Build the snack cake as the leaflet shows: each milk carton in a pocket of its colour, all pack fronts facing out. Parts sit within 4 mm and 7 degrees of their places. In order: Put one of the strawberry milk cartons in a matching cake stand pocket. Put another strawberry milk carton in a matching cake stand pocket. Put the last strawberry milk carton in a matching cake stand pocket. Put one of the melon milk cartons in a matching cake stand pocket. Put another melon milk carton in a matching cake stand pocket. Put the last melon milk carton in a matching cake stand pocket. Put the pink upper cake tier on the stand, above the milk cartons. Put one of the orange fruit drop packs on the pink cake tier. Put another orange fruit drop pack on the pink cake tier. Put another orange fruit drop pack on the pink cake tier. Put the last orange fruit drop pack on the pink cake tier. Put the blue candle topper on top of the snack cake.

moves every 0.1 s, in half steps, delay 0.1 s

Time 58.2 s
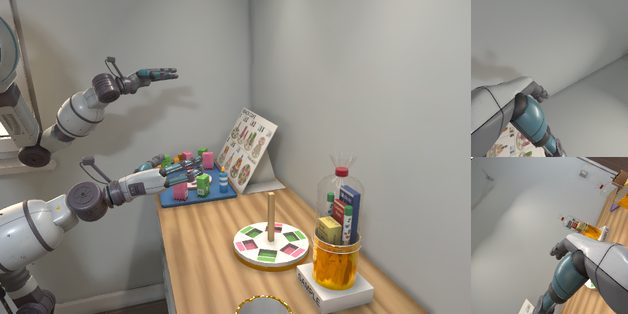C518 R453575477554484582583493444119t521486652i530630654m506630655e304613399 L430525598600493505505499400119t521513652i530370654m506370654e289597589

hold
B500499500
B501496502
B502492504
B504488506
B505485507
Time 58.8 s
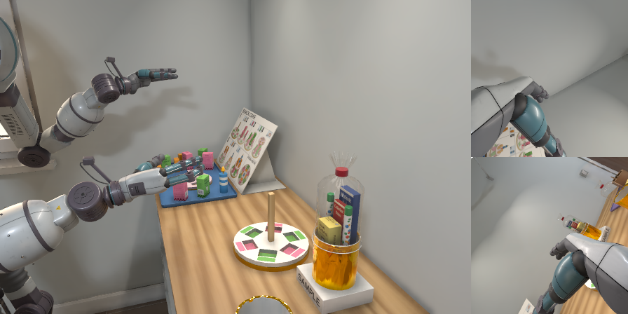C518 R454574476554484583583493445119t521486652i530630654m506630655e305613396 L430526597600493506506499400119t521513652i530370654m506370654e288597587

B506481509
B507477511
B508474512
B509472513
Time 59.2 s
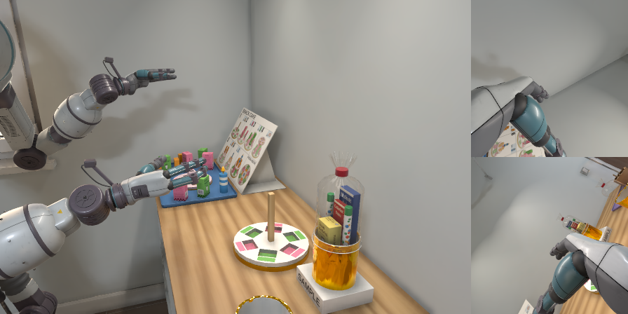C518 R457574471551484585585493447119t521486652i530630654m506630655e310613387 L429526592599493509508499400119t521513652i530370654m506370654e288597577

B509469515
B510466516
B511464517
B512463518
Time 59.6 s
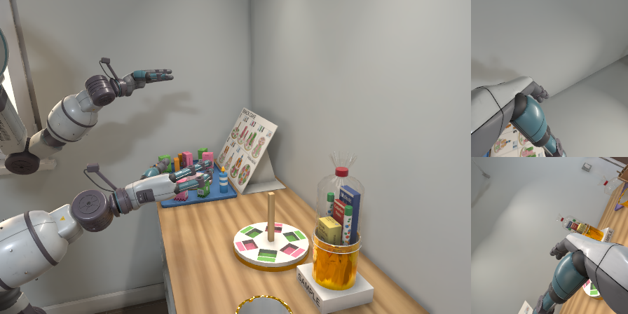C518 R461574465547484587587493451119t521486652i530630654m506630655e319613374 L428525584599493513513499401119t521513652i530370654m506370654e288597563

B512462519
B512461519
B512460519
B513460519
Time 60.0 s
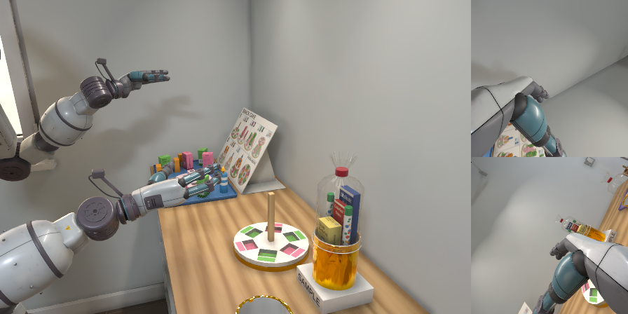C518 R466575458543484589589493456119t521486652i530630654m506630655e329613359 L427525576598493518518499402119t521513652i530370654m506370654e288597546

B513460519
B512460519
B512462518
B511463517
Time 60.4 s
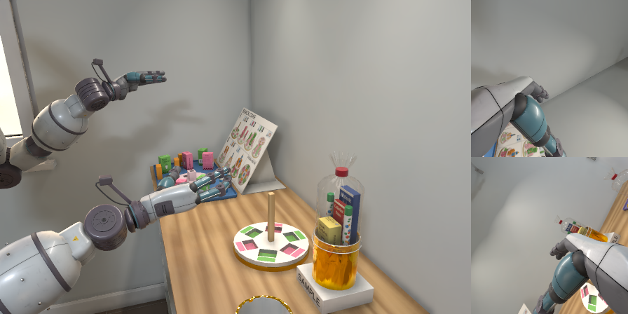C518 R473575450537484591592493461119t521486652i530630654m506630655e341613345 L427525565597493524524499403119t521513652i530370654m506370654e290597529

B511465517
B510467516
B510470515
B509472513
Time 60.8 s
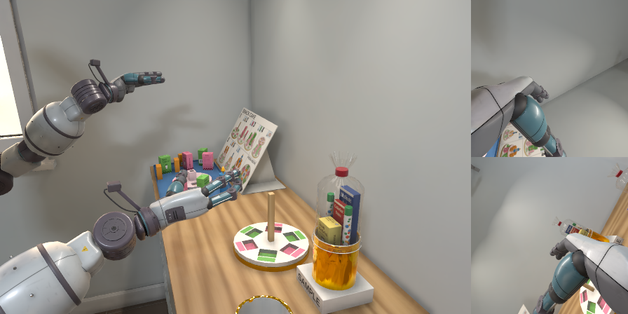C518 R478575445534484593593493465119t521486652i530630654m506630655e352613333 L427525558596493528528499404119t521513652i530370654m506370654e292597514

B507475512
B506479510
B505483508
B504486507
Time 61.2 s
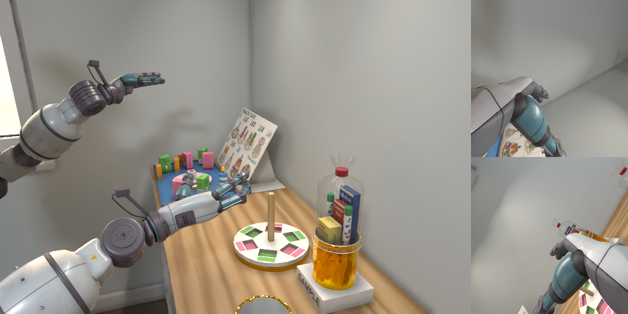C518 R482575441530484594595493468119t521486652i530630654m506630655e359613325 L427525552595493531531499405119t521513652i530370654m506370654e293597505

B503489505
B502493503
hold
hold
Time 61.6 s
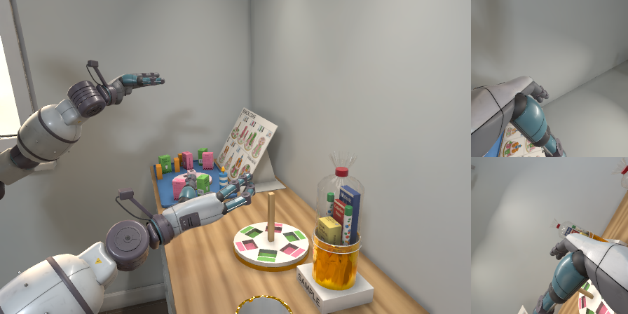C518 R483575439529484594595493469119t521486652i530630654m506630655e361613323 L428525549594493532532499405119t521513652i530370654m506370654e294597502

hold
hold
hold
hold
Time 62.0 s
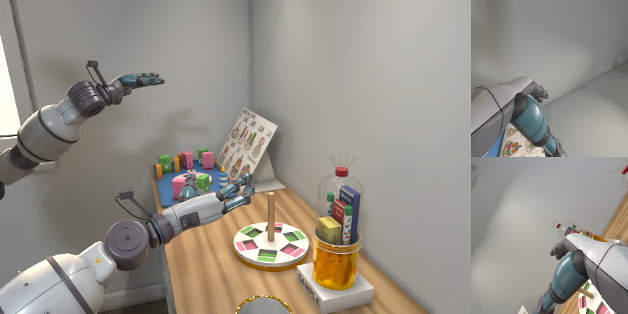C518 R483575440529484594595493469119t521486652i530630654m506630655e361613323 L427525550594493532532499405119t521513652i530370654m506370654e294597502

hold
hold
hold
Lm500501500
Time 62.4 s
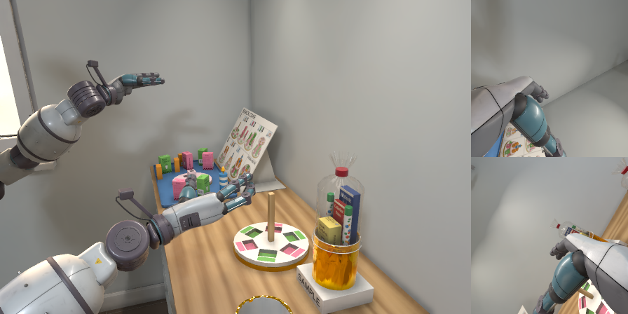C518 R483575439529484594595493469119t521486652i530630654m506630655e361613323 L428525550594493532532499405119t521513652i530370654m506370654e294597502

Li497500500m500518500
Li494500500m500549485
Li493500499m502566457
Li495500499m503552443
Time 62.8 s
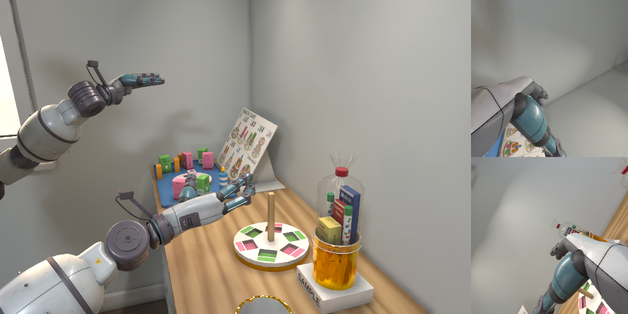C518 R483575439529484594595493469119t521486652i530630654m506630655e361613323 L428525550594493532532499405104t521514652i526371653m506408646e294597502

Lm503524457
hold
Lm500501494
hold
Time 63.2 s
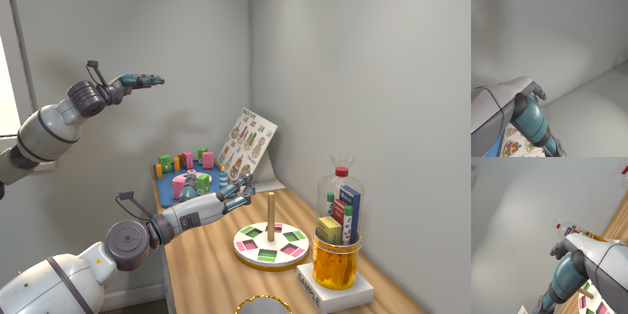C518 R483575439529484594595493469119t521486652i530630654m506630655e361613323 L428525550594493532532499405085t521514652i522371653m509445594e294597502

hold
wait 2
L501494502503500498500
L503488505507500496500e498494508
L507480510509502492500e496490515
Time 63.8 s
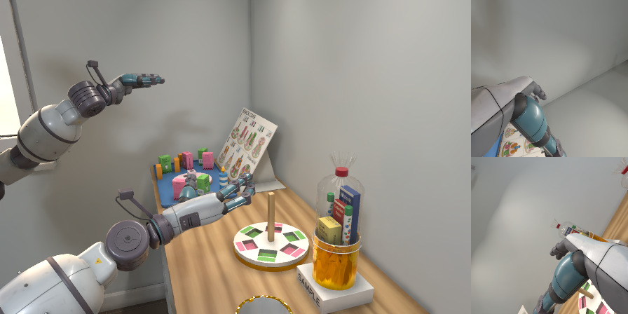C518 R483575439529484594595493469119t521486652i530630654m506630655e361613323 L428524550594491532532500405085t521514652i522371653m508445593e294597502

L509470513514504488500e494486521
L511464512519506485500e492484524
L514460510523508485500e490480528
L519458507526512485500e490478533
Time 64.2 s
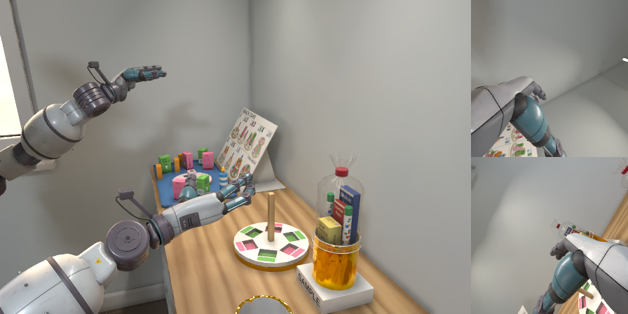C518 R483575439529484594595493469119t521486652i530630654m506630655e361613323 L431515552594476525528512405085t521514652i522371653m508445593e292593508

L523454502531518485500e490472535
L528462496532522486500e489470538
L534464490532526491500e490468540
L539478483532530498500e490462543
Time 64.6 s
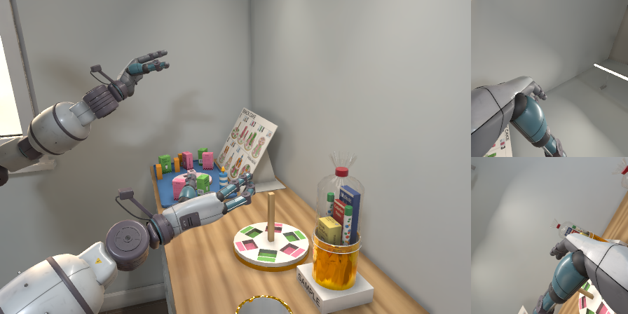C518 R483575439529484594595493469119t521486652i530630654m506630655e361613323 L437507550594466502514531406085t521514652i522371653m508445593e291587516

L543492478534536504500e487458545
L548512478532538512500e488454547
L548532482529538522500e489452548
L547548488524538529500e492448549
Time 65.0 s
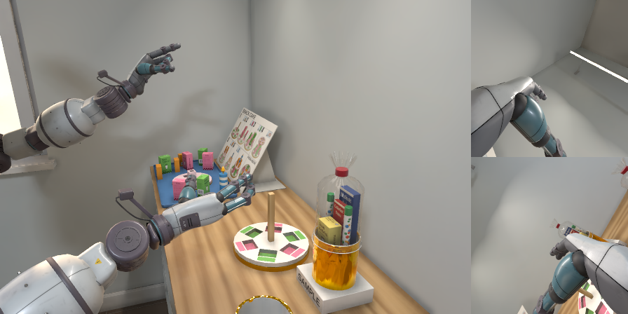C518 R483574439529484594595493469119t521486652i530630654m506630655e361613323 L446509544594476474489550414085t521514652i522371653m508445593e289578526

L547570498521536539500e489444548
L541582511518532546500
L530596528514524553500e490438547
L522608543510516558500e487428552
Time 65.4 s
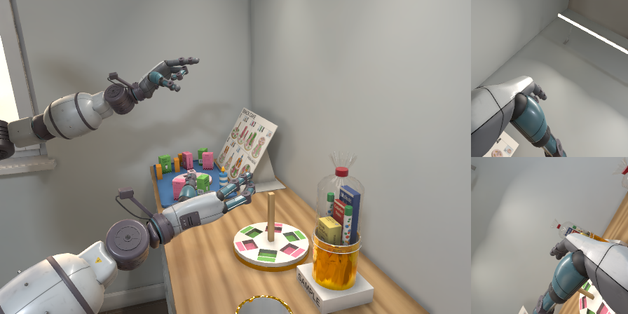C518 R483575439529484594595493469119t521486652i530630654m506630655e361613323 L455530546586513451452549428085t521514652i522371653m508445593e289569534

L510608563507508560500e488424554
L496606577502502561500e493434543
L485604587501494559500e495442537
L477586592503486555500e500444533
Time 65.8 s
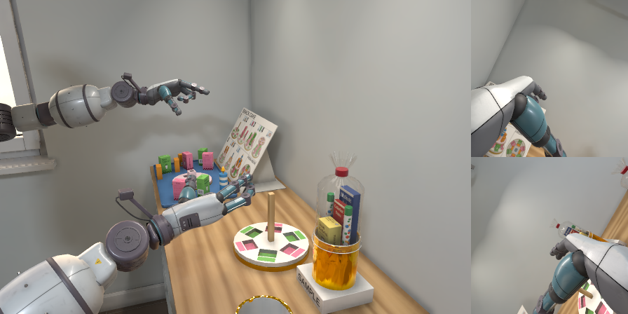C518 R483574439529484594595493469119t521486652i530630654m506630655e361613323 L455550559575544451436530429085t521514652i522371653m508445593e287555543

L469580595502482554500e500450529
L464564594502478547500e502454525
L462554590502476542500e502460521
L462540580502476535500
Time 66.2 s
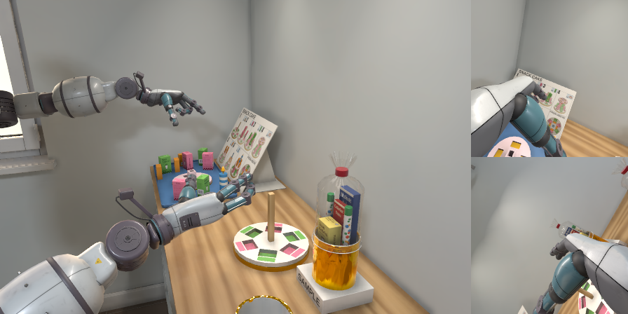C518 R483574439529484594595493469119t521486652i530630654m506630655e361613323 L447566580563567461441509420085t521514652i522371653m508445593e287546548

L464530569503480529500
L472522555503484522500
L479512540503486515500
L487508523502490511500
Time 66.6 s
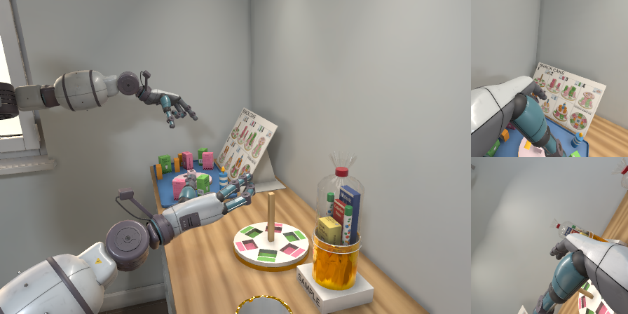C518 R483575439529484594595493469119t521486652i530630654m506630655e361613323 L441571592555577469450500413085t521514652i522371653m508445593e288541551

L494504509
hold
L500500500
hold
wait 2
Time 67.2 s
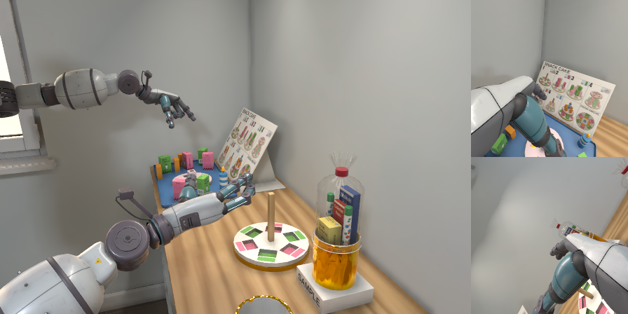C518 R483575439529484594595493469119t521486652i530630654m506630655e361613323 L440571594554579470452500412085t521514652i522371653m508445593e288540551

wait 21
R497508485497502502500 L494484509501502502500t500498500i499509502
R495518470493504504500 L490468521503502505500t500495501i500512502
R493530457490504507500 L490456535507504510500t500492501i500514501
R493540450488506511500 L492458546511508517500t500491501i500511500
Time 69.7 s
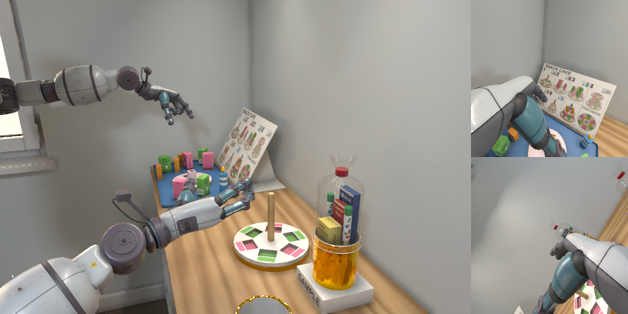C518 R482578434532489594594495468119t521486652i530630654m506630655e360612316 L438566598551581471451500413074t522509653i522383654m508445593e288535553

R494552444484508513500e494482430 L500466555514512524500t500490500i500510500
R493560447483508514500e492480431 L505476559516512528500t500490500i500510500
R496556457483506511500e495482446 L505484552515510523500t500489500i500511500
R499542469488506508500e501486461 L502488542514506517500t500489500i500511500
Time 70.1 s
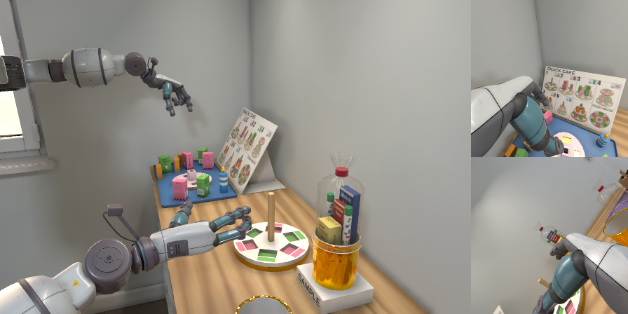C518 R481590423537502593593499463119t521486652i530630654m506630655e358608303 L438561609534591477444500417054t522496653i522397654m508445593e296514560

R498538475488506508500e501488468 L499494534510506515500t500489500i500511500
R496538476488506508500e500490471 L500496533509506513500t500489500i501510500e534536501
R499538477487506509500 L507494539513508516500t500489500i500505500e547556498
R502550474484508513500 L508500545516510521500t500489500i500503500e562568495
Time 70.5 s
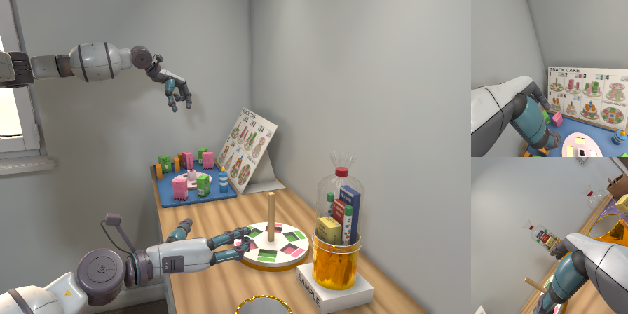C518 R480600417541514590591502458119t521486652i530630654m506630655e358606297 L438560618521596484439500421033t522480653i522409654m508445593e303520561

R504550473483508514500 L512502550520512523500t500498500i500504500e575566494
R506548477483508514500 L510520548522512526500i500499500e571554491
R507544481482508512500 L509542542523512528500t499500500i500500501
R506536487483508511500 L507558529525514527500t500495500i500499500
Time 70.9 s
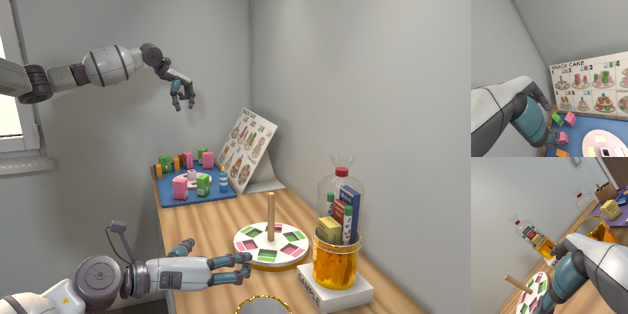C518 R482609413544527586588504453119t521486652i530630654m506630655e361604292 L439564627505600495433500426031t521479653i522409655m508445593e318530560

R506526491485506510500 L505566518527514526500t501488498i502512498m500500498
R507518493487506509500 L504572507528514527500t500499500i500501500m500500499
R506514494491504508500 L504574502529514526500t500501500m500500501
R503506498 L504572499528514524500m500500501
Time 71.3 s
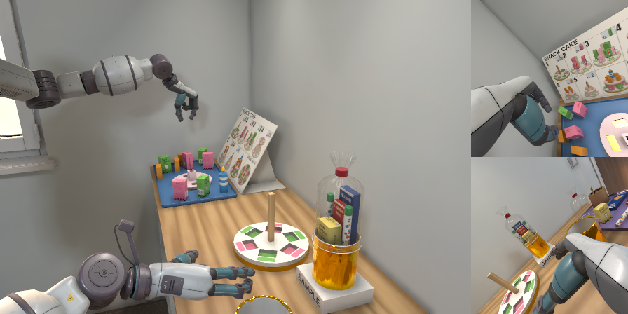C518 R483614411546537581586506449119t521486652i530630654m506630655e365603292 L439578631486598515426500433024t522474653i523412655m509445592e323535558

R502502499498500501500 L503572498527514523500
L502570496526512521500
L502568496525512519500
L504568495524512518500
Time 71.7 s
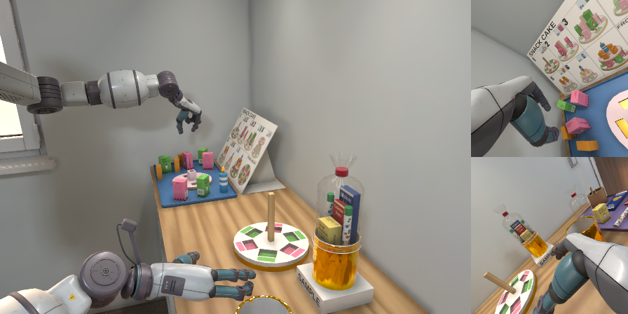C518 R483614411545538581586506449119t521486652i530630654m506630655e365603292 L439593631474590534420500440026t522474653i522411655m509445593e325540556

L502566496522510514500
L499564496516506509500
L499558498509504506500
L498548501
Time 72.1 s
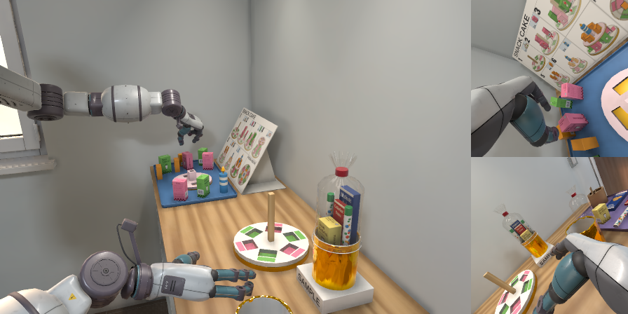C518 R483614411545538581586506449119t521486652i530630654m506630655e365603292 L439607631469583546417500444026t522474653i522411655m509445593e327545554

L500538500
L499522498
L500506500
hold
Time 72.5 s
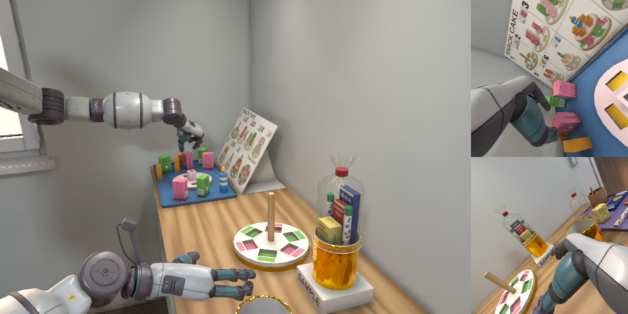C518 R483614411545538581586506449119t521486652i530630654m506630655e365603292 L439610631469583546417500444026t522474653i522411655m509445593e328548553

hold
L496514505
L494528509502500499500
L492536510
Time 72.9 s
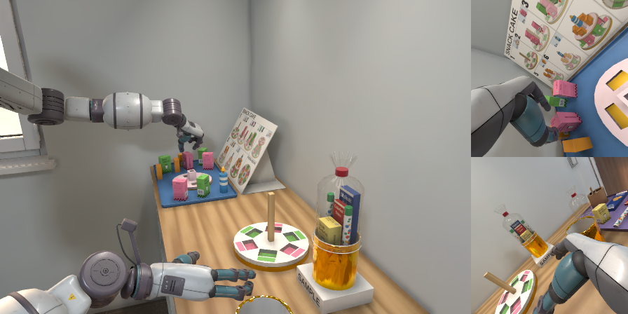C518 R483615411545538581586506449119t521486652i530630654m506630655e365603292 L438614632469583547417500444026t522474653i522411655m509445593e328549552

L493532512t500499501i500503500
L495524511t500499500
L494520506t500495500i500506499m500500499
L497510502t500498500i500501500m500500501
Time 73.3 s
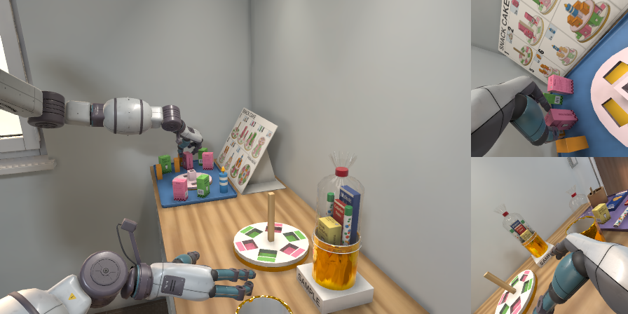C518 R483614411545538581586506449119t521486652i530630654m506630655e365603292 L437619634469583547417501444021t522472653i523415655m509446592e328551551

Lt500498500m500500501
hold
Lt499497500i500504500
Lt500495500i501506500
Li501506500
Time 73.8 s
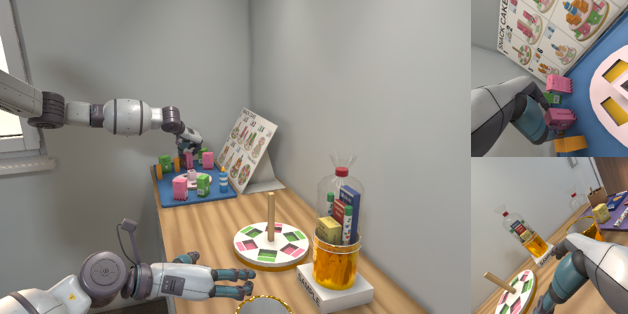C518 R483614411545538581586506449119t521486652i530630654m506630655e365603292 L437619634469583547417501444019t521470653i523416655m509446593e328551551

Lt500496500i501506500
Lt500499499i500503499m500500499
Lt500495499i500506498m500500498
Lt501492498i501509497m500501496
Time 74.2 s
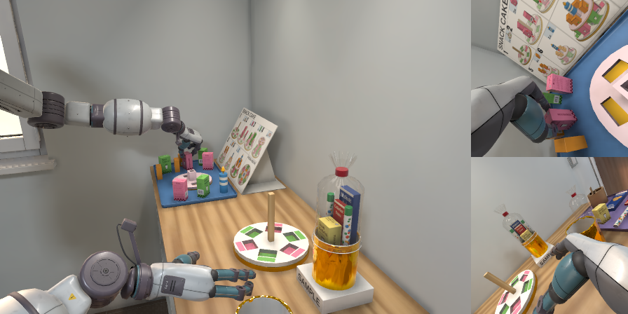C518 R483614411545538581586506449119t521486652i530630654m506630655e365603292 L437619634469583547417501444015t521468653i523419655m509445593e328551551

Lt501490498m500501496
L500494500i501508498m500500496
L500482500m500500496e497486507
L501464502m500500496e495478511
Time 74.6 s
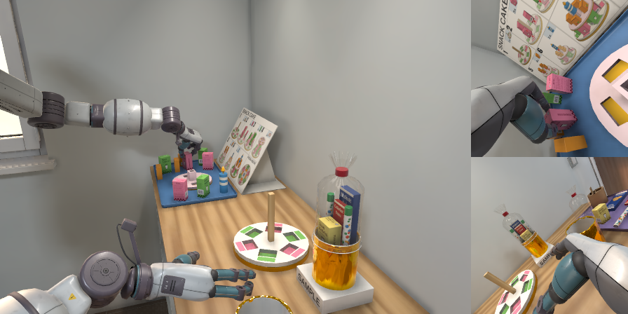C518 R483615411545538581586506449119t521486652i530630654m506630655e365603292 L437619634469583547417501444013t522467653i523420654m509446588e328550552

L501448502m500500496
L501446497
L499448498m500500496
L502462499
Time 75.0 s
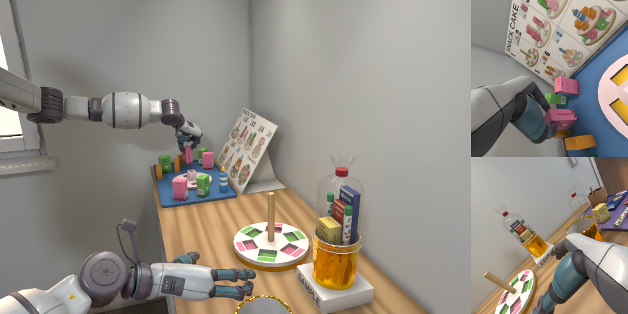C518 R483614411545538581586506449119t521486652i530630654m506630655e365603292 L437607634470583547417501444013t522467653i523420654m509446583e326545554

Lm500500497
L500496500m500499498
hold
hold
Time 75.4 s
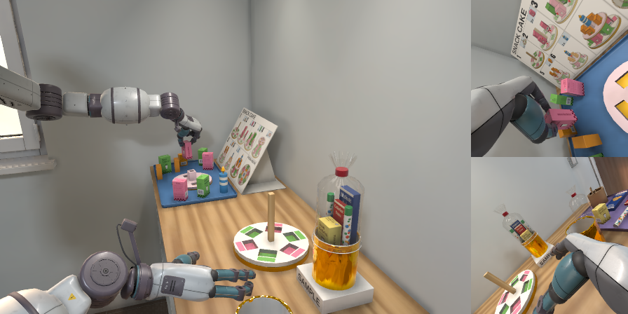C518 R483615411545538581586506449119t521486652i530630654m506630655e365603292 L437605634469583547417501444014t522467653i523420654m509445580e326544554

hold
L504484488
L511468473
R500498500 L517454457500504500500
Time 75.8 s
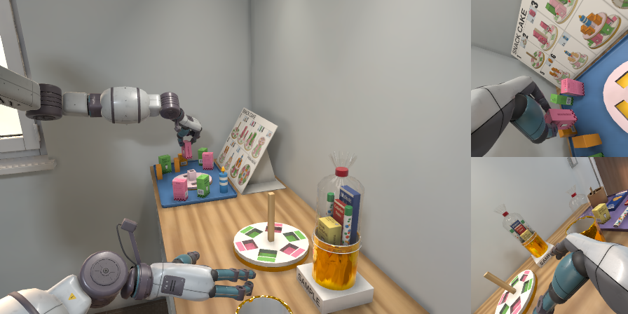C518 R483615411545538581586506449119t521486652i530630654m506630655e365603292 L438603632470583547417501444014t522467653i523420654m509445579e325543555

L522454442500506500500
L526460423501508502500
L532468407499510503500
L538478398498510501500
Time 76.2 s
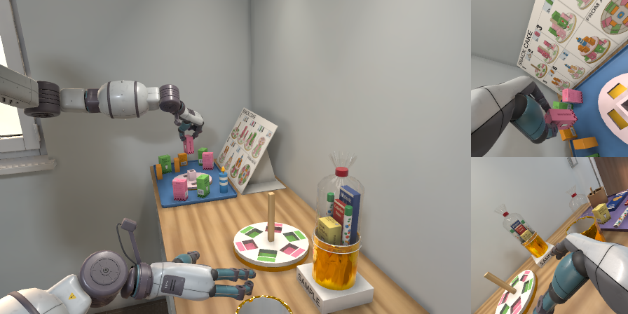C518 R483614411545538581586506449119t521486652i530630654m506630655e365603292 L444594616472583549414501449014t522467653i523420654m509445579e323542555

L540486394500510500500e509508496
L540494390500512500500
L540496390498512501500
L538500391499512503500
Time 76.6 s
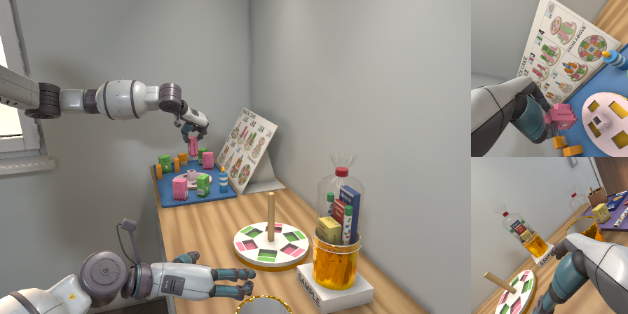C518 R483614411546538581586506449119t521486652i530630654m506630655e365603292 L451592597476583551410501456014t522467653i523420654m509445579e326545554

L539502392499512503500
R500500500 L539502392500512500500
L539502392500510500500
L538504391498510501500e542530480
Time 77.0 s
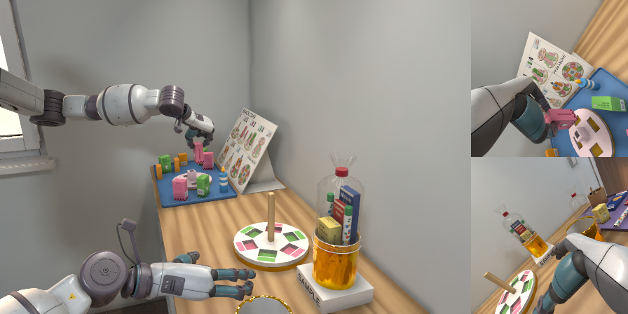C518 R483614411546538581586506449119t521486652i530630654m506630655e365603292 L460592572480582553407501464014t522467653i523420654m509445579e332552550

L540502390498508501500e548530478
L539504392500506500500
L539506392
L539504392
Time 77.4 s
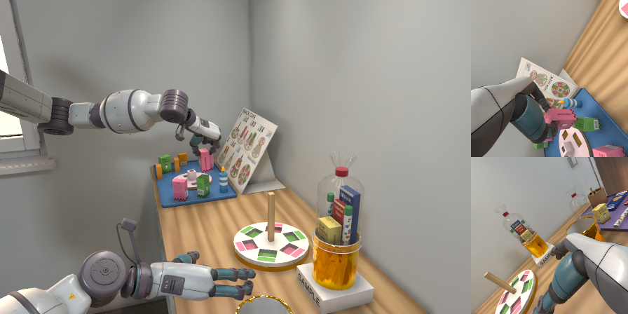C518 R483614411546538581586506449119t521486652i530630654m506630655e365603292 L467593552483582554405501469014t522467653i523420654m509445579e343559544

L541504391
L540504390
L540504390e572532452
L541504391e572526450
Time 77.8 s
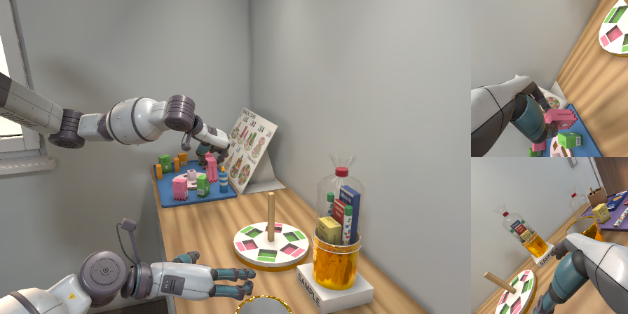C518 R483614411546538580586506449119t521486652i530630654m506630655e365603292 L475594529483583554405501469014t522467653i523420654m509445579e357567534

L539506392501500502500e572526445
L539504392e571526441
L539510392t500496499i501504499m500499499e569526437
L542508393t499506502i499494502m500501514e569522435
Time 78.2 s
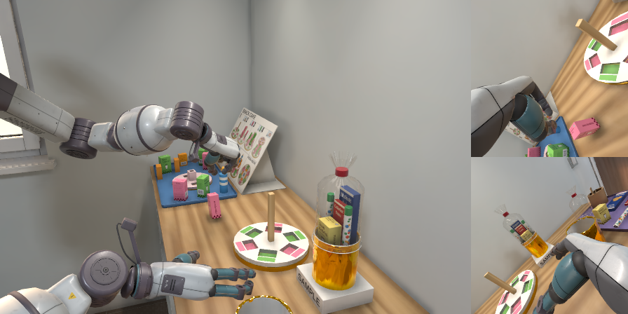C518 R483615411546538580586506449119t521486652i530630654m506630655e365603292 L484595504482582554405500468001t522458651i524428653m509445579e371573522

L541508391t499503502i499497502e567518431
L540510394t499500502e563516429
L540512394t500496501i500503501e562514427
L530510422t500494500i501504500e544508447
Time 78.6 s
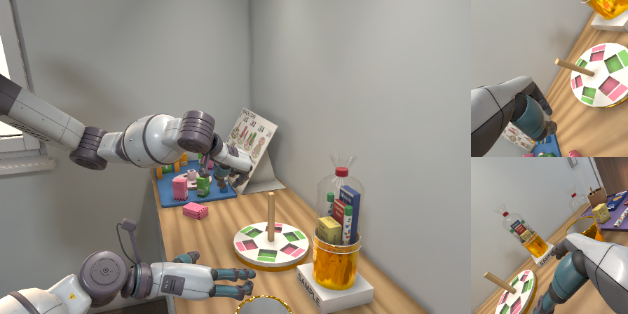C518 R483614411546538581586506449119t521486652i530630654m506630655e365603292 L491597484482582554405500468005t521461653i524425655m509446593e385576507

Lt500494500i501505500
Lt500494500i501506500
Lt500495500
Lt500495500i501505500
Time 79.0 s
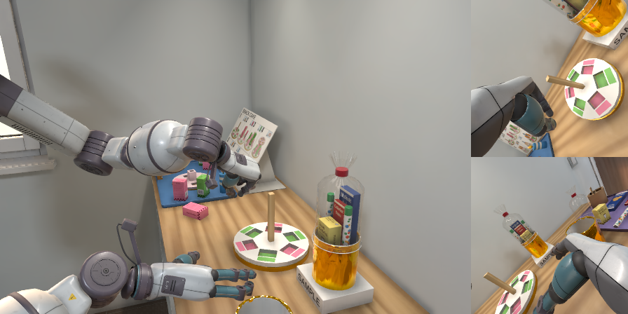C518 R483614411545538581586506449119t521486652i530630654m506630655e365603292 L494598477482582554405500468000t522453654i525431655m509446593e387576504

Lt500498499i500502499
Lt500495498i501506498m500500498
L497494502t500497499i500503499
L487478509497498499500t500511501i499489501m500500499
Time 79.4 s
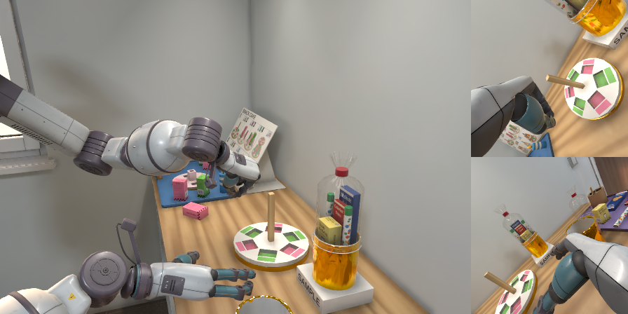C518 R483614411545538581586506449119t521486652i530630654m506630655e365603292 L494598477482582554405500468000t522451653i525434655m509446592e387576505

L478462522494496499500t499528501i497479501m500500501
L477452542489494495500t500531500i497475500
L481452558483490492500t500522499i498476499
L486456569476484489500i499485499
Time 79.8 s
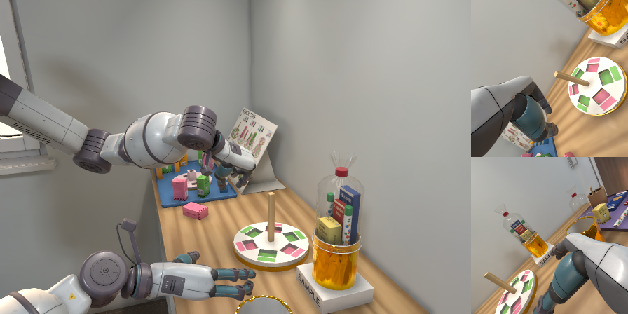C518 R483614411545538581586506449119t521486652i530630654m506630655e365603292 L490589484483587547407501464033t521480654i522408655m509446593e383575510

L489462577472482487500t500504500
L488466583470482487500e459498537
L483472586471480486500e452500537
L477480588472480483500e443506533
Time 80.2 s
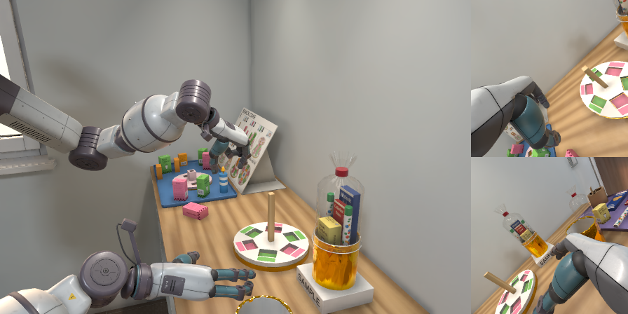C518 R483614411545538581586506449119t521486652i530630654m506630655e365603292 L487582500487596525412501452041t521484653i522400655m509446593e375575517

L469496583472480483500e431514529
L459510580473482482500
L451524571474482479500
L444538556474480479500
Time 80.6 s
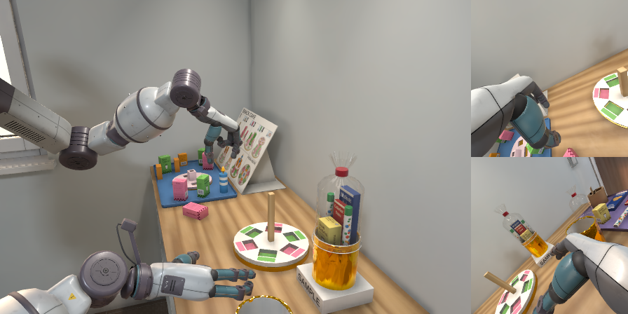C518 R483614411545538581586506449119t521486652i530630654m506630655e365603292 L480584516498600504420501441041t521484654i522400655m509446593e358579523

L439548545476480478500
L438556534476482478500
R500500500 L438560529477482477500
L439564524476480475500
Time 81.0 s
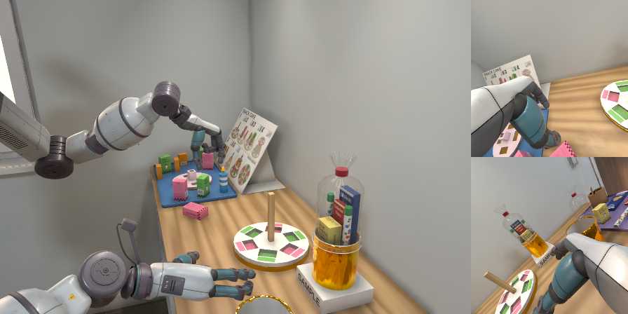C518 R483614411545538581586506449119t521486652i530630654m506630655e365603292 L468594523515598487429502430041t521484654i522400655m509446593e334588520

L440564518478480474500
L442564514481482474500
L446562512483484478500
L447562511485486481500
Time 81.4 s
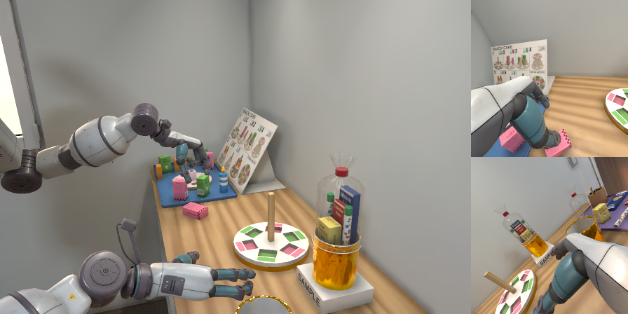C518 R483614411545538581586506449119t521486652i530630654m506630655e365603292 L457607526534591476438502421041t521484654i522400655m509446593e312596510

L453562509490488485500
L464560507495492489500
L474552505
L487544502499498498500
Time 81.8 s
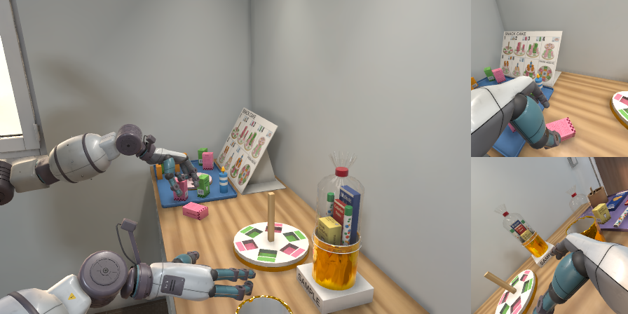C518 R483614411545538581586506449119t521486652i530630654m506630655e365603292 L449618528543586473443503418041t521484654i522400655m509446593e299599501

L494534502
hold
hold
hold
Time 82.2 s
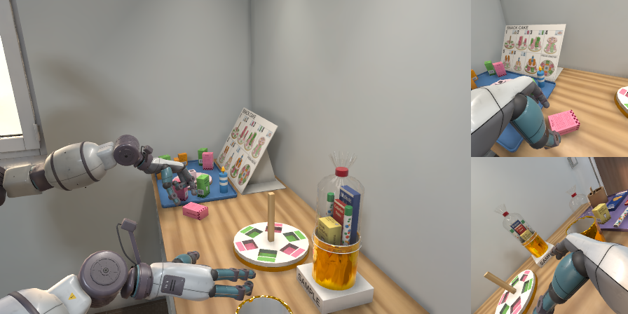C518 R483614411545538581586506449119t521486652i530630654m506630655e365603292 L448623528543586473444503417041t521484654i522400655m509446593e298600499

hold
L507516496e504502499
L512534492e508506490
L514542488e511510483
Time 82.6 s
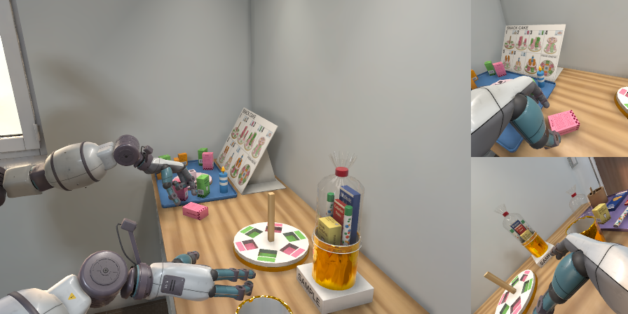C518 R483615411545538581586506449119t521486652i530630654m506630655e365603292 L449627527543586473444502417041t521484654i522400655m509446593e298600498

L513538491t500496500i500502500e512512482
L510534493501498502500t500494500i500505500e510510486
L507524496
L505508497i500502500
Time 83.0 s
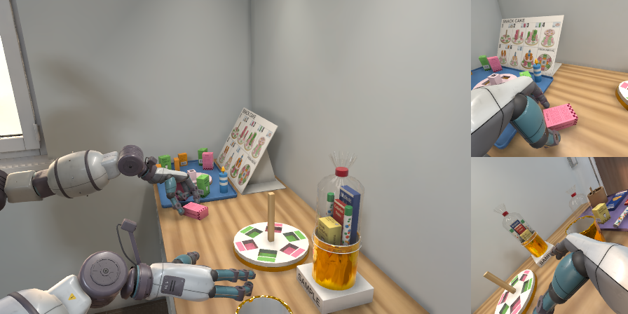C518 R483615411545538581586506449119t521486652i530630654m506630655e365603292 L451633526543586474444502417035t521480654i522403655m509446593e300602495

Lt500494499i500505499m500500498
Lt500500499i500501500m499500500
Lt500497500i500505500m500500499
Lt500499500i500501500m500500501
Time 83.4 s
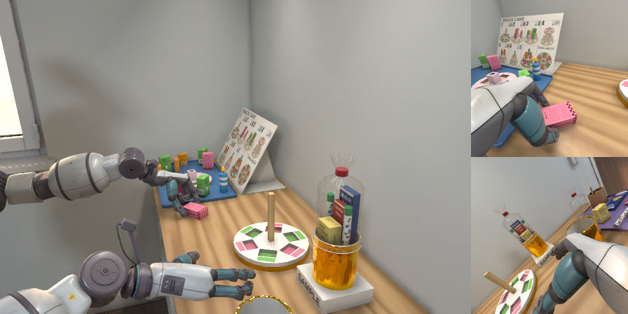C518 R483614411545538581586506449119t521486652i530630654m506630655e365603292 L452634526543586474444503417029t521476653i522408654m509446592e301602495

Lt500497500i500504500
Lt500496500i500504500
hold
Lt500499500i500501500
Lt500496499i500504499m500500498
Lt501493499i501508499m500501496
Lt501492499
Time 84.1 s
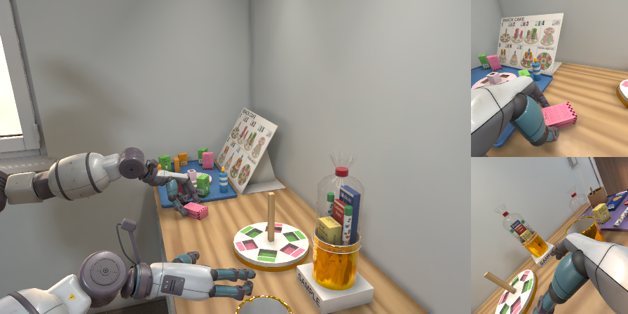C518 R483614411545538581586506449119t521486652i530630654m506630655e365603292 L452634526543586474444503417025t521474653i522410654m509446590e300602495

L500490500t501491499i501509499m500500496
L500476500i501509499m500500496
L501456502t500491499m500500496
L500444500m500500496
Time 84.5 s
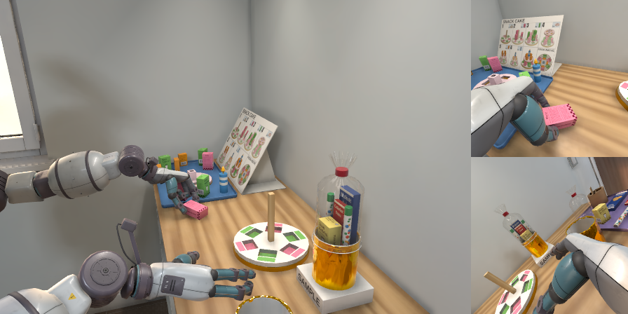C518 R483614411545538581586506449119t521486652i530630654m506630655e365603292 L452629526543586474444503417024t521473653i522411655m509447585e301602496

L500444500
L500454500t501491498i501509498m500500496
L501472502
hold
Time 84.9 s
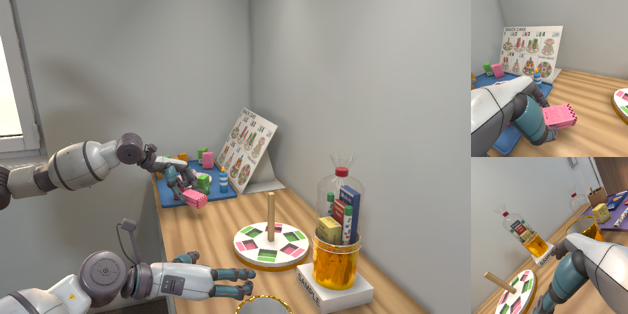C518 R483614411545538581586506449119t521486652i530630654m506630655e365603292 L452620526543587474444503417024t521473653i522411655m509446581e302601499

Lt502491499m500498498
hold
L501496497500502500500
L505486489502504503500
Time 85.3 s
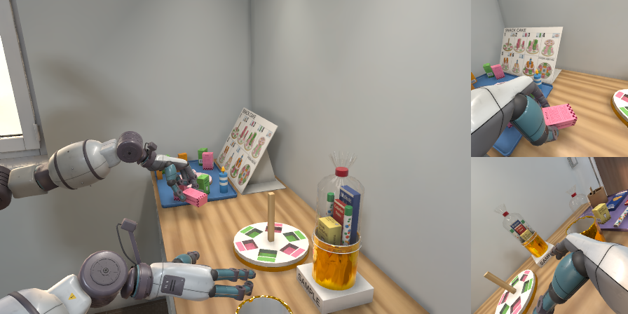C518 R483614411545538581586506449119t521486652i530630654m506630655e365603292 L452620526542587474444503417025t521473653i522411654m509444579e302601499

L508476480504508507500
L512472478507512510500
L512472478509518513500
L511474481514522517500
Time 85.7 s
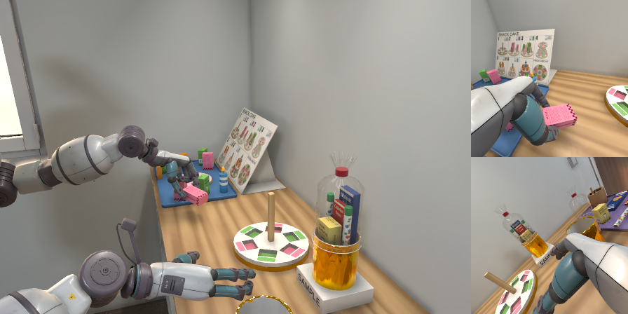C518 R483614411546538581586506449119t521486652i530630654m506630655e365603292 L453615522535590475437503422025t521473653i522411654m509444579e306598505

L509476482517524518500
L511474481518526519500
L510472479518528519500
L512474478519528518500
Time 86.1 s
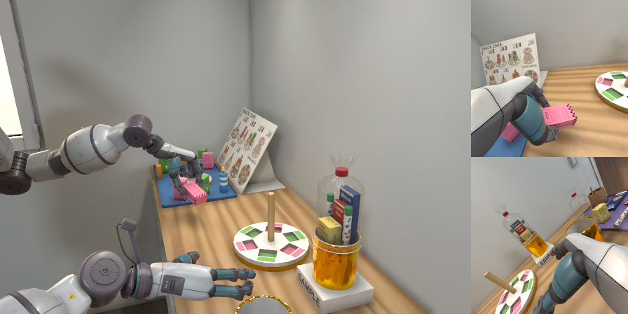C518 R483614411546538581586506449119t521486652i530630654m506630655e365603292 L455609517516597484422503437025t521473653i522411654m509444579e314592516

L509476477520528516500
L508476476522528514500
L508476476522528514500
L507478474523528513500
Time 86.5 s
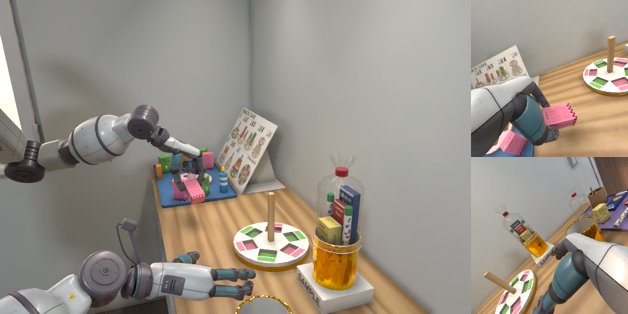C518 R483614411546538581586506449119t521486652i530630654m506630655e365603292 L456605513503600499411502454025t522473653i522411654m509444579e322586523

L506480472523528513500
L505482471524526511500
L503482469524526508500
L501484468524528508500
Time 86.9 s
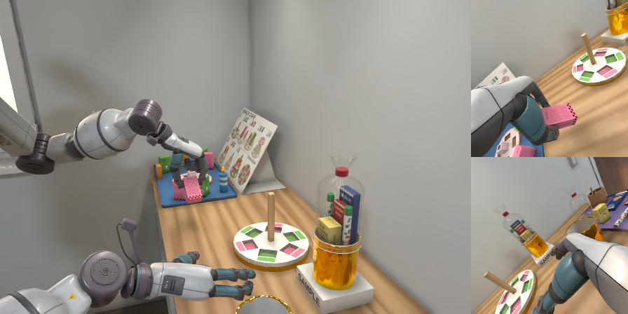C518 R483614411546538581586506449119t521486652i530630654m506630655e365603292 L457601507498599517404503473025t522473653i522411654m509444579e328582528

L501486468524528508500
L501486468525528505500
L501490468525528505500e517482515
L502494467526526502500e516484513
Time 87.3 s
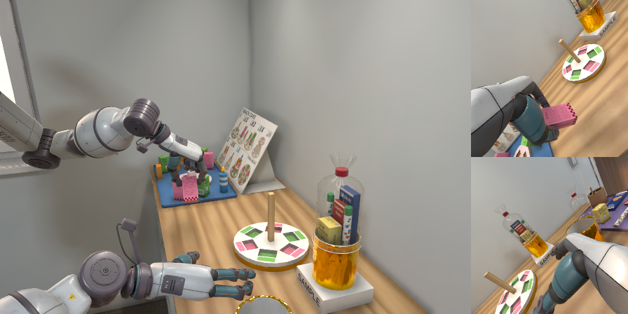C518 R483614411546538581586506449119t521486652i530630654m506630655e365603292 L457599502499594533400502491025t522473653i522411654m509444579e332578531

L504502466526526502500
L505516471526528500500
L507522478525528498500
L504528485525528498500
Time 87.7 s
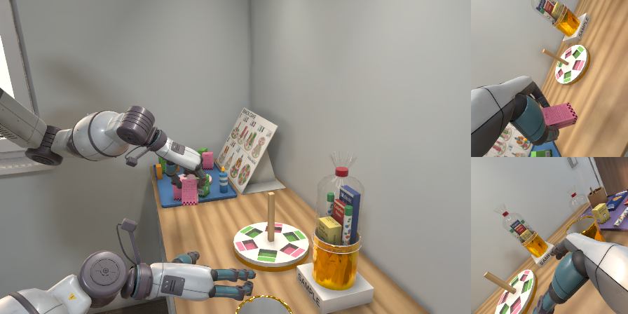C518 R483614411545538581586506449119t521486652i530630654m506630655e365603292 L459601497508585552401502513025t522473653i522411654m509444579e334577532

L504528488526528495500
L504530488524528493500
L505532489524526493500
L504530492523524492500
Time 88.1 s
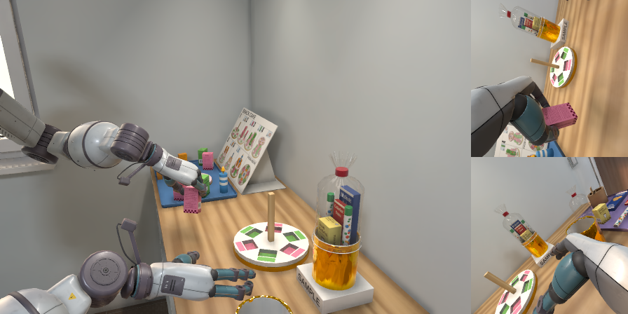C518 R483614411545538581586506449119t521486652i530630654m506630655e365603292 L460607495523573564405501532025t522473653i522411654m509444579e331576534

L503528493521524491500
L504528495519522492500
L503528498517520493500
L504532495514516493500
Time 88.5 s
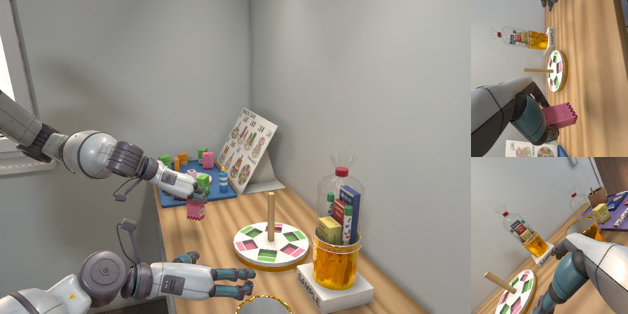C518 R483614411545538581586506449119t521486652i530630654m506630655e365603292 L462612494535563569411501545025t522473653i522411654m509444579e327575535

L508534494510512493500
L510534493507508496500
L509528496e501506494
L505518497
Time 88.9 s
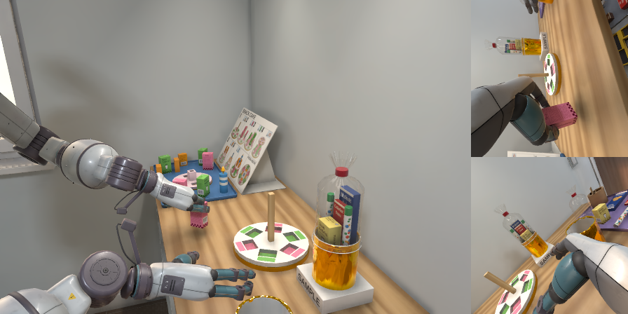C518 R483614411545538581586506449119t521486652i530630654m506630655e365603292 L464618493541558570413501550025t522473653i522411654m509444579e325577533

Lt499490498
hold
hold
L498504501507502500500
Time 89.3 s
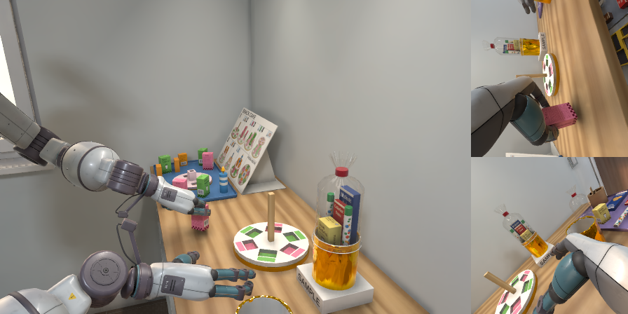C518 R483614411545538581586506449119t521486652i530630654m506630655e365603292 L464619493542558570414501550024t521473653i522411654m509444579e326577533

L497508499516504502500
L497510499513504501500
L500508500
L500510500
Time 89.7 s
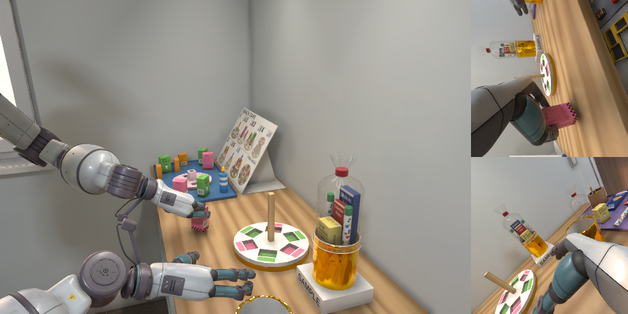C518 R483614411545538581586506449119t521486652i530630654m506630655e365603292 L464621493543553573415497552024t521473653i522411654m509444579e326577532

L499510498
L499508498
hold
hold
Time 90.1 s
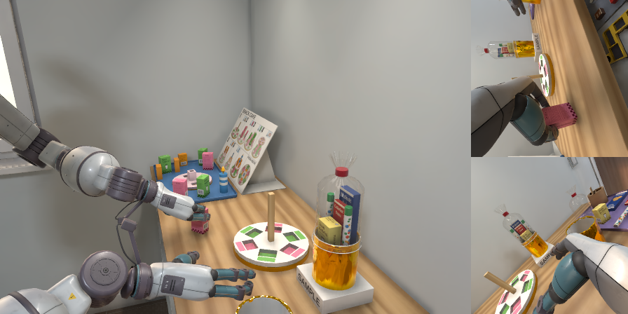C518 R483614411545538581586506449119t521486652i530630654m506630655e365603292 L464623493543553573415497552024t521473653i522411654m509444579e325578532

hold
Lt501495499i501505499
Lt499500500i500501500
Lt500501500i500499500
hold
Lt500501500i500499500
L500496500i500499500
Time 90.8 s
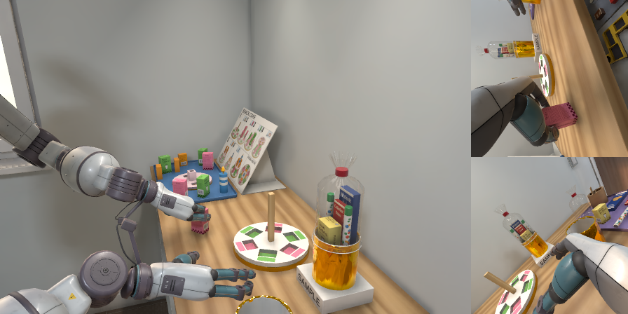C518 R483614411545538581586506449119t521486652i530630654m506630655e365603292 L464623493543553573415497552028t521475653i522409655m509444579e325578532

L500482500497496502500t500505500i500495500m500500501
L501466502493492504500t500507500i499494500m500501506
L503460501487486506500i499496500m500500507
L504464499484482508500t500498500i500502500m500501512
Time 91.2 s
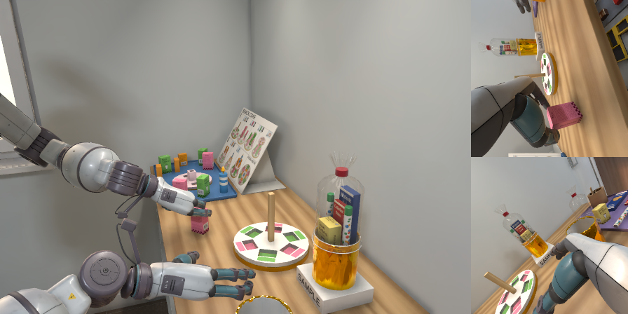C518 R483614411545538581586506449119t521486652i530630654m506630655e365603292 L463616493536559572411498546036t521481653i521404655m509445585e327577532

L506464501481478510500t500494500
L507464503478474510500t501490499i501506499m500500503
L506466501475472509500t500498500i500502500m500500502
L503466501474472508500t500498500i500503500m500500501e536508488
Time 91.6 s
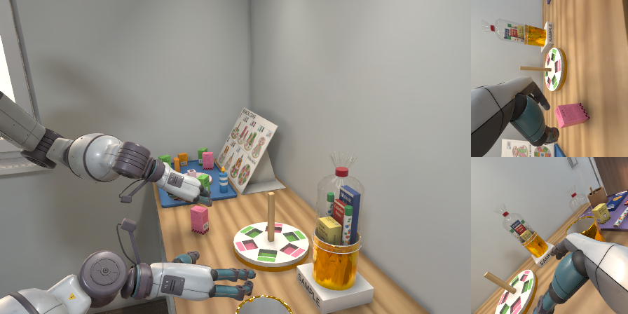C518 R483614411546538581586506449119t521486652i530630654m506630655e365603292 L464611493521571567405498532026t522474653i522409654m509446591e334580529

L504466502473472506500t500503500i500499500
L505464504473472506500t500502500i500499500
L503466505472472504500
L503466505473472503500
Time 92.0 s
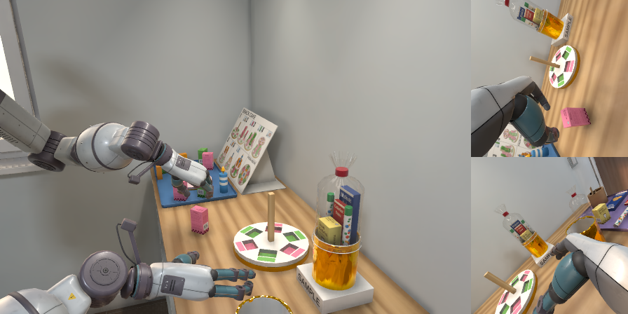C518 R483614411546538581586506449119t521486652i530630654m506630655e365603292 L464604493506584554401498513028t521476653i522408654m509446593e340581527

L502466506472472502500
L502466506471472500500
L500468507473472499500
L500468507474472498500
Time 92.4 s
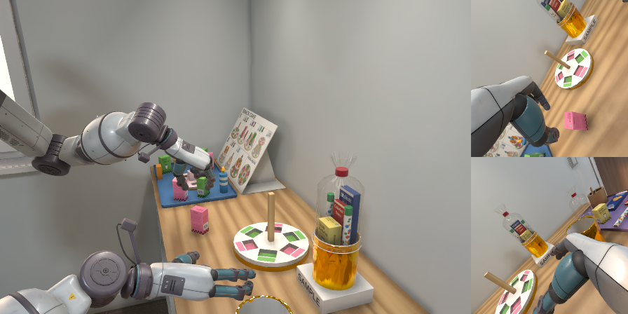C518 R483614411545538581586506449119t521486652i530630654m506630655e365603292 L463597494496594533400499491029t521476653i522408654m509446593e344584523

L498468508473474496500
L497468509472474494500
L491470511474472493500
L487474513474472493500
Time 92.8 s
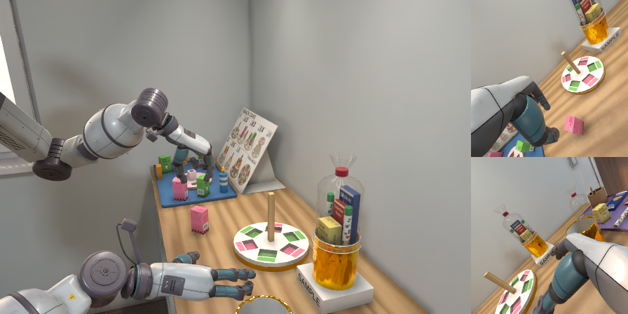C518 R483614411545538581586506449119t521486652i530630654m506630655e365603292 L462591495495599515403499474029t521476653i522408654m509446593e344587520

L482480517475472491500
L478486522476472489500
L474494522475472488500
L474500522475472488500
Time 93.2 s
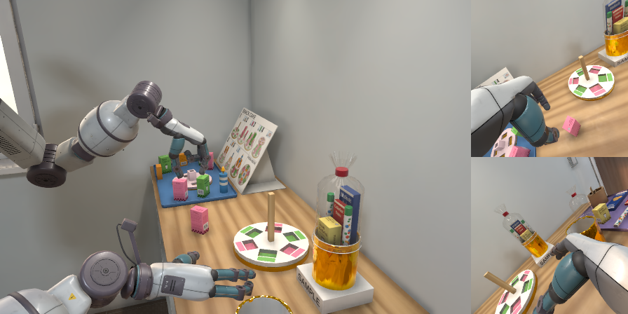C518 R483614411545538581586506449119t521486652i530630654m506630655e365603292 L458588498502600496411499455029t521476653i522408654m509446593e338591516

L481514518477474487500
L489524512477474484500
L494532506479472483500
L497532502481472482500
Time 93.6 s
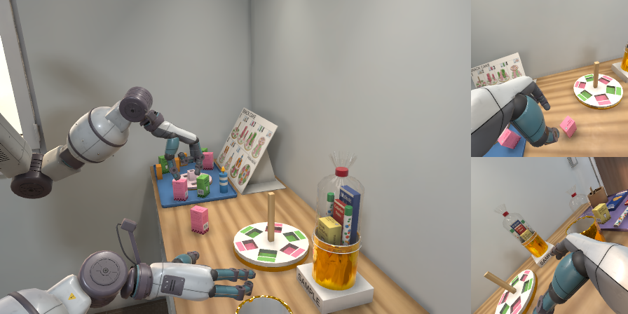C518 R483614411545538581586506449119t521486652i530630654m506630655e365603292 L456593500517596478422500437029t521476653i522408654m509446593e328598507

L500532500481472482500
L500532500481472479500
L501532497483474478500
L501532497484476479500
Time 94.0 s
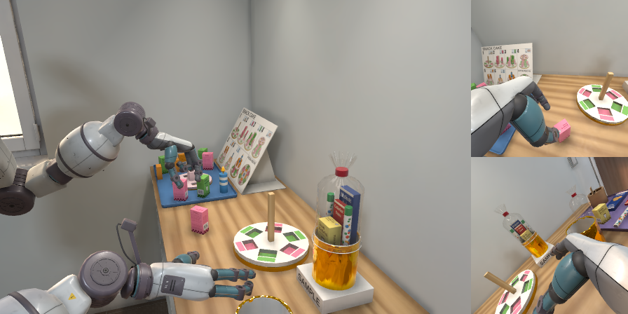C518 R483614411545538581586506449119t521486652i530630654m506630655e365603292 L457599500533590471434500425029t521476653i522408654m509446593e319605493

L501530497488476482500
L502530496489478483500
L504534495490482485500
L504538495493486486500
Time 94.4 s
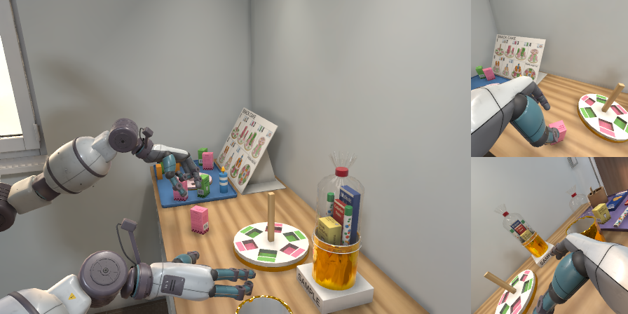C518 R483614411545538581586506449119t521486652i530630654m506630655e365603292 L458605499548582469446500416029t521476653i522408654m509446593e313610479

L507540496496490491500e479508461
L507538496e487504477
L506522498
L501512497
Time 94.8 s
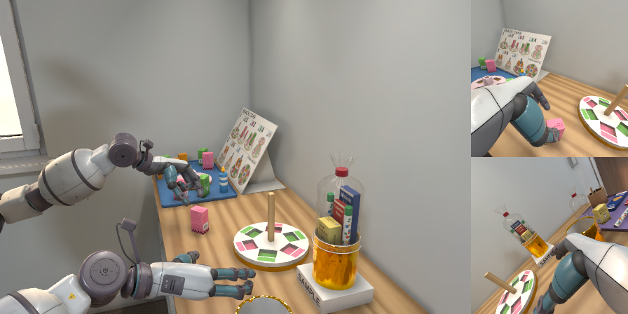C518 R483614411545538581586506449119t521486652i530630654m506630655e365603292 L459612499553579470450500414029t521476653i522408654m509446593e310612473

hold
hold
L504514495
L511530491
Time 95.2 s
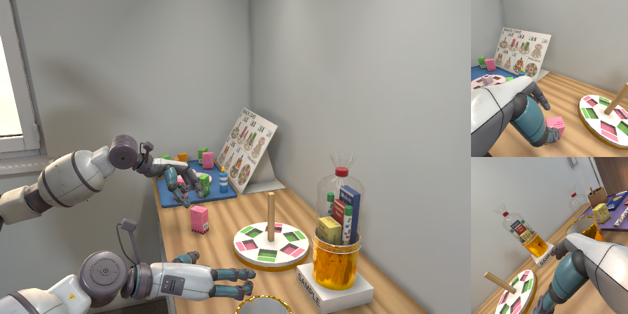C518 R483614411545538581586506449119t521486652i530630654m506630655e365603292 L459614498553579470450500414029t521476653i522408654m509446593e310612472

L514540488500502500500
L515534490t500498500i500501500
L513530494t500495500i500504500
L509522496
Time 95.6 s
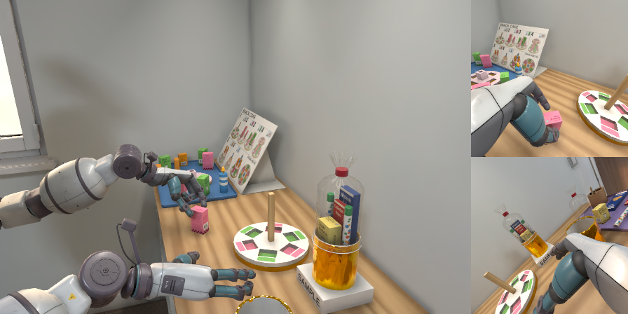C518 R483614411545538581586506449119t521486652i530630654m506630655e365603292 L462620496552579469449501414026t521474653i522409654m509446593e311612470

L505512497i500504500
Lt500498500i500502500
Lt500495499i500505499m500500497
Lt500499500i500502500m500500501
Lt500497500i501503500m500500501
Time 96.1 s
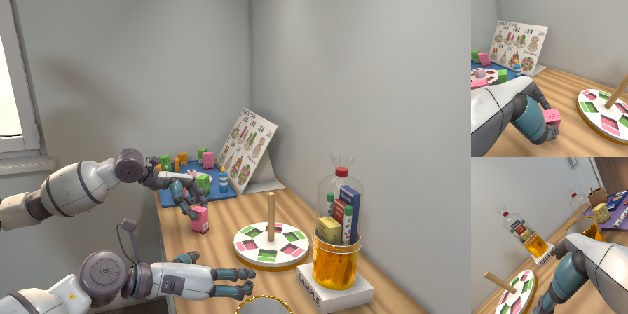C518 R483614411545538581586506449119t521486652i530630654m506630655e365603292 L463622496552579469449501414018t522469653i523414654m509446592e311612469

Lt500498501i500502501
Lt500497500i500503500
Lt500496500i500504500
Lt500495500i500501500
Lt499500500
Lt500497499i501504499m500500499
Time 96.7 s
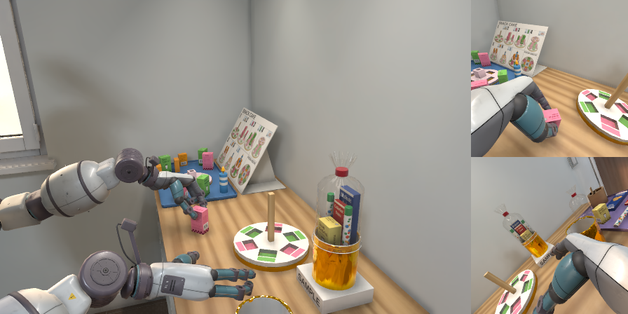C518 R483614411545538581586506449119t521486652i530630654m506630655e365603292 L463622496552579469449501414014t522465654i523416655m509446593e311612469

Lt500494498i501509498m500500496
Lt501492498i501510498
L500498500m500500496
L500488500t501491498m500500496
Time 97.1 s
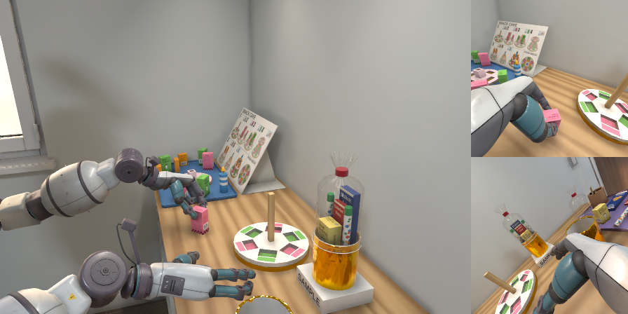C518 R483614411545538581586506449119t521486652i530630654m506630655e365603292 L463622496552579469449500414013t521465653i523418655m509446589e311612469

L500474500m500500496
L500456500m500500496
L500446500e515498516
L500444500m500500496e517498518
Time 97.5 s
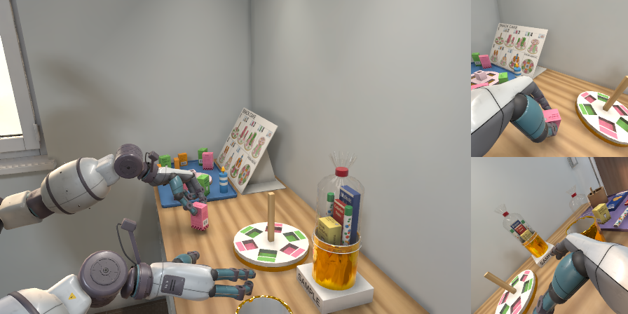C518 R483614411545538581586506449119t521486652i530630654m506630655e365603292 L463615496553579469449501414012t521465653i523418655m509446584e313612471

L500456500e514498514
L500474500m500500497
Lm500499498
hold
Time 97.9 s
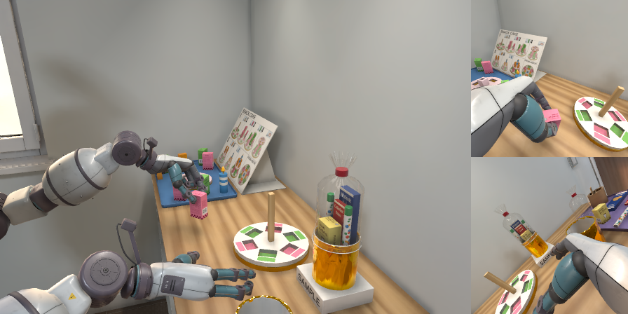C518 R483614411545538581586506449119t521486652i530630654m506630655e365603292 L463608496552579469449500414013t521465653i523418655m509445580e315612472

hold
L513486498
L528472496
L547462491
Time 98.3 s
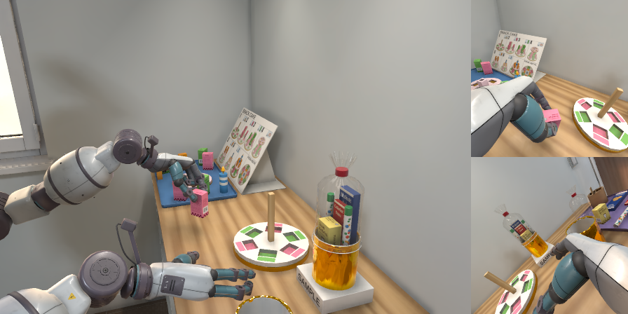C518 R483614411546538581586506449119t521486652i530630654m506630655e365603292 L465605495553579469449501414013t521465653i523418655m509445579e319612473

L559460487
L572454486e587492515
L579450486e591482536
L588454485500494500500e598478536
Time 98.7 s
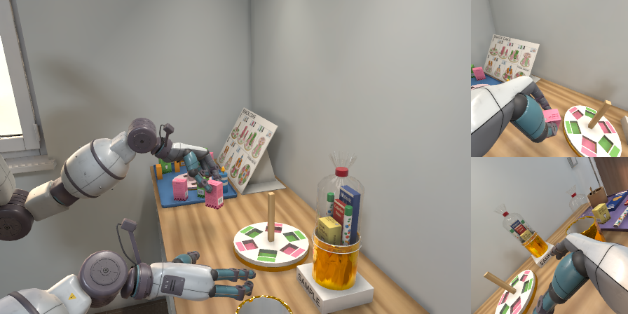C518 R483614411546538581586506449119t521486652i530630654m506630655e365603292 L480596492553579469449501414013t521465653i523418655m509445579e336610476

L593466481500488500500e601478512
L595496477500478500500e591478507
L593524477502470499500e577474511
L580550480502466499500e563478511
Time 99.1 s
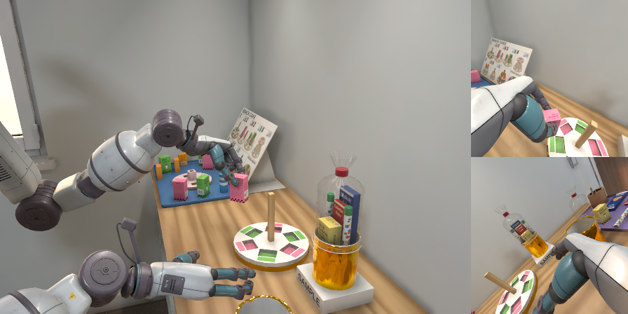C518 R483615411546538580586506449119t521486652i530630654m506630655e365603292 L499594488556580477462500408013t521465653i523418655m509445579e355605479

L571554484502468499500e555474518
L559556487502476499500e547476520
L551550490502484499500e538482503
L541548490e529492490
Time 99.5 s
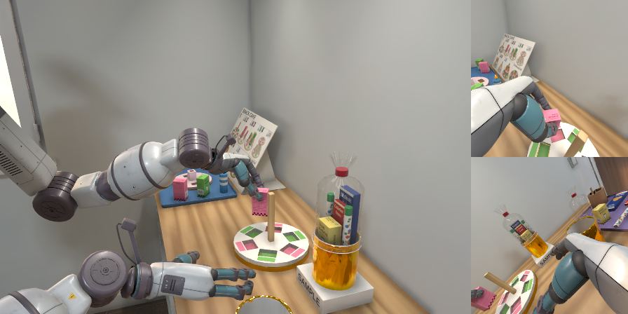C518 R483615411545538580586506449119t521486652i530630654m506630655e365603292 L514607486560579488479501402013t521465653i523418655m509445579e366601482

L537536490e524488503
L528528496e519484521
L522522500e515486519
L512516499e507494507
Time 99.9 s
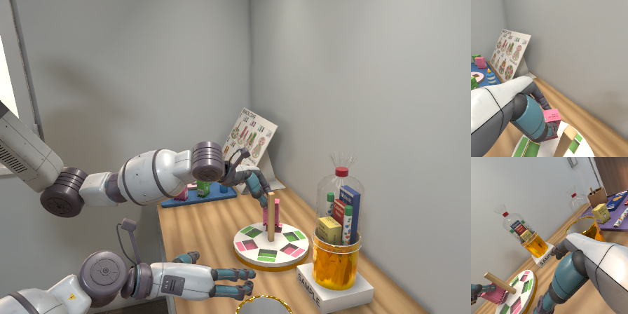C518 R483614411546538581586506449119t521486652i530630654m506630655e365603292 L519612485560579489479501402013t521465653i523418655m509445579e370598483

hold
hold
L497500499
hold
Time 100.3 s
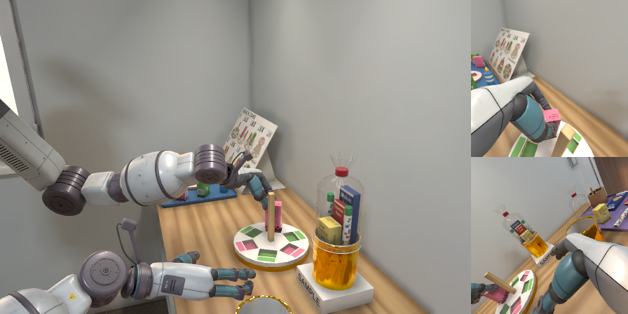C518 R483614411545538581586506449119t521486652i530630654m506630655e365603292 L520613484560579488479501402013t521465653i523418655m509445579e371598483

hold
L500502500497498499500
L501506497
L501510497
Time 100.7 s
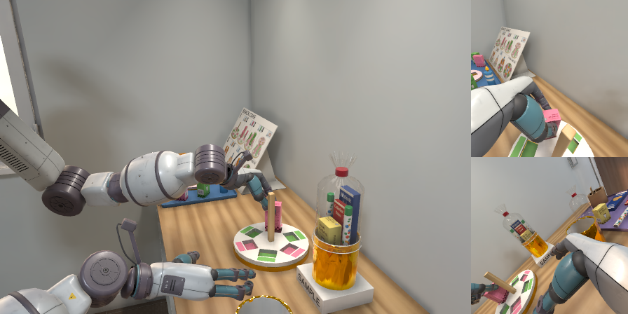C518 R483614411545538581586506449119t521486652i530630654m506630655e365603292 L520613484560579488480500402013t521465653i523418655m509445579e371598483

L502510499t502491498m500499499
L500510500
L500510500
L500514500
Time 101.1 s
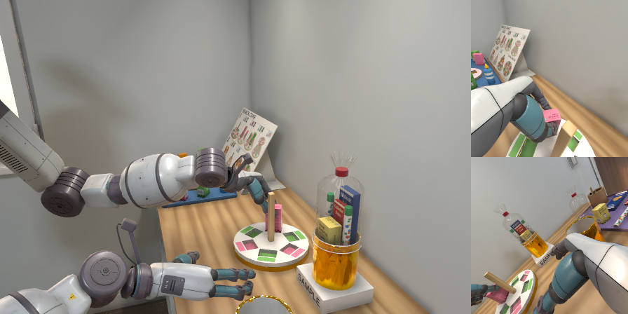C518 R483614411545538581586506449119t521486652i530630654m506630655e365603292 L520616484560579488480500402013t522465653i523418655m509444578e370599482

L500516500
L499512498
hold
L498500501
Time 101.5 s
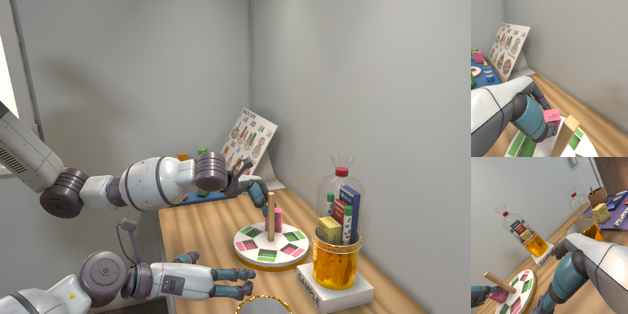C518 R483614411545538581586506449119t521486652i530630654m506630655e365603292 L520618484560579488480500402013t522465653i523418655m509444578e370599482

hold
hold
hold
Lt501496499i501504499
Lt499500500i500501500
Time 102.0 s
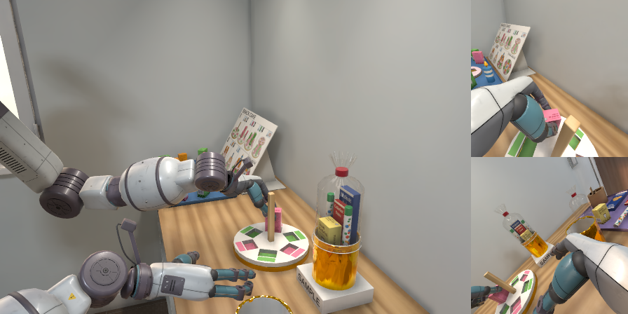C518 R483614411545538581586506449119t521486652i530630654m506630655e365603292 L520618484560579488480500402014t522465653i523418655m509444578e370599482

Lt500501500i500499500
L500498500
Lt500501500i500499500
L500496500i500499500
L500480500t500505500i499495500m500500501
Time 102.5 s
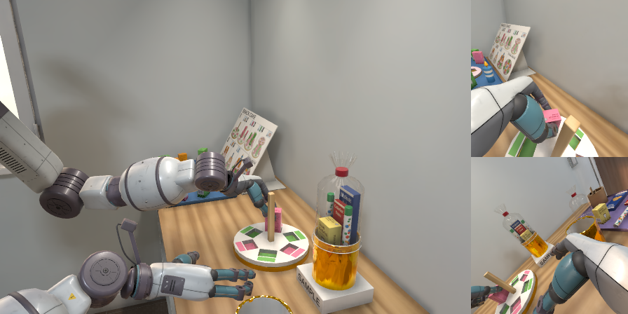C518 R483614411545538581586506449119t521486652i530630654m506630655e365603292 L520618484560579488480500402017t522467653i523416655m509444578e370599482

L499460503t500506500m500501506e509492511
L497440509t500504500m500500507e511488517
L492432520t499500500i500500499m500500507e510486522
L481430544501500502500t500503500i500497500m500500507e500486533
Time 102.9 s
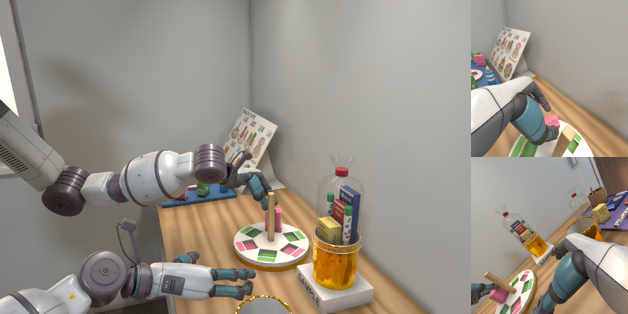C518 R483614411545538581586506449119t521486652i530630654m506630655e365603292 L519607486560579488480500402024t522472653i522412655m509444585e371597485

L472438567501498504500t500504500i500496500m500501503e490484547
L465446585501498504500t500504500m500500503e482484555
L461454593501500504500m500501504e477484559
L457464598501500504500e469484559
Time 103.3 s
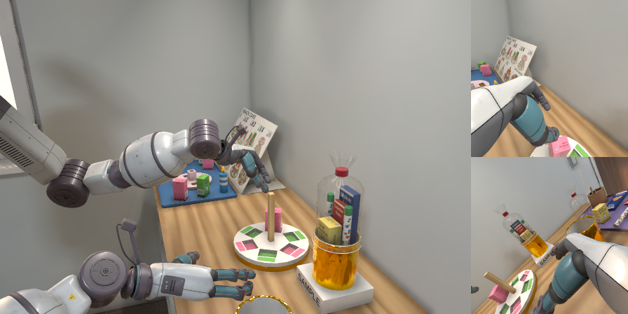C518 R483614411545538581586506449119t521486652i530630654m506630655e365603292 L514596500559580489481500402029t521476653i522408655m509445590e368594495

L457466598501498504500e469482559
L458468600501498504500e468478557
L458476600501498504500e467478555
L457478601501498504500e466478554
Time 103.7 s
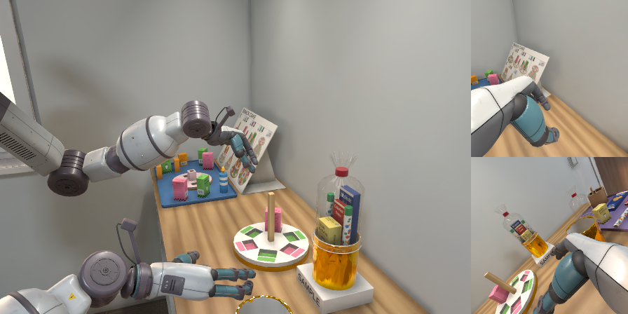C518 R483614411545538581586506449119t521486652i530630654m506630655e365603292 L505590520556582490482500402029t521476653i522408655m509446593e361590507

L457480601502498506500e465476552
L457480601e465476552
L458480603501498504500e464474550
L455488602501498504500e463474546
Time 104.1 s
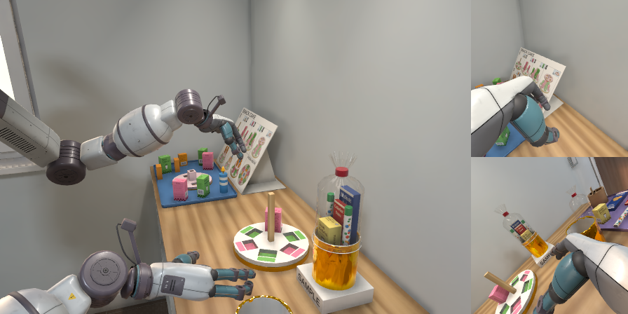C518 R483615411545538581586506449119t521486652i530630654m506630655e365603292 L494585544553584491483500401029t521476653i522408655m509446593e354585518

L458484603501498504500e465472545
L456490604501498504500e466472542
L455496602502498506500e464474540
L456492604e466472539
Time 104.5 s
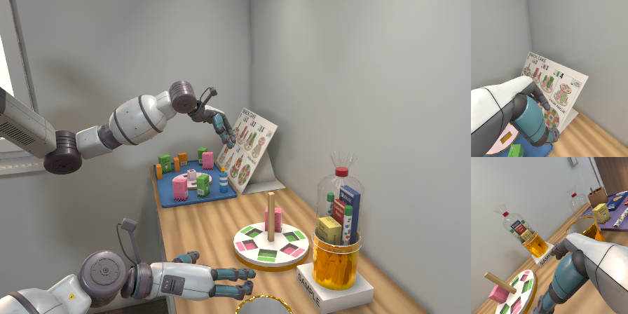C518 R483614411545538581586506449119t521486652i530630654m506630655e365603292 L485583566550586492485500401029t521476653i522408655m509446593e347579527

L456496604501498504500e467470537
L455500602501498504500e470470534
L455498602501498504500e472470530
L455506602501498504500e474472529
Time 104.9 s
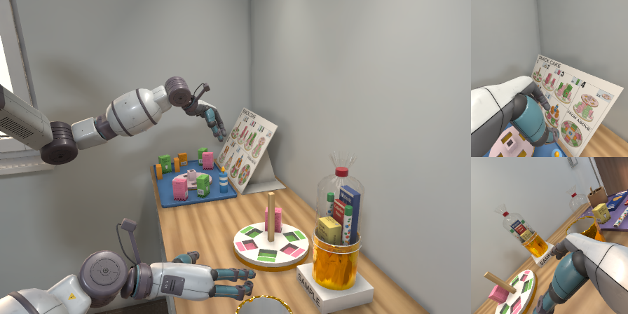C518 R483614411545538581586506449119t521486652i530630654m506630655e365603292 L476583588548588493486500401029t521476653i522408655m509446593e340573535

L456506604502498503500e477472527
L458510603503498505500e481474525
L458512603503496505500e485472524
L457520601501496504500
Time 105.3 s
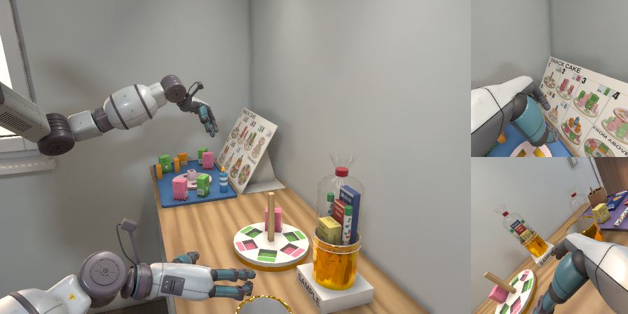C518 R483614411545538581586506449119t521486652i530630654m506630655e365603292 L468584606545589494486500401029t521476653i522408655m509446593e336567540

L457522598502498503500
L460532591
L463546582501498502500
L473558561501498502500
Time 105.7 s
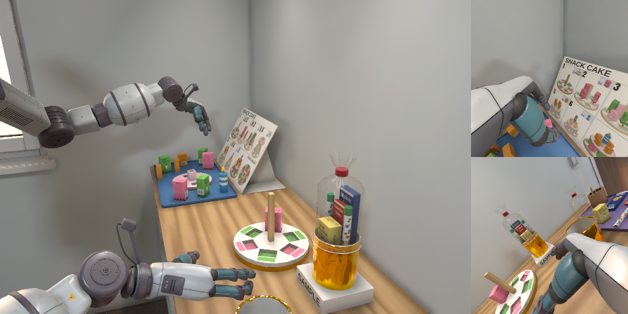C518 R483614411545538581586506449119t521486652i530630654m506630655e365603292 L459590627543590495487500401029t521476653i522408655m509446593e336563543

L483566540
L492568520
L496562508
L500550500
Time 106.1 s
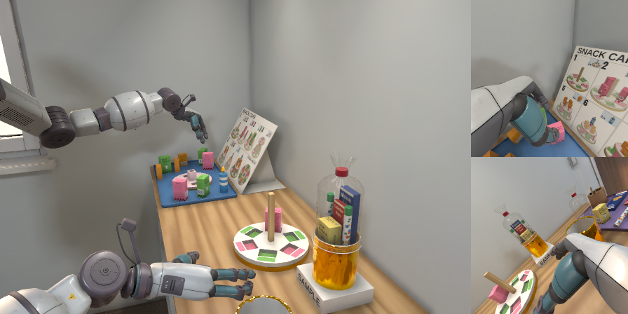C518 R483614411545538581586506449119t521486652i530630654m506630655e365603292 L456605635542591495488500401029t521476653i522408655m509446593e337565542

L500540500
L500524500
hold
hold
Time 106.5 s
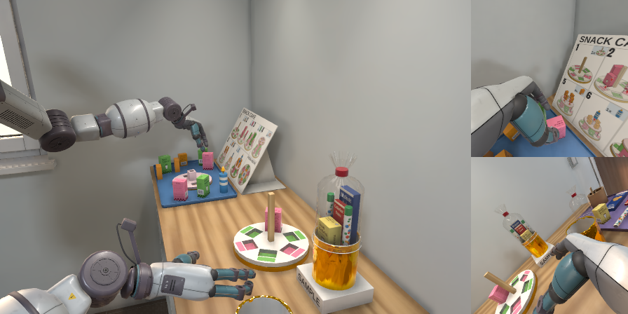C518 R483614411545538581586506449119t521486652i530630654m506630655e365603292 L456610635542591495488501401029t521476653i522408655m509446593e338567540

hold
L505516497
L512530497
L514540496e517504493
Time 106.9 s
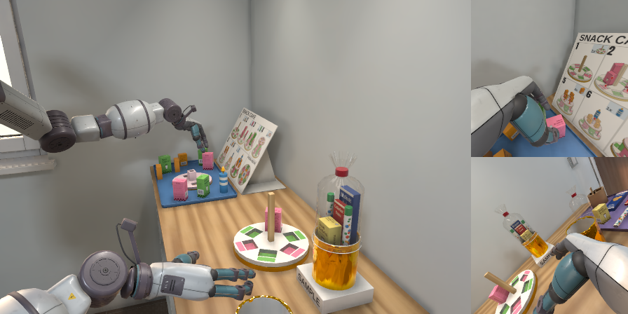C518 R483615411545538581586506449119t521486652i530630654m506630655e365603292 L457614634542591495488501401029t521476653i522408655m509446593e339567539

L512534499500498500500t500498500i500502500e516502494
L509528499t500495500i500505500
L506524498
L504512499i500502500m500500499
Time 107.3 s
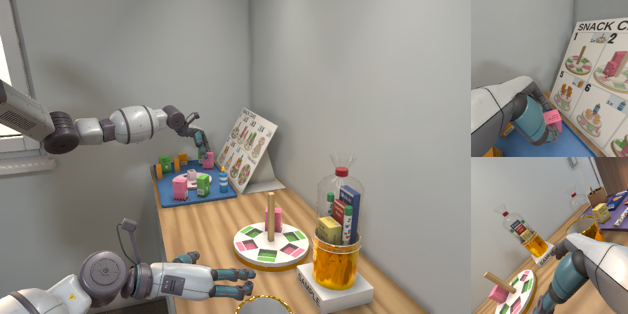C518 R483615411545538581586506449119t521486652i530630654m506630655e365603292 L459620634542591495489500401023t522472653i522412655m509446593e342568538

Lt500494499i500505499m500500497
Lt500501500i500501500m499500500
Lt500498500i500503500m499500500
Lt500501500i500499500m500500502
Lt500496500i500503500
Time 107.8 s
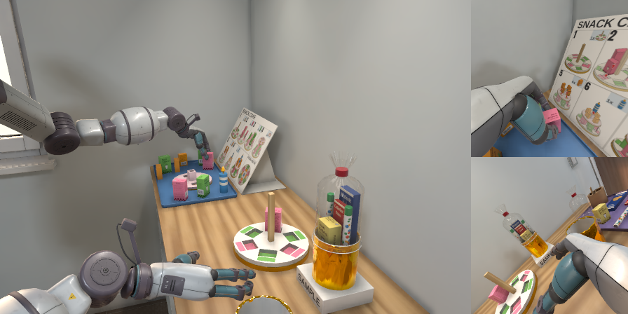C518 R483614411545538581586506449119t521486652i530630654m506630655e365603292 L459620634542591496489501401019t522469653i523414654m509446592e342568538

Lt500496500i501504500
hold
Lt500496500i500501500
Lt500499500i500502500
Lt500496499i500505499m500500497
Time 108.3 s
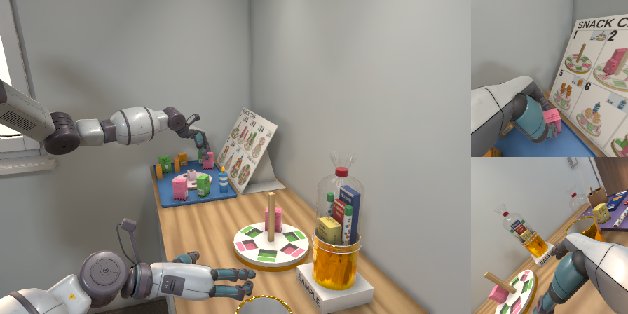C518 R483614411545538581586506449119t521486652i530630654m506630655e365603292 L459620634542591496489501401014t522466653i523417655m509446593e342568538

Lt500492498i501509498m500501496
Lm500501496
L500498500t500491498i501509498m500500496
L500488500t501492498m500500496
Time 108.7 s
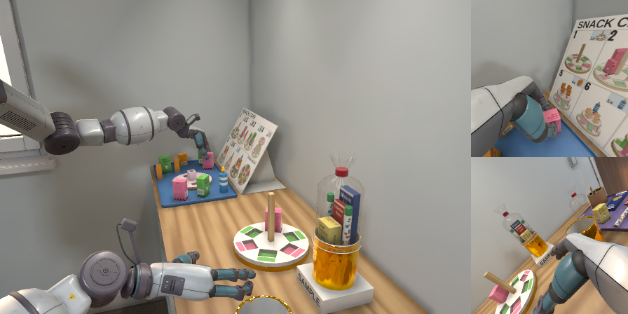C518 R483614411545538581586506449119t521486652i530630654m506630655e365603292 L459620634542591496489501401012t521465653i523418654m509447588e342568538

L498474501m500500496
L498456501m500500496
L499446498
L501446497m500500496
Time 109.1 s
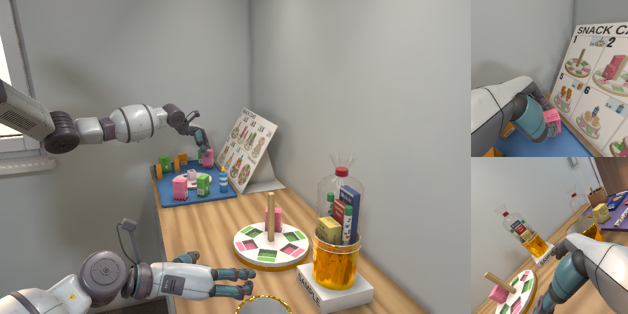C518 R483614411545538581586506449119t521486652i530630654m506630655e365603292 L459614634542591496489501401012t521465653i523418654m509446584e341567539

L500454500
L499472503
Lm500499498
hold
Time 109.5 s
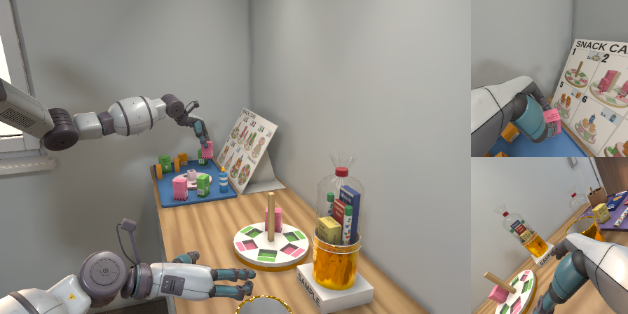C518 R483614411545538581586506449119t521486652i530630654m506630655e365603292 L459606634542591496489501401012t521465653i523418654m509446580e340565541

hold
L506486487
L512472471500502500500
L518466452500504500500
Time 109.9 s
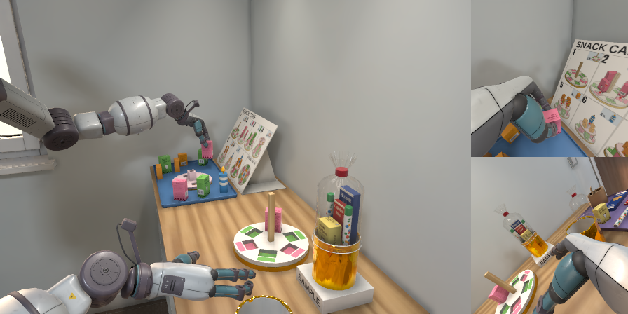C518 R483614411545538581586506449119t521486652i530630654m506630655e365603292 L460604632542591496489501401013t521465653i523418654m509445579e339565541

L524466438500506500500
L531468424498512501500e489506498
L538468412498520501500e488504501
L540472404500528500500e490504499
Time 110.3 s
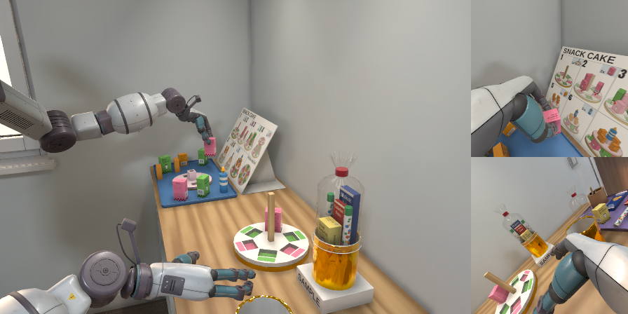C518 R483614411545538581586506449119t521486652i530630654m506630655e365603292 L466597616542591493480501402013t521465653i523418654m509445579e337567540

L542474400500534500500e493502500
L542470400498536501500e498498501
L542474400497538499500e504496502
L543476399497540499500
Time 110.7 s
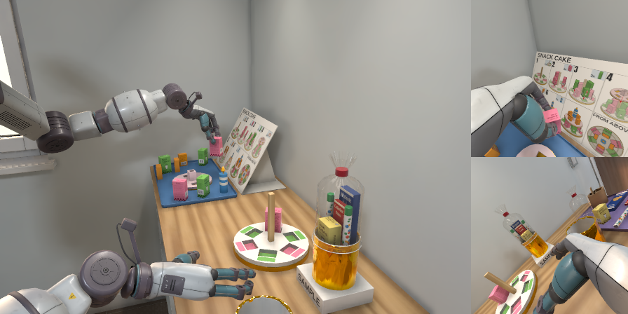C518 R483614411545538581586506449119t521486652i530630654m506630655e365603292 L473592598538591485460501408013t521465653i523418654m509445579e336567540

L545474401497540499500
L545476401497540499500
L545476398497540499500
L543474399500540500500
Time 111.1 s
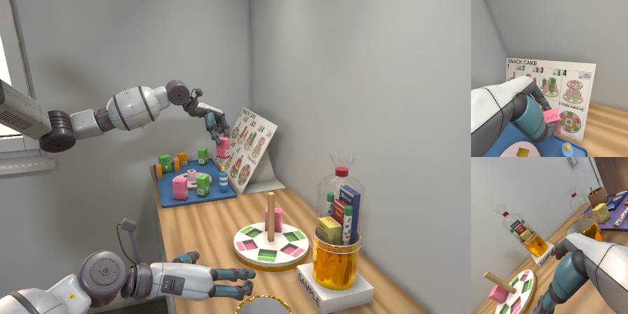C518 R483615411546538581586506449119t521486652i530630654m506630655e365603292 L482587576533591474437501423013t521465653i523418654m509445579e340567539

L543474399500540500500
L545474398499540498500
L546474400497540499500
L546476400497540499500
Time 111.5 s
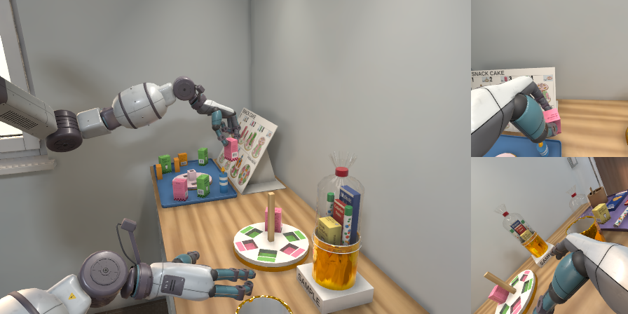C518 R483614411546538581586506449119t521486652i530630654m506630655e365603292 L492581552523591466416501446013t521465653i523418654m509445579e349566538

L546474400497540499500
L545476398498540501500
L545474398500538500500
L545476398499538498500
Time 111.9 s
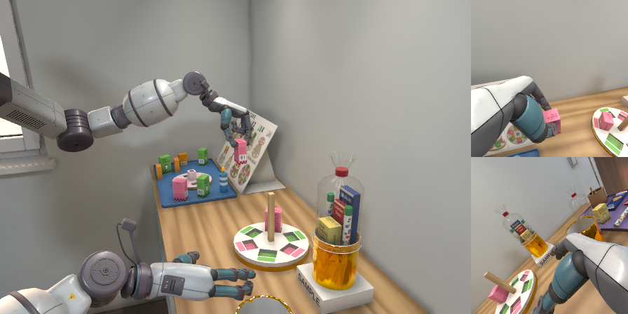C518 R483614411546538580586506449119t521486652i530630654m506630655e365603292 L499577533513591461405500469013t521465653i523418654m509445579e361565534

L545478398497538499500t502492498m500499499
L545478398498538501500
L545476398500538500500
L545480398500538500500
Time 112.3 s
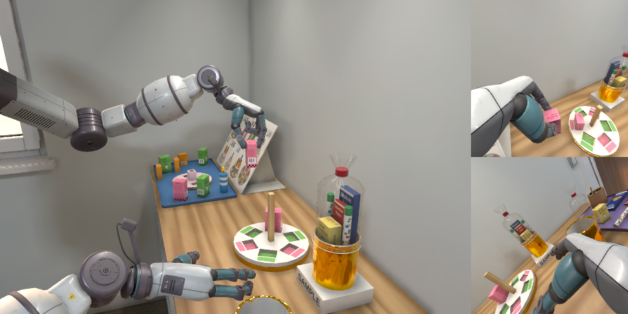C518 R483614411546538580586506449119t521486652i530630654m506630655e365603292 L509572509500591459400500499013t522465653i523418654m509444578e377562528

L544484396500538500500
L546486395500538500500
L546488395499538498500
L546496395497538499500
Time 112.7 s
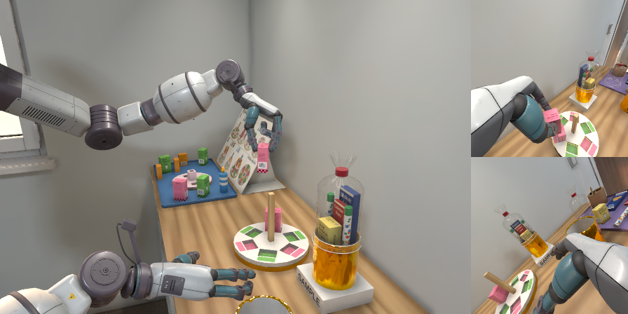C518 R483614411546538580586506449119t521486652i530630654m506630655e365603292 L517570490490591460403500523013t522465653i523418654m509444578e393558518

L546506395500538500500
L543522399500538500500
L541540406500536500500
L532568426500532500500
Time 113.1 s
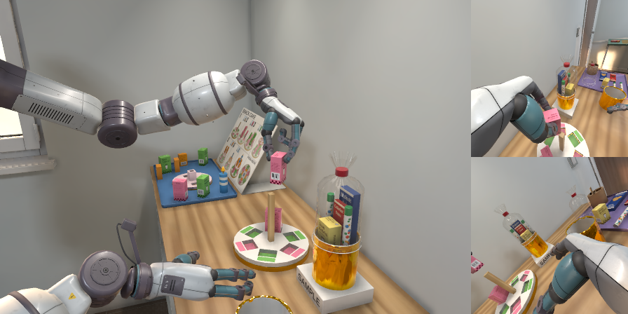C518 R483614411546538580586506449119t521486652i530630654m506630655e365603292 L526573469479591464413500549013t522465653i523418654m509444578e409553503

L524586446500528500500
L515596468500522500500
L508592483499514498500
L503584493501508497500
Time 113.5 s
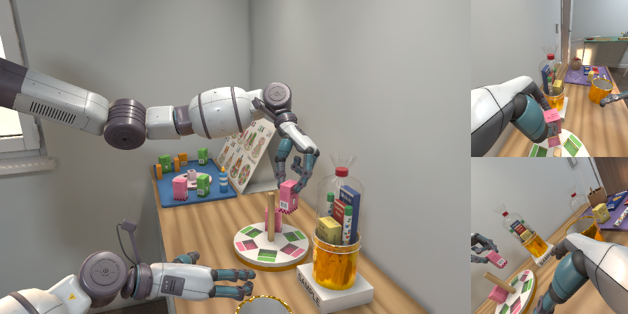C518 R483615411546538580586506449119t521486652i530630654m506630655e365603292 L530591458472591468424499565013t522465653i523418654m509444578e416552492

L501578497502504499500
L502566499
L501556502
L500546500
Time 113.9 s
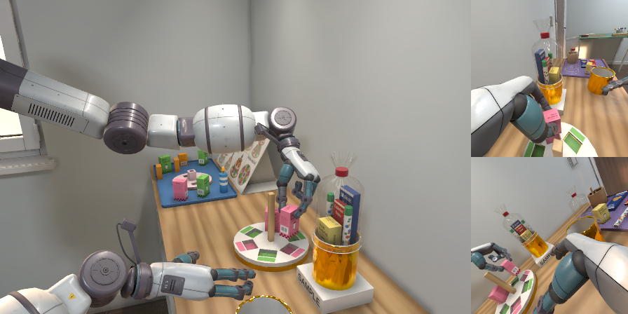C518 R483614411546538581586506449119t521486652i530630654m506630655e365603292 L530608458471591469426499567013t522465653i523418654m509444578e418553487

L500536500
L500520500
hold
hold
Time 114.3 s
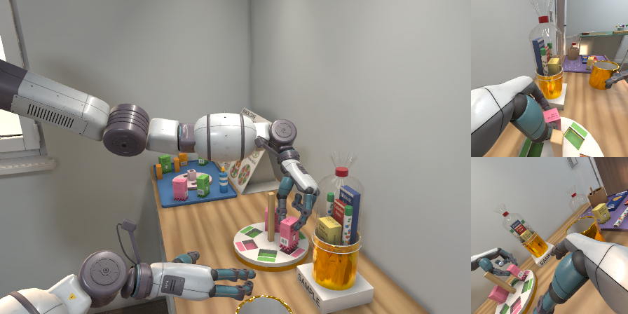C518 R483614411545538581586506449119t521486652i530630654m506630655e365603292 L530613458472591469426500567013t522465653i523418654m509444578e418554486

hold
L499504503499500498500
L499508503498500497500
L499510503
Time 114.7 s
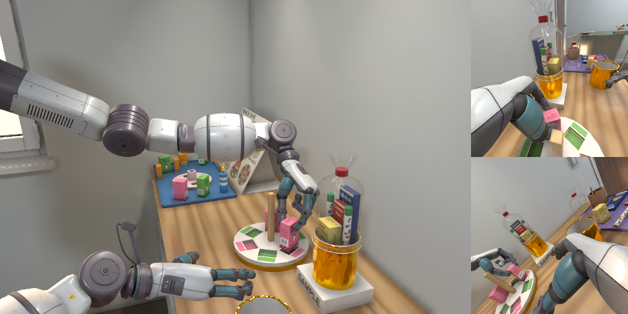C518 R483614411545538581586506449119t521486652i530630654m506630655e365603292 L530613458472591469426500567013t522465653i523418654m509444578e417555486

L500510500
L500508500
L500512500
L500516500
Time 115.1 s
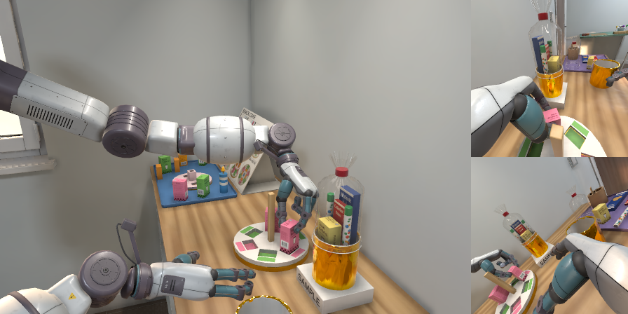C518 R483614411545538581586506449119t521486652i530630654m506630655e365603292 L530615458473591469426501567013t522465653i523418654m509444578e418555485

L500516500
L500512500
hold
hold
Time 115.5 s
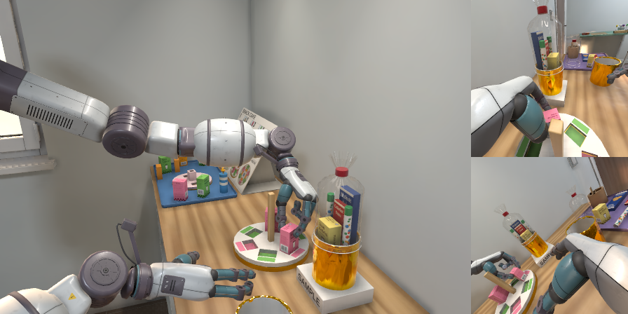C518 R483614411545538581586506449119t521486652i530630654m506630655e365603292 L530618458473591469426501567013t522465653i523419654m509444578e418554484

hold
Lt500494499i501506499
Lt500498500i500502500
L500500500t500501500i500499500
hold
Lt500501500i500499500
L501496502i500499500
L503480505t500503500i499497500e502492513
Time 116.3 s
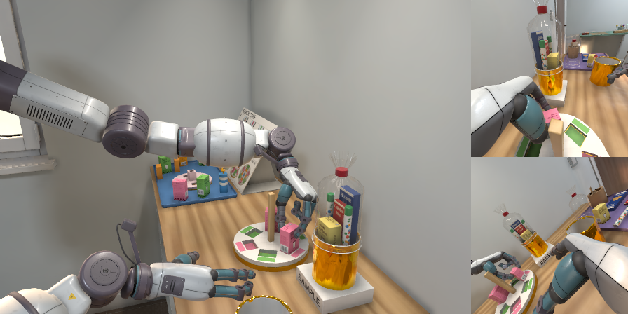C518 R483614411545538581586506449119t521486652i530630654m506630655e365603292 L530618458473591469426501567017t522467653i523416655m509444578e418555484

L508458509502502499500t500505500i499495500m500501504
L511438512503502498500m500502508
L511426517505504497500t500501500i500499500m500501511
L510412519506510494500t500503500i500498500m500500509
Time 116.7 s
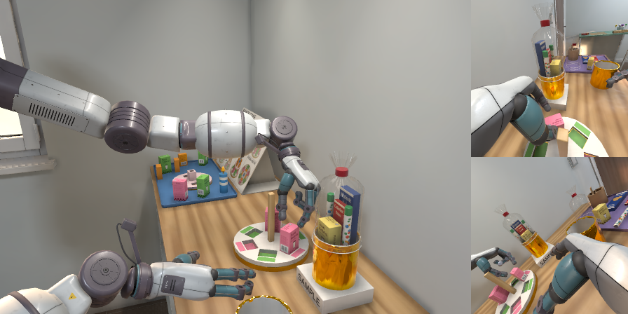C518 R483614411545538581586506449119t521486652i530630654m506630655e365603292 L532607461474592471427501568022t522472653i522412655m509446586e419551488

L508400523508514490500t500505500i500496500m500499506
L500396533513518487500
L484404544516522485500m500500502
L463418556515524483500
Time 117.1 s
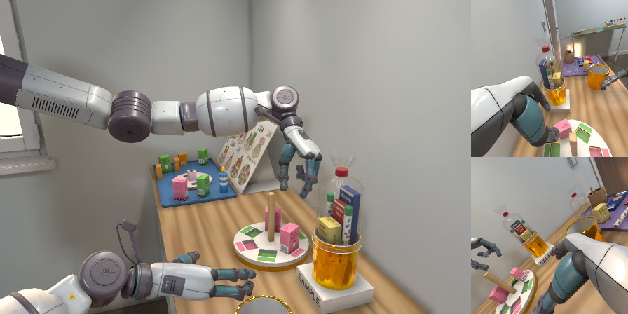C518 R483614411545538581586506449119t521486652i530630654m506630655e365603292 L531584469481597484438501578029t522476653i522408655m509446592e419545495

L442438568513524484500e451506578
L426464576512522482500e434522585
L417478577511522481500
L410492574511524481500
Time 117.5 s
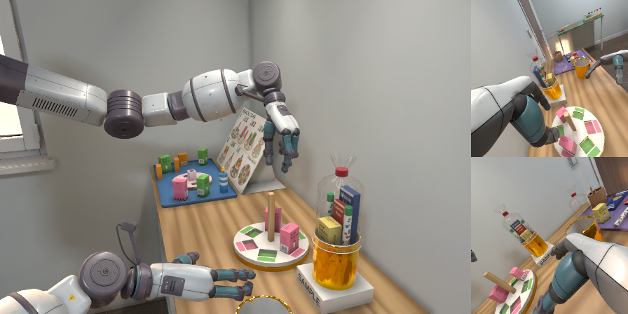C518 R483614411545538581586506449119t521486652i530630654m506630655e365603292 L517576485494600496451501587029t522476653i522408655m509446593e406549512

L409500572509524482500
L409506572509524482500
L409510572508524480500
L407512574507524481500
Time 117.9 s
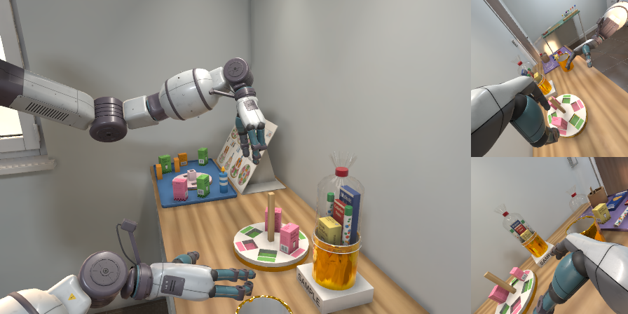C518 R483614411545538581586506449119t521486652i530630654m506630655e365603292 L501577498508600503465500594029t522476653i522408655m509446593e386555526

L406514572506522479500
L407514574506522479500
L407516574506524479500
L407514574503524479500
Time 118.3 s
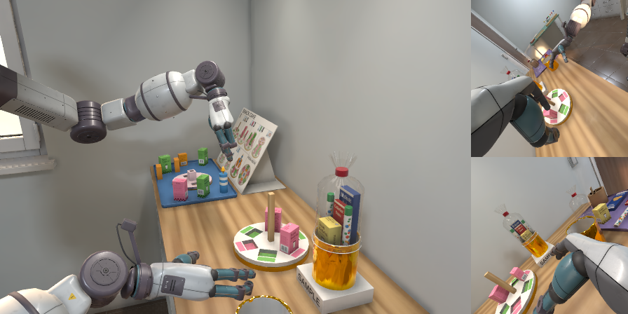C518 R483614411545538581586506449119t521486652i530630654m506630655e365603292 L480580516526596505483499599029t522476653i522408655m509446593e364559538

L407516574502524477500
L407518574500522478500
L407518574500522478500
L410520574500522478500
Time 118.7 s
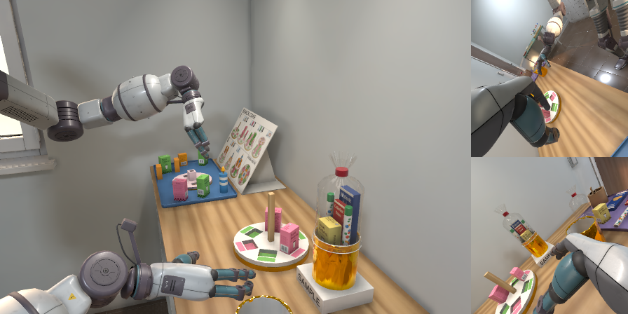C518 R483614411545538581586506449119t521486652i530630654m506630655e365603292 L462583531543590501499500600029t522476653i522408655m509446593e339559545

L410522574500524478500
L412526573499524477500e400482516
L413530572497522478500
L420540567498518482500
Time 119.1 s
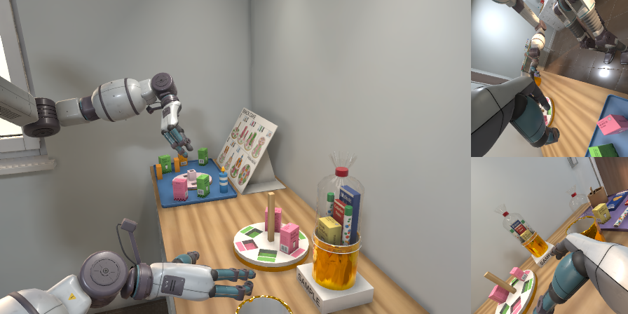C518 R483614411545538581586506449119t521486652i530630654m506630655e365603292 L446587544555583493514499599029t522476653i522408655m509446593e318556549

L429550559498514487500
L449562543499510491500
L468570528499506496500
L484570513
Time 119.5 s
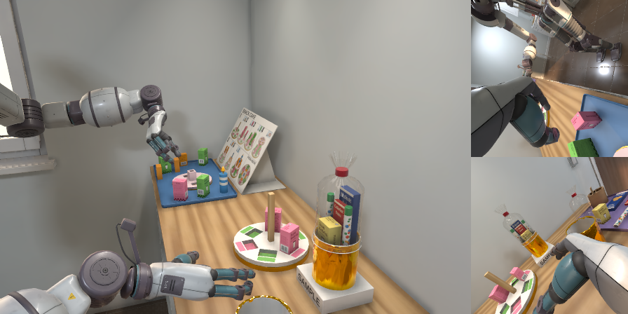C518 R483614411545538581586506449119t521486652i530630654m506630655e365603292 L434601554561578487522499597029t522476653i522408655m509446593e309558547

L494562506
L498552501
L498542501
L499524498
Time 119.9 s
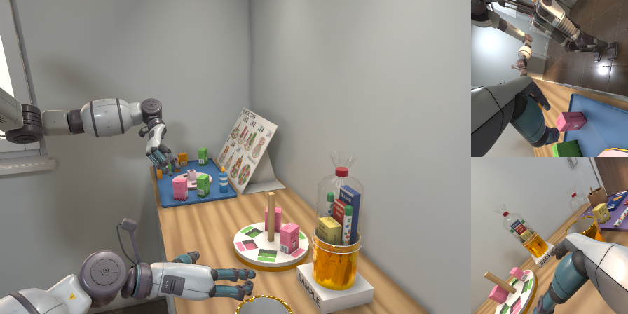C518 R483614411545538581586506449119t521486652i530630654m506630655e365603292 L434610554560579487522499597029t522476653i522408655m509446593e309562544

hold
L500500500
hold
L500504500
L507516500
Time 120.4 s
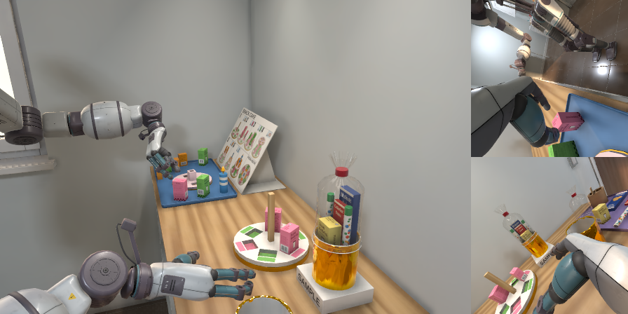C518 R483614411545538581586506449119t521486652i530630654m506630655e365603292 L434611554560579487522499597029t522476653i522408655m509446593e310562544

L516530499
L519536497
L519534497t500498500i500502500
L516530494t499495500i500505500
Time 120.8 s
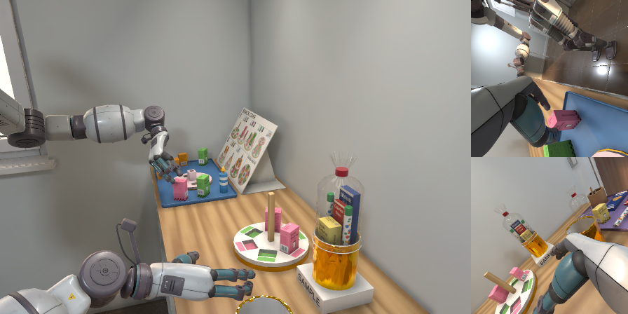C518 R483614411546538581586506449119t521486652i530630654m506630655e365603292 L437617554560579487522499597029t522476653i522408655m509446593e314566542

L512522497
Lt500499500i500502500
Lt501496500i501505499m500500499
Lt500499500i500501500m499500500
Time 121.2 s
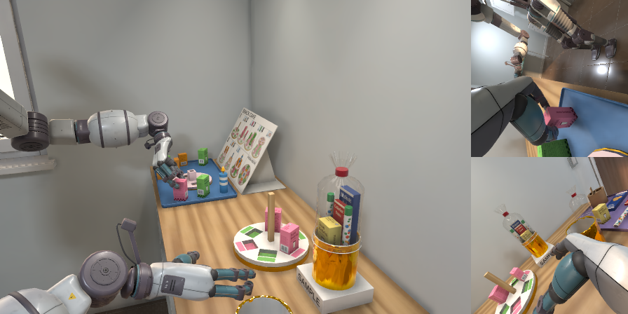C518 R483614411545538581586506449119t521486652i530630654m506630655e365603292 L439621553560579487522499597022t521472653i522413655m509446592e316567541

Lt500497500i500504500
Lt500497500i500503500m500500501
Lt500496500i501505500
Lt500496500i501505500
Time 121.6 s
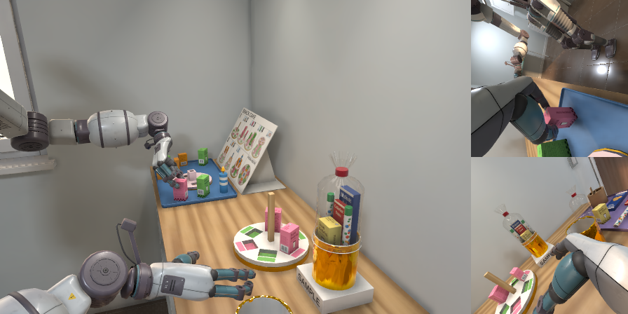C518 R483614411545538581586506449119t521486652i530630654m506630655e365603292 L439621553560579487522499597015t522468653i523417655m509446593e316567541

Lt500496500i500501500
Lt500499500i500502500
Lt500495499i500505499m500500498
Lt500492498i501509498m500501496
L500496500e499492506
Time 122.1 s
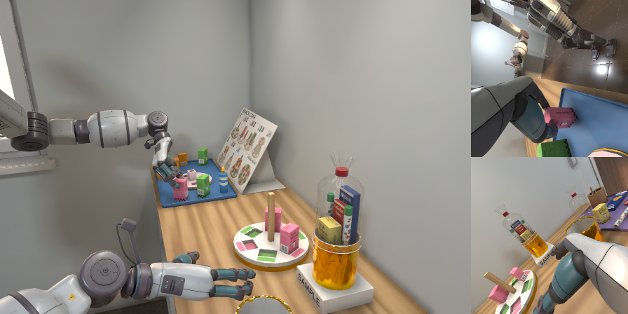C518 R483614411545538581586506449119t521486652i530630654m506630655e365603292 L439621553560579487522499597013t521466653i523419655m509446590e316567541

L500484500t501490498i502510498m500500496
L500466500t501491498m500500496
L500450500m500500496
L498442501m500500496
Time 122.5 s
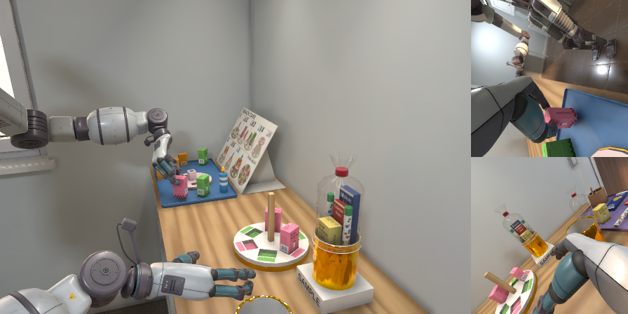C518 R483614411545538581586506449119t521486652i530630654m506630655e365603292 L439615553560579487522499598013t522466653i524420655m509446586e314564543

L500446500
L500464500m500500496
hold
Lm500499497
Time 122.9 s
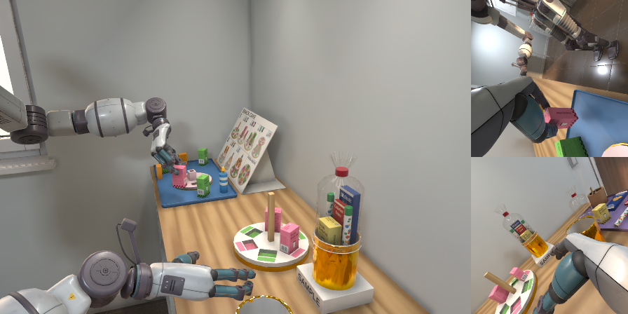C518 R483614411545538581586506449119t521486652i530630654m506630655e365603292 L439607553560579487522499598013t522466653i524420655m509446581e314561545

L500500500
hold
L504490495m500499498
L511478483500498500500
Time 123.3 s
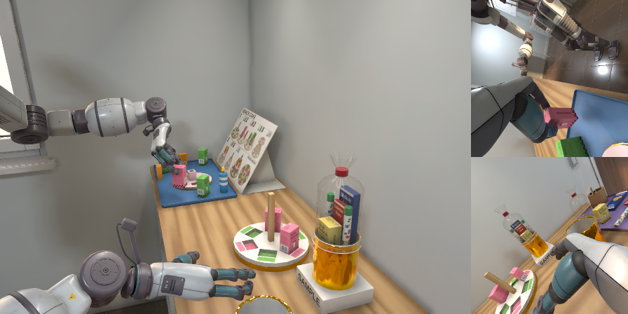C518 R483614411545538581586506449119t521486652i530630654m506630655e365603292 L439607553560579487522499598013t522466653i524420655m509445579e314561545

L521462470500494500500
L527452458500488500500
L533450449500480500500
L538454441499470498500
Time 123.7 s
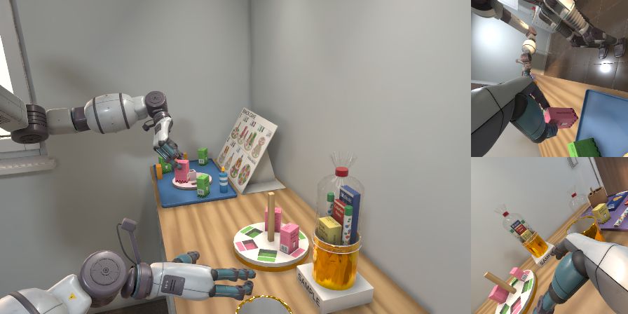C518 R483614411546538581586506449119t521486652i530630654m506630655e365603292 L445596544561579494511499599013t522466653i524420655m509444578e313561545

L540462437499464498500
L540470437499462498500e487506494
L542476436499460498500e491508494
L542480436499460498500e501514490
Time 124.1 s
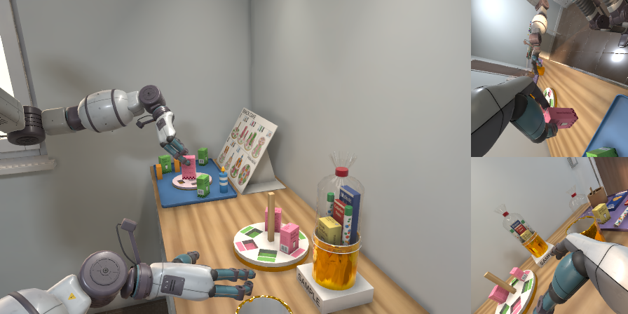C518 R483614411546538581586506449119t521486652i530630654m506630655e365603292 L454591531560579512483499598013t522466653i524420655m509444578e311563544

L543482435499460498500
L546482436501462497500
L545486434499462498500
L545486434499460498500e541546468
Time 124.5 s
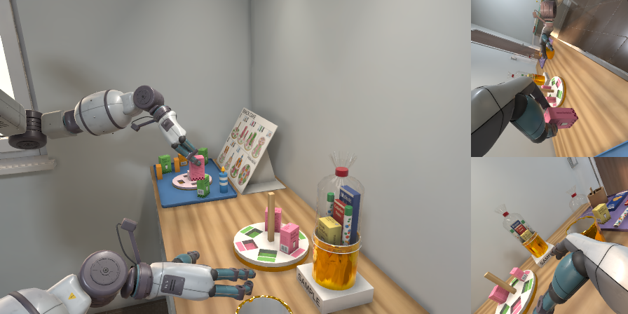C518 R483614411546538581586506449119t521486652i530630654m506630655e365603292 L463587519555579527456500590013t522466653i524420655m509444578e316567541

L545484434501460497500t502491498i500509497e552558456
L547486433501460497500e563564446
L548486435501460497500e572564438
L548486435501460497500e579564428
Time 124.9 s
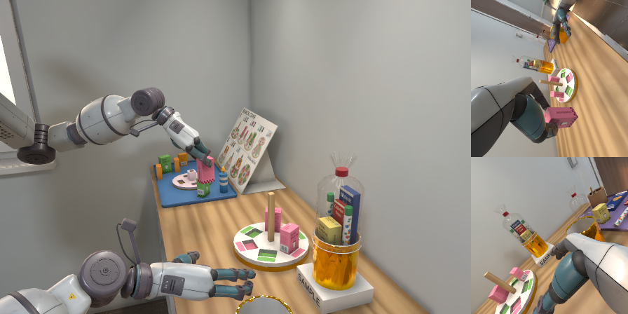C518 R483614411546538580586506449119t521486652i530630654m506630655e365603292 L471585508547578540435500576014t523466653i523420655m509444578e328579530

L548486435502460499500e587560421
L548488435500460500500e592554418
L548488435500460500500e596548413
L548490435502460499500
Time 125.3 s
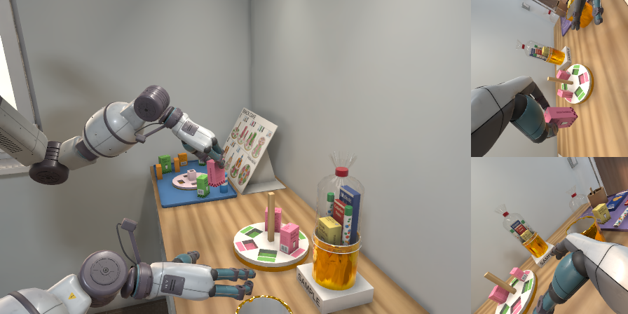C518 R483615411546538580586506449119t521486652i530630654m506630655e365603292 L481582493533579552414501552014t523466653i523420654m509444578e346590514

L548488435502460499500
L549490436502460499500
L551494435502460499500
L550498434503460501500
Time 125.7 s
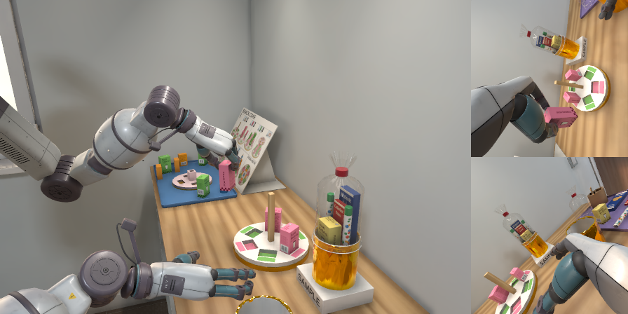C518 R483614411546538580586506449119t521486652i530630654m506630655e365603292 L489580482520578559404502529014t523466653i523420654m509444578e365595495

L548502435503460501500
L549510436502460499500e580484433
L545522441502460499500e572478450
L539536450502460499500e559484444
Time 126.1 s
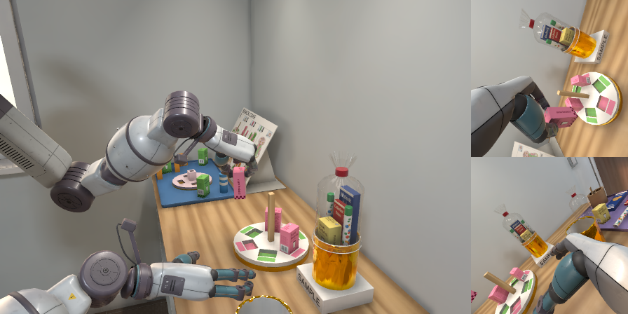C518 R483614411546538581586506449119t521486652i530630654m506630655e365603292 L498582469502578562400503500014t523466653i523420654m509444578e382593480

L531556460500462500500
L523568473500466500500
L515574483502472499500
L508578490502478499500t499491498i501509498
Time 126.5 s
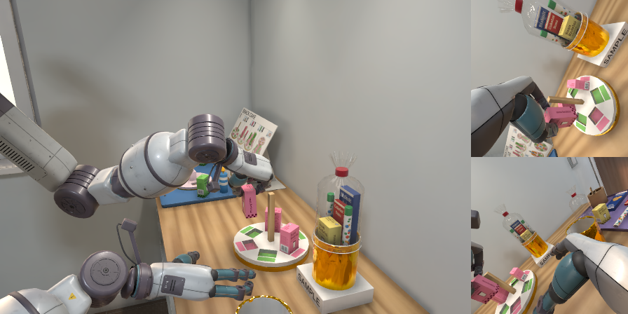C518 R483614411546538581586506449119t521486652i530630654m506630655e365603292 L503597463486578561404503473014t523466653i523420654m509444578e388593467

L502574496500486500500
L499564498
L500552500
L500542500
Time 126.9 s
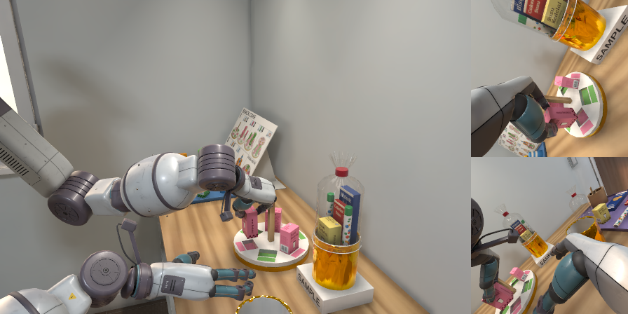C518 R483614411545538581586506449119t521486652i530630654m506630655e365603292 L503609463483578560405503469013t522466653i523419655m509444578e385595464

L500528500e492504506
hold
hold
hold
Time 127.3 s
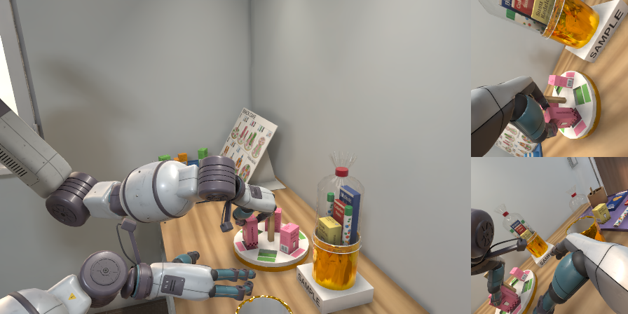C518 R483614411545538581586506449119t521486652i530630654m506630655e365603292 L503612463483578560405503469013t522466653i523419655m509444578e384596464

hold
L500504500
L500508500
L499510498
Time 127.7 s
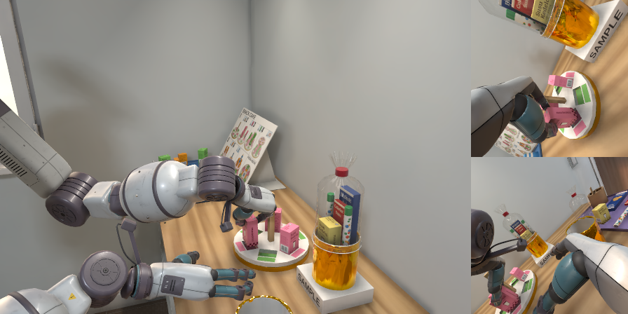C518 R483614411545538581586506449119t521486652i530630654m506630655e365603292 L503613463483578560405503469013t522466653i523419655m509444578e384596464

L499510498
L500510500
L500512500
L500514500
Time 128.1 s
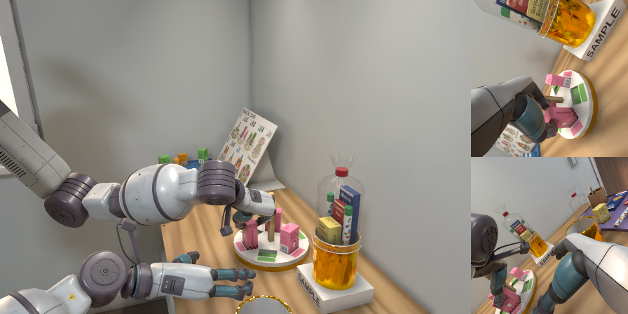C518 R483614411545538581586506449119t521486652i530630654m506630655e365603292 L503616463483578560405503469013t522466653i523419655m509444578e383596464

L500516500
L500512500
hold
hold
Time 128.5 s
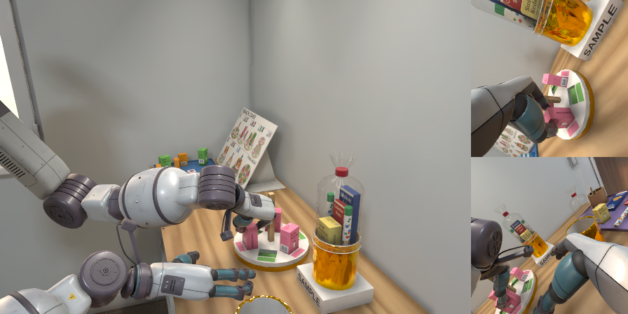C518 R483614411545538581586506449119t521486652i530630654m506630655e365603292 L503618462483578560405503469013t521466653i523419655m509444578e383597464

hold
L500500500t501496499i501505499
Lt501500500i500501500
Lt500501500i500499500
L500498500
Lt500501500i500499500
L500494500t500501500
L498478501t500505500i499495500m500500501
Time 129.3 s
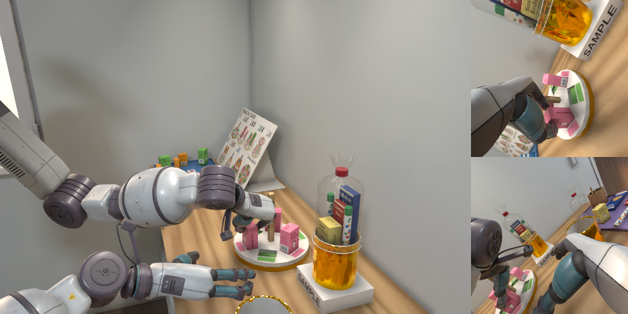C518 R483614411545538581586506449119t521486652i530630654m506630655e365603292 L503618462483578560405503469017t521468653i523417655m509444578e383597464

L498458501500502500500t500505500i499493499m500501507
L498436501500506500500i499495499m500502509
L498422504501512502500t501500500i500499500m500502509
L492408513501518502500t501503500i500498500m500500507e508486538
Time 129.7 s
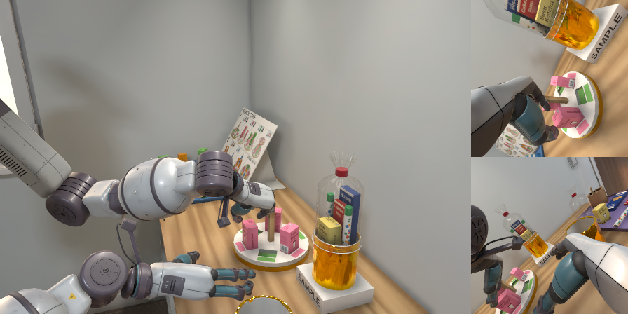C518 R483614411545538581586506449119t521486652i530630654m506630655e365603292 L503603463487578561403503475023t521472653i522411654m509447588e384595466

L483400525501522502500t500504500i499497500m500499505e501486552
L469406547501524502500m500500503e483490569
L456420568501526502500i500498500m500500502
L445442584501526502500
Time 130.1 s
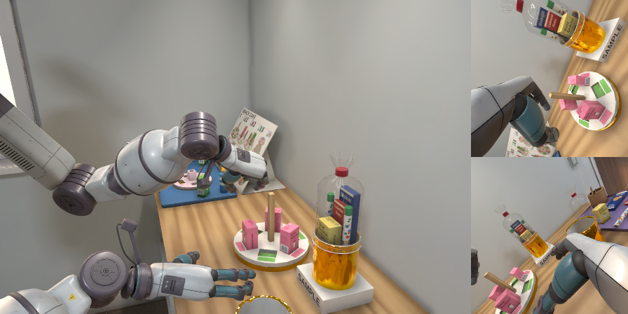C518 R483614411545538581586506449119t521486652i530630654m506630655e365603292 L497586471496577563400502491028t521476653i522408654m509446592e382593479

L440456595501526502500
L437470600501526502500
L435480601501528502500
L435490601499528503500
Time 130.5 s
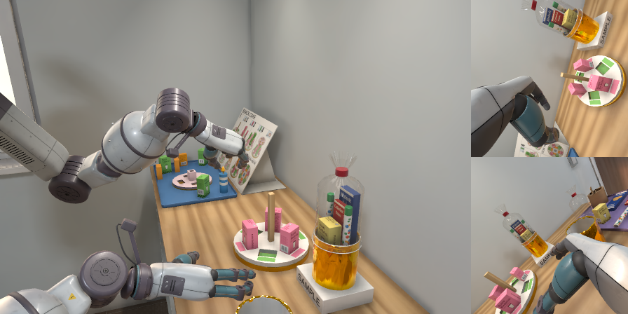C518 R483614411545538581586506449119t521486652i530630654m506630655e365603292 L485579491508576564401502511029t521476653i522407654m509446593e365593499

L436498602499526503500
L434508604501526502500
L434516604500526500500
L438520601500522500500
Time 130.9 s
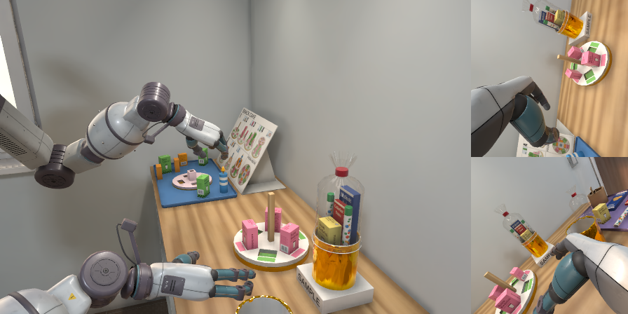C518 R483614411545538581586506449119t521486652i530630654m506630655e365603292 L472580512520576562405500530029t521476653i522407654m509446593e342588519

L439526600500516500500
L444536600500510500500
L449542596
L457550591
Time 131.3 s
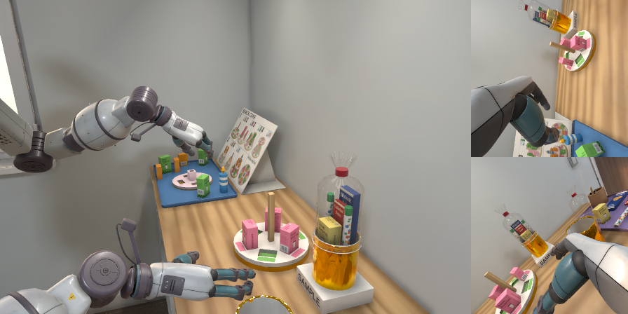C518 R483614411545538581586506449119t521486652i530630654m506630655e365603292 L461587533525576560408501538029t521476653i522407654m509446593e319579530

L467560584
L483566572
L495566558
L504562543
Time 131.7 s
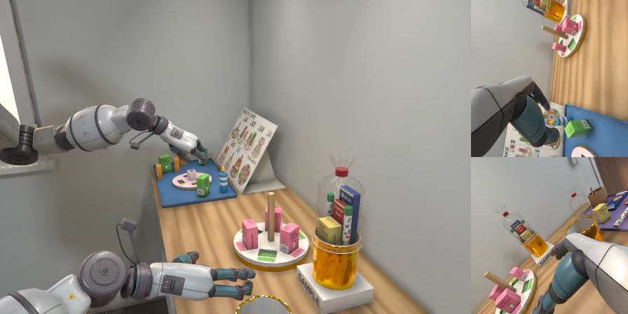C518 R483614411545538581586506449119t521486652i530630654m506630655e365603292 L457600548525576560408501538029t521476653i522407654m509446593e309576533

L508556533
L507548524
L505538518
L504522509
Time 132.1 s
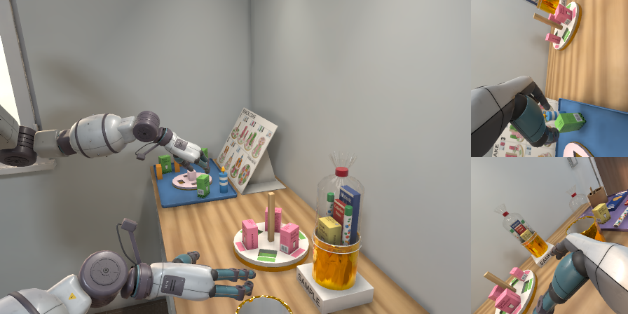C518 R483614411545538581586506449119t521486652i530630654m506630655e365603292 L458610554525576560408500538029t521476653i522407654m509446593e309577532

hold
hold
L500500500
L501502502
L503514508
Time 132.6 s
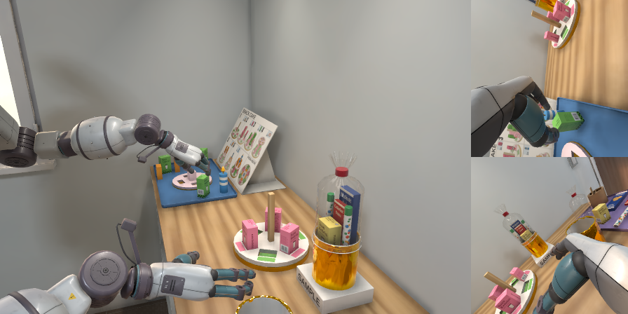C518 R483614411545538581586506449119t521486652i530630654m506630655e365603292 L459611555525576560408500538029t521476653i522407654m509446593e309578531

L506528516
L507538517
L508536519t500498500i500501500
L506528516t500495500i500504500
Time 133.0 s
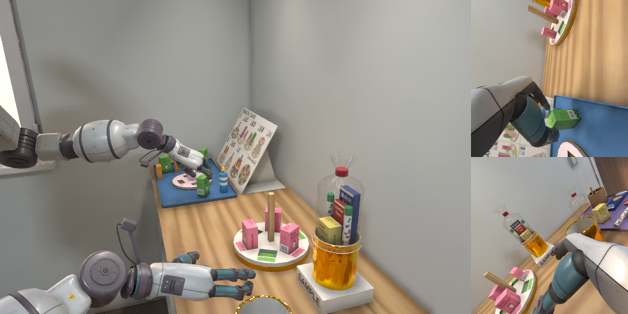C518 R483614411545538581586506449119t521486652i530630654m506630655e365603292 L460618558525576560408500538028t521476653i522408654m509446593e311579531

L505520511500500500500
L502512506i500504500
L501504502t500499500i500501500
Lt500496499i500504499m500500498
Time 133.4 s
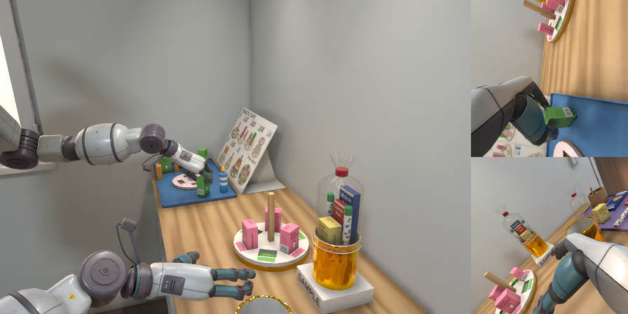C518 R483614411545538581586506449119t521486652i530630654m506630655e365603292 L461621559525576560408500538020t522470653i522413654m509446592e311579530

Lt500499500i500502500m500499500
Lt500497500i500503500
Li500502501
Lt500497500i500503500
Lt500497500i501504500
Lt500497500i501505500
Lt500502500
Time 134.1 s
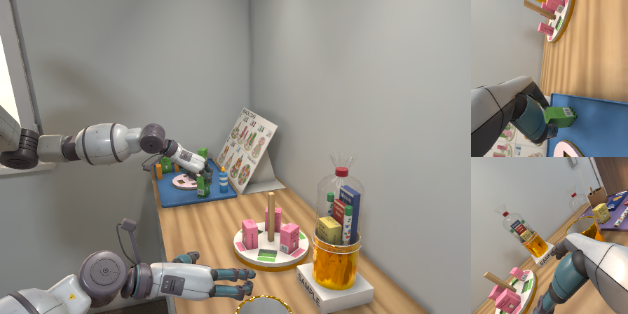C518 R483614411545538581586506449119t521486652i530630654m506630655e365603292 L461620559525576560408500538015t522467653i523418655m509445593e311579530

Lt500498500i500501500
Lt500494499i500504499m500501497
Lt501490498i501506498m500501496
L500498500i501507498
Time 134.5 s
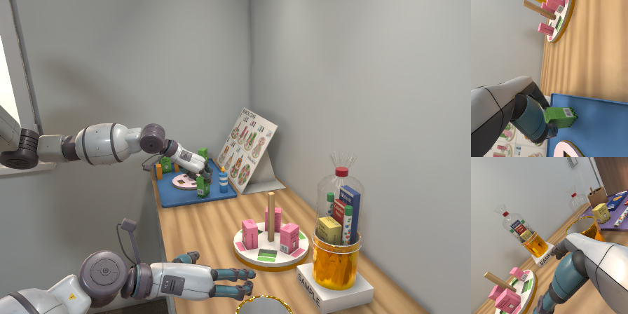C518 R483614411545538581586506449119t521486652i530630654m506630655e365603292 L461621559525576560408500538013t522466653i523419655m509446589e311579530

L500488500t501490498i501508498m500500496
L500474500m500500496
L500456500m500500496
L500446500i501509498m500500496e503488512
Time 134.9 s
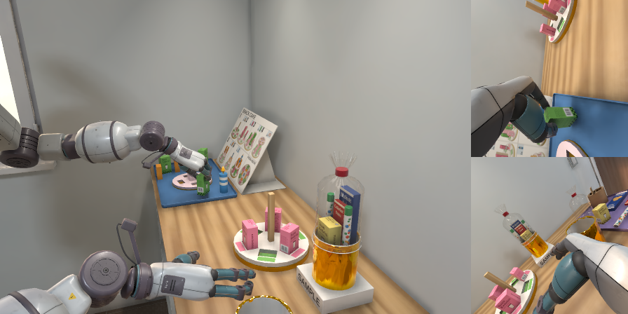C518 R483614411545538581586506449119t521486652i530630654m506630655e365603292 L461614559525576560408500538012t522465653i523419655m509446585e311577532

L500446500
L500456500m500500496
L500472500
hold
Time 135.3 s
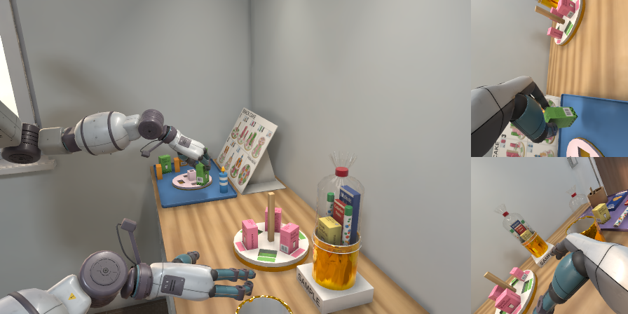C518 R483614411545538581586506449119t521486652i530630654m506630655e365603292 L461606559525576560408500538013t522465653i523419655m509446580e312575534

Lm500499498
hold
L502498499
L509484489
L519470478500498500500
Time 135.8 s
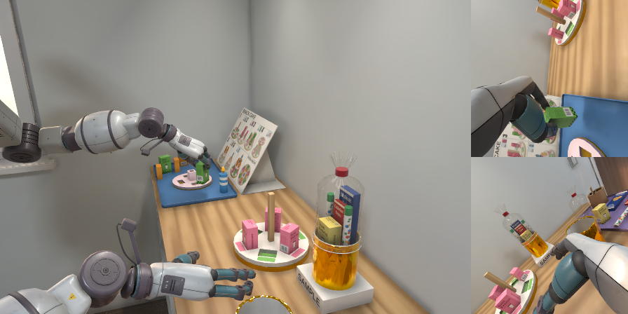C518 R483614411545538581586506449119t521486652i530630654m506630655e365603292 L461606559525576560408500538013t522465653i523419655m509445579e313575534

L532460462500496500500
L545462449500494500500
L561460436500490500500
L569460427501484502500
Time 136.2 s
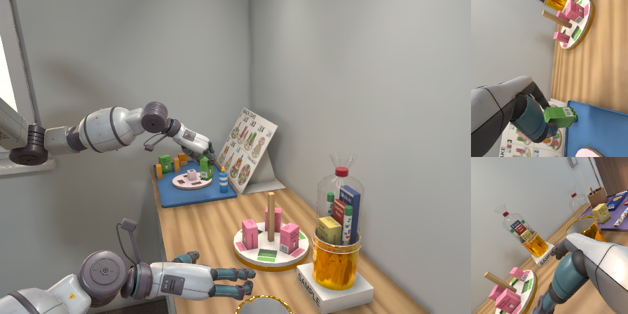C518 R483614411546538581586506449119t521486652i530630654m506630655e365603292 L470598549522576561406500534013t522465653i523419655m509445579e324579531

L577460420501482502500
L580464418500480500500
L582468417502480499500e621532429
L581472415502480499500
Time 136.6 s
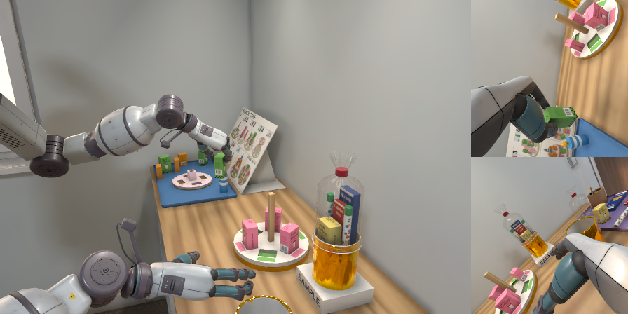C518 R483614411546538580586506449119t521486652i530630654m506630655e365603292 L484591535514576563402500522013t522465653i523419655m509445579e349586518

L581476415500480500500
L581478415500480500500
L582484414502480499500
L582490414502480499500
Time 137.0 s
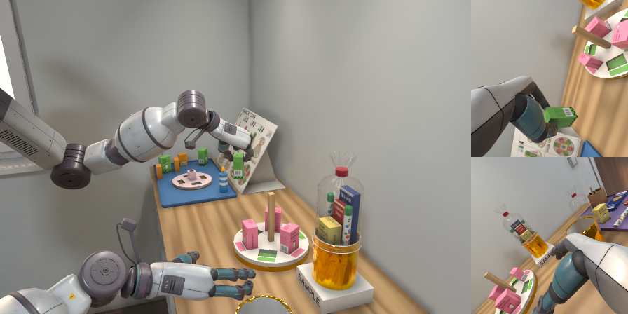C518 R483614411546538580586506449119t521486652i530630654m506630655e365603292 L500586517505576564400500508013t522465653i523419655m509445579e372588502

L583496416500480500500
L583500416500480500500e598474423
L582506414502480499500e592454451
L580514414502480499500e589438472
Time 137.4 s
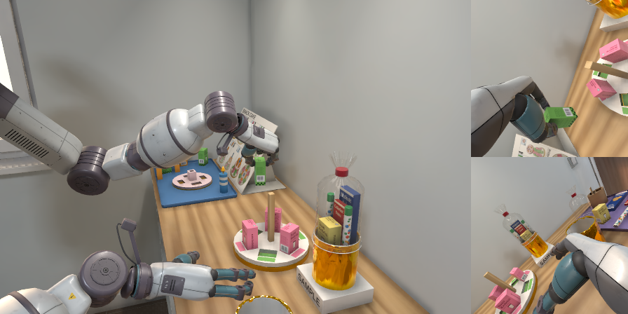C518 R483614411546538580586506449119t521486652i530630654m506630655e365603292 L519586497494576564400500490013t522465653i523419655m509445579e393582488

L577522418500480500500e586442455
L572532421500482500500
L565542424499484498500
L548552432499486498500
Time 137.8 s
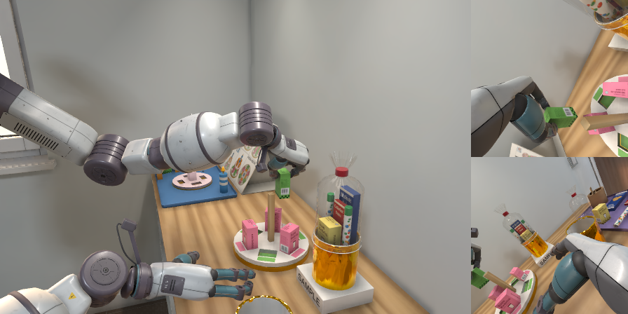C518 R483615411546538580586506449119t521486652i530630654m506630655e365603292 L532590482486576564402500478013t522465653i523419655m509445579e410572474

L525564450499490498500
L503572469499494498500
L490570485
L484560491
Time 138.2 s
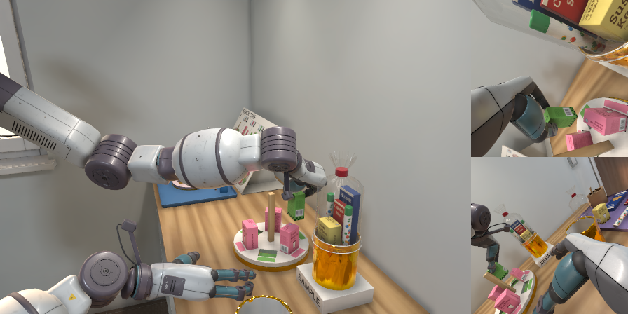C518 R483615411545538581586506449119t521486652i530630654m506630655e365603292 L536603473481576562404500470013t522465653i523419655m509445579e412572465

L485546496
L488536496
L493520497
hold
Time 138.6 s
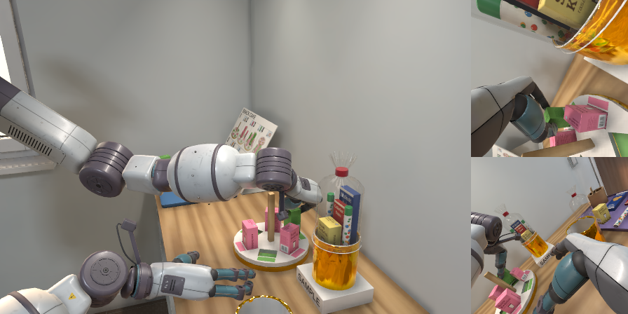C518 R483614411545538581586506449119t521486652i530630654m506630655e365603292 L533613471482576562404501471013t522465653i523419655m509445579e409576464

hold
L500500500
hold
hold
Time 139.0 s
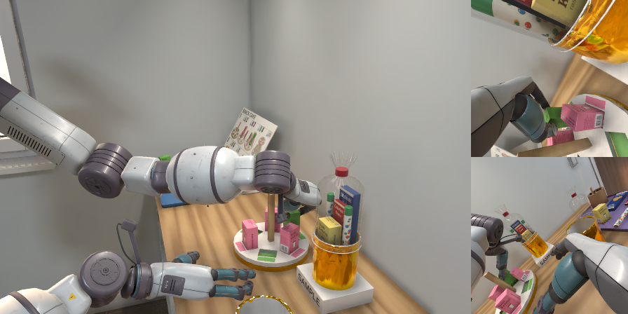C518 R483614411545538581586506449119t521486652i530630654m506630655e365603292 L534613472482576562404501471013t522465653i523419655m509445579e409576464

L500502500
L500508500
L500510500
L501510497
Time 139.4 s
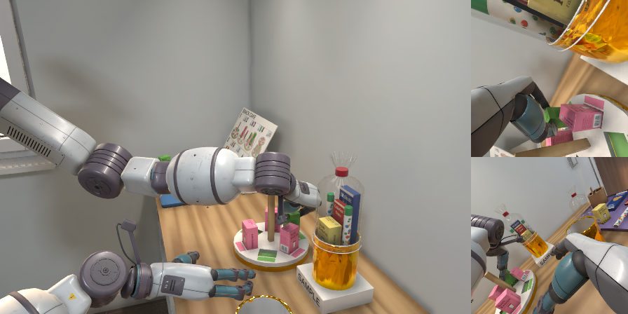C518 R483614411545538581586506449119t521486652i530630654m506630655e365603292 L534614472482576562404501471013t522465653i523419655m509445579e409576464

L502508499
L500512500
L498516501
L498518501
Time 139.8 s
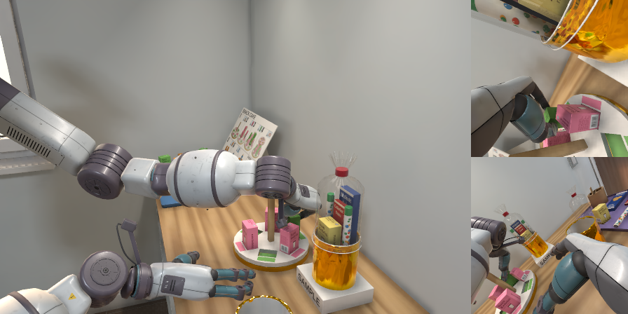C518 R483614411545538581586506449119t521486652i530630654m506630655e365603292 L534617471482576562404500471013t522465653i523419655m509445579e408576463

L500512500
hold
hold
hold
Lt501496499i501504499
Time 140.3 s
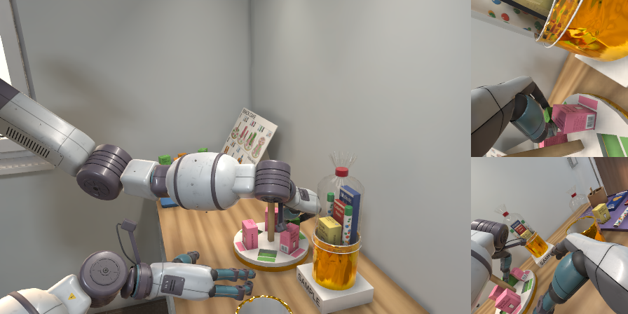C518 R483614411545538581586506449119t521486652i530630654m506630655e365603292 L534618471482576562404501471015t521467653i523417655m509445579e408576463

L500500500t500501500i500501500
Li500499500
hold
Lt500501500i500499500
L500494500i500499500
L500478500t500505500i499495500m500500501
L501458502500498500500t500505500i499494500m500501507e508488512
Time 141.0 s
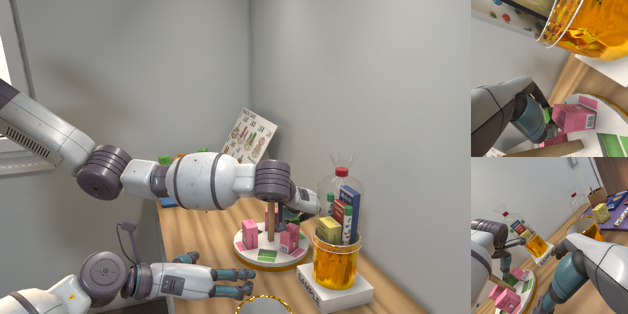C518 R483614411545538581586506449119t521486652i530630654m506630655e365603292 L533617471482576562404501471018t521468653i523415655m509445579e408576463

L499438503i499496500m500502509
L498426508497494499500t500501500i500499500m500501509
L496414522494490499500t500502500i500499500m499499507
L492408539492486498500
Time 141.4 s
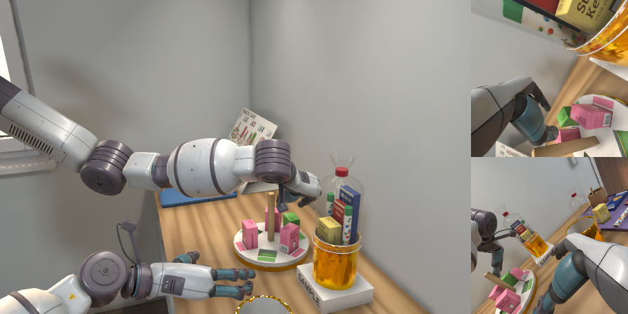C518 R483614411545538581586506449119t521486652i530630654m506630655e365603292 L533602473480578560405501467023t521472653i522411655m509446590e410573467

L488414561488482496500
L484424580487478494500m500500502
L479436595484474494500
L478444601483472492500e502478547
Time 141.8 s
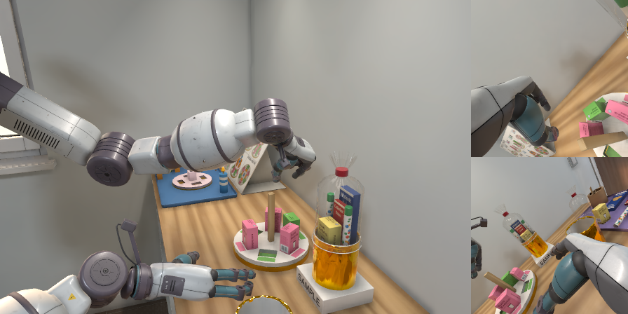C518 R483614411545538581586506449119t521486652i530630654m506630655e365603292 L529585491475585546413500451025t521474653i522410655m508446593e412569474

L476450605483470489500
L476454605485470488500
L471462605485470488500
L468464608487470487500
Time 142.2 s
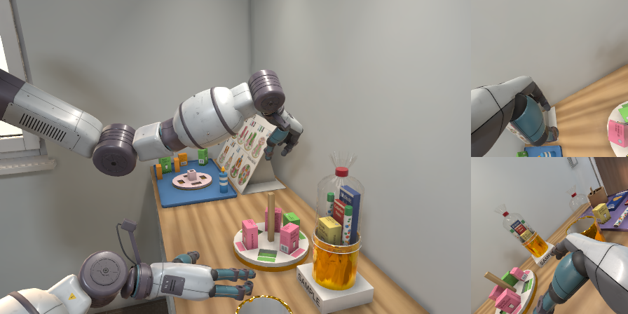C518 R483615411545538581586506449119t521486652i530630654m506630655e365603292 L524577509474591532423500436025t521474653i522410655m508446593e411566483

L465466607487470487500
L463470606488472486500
L460472606488472486500
L457476605490470485500e479494548
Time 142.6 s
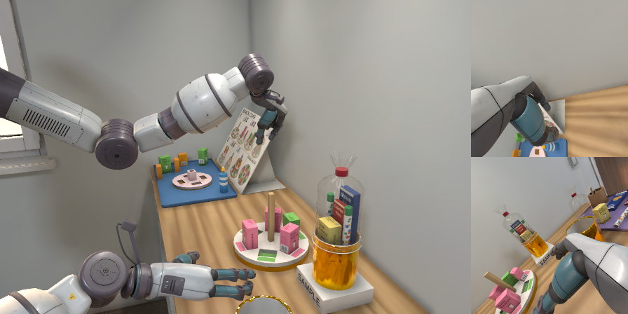C518 R483614411545538581586506449119t521486652i530630654m506630655e365603292 L517571531478596517438500421025t521474653i522410655m508446593e408565492

L453478603490470485500
L447482605492470484500
L442484601491472482500
L438488599493472483500
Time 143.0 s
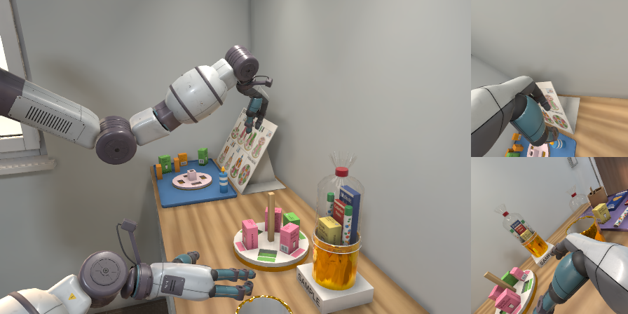C518 R483614411545538581586506449119t521486652i530630654m506630655e365603292 L505566555489599505459500409025t521474653i522410655m508446593e402565501

L435492594493470483500
L431494591495470482500
L425500586495470482500
L420504582498472482500
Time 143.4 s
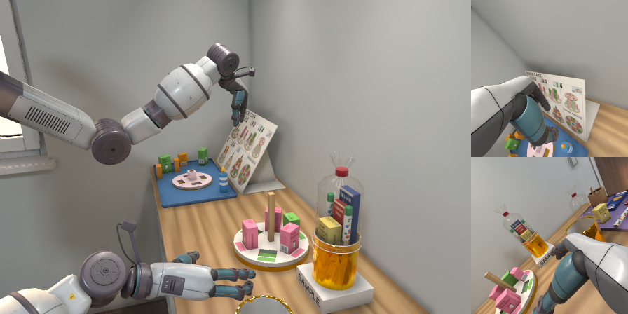C518 R483614411545538581586506449119t521486652i530630654m506630655e365603292 L493566572501600500477500403025t521474653i522410655m508446593e394568507

L415508578498472482500
L411512576499470481500e441532520
L408516568499470481500
L406518565501470483500
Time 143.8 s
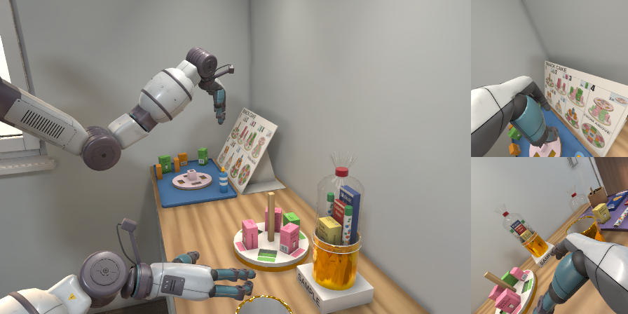C518 R483614411545538581586506449119t521486652i530630654m506630655e365603292 L472568589517599500501500400025t521474653i522410655m508446593e382575510

L406522560501472483500
L405524556502472482500
L403526552504470481500
L402528551505470482500
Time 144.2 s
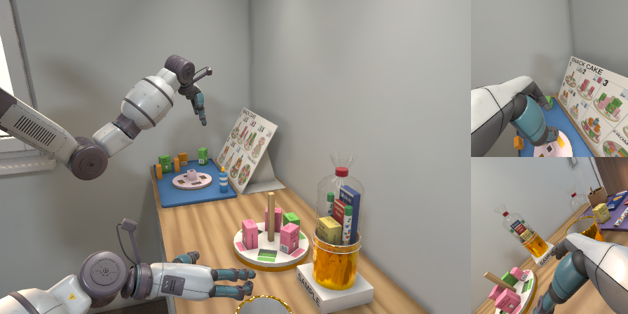C518 R483614411545538581586506449119t521486652i530630654m506630655e365603292 L456572600529596505519500402025t521474653i522410655m508446593e370584509

L399532547506470484500
L402534544506470484500e439540480
L402538541508470483500e438540476
L402540541508472483500
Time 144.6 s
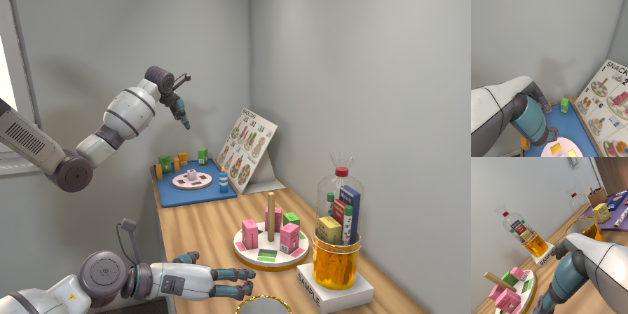C518 R483614411545538581586506449119t521486652i530630654m506630655e365603292 L435579610539591516539500408025t521474653i522410655m508446593e358593505

L403546538507474486500
L406548536508478490500
L414554533507484493500
L424560531506488494500e447526478
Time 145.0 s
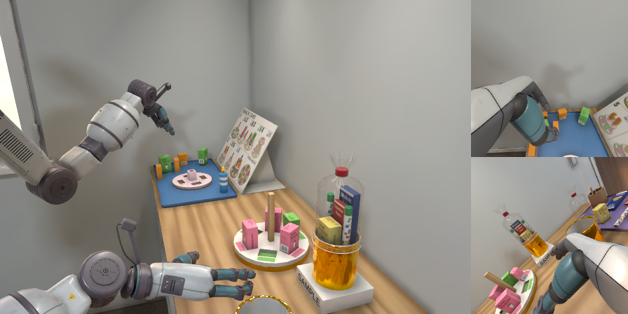C518 R483614411545538581586506449119t521486652i530630654m506630655e365603292 L416589618543586527553500415025t521474653i522410655m508446593e347599499

L442566524502492496500e453520480
L459568518502494499500
L478564510
L488564503
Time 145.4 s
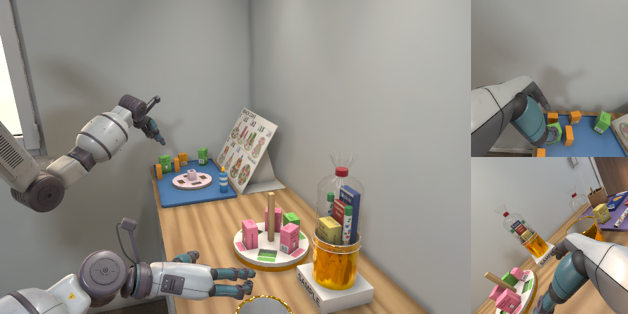C518 R483614411545538581586506449119t521486652i530630654m506630655e365603292 L406604623544585530556500417025t521474653i522410655m508446593e339603495

L496552501
L497540499
L500524500
hold
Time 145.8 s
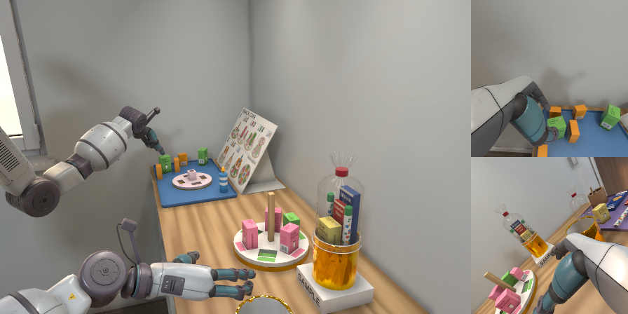C518 R483614411545538581586506449119t521486652i530630654m506630655e365603292 L405611623544585530556500417025t521474653i522410655m508446593e338605492

hold
hold
L506514501
L511528505
L513534508e497500502
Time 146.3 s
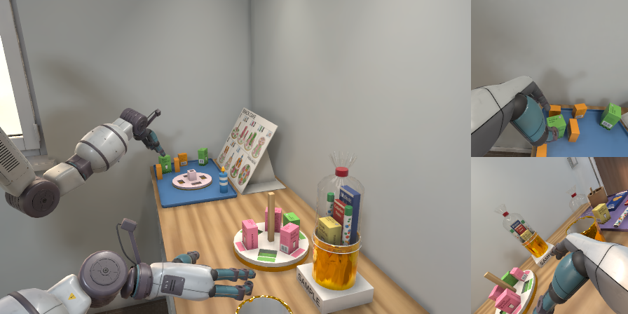C518 R483614411545538581586506449119t521486652i530630654m506630655e365603292 L407614623543585530556500417025t521474653i522410655m508446593e338605491

L511530509t500499500i500502500e496500505
L509526506e498500501
L507518503t501495499i501505499m500500498e503500498
L504508502t500498500i500502500m500499500e502500499
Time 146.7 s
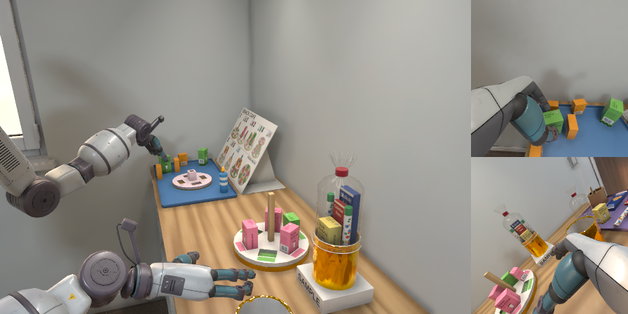C518 R483614411546538581586506449119t521486652i530630654m506630655e365603292 L409619624544585530556500417023t521472653i522412655m508446592e338604492

Lt500498500i500503500m500499500e499500498
L500502500500502500500t500502501i500500501m500500501
L500498500t500500501i500501500
L498500501500500500500t500495500i500505499m500500499
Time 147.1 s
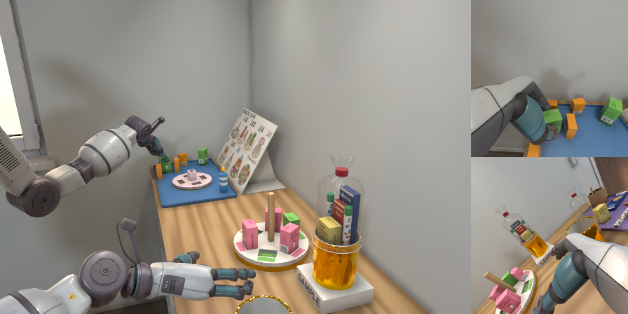C518 R483614411545538581586506449119t521486652i530630654m506630655e365603292 L409620624544585530556500417021t521471653i523414655m508446593e338604492

Lt500497500i500504500m500500501
L500500500t500495500i500504500m500500501
Lt500495500i501504500m500500501
Li500501500
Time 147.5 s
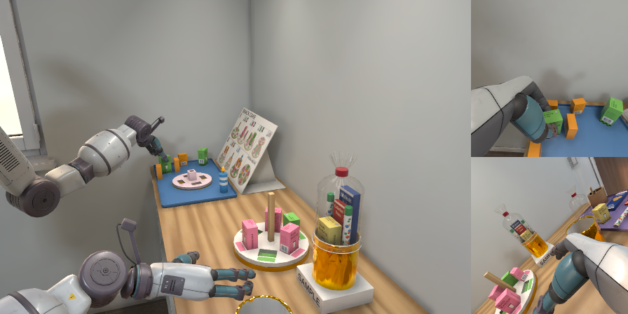C518 R483614411545538581586506449119t521486652i530630654m506630655e365603292 L409620625544585530556500417014t522466654i523418655m509446593e338604492

Lt500498499i500503499
Lt500495498i501507498m500500497
Lt500492498i501511498m500501496
Li501509498m500501496
L500498500i501509498m500500496
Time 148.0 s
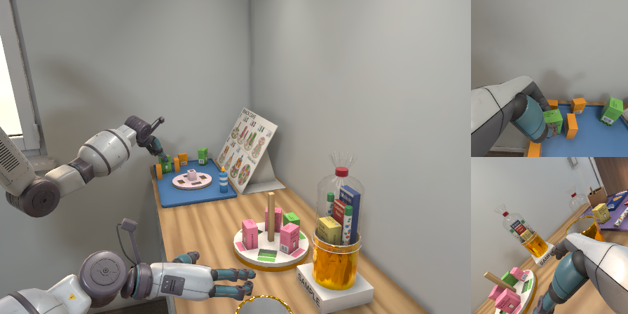C518 R483614411545538581586506449119t521486652i530630654m506630655e365603292 L409620625544585530556500417013t521466653i523419655m509446589e338604492

L500488500t501491498m500500496
L500474500m500500496
L500456500
L500444500m500500496
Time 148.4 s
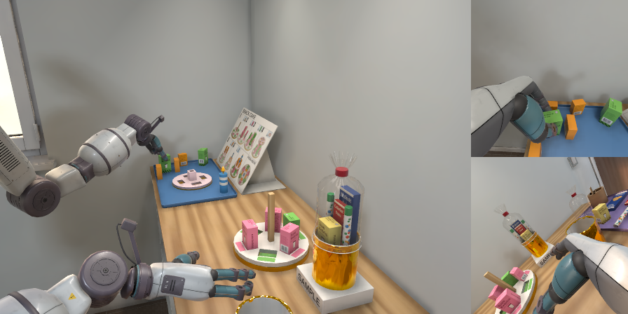C518 R483614411545538581586506449119t521486652i530630654m506630655e365603292 L409616625544585530556500417013t521466653i523420655m509446585e339604493

L500444500
L500452500m500500496
L500474500
Lm500499498
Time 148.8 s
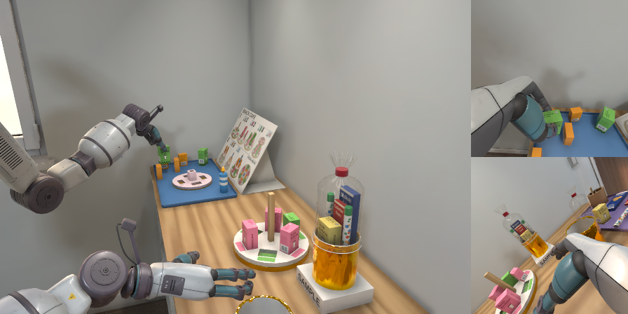C518 R483614411545538581586506449119t521486652i530630654m506630655e365603292 L409606625544585530556501417013t521466653i523419655m509446581e341603495

hold
Li501508498m500498499
L501496497
L507484488500502500500
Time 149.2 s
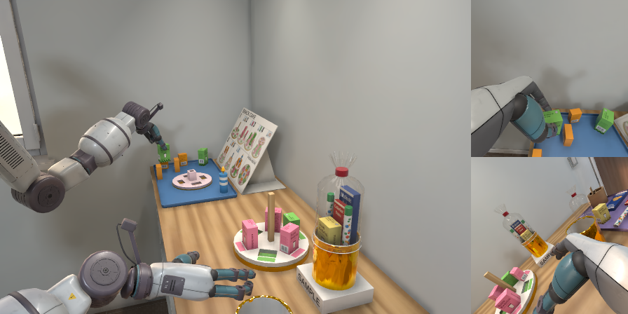C518 R483614411545538581586506449119t521486652i530630654m506630655e365603292 L409606625544585530556500417014t521466653i523419655m509444579e341603495

L516470477500504500500
L526458466500508500500
L532452455500514500500e501502497
L539454443500524500500e489504498
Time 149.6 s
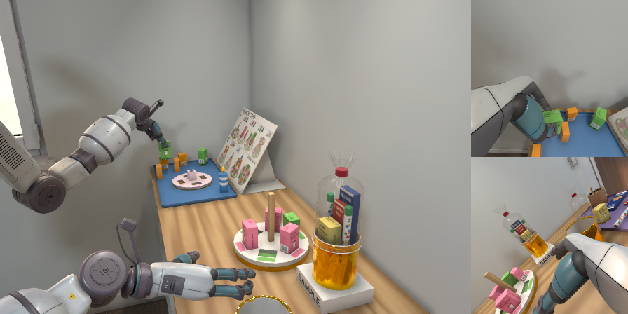C518 R483614411545538581586506449119t521486652i530630654m506630655e365603292 L414598618546585528551501414014t521466653i523419655m509444579e342603494

L542462436500532500500e481504496
L541470439499536498500e477504498
L541476442499538498500
L540486445498540501500
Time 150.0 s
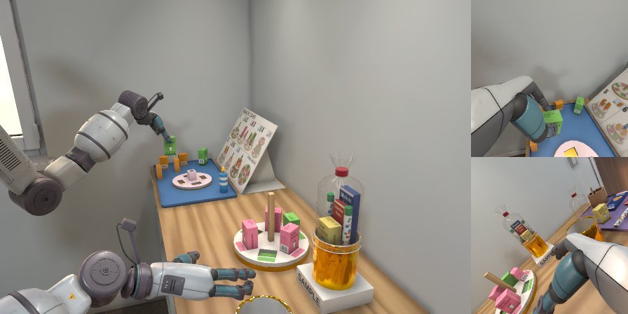C518 R483615411545538581586506449119t521486652i530630654m506630655e365603292 L422591605551585516529501404014t521466653i523419655m509444579e337604494

L538486446498542501500
L537486447499542498500
L538490446499540498500
L538492446499540498500
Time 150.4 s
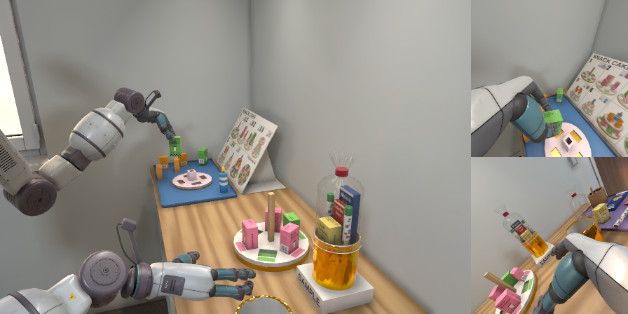C518 R483614411545538581586506449119t521486652i530630654m506630655e365603292 L429589594552585503504501400014t521466653i523419655m509444579e333604495

L540492445499542498500
L539492447499542498500e478490522
L539494447497540499500e482490524
L539496447497540499500
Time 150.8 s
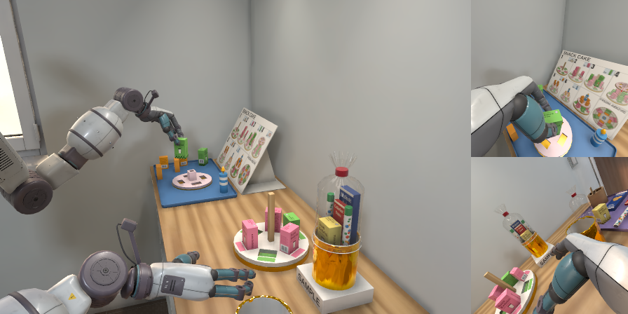C518 R483614411545538581586506449119t521486652i530630654m506630655e365603292 L438587582551585488476501403014t521466653i523419655m509444579e329602499

L541498446499540498500
L543494445499540498500t502491498
L541496446499540498500
L541500446499540498500
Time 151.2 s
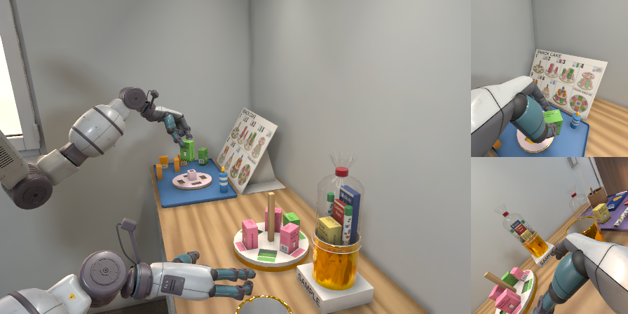C518 R483614411546538581586506449119t521486652i530630654m506630655e365603292 L446587570545585474450500413014t521466653i523419655m509444579e329600503

L541500446499540498500
L543502445497540499500
L543500445497540499500
L543504445500540500500
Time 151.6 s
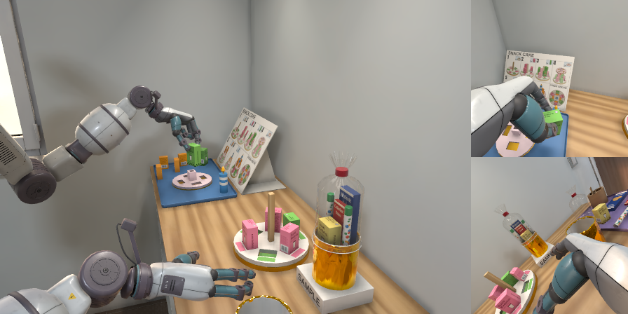C518 R483614411546538581586506449119t521486652i530630654m506630655e365603292 L455587558536585462428500431014t522466653i523419655m509444579e332597508

L543504445500540500500
L543506445497540499500
L544504447497540499500
L544506447499540498500
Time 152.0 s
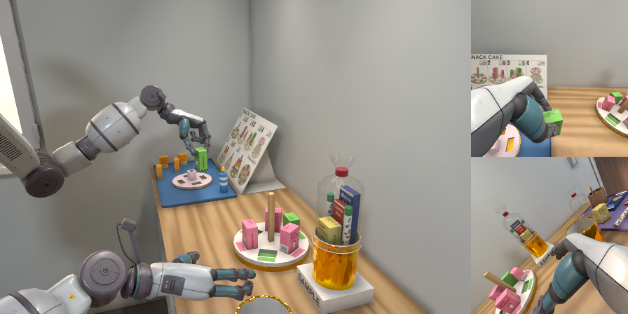C518 R483614411546538581586506449119t521486652i530630654m506630655e365603292 L464589544522585452409499458014t522466653i523419655m509444579e339594512

L544508444499540498500
L544510444497538499500e554484502
L544510444498538501500e559484502
L544510444500538500500
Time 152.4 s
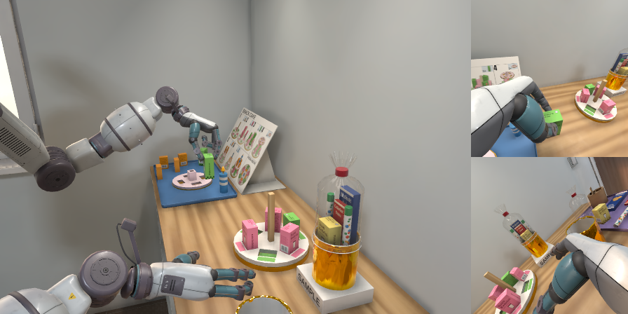C518 R483614411546538581586506449119t521486652i530630654m506630655e365603292 L473590532507585448401499485014t522466653i523419655m509444579e349590513

L542512444500540500500
L543508445499540498500
L543510445500538500500
L543516442500538500500
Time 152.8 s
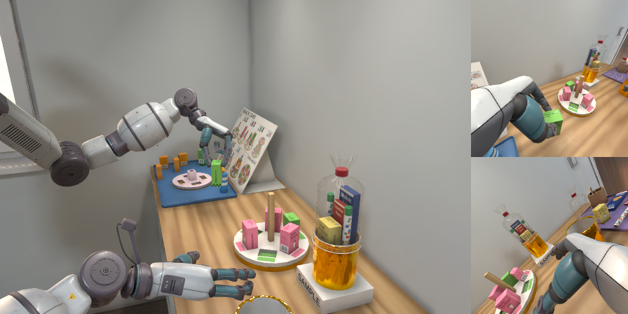C518 R483614411546538581586506449119t521486652i530630654m506630655e365603292 L481593520492585448401499513014t522466653i523419655m509444579e362585514

L543514442500538500500
L543514442500538500500
L543516442500538500500
L544518440500538500500
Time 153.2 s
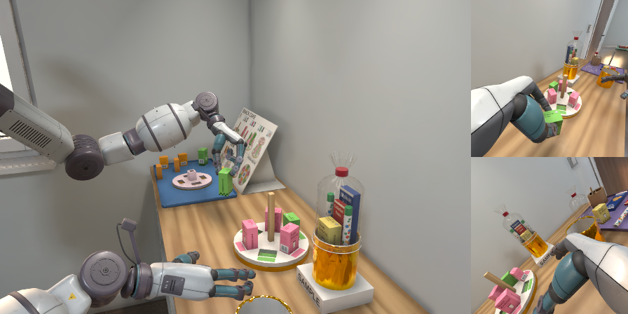C518 R483614411546538580586506449119t521486652i530630654m506630655e365603292 L488596509479585452407499537014t522466653i523419655m509444579e377579511

L547520437500538500500
L550524431500534500500
L551528428500528500500
L547530433500520500500
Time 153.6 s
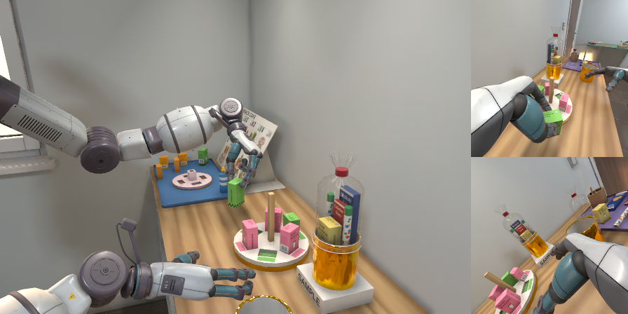C518 R483614411546538580586506449119t521486652i530630654m506630655e365603292 L497601496467585458420499560014t522466653i523419655m509444579e393572504

L541530442500512500500
L532532455502506499500
L526532463
L520528472
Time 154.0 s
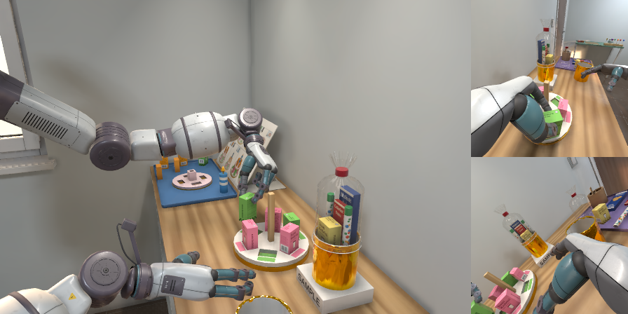C518 R483614411546538581586506449119t521486652i530630654m506630655e365603292 L506609484463585461426498567014t522466653i523419655m509444579e401569497

L514522478
L508514487
hold
hold
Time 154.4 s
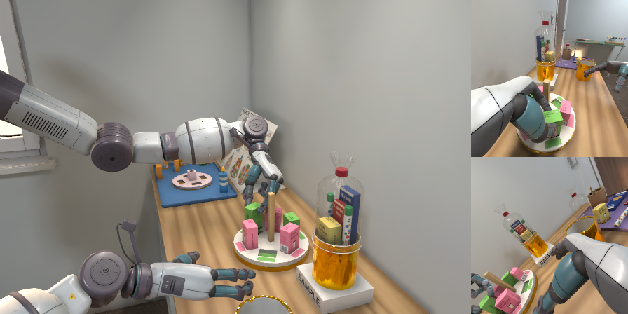C518 R483614411545538581586506449119t521486652i530630654m506630655e365603292 L508612481464585461425498567014t522466653i523419655m509444579e402569495

hold
hold
hold
L500504500
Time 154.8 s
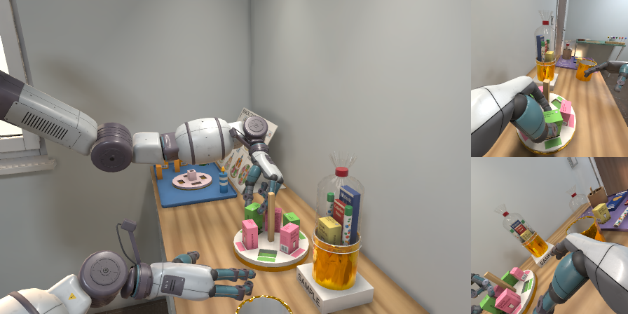C518 R483614411545538581586506449119t521486652i530630654m506630655e365603292 L508612481464585461425498566014t522466653i523419655m509444579e402569495

L500508500497500499500
L500510500
L501508502
L500508500
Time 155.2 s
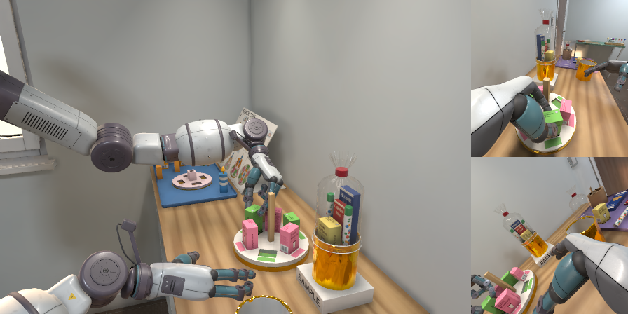C518 R483614411545538581586506449119t521486652i530630654m506630655e365603292 L508614481464585460425499567014t522466653i523419655m509444579e402569495

L500512500
L500518500
L500518500
hold
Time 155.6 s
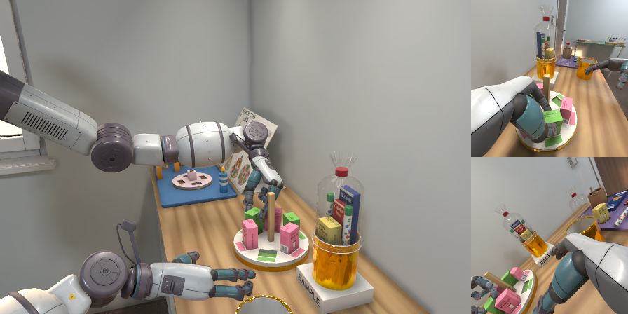C518 R483614411545538581586506449119t521486652i530630654m506630655e365603292 L508617481464584460425499566014t522466653i523419655m509444579e403569494

hold
L500500500
hold
Lt502493499i501506499
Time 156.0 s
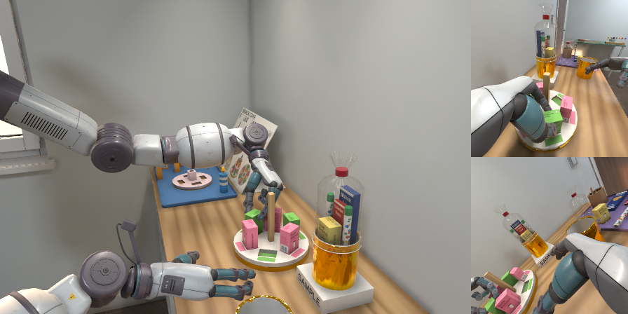C518 R483614411545538581586506449119t521486652i530630654m506630655e365603292 L508618481464585460425499567014t522466653i523419655m509444579e403569494

Lt500498500i500502500
Lt499500500i500499500
Lt500501500
L500500500i500499500
Lt500501500
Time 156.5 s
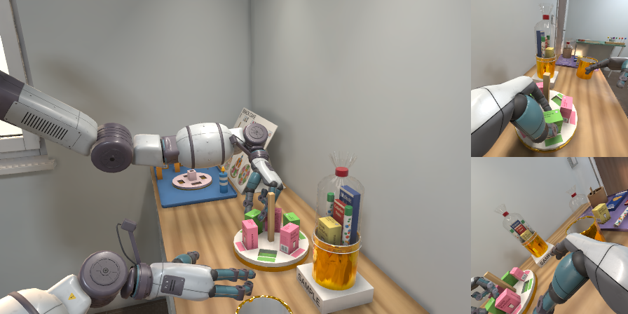C518 R483614411545538581586506449119t521486652i530630654m506630655e365603292 L508618481464585460425499567017t522468653i523417655m509444579e403569494

L501496502t500503500i500497500
L503478505t500506500i499494500m500501504
L508458512502500499500m500502508
L508442526503498498500t499502500m500502509
L503436541505498497500t500499500i500500499m500500508
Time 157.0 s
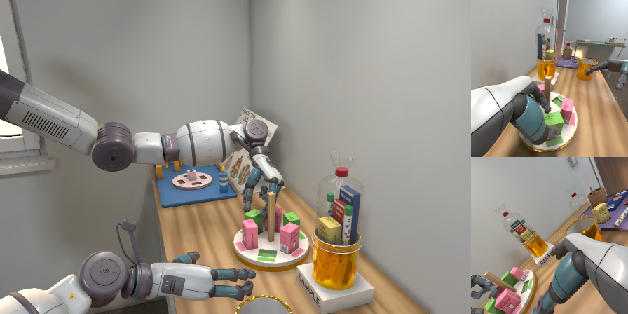C518 R483614411546538581586506449119t521486652i530630654m506630655e365603292 L509610483465585461425499566024t522473653i522412655m509446586e403567496

L492438563509496492500t500502500i500497500m500500506
L479442581513496487500t500503500i500496500m500500503
L463456596517494486500m500500502
L458462600521492484500
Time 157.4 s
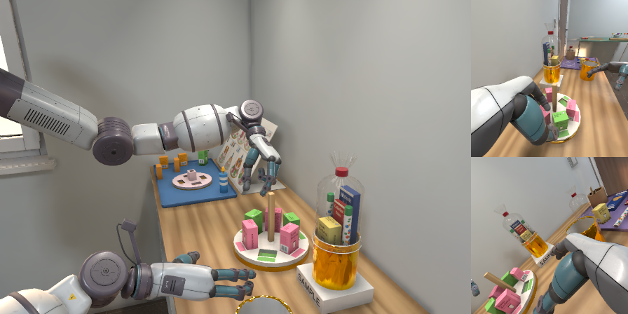C518 R483615411545538581586506449119t521486652i530630654m506630655e365603292 L506599500473591468423499564028t521475653i522408655m509446592e397567506

L454470600522492483500t500501500
L454474600522492483500
L452480601522492483500
L453484603522492483500
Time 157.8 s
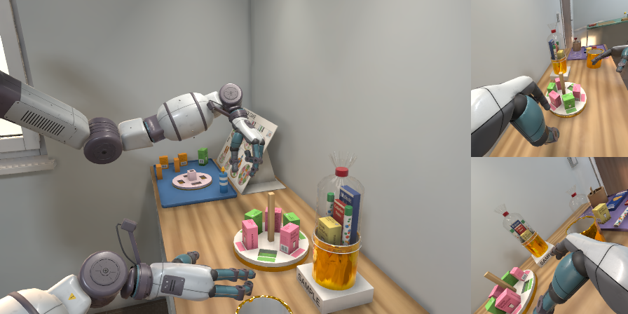C518 R483614411545538581586506449119t521486652i530630654m506630655e365603292 L498594519485597481419499559029t521476653i522408655m509446592e382569517

L450486603523492485500
L453486603525492483500
L452492601526492485500
L450494603524490486500
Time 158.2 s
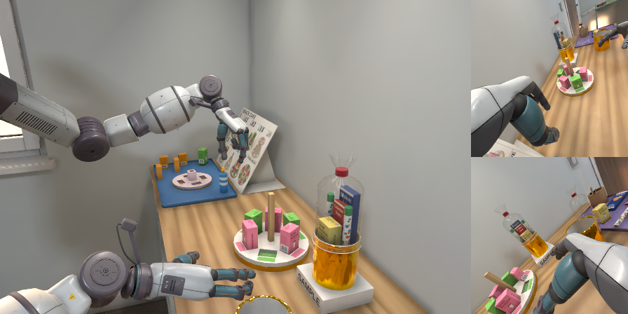C518 R483614411545538581586506449119t521486652i530630654m506630655e365603292 L489591541498600498416500554029t521476653i522408655m509446592e368570527

L450496603524490486500
L452498601526492485500
L452504601526492485500e432504521
L452504601526492485500e435504517
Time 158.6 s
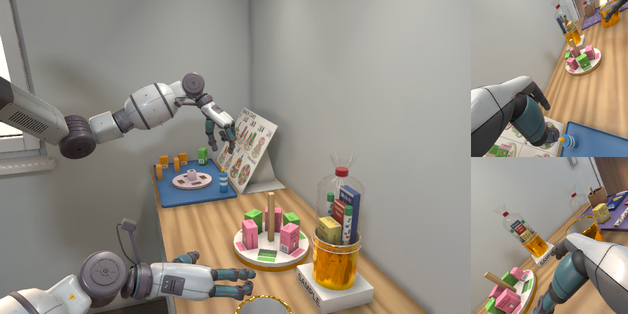C518 R483614411545538581586506449119t521486652i530630654m506630655e365603292 L479590563508598516413500549029t521476653i522408655m509446592e353570533

L451508600527492487500e436504516
L452510601527492487500
L452514601526490488500
L453514603528490488500
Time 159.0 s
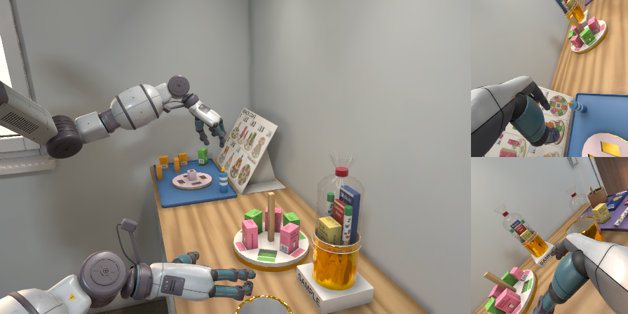C518 R483615411545538581586506449119t521486652i530630654m506630655e365603292 L469591586516593534410500543029t521476653i522408655m509446592e340571537

L454518600528492488500
L455520602528492488500
L457522601528490488500
L458526600527490490500e468508495
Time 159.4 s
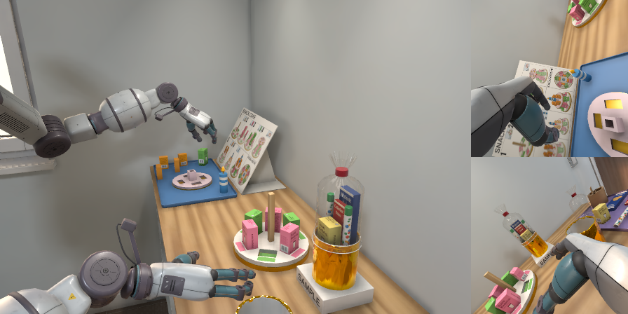C518 R483614411545538581586506449119t521486652i530630654m506630655e365603292 L459595611521581555407500536029t521476653i522408655m509446592e330571538

L460528599523492492500e479506497
L464528594520494494500e488500501
L468534586514496496500
L477534578509498496500
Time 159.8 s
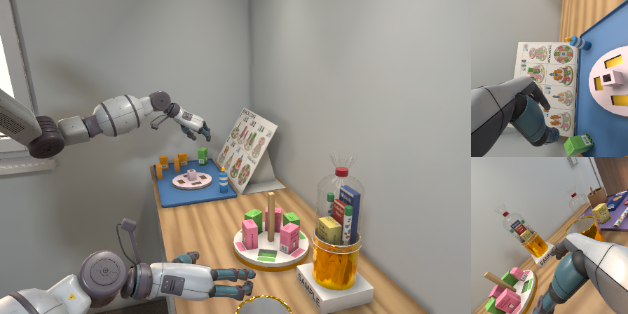C518 R483614411545538581586506449119t521486652i530630654m506630655e365603292 L451600631522572566405500532029t521476653i522408655m509446592e327571538

L489540563
L498544547
L505540533
L505534523
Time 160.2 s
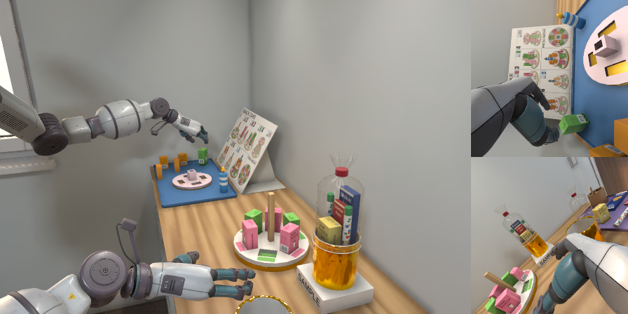C518 R483614411545538581586506449119t521486652i530630654m506630655e365603292 L450609642523571567405500532029t521476653i522408655m509446592e333568539

L503520512
hold
hold
hold
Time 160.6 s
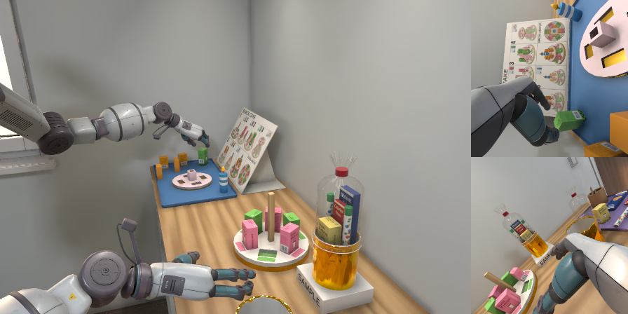C518 R483614411545538581586506449119t521486652i530630654m506630655e365603292 L451611644523570567405500532029t521476653i522408655m509446592e335568539

L502514506500498500500
L506528516
L508536519500498500500
L508532519t500498500i500502500
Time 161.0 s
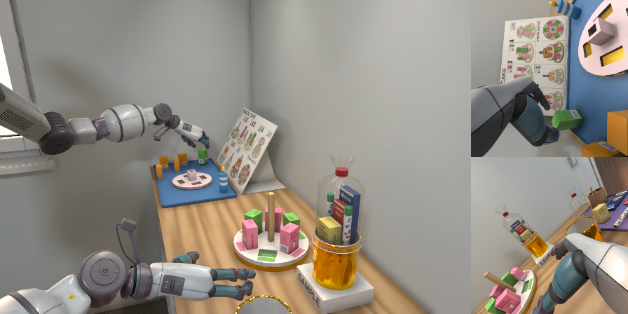C518 R483614411545538581586506449119t521486652i530630654m506630655e365603292 L451615646522570567405500531029t521476653i522408655m509446592e339568539

L506528516t500495500i500505500
L505518511t500499500i500502500
L502508506t500495499i500504499
Lt500499500i500502500
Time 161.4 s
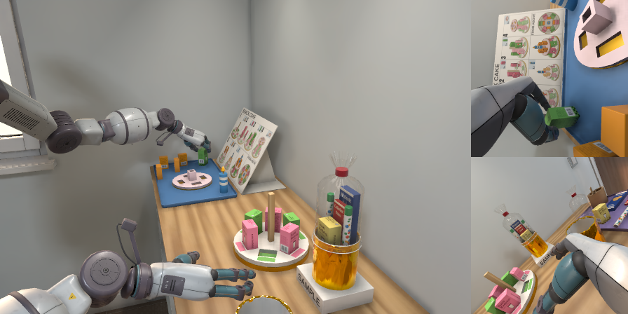C518 R483614411545538581586506449119t521486652i530630654m506630655e365603292 L452620649522570567405500531024t522473653i522411655m509446592e344567539

Lt500499500
Lt500496500i500504500m500500498
Lt500498500i500502500m500500501
Lt500496500i501504500
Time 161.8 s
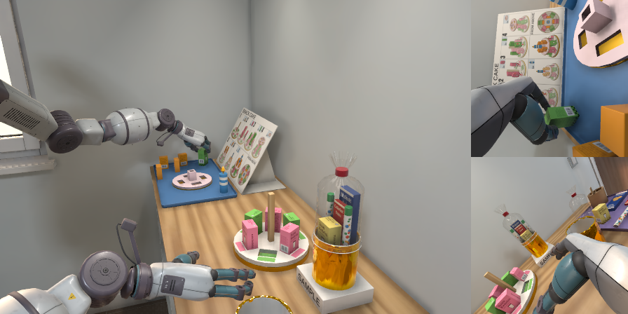C518 R483614411545538581586506449119t521486652i530630654m506630655e365603292 L452620649522570568405500531018t522469653i522415655m509446591e343567539

Lt500496500i501504500
Li501504500
Lt500501500i500504500
Lt500498499i500502499m500500499
Lt500494499i500505499m500500497
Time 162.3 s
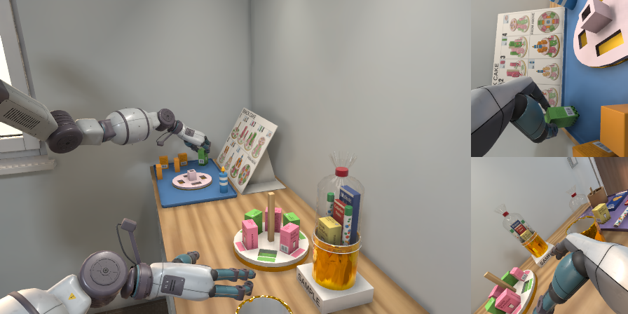C518 R483614411545538581586506449119t521486652i530630654m506630655e365603292 L452620649522570568405500531015t522468653i523418655m509446593e343567539

Lt501489498i501507498m500501496
Lm500500496
Li501509498m500500496
L500490500m500500496
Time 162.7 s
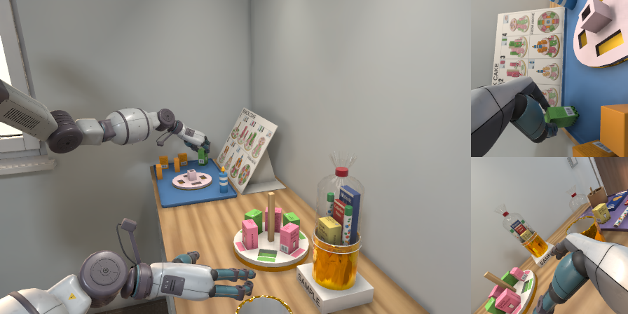C518 R483614411545538581586506449119t521486652i530630654m506630655e365603292 L452620649522570568405500531013t522466653i523419654m509446589e343567539

L500476500m500500496
L501456502t500491498m500500496
L500444500
L500444500m500500496
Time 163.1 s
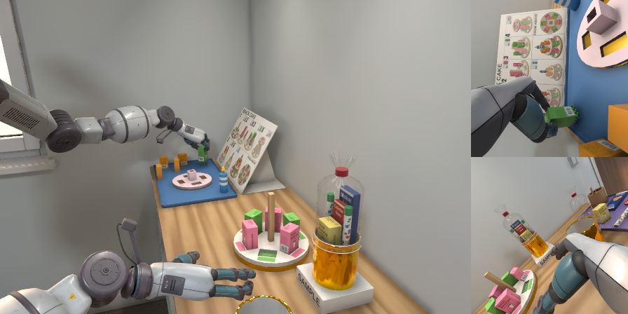C518 R483614411545538581586506449119t521486652i530630654m506630655e365603292 L452612649522570568405500531013t522466653i523419655m509446583e341565540

L500454500
L500472500
Lm500499498
hold
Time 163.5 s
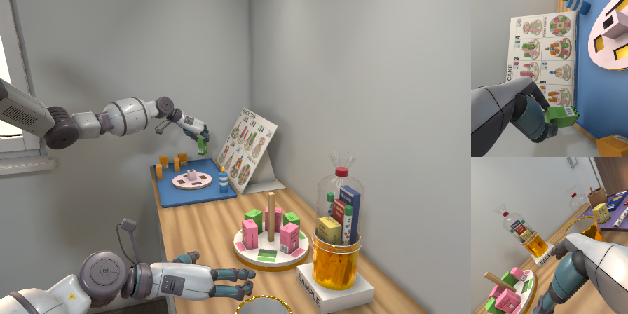C518 R483614411545538581586506449119t521486652i530630654m506630655e365603292 L452606649522570568405500531013t522466653i523419655m509446580e339564542

hold
L504484485
L509470470
L515462450
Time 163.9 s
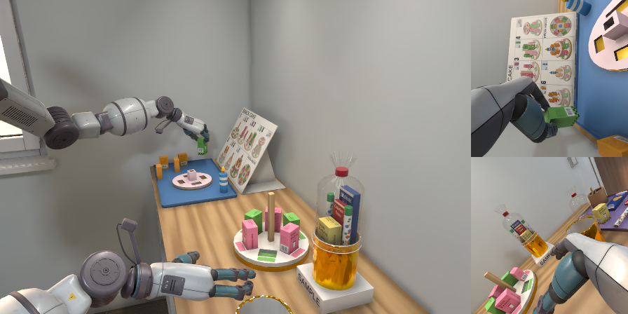C518 R483614411545538581586506449119t521486652i530630654m506630655e365603292 L453603646522570568405500531013t522466653i523419655m509445579e337565541

L520462436
L525462419e477526484
L530460408
L534464399
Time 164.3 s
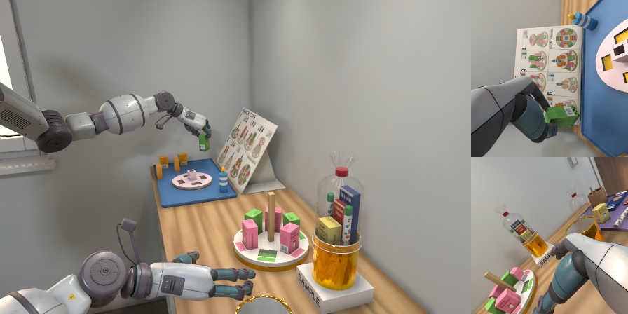C518 R483614411545538581586506449119t521486652i530630654m506630655e365603292 L458595630522570568405500531013t521466653i523419655m509445579e332570539

L532462397500502500500
L533462394500508500500e496522483
L531464395498512501500e500518486
L532466397498518501500e501510490
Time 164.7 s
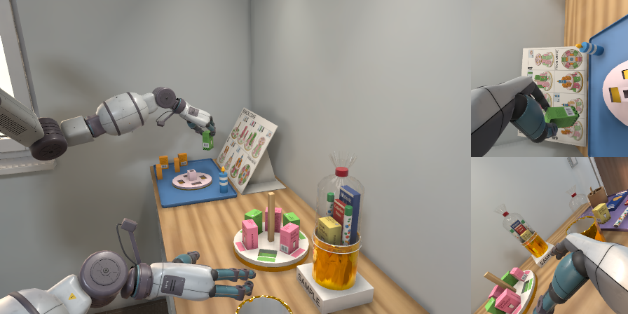C518 R483615411545538581586506449119t521486652i530630654m506630655e365603292 L465587608525570567406500535013t521466653i523419655m509445579e331574535

L532466397500522500500
L531468395500526500500
L530472394498528501500
L531468395498528501500
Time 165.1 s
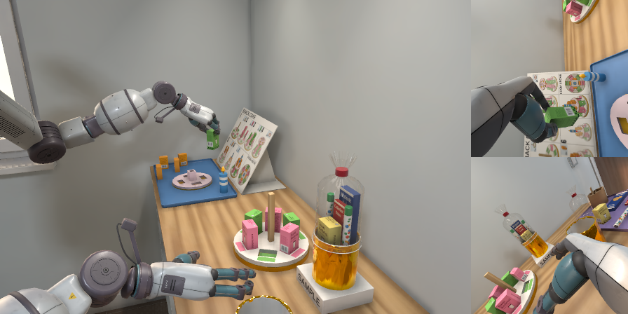C518 R483615411545538581586506449119t521486652i530630654m506630655e365603292 L471580586535570562413499550013t521466653i523419655m509445579e330575535

L532468397498530501500e514500500
L532472397497530499500
L531474395497530499500
L532472397500530500500
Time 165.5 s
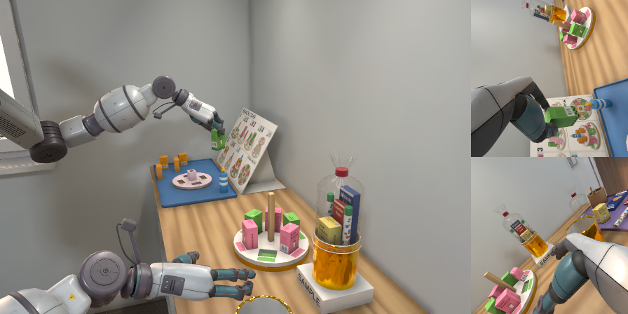C518 R483614411546538581586506449119t521486652i530630654m506630655e365603292 L478574564547570553425500566013t521466653i523419655m509445579e333575534

L531474395500530500500
L533478394497530499500e535502491
L533478394497530499500e543504488
L535480393500530500500e546502489
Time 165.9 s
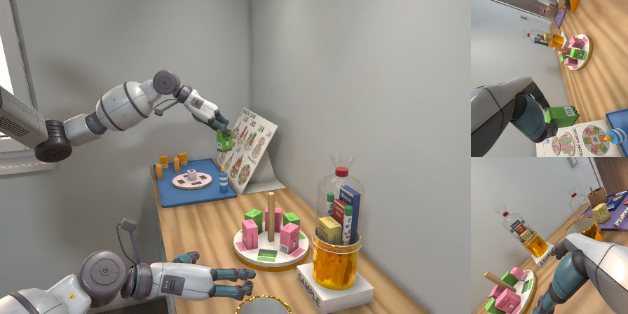C518 R483614411546538581586506449119t521486652i530630654m506630655e365603292 L484570544556570544438500579013t521466653i523419655m509445579e340575533

L534482396500528500500e547500488
L536482395498528501500e551502486
L533484394498530501500e554502483
L533490394498530501500
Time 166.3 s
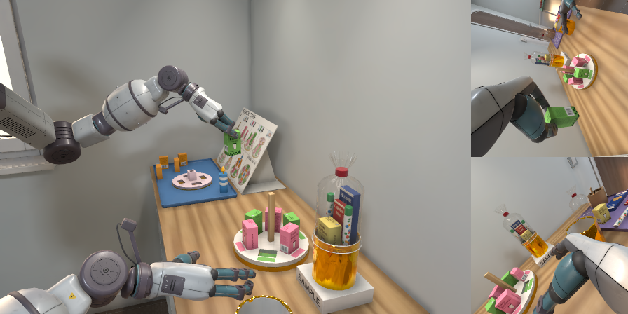C518 R483615411546538581586506449119t521486652i530630654m506630655e365603292 L492566519564571531458499591013t521466653i523419655m509445579e350575530

L533488394499528498500
L535490393499528498500
L535498393498530501500
L536500395500530500500
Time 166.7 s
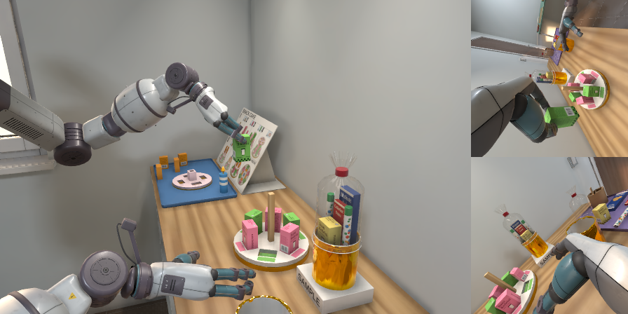C518 R483614411546538581586506449119t521486652i530630654m506630655e365603292 L499565498569570519474499597013t521466653i523419655m509445579e362575525

L534504396500528500500e560506460
L533512394498528501500
L531520395498528501500
L533536401499528498500
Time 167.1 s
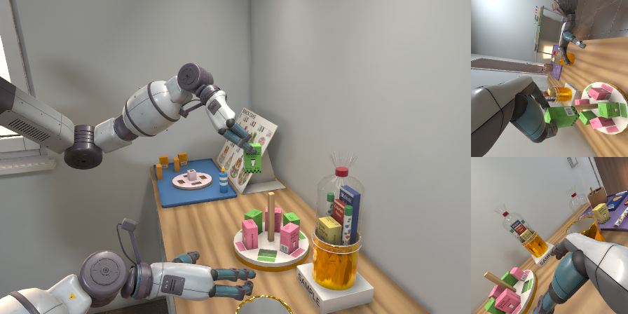C518 R483614411546538580586506449119t521486652i530630654m506630655e365603292 L506566476570571504495499600013t521466653i523419655m509445579e374576517

L530552411499528498500
L523574427500526500500
L518588445500522500500
L513598465498516501500
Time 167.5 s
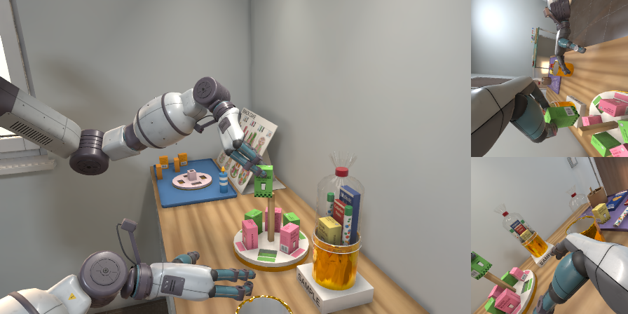C518 R483614411546538581586506449119t521486652i530630654m506630655e365603292 L511579457570571491514499599013t521466653i523419655m509445579e380579508

L507596481499512498500
L502588492499508498500
L498582497500504500500
L500568500
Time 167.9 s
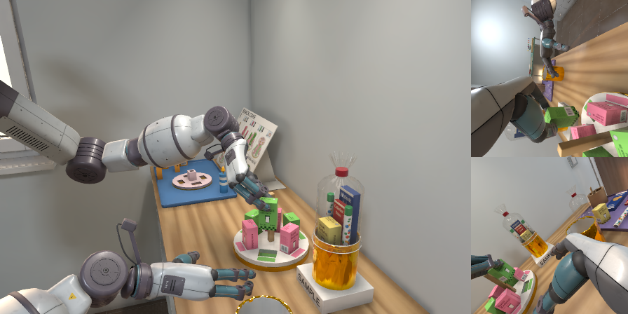C518 R483614411545538581586506449119t521486652i530630654m506630655e365603292 L513599453569570484522500598013t521466653i523419655m509445579e378584504

L500560500
L500546500
L500536500
L500520500
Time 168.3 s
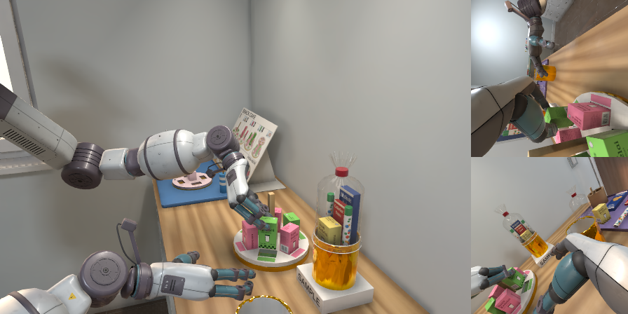C518 R483614411545538581586506449119t521486652i530630654m506630655e365603292 L513611453569570484522500597013t521466653i523419655m509445579e376586502

hold
hold
hold
hold
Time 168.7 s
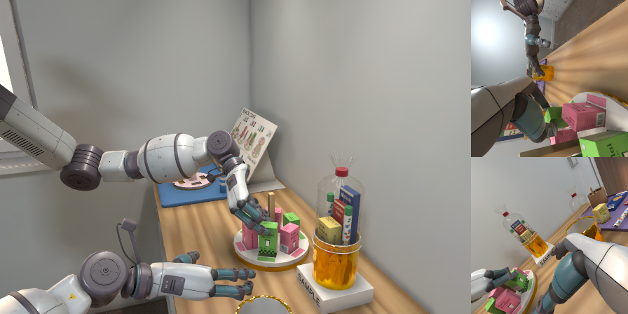C518 R483614411545538581586506449119t521486652i530630654m506630655e365603292 L513612453569571484522500598013t521466653i523419655m509445579e376586501

L498504501
L498508501500498500500
L500510500
L500508500
L500508500
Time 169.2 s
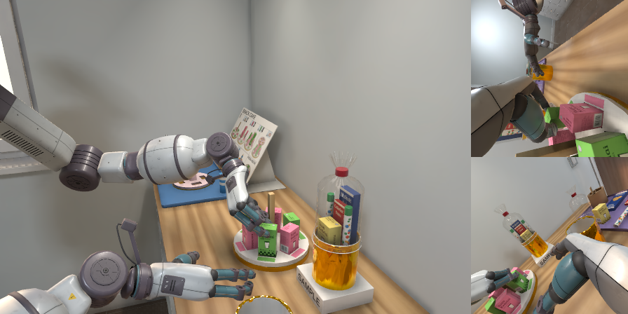C518 R483614411545538581586506449119t521486652i530630654m506630655e365603292 L513614453569571485521500598013t521466653i523419655m509445579e375587501

L500512500
L500516500
L500516500
L499512498
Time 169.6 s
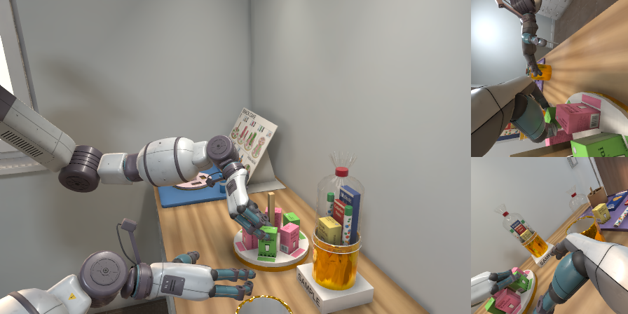C518 R483614411545538581586506449119t521486652i530630654m506630655e365603292 L513617453569571485521500598013t521466653i523419655m509445579e375588500

hold
hold
L500502500
Lt502493499i501506499m500499500
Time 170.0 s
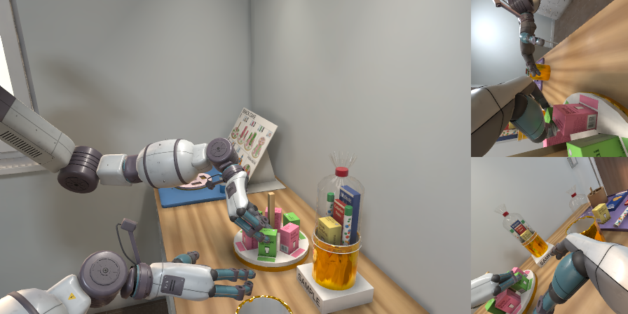C518 R483615411545538581586506449119t521486652i530630654m506630655e365603292 L513618453569571485521500598015t521467653i523418655m509445579e375588500

Lt500498500i500502500m500499500
L500500500t500501500i500499500m500501500
Lm500501500
Lt500501500i500499500
Li500499500
L498496501t501503500i500497500
L489482502t501506500i500495500m500500504
L480464506i499495500m500500507
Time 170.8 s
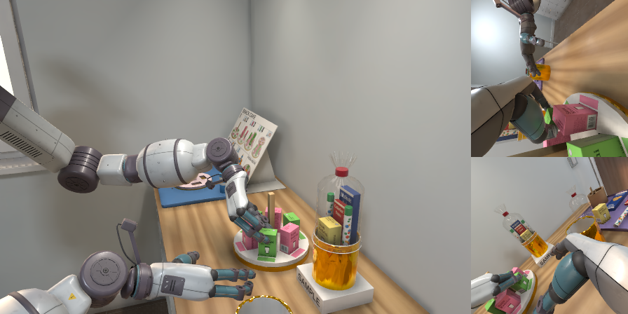C518 R483614411545538581586506449119t521486652i530630654m506630655e365603292 L512616453569571485521500598020t521470653i523414655m509445580e374588501

L471448514t500502500m500502509
L463442524i499499500m500500508e474496527
L455442544t500503500i500497500m499500506
L448446563
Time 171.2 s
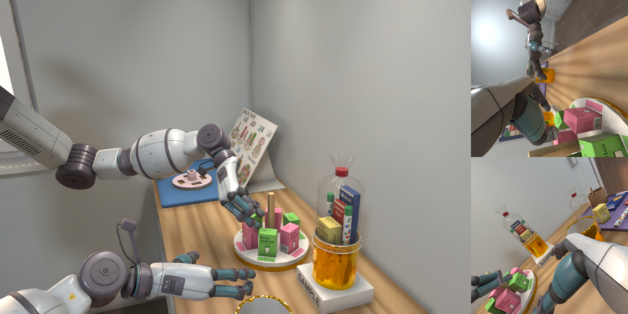C518 R483614411545538581586506449119t521486652i530630654m506630655e365603292 L503603460569570486521499598026t521474653i522410655m508446591e369587507

L446452581m500500502
L447460590
L449468596m500500501
L450470598
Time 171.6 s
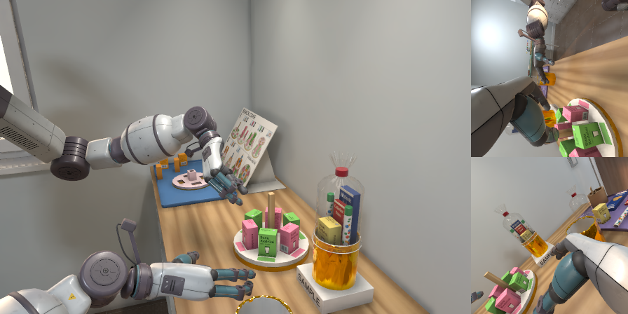C518 R483614411545538581586506449119t521486652i530630654m506630655e365603292 L493596477570570485521500598028t521476653i522409655m509446592e358583519

L450476598
L450478598
L451480600
L452484601
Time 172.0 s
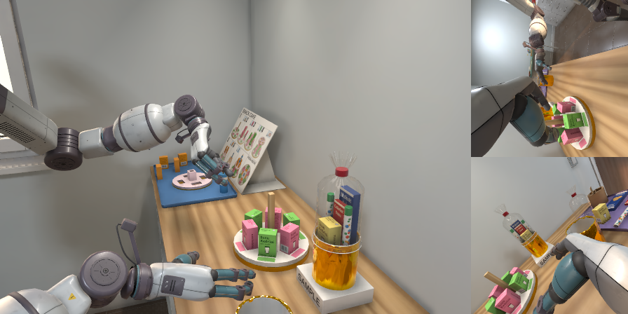C518 R483614411545538581586506449119t521486652i530630654m506630655e365603292 L483591497569570485521500598028t521476653i522409655m508446592e348578528

L451488600500498500500
L451488600500494500500
L448492599500486500500
L450494598501480497500
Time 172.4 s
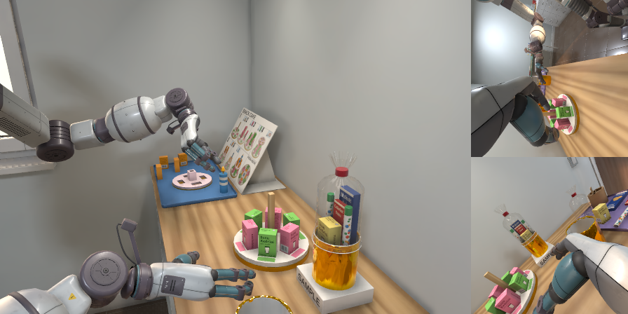C518 R483614411545538581586506449119t521486652i530630654m506630655e365603292 L473588518570570488517500599028t521476653i522409655m508446592e336573535

L450498598499476496500
L450500598499474496500
L450502598501474497500
L450506598502474496500
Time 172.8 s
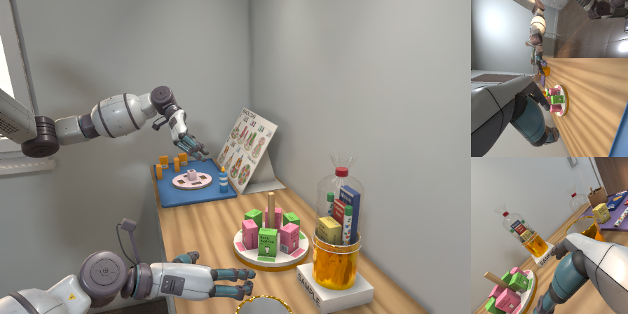C518 R483614411545538581586506449119t521486652i530630654m506630655e365603292 L462588540573568501499500600028t521476653i522409655m508446592e321570539

L452508597502472496500
L450512595502472496500
L450514595502474496500
L450520595502474496500
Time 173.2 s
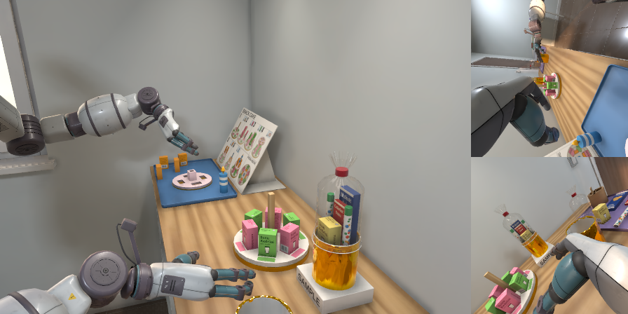C518 R483614411545538581586506449119t521486652i530630654m506630655e365603292 L451591563573566517478500598028t521476653i522409655m508446592e309569539

L453524596502474496500
L454532593502474496500
L458540585501476497500
L463550575501476497500
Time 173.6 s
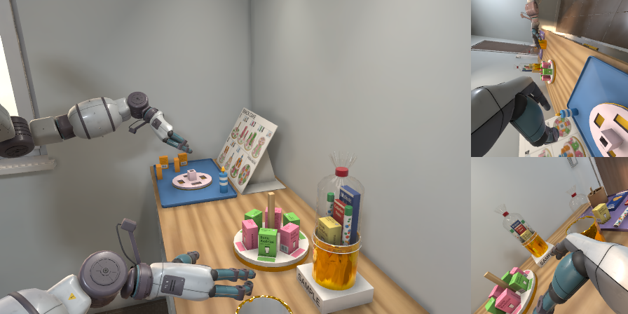C518 R483614411545538581586506449119t521486652i530630654m506630655e365603292 L442597581571564528463500593028t521476653i522409655m508446592e301571536

L473562557503482498500
L481568537503488498500
L491568518502494499500
L496562508
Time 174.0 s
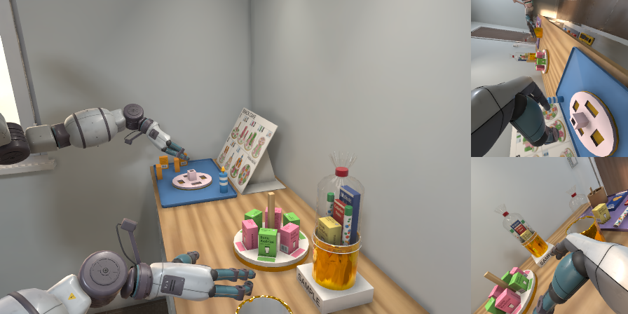C518 R483614411545538581586506449119t521486652i530630654m506630655e365603292 L438610590570562535455500589028t521476653i522409655m508446592e300576531

L498552501
L500542500
L502524499
hold
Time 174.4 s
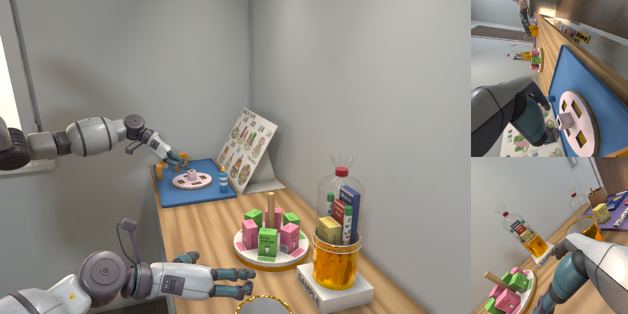C518 R483614411545538581586506449119t521486652i530630654m506630655e365603292 L438619590569562536455500589028t521476653i522409655m508446592e302579529

hold
hold
L509514506500498500500
L519530511
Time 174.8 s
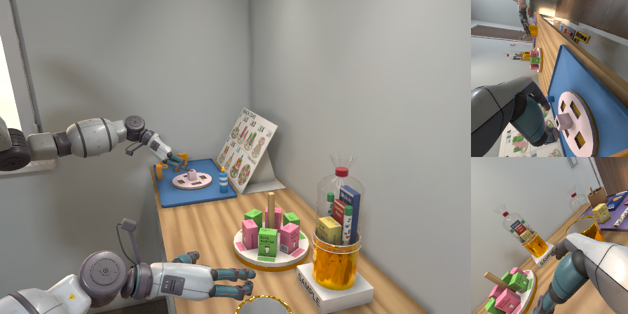C518 R483614411546538581586506449119t521486652i530630654m506630655e365603292 L439620591569563536454500589028t521476653i522409655m508446592e303579529

L526538514
L525534512t500498500i500502500e534502504
L520528508t500494500i500505500
L513520506t500496499i500504499
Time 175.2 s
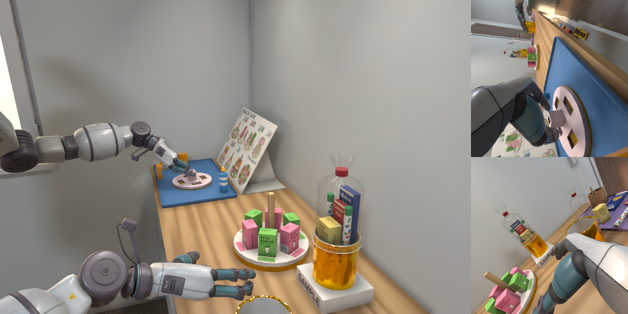C518 R483614411546538581586506449119t521486652i530630654m506630655e365603292 L444627593569562536454500589023t521472653i522411655m508446592e310580529

L507512503t500499500i500501500
Li499500500
Lt500497500i500503500
L500500500t500499500i500501500
Lt500496500i500504500
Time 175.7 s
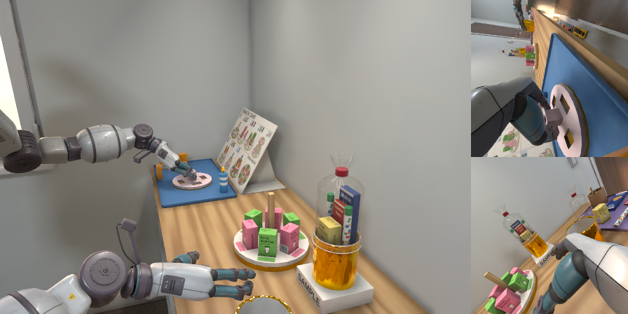C518 R483614411545538581586506449119t521486652i530630654m506630655e365603292 L444628593569562536454500589020t521471653i522413655m508446592e312581529

Lt500496500i500504500
Lt500496500i501505500
Lt500496500i501505500
Lt500496500i501505500
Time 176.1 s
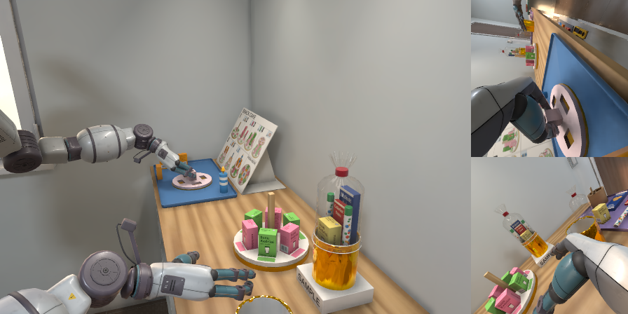C518 R483614411545538581586506449119t521486652i530630654m506630655e365603292 L444628593569562536454500589013t522466653i523418655m508446592e312581529

Lt500501500i499500500
Lt500498499i500503499
Lt501494498i501507498m500500497
Lt501491498i502509498m500501496
L500498500i501508498m500500496
L500488500t500491498m500500496
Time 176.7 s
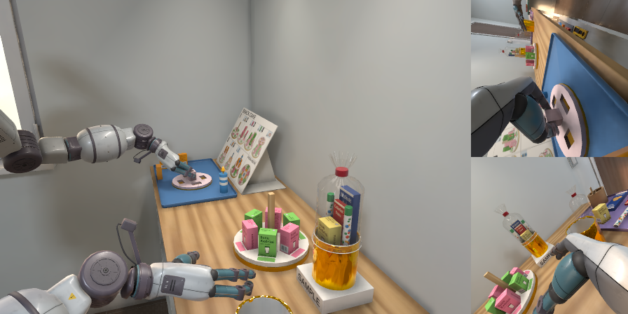C518 R483614411545538581586506449119t521486652i530630654m506630655e365603292 L444628593569562536454500589012t522466653i524420655m508447589e312581529

L500476500m500500496
L500456500i501508498m500500496
L498446501m500500496
L498444501
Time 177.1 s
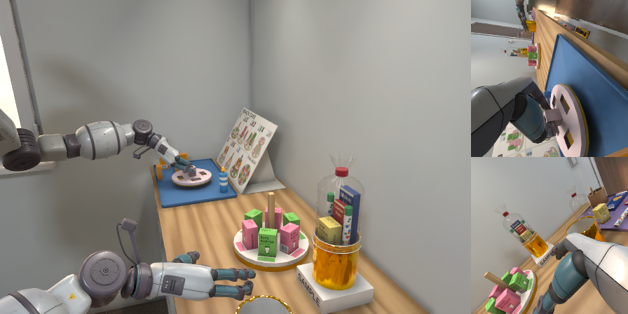C518 R483614411545538581586506449119t521486652i530630654m506630655e365603292 L444620593569562537454499589012t521465653i523420654m509446584e310578531

L500456500m500500496
L500476500
hold
L500500500m500498498
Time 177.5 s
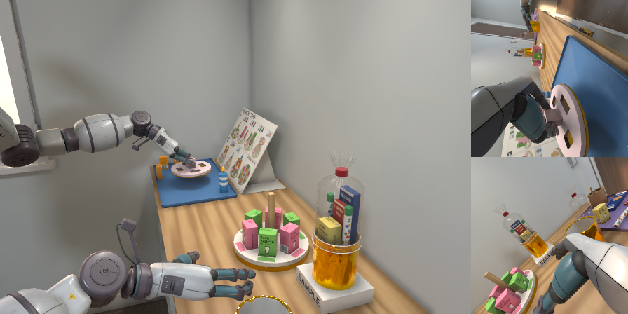C518 R483614411545538581586506449119t521486652i530630654m506630655e365603292 L444614594569563536454499589012t521465653i523420654m509446580e308577532

hold
L501496497
L507484488
L512468478
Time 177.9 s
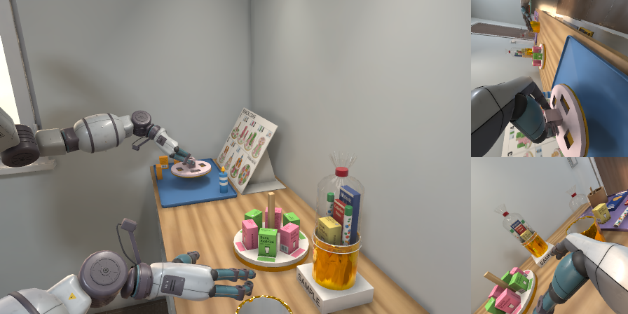C518 R483614411545538581586506449119t521486652i530630654m506630655e365603292 L445613593569562536454500589013t521465653i523420654m509444579e308577532

L521452467
L526442456500502500500
L533434445
L538432434498504501500
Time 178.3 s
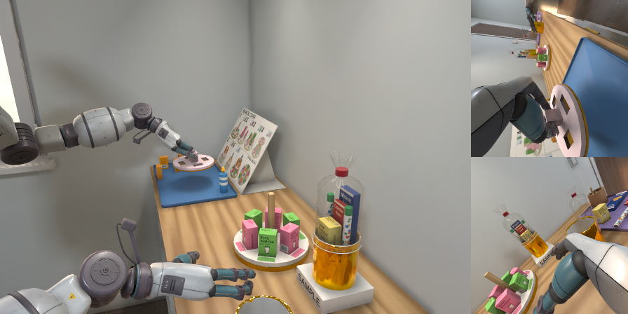C518 R483614411546538581586506449119t521486652i530630654m506630655e365603292 L451600582569563536454499589013t521465653i523420654m509444579e307574534

L543434424497506499500
L548440417499506498500
L551450411499506498500
L555456409500506500500
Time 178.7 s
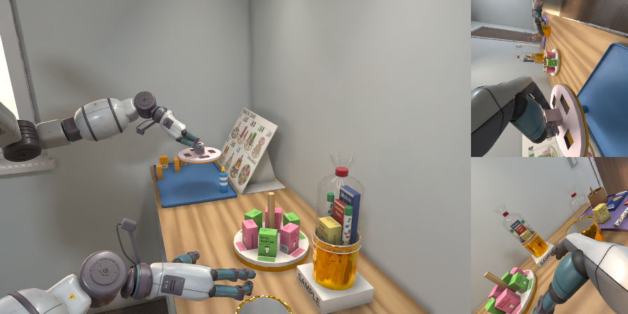C518 R483614411546538581586506449119t521486652i530630654m506630655e365603292 L459589567570563533457500590013t521465653i523420654m509444579e311573535

L553462407500506500500
L555466406499506498500
L555470406499506498500
L555470406499506498500
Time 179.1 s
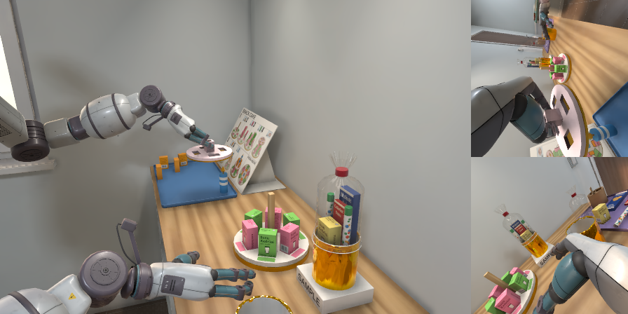C518 R483614411546538581586506449119t521486652i530630654m506630655e365603292 L472581545572562531461500592013t521465653i523420654m509444579e319574535

L556472403499506498500
L556474403497506499500
L556474403498506501500
L556474403500506500500
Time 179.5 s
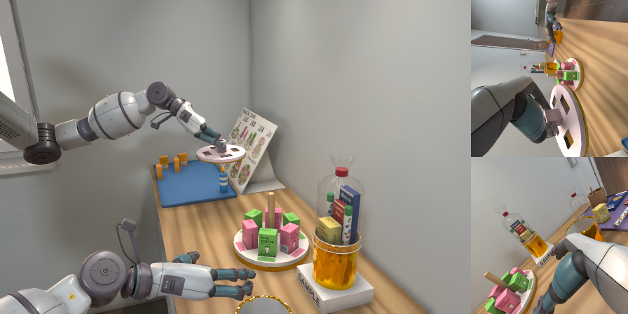C518 R483614411546538580586506449119t521486652i530630654m506630655e365603292 L483576527573563528464501593013t521465653i523420654m509444579e331576533

L556474403499506498500e572516474
L556476403499506498500e573518469
L556476403499506498500e576516466
L556478403e578512465
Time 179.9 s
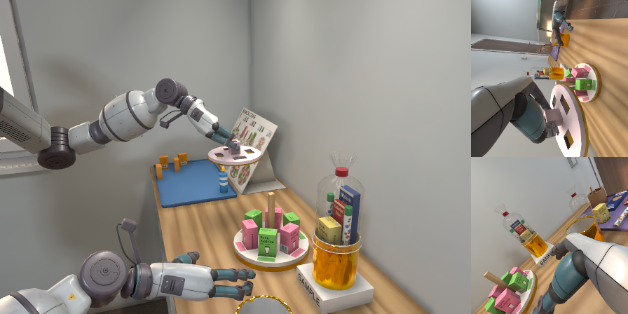C518 R483614411546538580586506449119t521486652i530630654m506630655e365603292 L496570504574562524468501595013t521465653i523420654m509444579e347579527

L557488402500504500500e576512459
L557492402500504500500t502492498e574512456
L553502407e564514452
L547518416e552518451
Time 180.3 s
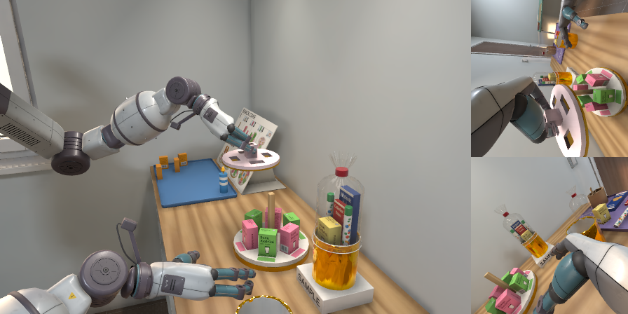C518 R483615411546538580586506449119t521486652i530630654m506630655e365603292 L507570484574563523469501595013t522465653i523420654m509444579e362582518

L542530429e538520453
L533534442
L526540452
L521538462
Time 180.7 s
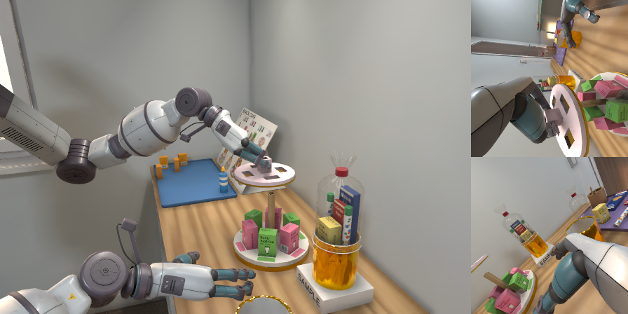C518 R483614411546538581586506449119t521486652i530630654m506630655e365603292 L514578472574563523469501595013t522465653i523420654m509444579e369585509

L516532470
L512524478
L507514488
hold
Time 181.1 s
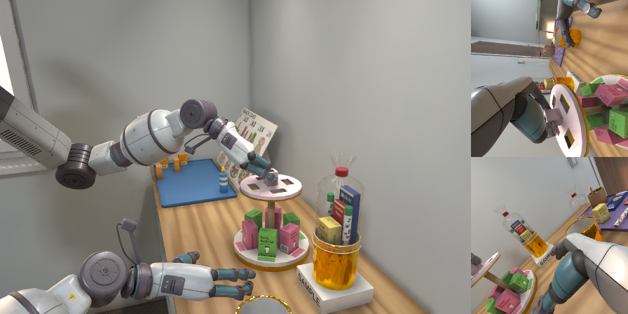C518 R483614411545538581586506449119t521486652i530630654m506630655e365603292 L516582468575563523469501595013t522465653i523420654m509444579e370587505

hold
hold
L500504500502502499500
L502510499504504499500
L502512499
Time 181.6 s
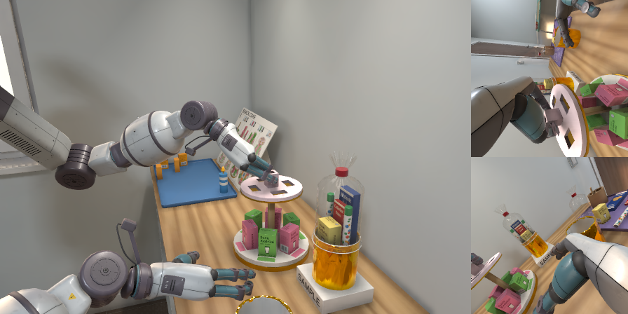C518 R483614411545538581586506449119t521486652i530630654m506630655e365603292 L516583468575562523471500596013t522465653i523420654m509444579e370587506

L500510500t500492498
L498512501
L498512501
L500516500
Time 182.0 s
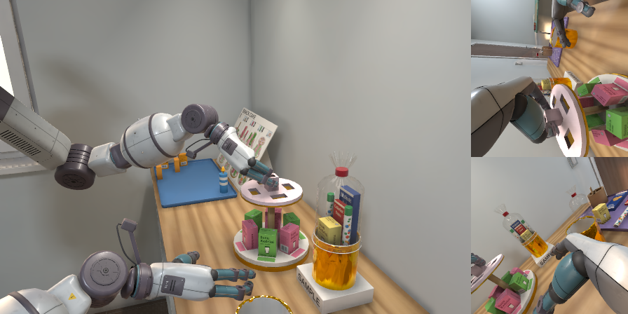C518 R483614411545538581586506449119t521486652i530630654m506630655e365603292 L516586468575562523471500596013t522465653i523420654m509444579e369587506

L500518500
L500514500
hold
hold
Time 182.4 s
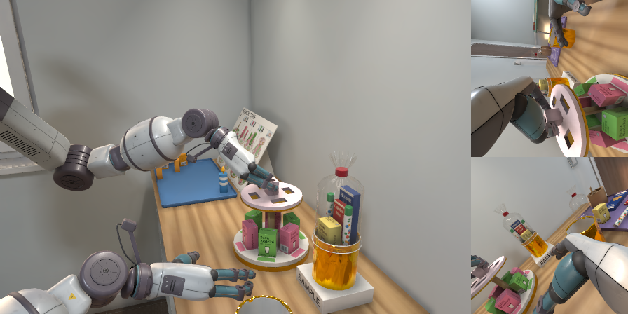C518 R483614411545538581586506449119t521486652i530630654m506630655e365603292 L517588468575562523471500596013t522465653i523420654m509444579e368588505

hold
L500514500
L500530500497500499500e488512489
L499544498e483516485
L500546500e485514488
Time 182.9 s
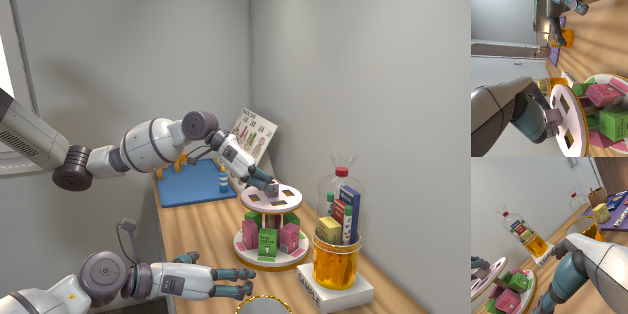C518 R483614411545538581586506449119t521486652i530630654m506630655e365603292 L516592468575562522471501596013t522465653i523420654m509444579e366590504

L500544500
L497542499
L500534500
L500528500
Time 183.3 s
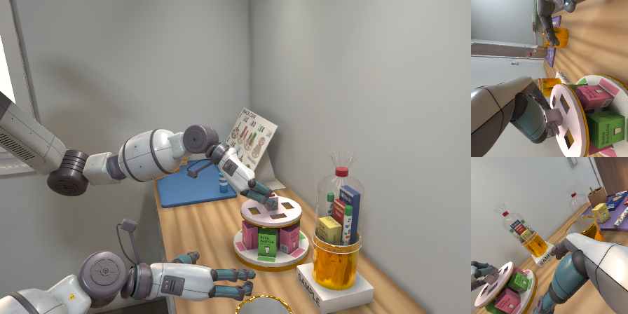C518 R483614411545538581586506449119t521486652i530630654m506630655e365603292 L516601468575562522471501596013t522465653i523420654m509444579e364592502

L499522498
L497516499t500494499i501506499
L498510501t500498500i500502500
L500504500t500501500i500499500
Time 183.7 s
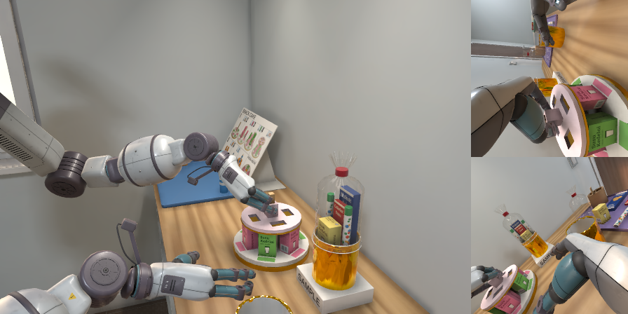C518 R483614411545538581586506449119t521486652i530630654m506630655e365603292 L516605468575562522471501596014t522466653i523419655m509444579e363592502

hold
Lt500501500
Lt500501500i500499500
Lt500503500i499497500
Lt500505500i499496500
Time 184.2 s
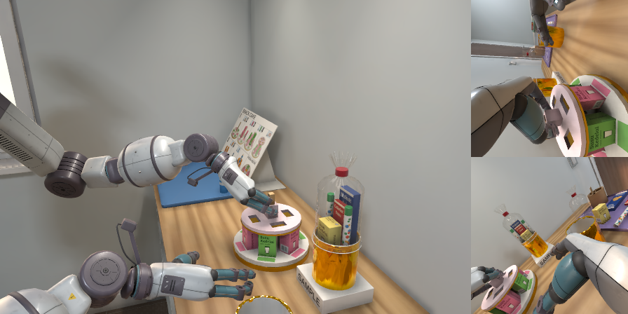C518 R483614411545538581586506449119t521486652i530630654m506630655e365603292 L516606468575562522471501596018t521469653i523416655m509444579e363592502

Lt500503500i499496500m500501502
Lm500501507
Lt500501500i500498500m500502509
Lm500501509
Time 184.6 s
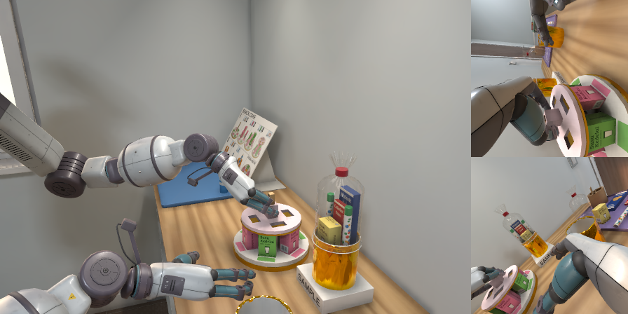C518 R483614411545538581586506449119t521486652i530630654m506630655e365603292 L516606468575562522471501596022t521472653i522413655m509446586e363592502

Li500499500m500500503
Lm500500503
Lm500500503
hold
L500496500m500499502
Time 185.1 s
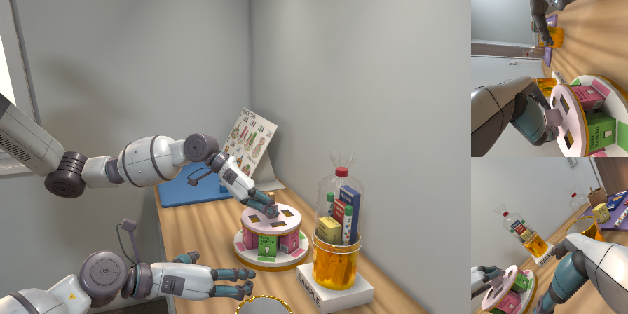C518 R483614411545538581586506449119t521486652i530630654m506630655e365603292 L516605468575562522471501596022t521472653i522412655m509446591e363592502

L500478500m500499502
L498456501
L498436504e514488510
L494424506t500502501i499498500e516484513
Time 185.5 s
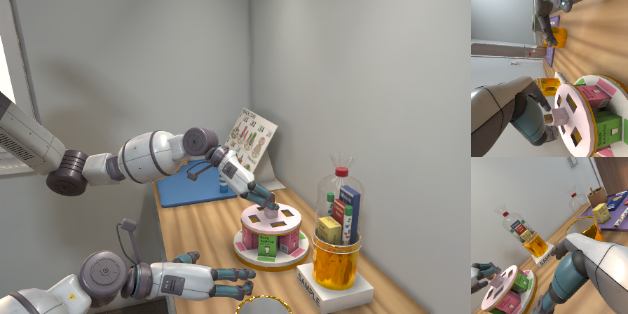C518 R483614411545538581586506449119t521486652i530630654m506630655e365603292 L516598468575562522471501596023t521472653i522412655m509446593e365591504

L483414521499500503500t500506501i499495500e510478527
L469412540t500508500i499492500
L448434563499500503500
L435456579499500503500
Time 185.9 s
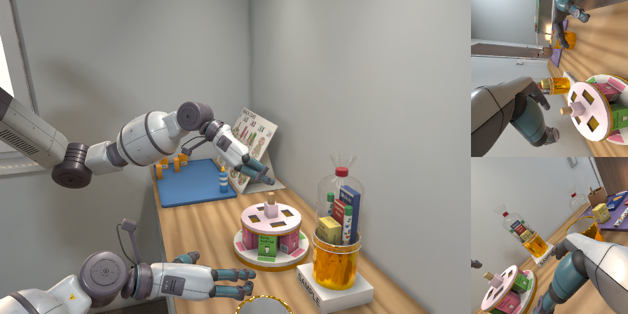C518 R483614411545538581586506449119t521486652i530630654m506630655e365603292 L510581475575563522471500596034t521479653i521405655m509445593e363586511

L427476589499500506500e433480561
L425488590e427482556
L424500591499500506500e420480553
L424504591e414476552
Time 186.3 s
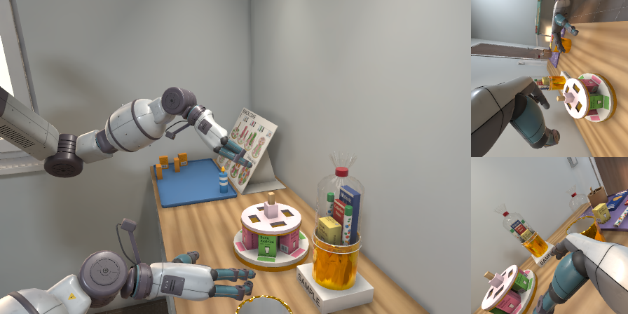C518 R483615411545538581586506449119t521486652i530630654m506630655e365603292 L494578494573565522471500596035t521480653i521404655m509445593e348582524

L424504591498500504500e414474548
L424508591498500504500e416474544
L424510591499500506500e417472538
L427510592
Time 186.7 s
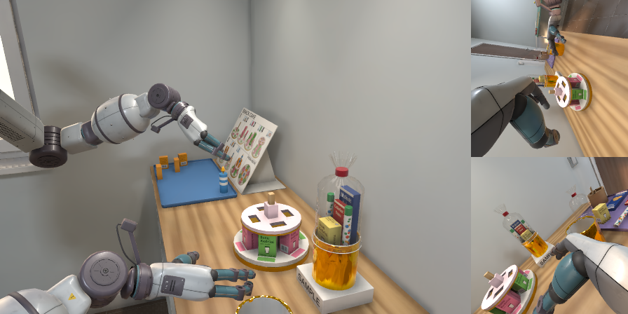C518 R483614411545538581586506449119t521486652i530630654m506630655e365603292 L477579515571567521471500596035t521480653i521404655m509445593e331577533

L427508592501500504500
L425516590499500506500
L425512590
L425512590498498504500e431474515
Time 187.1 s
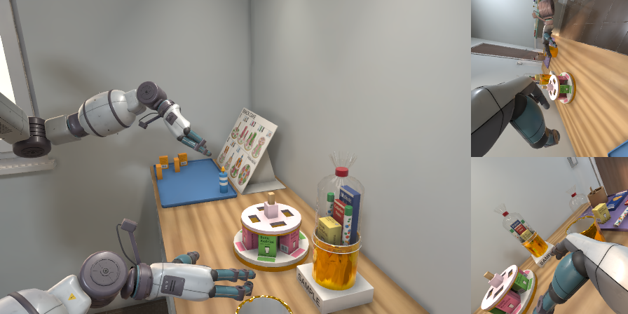C518 R483614411545538581586506449119t521486652i530630654m506630655e365603292 L463581532569569520472500596035t521480653i521404655m509445593e314570539

L425512590499498506500e437476510
L427512589
L427510589501500504500
L427514589
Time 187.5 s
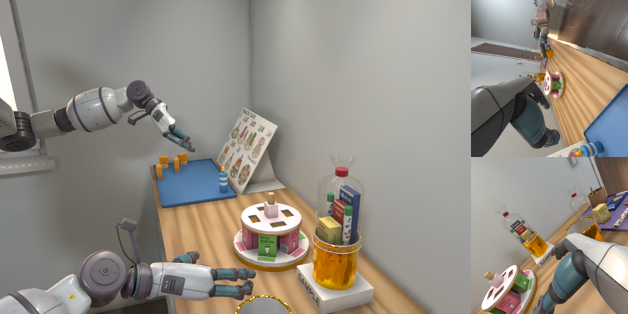C518 R483614411545538581586506449119t521486652i530630654m506630655e365603292 L447584550567571520471500596035t521480653i521404655m509445593e301565540

L427514589501500504500
L427514589499498506500
L425516590499498506500
L425516590
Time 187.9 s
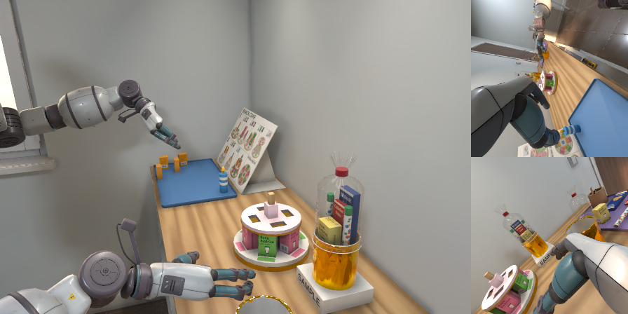C518 R483614411545538581586506449119t521486652i530630654m506630655e365603292 L430587571566573520471500596035t521480653i521404655m509445593e292562540

L427520589501500504500
L427520589500500507500
L427524589
L429528588501498504500e488482508
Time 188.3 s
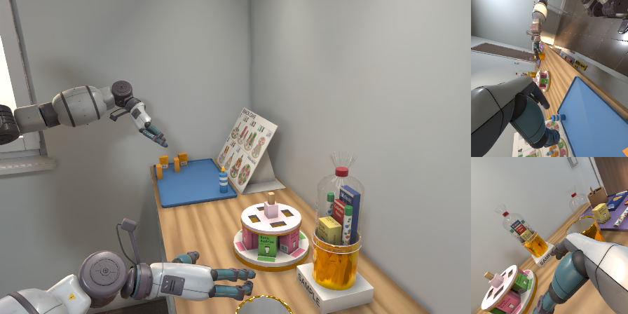C518 R483614411545538581586506449119t521486652i530630654m506630655e365603292 L415591590564575519472500596035t521480653i521404655m509445593e288560541

L433540583501498504500e493486507
L439546574e499492506
L452560558e506502501
L467566541499498503500e509506499
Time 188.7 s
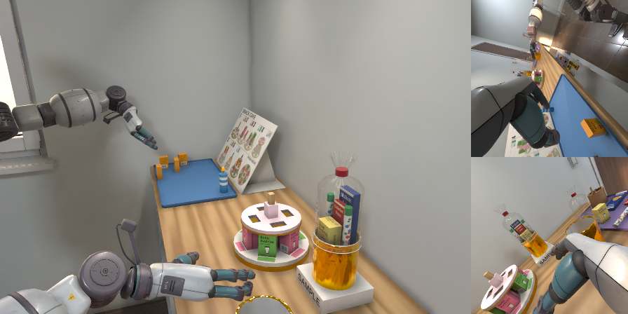C518 R483614411545538581586506449119t521486652i530630654m506630655e365603292 L403601604563575519471500596035t521480653i521404655m509445593e288558541

L481572522
L491568511
L498554504
L500542500
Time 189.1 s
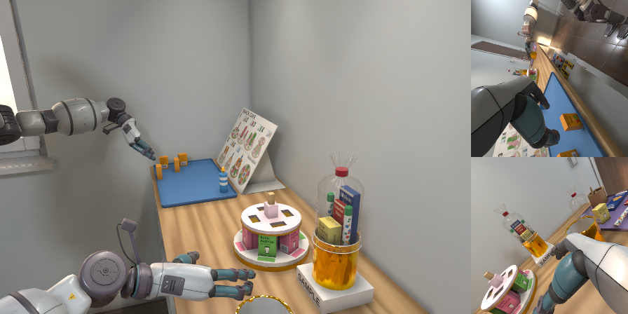C518 R483614411545538581586506449119t521486652i530630654m506630655e365603292 L401613606562576519471500596035t521480653i521404655m509445593e291562540

L500524500
L500508500
hold
hold
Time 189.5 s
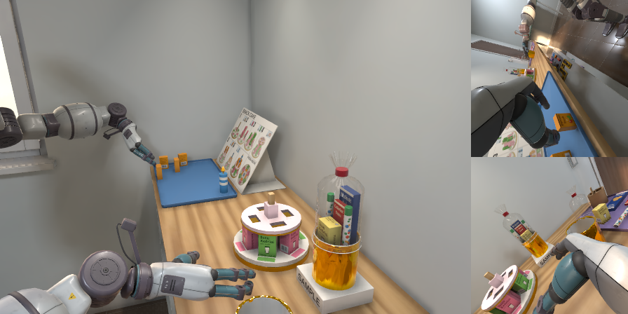C518 R483614411545538581586506449119t521486652i530630654m506630655e365603292 L401616606562576519471500596035t521480653i521404655m509445593e292563540

L508516502
L515530504
L521538506
L521534506t500497500i500502500
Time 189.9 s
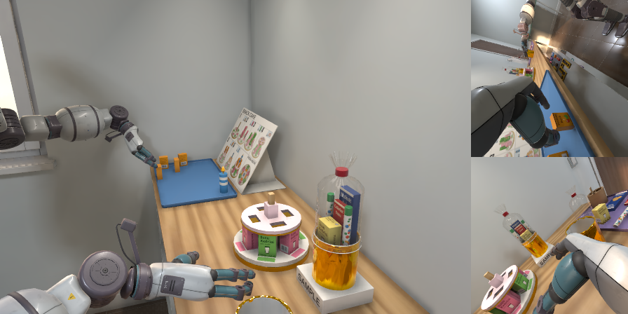C518 R483614411546538581586506449119t521486652i530630654m506630655e365603292 L404621607562576519471500596035t521480653i521404655m509445593e296564540

L515530504t500495500i500505500
L511522505t501496500i501504500m500500499
L507510503t500499500i500501500m499500500
L502504499i500501500m499500500
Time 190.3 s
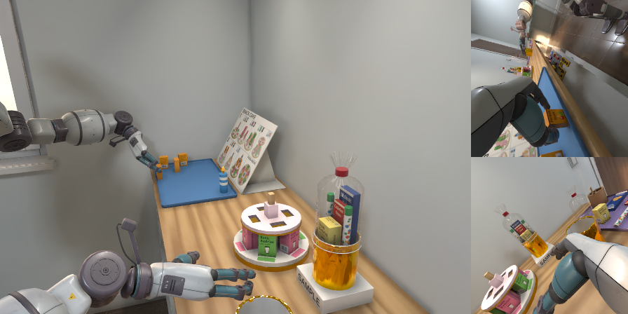C518 R483614411545538581586506449119t521486652i530630654m506630655e365603292 L406626608562576519471500596030t521476653i522407655m508446593e300566540

Lt500497500i500505500m500500499
Lt500499500i500502500m501500500
Lt500497500i500504500
Lt500496500i501506500m500500501
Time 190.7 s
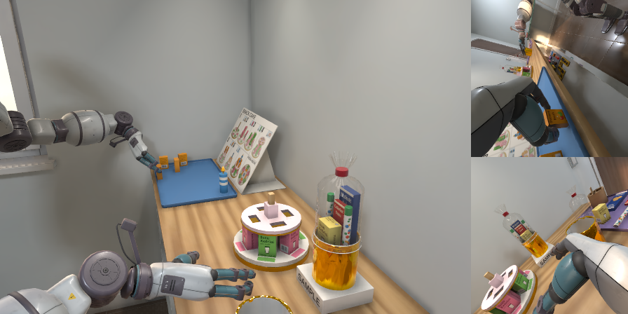C518 R483614411545538581586506449119t521486652i530630654m506630655e365603292 L406626608562576519471500596027t521475653i522410655m509446592e300566539

hold
Lt500496500i501506500
Lt500499500i500502500
Lt500496499i500505498m500500498
Lt501492499i501508498m500501496
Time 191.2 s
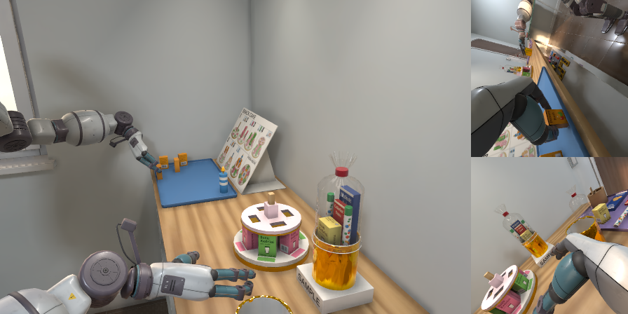C518 R483614411545538581586506449119t521486652i530630654m506630655e365603292 L406626607562576519471500596022t521473653i523415655m509446593e300566539

L501498502t501491498i501509498
L501488502t501490498m500500496
L500476500i501509498m500500496
L499458498m500500496
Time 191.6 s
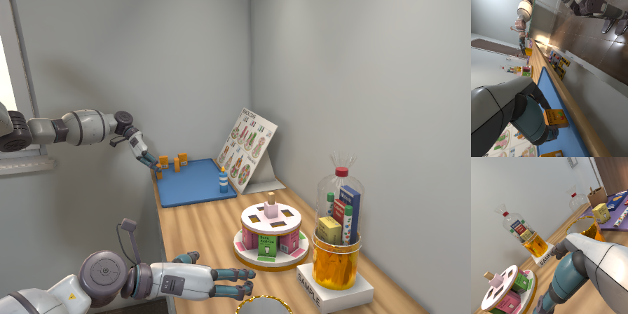C518 R483614411545538581586506449119t521486652i530630654m506630655e365603292 L406624608562576519471500596020t522471653i523416655m509446587e299565540

L497446499m500500496e479476512
L500444500
L500456500m500500496
L500476500500500500500
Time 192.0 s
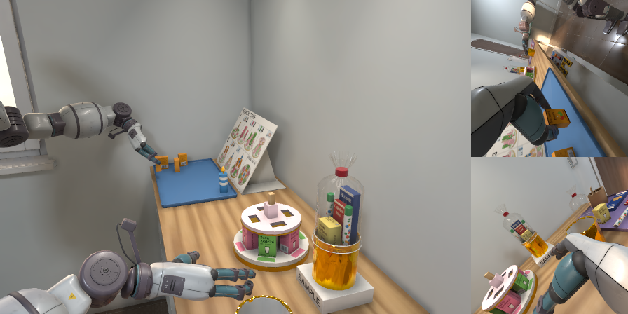C518 R483614411545538581586506449119t521486652i530630654m506630655e365603292 L406613608561576520470499596020t522471653i523416655m509446583e295561542

L501490502m500499497
hold
hold
L507484488m500499498
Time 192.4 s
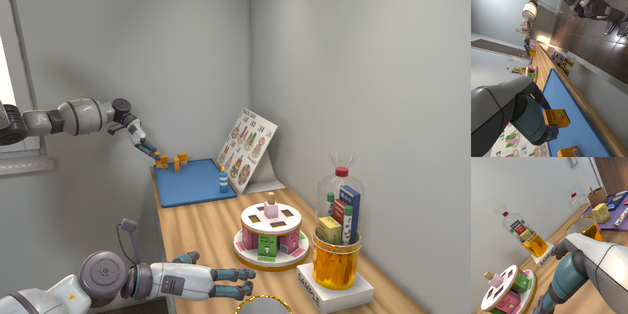C518 R483614411545538581586506449119t521486652i530630654m506630655e365603292 L406612608561576520470499596020t522471653i523416655m509445580e295561542

L515468476
L526454463
L533452452
L545452437
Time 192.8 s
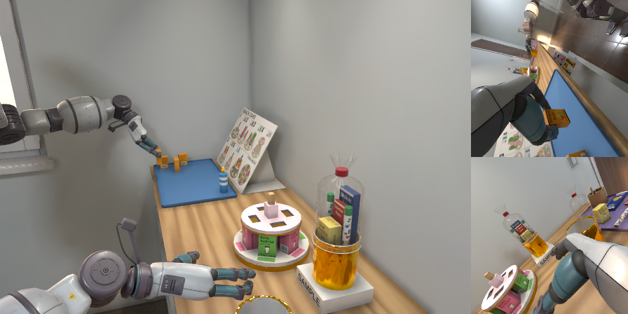C518 R483614411545538581586506449119t521486652i530630654m506630655e365603292 L410605602561576520470499595020t522471653i523416655m509444578e293560542

L553458424e493502497
L559466415e498504497
L561472411e505508497
L563476408e511512495
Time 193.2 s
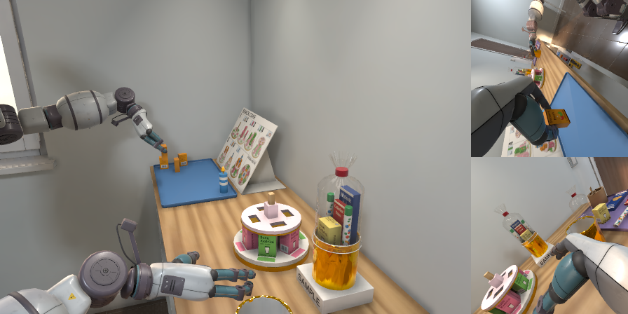C518 R483614411546538581586506449119t521486652i530630654m506630655e365603292 L421597586561577520470499595020t522471653i523416655m509444578e292561541

L563480408
L565482406
L565486406
L565486406
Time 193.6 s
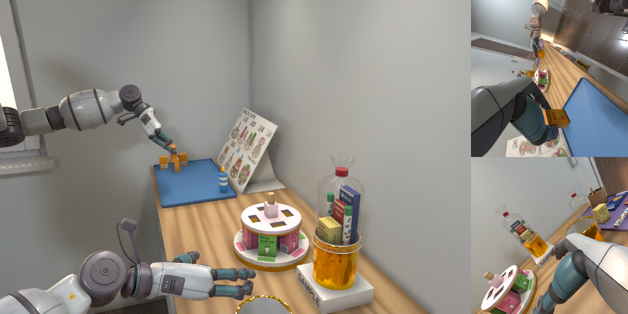C518 R483614411546538581586506449119t521486652i530630654m506630655e365603292 L434593567561576520470499595020t522471653i523416655m509444578e296563540

L563484408
L563486408
L565486406
L565486406
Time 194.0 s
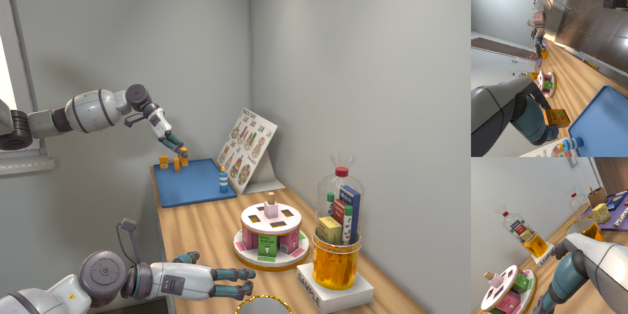C518 R483614411546538580586506449119t521486652i530630654m506630655e365603292 L449589545561576520470499595020t522471653i523416655m509444578e305566540

L565486406
L563488408
L565488406499502498500
L565488406
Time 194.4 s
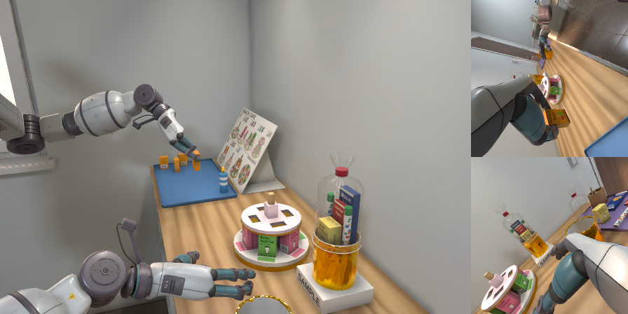C518 R483614411546538580586506449119t521486652i530630654m506630655e365603292 L463587525562576520470499595020t522471653i523416655m509444578e317570538

L564488405
L563490408
L563490408e581532466
L564492405
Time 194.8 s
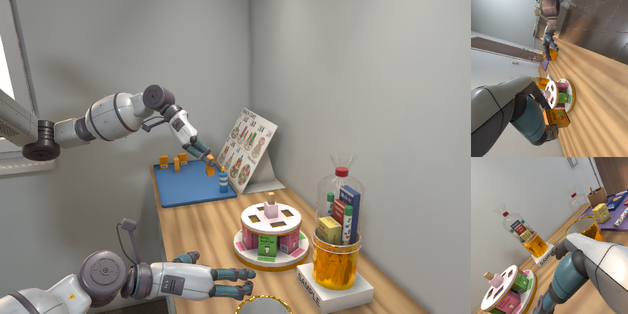C518 R483614411546538580586506449119t521486652i530630654m506630655e365603292 L475585508562576520470499596020t522471653i523416655m509444578e334576533

L564496405
L565498406
L563504408
L560514412e569526445
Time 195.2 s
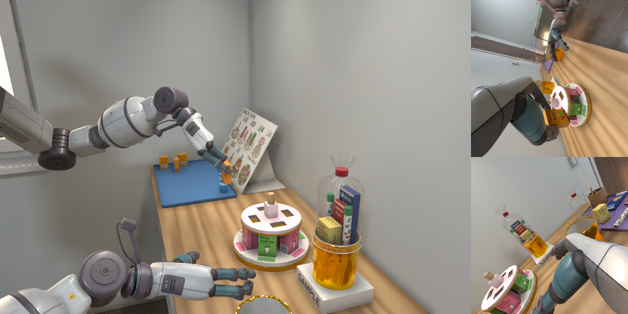C518 R483614411546538580586506449119t521486652i530630654m506630655e365603292 L488584488562576519471500596020t522471653i523416655m509444578e351581524

L553522421
L546532431
L537538444
L531540456
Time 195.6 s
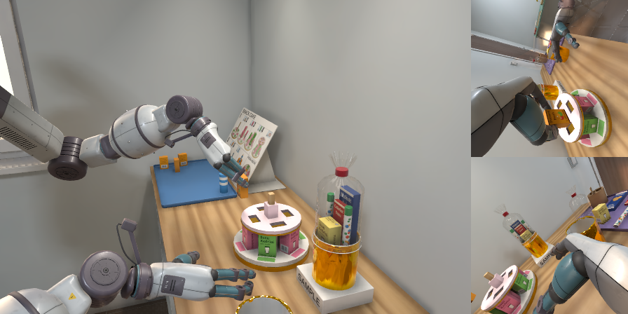C518 R483614411546538581586506449119t521486652i530630654m506630655e365603292 L499589472562576519471500596020t522471653i523416655m509444578e361585514

L524538465
L517532472
L513524480
L507514488
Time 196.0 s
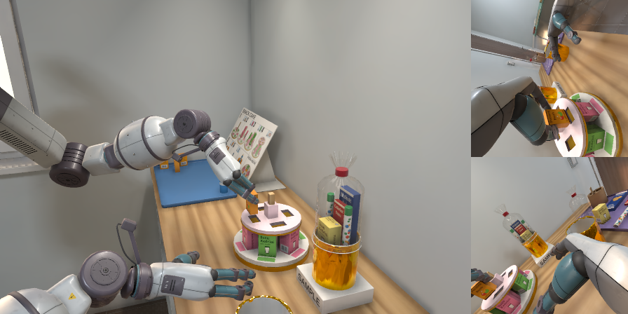C518 R483614411546538581586506449119t521486652i530630654m506630655e365603292 L504597464562576519471500596020t522471653i523416655m509444578e364588509

L502506496
hold
hold
L501504502
L501508502
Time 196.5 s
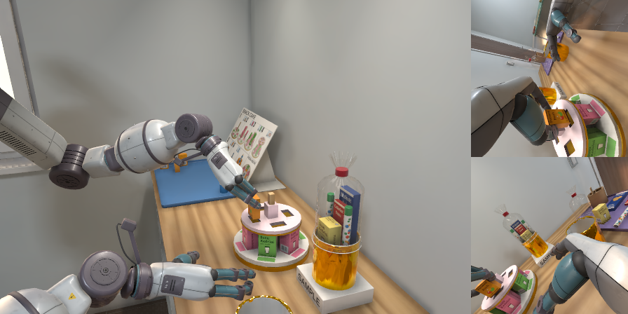C518 R483614411545538581586506449119t521486652i530630654m506630655e365603292 L505598464562576519471500596020t522471653i523416655m509444578e364588508

L500510500
L500510500499498498500
L500510500
L500512500500500500500
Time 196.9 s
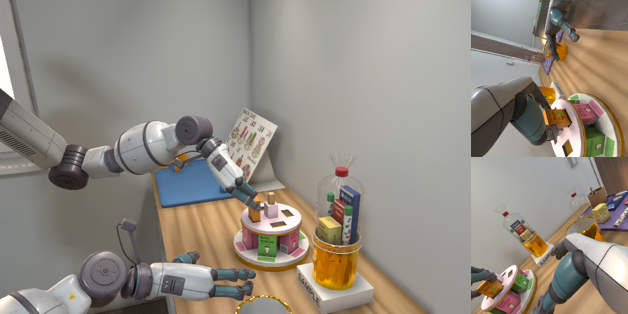C518 R483614411545538581586506449119t521486652i530630654m506630655e365603292 L505600464563576519470501595020t522471653i523416655m509444578e363589508

L500510500
L500512500
Lt499491498
hold
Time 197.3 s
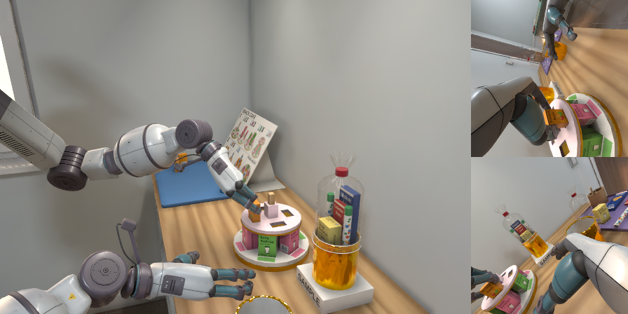C518 R483614411545538581586506449119t521486652i530630654m506630655e365603292 L505602464563576519470500595020t521471653i523416655m509444578e362589507

hold
Lt501494499i501507499
Lt500498500i500502500
Lt501500500i500499500
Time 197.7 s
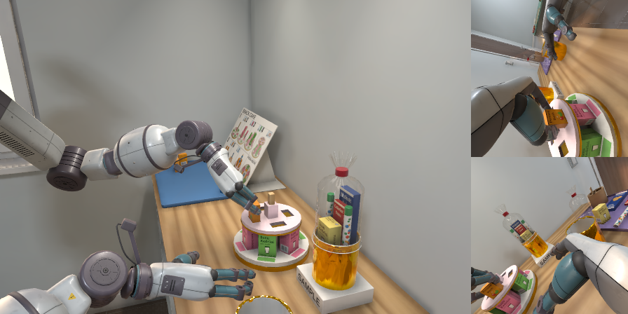C518 R483614411545538581586506449119t521486652i530630654m506630655e365603292 L505602464563576519470500595021t521471653i523416655m509444578e362589507

L500500500t500501500
Li500499500e501504494
L499496498t500501500
L491480497t500503500i500497500
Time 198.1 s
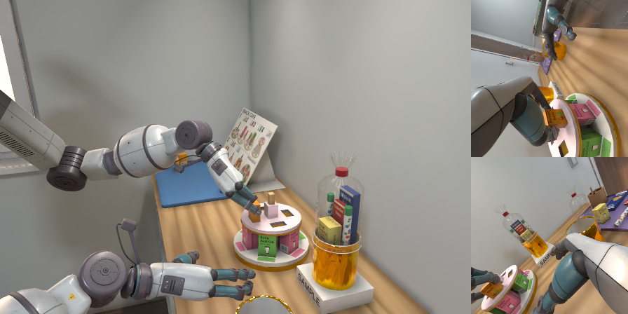C518 R483615411545538581586506449119t521486652i530630654m506630655e365603292 L505602464562576519470500595023t521473653i522414655m509444578e362590507

L482460495t500506500i499493500m500501504
L472442494500496500500t500505500m500502508
L467434498498494501500t501500500i500499500m500501511
L457424512499488503500t501501501i500498500m500501509e489494517
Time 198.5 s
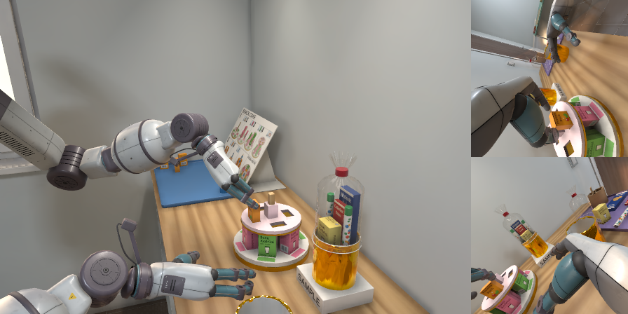C518 R483614411545538581586506449119t521486652i530630654m506630655e365603292 L500593463562576520469500595031t521478653i522408655m509446584e361588510

L451422530501484502500t501503501i500496500m500499506e483492521
L448436556499478503500t500503500e470492527
L450452581499472503500m500499502e459492532
L452470594499468503500e451494530
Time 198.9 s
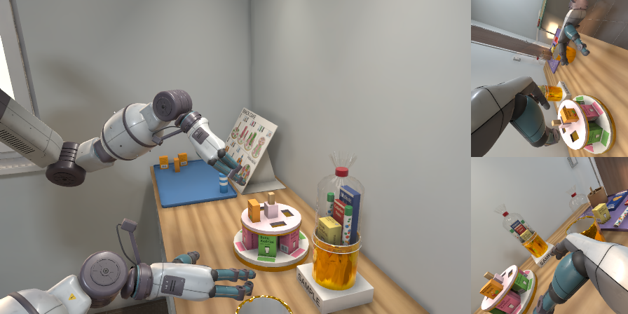C518 R483614411545538581586506449119t521486652i530630654m506630655e365603292 L489578474557577529454501589035t521480653i522404655m509445592e355587515

L457480601498468501500e448494527
L460488603498468501500e449496524
L463496604499466503500e452496522
L464500605501466502500e454496521
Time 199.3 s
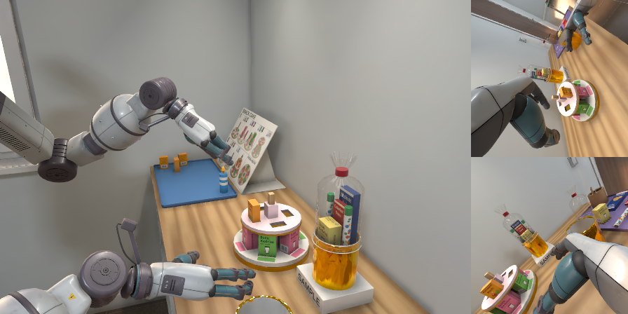C518 R483614411545538581586506449119t521486652i530630654m506630655e365603292 L481575493550578539437501578035t521480653i522404655m509445593e345586520

L464498605501466502500e456494517
L464504605499468503500e457496514
L467504606498468501500e462496511
L467510606501466502500e463498510
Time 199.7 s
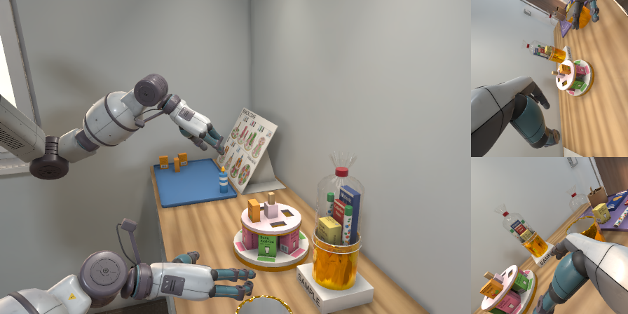C518 R483614411545538581586506449119t521486652i530630654m506630655e365603292 L473575516539578549421501561035t521480653i522404655m509445593e336585524

L467512606501466502500e467498508
L468512608500466500500e472498504
L468514608498468501500e475500502
L467516606498468501500
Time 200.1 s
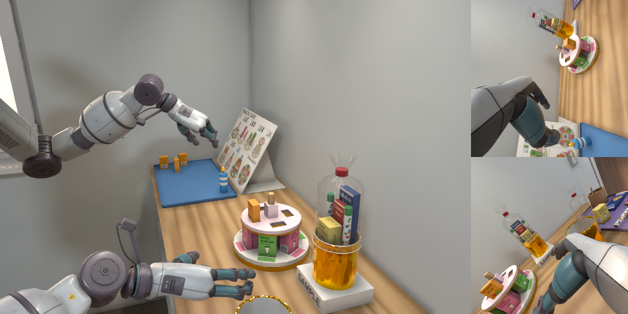C518 R483614411545538581586506449119t521486652i530630654m506630655e365603292 L466578539526579555409501540035t521480653i522404655m509445593e329584525

L467518606501466502500
L470520606501466502500
L470520606500468500500
L470522606500468500500e496502498
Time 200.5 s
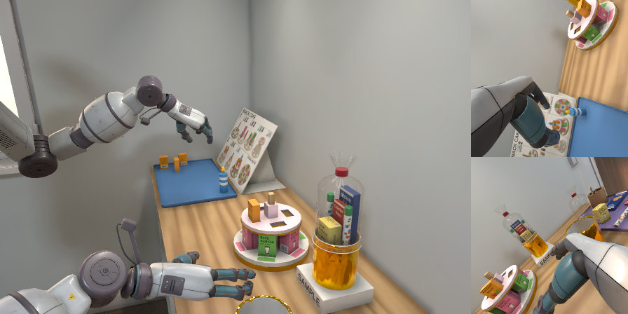C518 R483614411545538581586506449119t521486652i530630654m506630655e365603292 L458581561511580559402501518035t521480653i522404655m509445593e326584526

L469524605500468500500e502504496
L469526605498466501500
L470528606500466500500
L470528606500468500500
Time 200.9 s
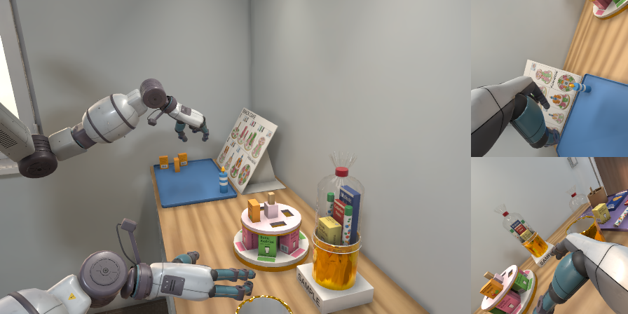C518 R483614411545538581586506449119t521486652i530630654m506630655e365603292 L450587586496581558400501491035t521480653i522404655m509445593e327584526

L470530606500468500500
L470530606500468500500
L470534604500468500500
L469536605500470500500
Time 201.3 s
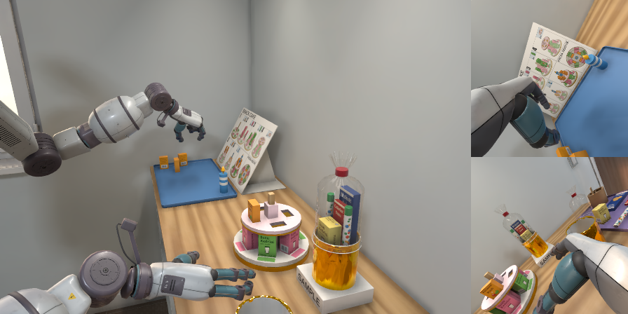C518 R483614411545538581586506449119t521486652i530630654m506630655e365603292 L443594608483582554405501469035t521480653i522404655m509445593e330582527

L470536604500472500500
L470538599502478499500
L472540591502484499500
L472542581502490499500
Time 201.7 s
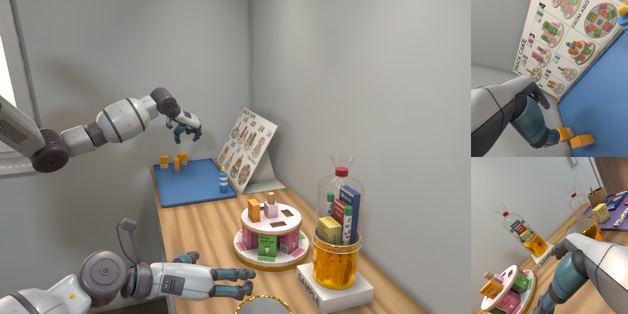C518 R483614411545538581586506449119t521486652i530630654m506630655e365603292 L436602629474583550412501453035t521480653i522404655m509445593e335579530

L477542570502494499500
L480546554
L486546540
L489542527
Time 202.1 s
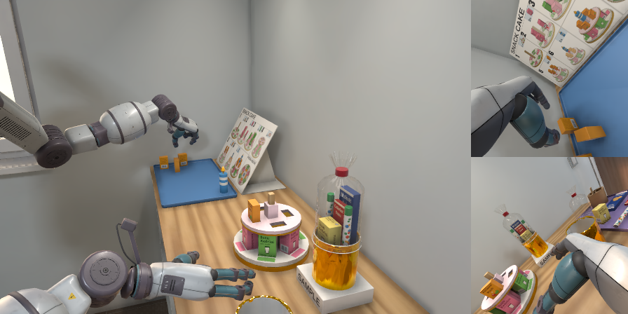C518 R483614411545538581586506449119t521486652i530630654m506630655e365603292 L432611641473583549413501451035t521480653i522404655m509445593e336577532

L492534517
L496522508
hold
L500500500
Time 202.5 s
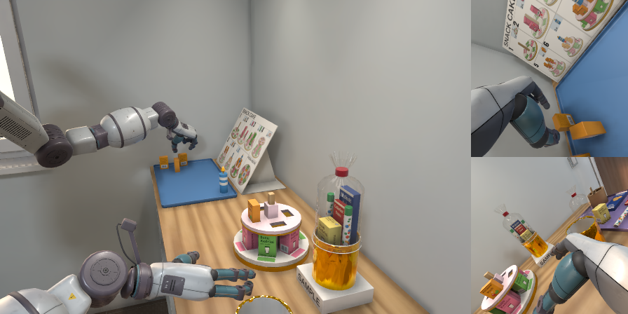C518 R483614411545538581586506449119t521486652i530630654m506630655e365603292 L431616643473582550413501451035t521480653i522404655m509445593e336577531

hold
L499502503
L497516507
L493530512
L492538513
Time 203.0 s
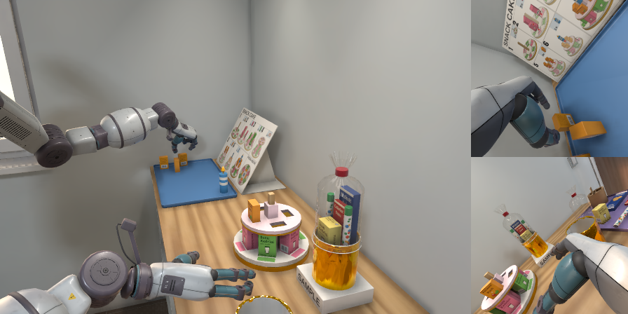C518 R483614411545538581586506449119t521486652i530630654m506630655e365603292 L430618644473582550413501451035t521480653i522404655m509445593e336577531

L493534514t500498500i500502500
L493528512501500502500t500495500i500505500
L496522508t500496500i500504500m500500499
L498512504500500500500t500499500i500501500m500501500
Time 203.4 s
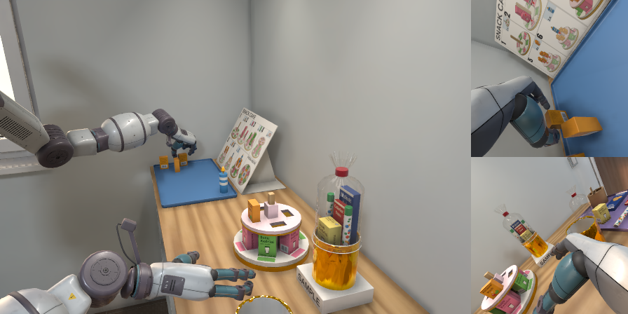C518 R483614411545538581586506449119t521486652i530630654m506630655e365603292 L429624647472582550413501451030t521477653i522407655m509445593e337577531

Li500501500
Lt500497500i500505500
Lt500499500i500502500
Lt500496500i500504500m500499500
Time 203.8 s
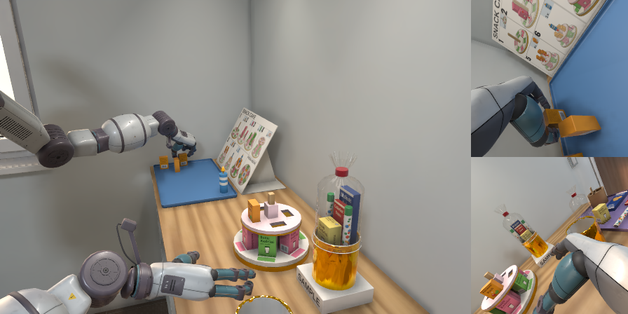C518 R483614411545538581586506449119t521486652i530630654m506630655e365603292 L428625647473582550413501451027t521475653i522410655m509446593e337577531

Lt500496500i501506500
Lt500496500
Lt500496500i501506500
Lt500499500i500503500
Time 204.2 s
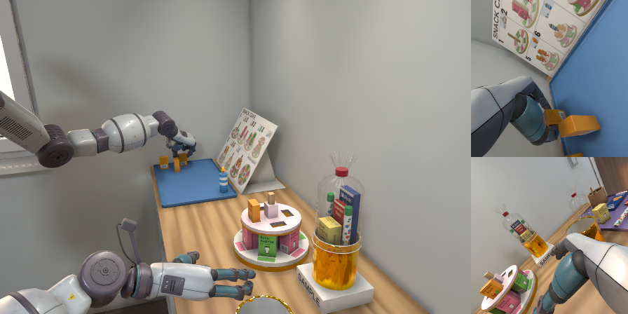C518 R483614411545538581586506449119t521486652i530630654m506630655e365603292 L428625647473582550413501451022t521472653i523415655m509445593e337577531

Lt500495499i500506499m500500498
Lt501491498i501509497m500501496
L500498500
L500488500t501489498i502510498m500500496
L500474500m500500496
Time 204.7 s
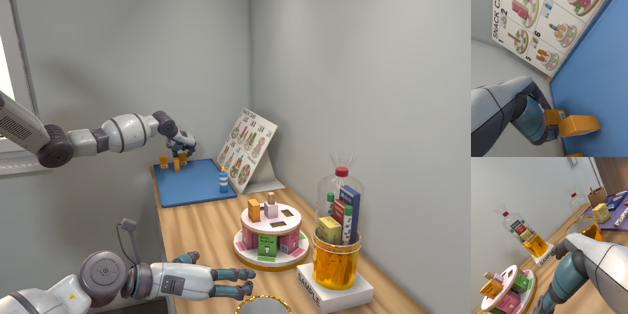C518 R483614411545538581586506449119t521486652i530630654m506630655e365603292 L428624647473582550413501451020t522471653i523416655m509446588e337577531

L500458500m500500496
L500446500i501510498m500500496
L501444502
L500454500m500500496
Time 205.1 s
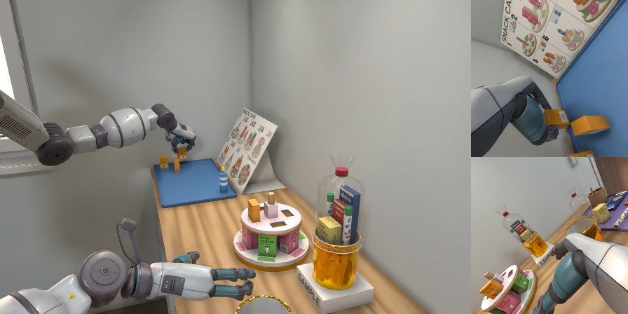C518 R483614411545538581586506449119t521486652i530630654m506630655e365603292 L428614647473582550413501451020t522471653i523416655m509446583e336575533

L500476500
L500492500m500499497
hold
hold
L507484488
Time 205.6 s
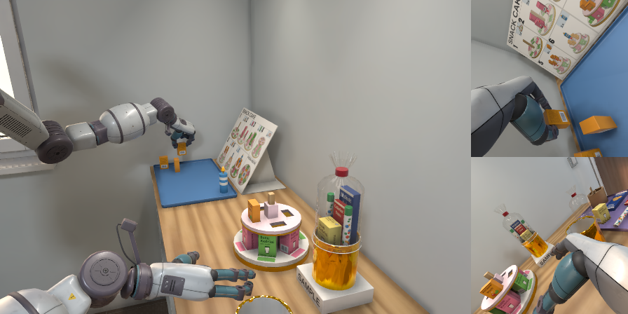C518 R483614411545538581586506449119t521486652i530630654m506630655e365603292 L429611647473582550413501451020t522471653i523416655m509445579e336575534

L514468474500502500500e503506493
L523454458500504500500
L530452447500508500500
L540456430500516500500
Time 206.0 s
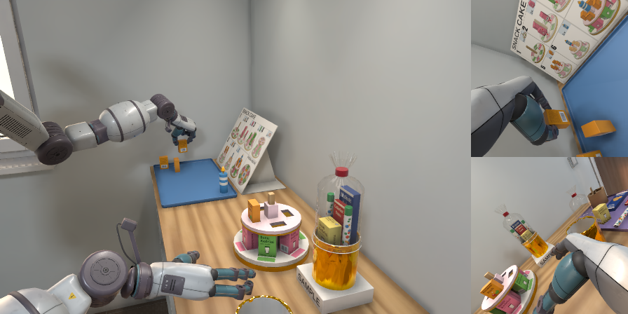C518 R483614411545538581586506449119t521486652i530630654m506630655e365603292 L433603639474582551411501454020t522471653i523416655m509445579e335576533

L547460416498524501500
L551468404498532501500
L552474401498538501500
L553480400498540501500
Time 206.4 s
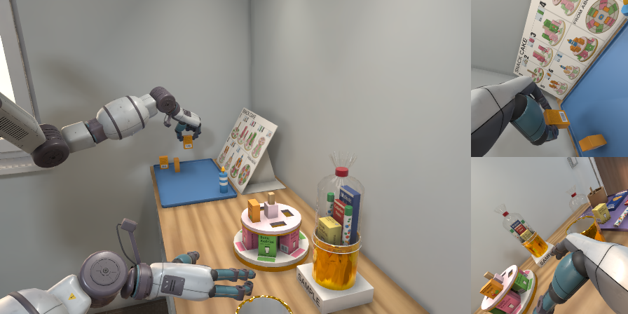C518 R483614411545538581586506449119t521486652i530630654m506630655e365603292 L442596623483582555405501470020t522471653i523416655m509445579e331578531

L553482400497540499500
L555484399497538499500
L555488399497540499500
L556488400498540501500
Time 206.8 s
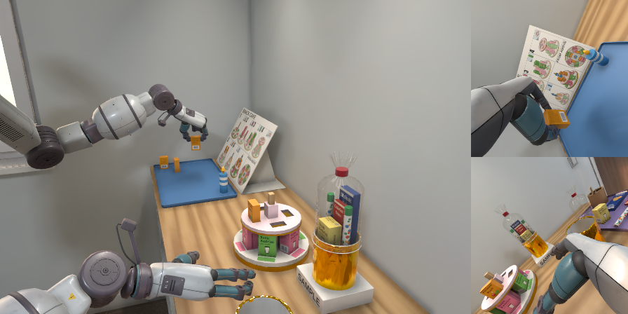C518 R483614411546538581586506449119t521486652i530630654m506630655e365603292 L455592600501582557400500501020t522471653i523416655m509445579e329578531

L555488401498540501500e509502499
L555488401499540498500
L555490399497540499500
L556486400497540499500
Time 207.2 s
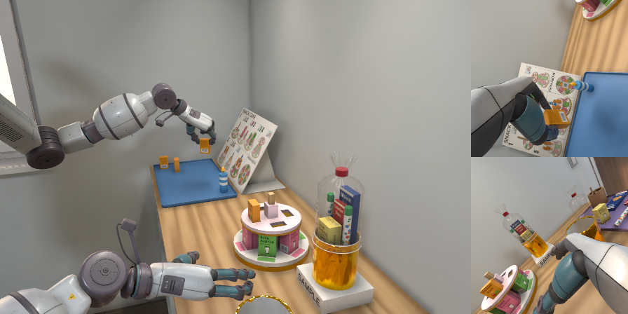C518 R483615411545538581586506449119t521486652i530630654m506630655e365603292 L465590582514582556403500526020t522471653i523416655m509445579e331578531

L556488403497540499500
L555492401497540499500
L556488400499540498500e540498495
L556488400500540500500e547498491
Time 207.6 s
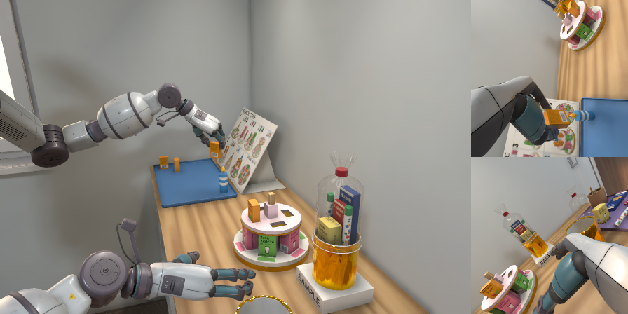C518 R483614411546538581586506449119t521486652i530630654m506630655e365603292 L479588558531582548416499554020t522471653i523416655m509445579e338577531

L557490402498540501500e552496492
L557490405497540499500e555494492
L556492403497540499500e557496488
L557490402497540499500e564494484
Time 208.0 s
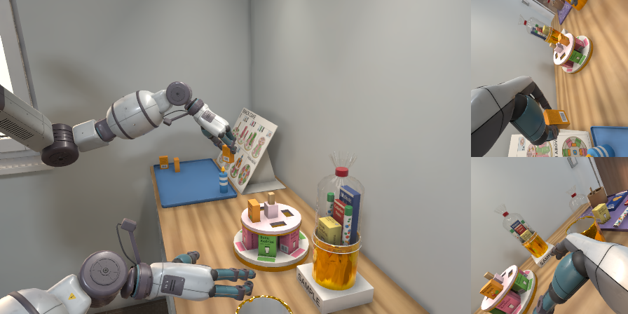C518 R483615411546538581586506449119t521486652i530630654m506630655e365603292 L489586540542582539432499573020t522471653i523416655m509445579e349576529

L558488404498540501500e568492484
L557492402500538500500e570492480
L556494403500536500500e572492474
L557494402500530500500
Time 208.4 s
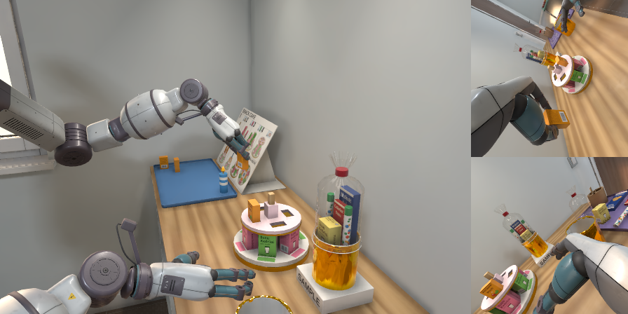C518 R483615411546538580586506449119t521486652i530630654m506630655e365603292 L502584518550582527455499589020t522471653i523416655m509445579e363575525

L557496402498524501500
L557504402498516501500
L557504402499508498500
L555514406
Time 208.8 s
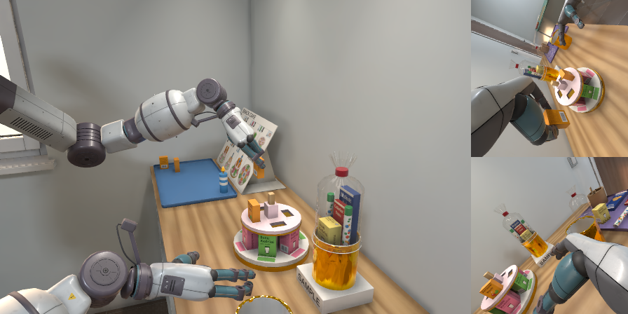C518 R483614411546538580586506449119t521486652i530630654m506630655e365603292 L514584498553583518469499595020t522471653i523416655m509445579e377574516

L551522414
L542530426
L536534438
L527540451
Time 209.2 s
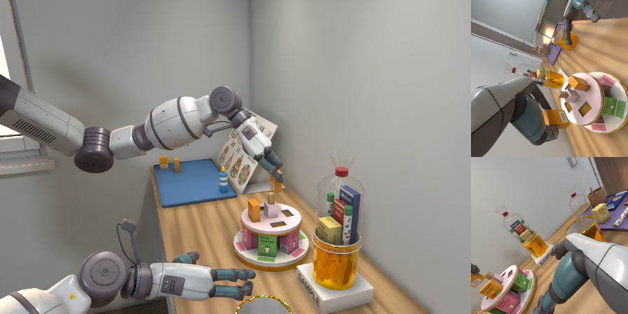C518 R483614411546538581586506449119t521486652i530630654m506630655e365603292 L524589480554582518469499595020t522471653i523416655m509445579e385576507

L521538460
L516532470
L513524480
L507516488
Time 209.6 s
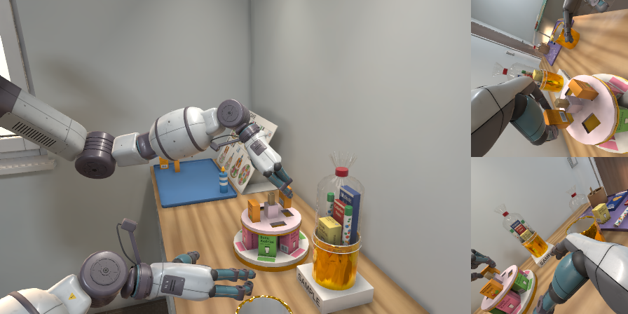C518 R483614411546538581586506449119t521486652i530630654m506630655e365603292 L528596473554582518469499595020t522471653i523416655m509445579e388578502

hold
L500500500
hold
hold
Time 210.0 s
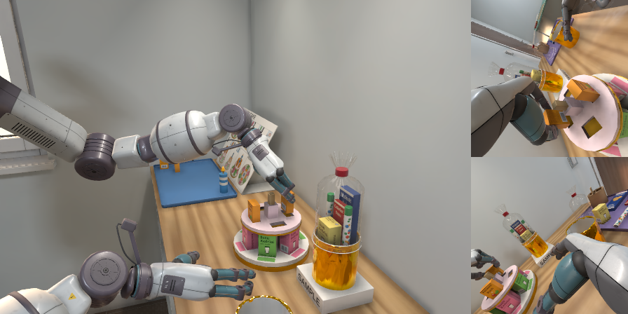C518 R483614411545538581586506449119t521486652i530630654m506630655e365603292 L529598471554582518469499595020t522471653i523416655m509445579e388578501

L500504500e500506493
L502508499
L501510497
L500508500
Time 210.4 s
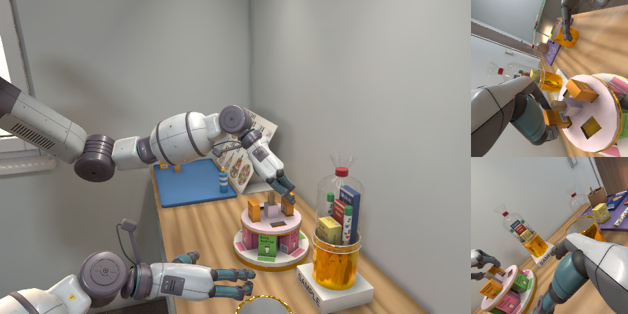C518 R483614411545538581586506449119t521486652i530630654m506630655e365603292 L529599471554582518470499595020t522471653i523416655m509445579e388579500

L498510501
L500514500
L501512502
L500512500t502490499i501510498m500499499
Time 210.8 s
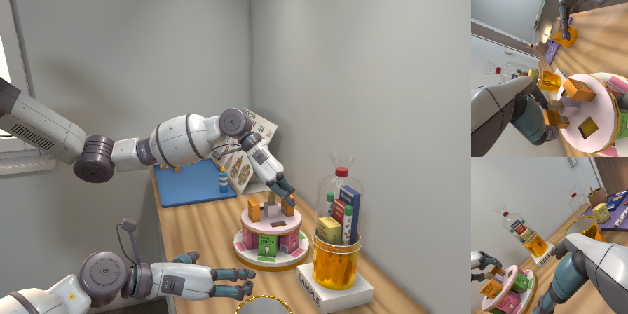C518 R483614411545538581586506449119t521486652i530630654m506630655e365603292 L529601471554582518469499595020t522471653i523416655m509445579e387579500

L500508500
hold
hold
hold
hold
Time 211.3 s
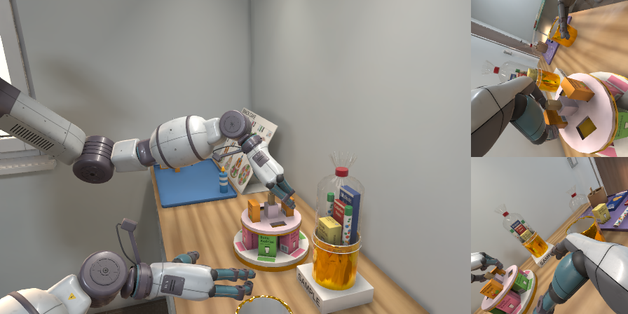C518 R483614411545538581586506449119t521486652i530630654m506630655e365603292 L529602471554582518469499595023t522473654i522415655m509444579e387580500

Lt501492499i501508499
L500500500t500497500i500503500
Lt500501500i500499500
hold
Lt500501500
L500496500i500499500
L492478498t501503500i500497500
L485460496t500506499i499492499m500501504
L475440495500496500500m500502509
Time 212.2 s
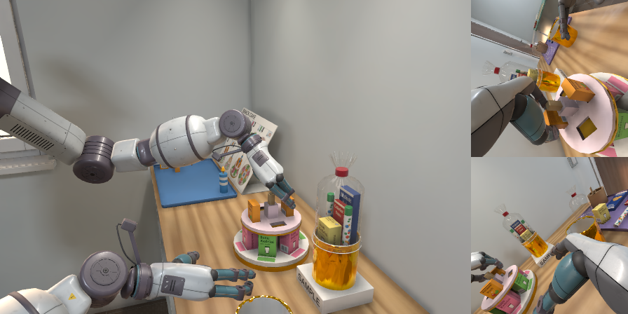C518 R483614411545538581586506449119t521486652i530630654m506630655e365603292 L528599471554582518469499595026t522475654i522413655m509444579e386579501

L467430498500494500500t500498500i500499500m500502509
L454424514500490500500t500499500i500499500m500501508
L441426530498486501500t500503500i500497500m500500506
L431446555498482501500i499495500e452506539
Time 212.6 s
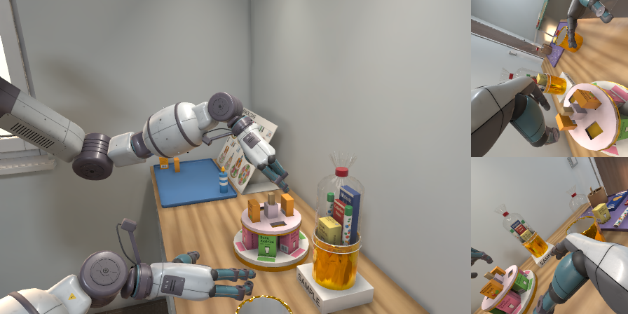C518 R483614411545538581586506449119t521486652i530630654m506630655e365603292 L520585472553582521464499593029t522476653i522408655m509446590e382579507

L428466572499478503500e438510541
L427486585501474502500t500501500e428512540
L431494591500472500500e424510538
L432506593498472501500e422510535
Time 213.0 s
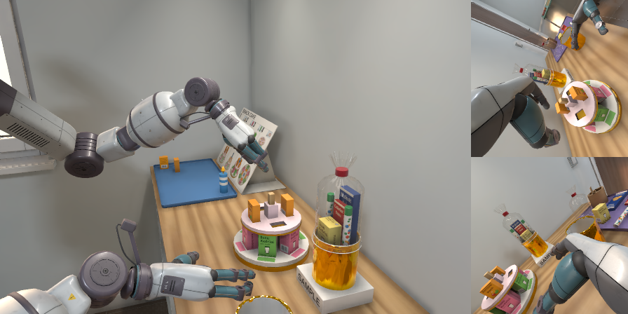C518 R483614411545538581586506449119t521486652i530630654m506630655e365603292 L503578490548582530447500585035t522481653i521404655m509446592e368581515

L432510593499472503500e424510534
L434512592501472502500e424508531
L434514592501472502500e424506526
L437514592500472500500e426504523
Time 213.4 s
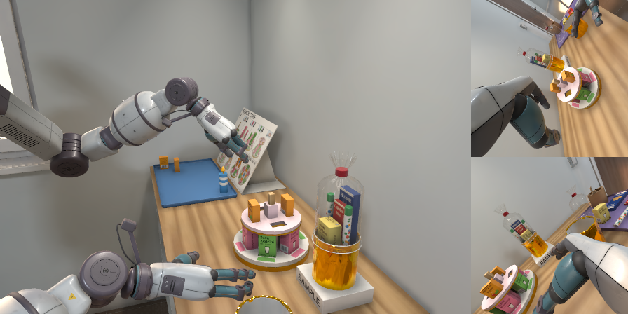C518 R483615411545538581586506449119t521486652i530630654m506630655e365603292 L490580508542583538433500574035t522481653i521404655m509446592e352583522

L437514592500472500500e427502520
L437520592501472502500e429502516
L438516594501472502500e432500514
L438518594501472502500e433500511
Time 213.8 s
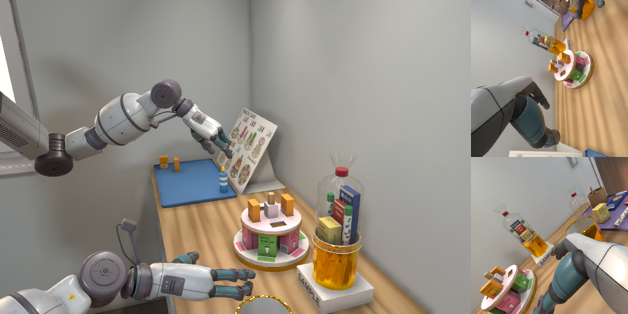C518 R483614411545538581586506449119t521486652i530630654m506630655e365603292 L475583530532583546418500557035t522481653i521404655m509446592e337583526

L439520593500472500500e436500509
L438518594500472500500e440498507
L438518594501472502500e445500503
L438518594501472502500e448500501
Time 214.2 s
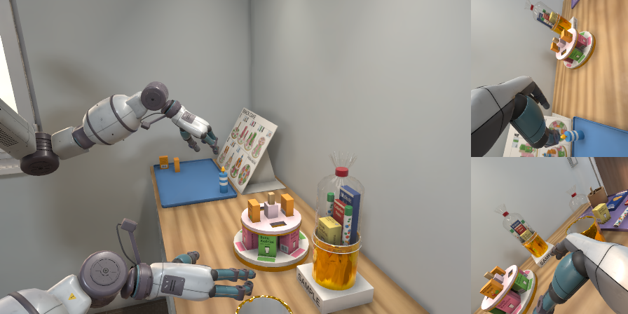C518 R483614411545538581586506449119t521486652i530630654m506630655e365603292 L463587548524583550409501542035t522481653i521404655m509446592e324583527

L439518593500472500500e452500500
L438518594500472500500e456500498
L438518594501472502500e460500498
L438518594503472501500e465500497
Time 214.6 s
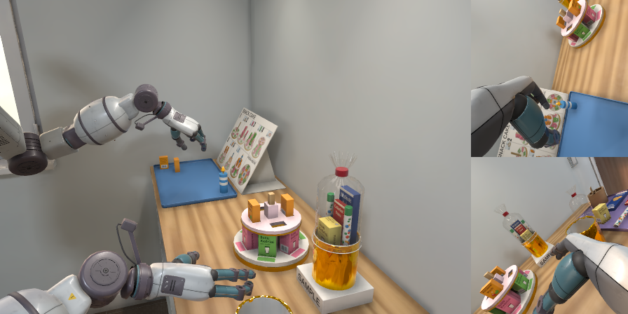C518 R483614411545538581586506449119t521486652i530630654m506630655e365603292 L450591568514584553403501524035t522481653i521404655m509446592e314583527

L439520593501472502500e469500497
L439520593500472500500e475500495
L440518595500472500500e478500496
L439522596501472502500e482500495
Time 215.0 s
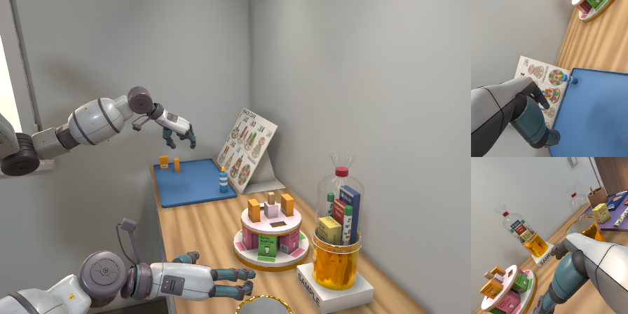C518 R483614411545538581586506449119t521486652i530630654m506630655e365603292 L435595590501584554400501501035t522481653i521404655m509446592e308582526

L439524596501474502500e486500497
L440522595502474499500
L439526593500476500500
L443526591503480501500
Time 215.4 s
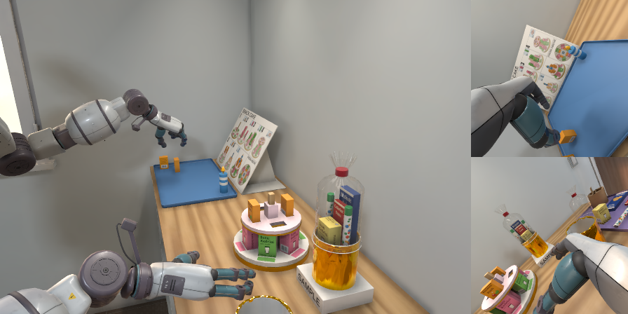C518 R483615411545538581586506449119t521486652i530630654m506630655e365603292 L424599608492584554401501485035t522481653i521404655m509446592e306582526

L446526589503486501500
L451534578501490502500
L457534569500494500500
L469542554
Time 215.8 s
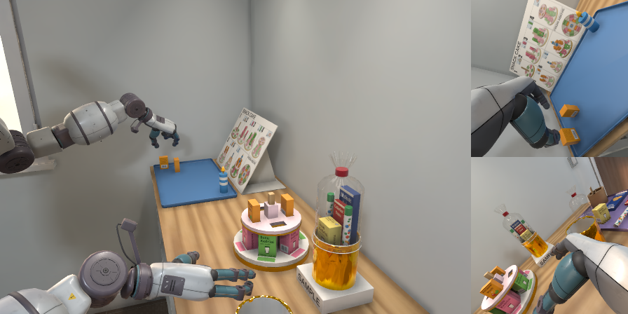C518 R483614411545538581586506449119t521486652i530630654m506630655e365603292 L411606627487584553403500475035t522481653i521404655m509446592e304579529

L477542542
L487542528
L493536519
L498522508
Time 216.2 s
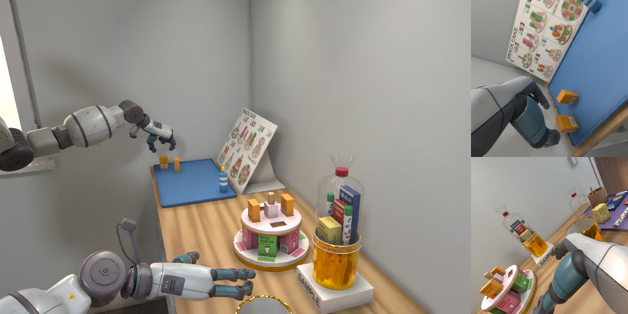C518 R483614411545538581586506449119t521486652i530630654m506630655e365603292 L408615634487584553403501475035t522481653i521404655m509446592e304579529

hold
hold
hold
L497516507
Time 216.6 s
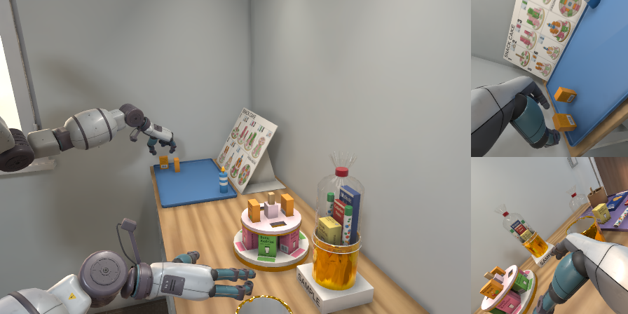C518 R483614411545538581586506449119t521486652i530630654m506630655e365603292 L408616634487584553403501475035t522481653i521404655m509446592e304579529

L497530514e511508495
L497540517
L498536516t500498500i500502500
L496528512t500495500i501505500
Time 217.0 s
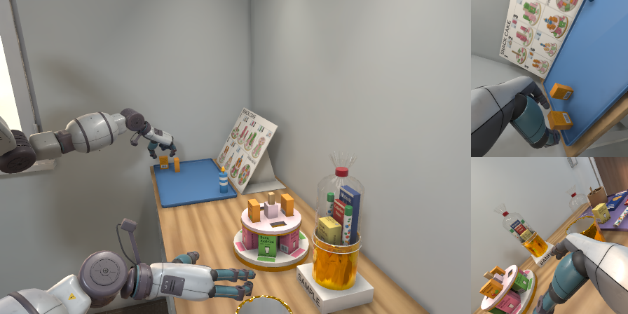C518 R483614411545538581586506449119t521486652i530630654m506630655e365603292 L407623637487584553403500475035t522480653i521404655m509446592e306580528

L497520509t500495500i501505500
L498512504
Lt499500500
Lt500501500i500501500
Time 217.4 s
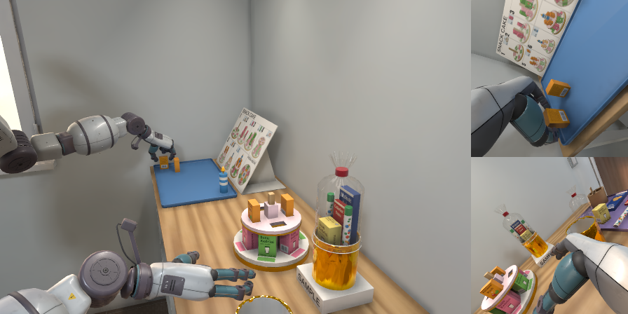C518 R483614411545538581586506449119t521486652i530630654m506630655e365603292 L407625638487584553403501475028t521476653i522409655m509446592e307581528

Lt500497499i500505499m500500499
Lt500499500i500502500m500500501
Lt500496500i500504500
Li501503501
Lt500496500i501504500
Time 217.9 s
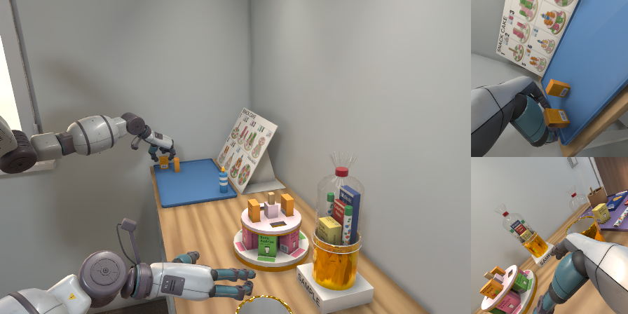C518 R483614411545538581586506449119t521486652i530630654m506630655e365603292 L407625638487584553403501475023t522473653i522413655m509446593e307581528

Lt500496500i501505500
Lt499500500i500502499
Lt500497500i500505499m500500498
Lt501493499i501508498m500501496
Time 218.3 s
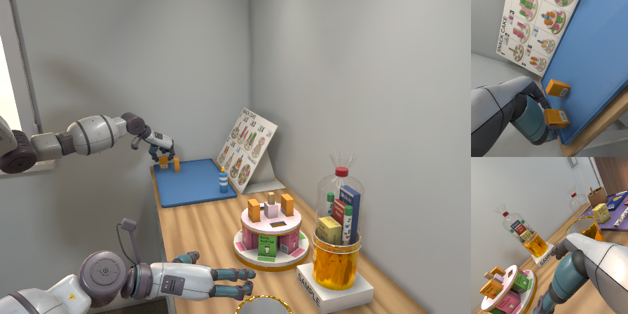C518 R483614411545538581586506449119t521486652i530630654m506630655e365603292 L407625638487584553403501475022t521472653i523415655m509446593e307581528

Lt501491498i501509498
L500498500t501491498m500500496
L500488500t501491498i501509498m500500496
L500474500m500500496
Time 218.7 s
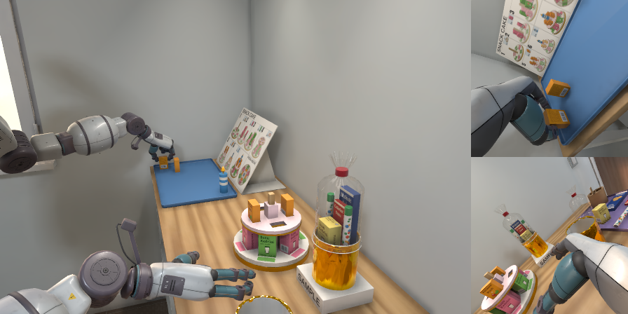C518 R483614411545538581586506449119t521486652i530630654m506630655e365603292 L407625638487584553403501475020t521471653i523416654m509446588e306580528

L500458500m500500496
L500446500
L500446500m500500496
L501454502
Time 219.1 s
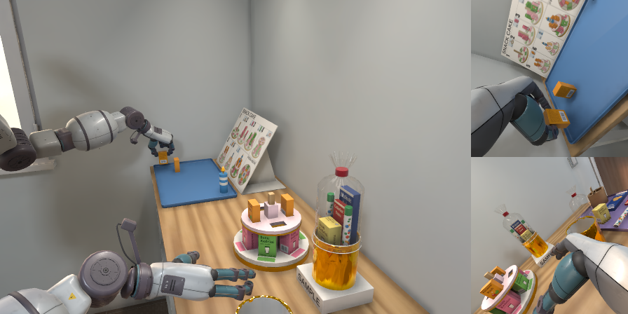C518 R483614411545538581586506449119t521486652i530630654m506630655e365603292 L407615638487584553403501475020t522471653i523416654m509446583e305578531

L500474500m500499497
hold
hold
Lm500499498
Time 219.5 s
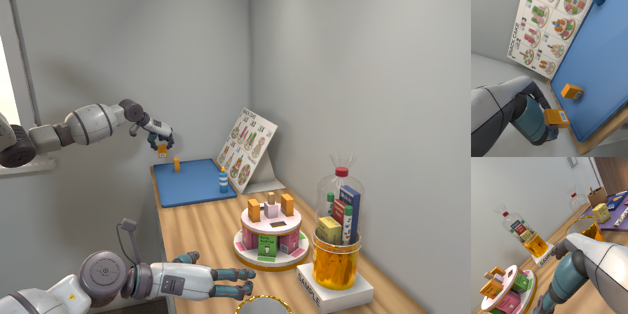C518 R483614411545538581586506449119t521486652i530630654m506630655e365603292 L407611638487584553403501475020t522471653i523416654m509445580e304577531

L502498499
L508484490
L515468476
L525454462
L535452448e513510494
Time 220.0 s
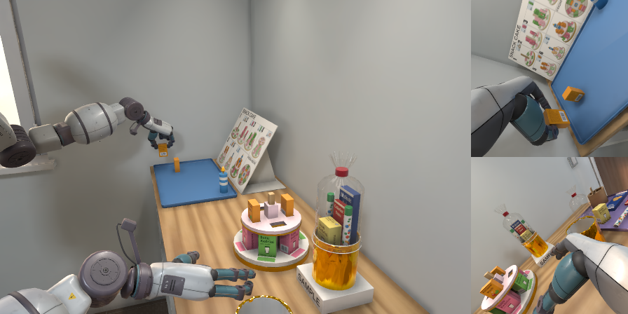C518 R483614411546538581586506449119t521486652i530630654m506630655e365603292 L410606634487584553403501475020t522471653i523416654m509445578e304577531

L547452433
L555460420
L562466413500498500500
L565474406
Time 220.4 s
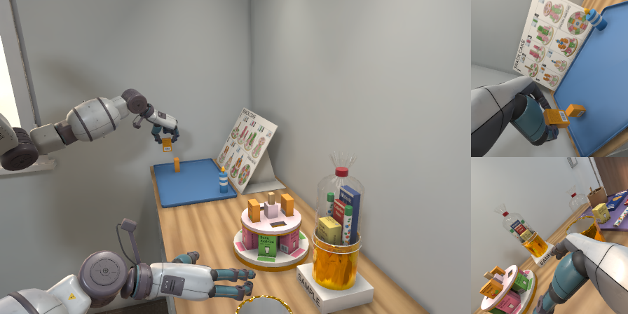C518 R483614411546538581586506449119t521486652i530630654m506630655e365603292 L419598620487584553403501475020t522471653i523416654m509445578e309580529

L567478405
L567482405e547522481
L567484405499498503500e554524476
L566486404
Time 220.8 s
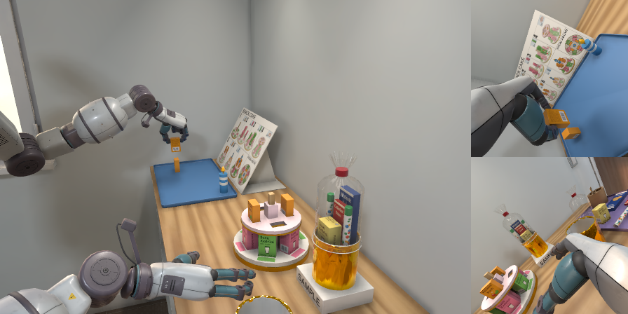C518 R483614411546538581586506449119t521486652i530630654m506630655e365603292 L432593601487584553403501474020t522471653i523416654m509445578e318585525

L566486404
L566488404
L567488405
L567486405500498500500
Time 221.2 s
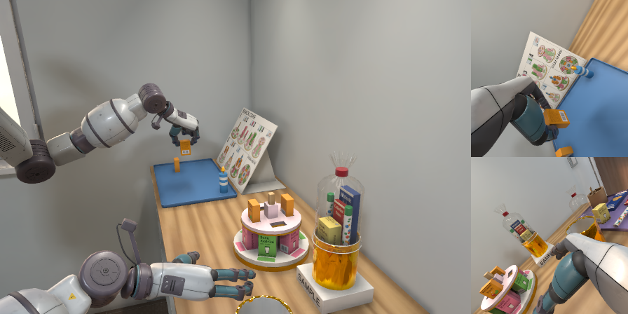C518 R483614411546538581586506449119t521486652i530630654m506630655e365603292 L446590580485584553404500473020t522471653i523416654m509445578e330589520

L566488404
L567488403
L567488403
L567488405
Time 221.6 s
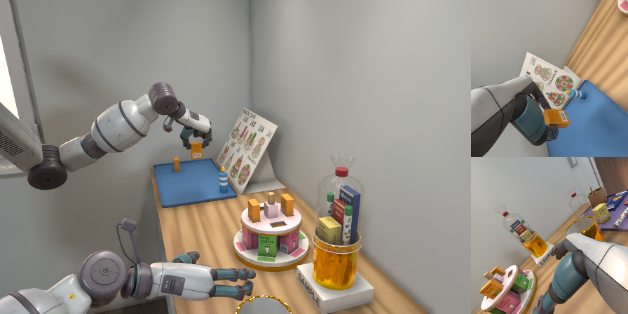C518 R483614411546538580586506449119t521486652i530630654m506630655e365603292 L461587558485583553404500472020t522471653i523416654m509445578e344592513

L566490404
L566490404500498500500
L567490403
L568490404
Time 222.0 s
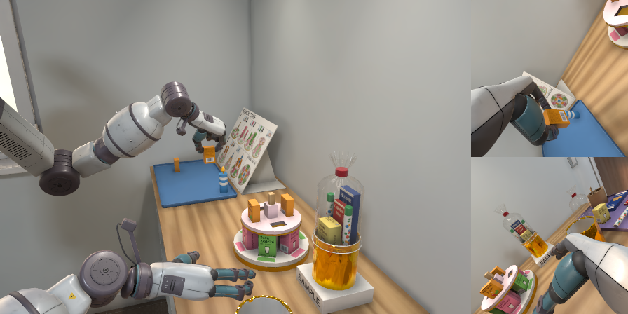C518 R483614411546538580586506449119t521486652i530630654m506630655e365603292 L475585538484583553404500471020t522471653i523416654m509445578e359593504

L566490404
L566492404
L566494404
L566496404500498500500
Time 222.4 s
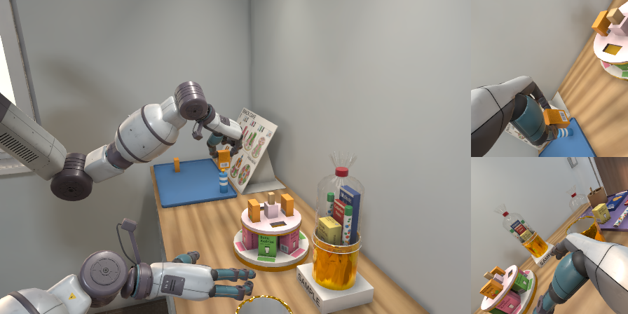C518 R483614411546538580586506449119t521486652i530630654m506630655e365603292 L489584517484583553404500471020t522471653i523416654m509445578e374592493

L566500404
L566506404e559476473
L563514410e551474483
L556522422
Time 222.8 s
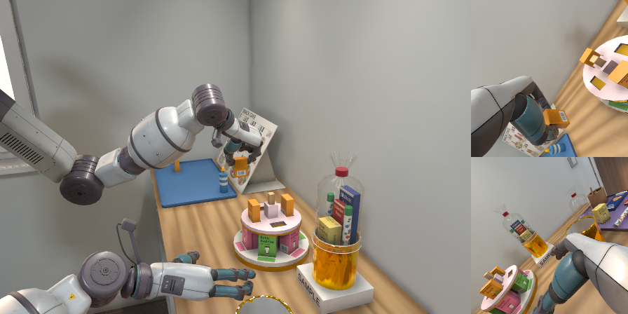C518 R483614411546538581586506449119t521486652i530630654m506630655e365603292 L502585497484583553405500470020t522471653i523416654m509445578e387588485

L549532429
L541538439
L533538452
L525538462
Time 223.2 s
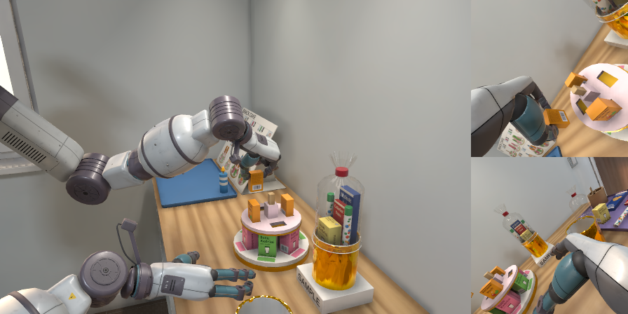C518 R483614411546538581586506449119t521486652i530630654m506630655e365603292 L511592484483583553405500470020t522471653i523416654m509445578e393587476

L519534471
L514526478
L509514489
hold
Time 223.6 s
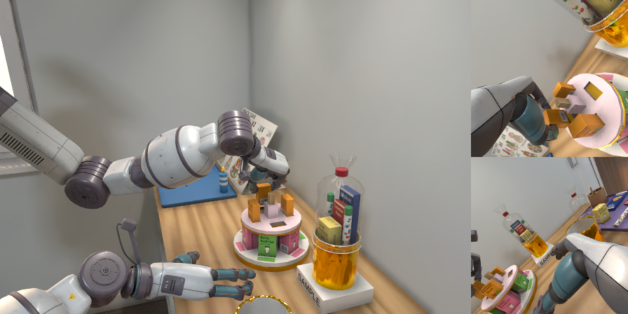C518 R483614411546538581586506449119t521486652i530630654m506630655e365603292 L515597480484583553405500470020t522471653i523416654m509445578e394587472

L498500501499500498500
hold
hold
L500504500e502496513
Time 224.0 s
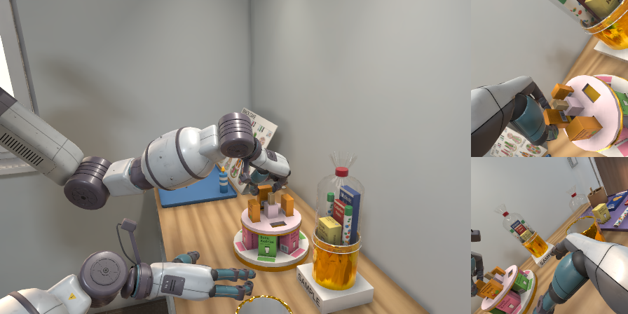C518 R483614411545538581586506449119t521486652i530630654m506630655e365603292 L515597480484584552405501470020t522471653i523416654m509445578e394587472

L500508500e502492521
L499510503e501492523
L501508502e501492519
L498512501498500501500e499498513
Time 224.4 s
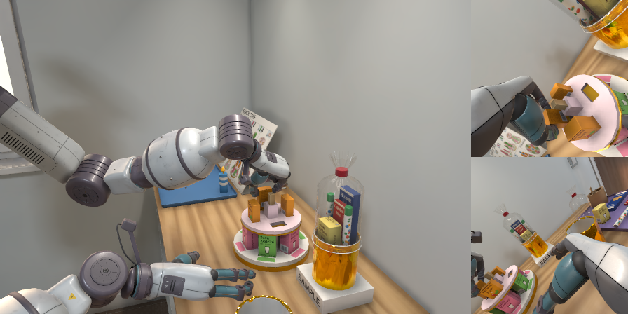C518 R483614411545538581586506449119t521486652i530630654m506630655e365603292 L515599480484584553405501470020t522471653i523416654m509445578e394586476

L499512498
L499514498
L502512499
hold
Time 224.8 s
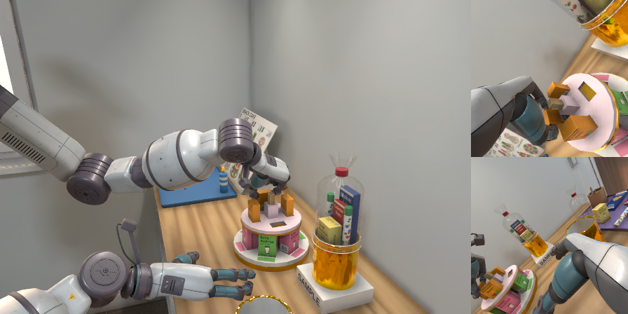C518 R483614411545538581586506449119t521486652i530630654m506630655e365603292 L515602480484584552405500470020t522471653i523416654m509445578e393586477

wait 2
Lt500495499i500504499
Lt499500500i500501500
Lt500501500i500499500
hold
Lt501501500i500499500
L498496501i500499500
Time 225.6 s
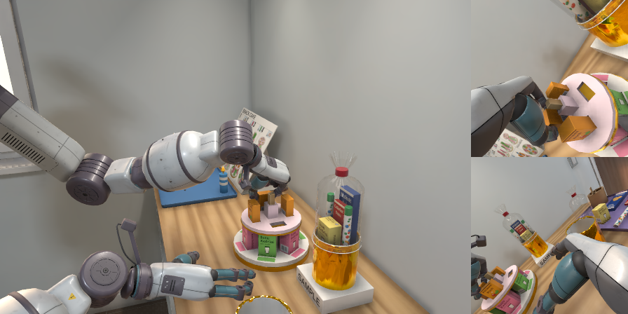C518 R483614411545538581586506449119t521486652i530630654m506630655e365603292 L515602480484584552405500470023t521473653i523414654m509445578e393586477

L498480501t500505500i499495500m500500501
L499460503500498500500i499494500m500501507
L493440512497496499500t499503500m500502509
L485436524494492499500t500499500m500502509
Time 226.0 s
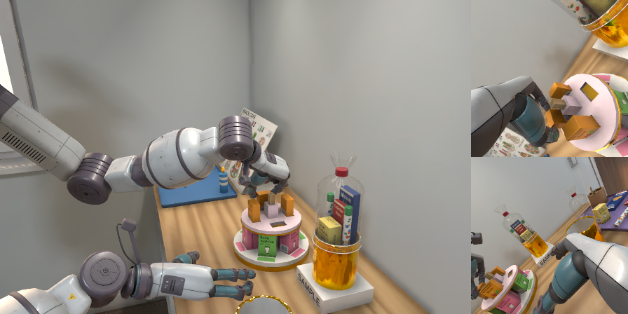C518 R483614411546538581586506449119t521486652i530630654m506630655e365603292 L514595481484584551405500469030t521477653i522408655m509446584e395585477

L469446552493488497500t500502500i500496500m499500507
L454462576491482497500t500503500i500496500m499499505
L442480594487476494500
L441488599484472494500e463510539
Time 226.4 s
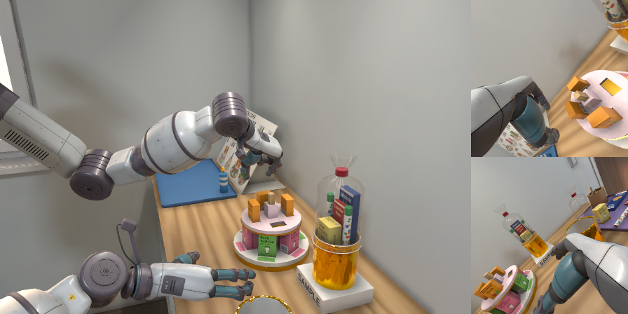C518 R483615411545538581586506449119t521486652i530630654m506630655e365603292 L507587492481588544408501460033t521479653i522405655m508446591e391586483

L441498599483468492500m500500501e461512538
L441502599484468491500
L439506600485468488500
L438504599485468488500
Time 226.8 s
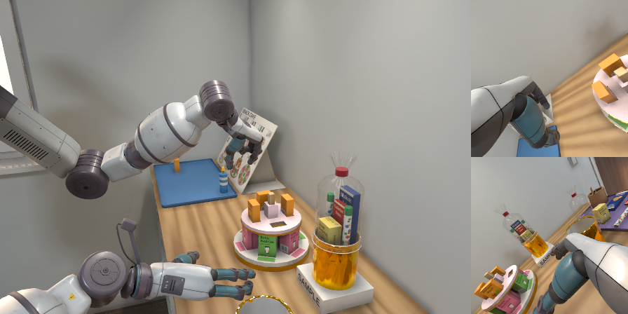C518 R483615411545538581586506449119t521486652i530630654m506630655e365603292 L494587512479594529419500441034t521480653i522404655m508446593e382589490

L438506599487468487500
L440510597487468487500
L438512599488468486500
L438510599490468485500
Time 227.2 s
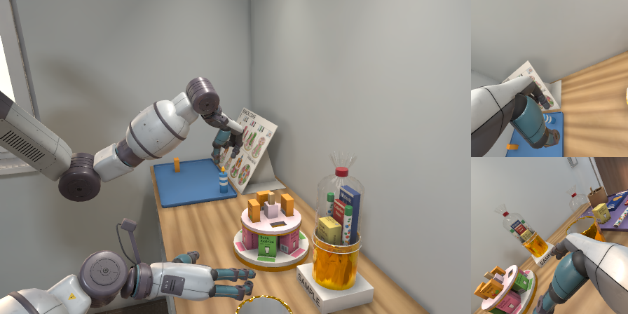C518 R483614411545538581586506449119t521486652i530630654m506630655e365603292 L482588532484598514435500424035t521480653i522404655m508446593e373592494

L437512597490470485500e456512520
L437510597492470484500e457510519
L437510597492468484500e459510515
L436512595493468483500
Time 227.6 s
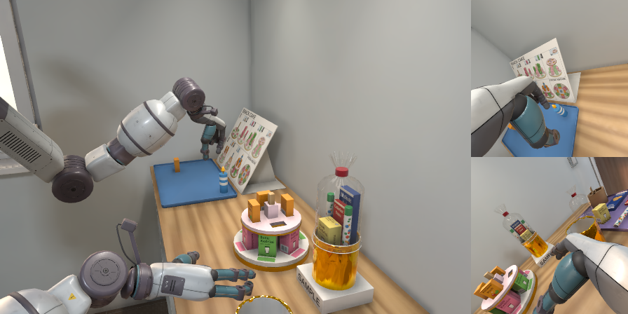C518 R483614411545538581586506449119t521486652i530630654m506630655e365603292 L469591552494600504453500411035t521480653i522404655m508446593e364594498

L436514595493468483500
L436514595495468482500
L437512597497468481500
L436512595498470482500
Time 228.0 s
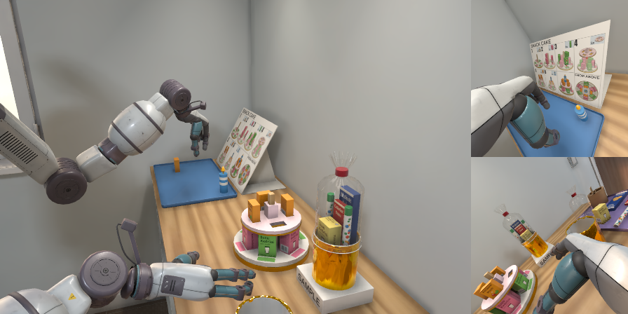C518 R483614411545538581586506449119t521486652i530630654m506630655e365603292 L456593572507600498475500403035t521480653i522404655m508446593e358596499

L435514594499470481500
L437514592499468481500e471504507
L437516592502468482500
L438516594502468482500
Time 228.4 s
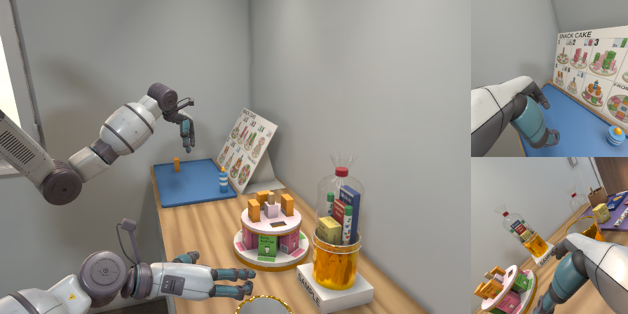C518 R483614411545538581586506449119t521486652i530630654m506630655e365603292 L442596594523597500500500400035t521480653i522404655m508446593e352597500

L438520591502470482500
L440520590505470482500
L442522586504474485500
L446526581505480489500
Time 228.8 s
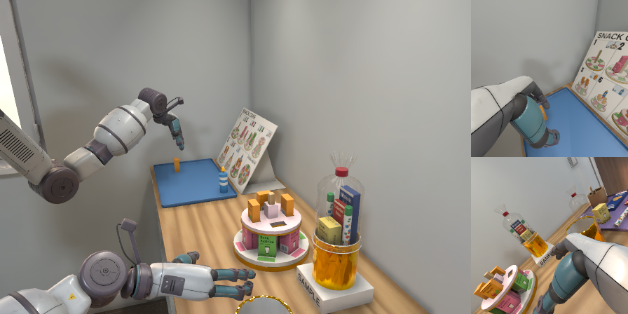C518 R483614411545538581586506449119t521486652i530630654m506630655e365603292 L431600612534594506519500402035t521480653i522404655m508446593e350597502

L452530573503488493500e477494520
L460536563503492498500
L471542546503496498500
L482548527
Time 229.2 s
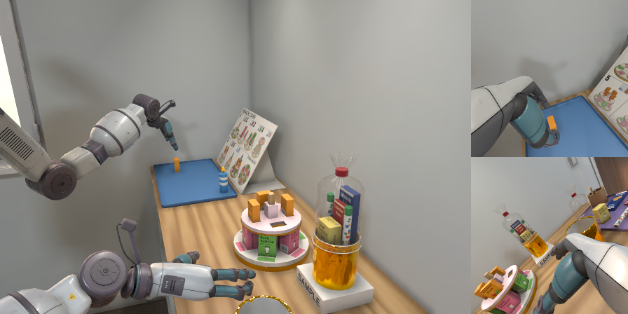C518 R483614411545538581586506449119t521486652i530630654m506630655e365603292 L422606626537592510527500404035t521480653i522404655m508446593e346596505

L492546513
L498540504
L500524500
hold
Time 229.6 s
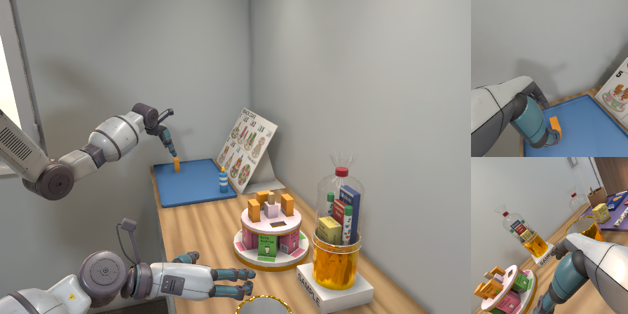C518 R483614411545538581586506449119t521486652i530630654m506630655e365603292 L420615629538592511527500404035t521480653i522404655m508446593e345597504

hold
L502500499
L502504499
L506516501
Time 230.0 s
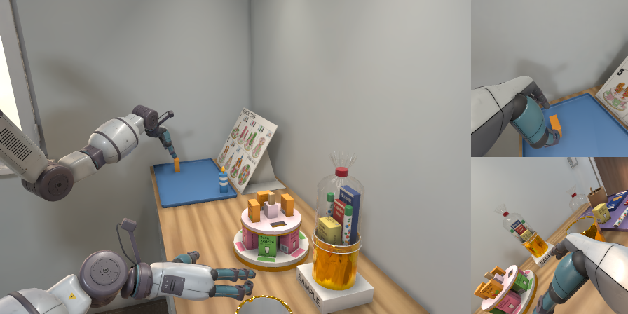C518 R483614411545538581586506449119t521486652i530630654m506630655e365603292 L420616629538592511527501404035t521480653i522404655m508446593e345597504

L508530502
L511536502
L511536502t500498500i500501500
L509528503t500495500i500505500
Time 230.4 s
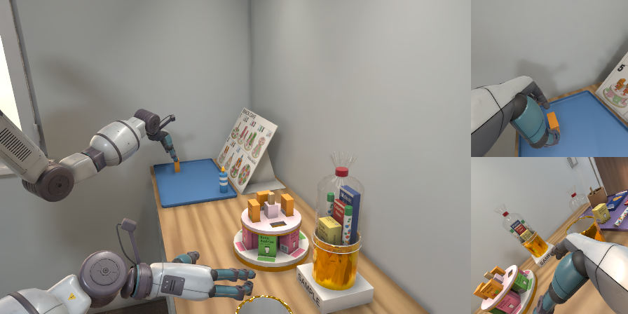C518 R483614411545538581586506449119t521486652i530630654m506630655e365603292 L422621629538592511527501404035t521480653i522404655m508446593e346597503

L506522501
L503512501t500499500i500501500
L500506500t500496500i500504500m500500499
Lt500501500i500501500m500500501
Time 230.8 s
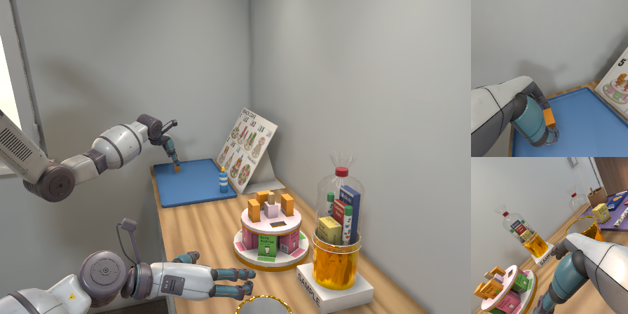C518 R483614411545538581586506449119t521486652i530630654m506630655e365603292 L423626630538592511527501404029t521476653i522407655m508446593e346597503

Lt500499500i500502500m500500501
Lt500496499i500505499m500500499
Lt500498500i500503500m500499500
Lt500496500i500504500
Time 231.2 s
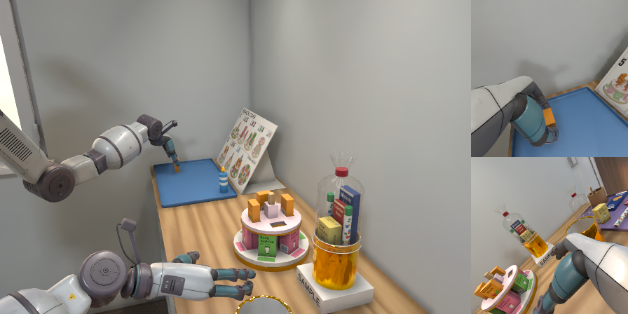C518 R483614411545538581586506449119t521486652i530630654m506630655e365603292 L423625630538592511527501404024t521473653i522412654m508446592e346597503

Li500503501
Lt500497500i500504500
Lt500501500i500501500
Lt500497500i500503499m500500499
Lt501493499i501507498m500500496
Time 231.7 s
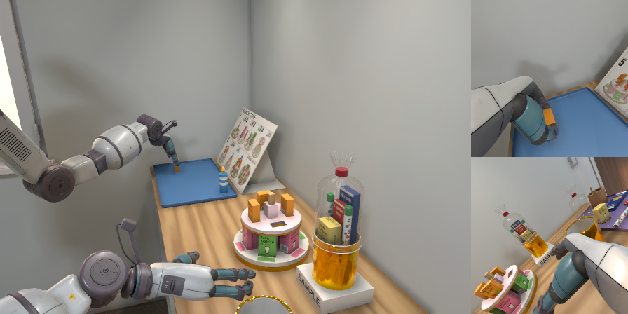C518 R483614411545538581586506449119t521486652i530630654m506630655e365603292 L423625630538592511527501404022t521472653i522414655m508445592e346597503

Lt501491498i501508498
L500498500m500500496
L500488500t501491499i501508499m500500496
L500474500m500500496
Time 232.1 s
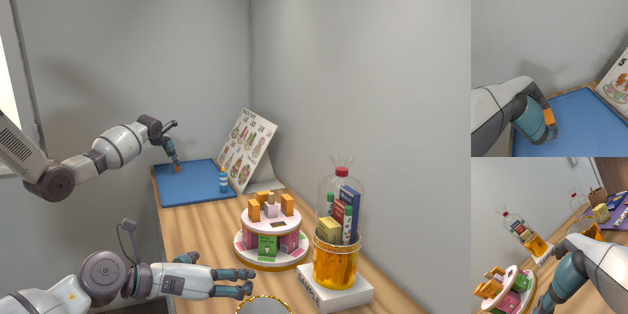C518 R483614411545538581586506449119t521486652i530630654m506630655e365603292 L423625630538592511527501404020t522470653i523415654m508445588e346597503

L500456500m500500496
L500446500m500500496
L500446500e501490516
L500456500498500501500m500500496
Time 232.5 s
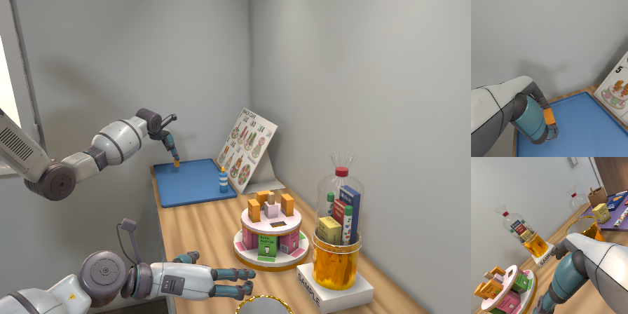C518 R483614411546538581586506449119t521486652i530630654m506630655e365603292 L423615630538592511527501404020t522470653i522415655m508445582e347596505

L500474500
hold
Lm500499499
hold
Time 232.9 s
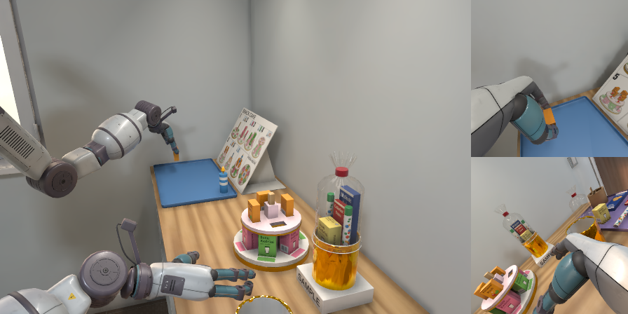C518 R483615411545538581586506449119t521486652i530630654m506630655e365603292 L423612630537592511527500404020t522470653i522415655m508445579e347595506

L502496499
L507486488
L516474473
L525464457500502500500
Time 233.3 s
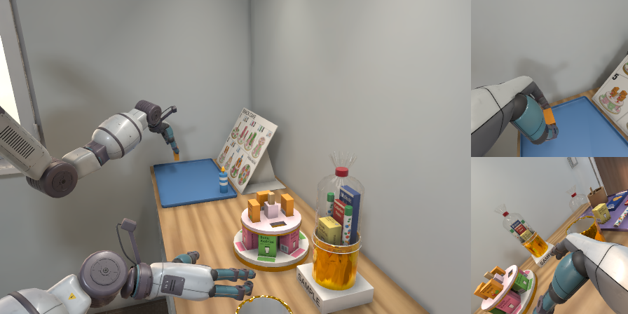C518 R483614411545538581586506449119t521486652i530630654m506630655e365603292 L424610628538592511527500404020t522470653i522415655m508444579e348596505

L533462445500506500500
L540460430500510500500
L545460420498514501500
L551458414498518501500e507512478
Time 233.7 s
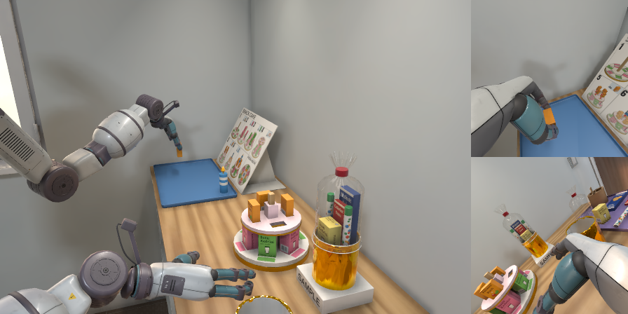C518 R483614411546538581586506449119t521486652i530630654m506630655e365603292 L431601616538592510522501403020t522470653i522415655m508444579e351598500

L553458410500524500500
L553462410500526500500
L553460410497528499500
L555462409497528499500
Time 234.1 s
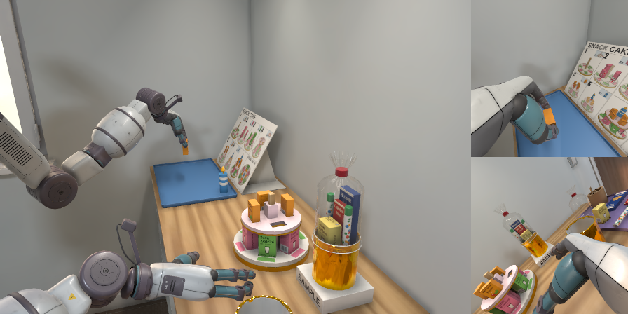C518 R483614411546538581586506449119t521486652i530630654m506630655e365603292 L443592594539592503504501400020t522470653i522415655m508444579e352600495

L555462409498528501500
L555464409498528501500
L555464409497528499500e513498491
L555466406497528499500
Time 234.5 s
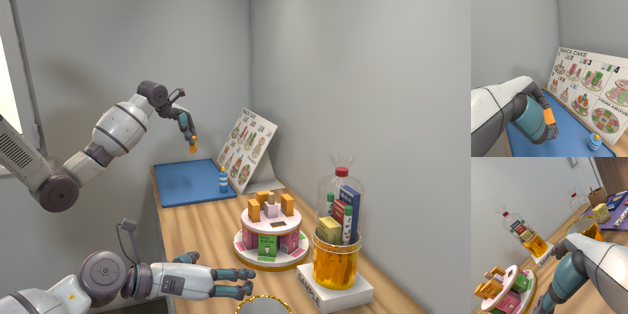C518 R483614411546538581586506449119t521486652i530630654m506630655e365603292 L453585577538592496487501401020t522470653i522415655m508444579e355601492

L555466409500528500500
L556470407500528500500
L556470407497528499500
L557470405497528499500
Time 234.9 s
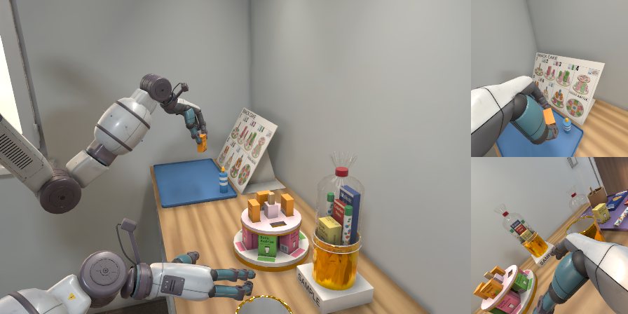C518 R483614411546538581586506449119t521486652i530630654m506630655e365603292 L465578555536592488466501406020t522470653i522415655m508444579e360600489

L555472406498528501500
L555474406500528500500
L556474407499528498500
L557478405497528499500e523488509
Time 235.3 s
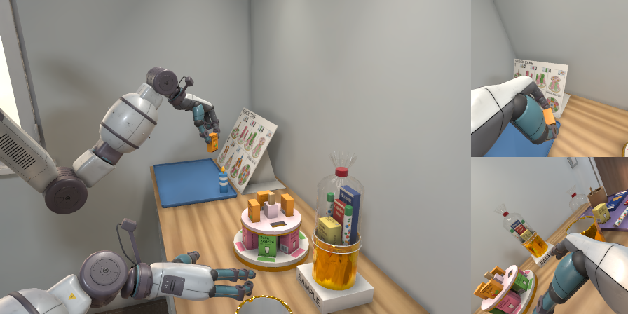C518 R483614411546538581586506449119t521486652i530630654m506630655e365603292 L477572535533593481448501415020t522470653i522415655m508444579e367599486

L555478406497528499500e516482528
L555482409498526501500e522484514
L556480407499526498500
L558482404499528498500e533482502
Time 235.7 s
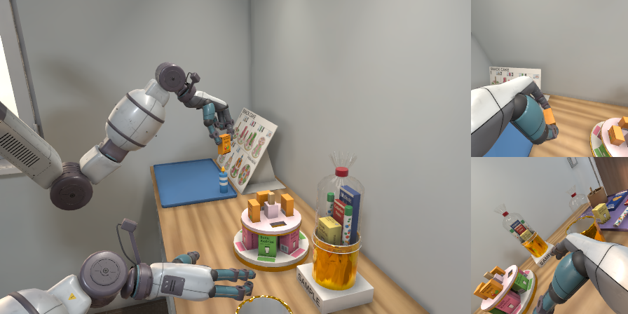C518 R483614411546538581586506449119t521486652i530630654m506630655e365603292 L487568517529593475434500425020t522470653i522415655m508444579e372595488

L557488402497528499500e527478518
L557490405497526499500e533480507
L558490406499526498500e539480491
L558494404500528500500e535476506
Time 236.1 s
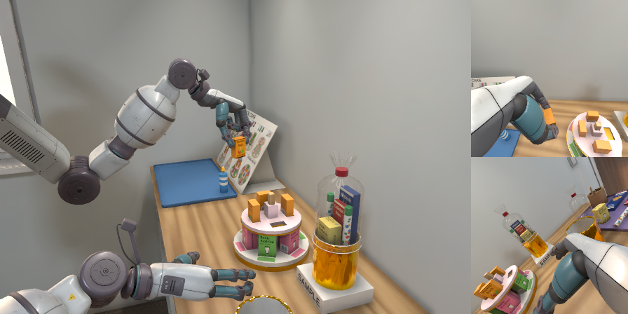C518 R483614411546538581586506449119t521486652i530630654m506630655e365603292 L499566497523592470421500439020t522470653i522415655m508444579e380591489

L557496402499528498500e536474507
L557506405497526499500e536478496
L557514405497526499500e533476502
L555522409499524498500e529478500
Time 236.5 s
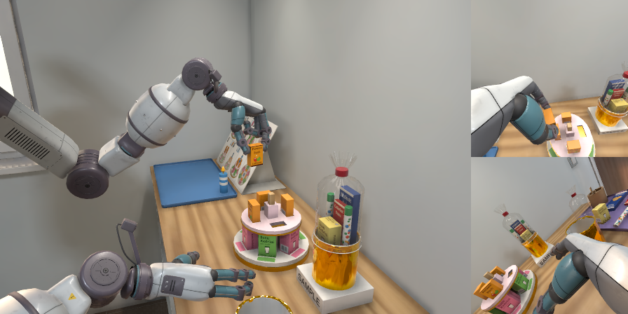C518 R483614411546538581586506449119t521486652i530630654m506630655e365603292 L512566473516593466409500458020t522470653i522415655m508444579e387585490

L550544416499520498500e518484502
L540564433497514499500e503496505
L528574455499510498500e493506500
L515582476499506498500e482520491
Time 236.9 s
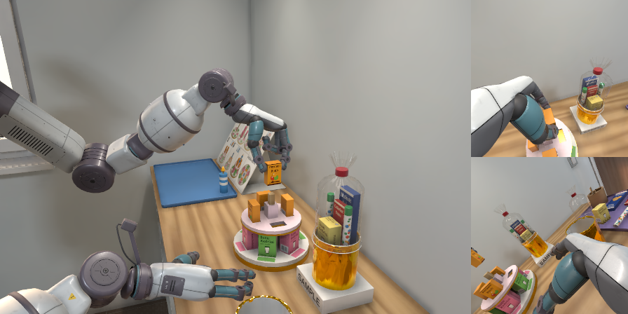C518 R483614411546538581586506449119t521486652i530630654m506630655e365603292 L520576460511593464405499468020t522470653i522415655m508444579e390583490

L507578488
L502570496
L502560499499500498500
L501546502
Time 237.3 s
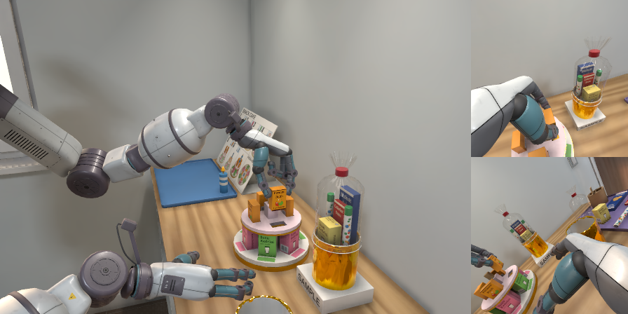C518 R483614411545538581586506449119t521486652i530630654m506630655e365603292 L521592457511592464405500470020t522470653i522415655m508444579e385588488

L500536500
L500522500
hold
hold
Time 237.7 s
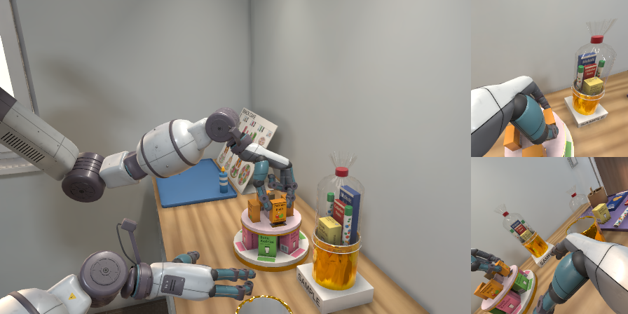C518 R483614411545538581586506449119t521486652i530630654m506630655e365603292 L521598457511592463405500470020t522470653i522415655m508444579e384589487

hold
L501504502
L501508502
L500510500
L500510500
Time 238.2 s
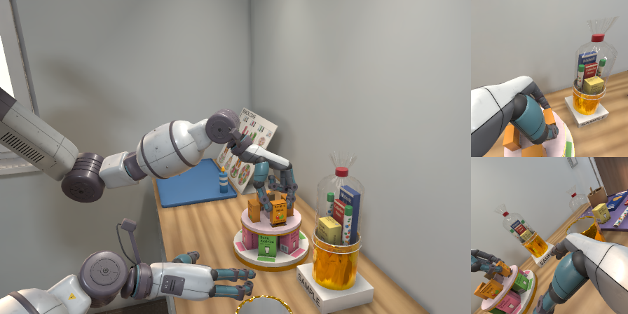C518 R483614411545538581586506449119t521486652i530630654m506630655e365603292 L521599457511592463405500470020t522470653i522415655m508444579e383589487

L500510500
L500510500
L500512500
L500512500
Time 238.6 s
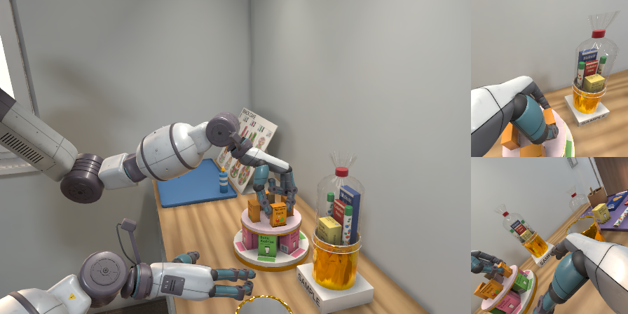C518 R483614411545538581586506449119t521486652i530630654m506630655e365603292 L521601457511592464405500470020t522470653i522415655m508444579e383590487

L500508500
hold
L500502500
hold
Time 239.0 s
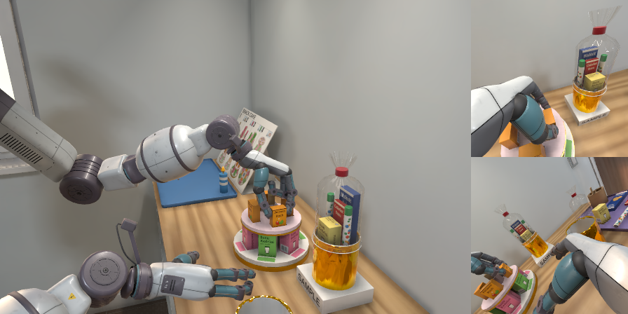C518 R483614411545538581586506449119t521486652i530630654m506630655e365603292 L521602457512592463405500470021t522471653i522414655m508444579e382590486

Lt500494499i501506499
Lt500498500i500502500
L500500500t500501500i500499500
hold
L500500500t500501500i500499500
Lt500501500
L498494501t500503500i499497500
L499478506t500506500i499494500m500501504
L498460511500498500500t500505500m500500507
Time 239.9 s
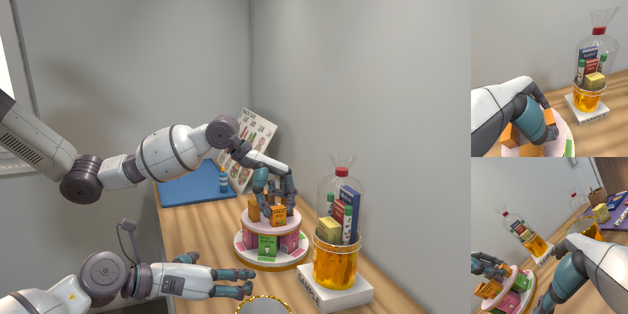C518 R483614411545538581586506449119t521486652i530630654m506630655e365603292 L521601457511592464405500470027t521474653i522410655m508445580e382590487

L493442522499494498500t500503500m500500507
L485436532497490499500m500500507
L476434554494484499500m500501506
L466438575494476499500i500501500m500501505
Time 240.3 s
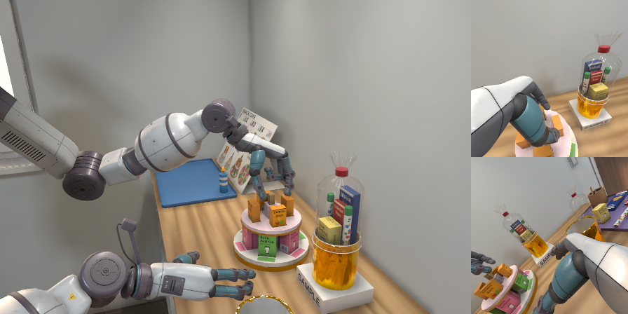C518 R483614411545538581586506449119t521486652i530630654m506630655e365603292 L519587464515591463407500463031t521477653i521406655m508445589e383588490

L457452591493470497500m500500503
L454464598492468496500m500500502
L452474601492466496500
L452478601492466496500
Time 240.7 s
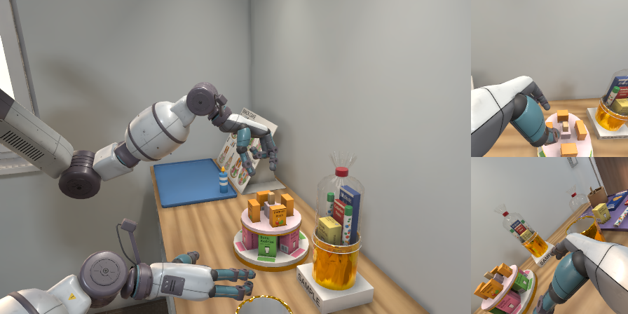C518 R483614411545538581586506449119t521486652i530630654m506630655e365603292 L508578487528588462420500440030t521477653i521407655m509446592e374591496

L450484603494466494500
L450488603494466494500e451512523
L450496605495466496500
L450498605496466493500
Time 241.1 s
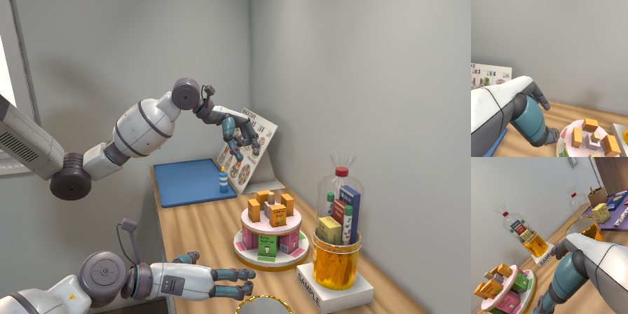C518 R483614411545538581586506449119t521486652i530630654m506630655e365603292 L500576506539585466434500425030t521477653i521407655m509446592e364593500

L450504603496466493500
L452508601496464493500
L452514601497464492500
L451520600497466492500
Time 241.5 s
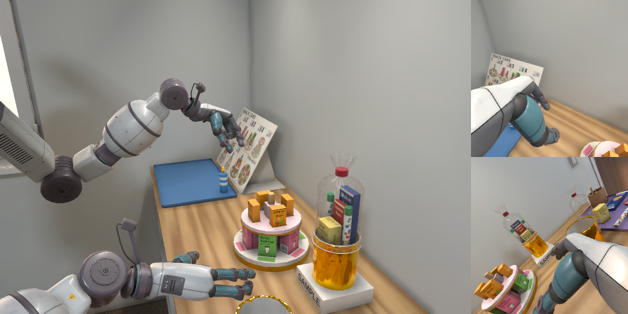C518 R483614411545538581586506449119t521486652i530630654m506630655e365603292 L489577531553581476458500409030t521477653i521407655m509446592e355597501

L451524600497466492500e456514495
L454528600499464491500e461514492
L454536598500464493500
L455546592500466493500
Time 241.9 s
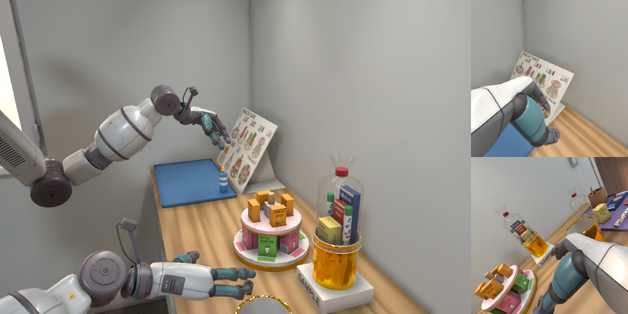C518 R483614411545538581586506449119t521486652i530630654m506630655e365603292 L480582550561578486478500402030t521477653i521407655m509446592e346600499

L460552584500468493500
L465564574500472493500
L476572554501478494500e477516472
L484578534502486496500e478516474
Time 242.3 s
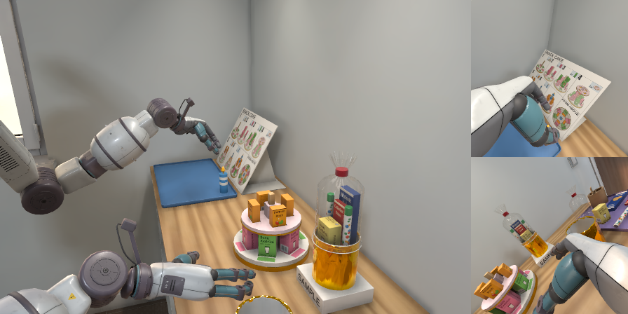C518 R483614411545538581586506449119t521486652i530630654m506630655e365603292 L473596567567574499498500400030t521477653i521407655m509446592e341603494

L492574517502492499500e483514475
L496570505e487512477
L500552500502498499500e491508482
L502542499e491506487
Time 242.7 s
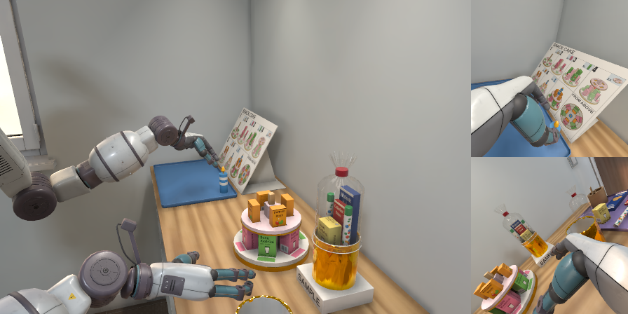C518 R483614411546538581586506449119t521486652i530630654m506630655e365603292 L472607568567574501501501400030t521477653i521407655m509446592e338605490

L500528500
hold
hold
hold
L509518499
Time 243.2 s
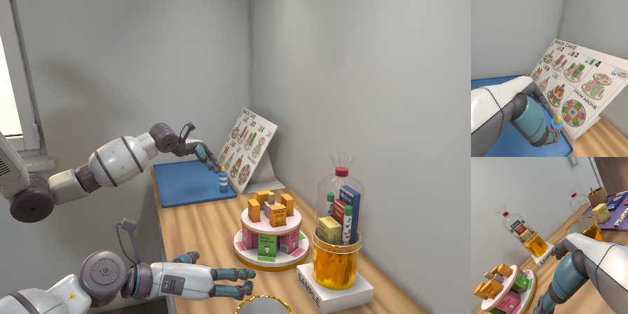C518 R483614411545538581586506449119t521486652i530630654m506630655e365603292 L472611568567574501501501400030t521477653i521407655m509446592e337606489

L521534498
L526544500
L524540501500498500500t500498500i500503500
L520534501t500495500i501505500
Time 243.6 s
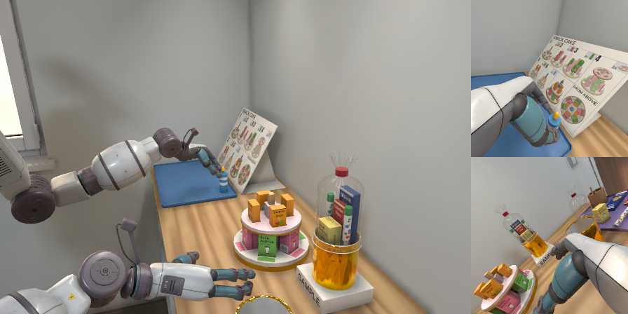C518 R483614411545538581586506449119t521486652i530630654m506630655e365603292 L477619568567574501501501400030t521477653i522408655m509446592e341606487

L514524500t500495500
L507512500500500500500i500504499
Lt500494499i500507499m500500497
Lt500501500i500501500m500500501
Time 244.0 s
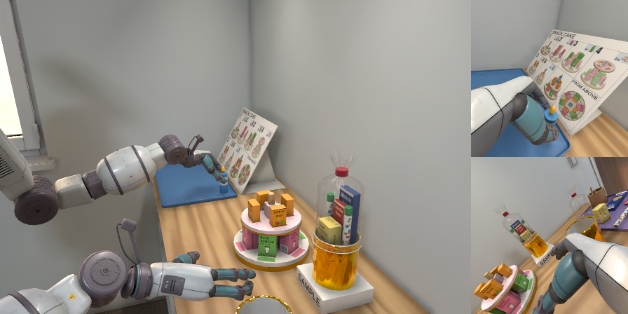C518 R483614411545538581586506449119t521486652i530630654m506630655e365603292 L479622568567574501501501400021t521471653i522414654m509446592e343606486

Lt500498500i500503500m500499500
Lt500501500i500500501m500500502
Lt500496500i500504500
Lt500495500i501505500m500500501
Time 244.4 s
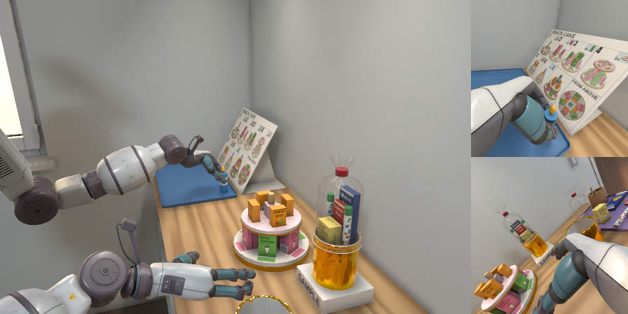C518 R483614411545538581586506449119t521486652i530630654m506630655e365603292 L479622568567574501501501400019t522470653i523416655m509446593e343606486

Li501506500
Lt499500500i500501500
Lt500497499i500504499m500500499
Lt501493498i501507498m500501496
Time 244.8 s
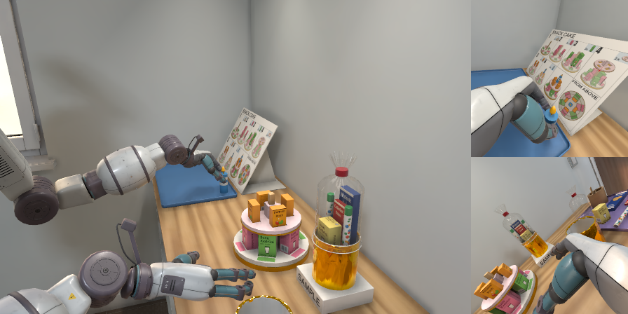C518 R483614411545538581586506449119t521486652i530630654m506630655e365603292 L479622568567574501501501400016t521468653i523418655m509446593e343606486

L500498500t501490498i501509498
L500488500t501491498m500500496
L500474500i501509498m500500496e498496511
L500458500t501491498m500500496
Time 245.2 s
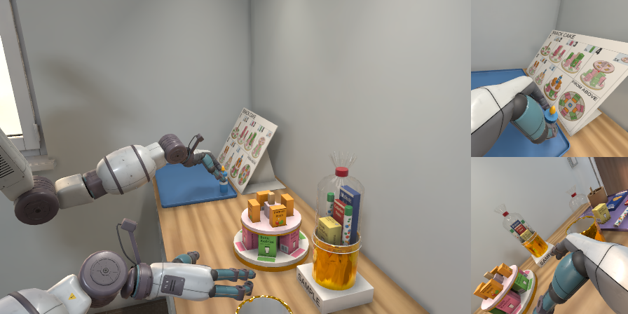C518 R483614411545538581586506449119t521486652i530630654m506630655e365603292 L479619568567574502501501400014t522467653i523419655m509446587e343606487

L500446500m500500496
L500446500
L500456500m500500496
L500474500
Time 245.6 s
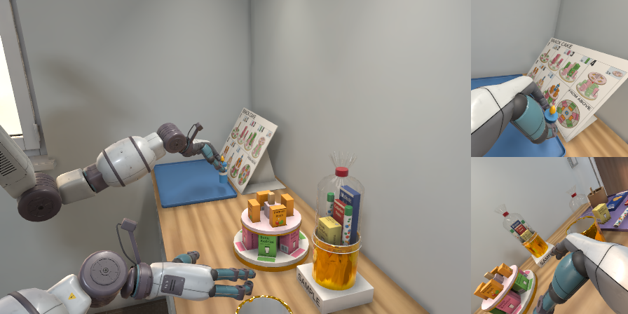C518 R483614411545538581586506449119t521486652i530630654m506630655e365603292 L479609568567574502501501400014t522467653i523419655m509446583e344605489

Lm500500496
hold
Lm500499498
L501498497
L501484487
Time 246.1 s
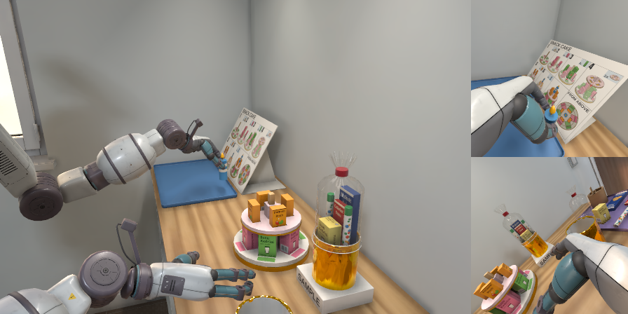C518 R483614411545538581586506449119t521486652i530630654m506630655e365603292 L479608568567574501501501400014t522467653i523419655m509445579e345604489

L504468473499502498500
L505452461498506497500e498500501
L504442452497512495500
L502428446492518491500
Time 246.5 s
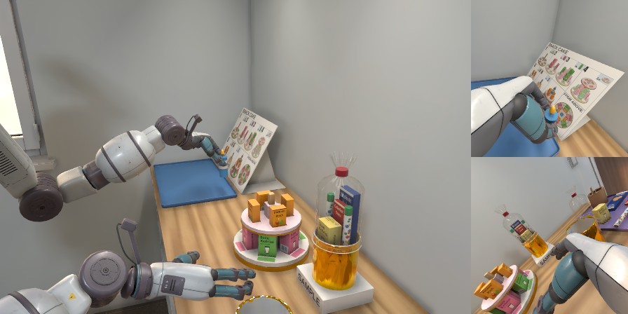C518 R483614411545538581586506449119t521486652i530630654m506630655e365603292 L479601562568573499499500400014t522467653i523419655m509445579e344605489

L505418442487526487500
L505410439485530484500e491490530
L507408438485532484500
L507408438483534485500
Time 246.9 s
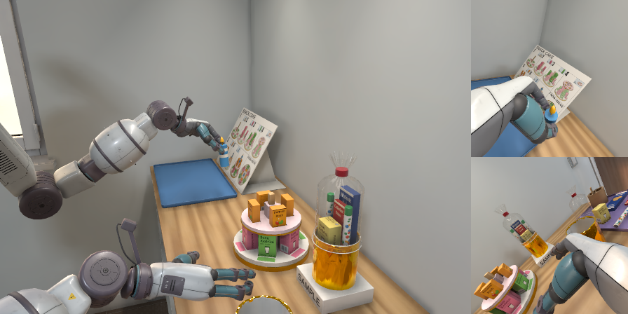C518 R483615411545538581586506449119t521486652i530630654m506630655e365603292 L481581547573565478478492403014t522467653i523419655m509445579e343603493

L507406438481534486500
L507410435480534487500
L510412431478532488500
L508414430479532490500
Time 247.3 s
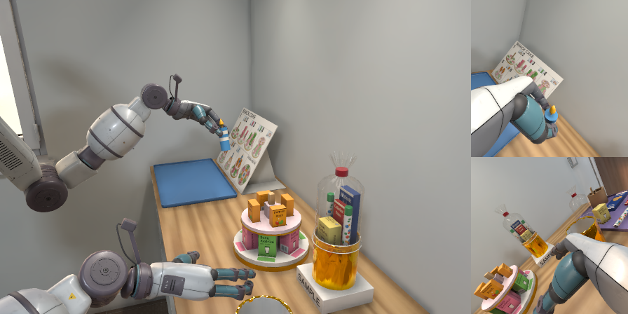C518 R483614411546538581586506449119t521486652i530630654m506630655e365603292 L482562532571553453456482412014t522467653i523419655m509445579e347600498

L509416427477532491500
L510424421478530493500
L511428416477530494500
L513438407477530494500
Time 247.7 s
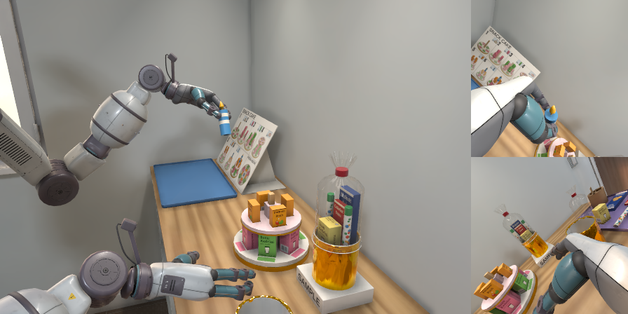C518 R483614411546538581586506449119t521486652i530630654m506630655e365603292 L484548517563543435440474425014t522467653i523419655m509445579e356597500

L514450402476530497500
L515466396477528498500
L516478394478528500500
L515494392478526500500
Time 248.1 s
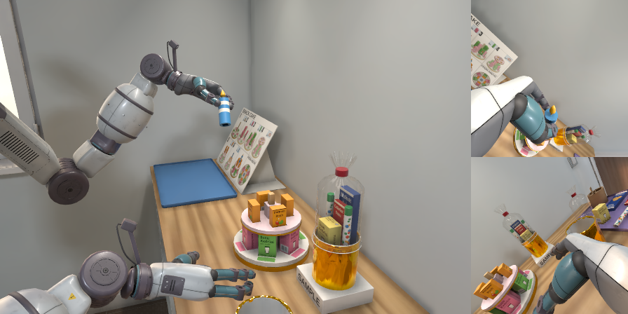C518 R483614411546538581586506449119t521486652i530630654m506630655e365603292 L486538493546528416424463446014t522467653i523419655m509445579e365596494

L514506397479524502500
L511516408485518503500
L511522418491512501500e493512476
L508532432496506501500e473512496
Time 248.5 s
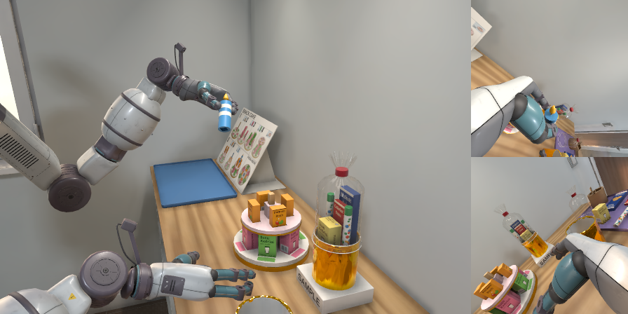C518 R483614411546538581586506449119t521486652i530630654m506630655e365603292 L488539475535520409419458460014t522467653i523419655m509445579e367598486

L503536447e470514494
L502536460498500501500e479516483
L503528469
L502518482
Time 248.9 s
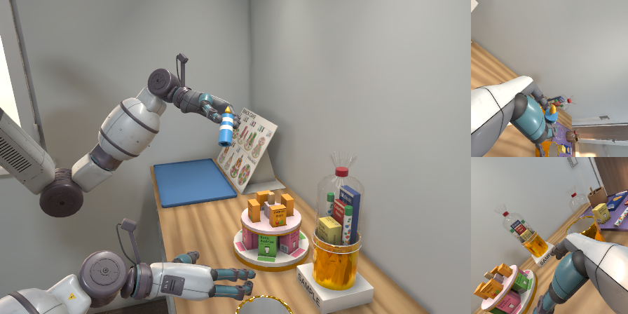C518 R483614411545538581586506449119t521486652i530630654m506630655e365603292 L489546464533518408418457462014t522467653i523419655m509445579e363601484

hold
hold
hold
hold
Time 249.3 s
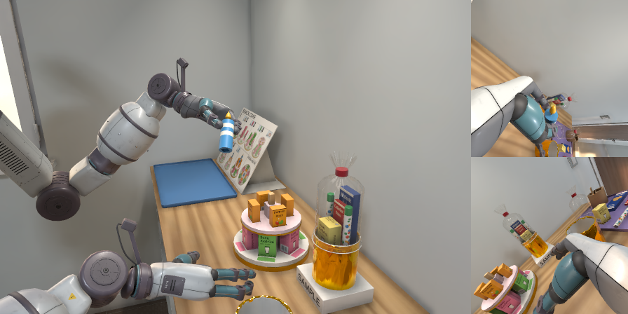C518 R483614411545538581586506449119t521486652i530630654m506630655e365603292 L489547462534518408418457462014t522467653i523419655m509445579e362602483

hold
L500480500
L500456500503498498500
L502432499511494498500
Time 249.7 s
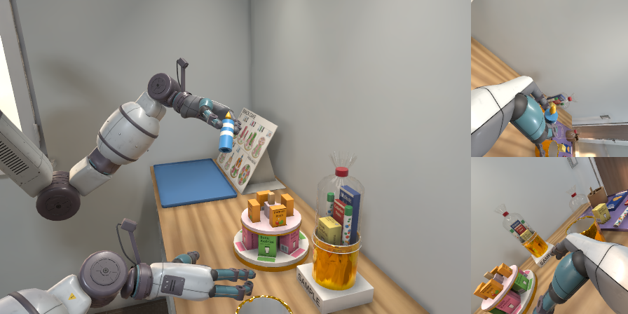C518 R483614411546538581586506449119t521486652i530630654m506630655e365603292 L489543463534519408418457461014t522467653i523419655m509445579e364600485

L507424500515488497500
L528422506521482498500
L553432511526478500500
L576454517529474500500
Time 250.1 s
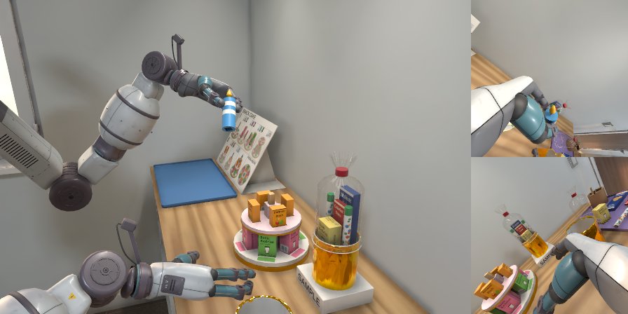C518 R483614411546538581586506449119t521486652i530630654m506630655e365603292 L495528464545531416423465446014t522467653i523419655m509445579e376592491

L590480520530472502500
L584514518531472503500
L572540515529472505500
L546570508528472506500
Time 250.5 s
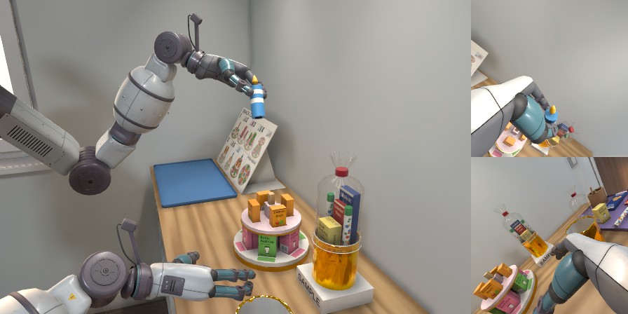C518 R483614411546538581586506449119t521486652i530630654m506630655e365603292 L511528468557546432434476429014t522467653i523419655m509445579e386585493

L526584500529472507500
L511592495528470510500
L506592494527470511500
L503590493524472511500
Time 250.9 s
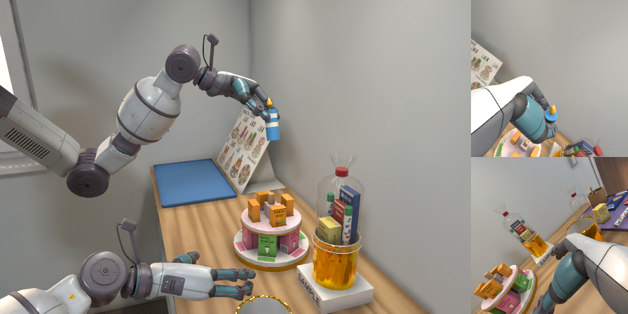C518 R483614411546538581586506449119t521486652i530630654m506630655e365603292 L516546469565561455451488413014t522467653i523419655m509445579e384589488

L503586493520474513500
L500582493518476512500e495514477
L501574494515480512500e494504499
L499568498510486508500e488504508
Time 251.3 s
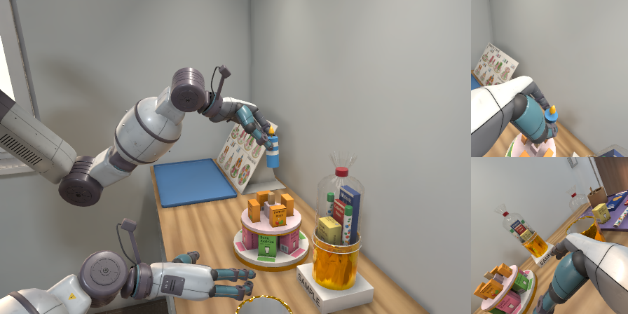C518 R483614411546538581586506449119t521486652i530630654m506630655e365603292 L517563469566571476468498405014t522467653i523419655m509445579e382591485

L500558500505492504500e484508501
L499552498
L501538497
L500520500
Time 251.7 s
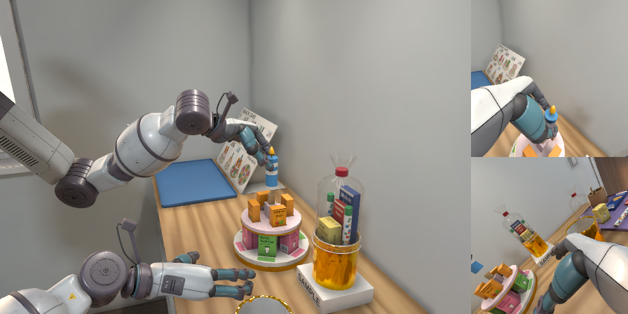C518 R483614411545538581586506449119t521486652i530630654m506630655e365603292 L517575469565574482473500404014t522467653i523419655m509445579e379593484

hold
hold
hold
L500506500
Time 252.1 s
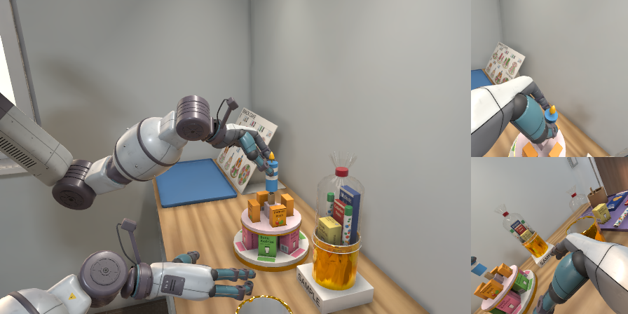C518 R483614411545538581586506449119t521486652i530630654m506630655e365603292 L517576469565574482473500404014t522467653i523419655m509445579e378594484

L500512500501500502500
L500514500
L500510500
L500510500
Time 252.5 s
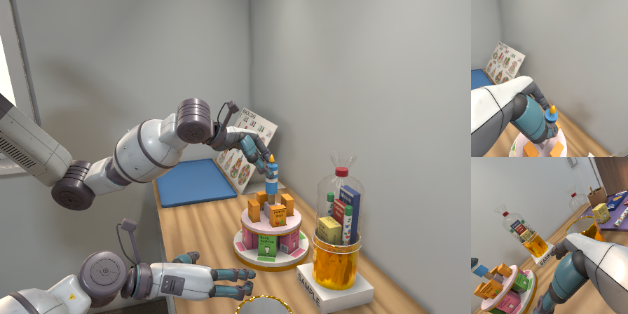C518 R483614411545538581586506449119t521486652i530630654m506630655e365603292 L517579469564574482473500404014t522467653i523419655m509445579e377594484

L500512500t502492499i501510498m500499500
L499516498
L499518498
L500512500
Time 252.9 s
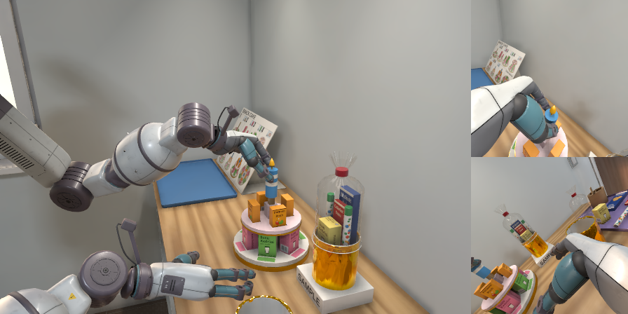C518 R483614411545538581586506449119t521486652i530630654m506630655e365603292 L517582469564574482473500404015t522468653i523420655m509444579e376595483

hold
hold
hold
L500512500e496500505
L500522500497500499500e491504504
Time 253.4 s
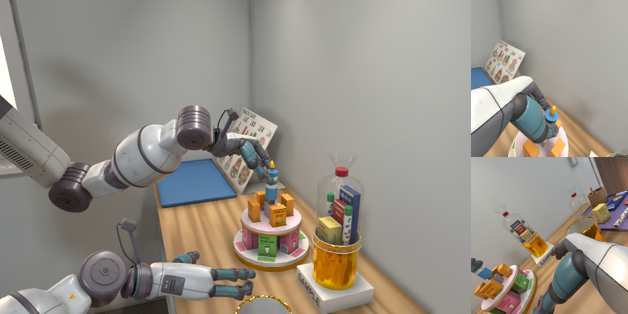C518 R483614411545538581586506449119t521486652i530630654m506630655e365603292 L517582469565574482473500404015t522468653i523420655m509444579e376595484

L498526501
L498518501t501493499i501507498
Lt500498500i500502500
Lt500501500i500499500
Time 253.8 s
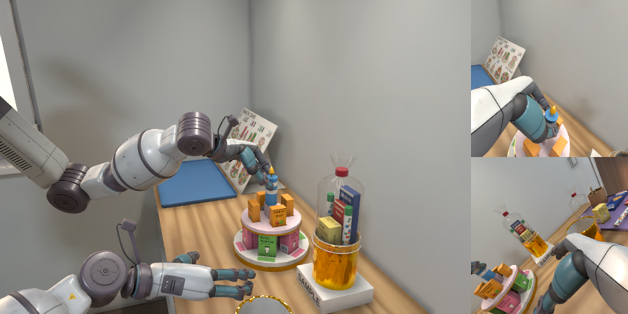C518 R483614411545538581586506449119t521486652i530630654m506630655e365603292 L517587469565574481473499404016t522469654i523419655m509444579e374596484

hold
Lt500501500i500499500
Li500499500
Lt500503500i499497500
Lt500507499i499492499m500501504
Lt500506500m500500507
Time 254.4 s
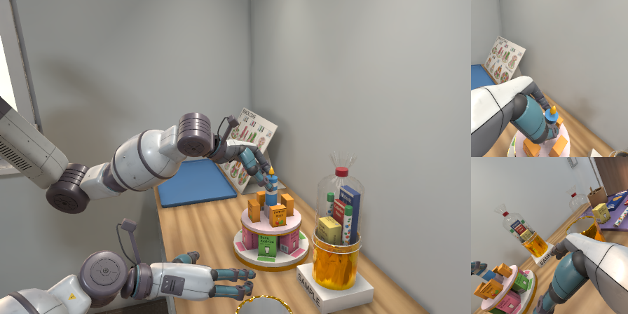C518 R483614411545538581586506449119t521486652i530630654m506630655e365603292 L517587469565574481473499404022t522472653i522415655m509445580e374596484

Lt500502500m500500507
Lt500499500i500499500m500500507
Lm500501506
Lm500501505
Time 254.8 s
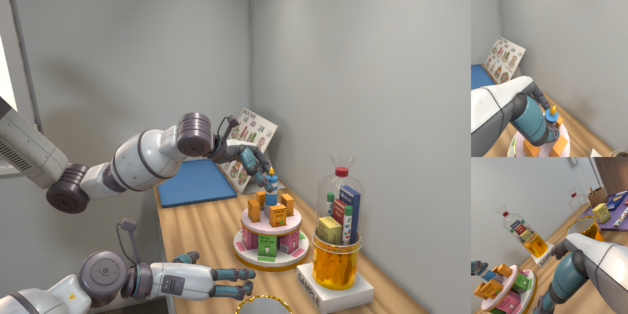C518 R483614411545538581586506449119t521486652i530630654m506630655e365603292 L517587469565574481473499404026t522475653i522410654m509445588e374596484

Lm500500503
L500496500m500500502
L500482500
L500464500
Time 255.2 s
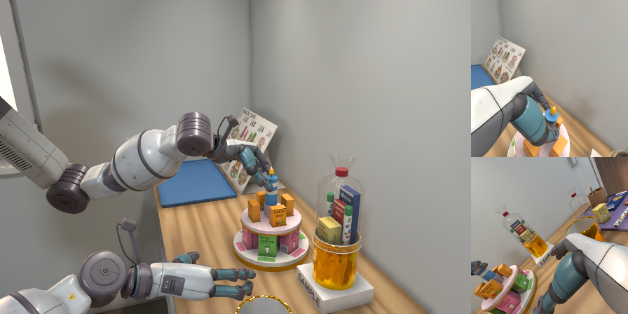C518 R483614411545538581586506449119t521486652i530630654m506630655e365603292 L517585469565574481473499404026t522474653i522410654m509446592e374596484

L500446500
L500436500e530480506
L502424499e537474509
L500418500e540472507
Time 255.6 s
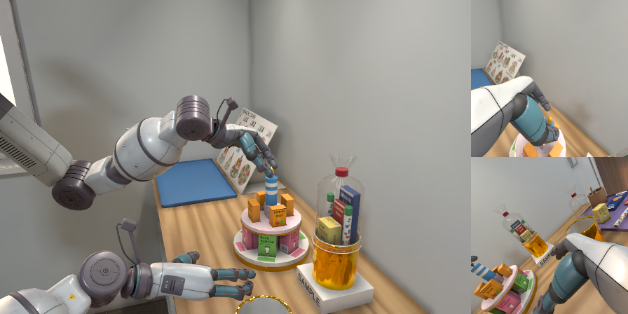C518 R483614411546538581586506449119t521486652i530630654m506630655e365603292 L517570469565574481473499404026t522474653i522410654m509446593e380592485

L500420500e541472504
L500428500e538472503
L500436500e535472506
L500444500e531468518
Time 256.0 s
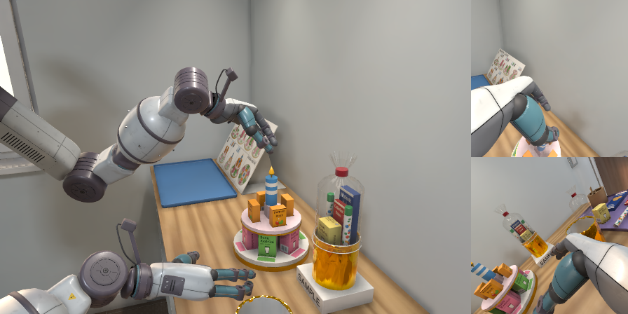C518 R483614411546538581586506449119t521486652i530630654m506630655e365603292 L516555469565574481473499404026t522474653i522410654m509446593e388587486

L500456500e525472519
L501462502
L500480500
hold
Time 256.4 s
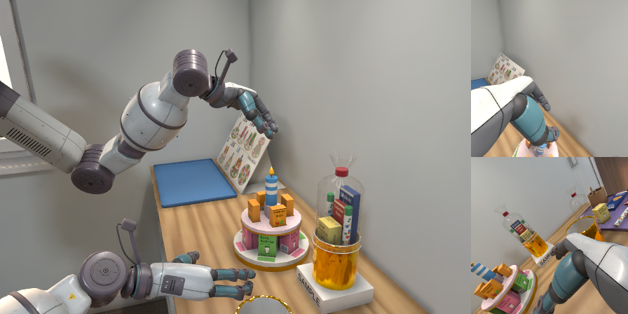C518 R483614411545538581586506449119t521486652i530630654m506630655e365603292 L516549469565574481473499404026t522474653i522410654m509446593e392583488

hold
hold
hold
hold
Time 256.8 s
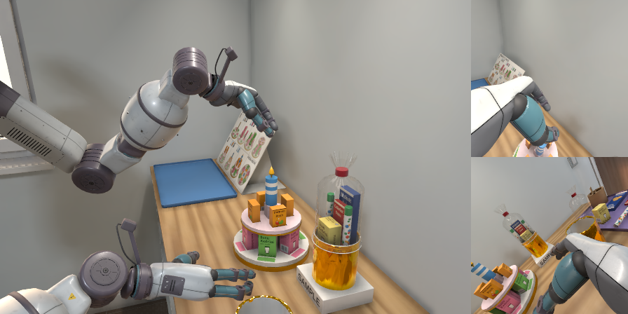C518 R483614411545538581586506449119t521486652i530630654m506630655e365603292 L517549469565574481473499404026t522474653i522410654m509446593e392583488

hold
hold
hold
hold
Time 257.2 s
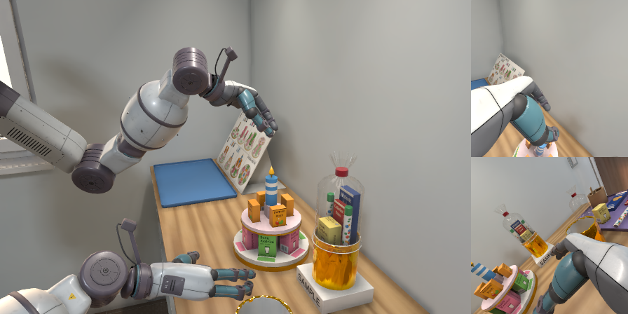C518 R483614411545538581586506449119t521486652i530630654m506630655e365603292 L517549469565574481473499404026t522474653i522410654m509446593e392583488

done
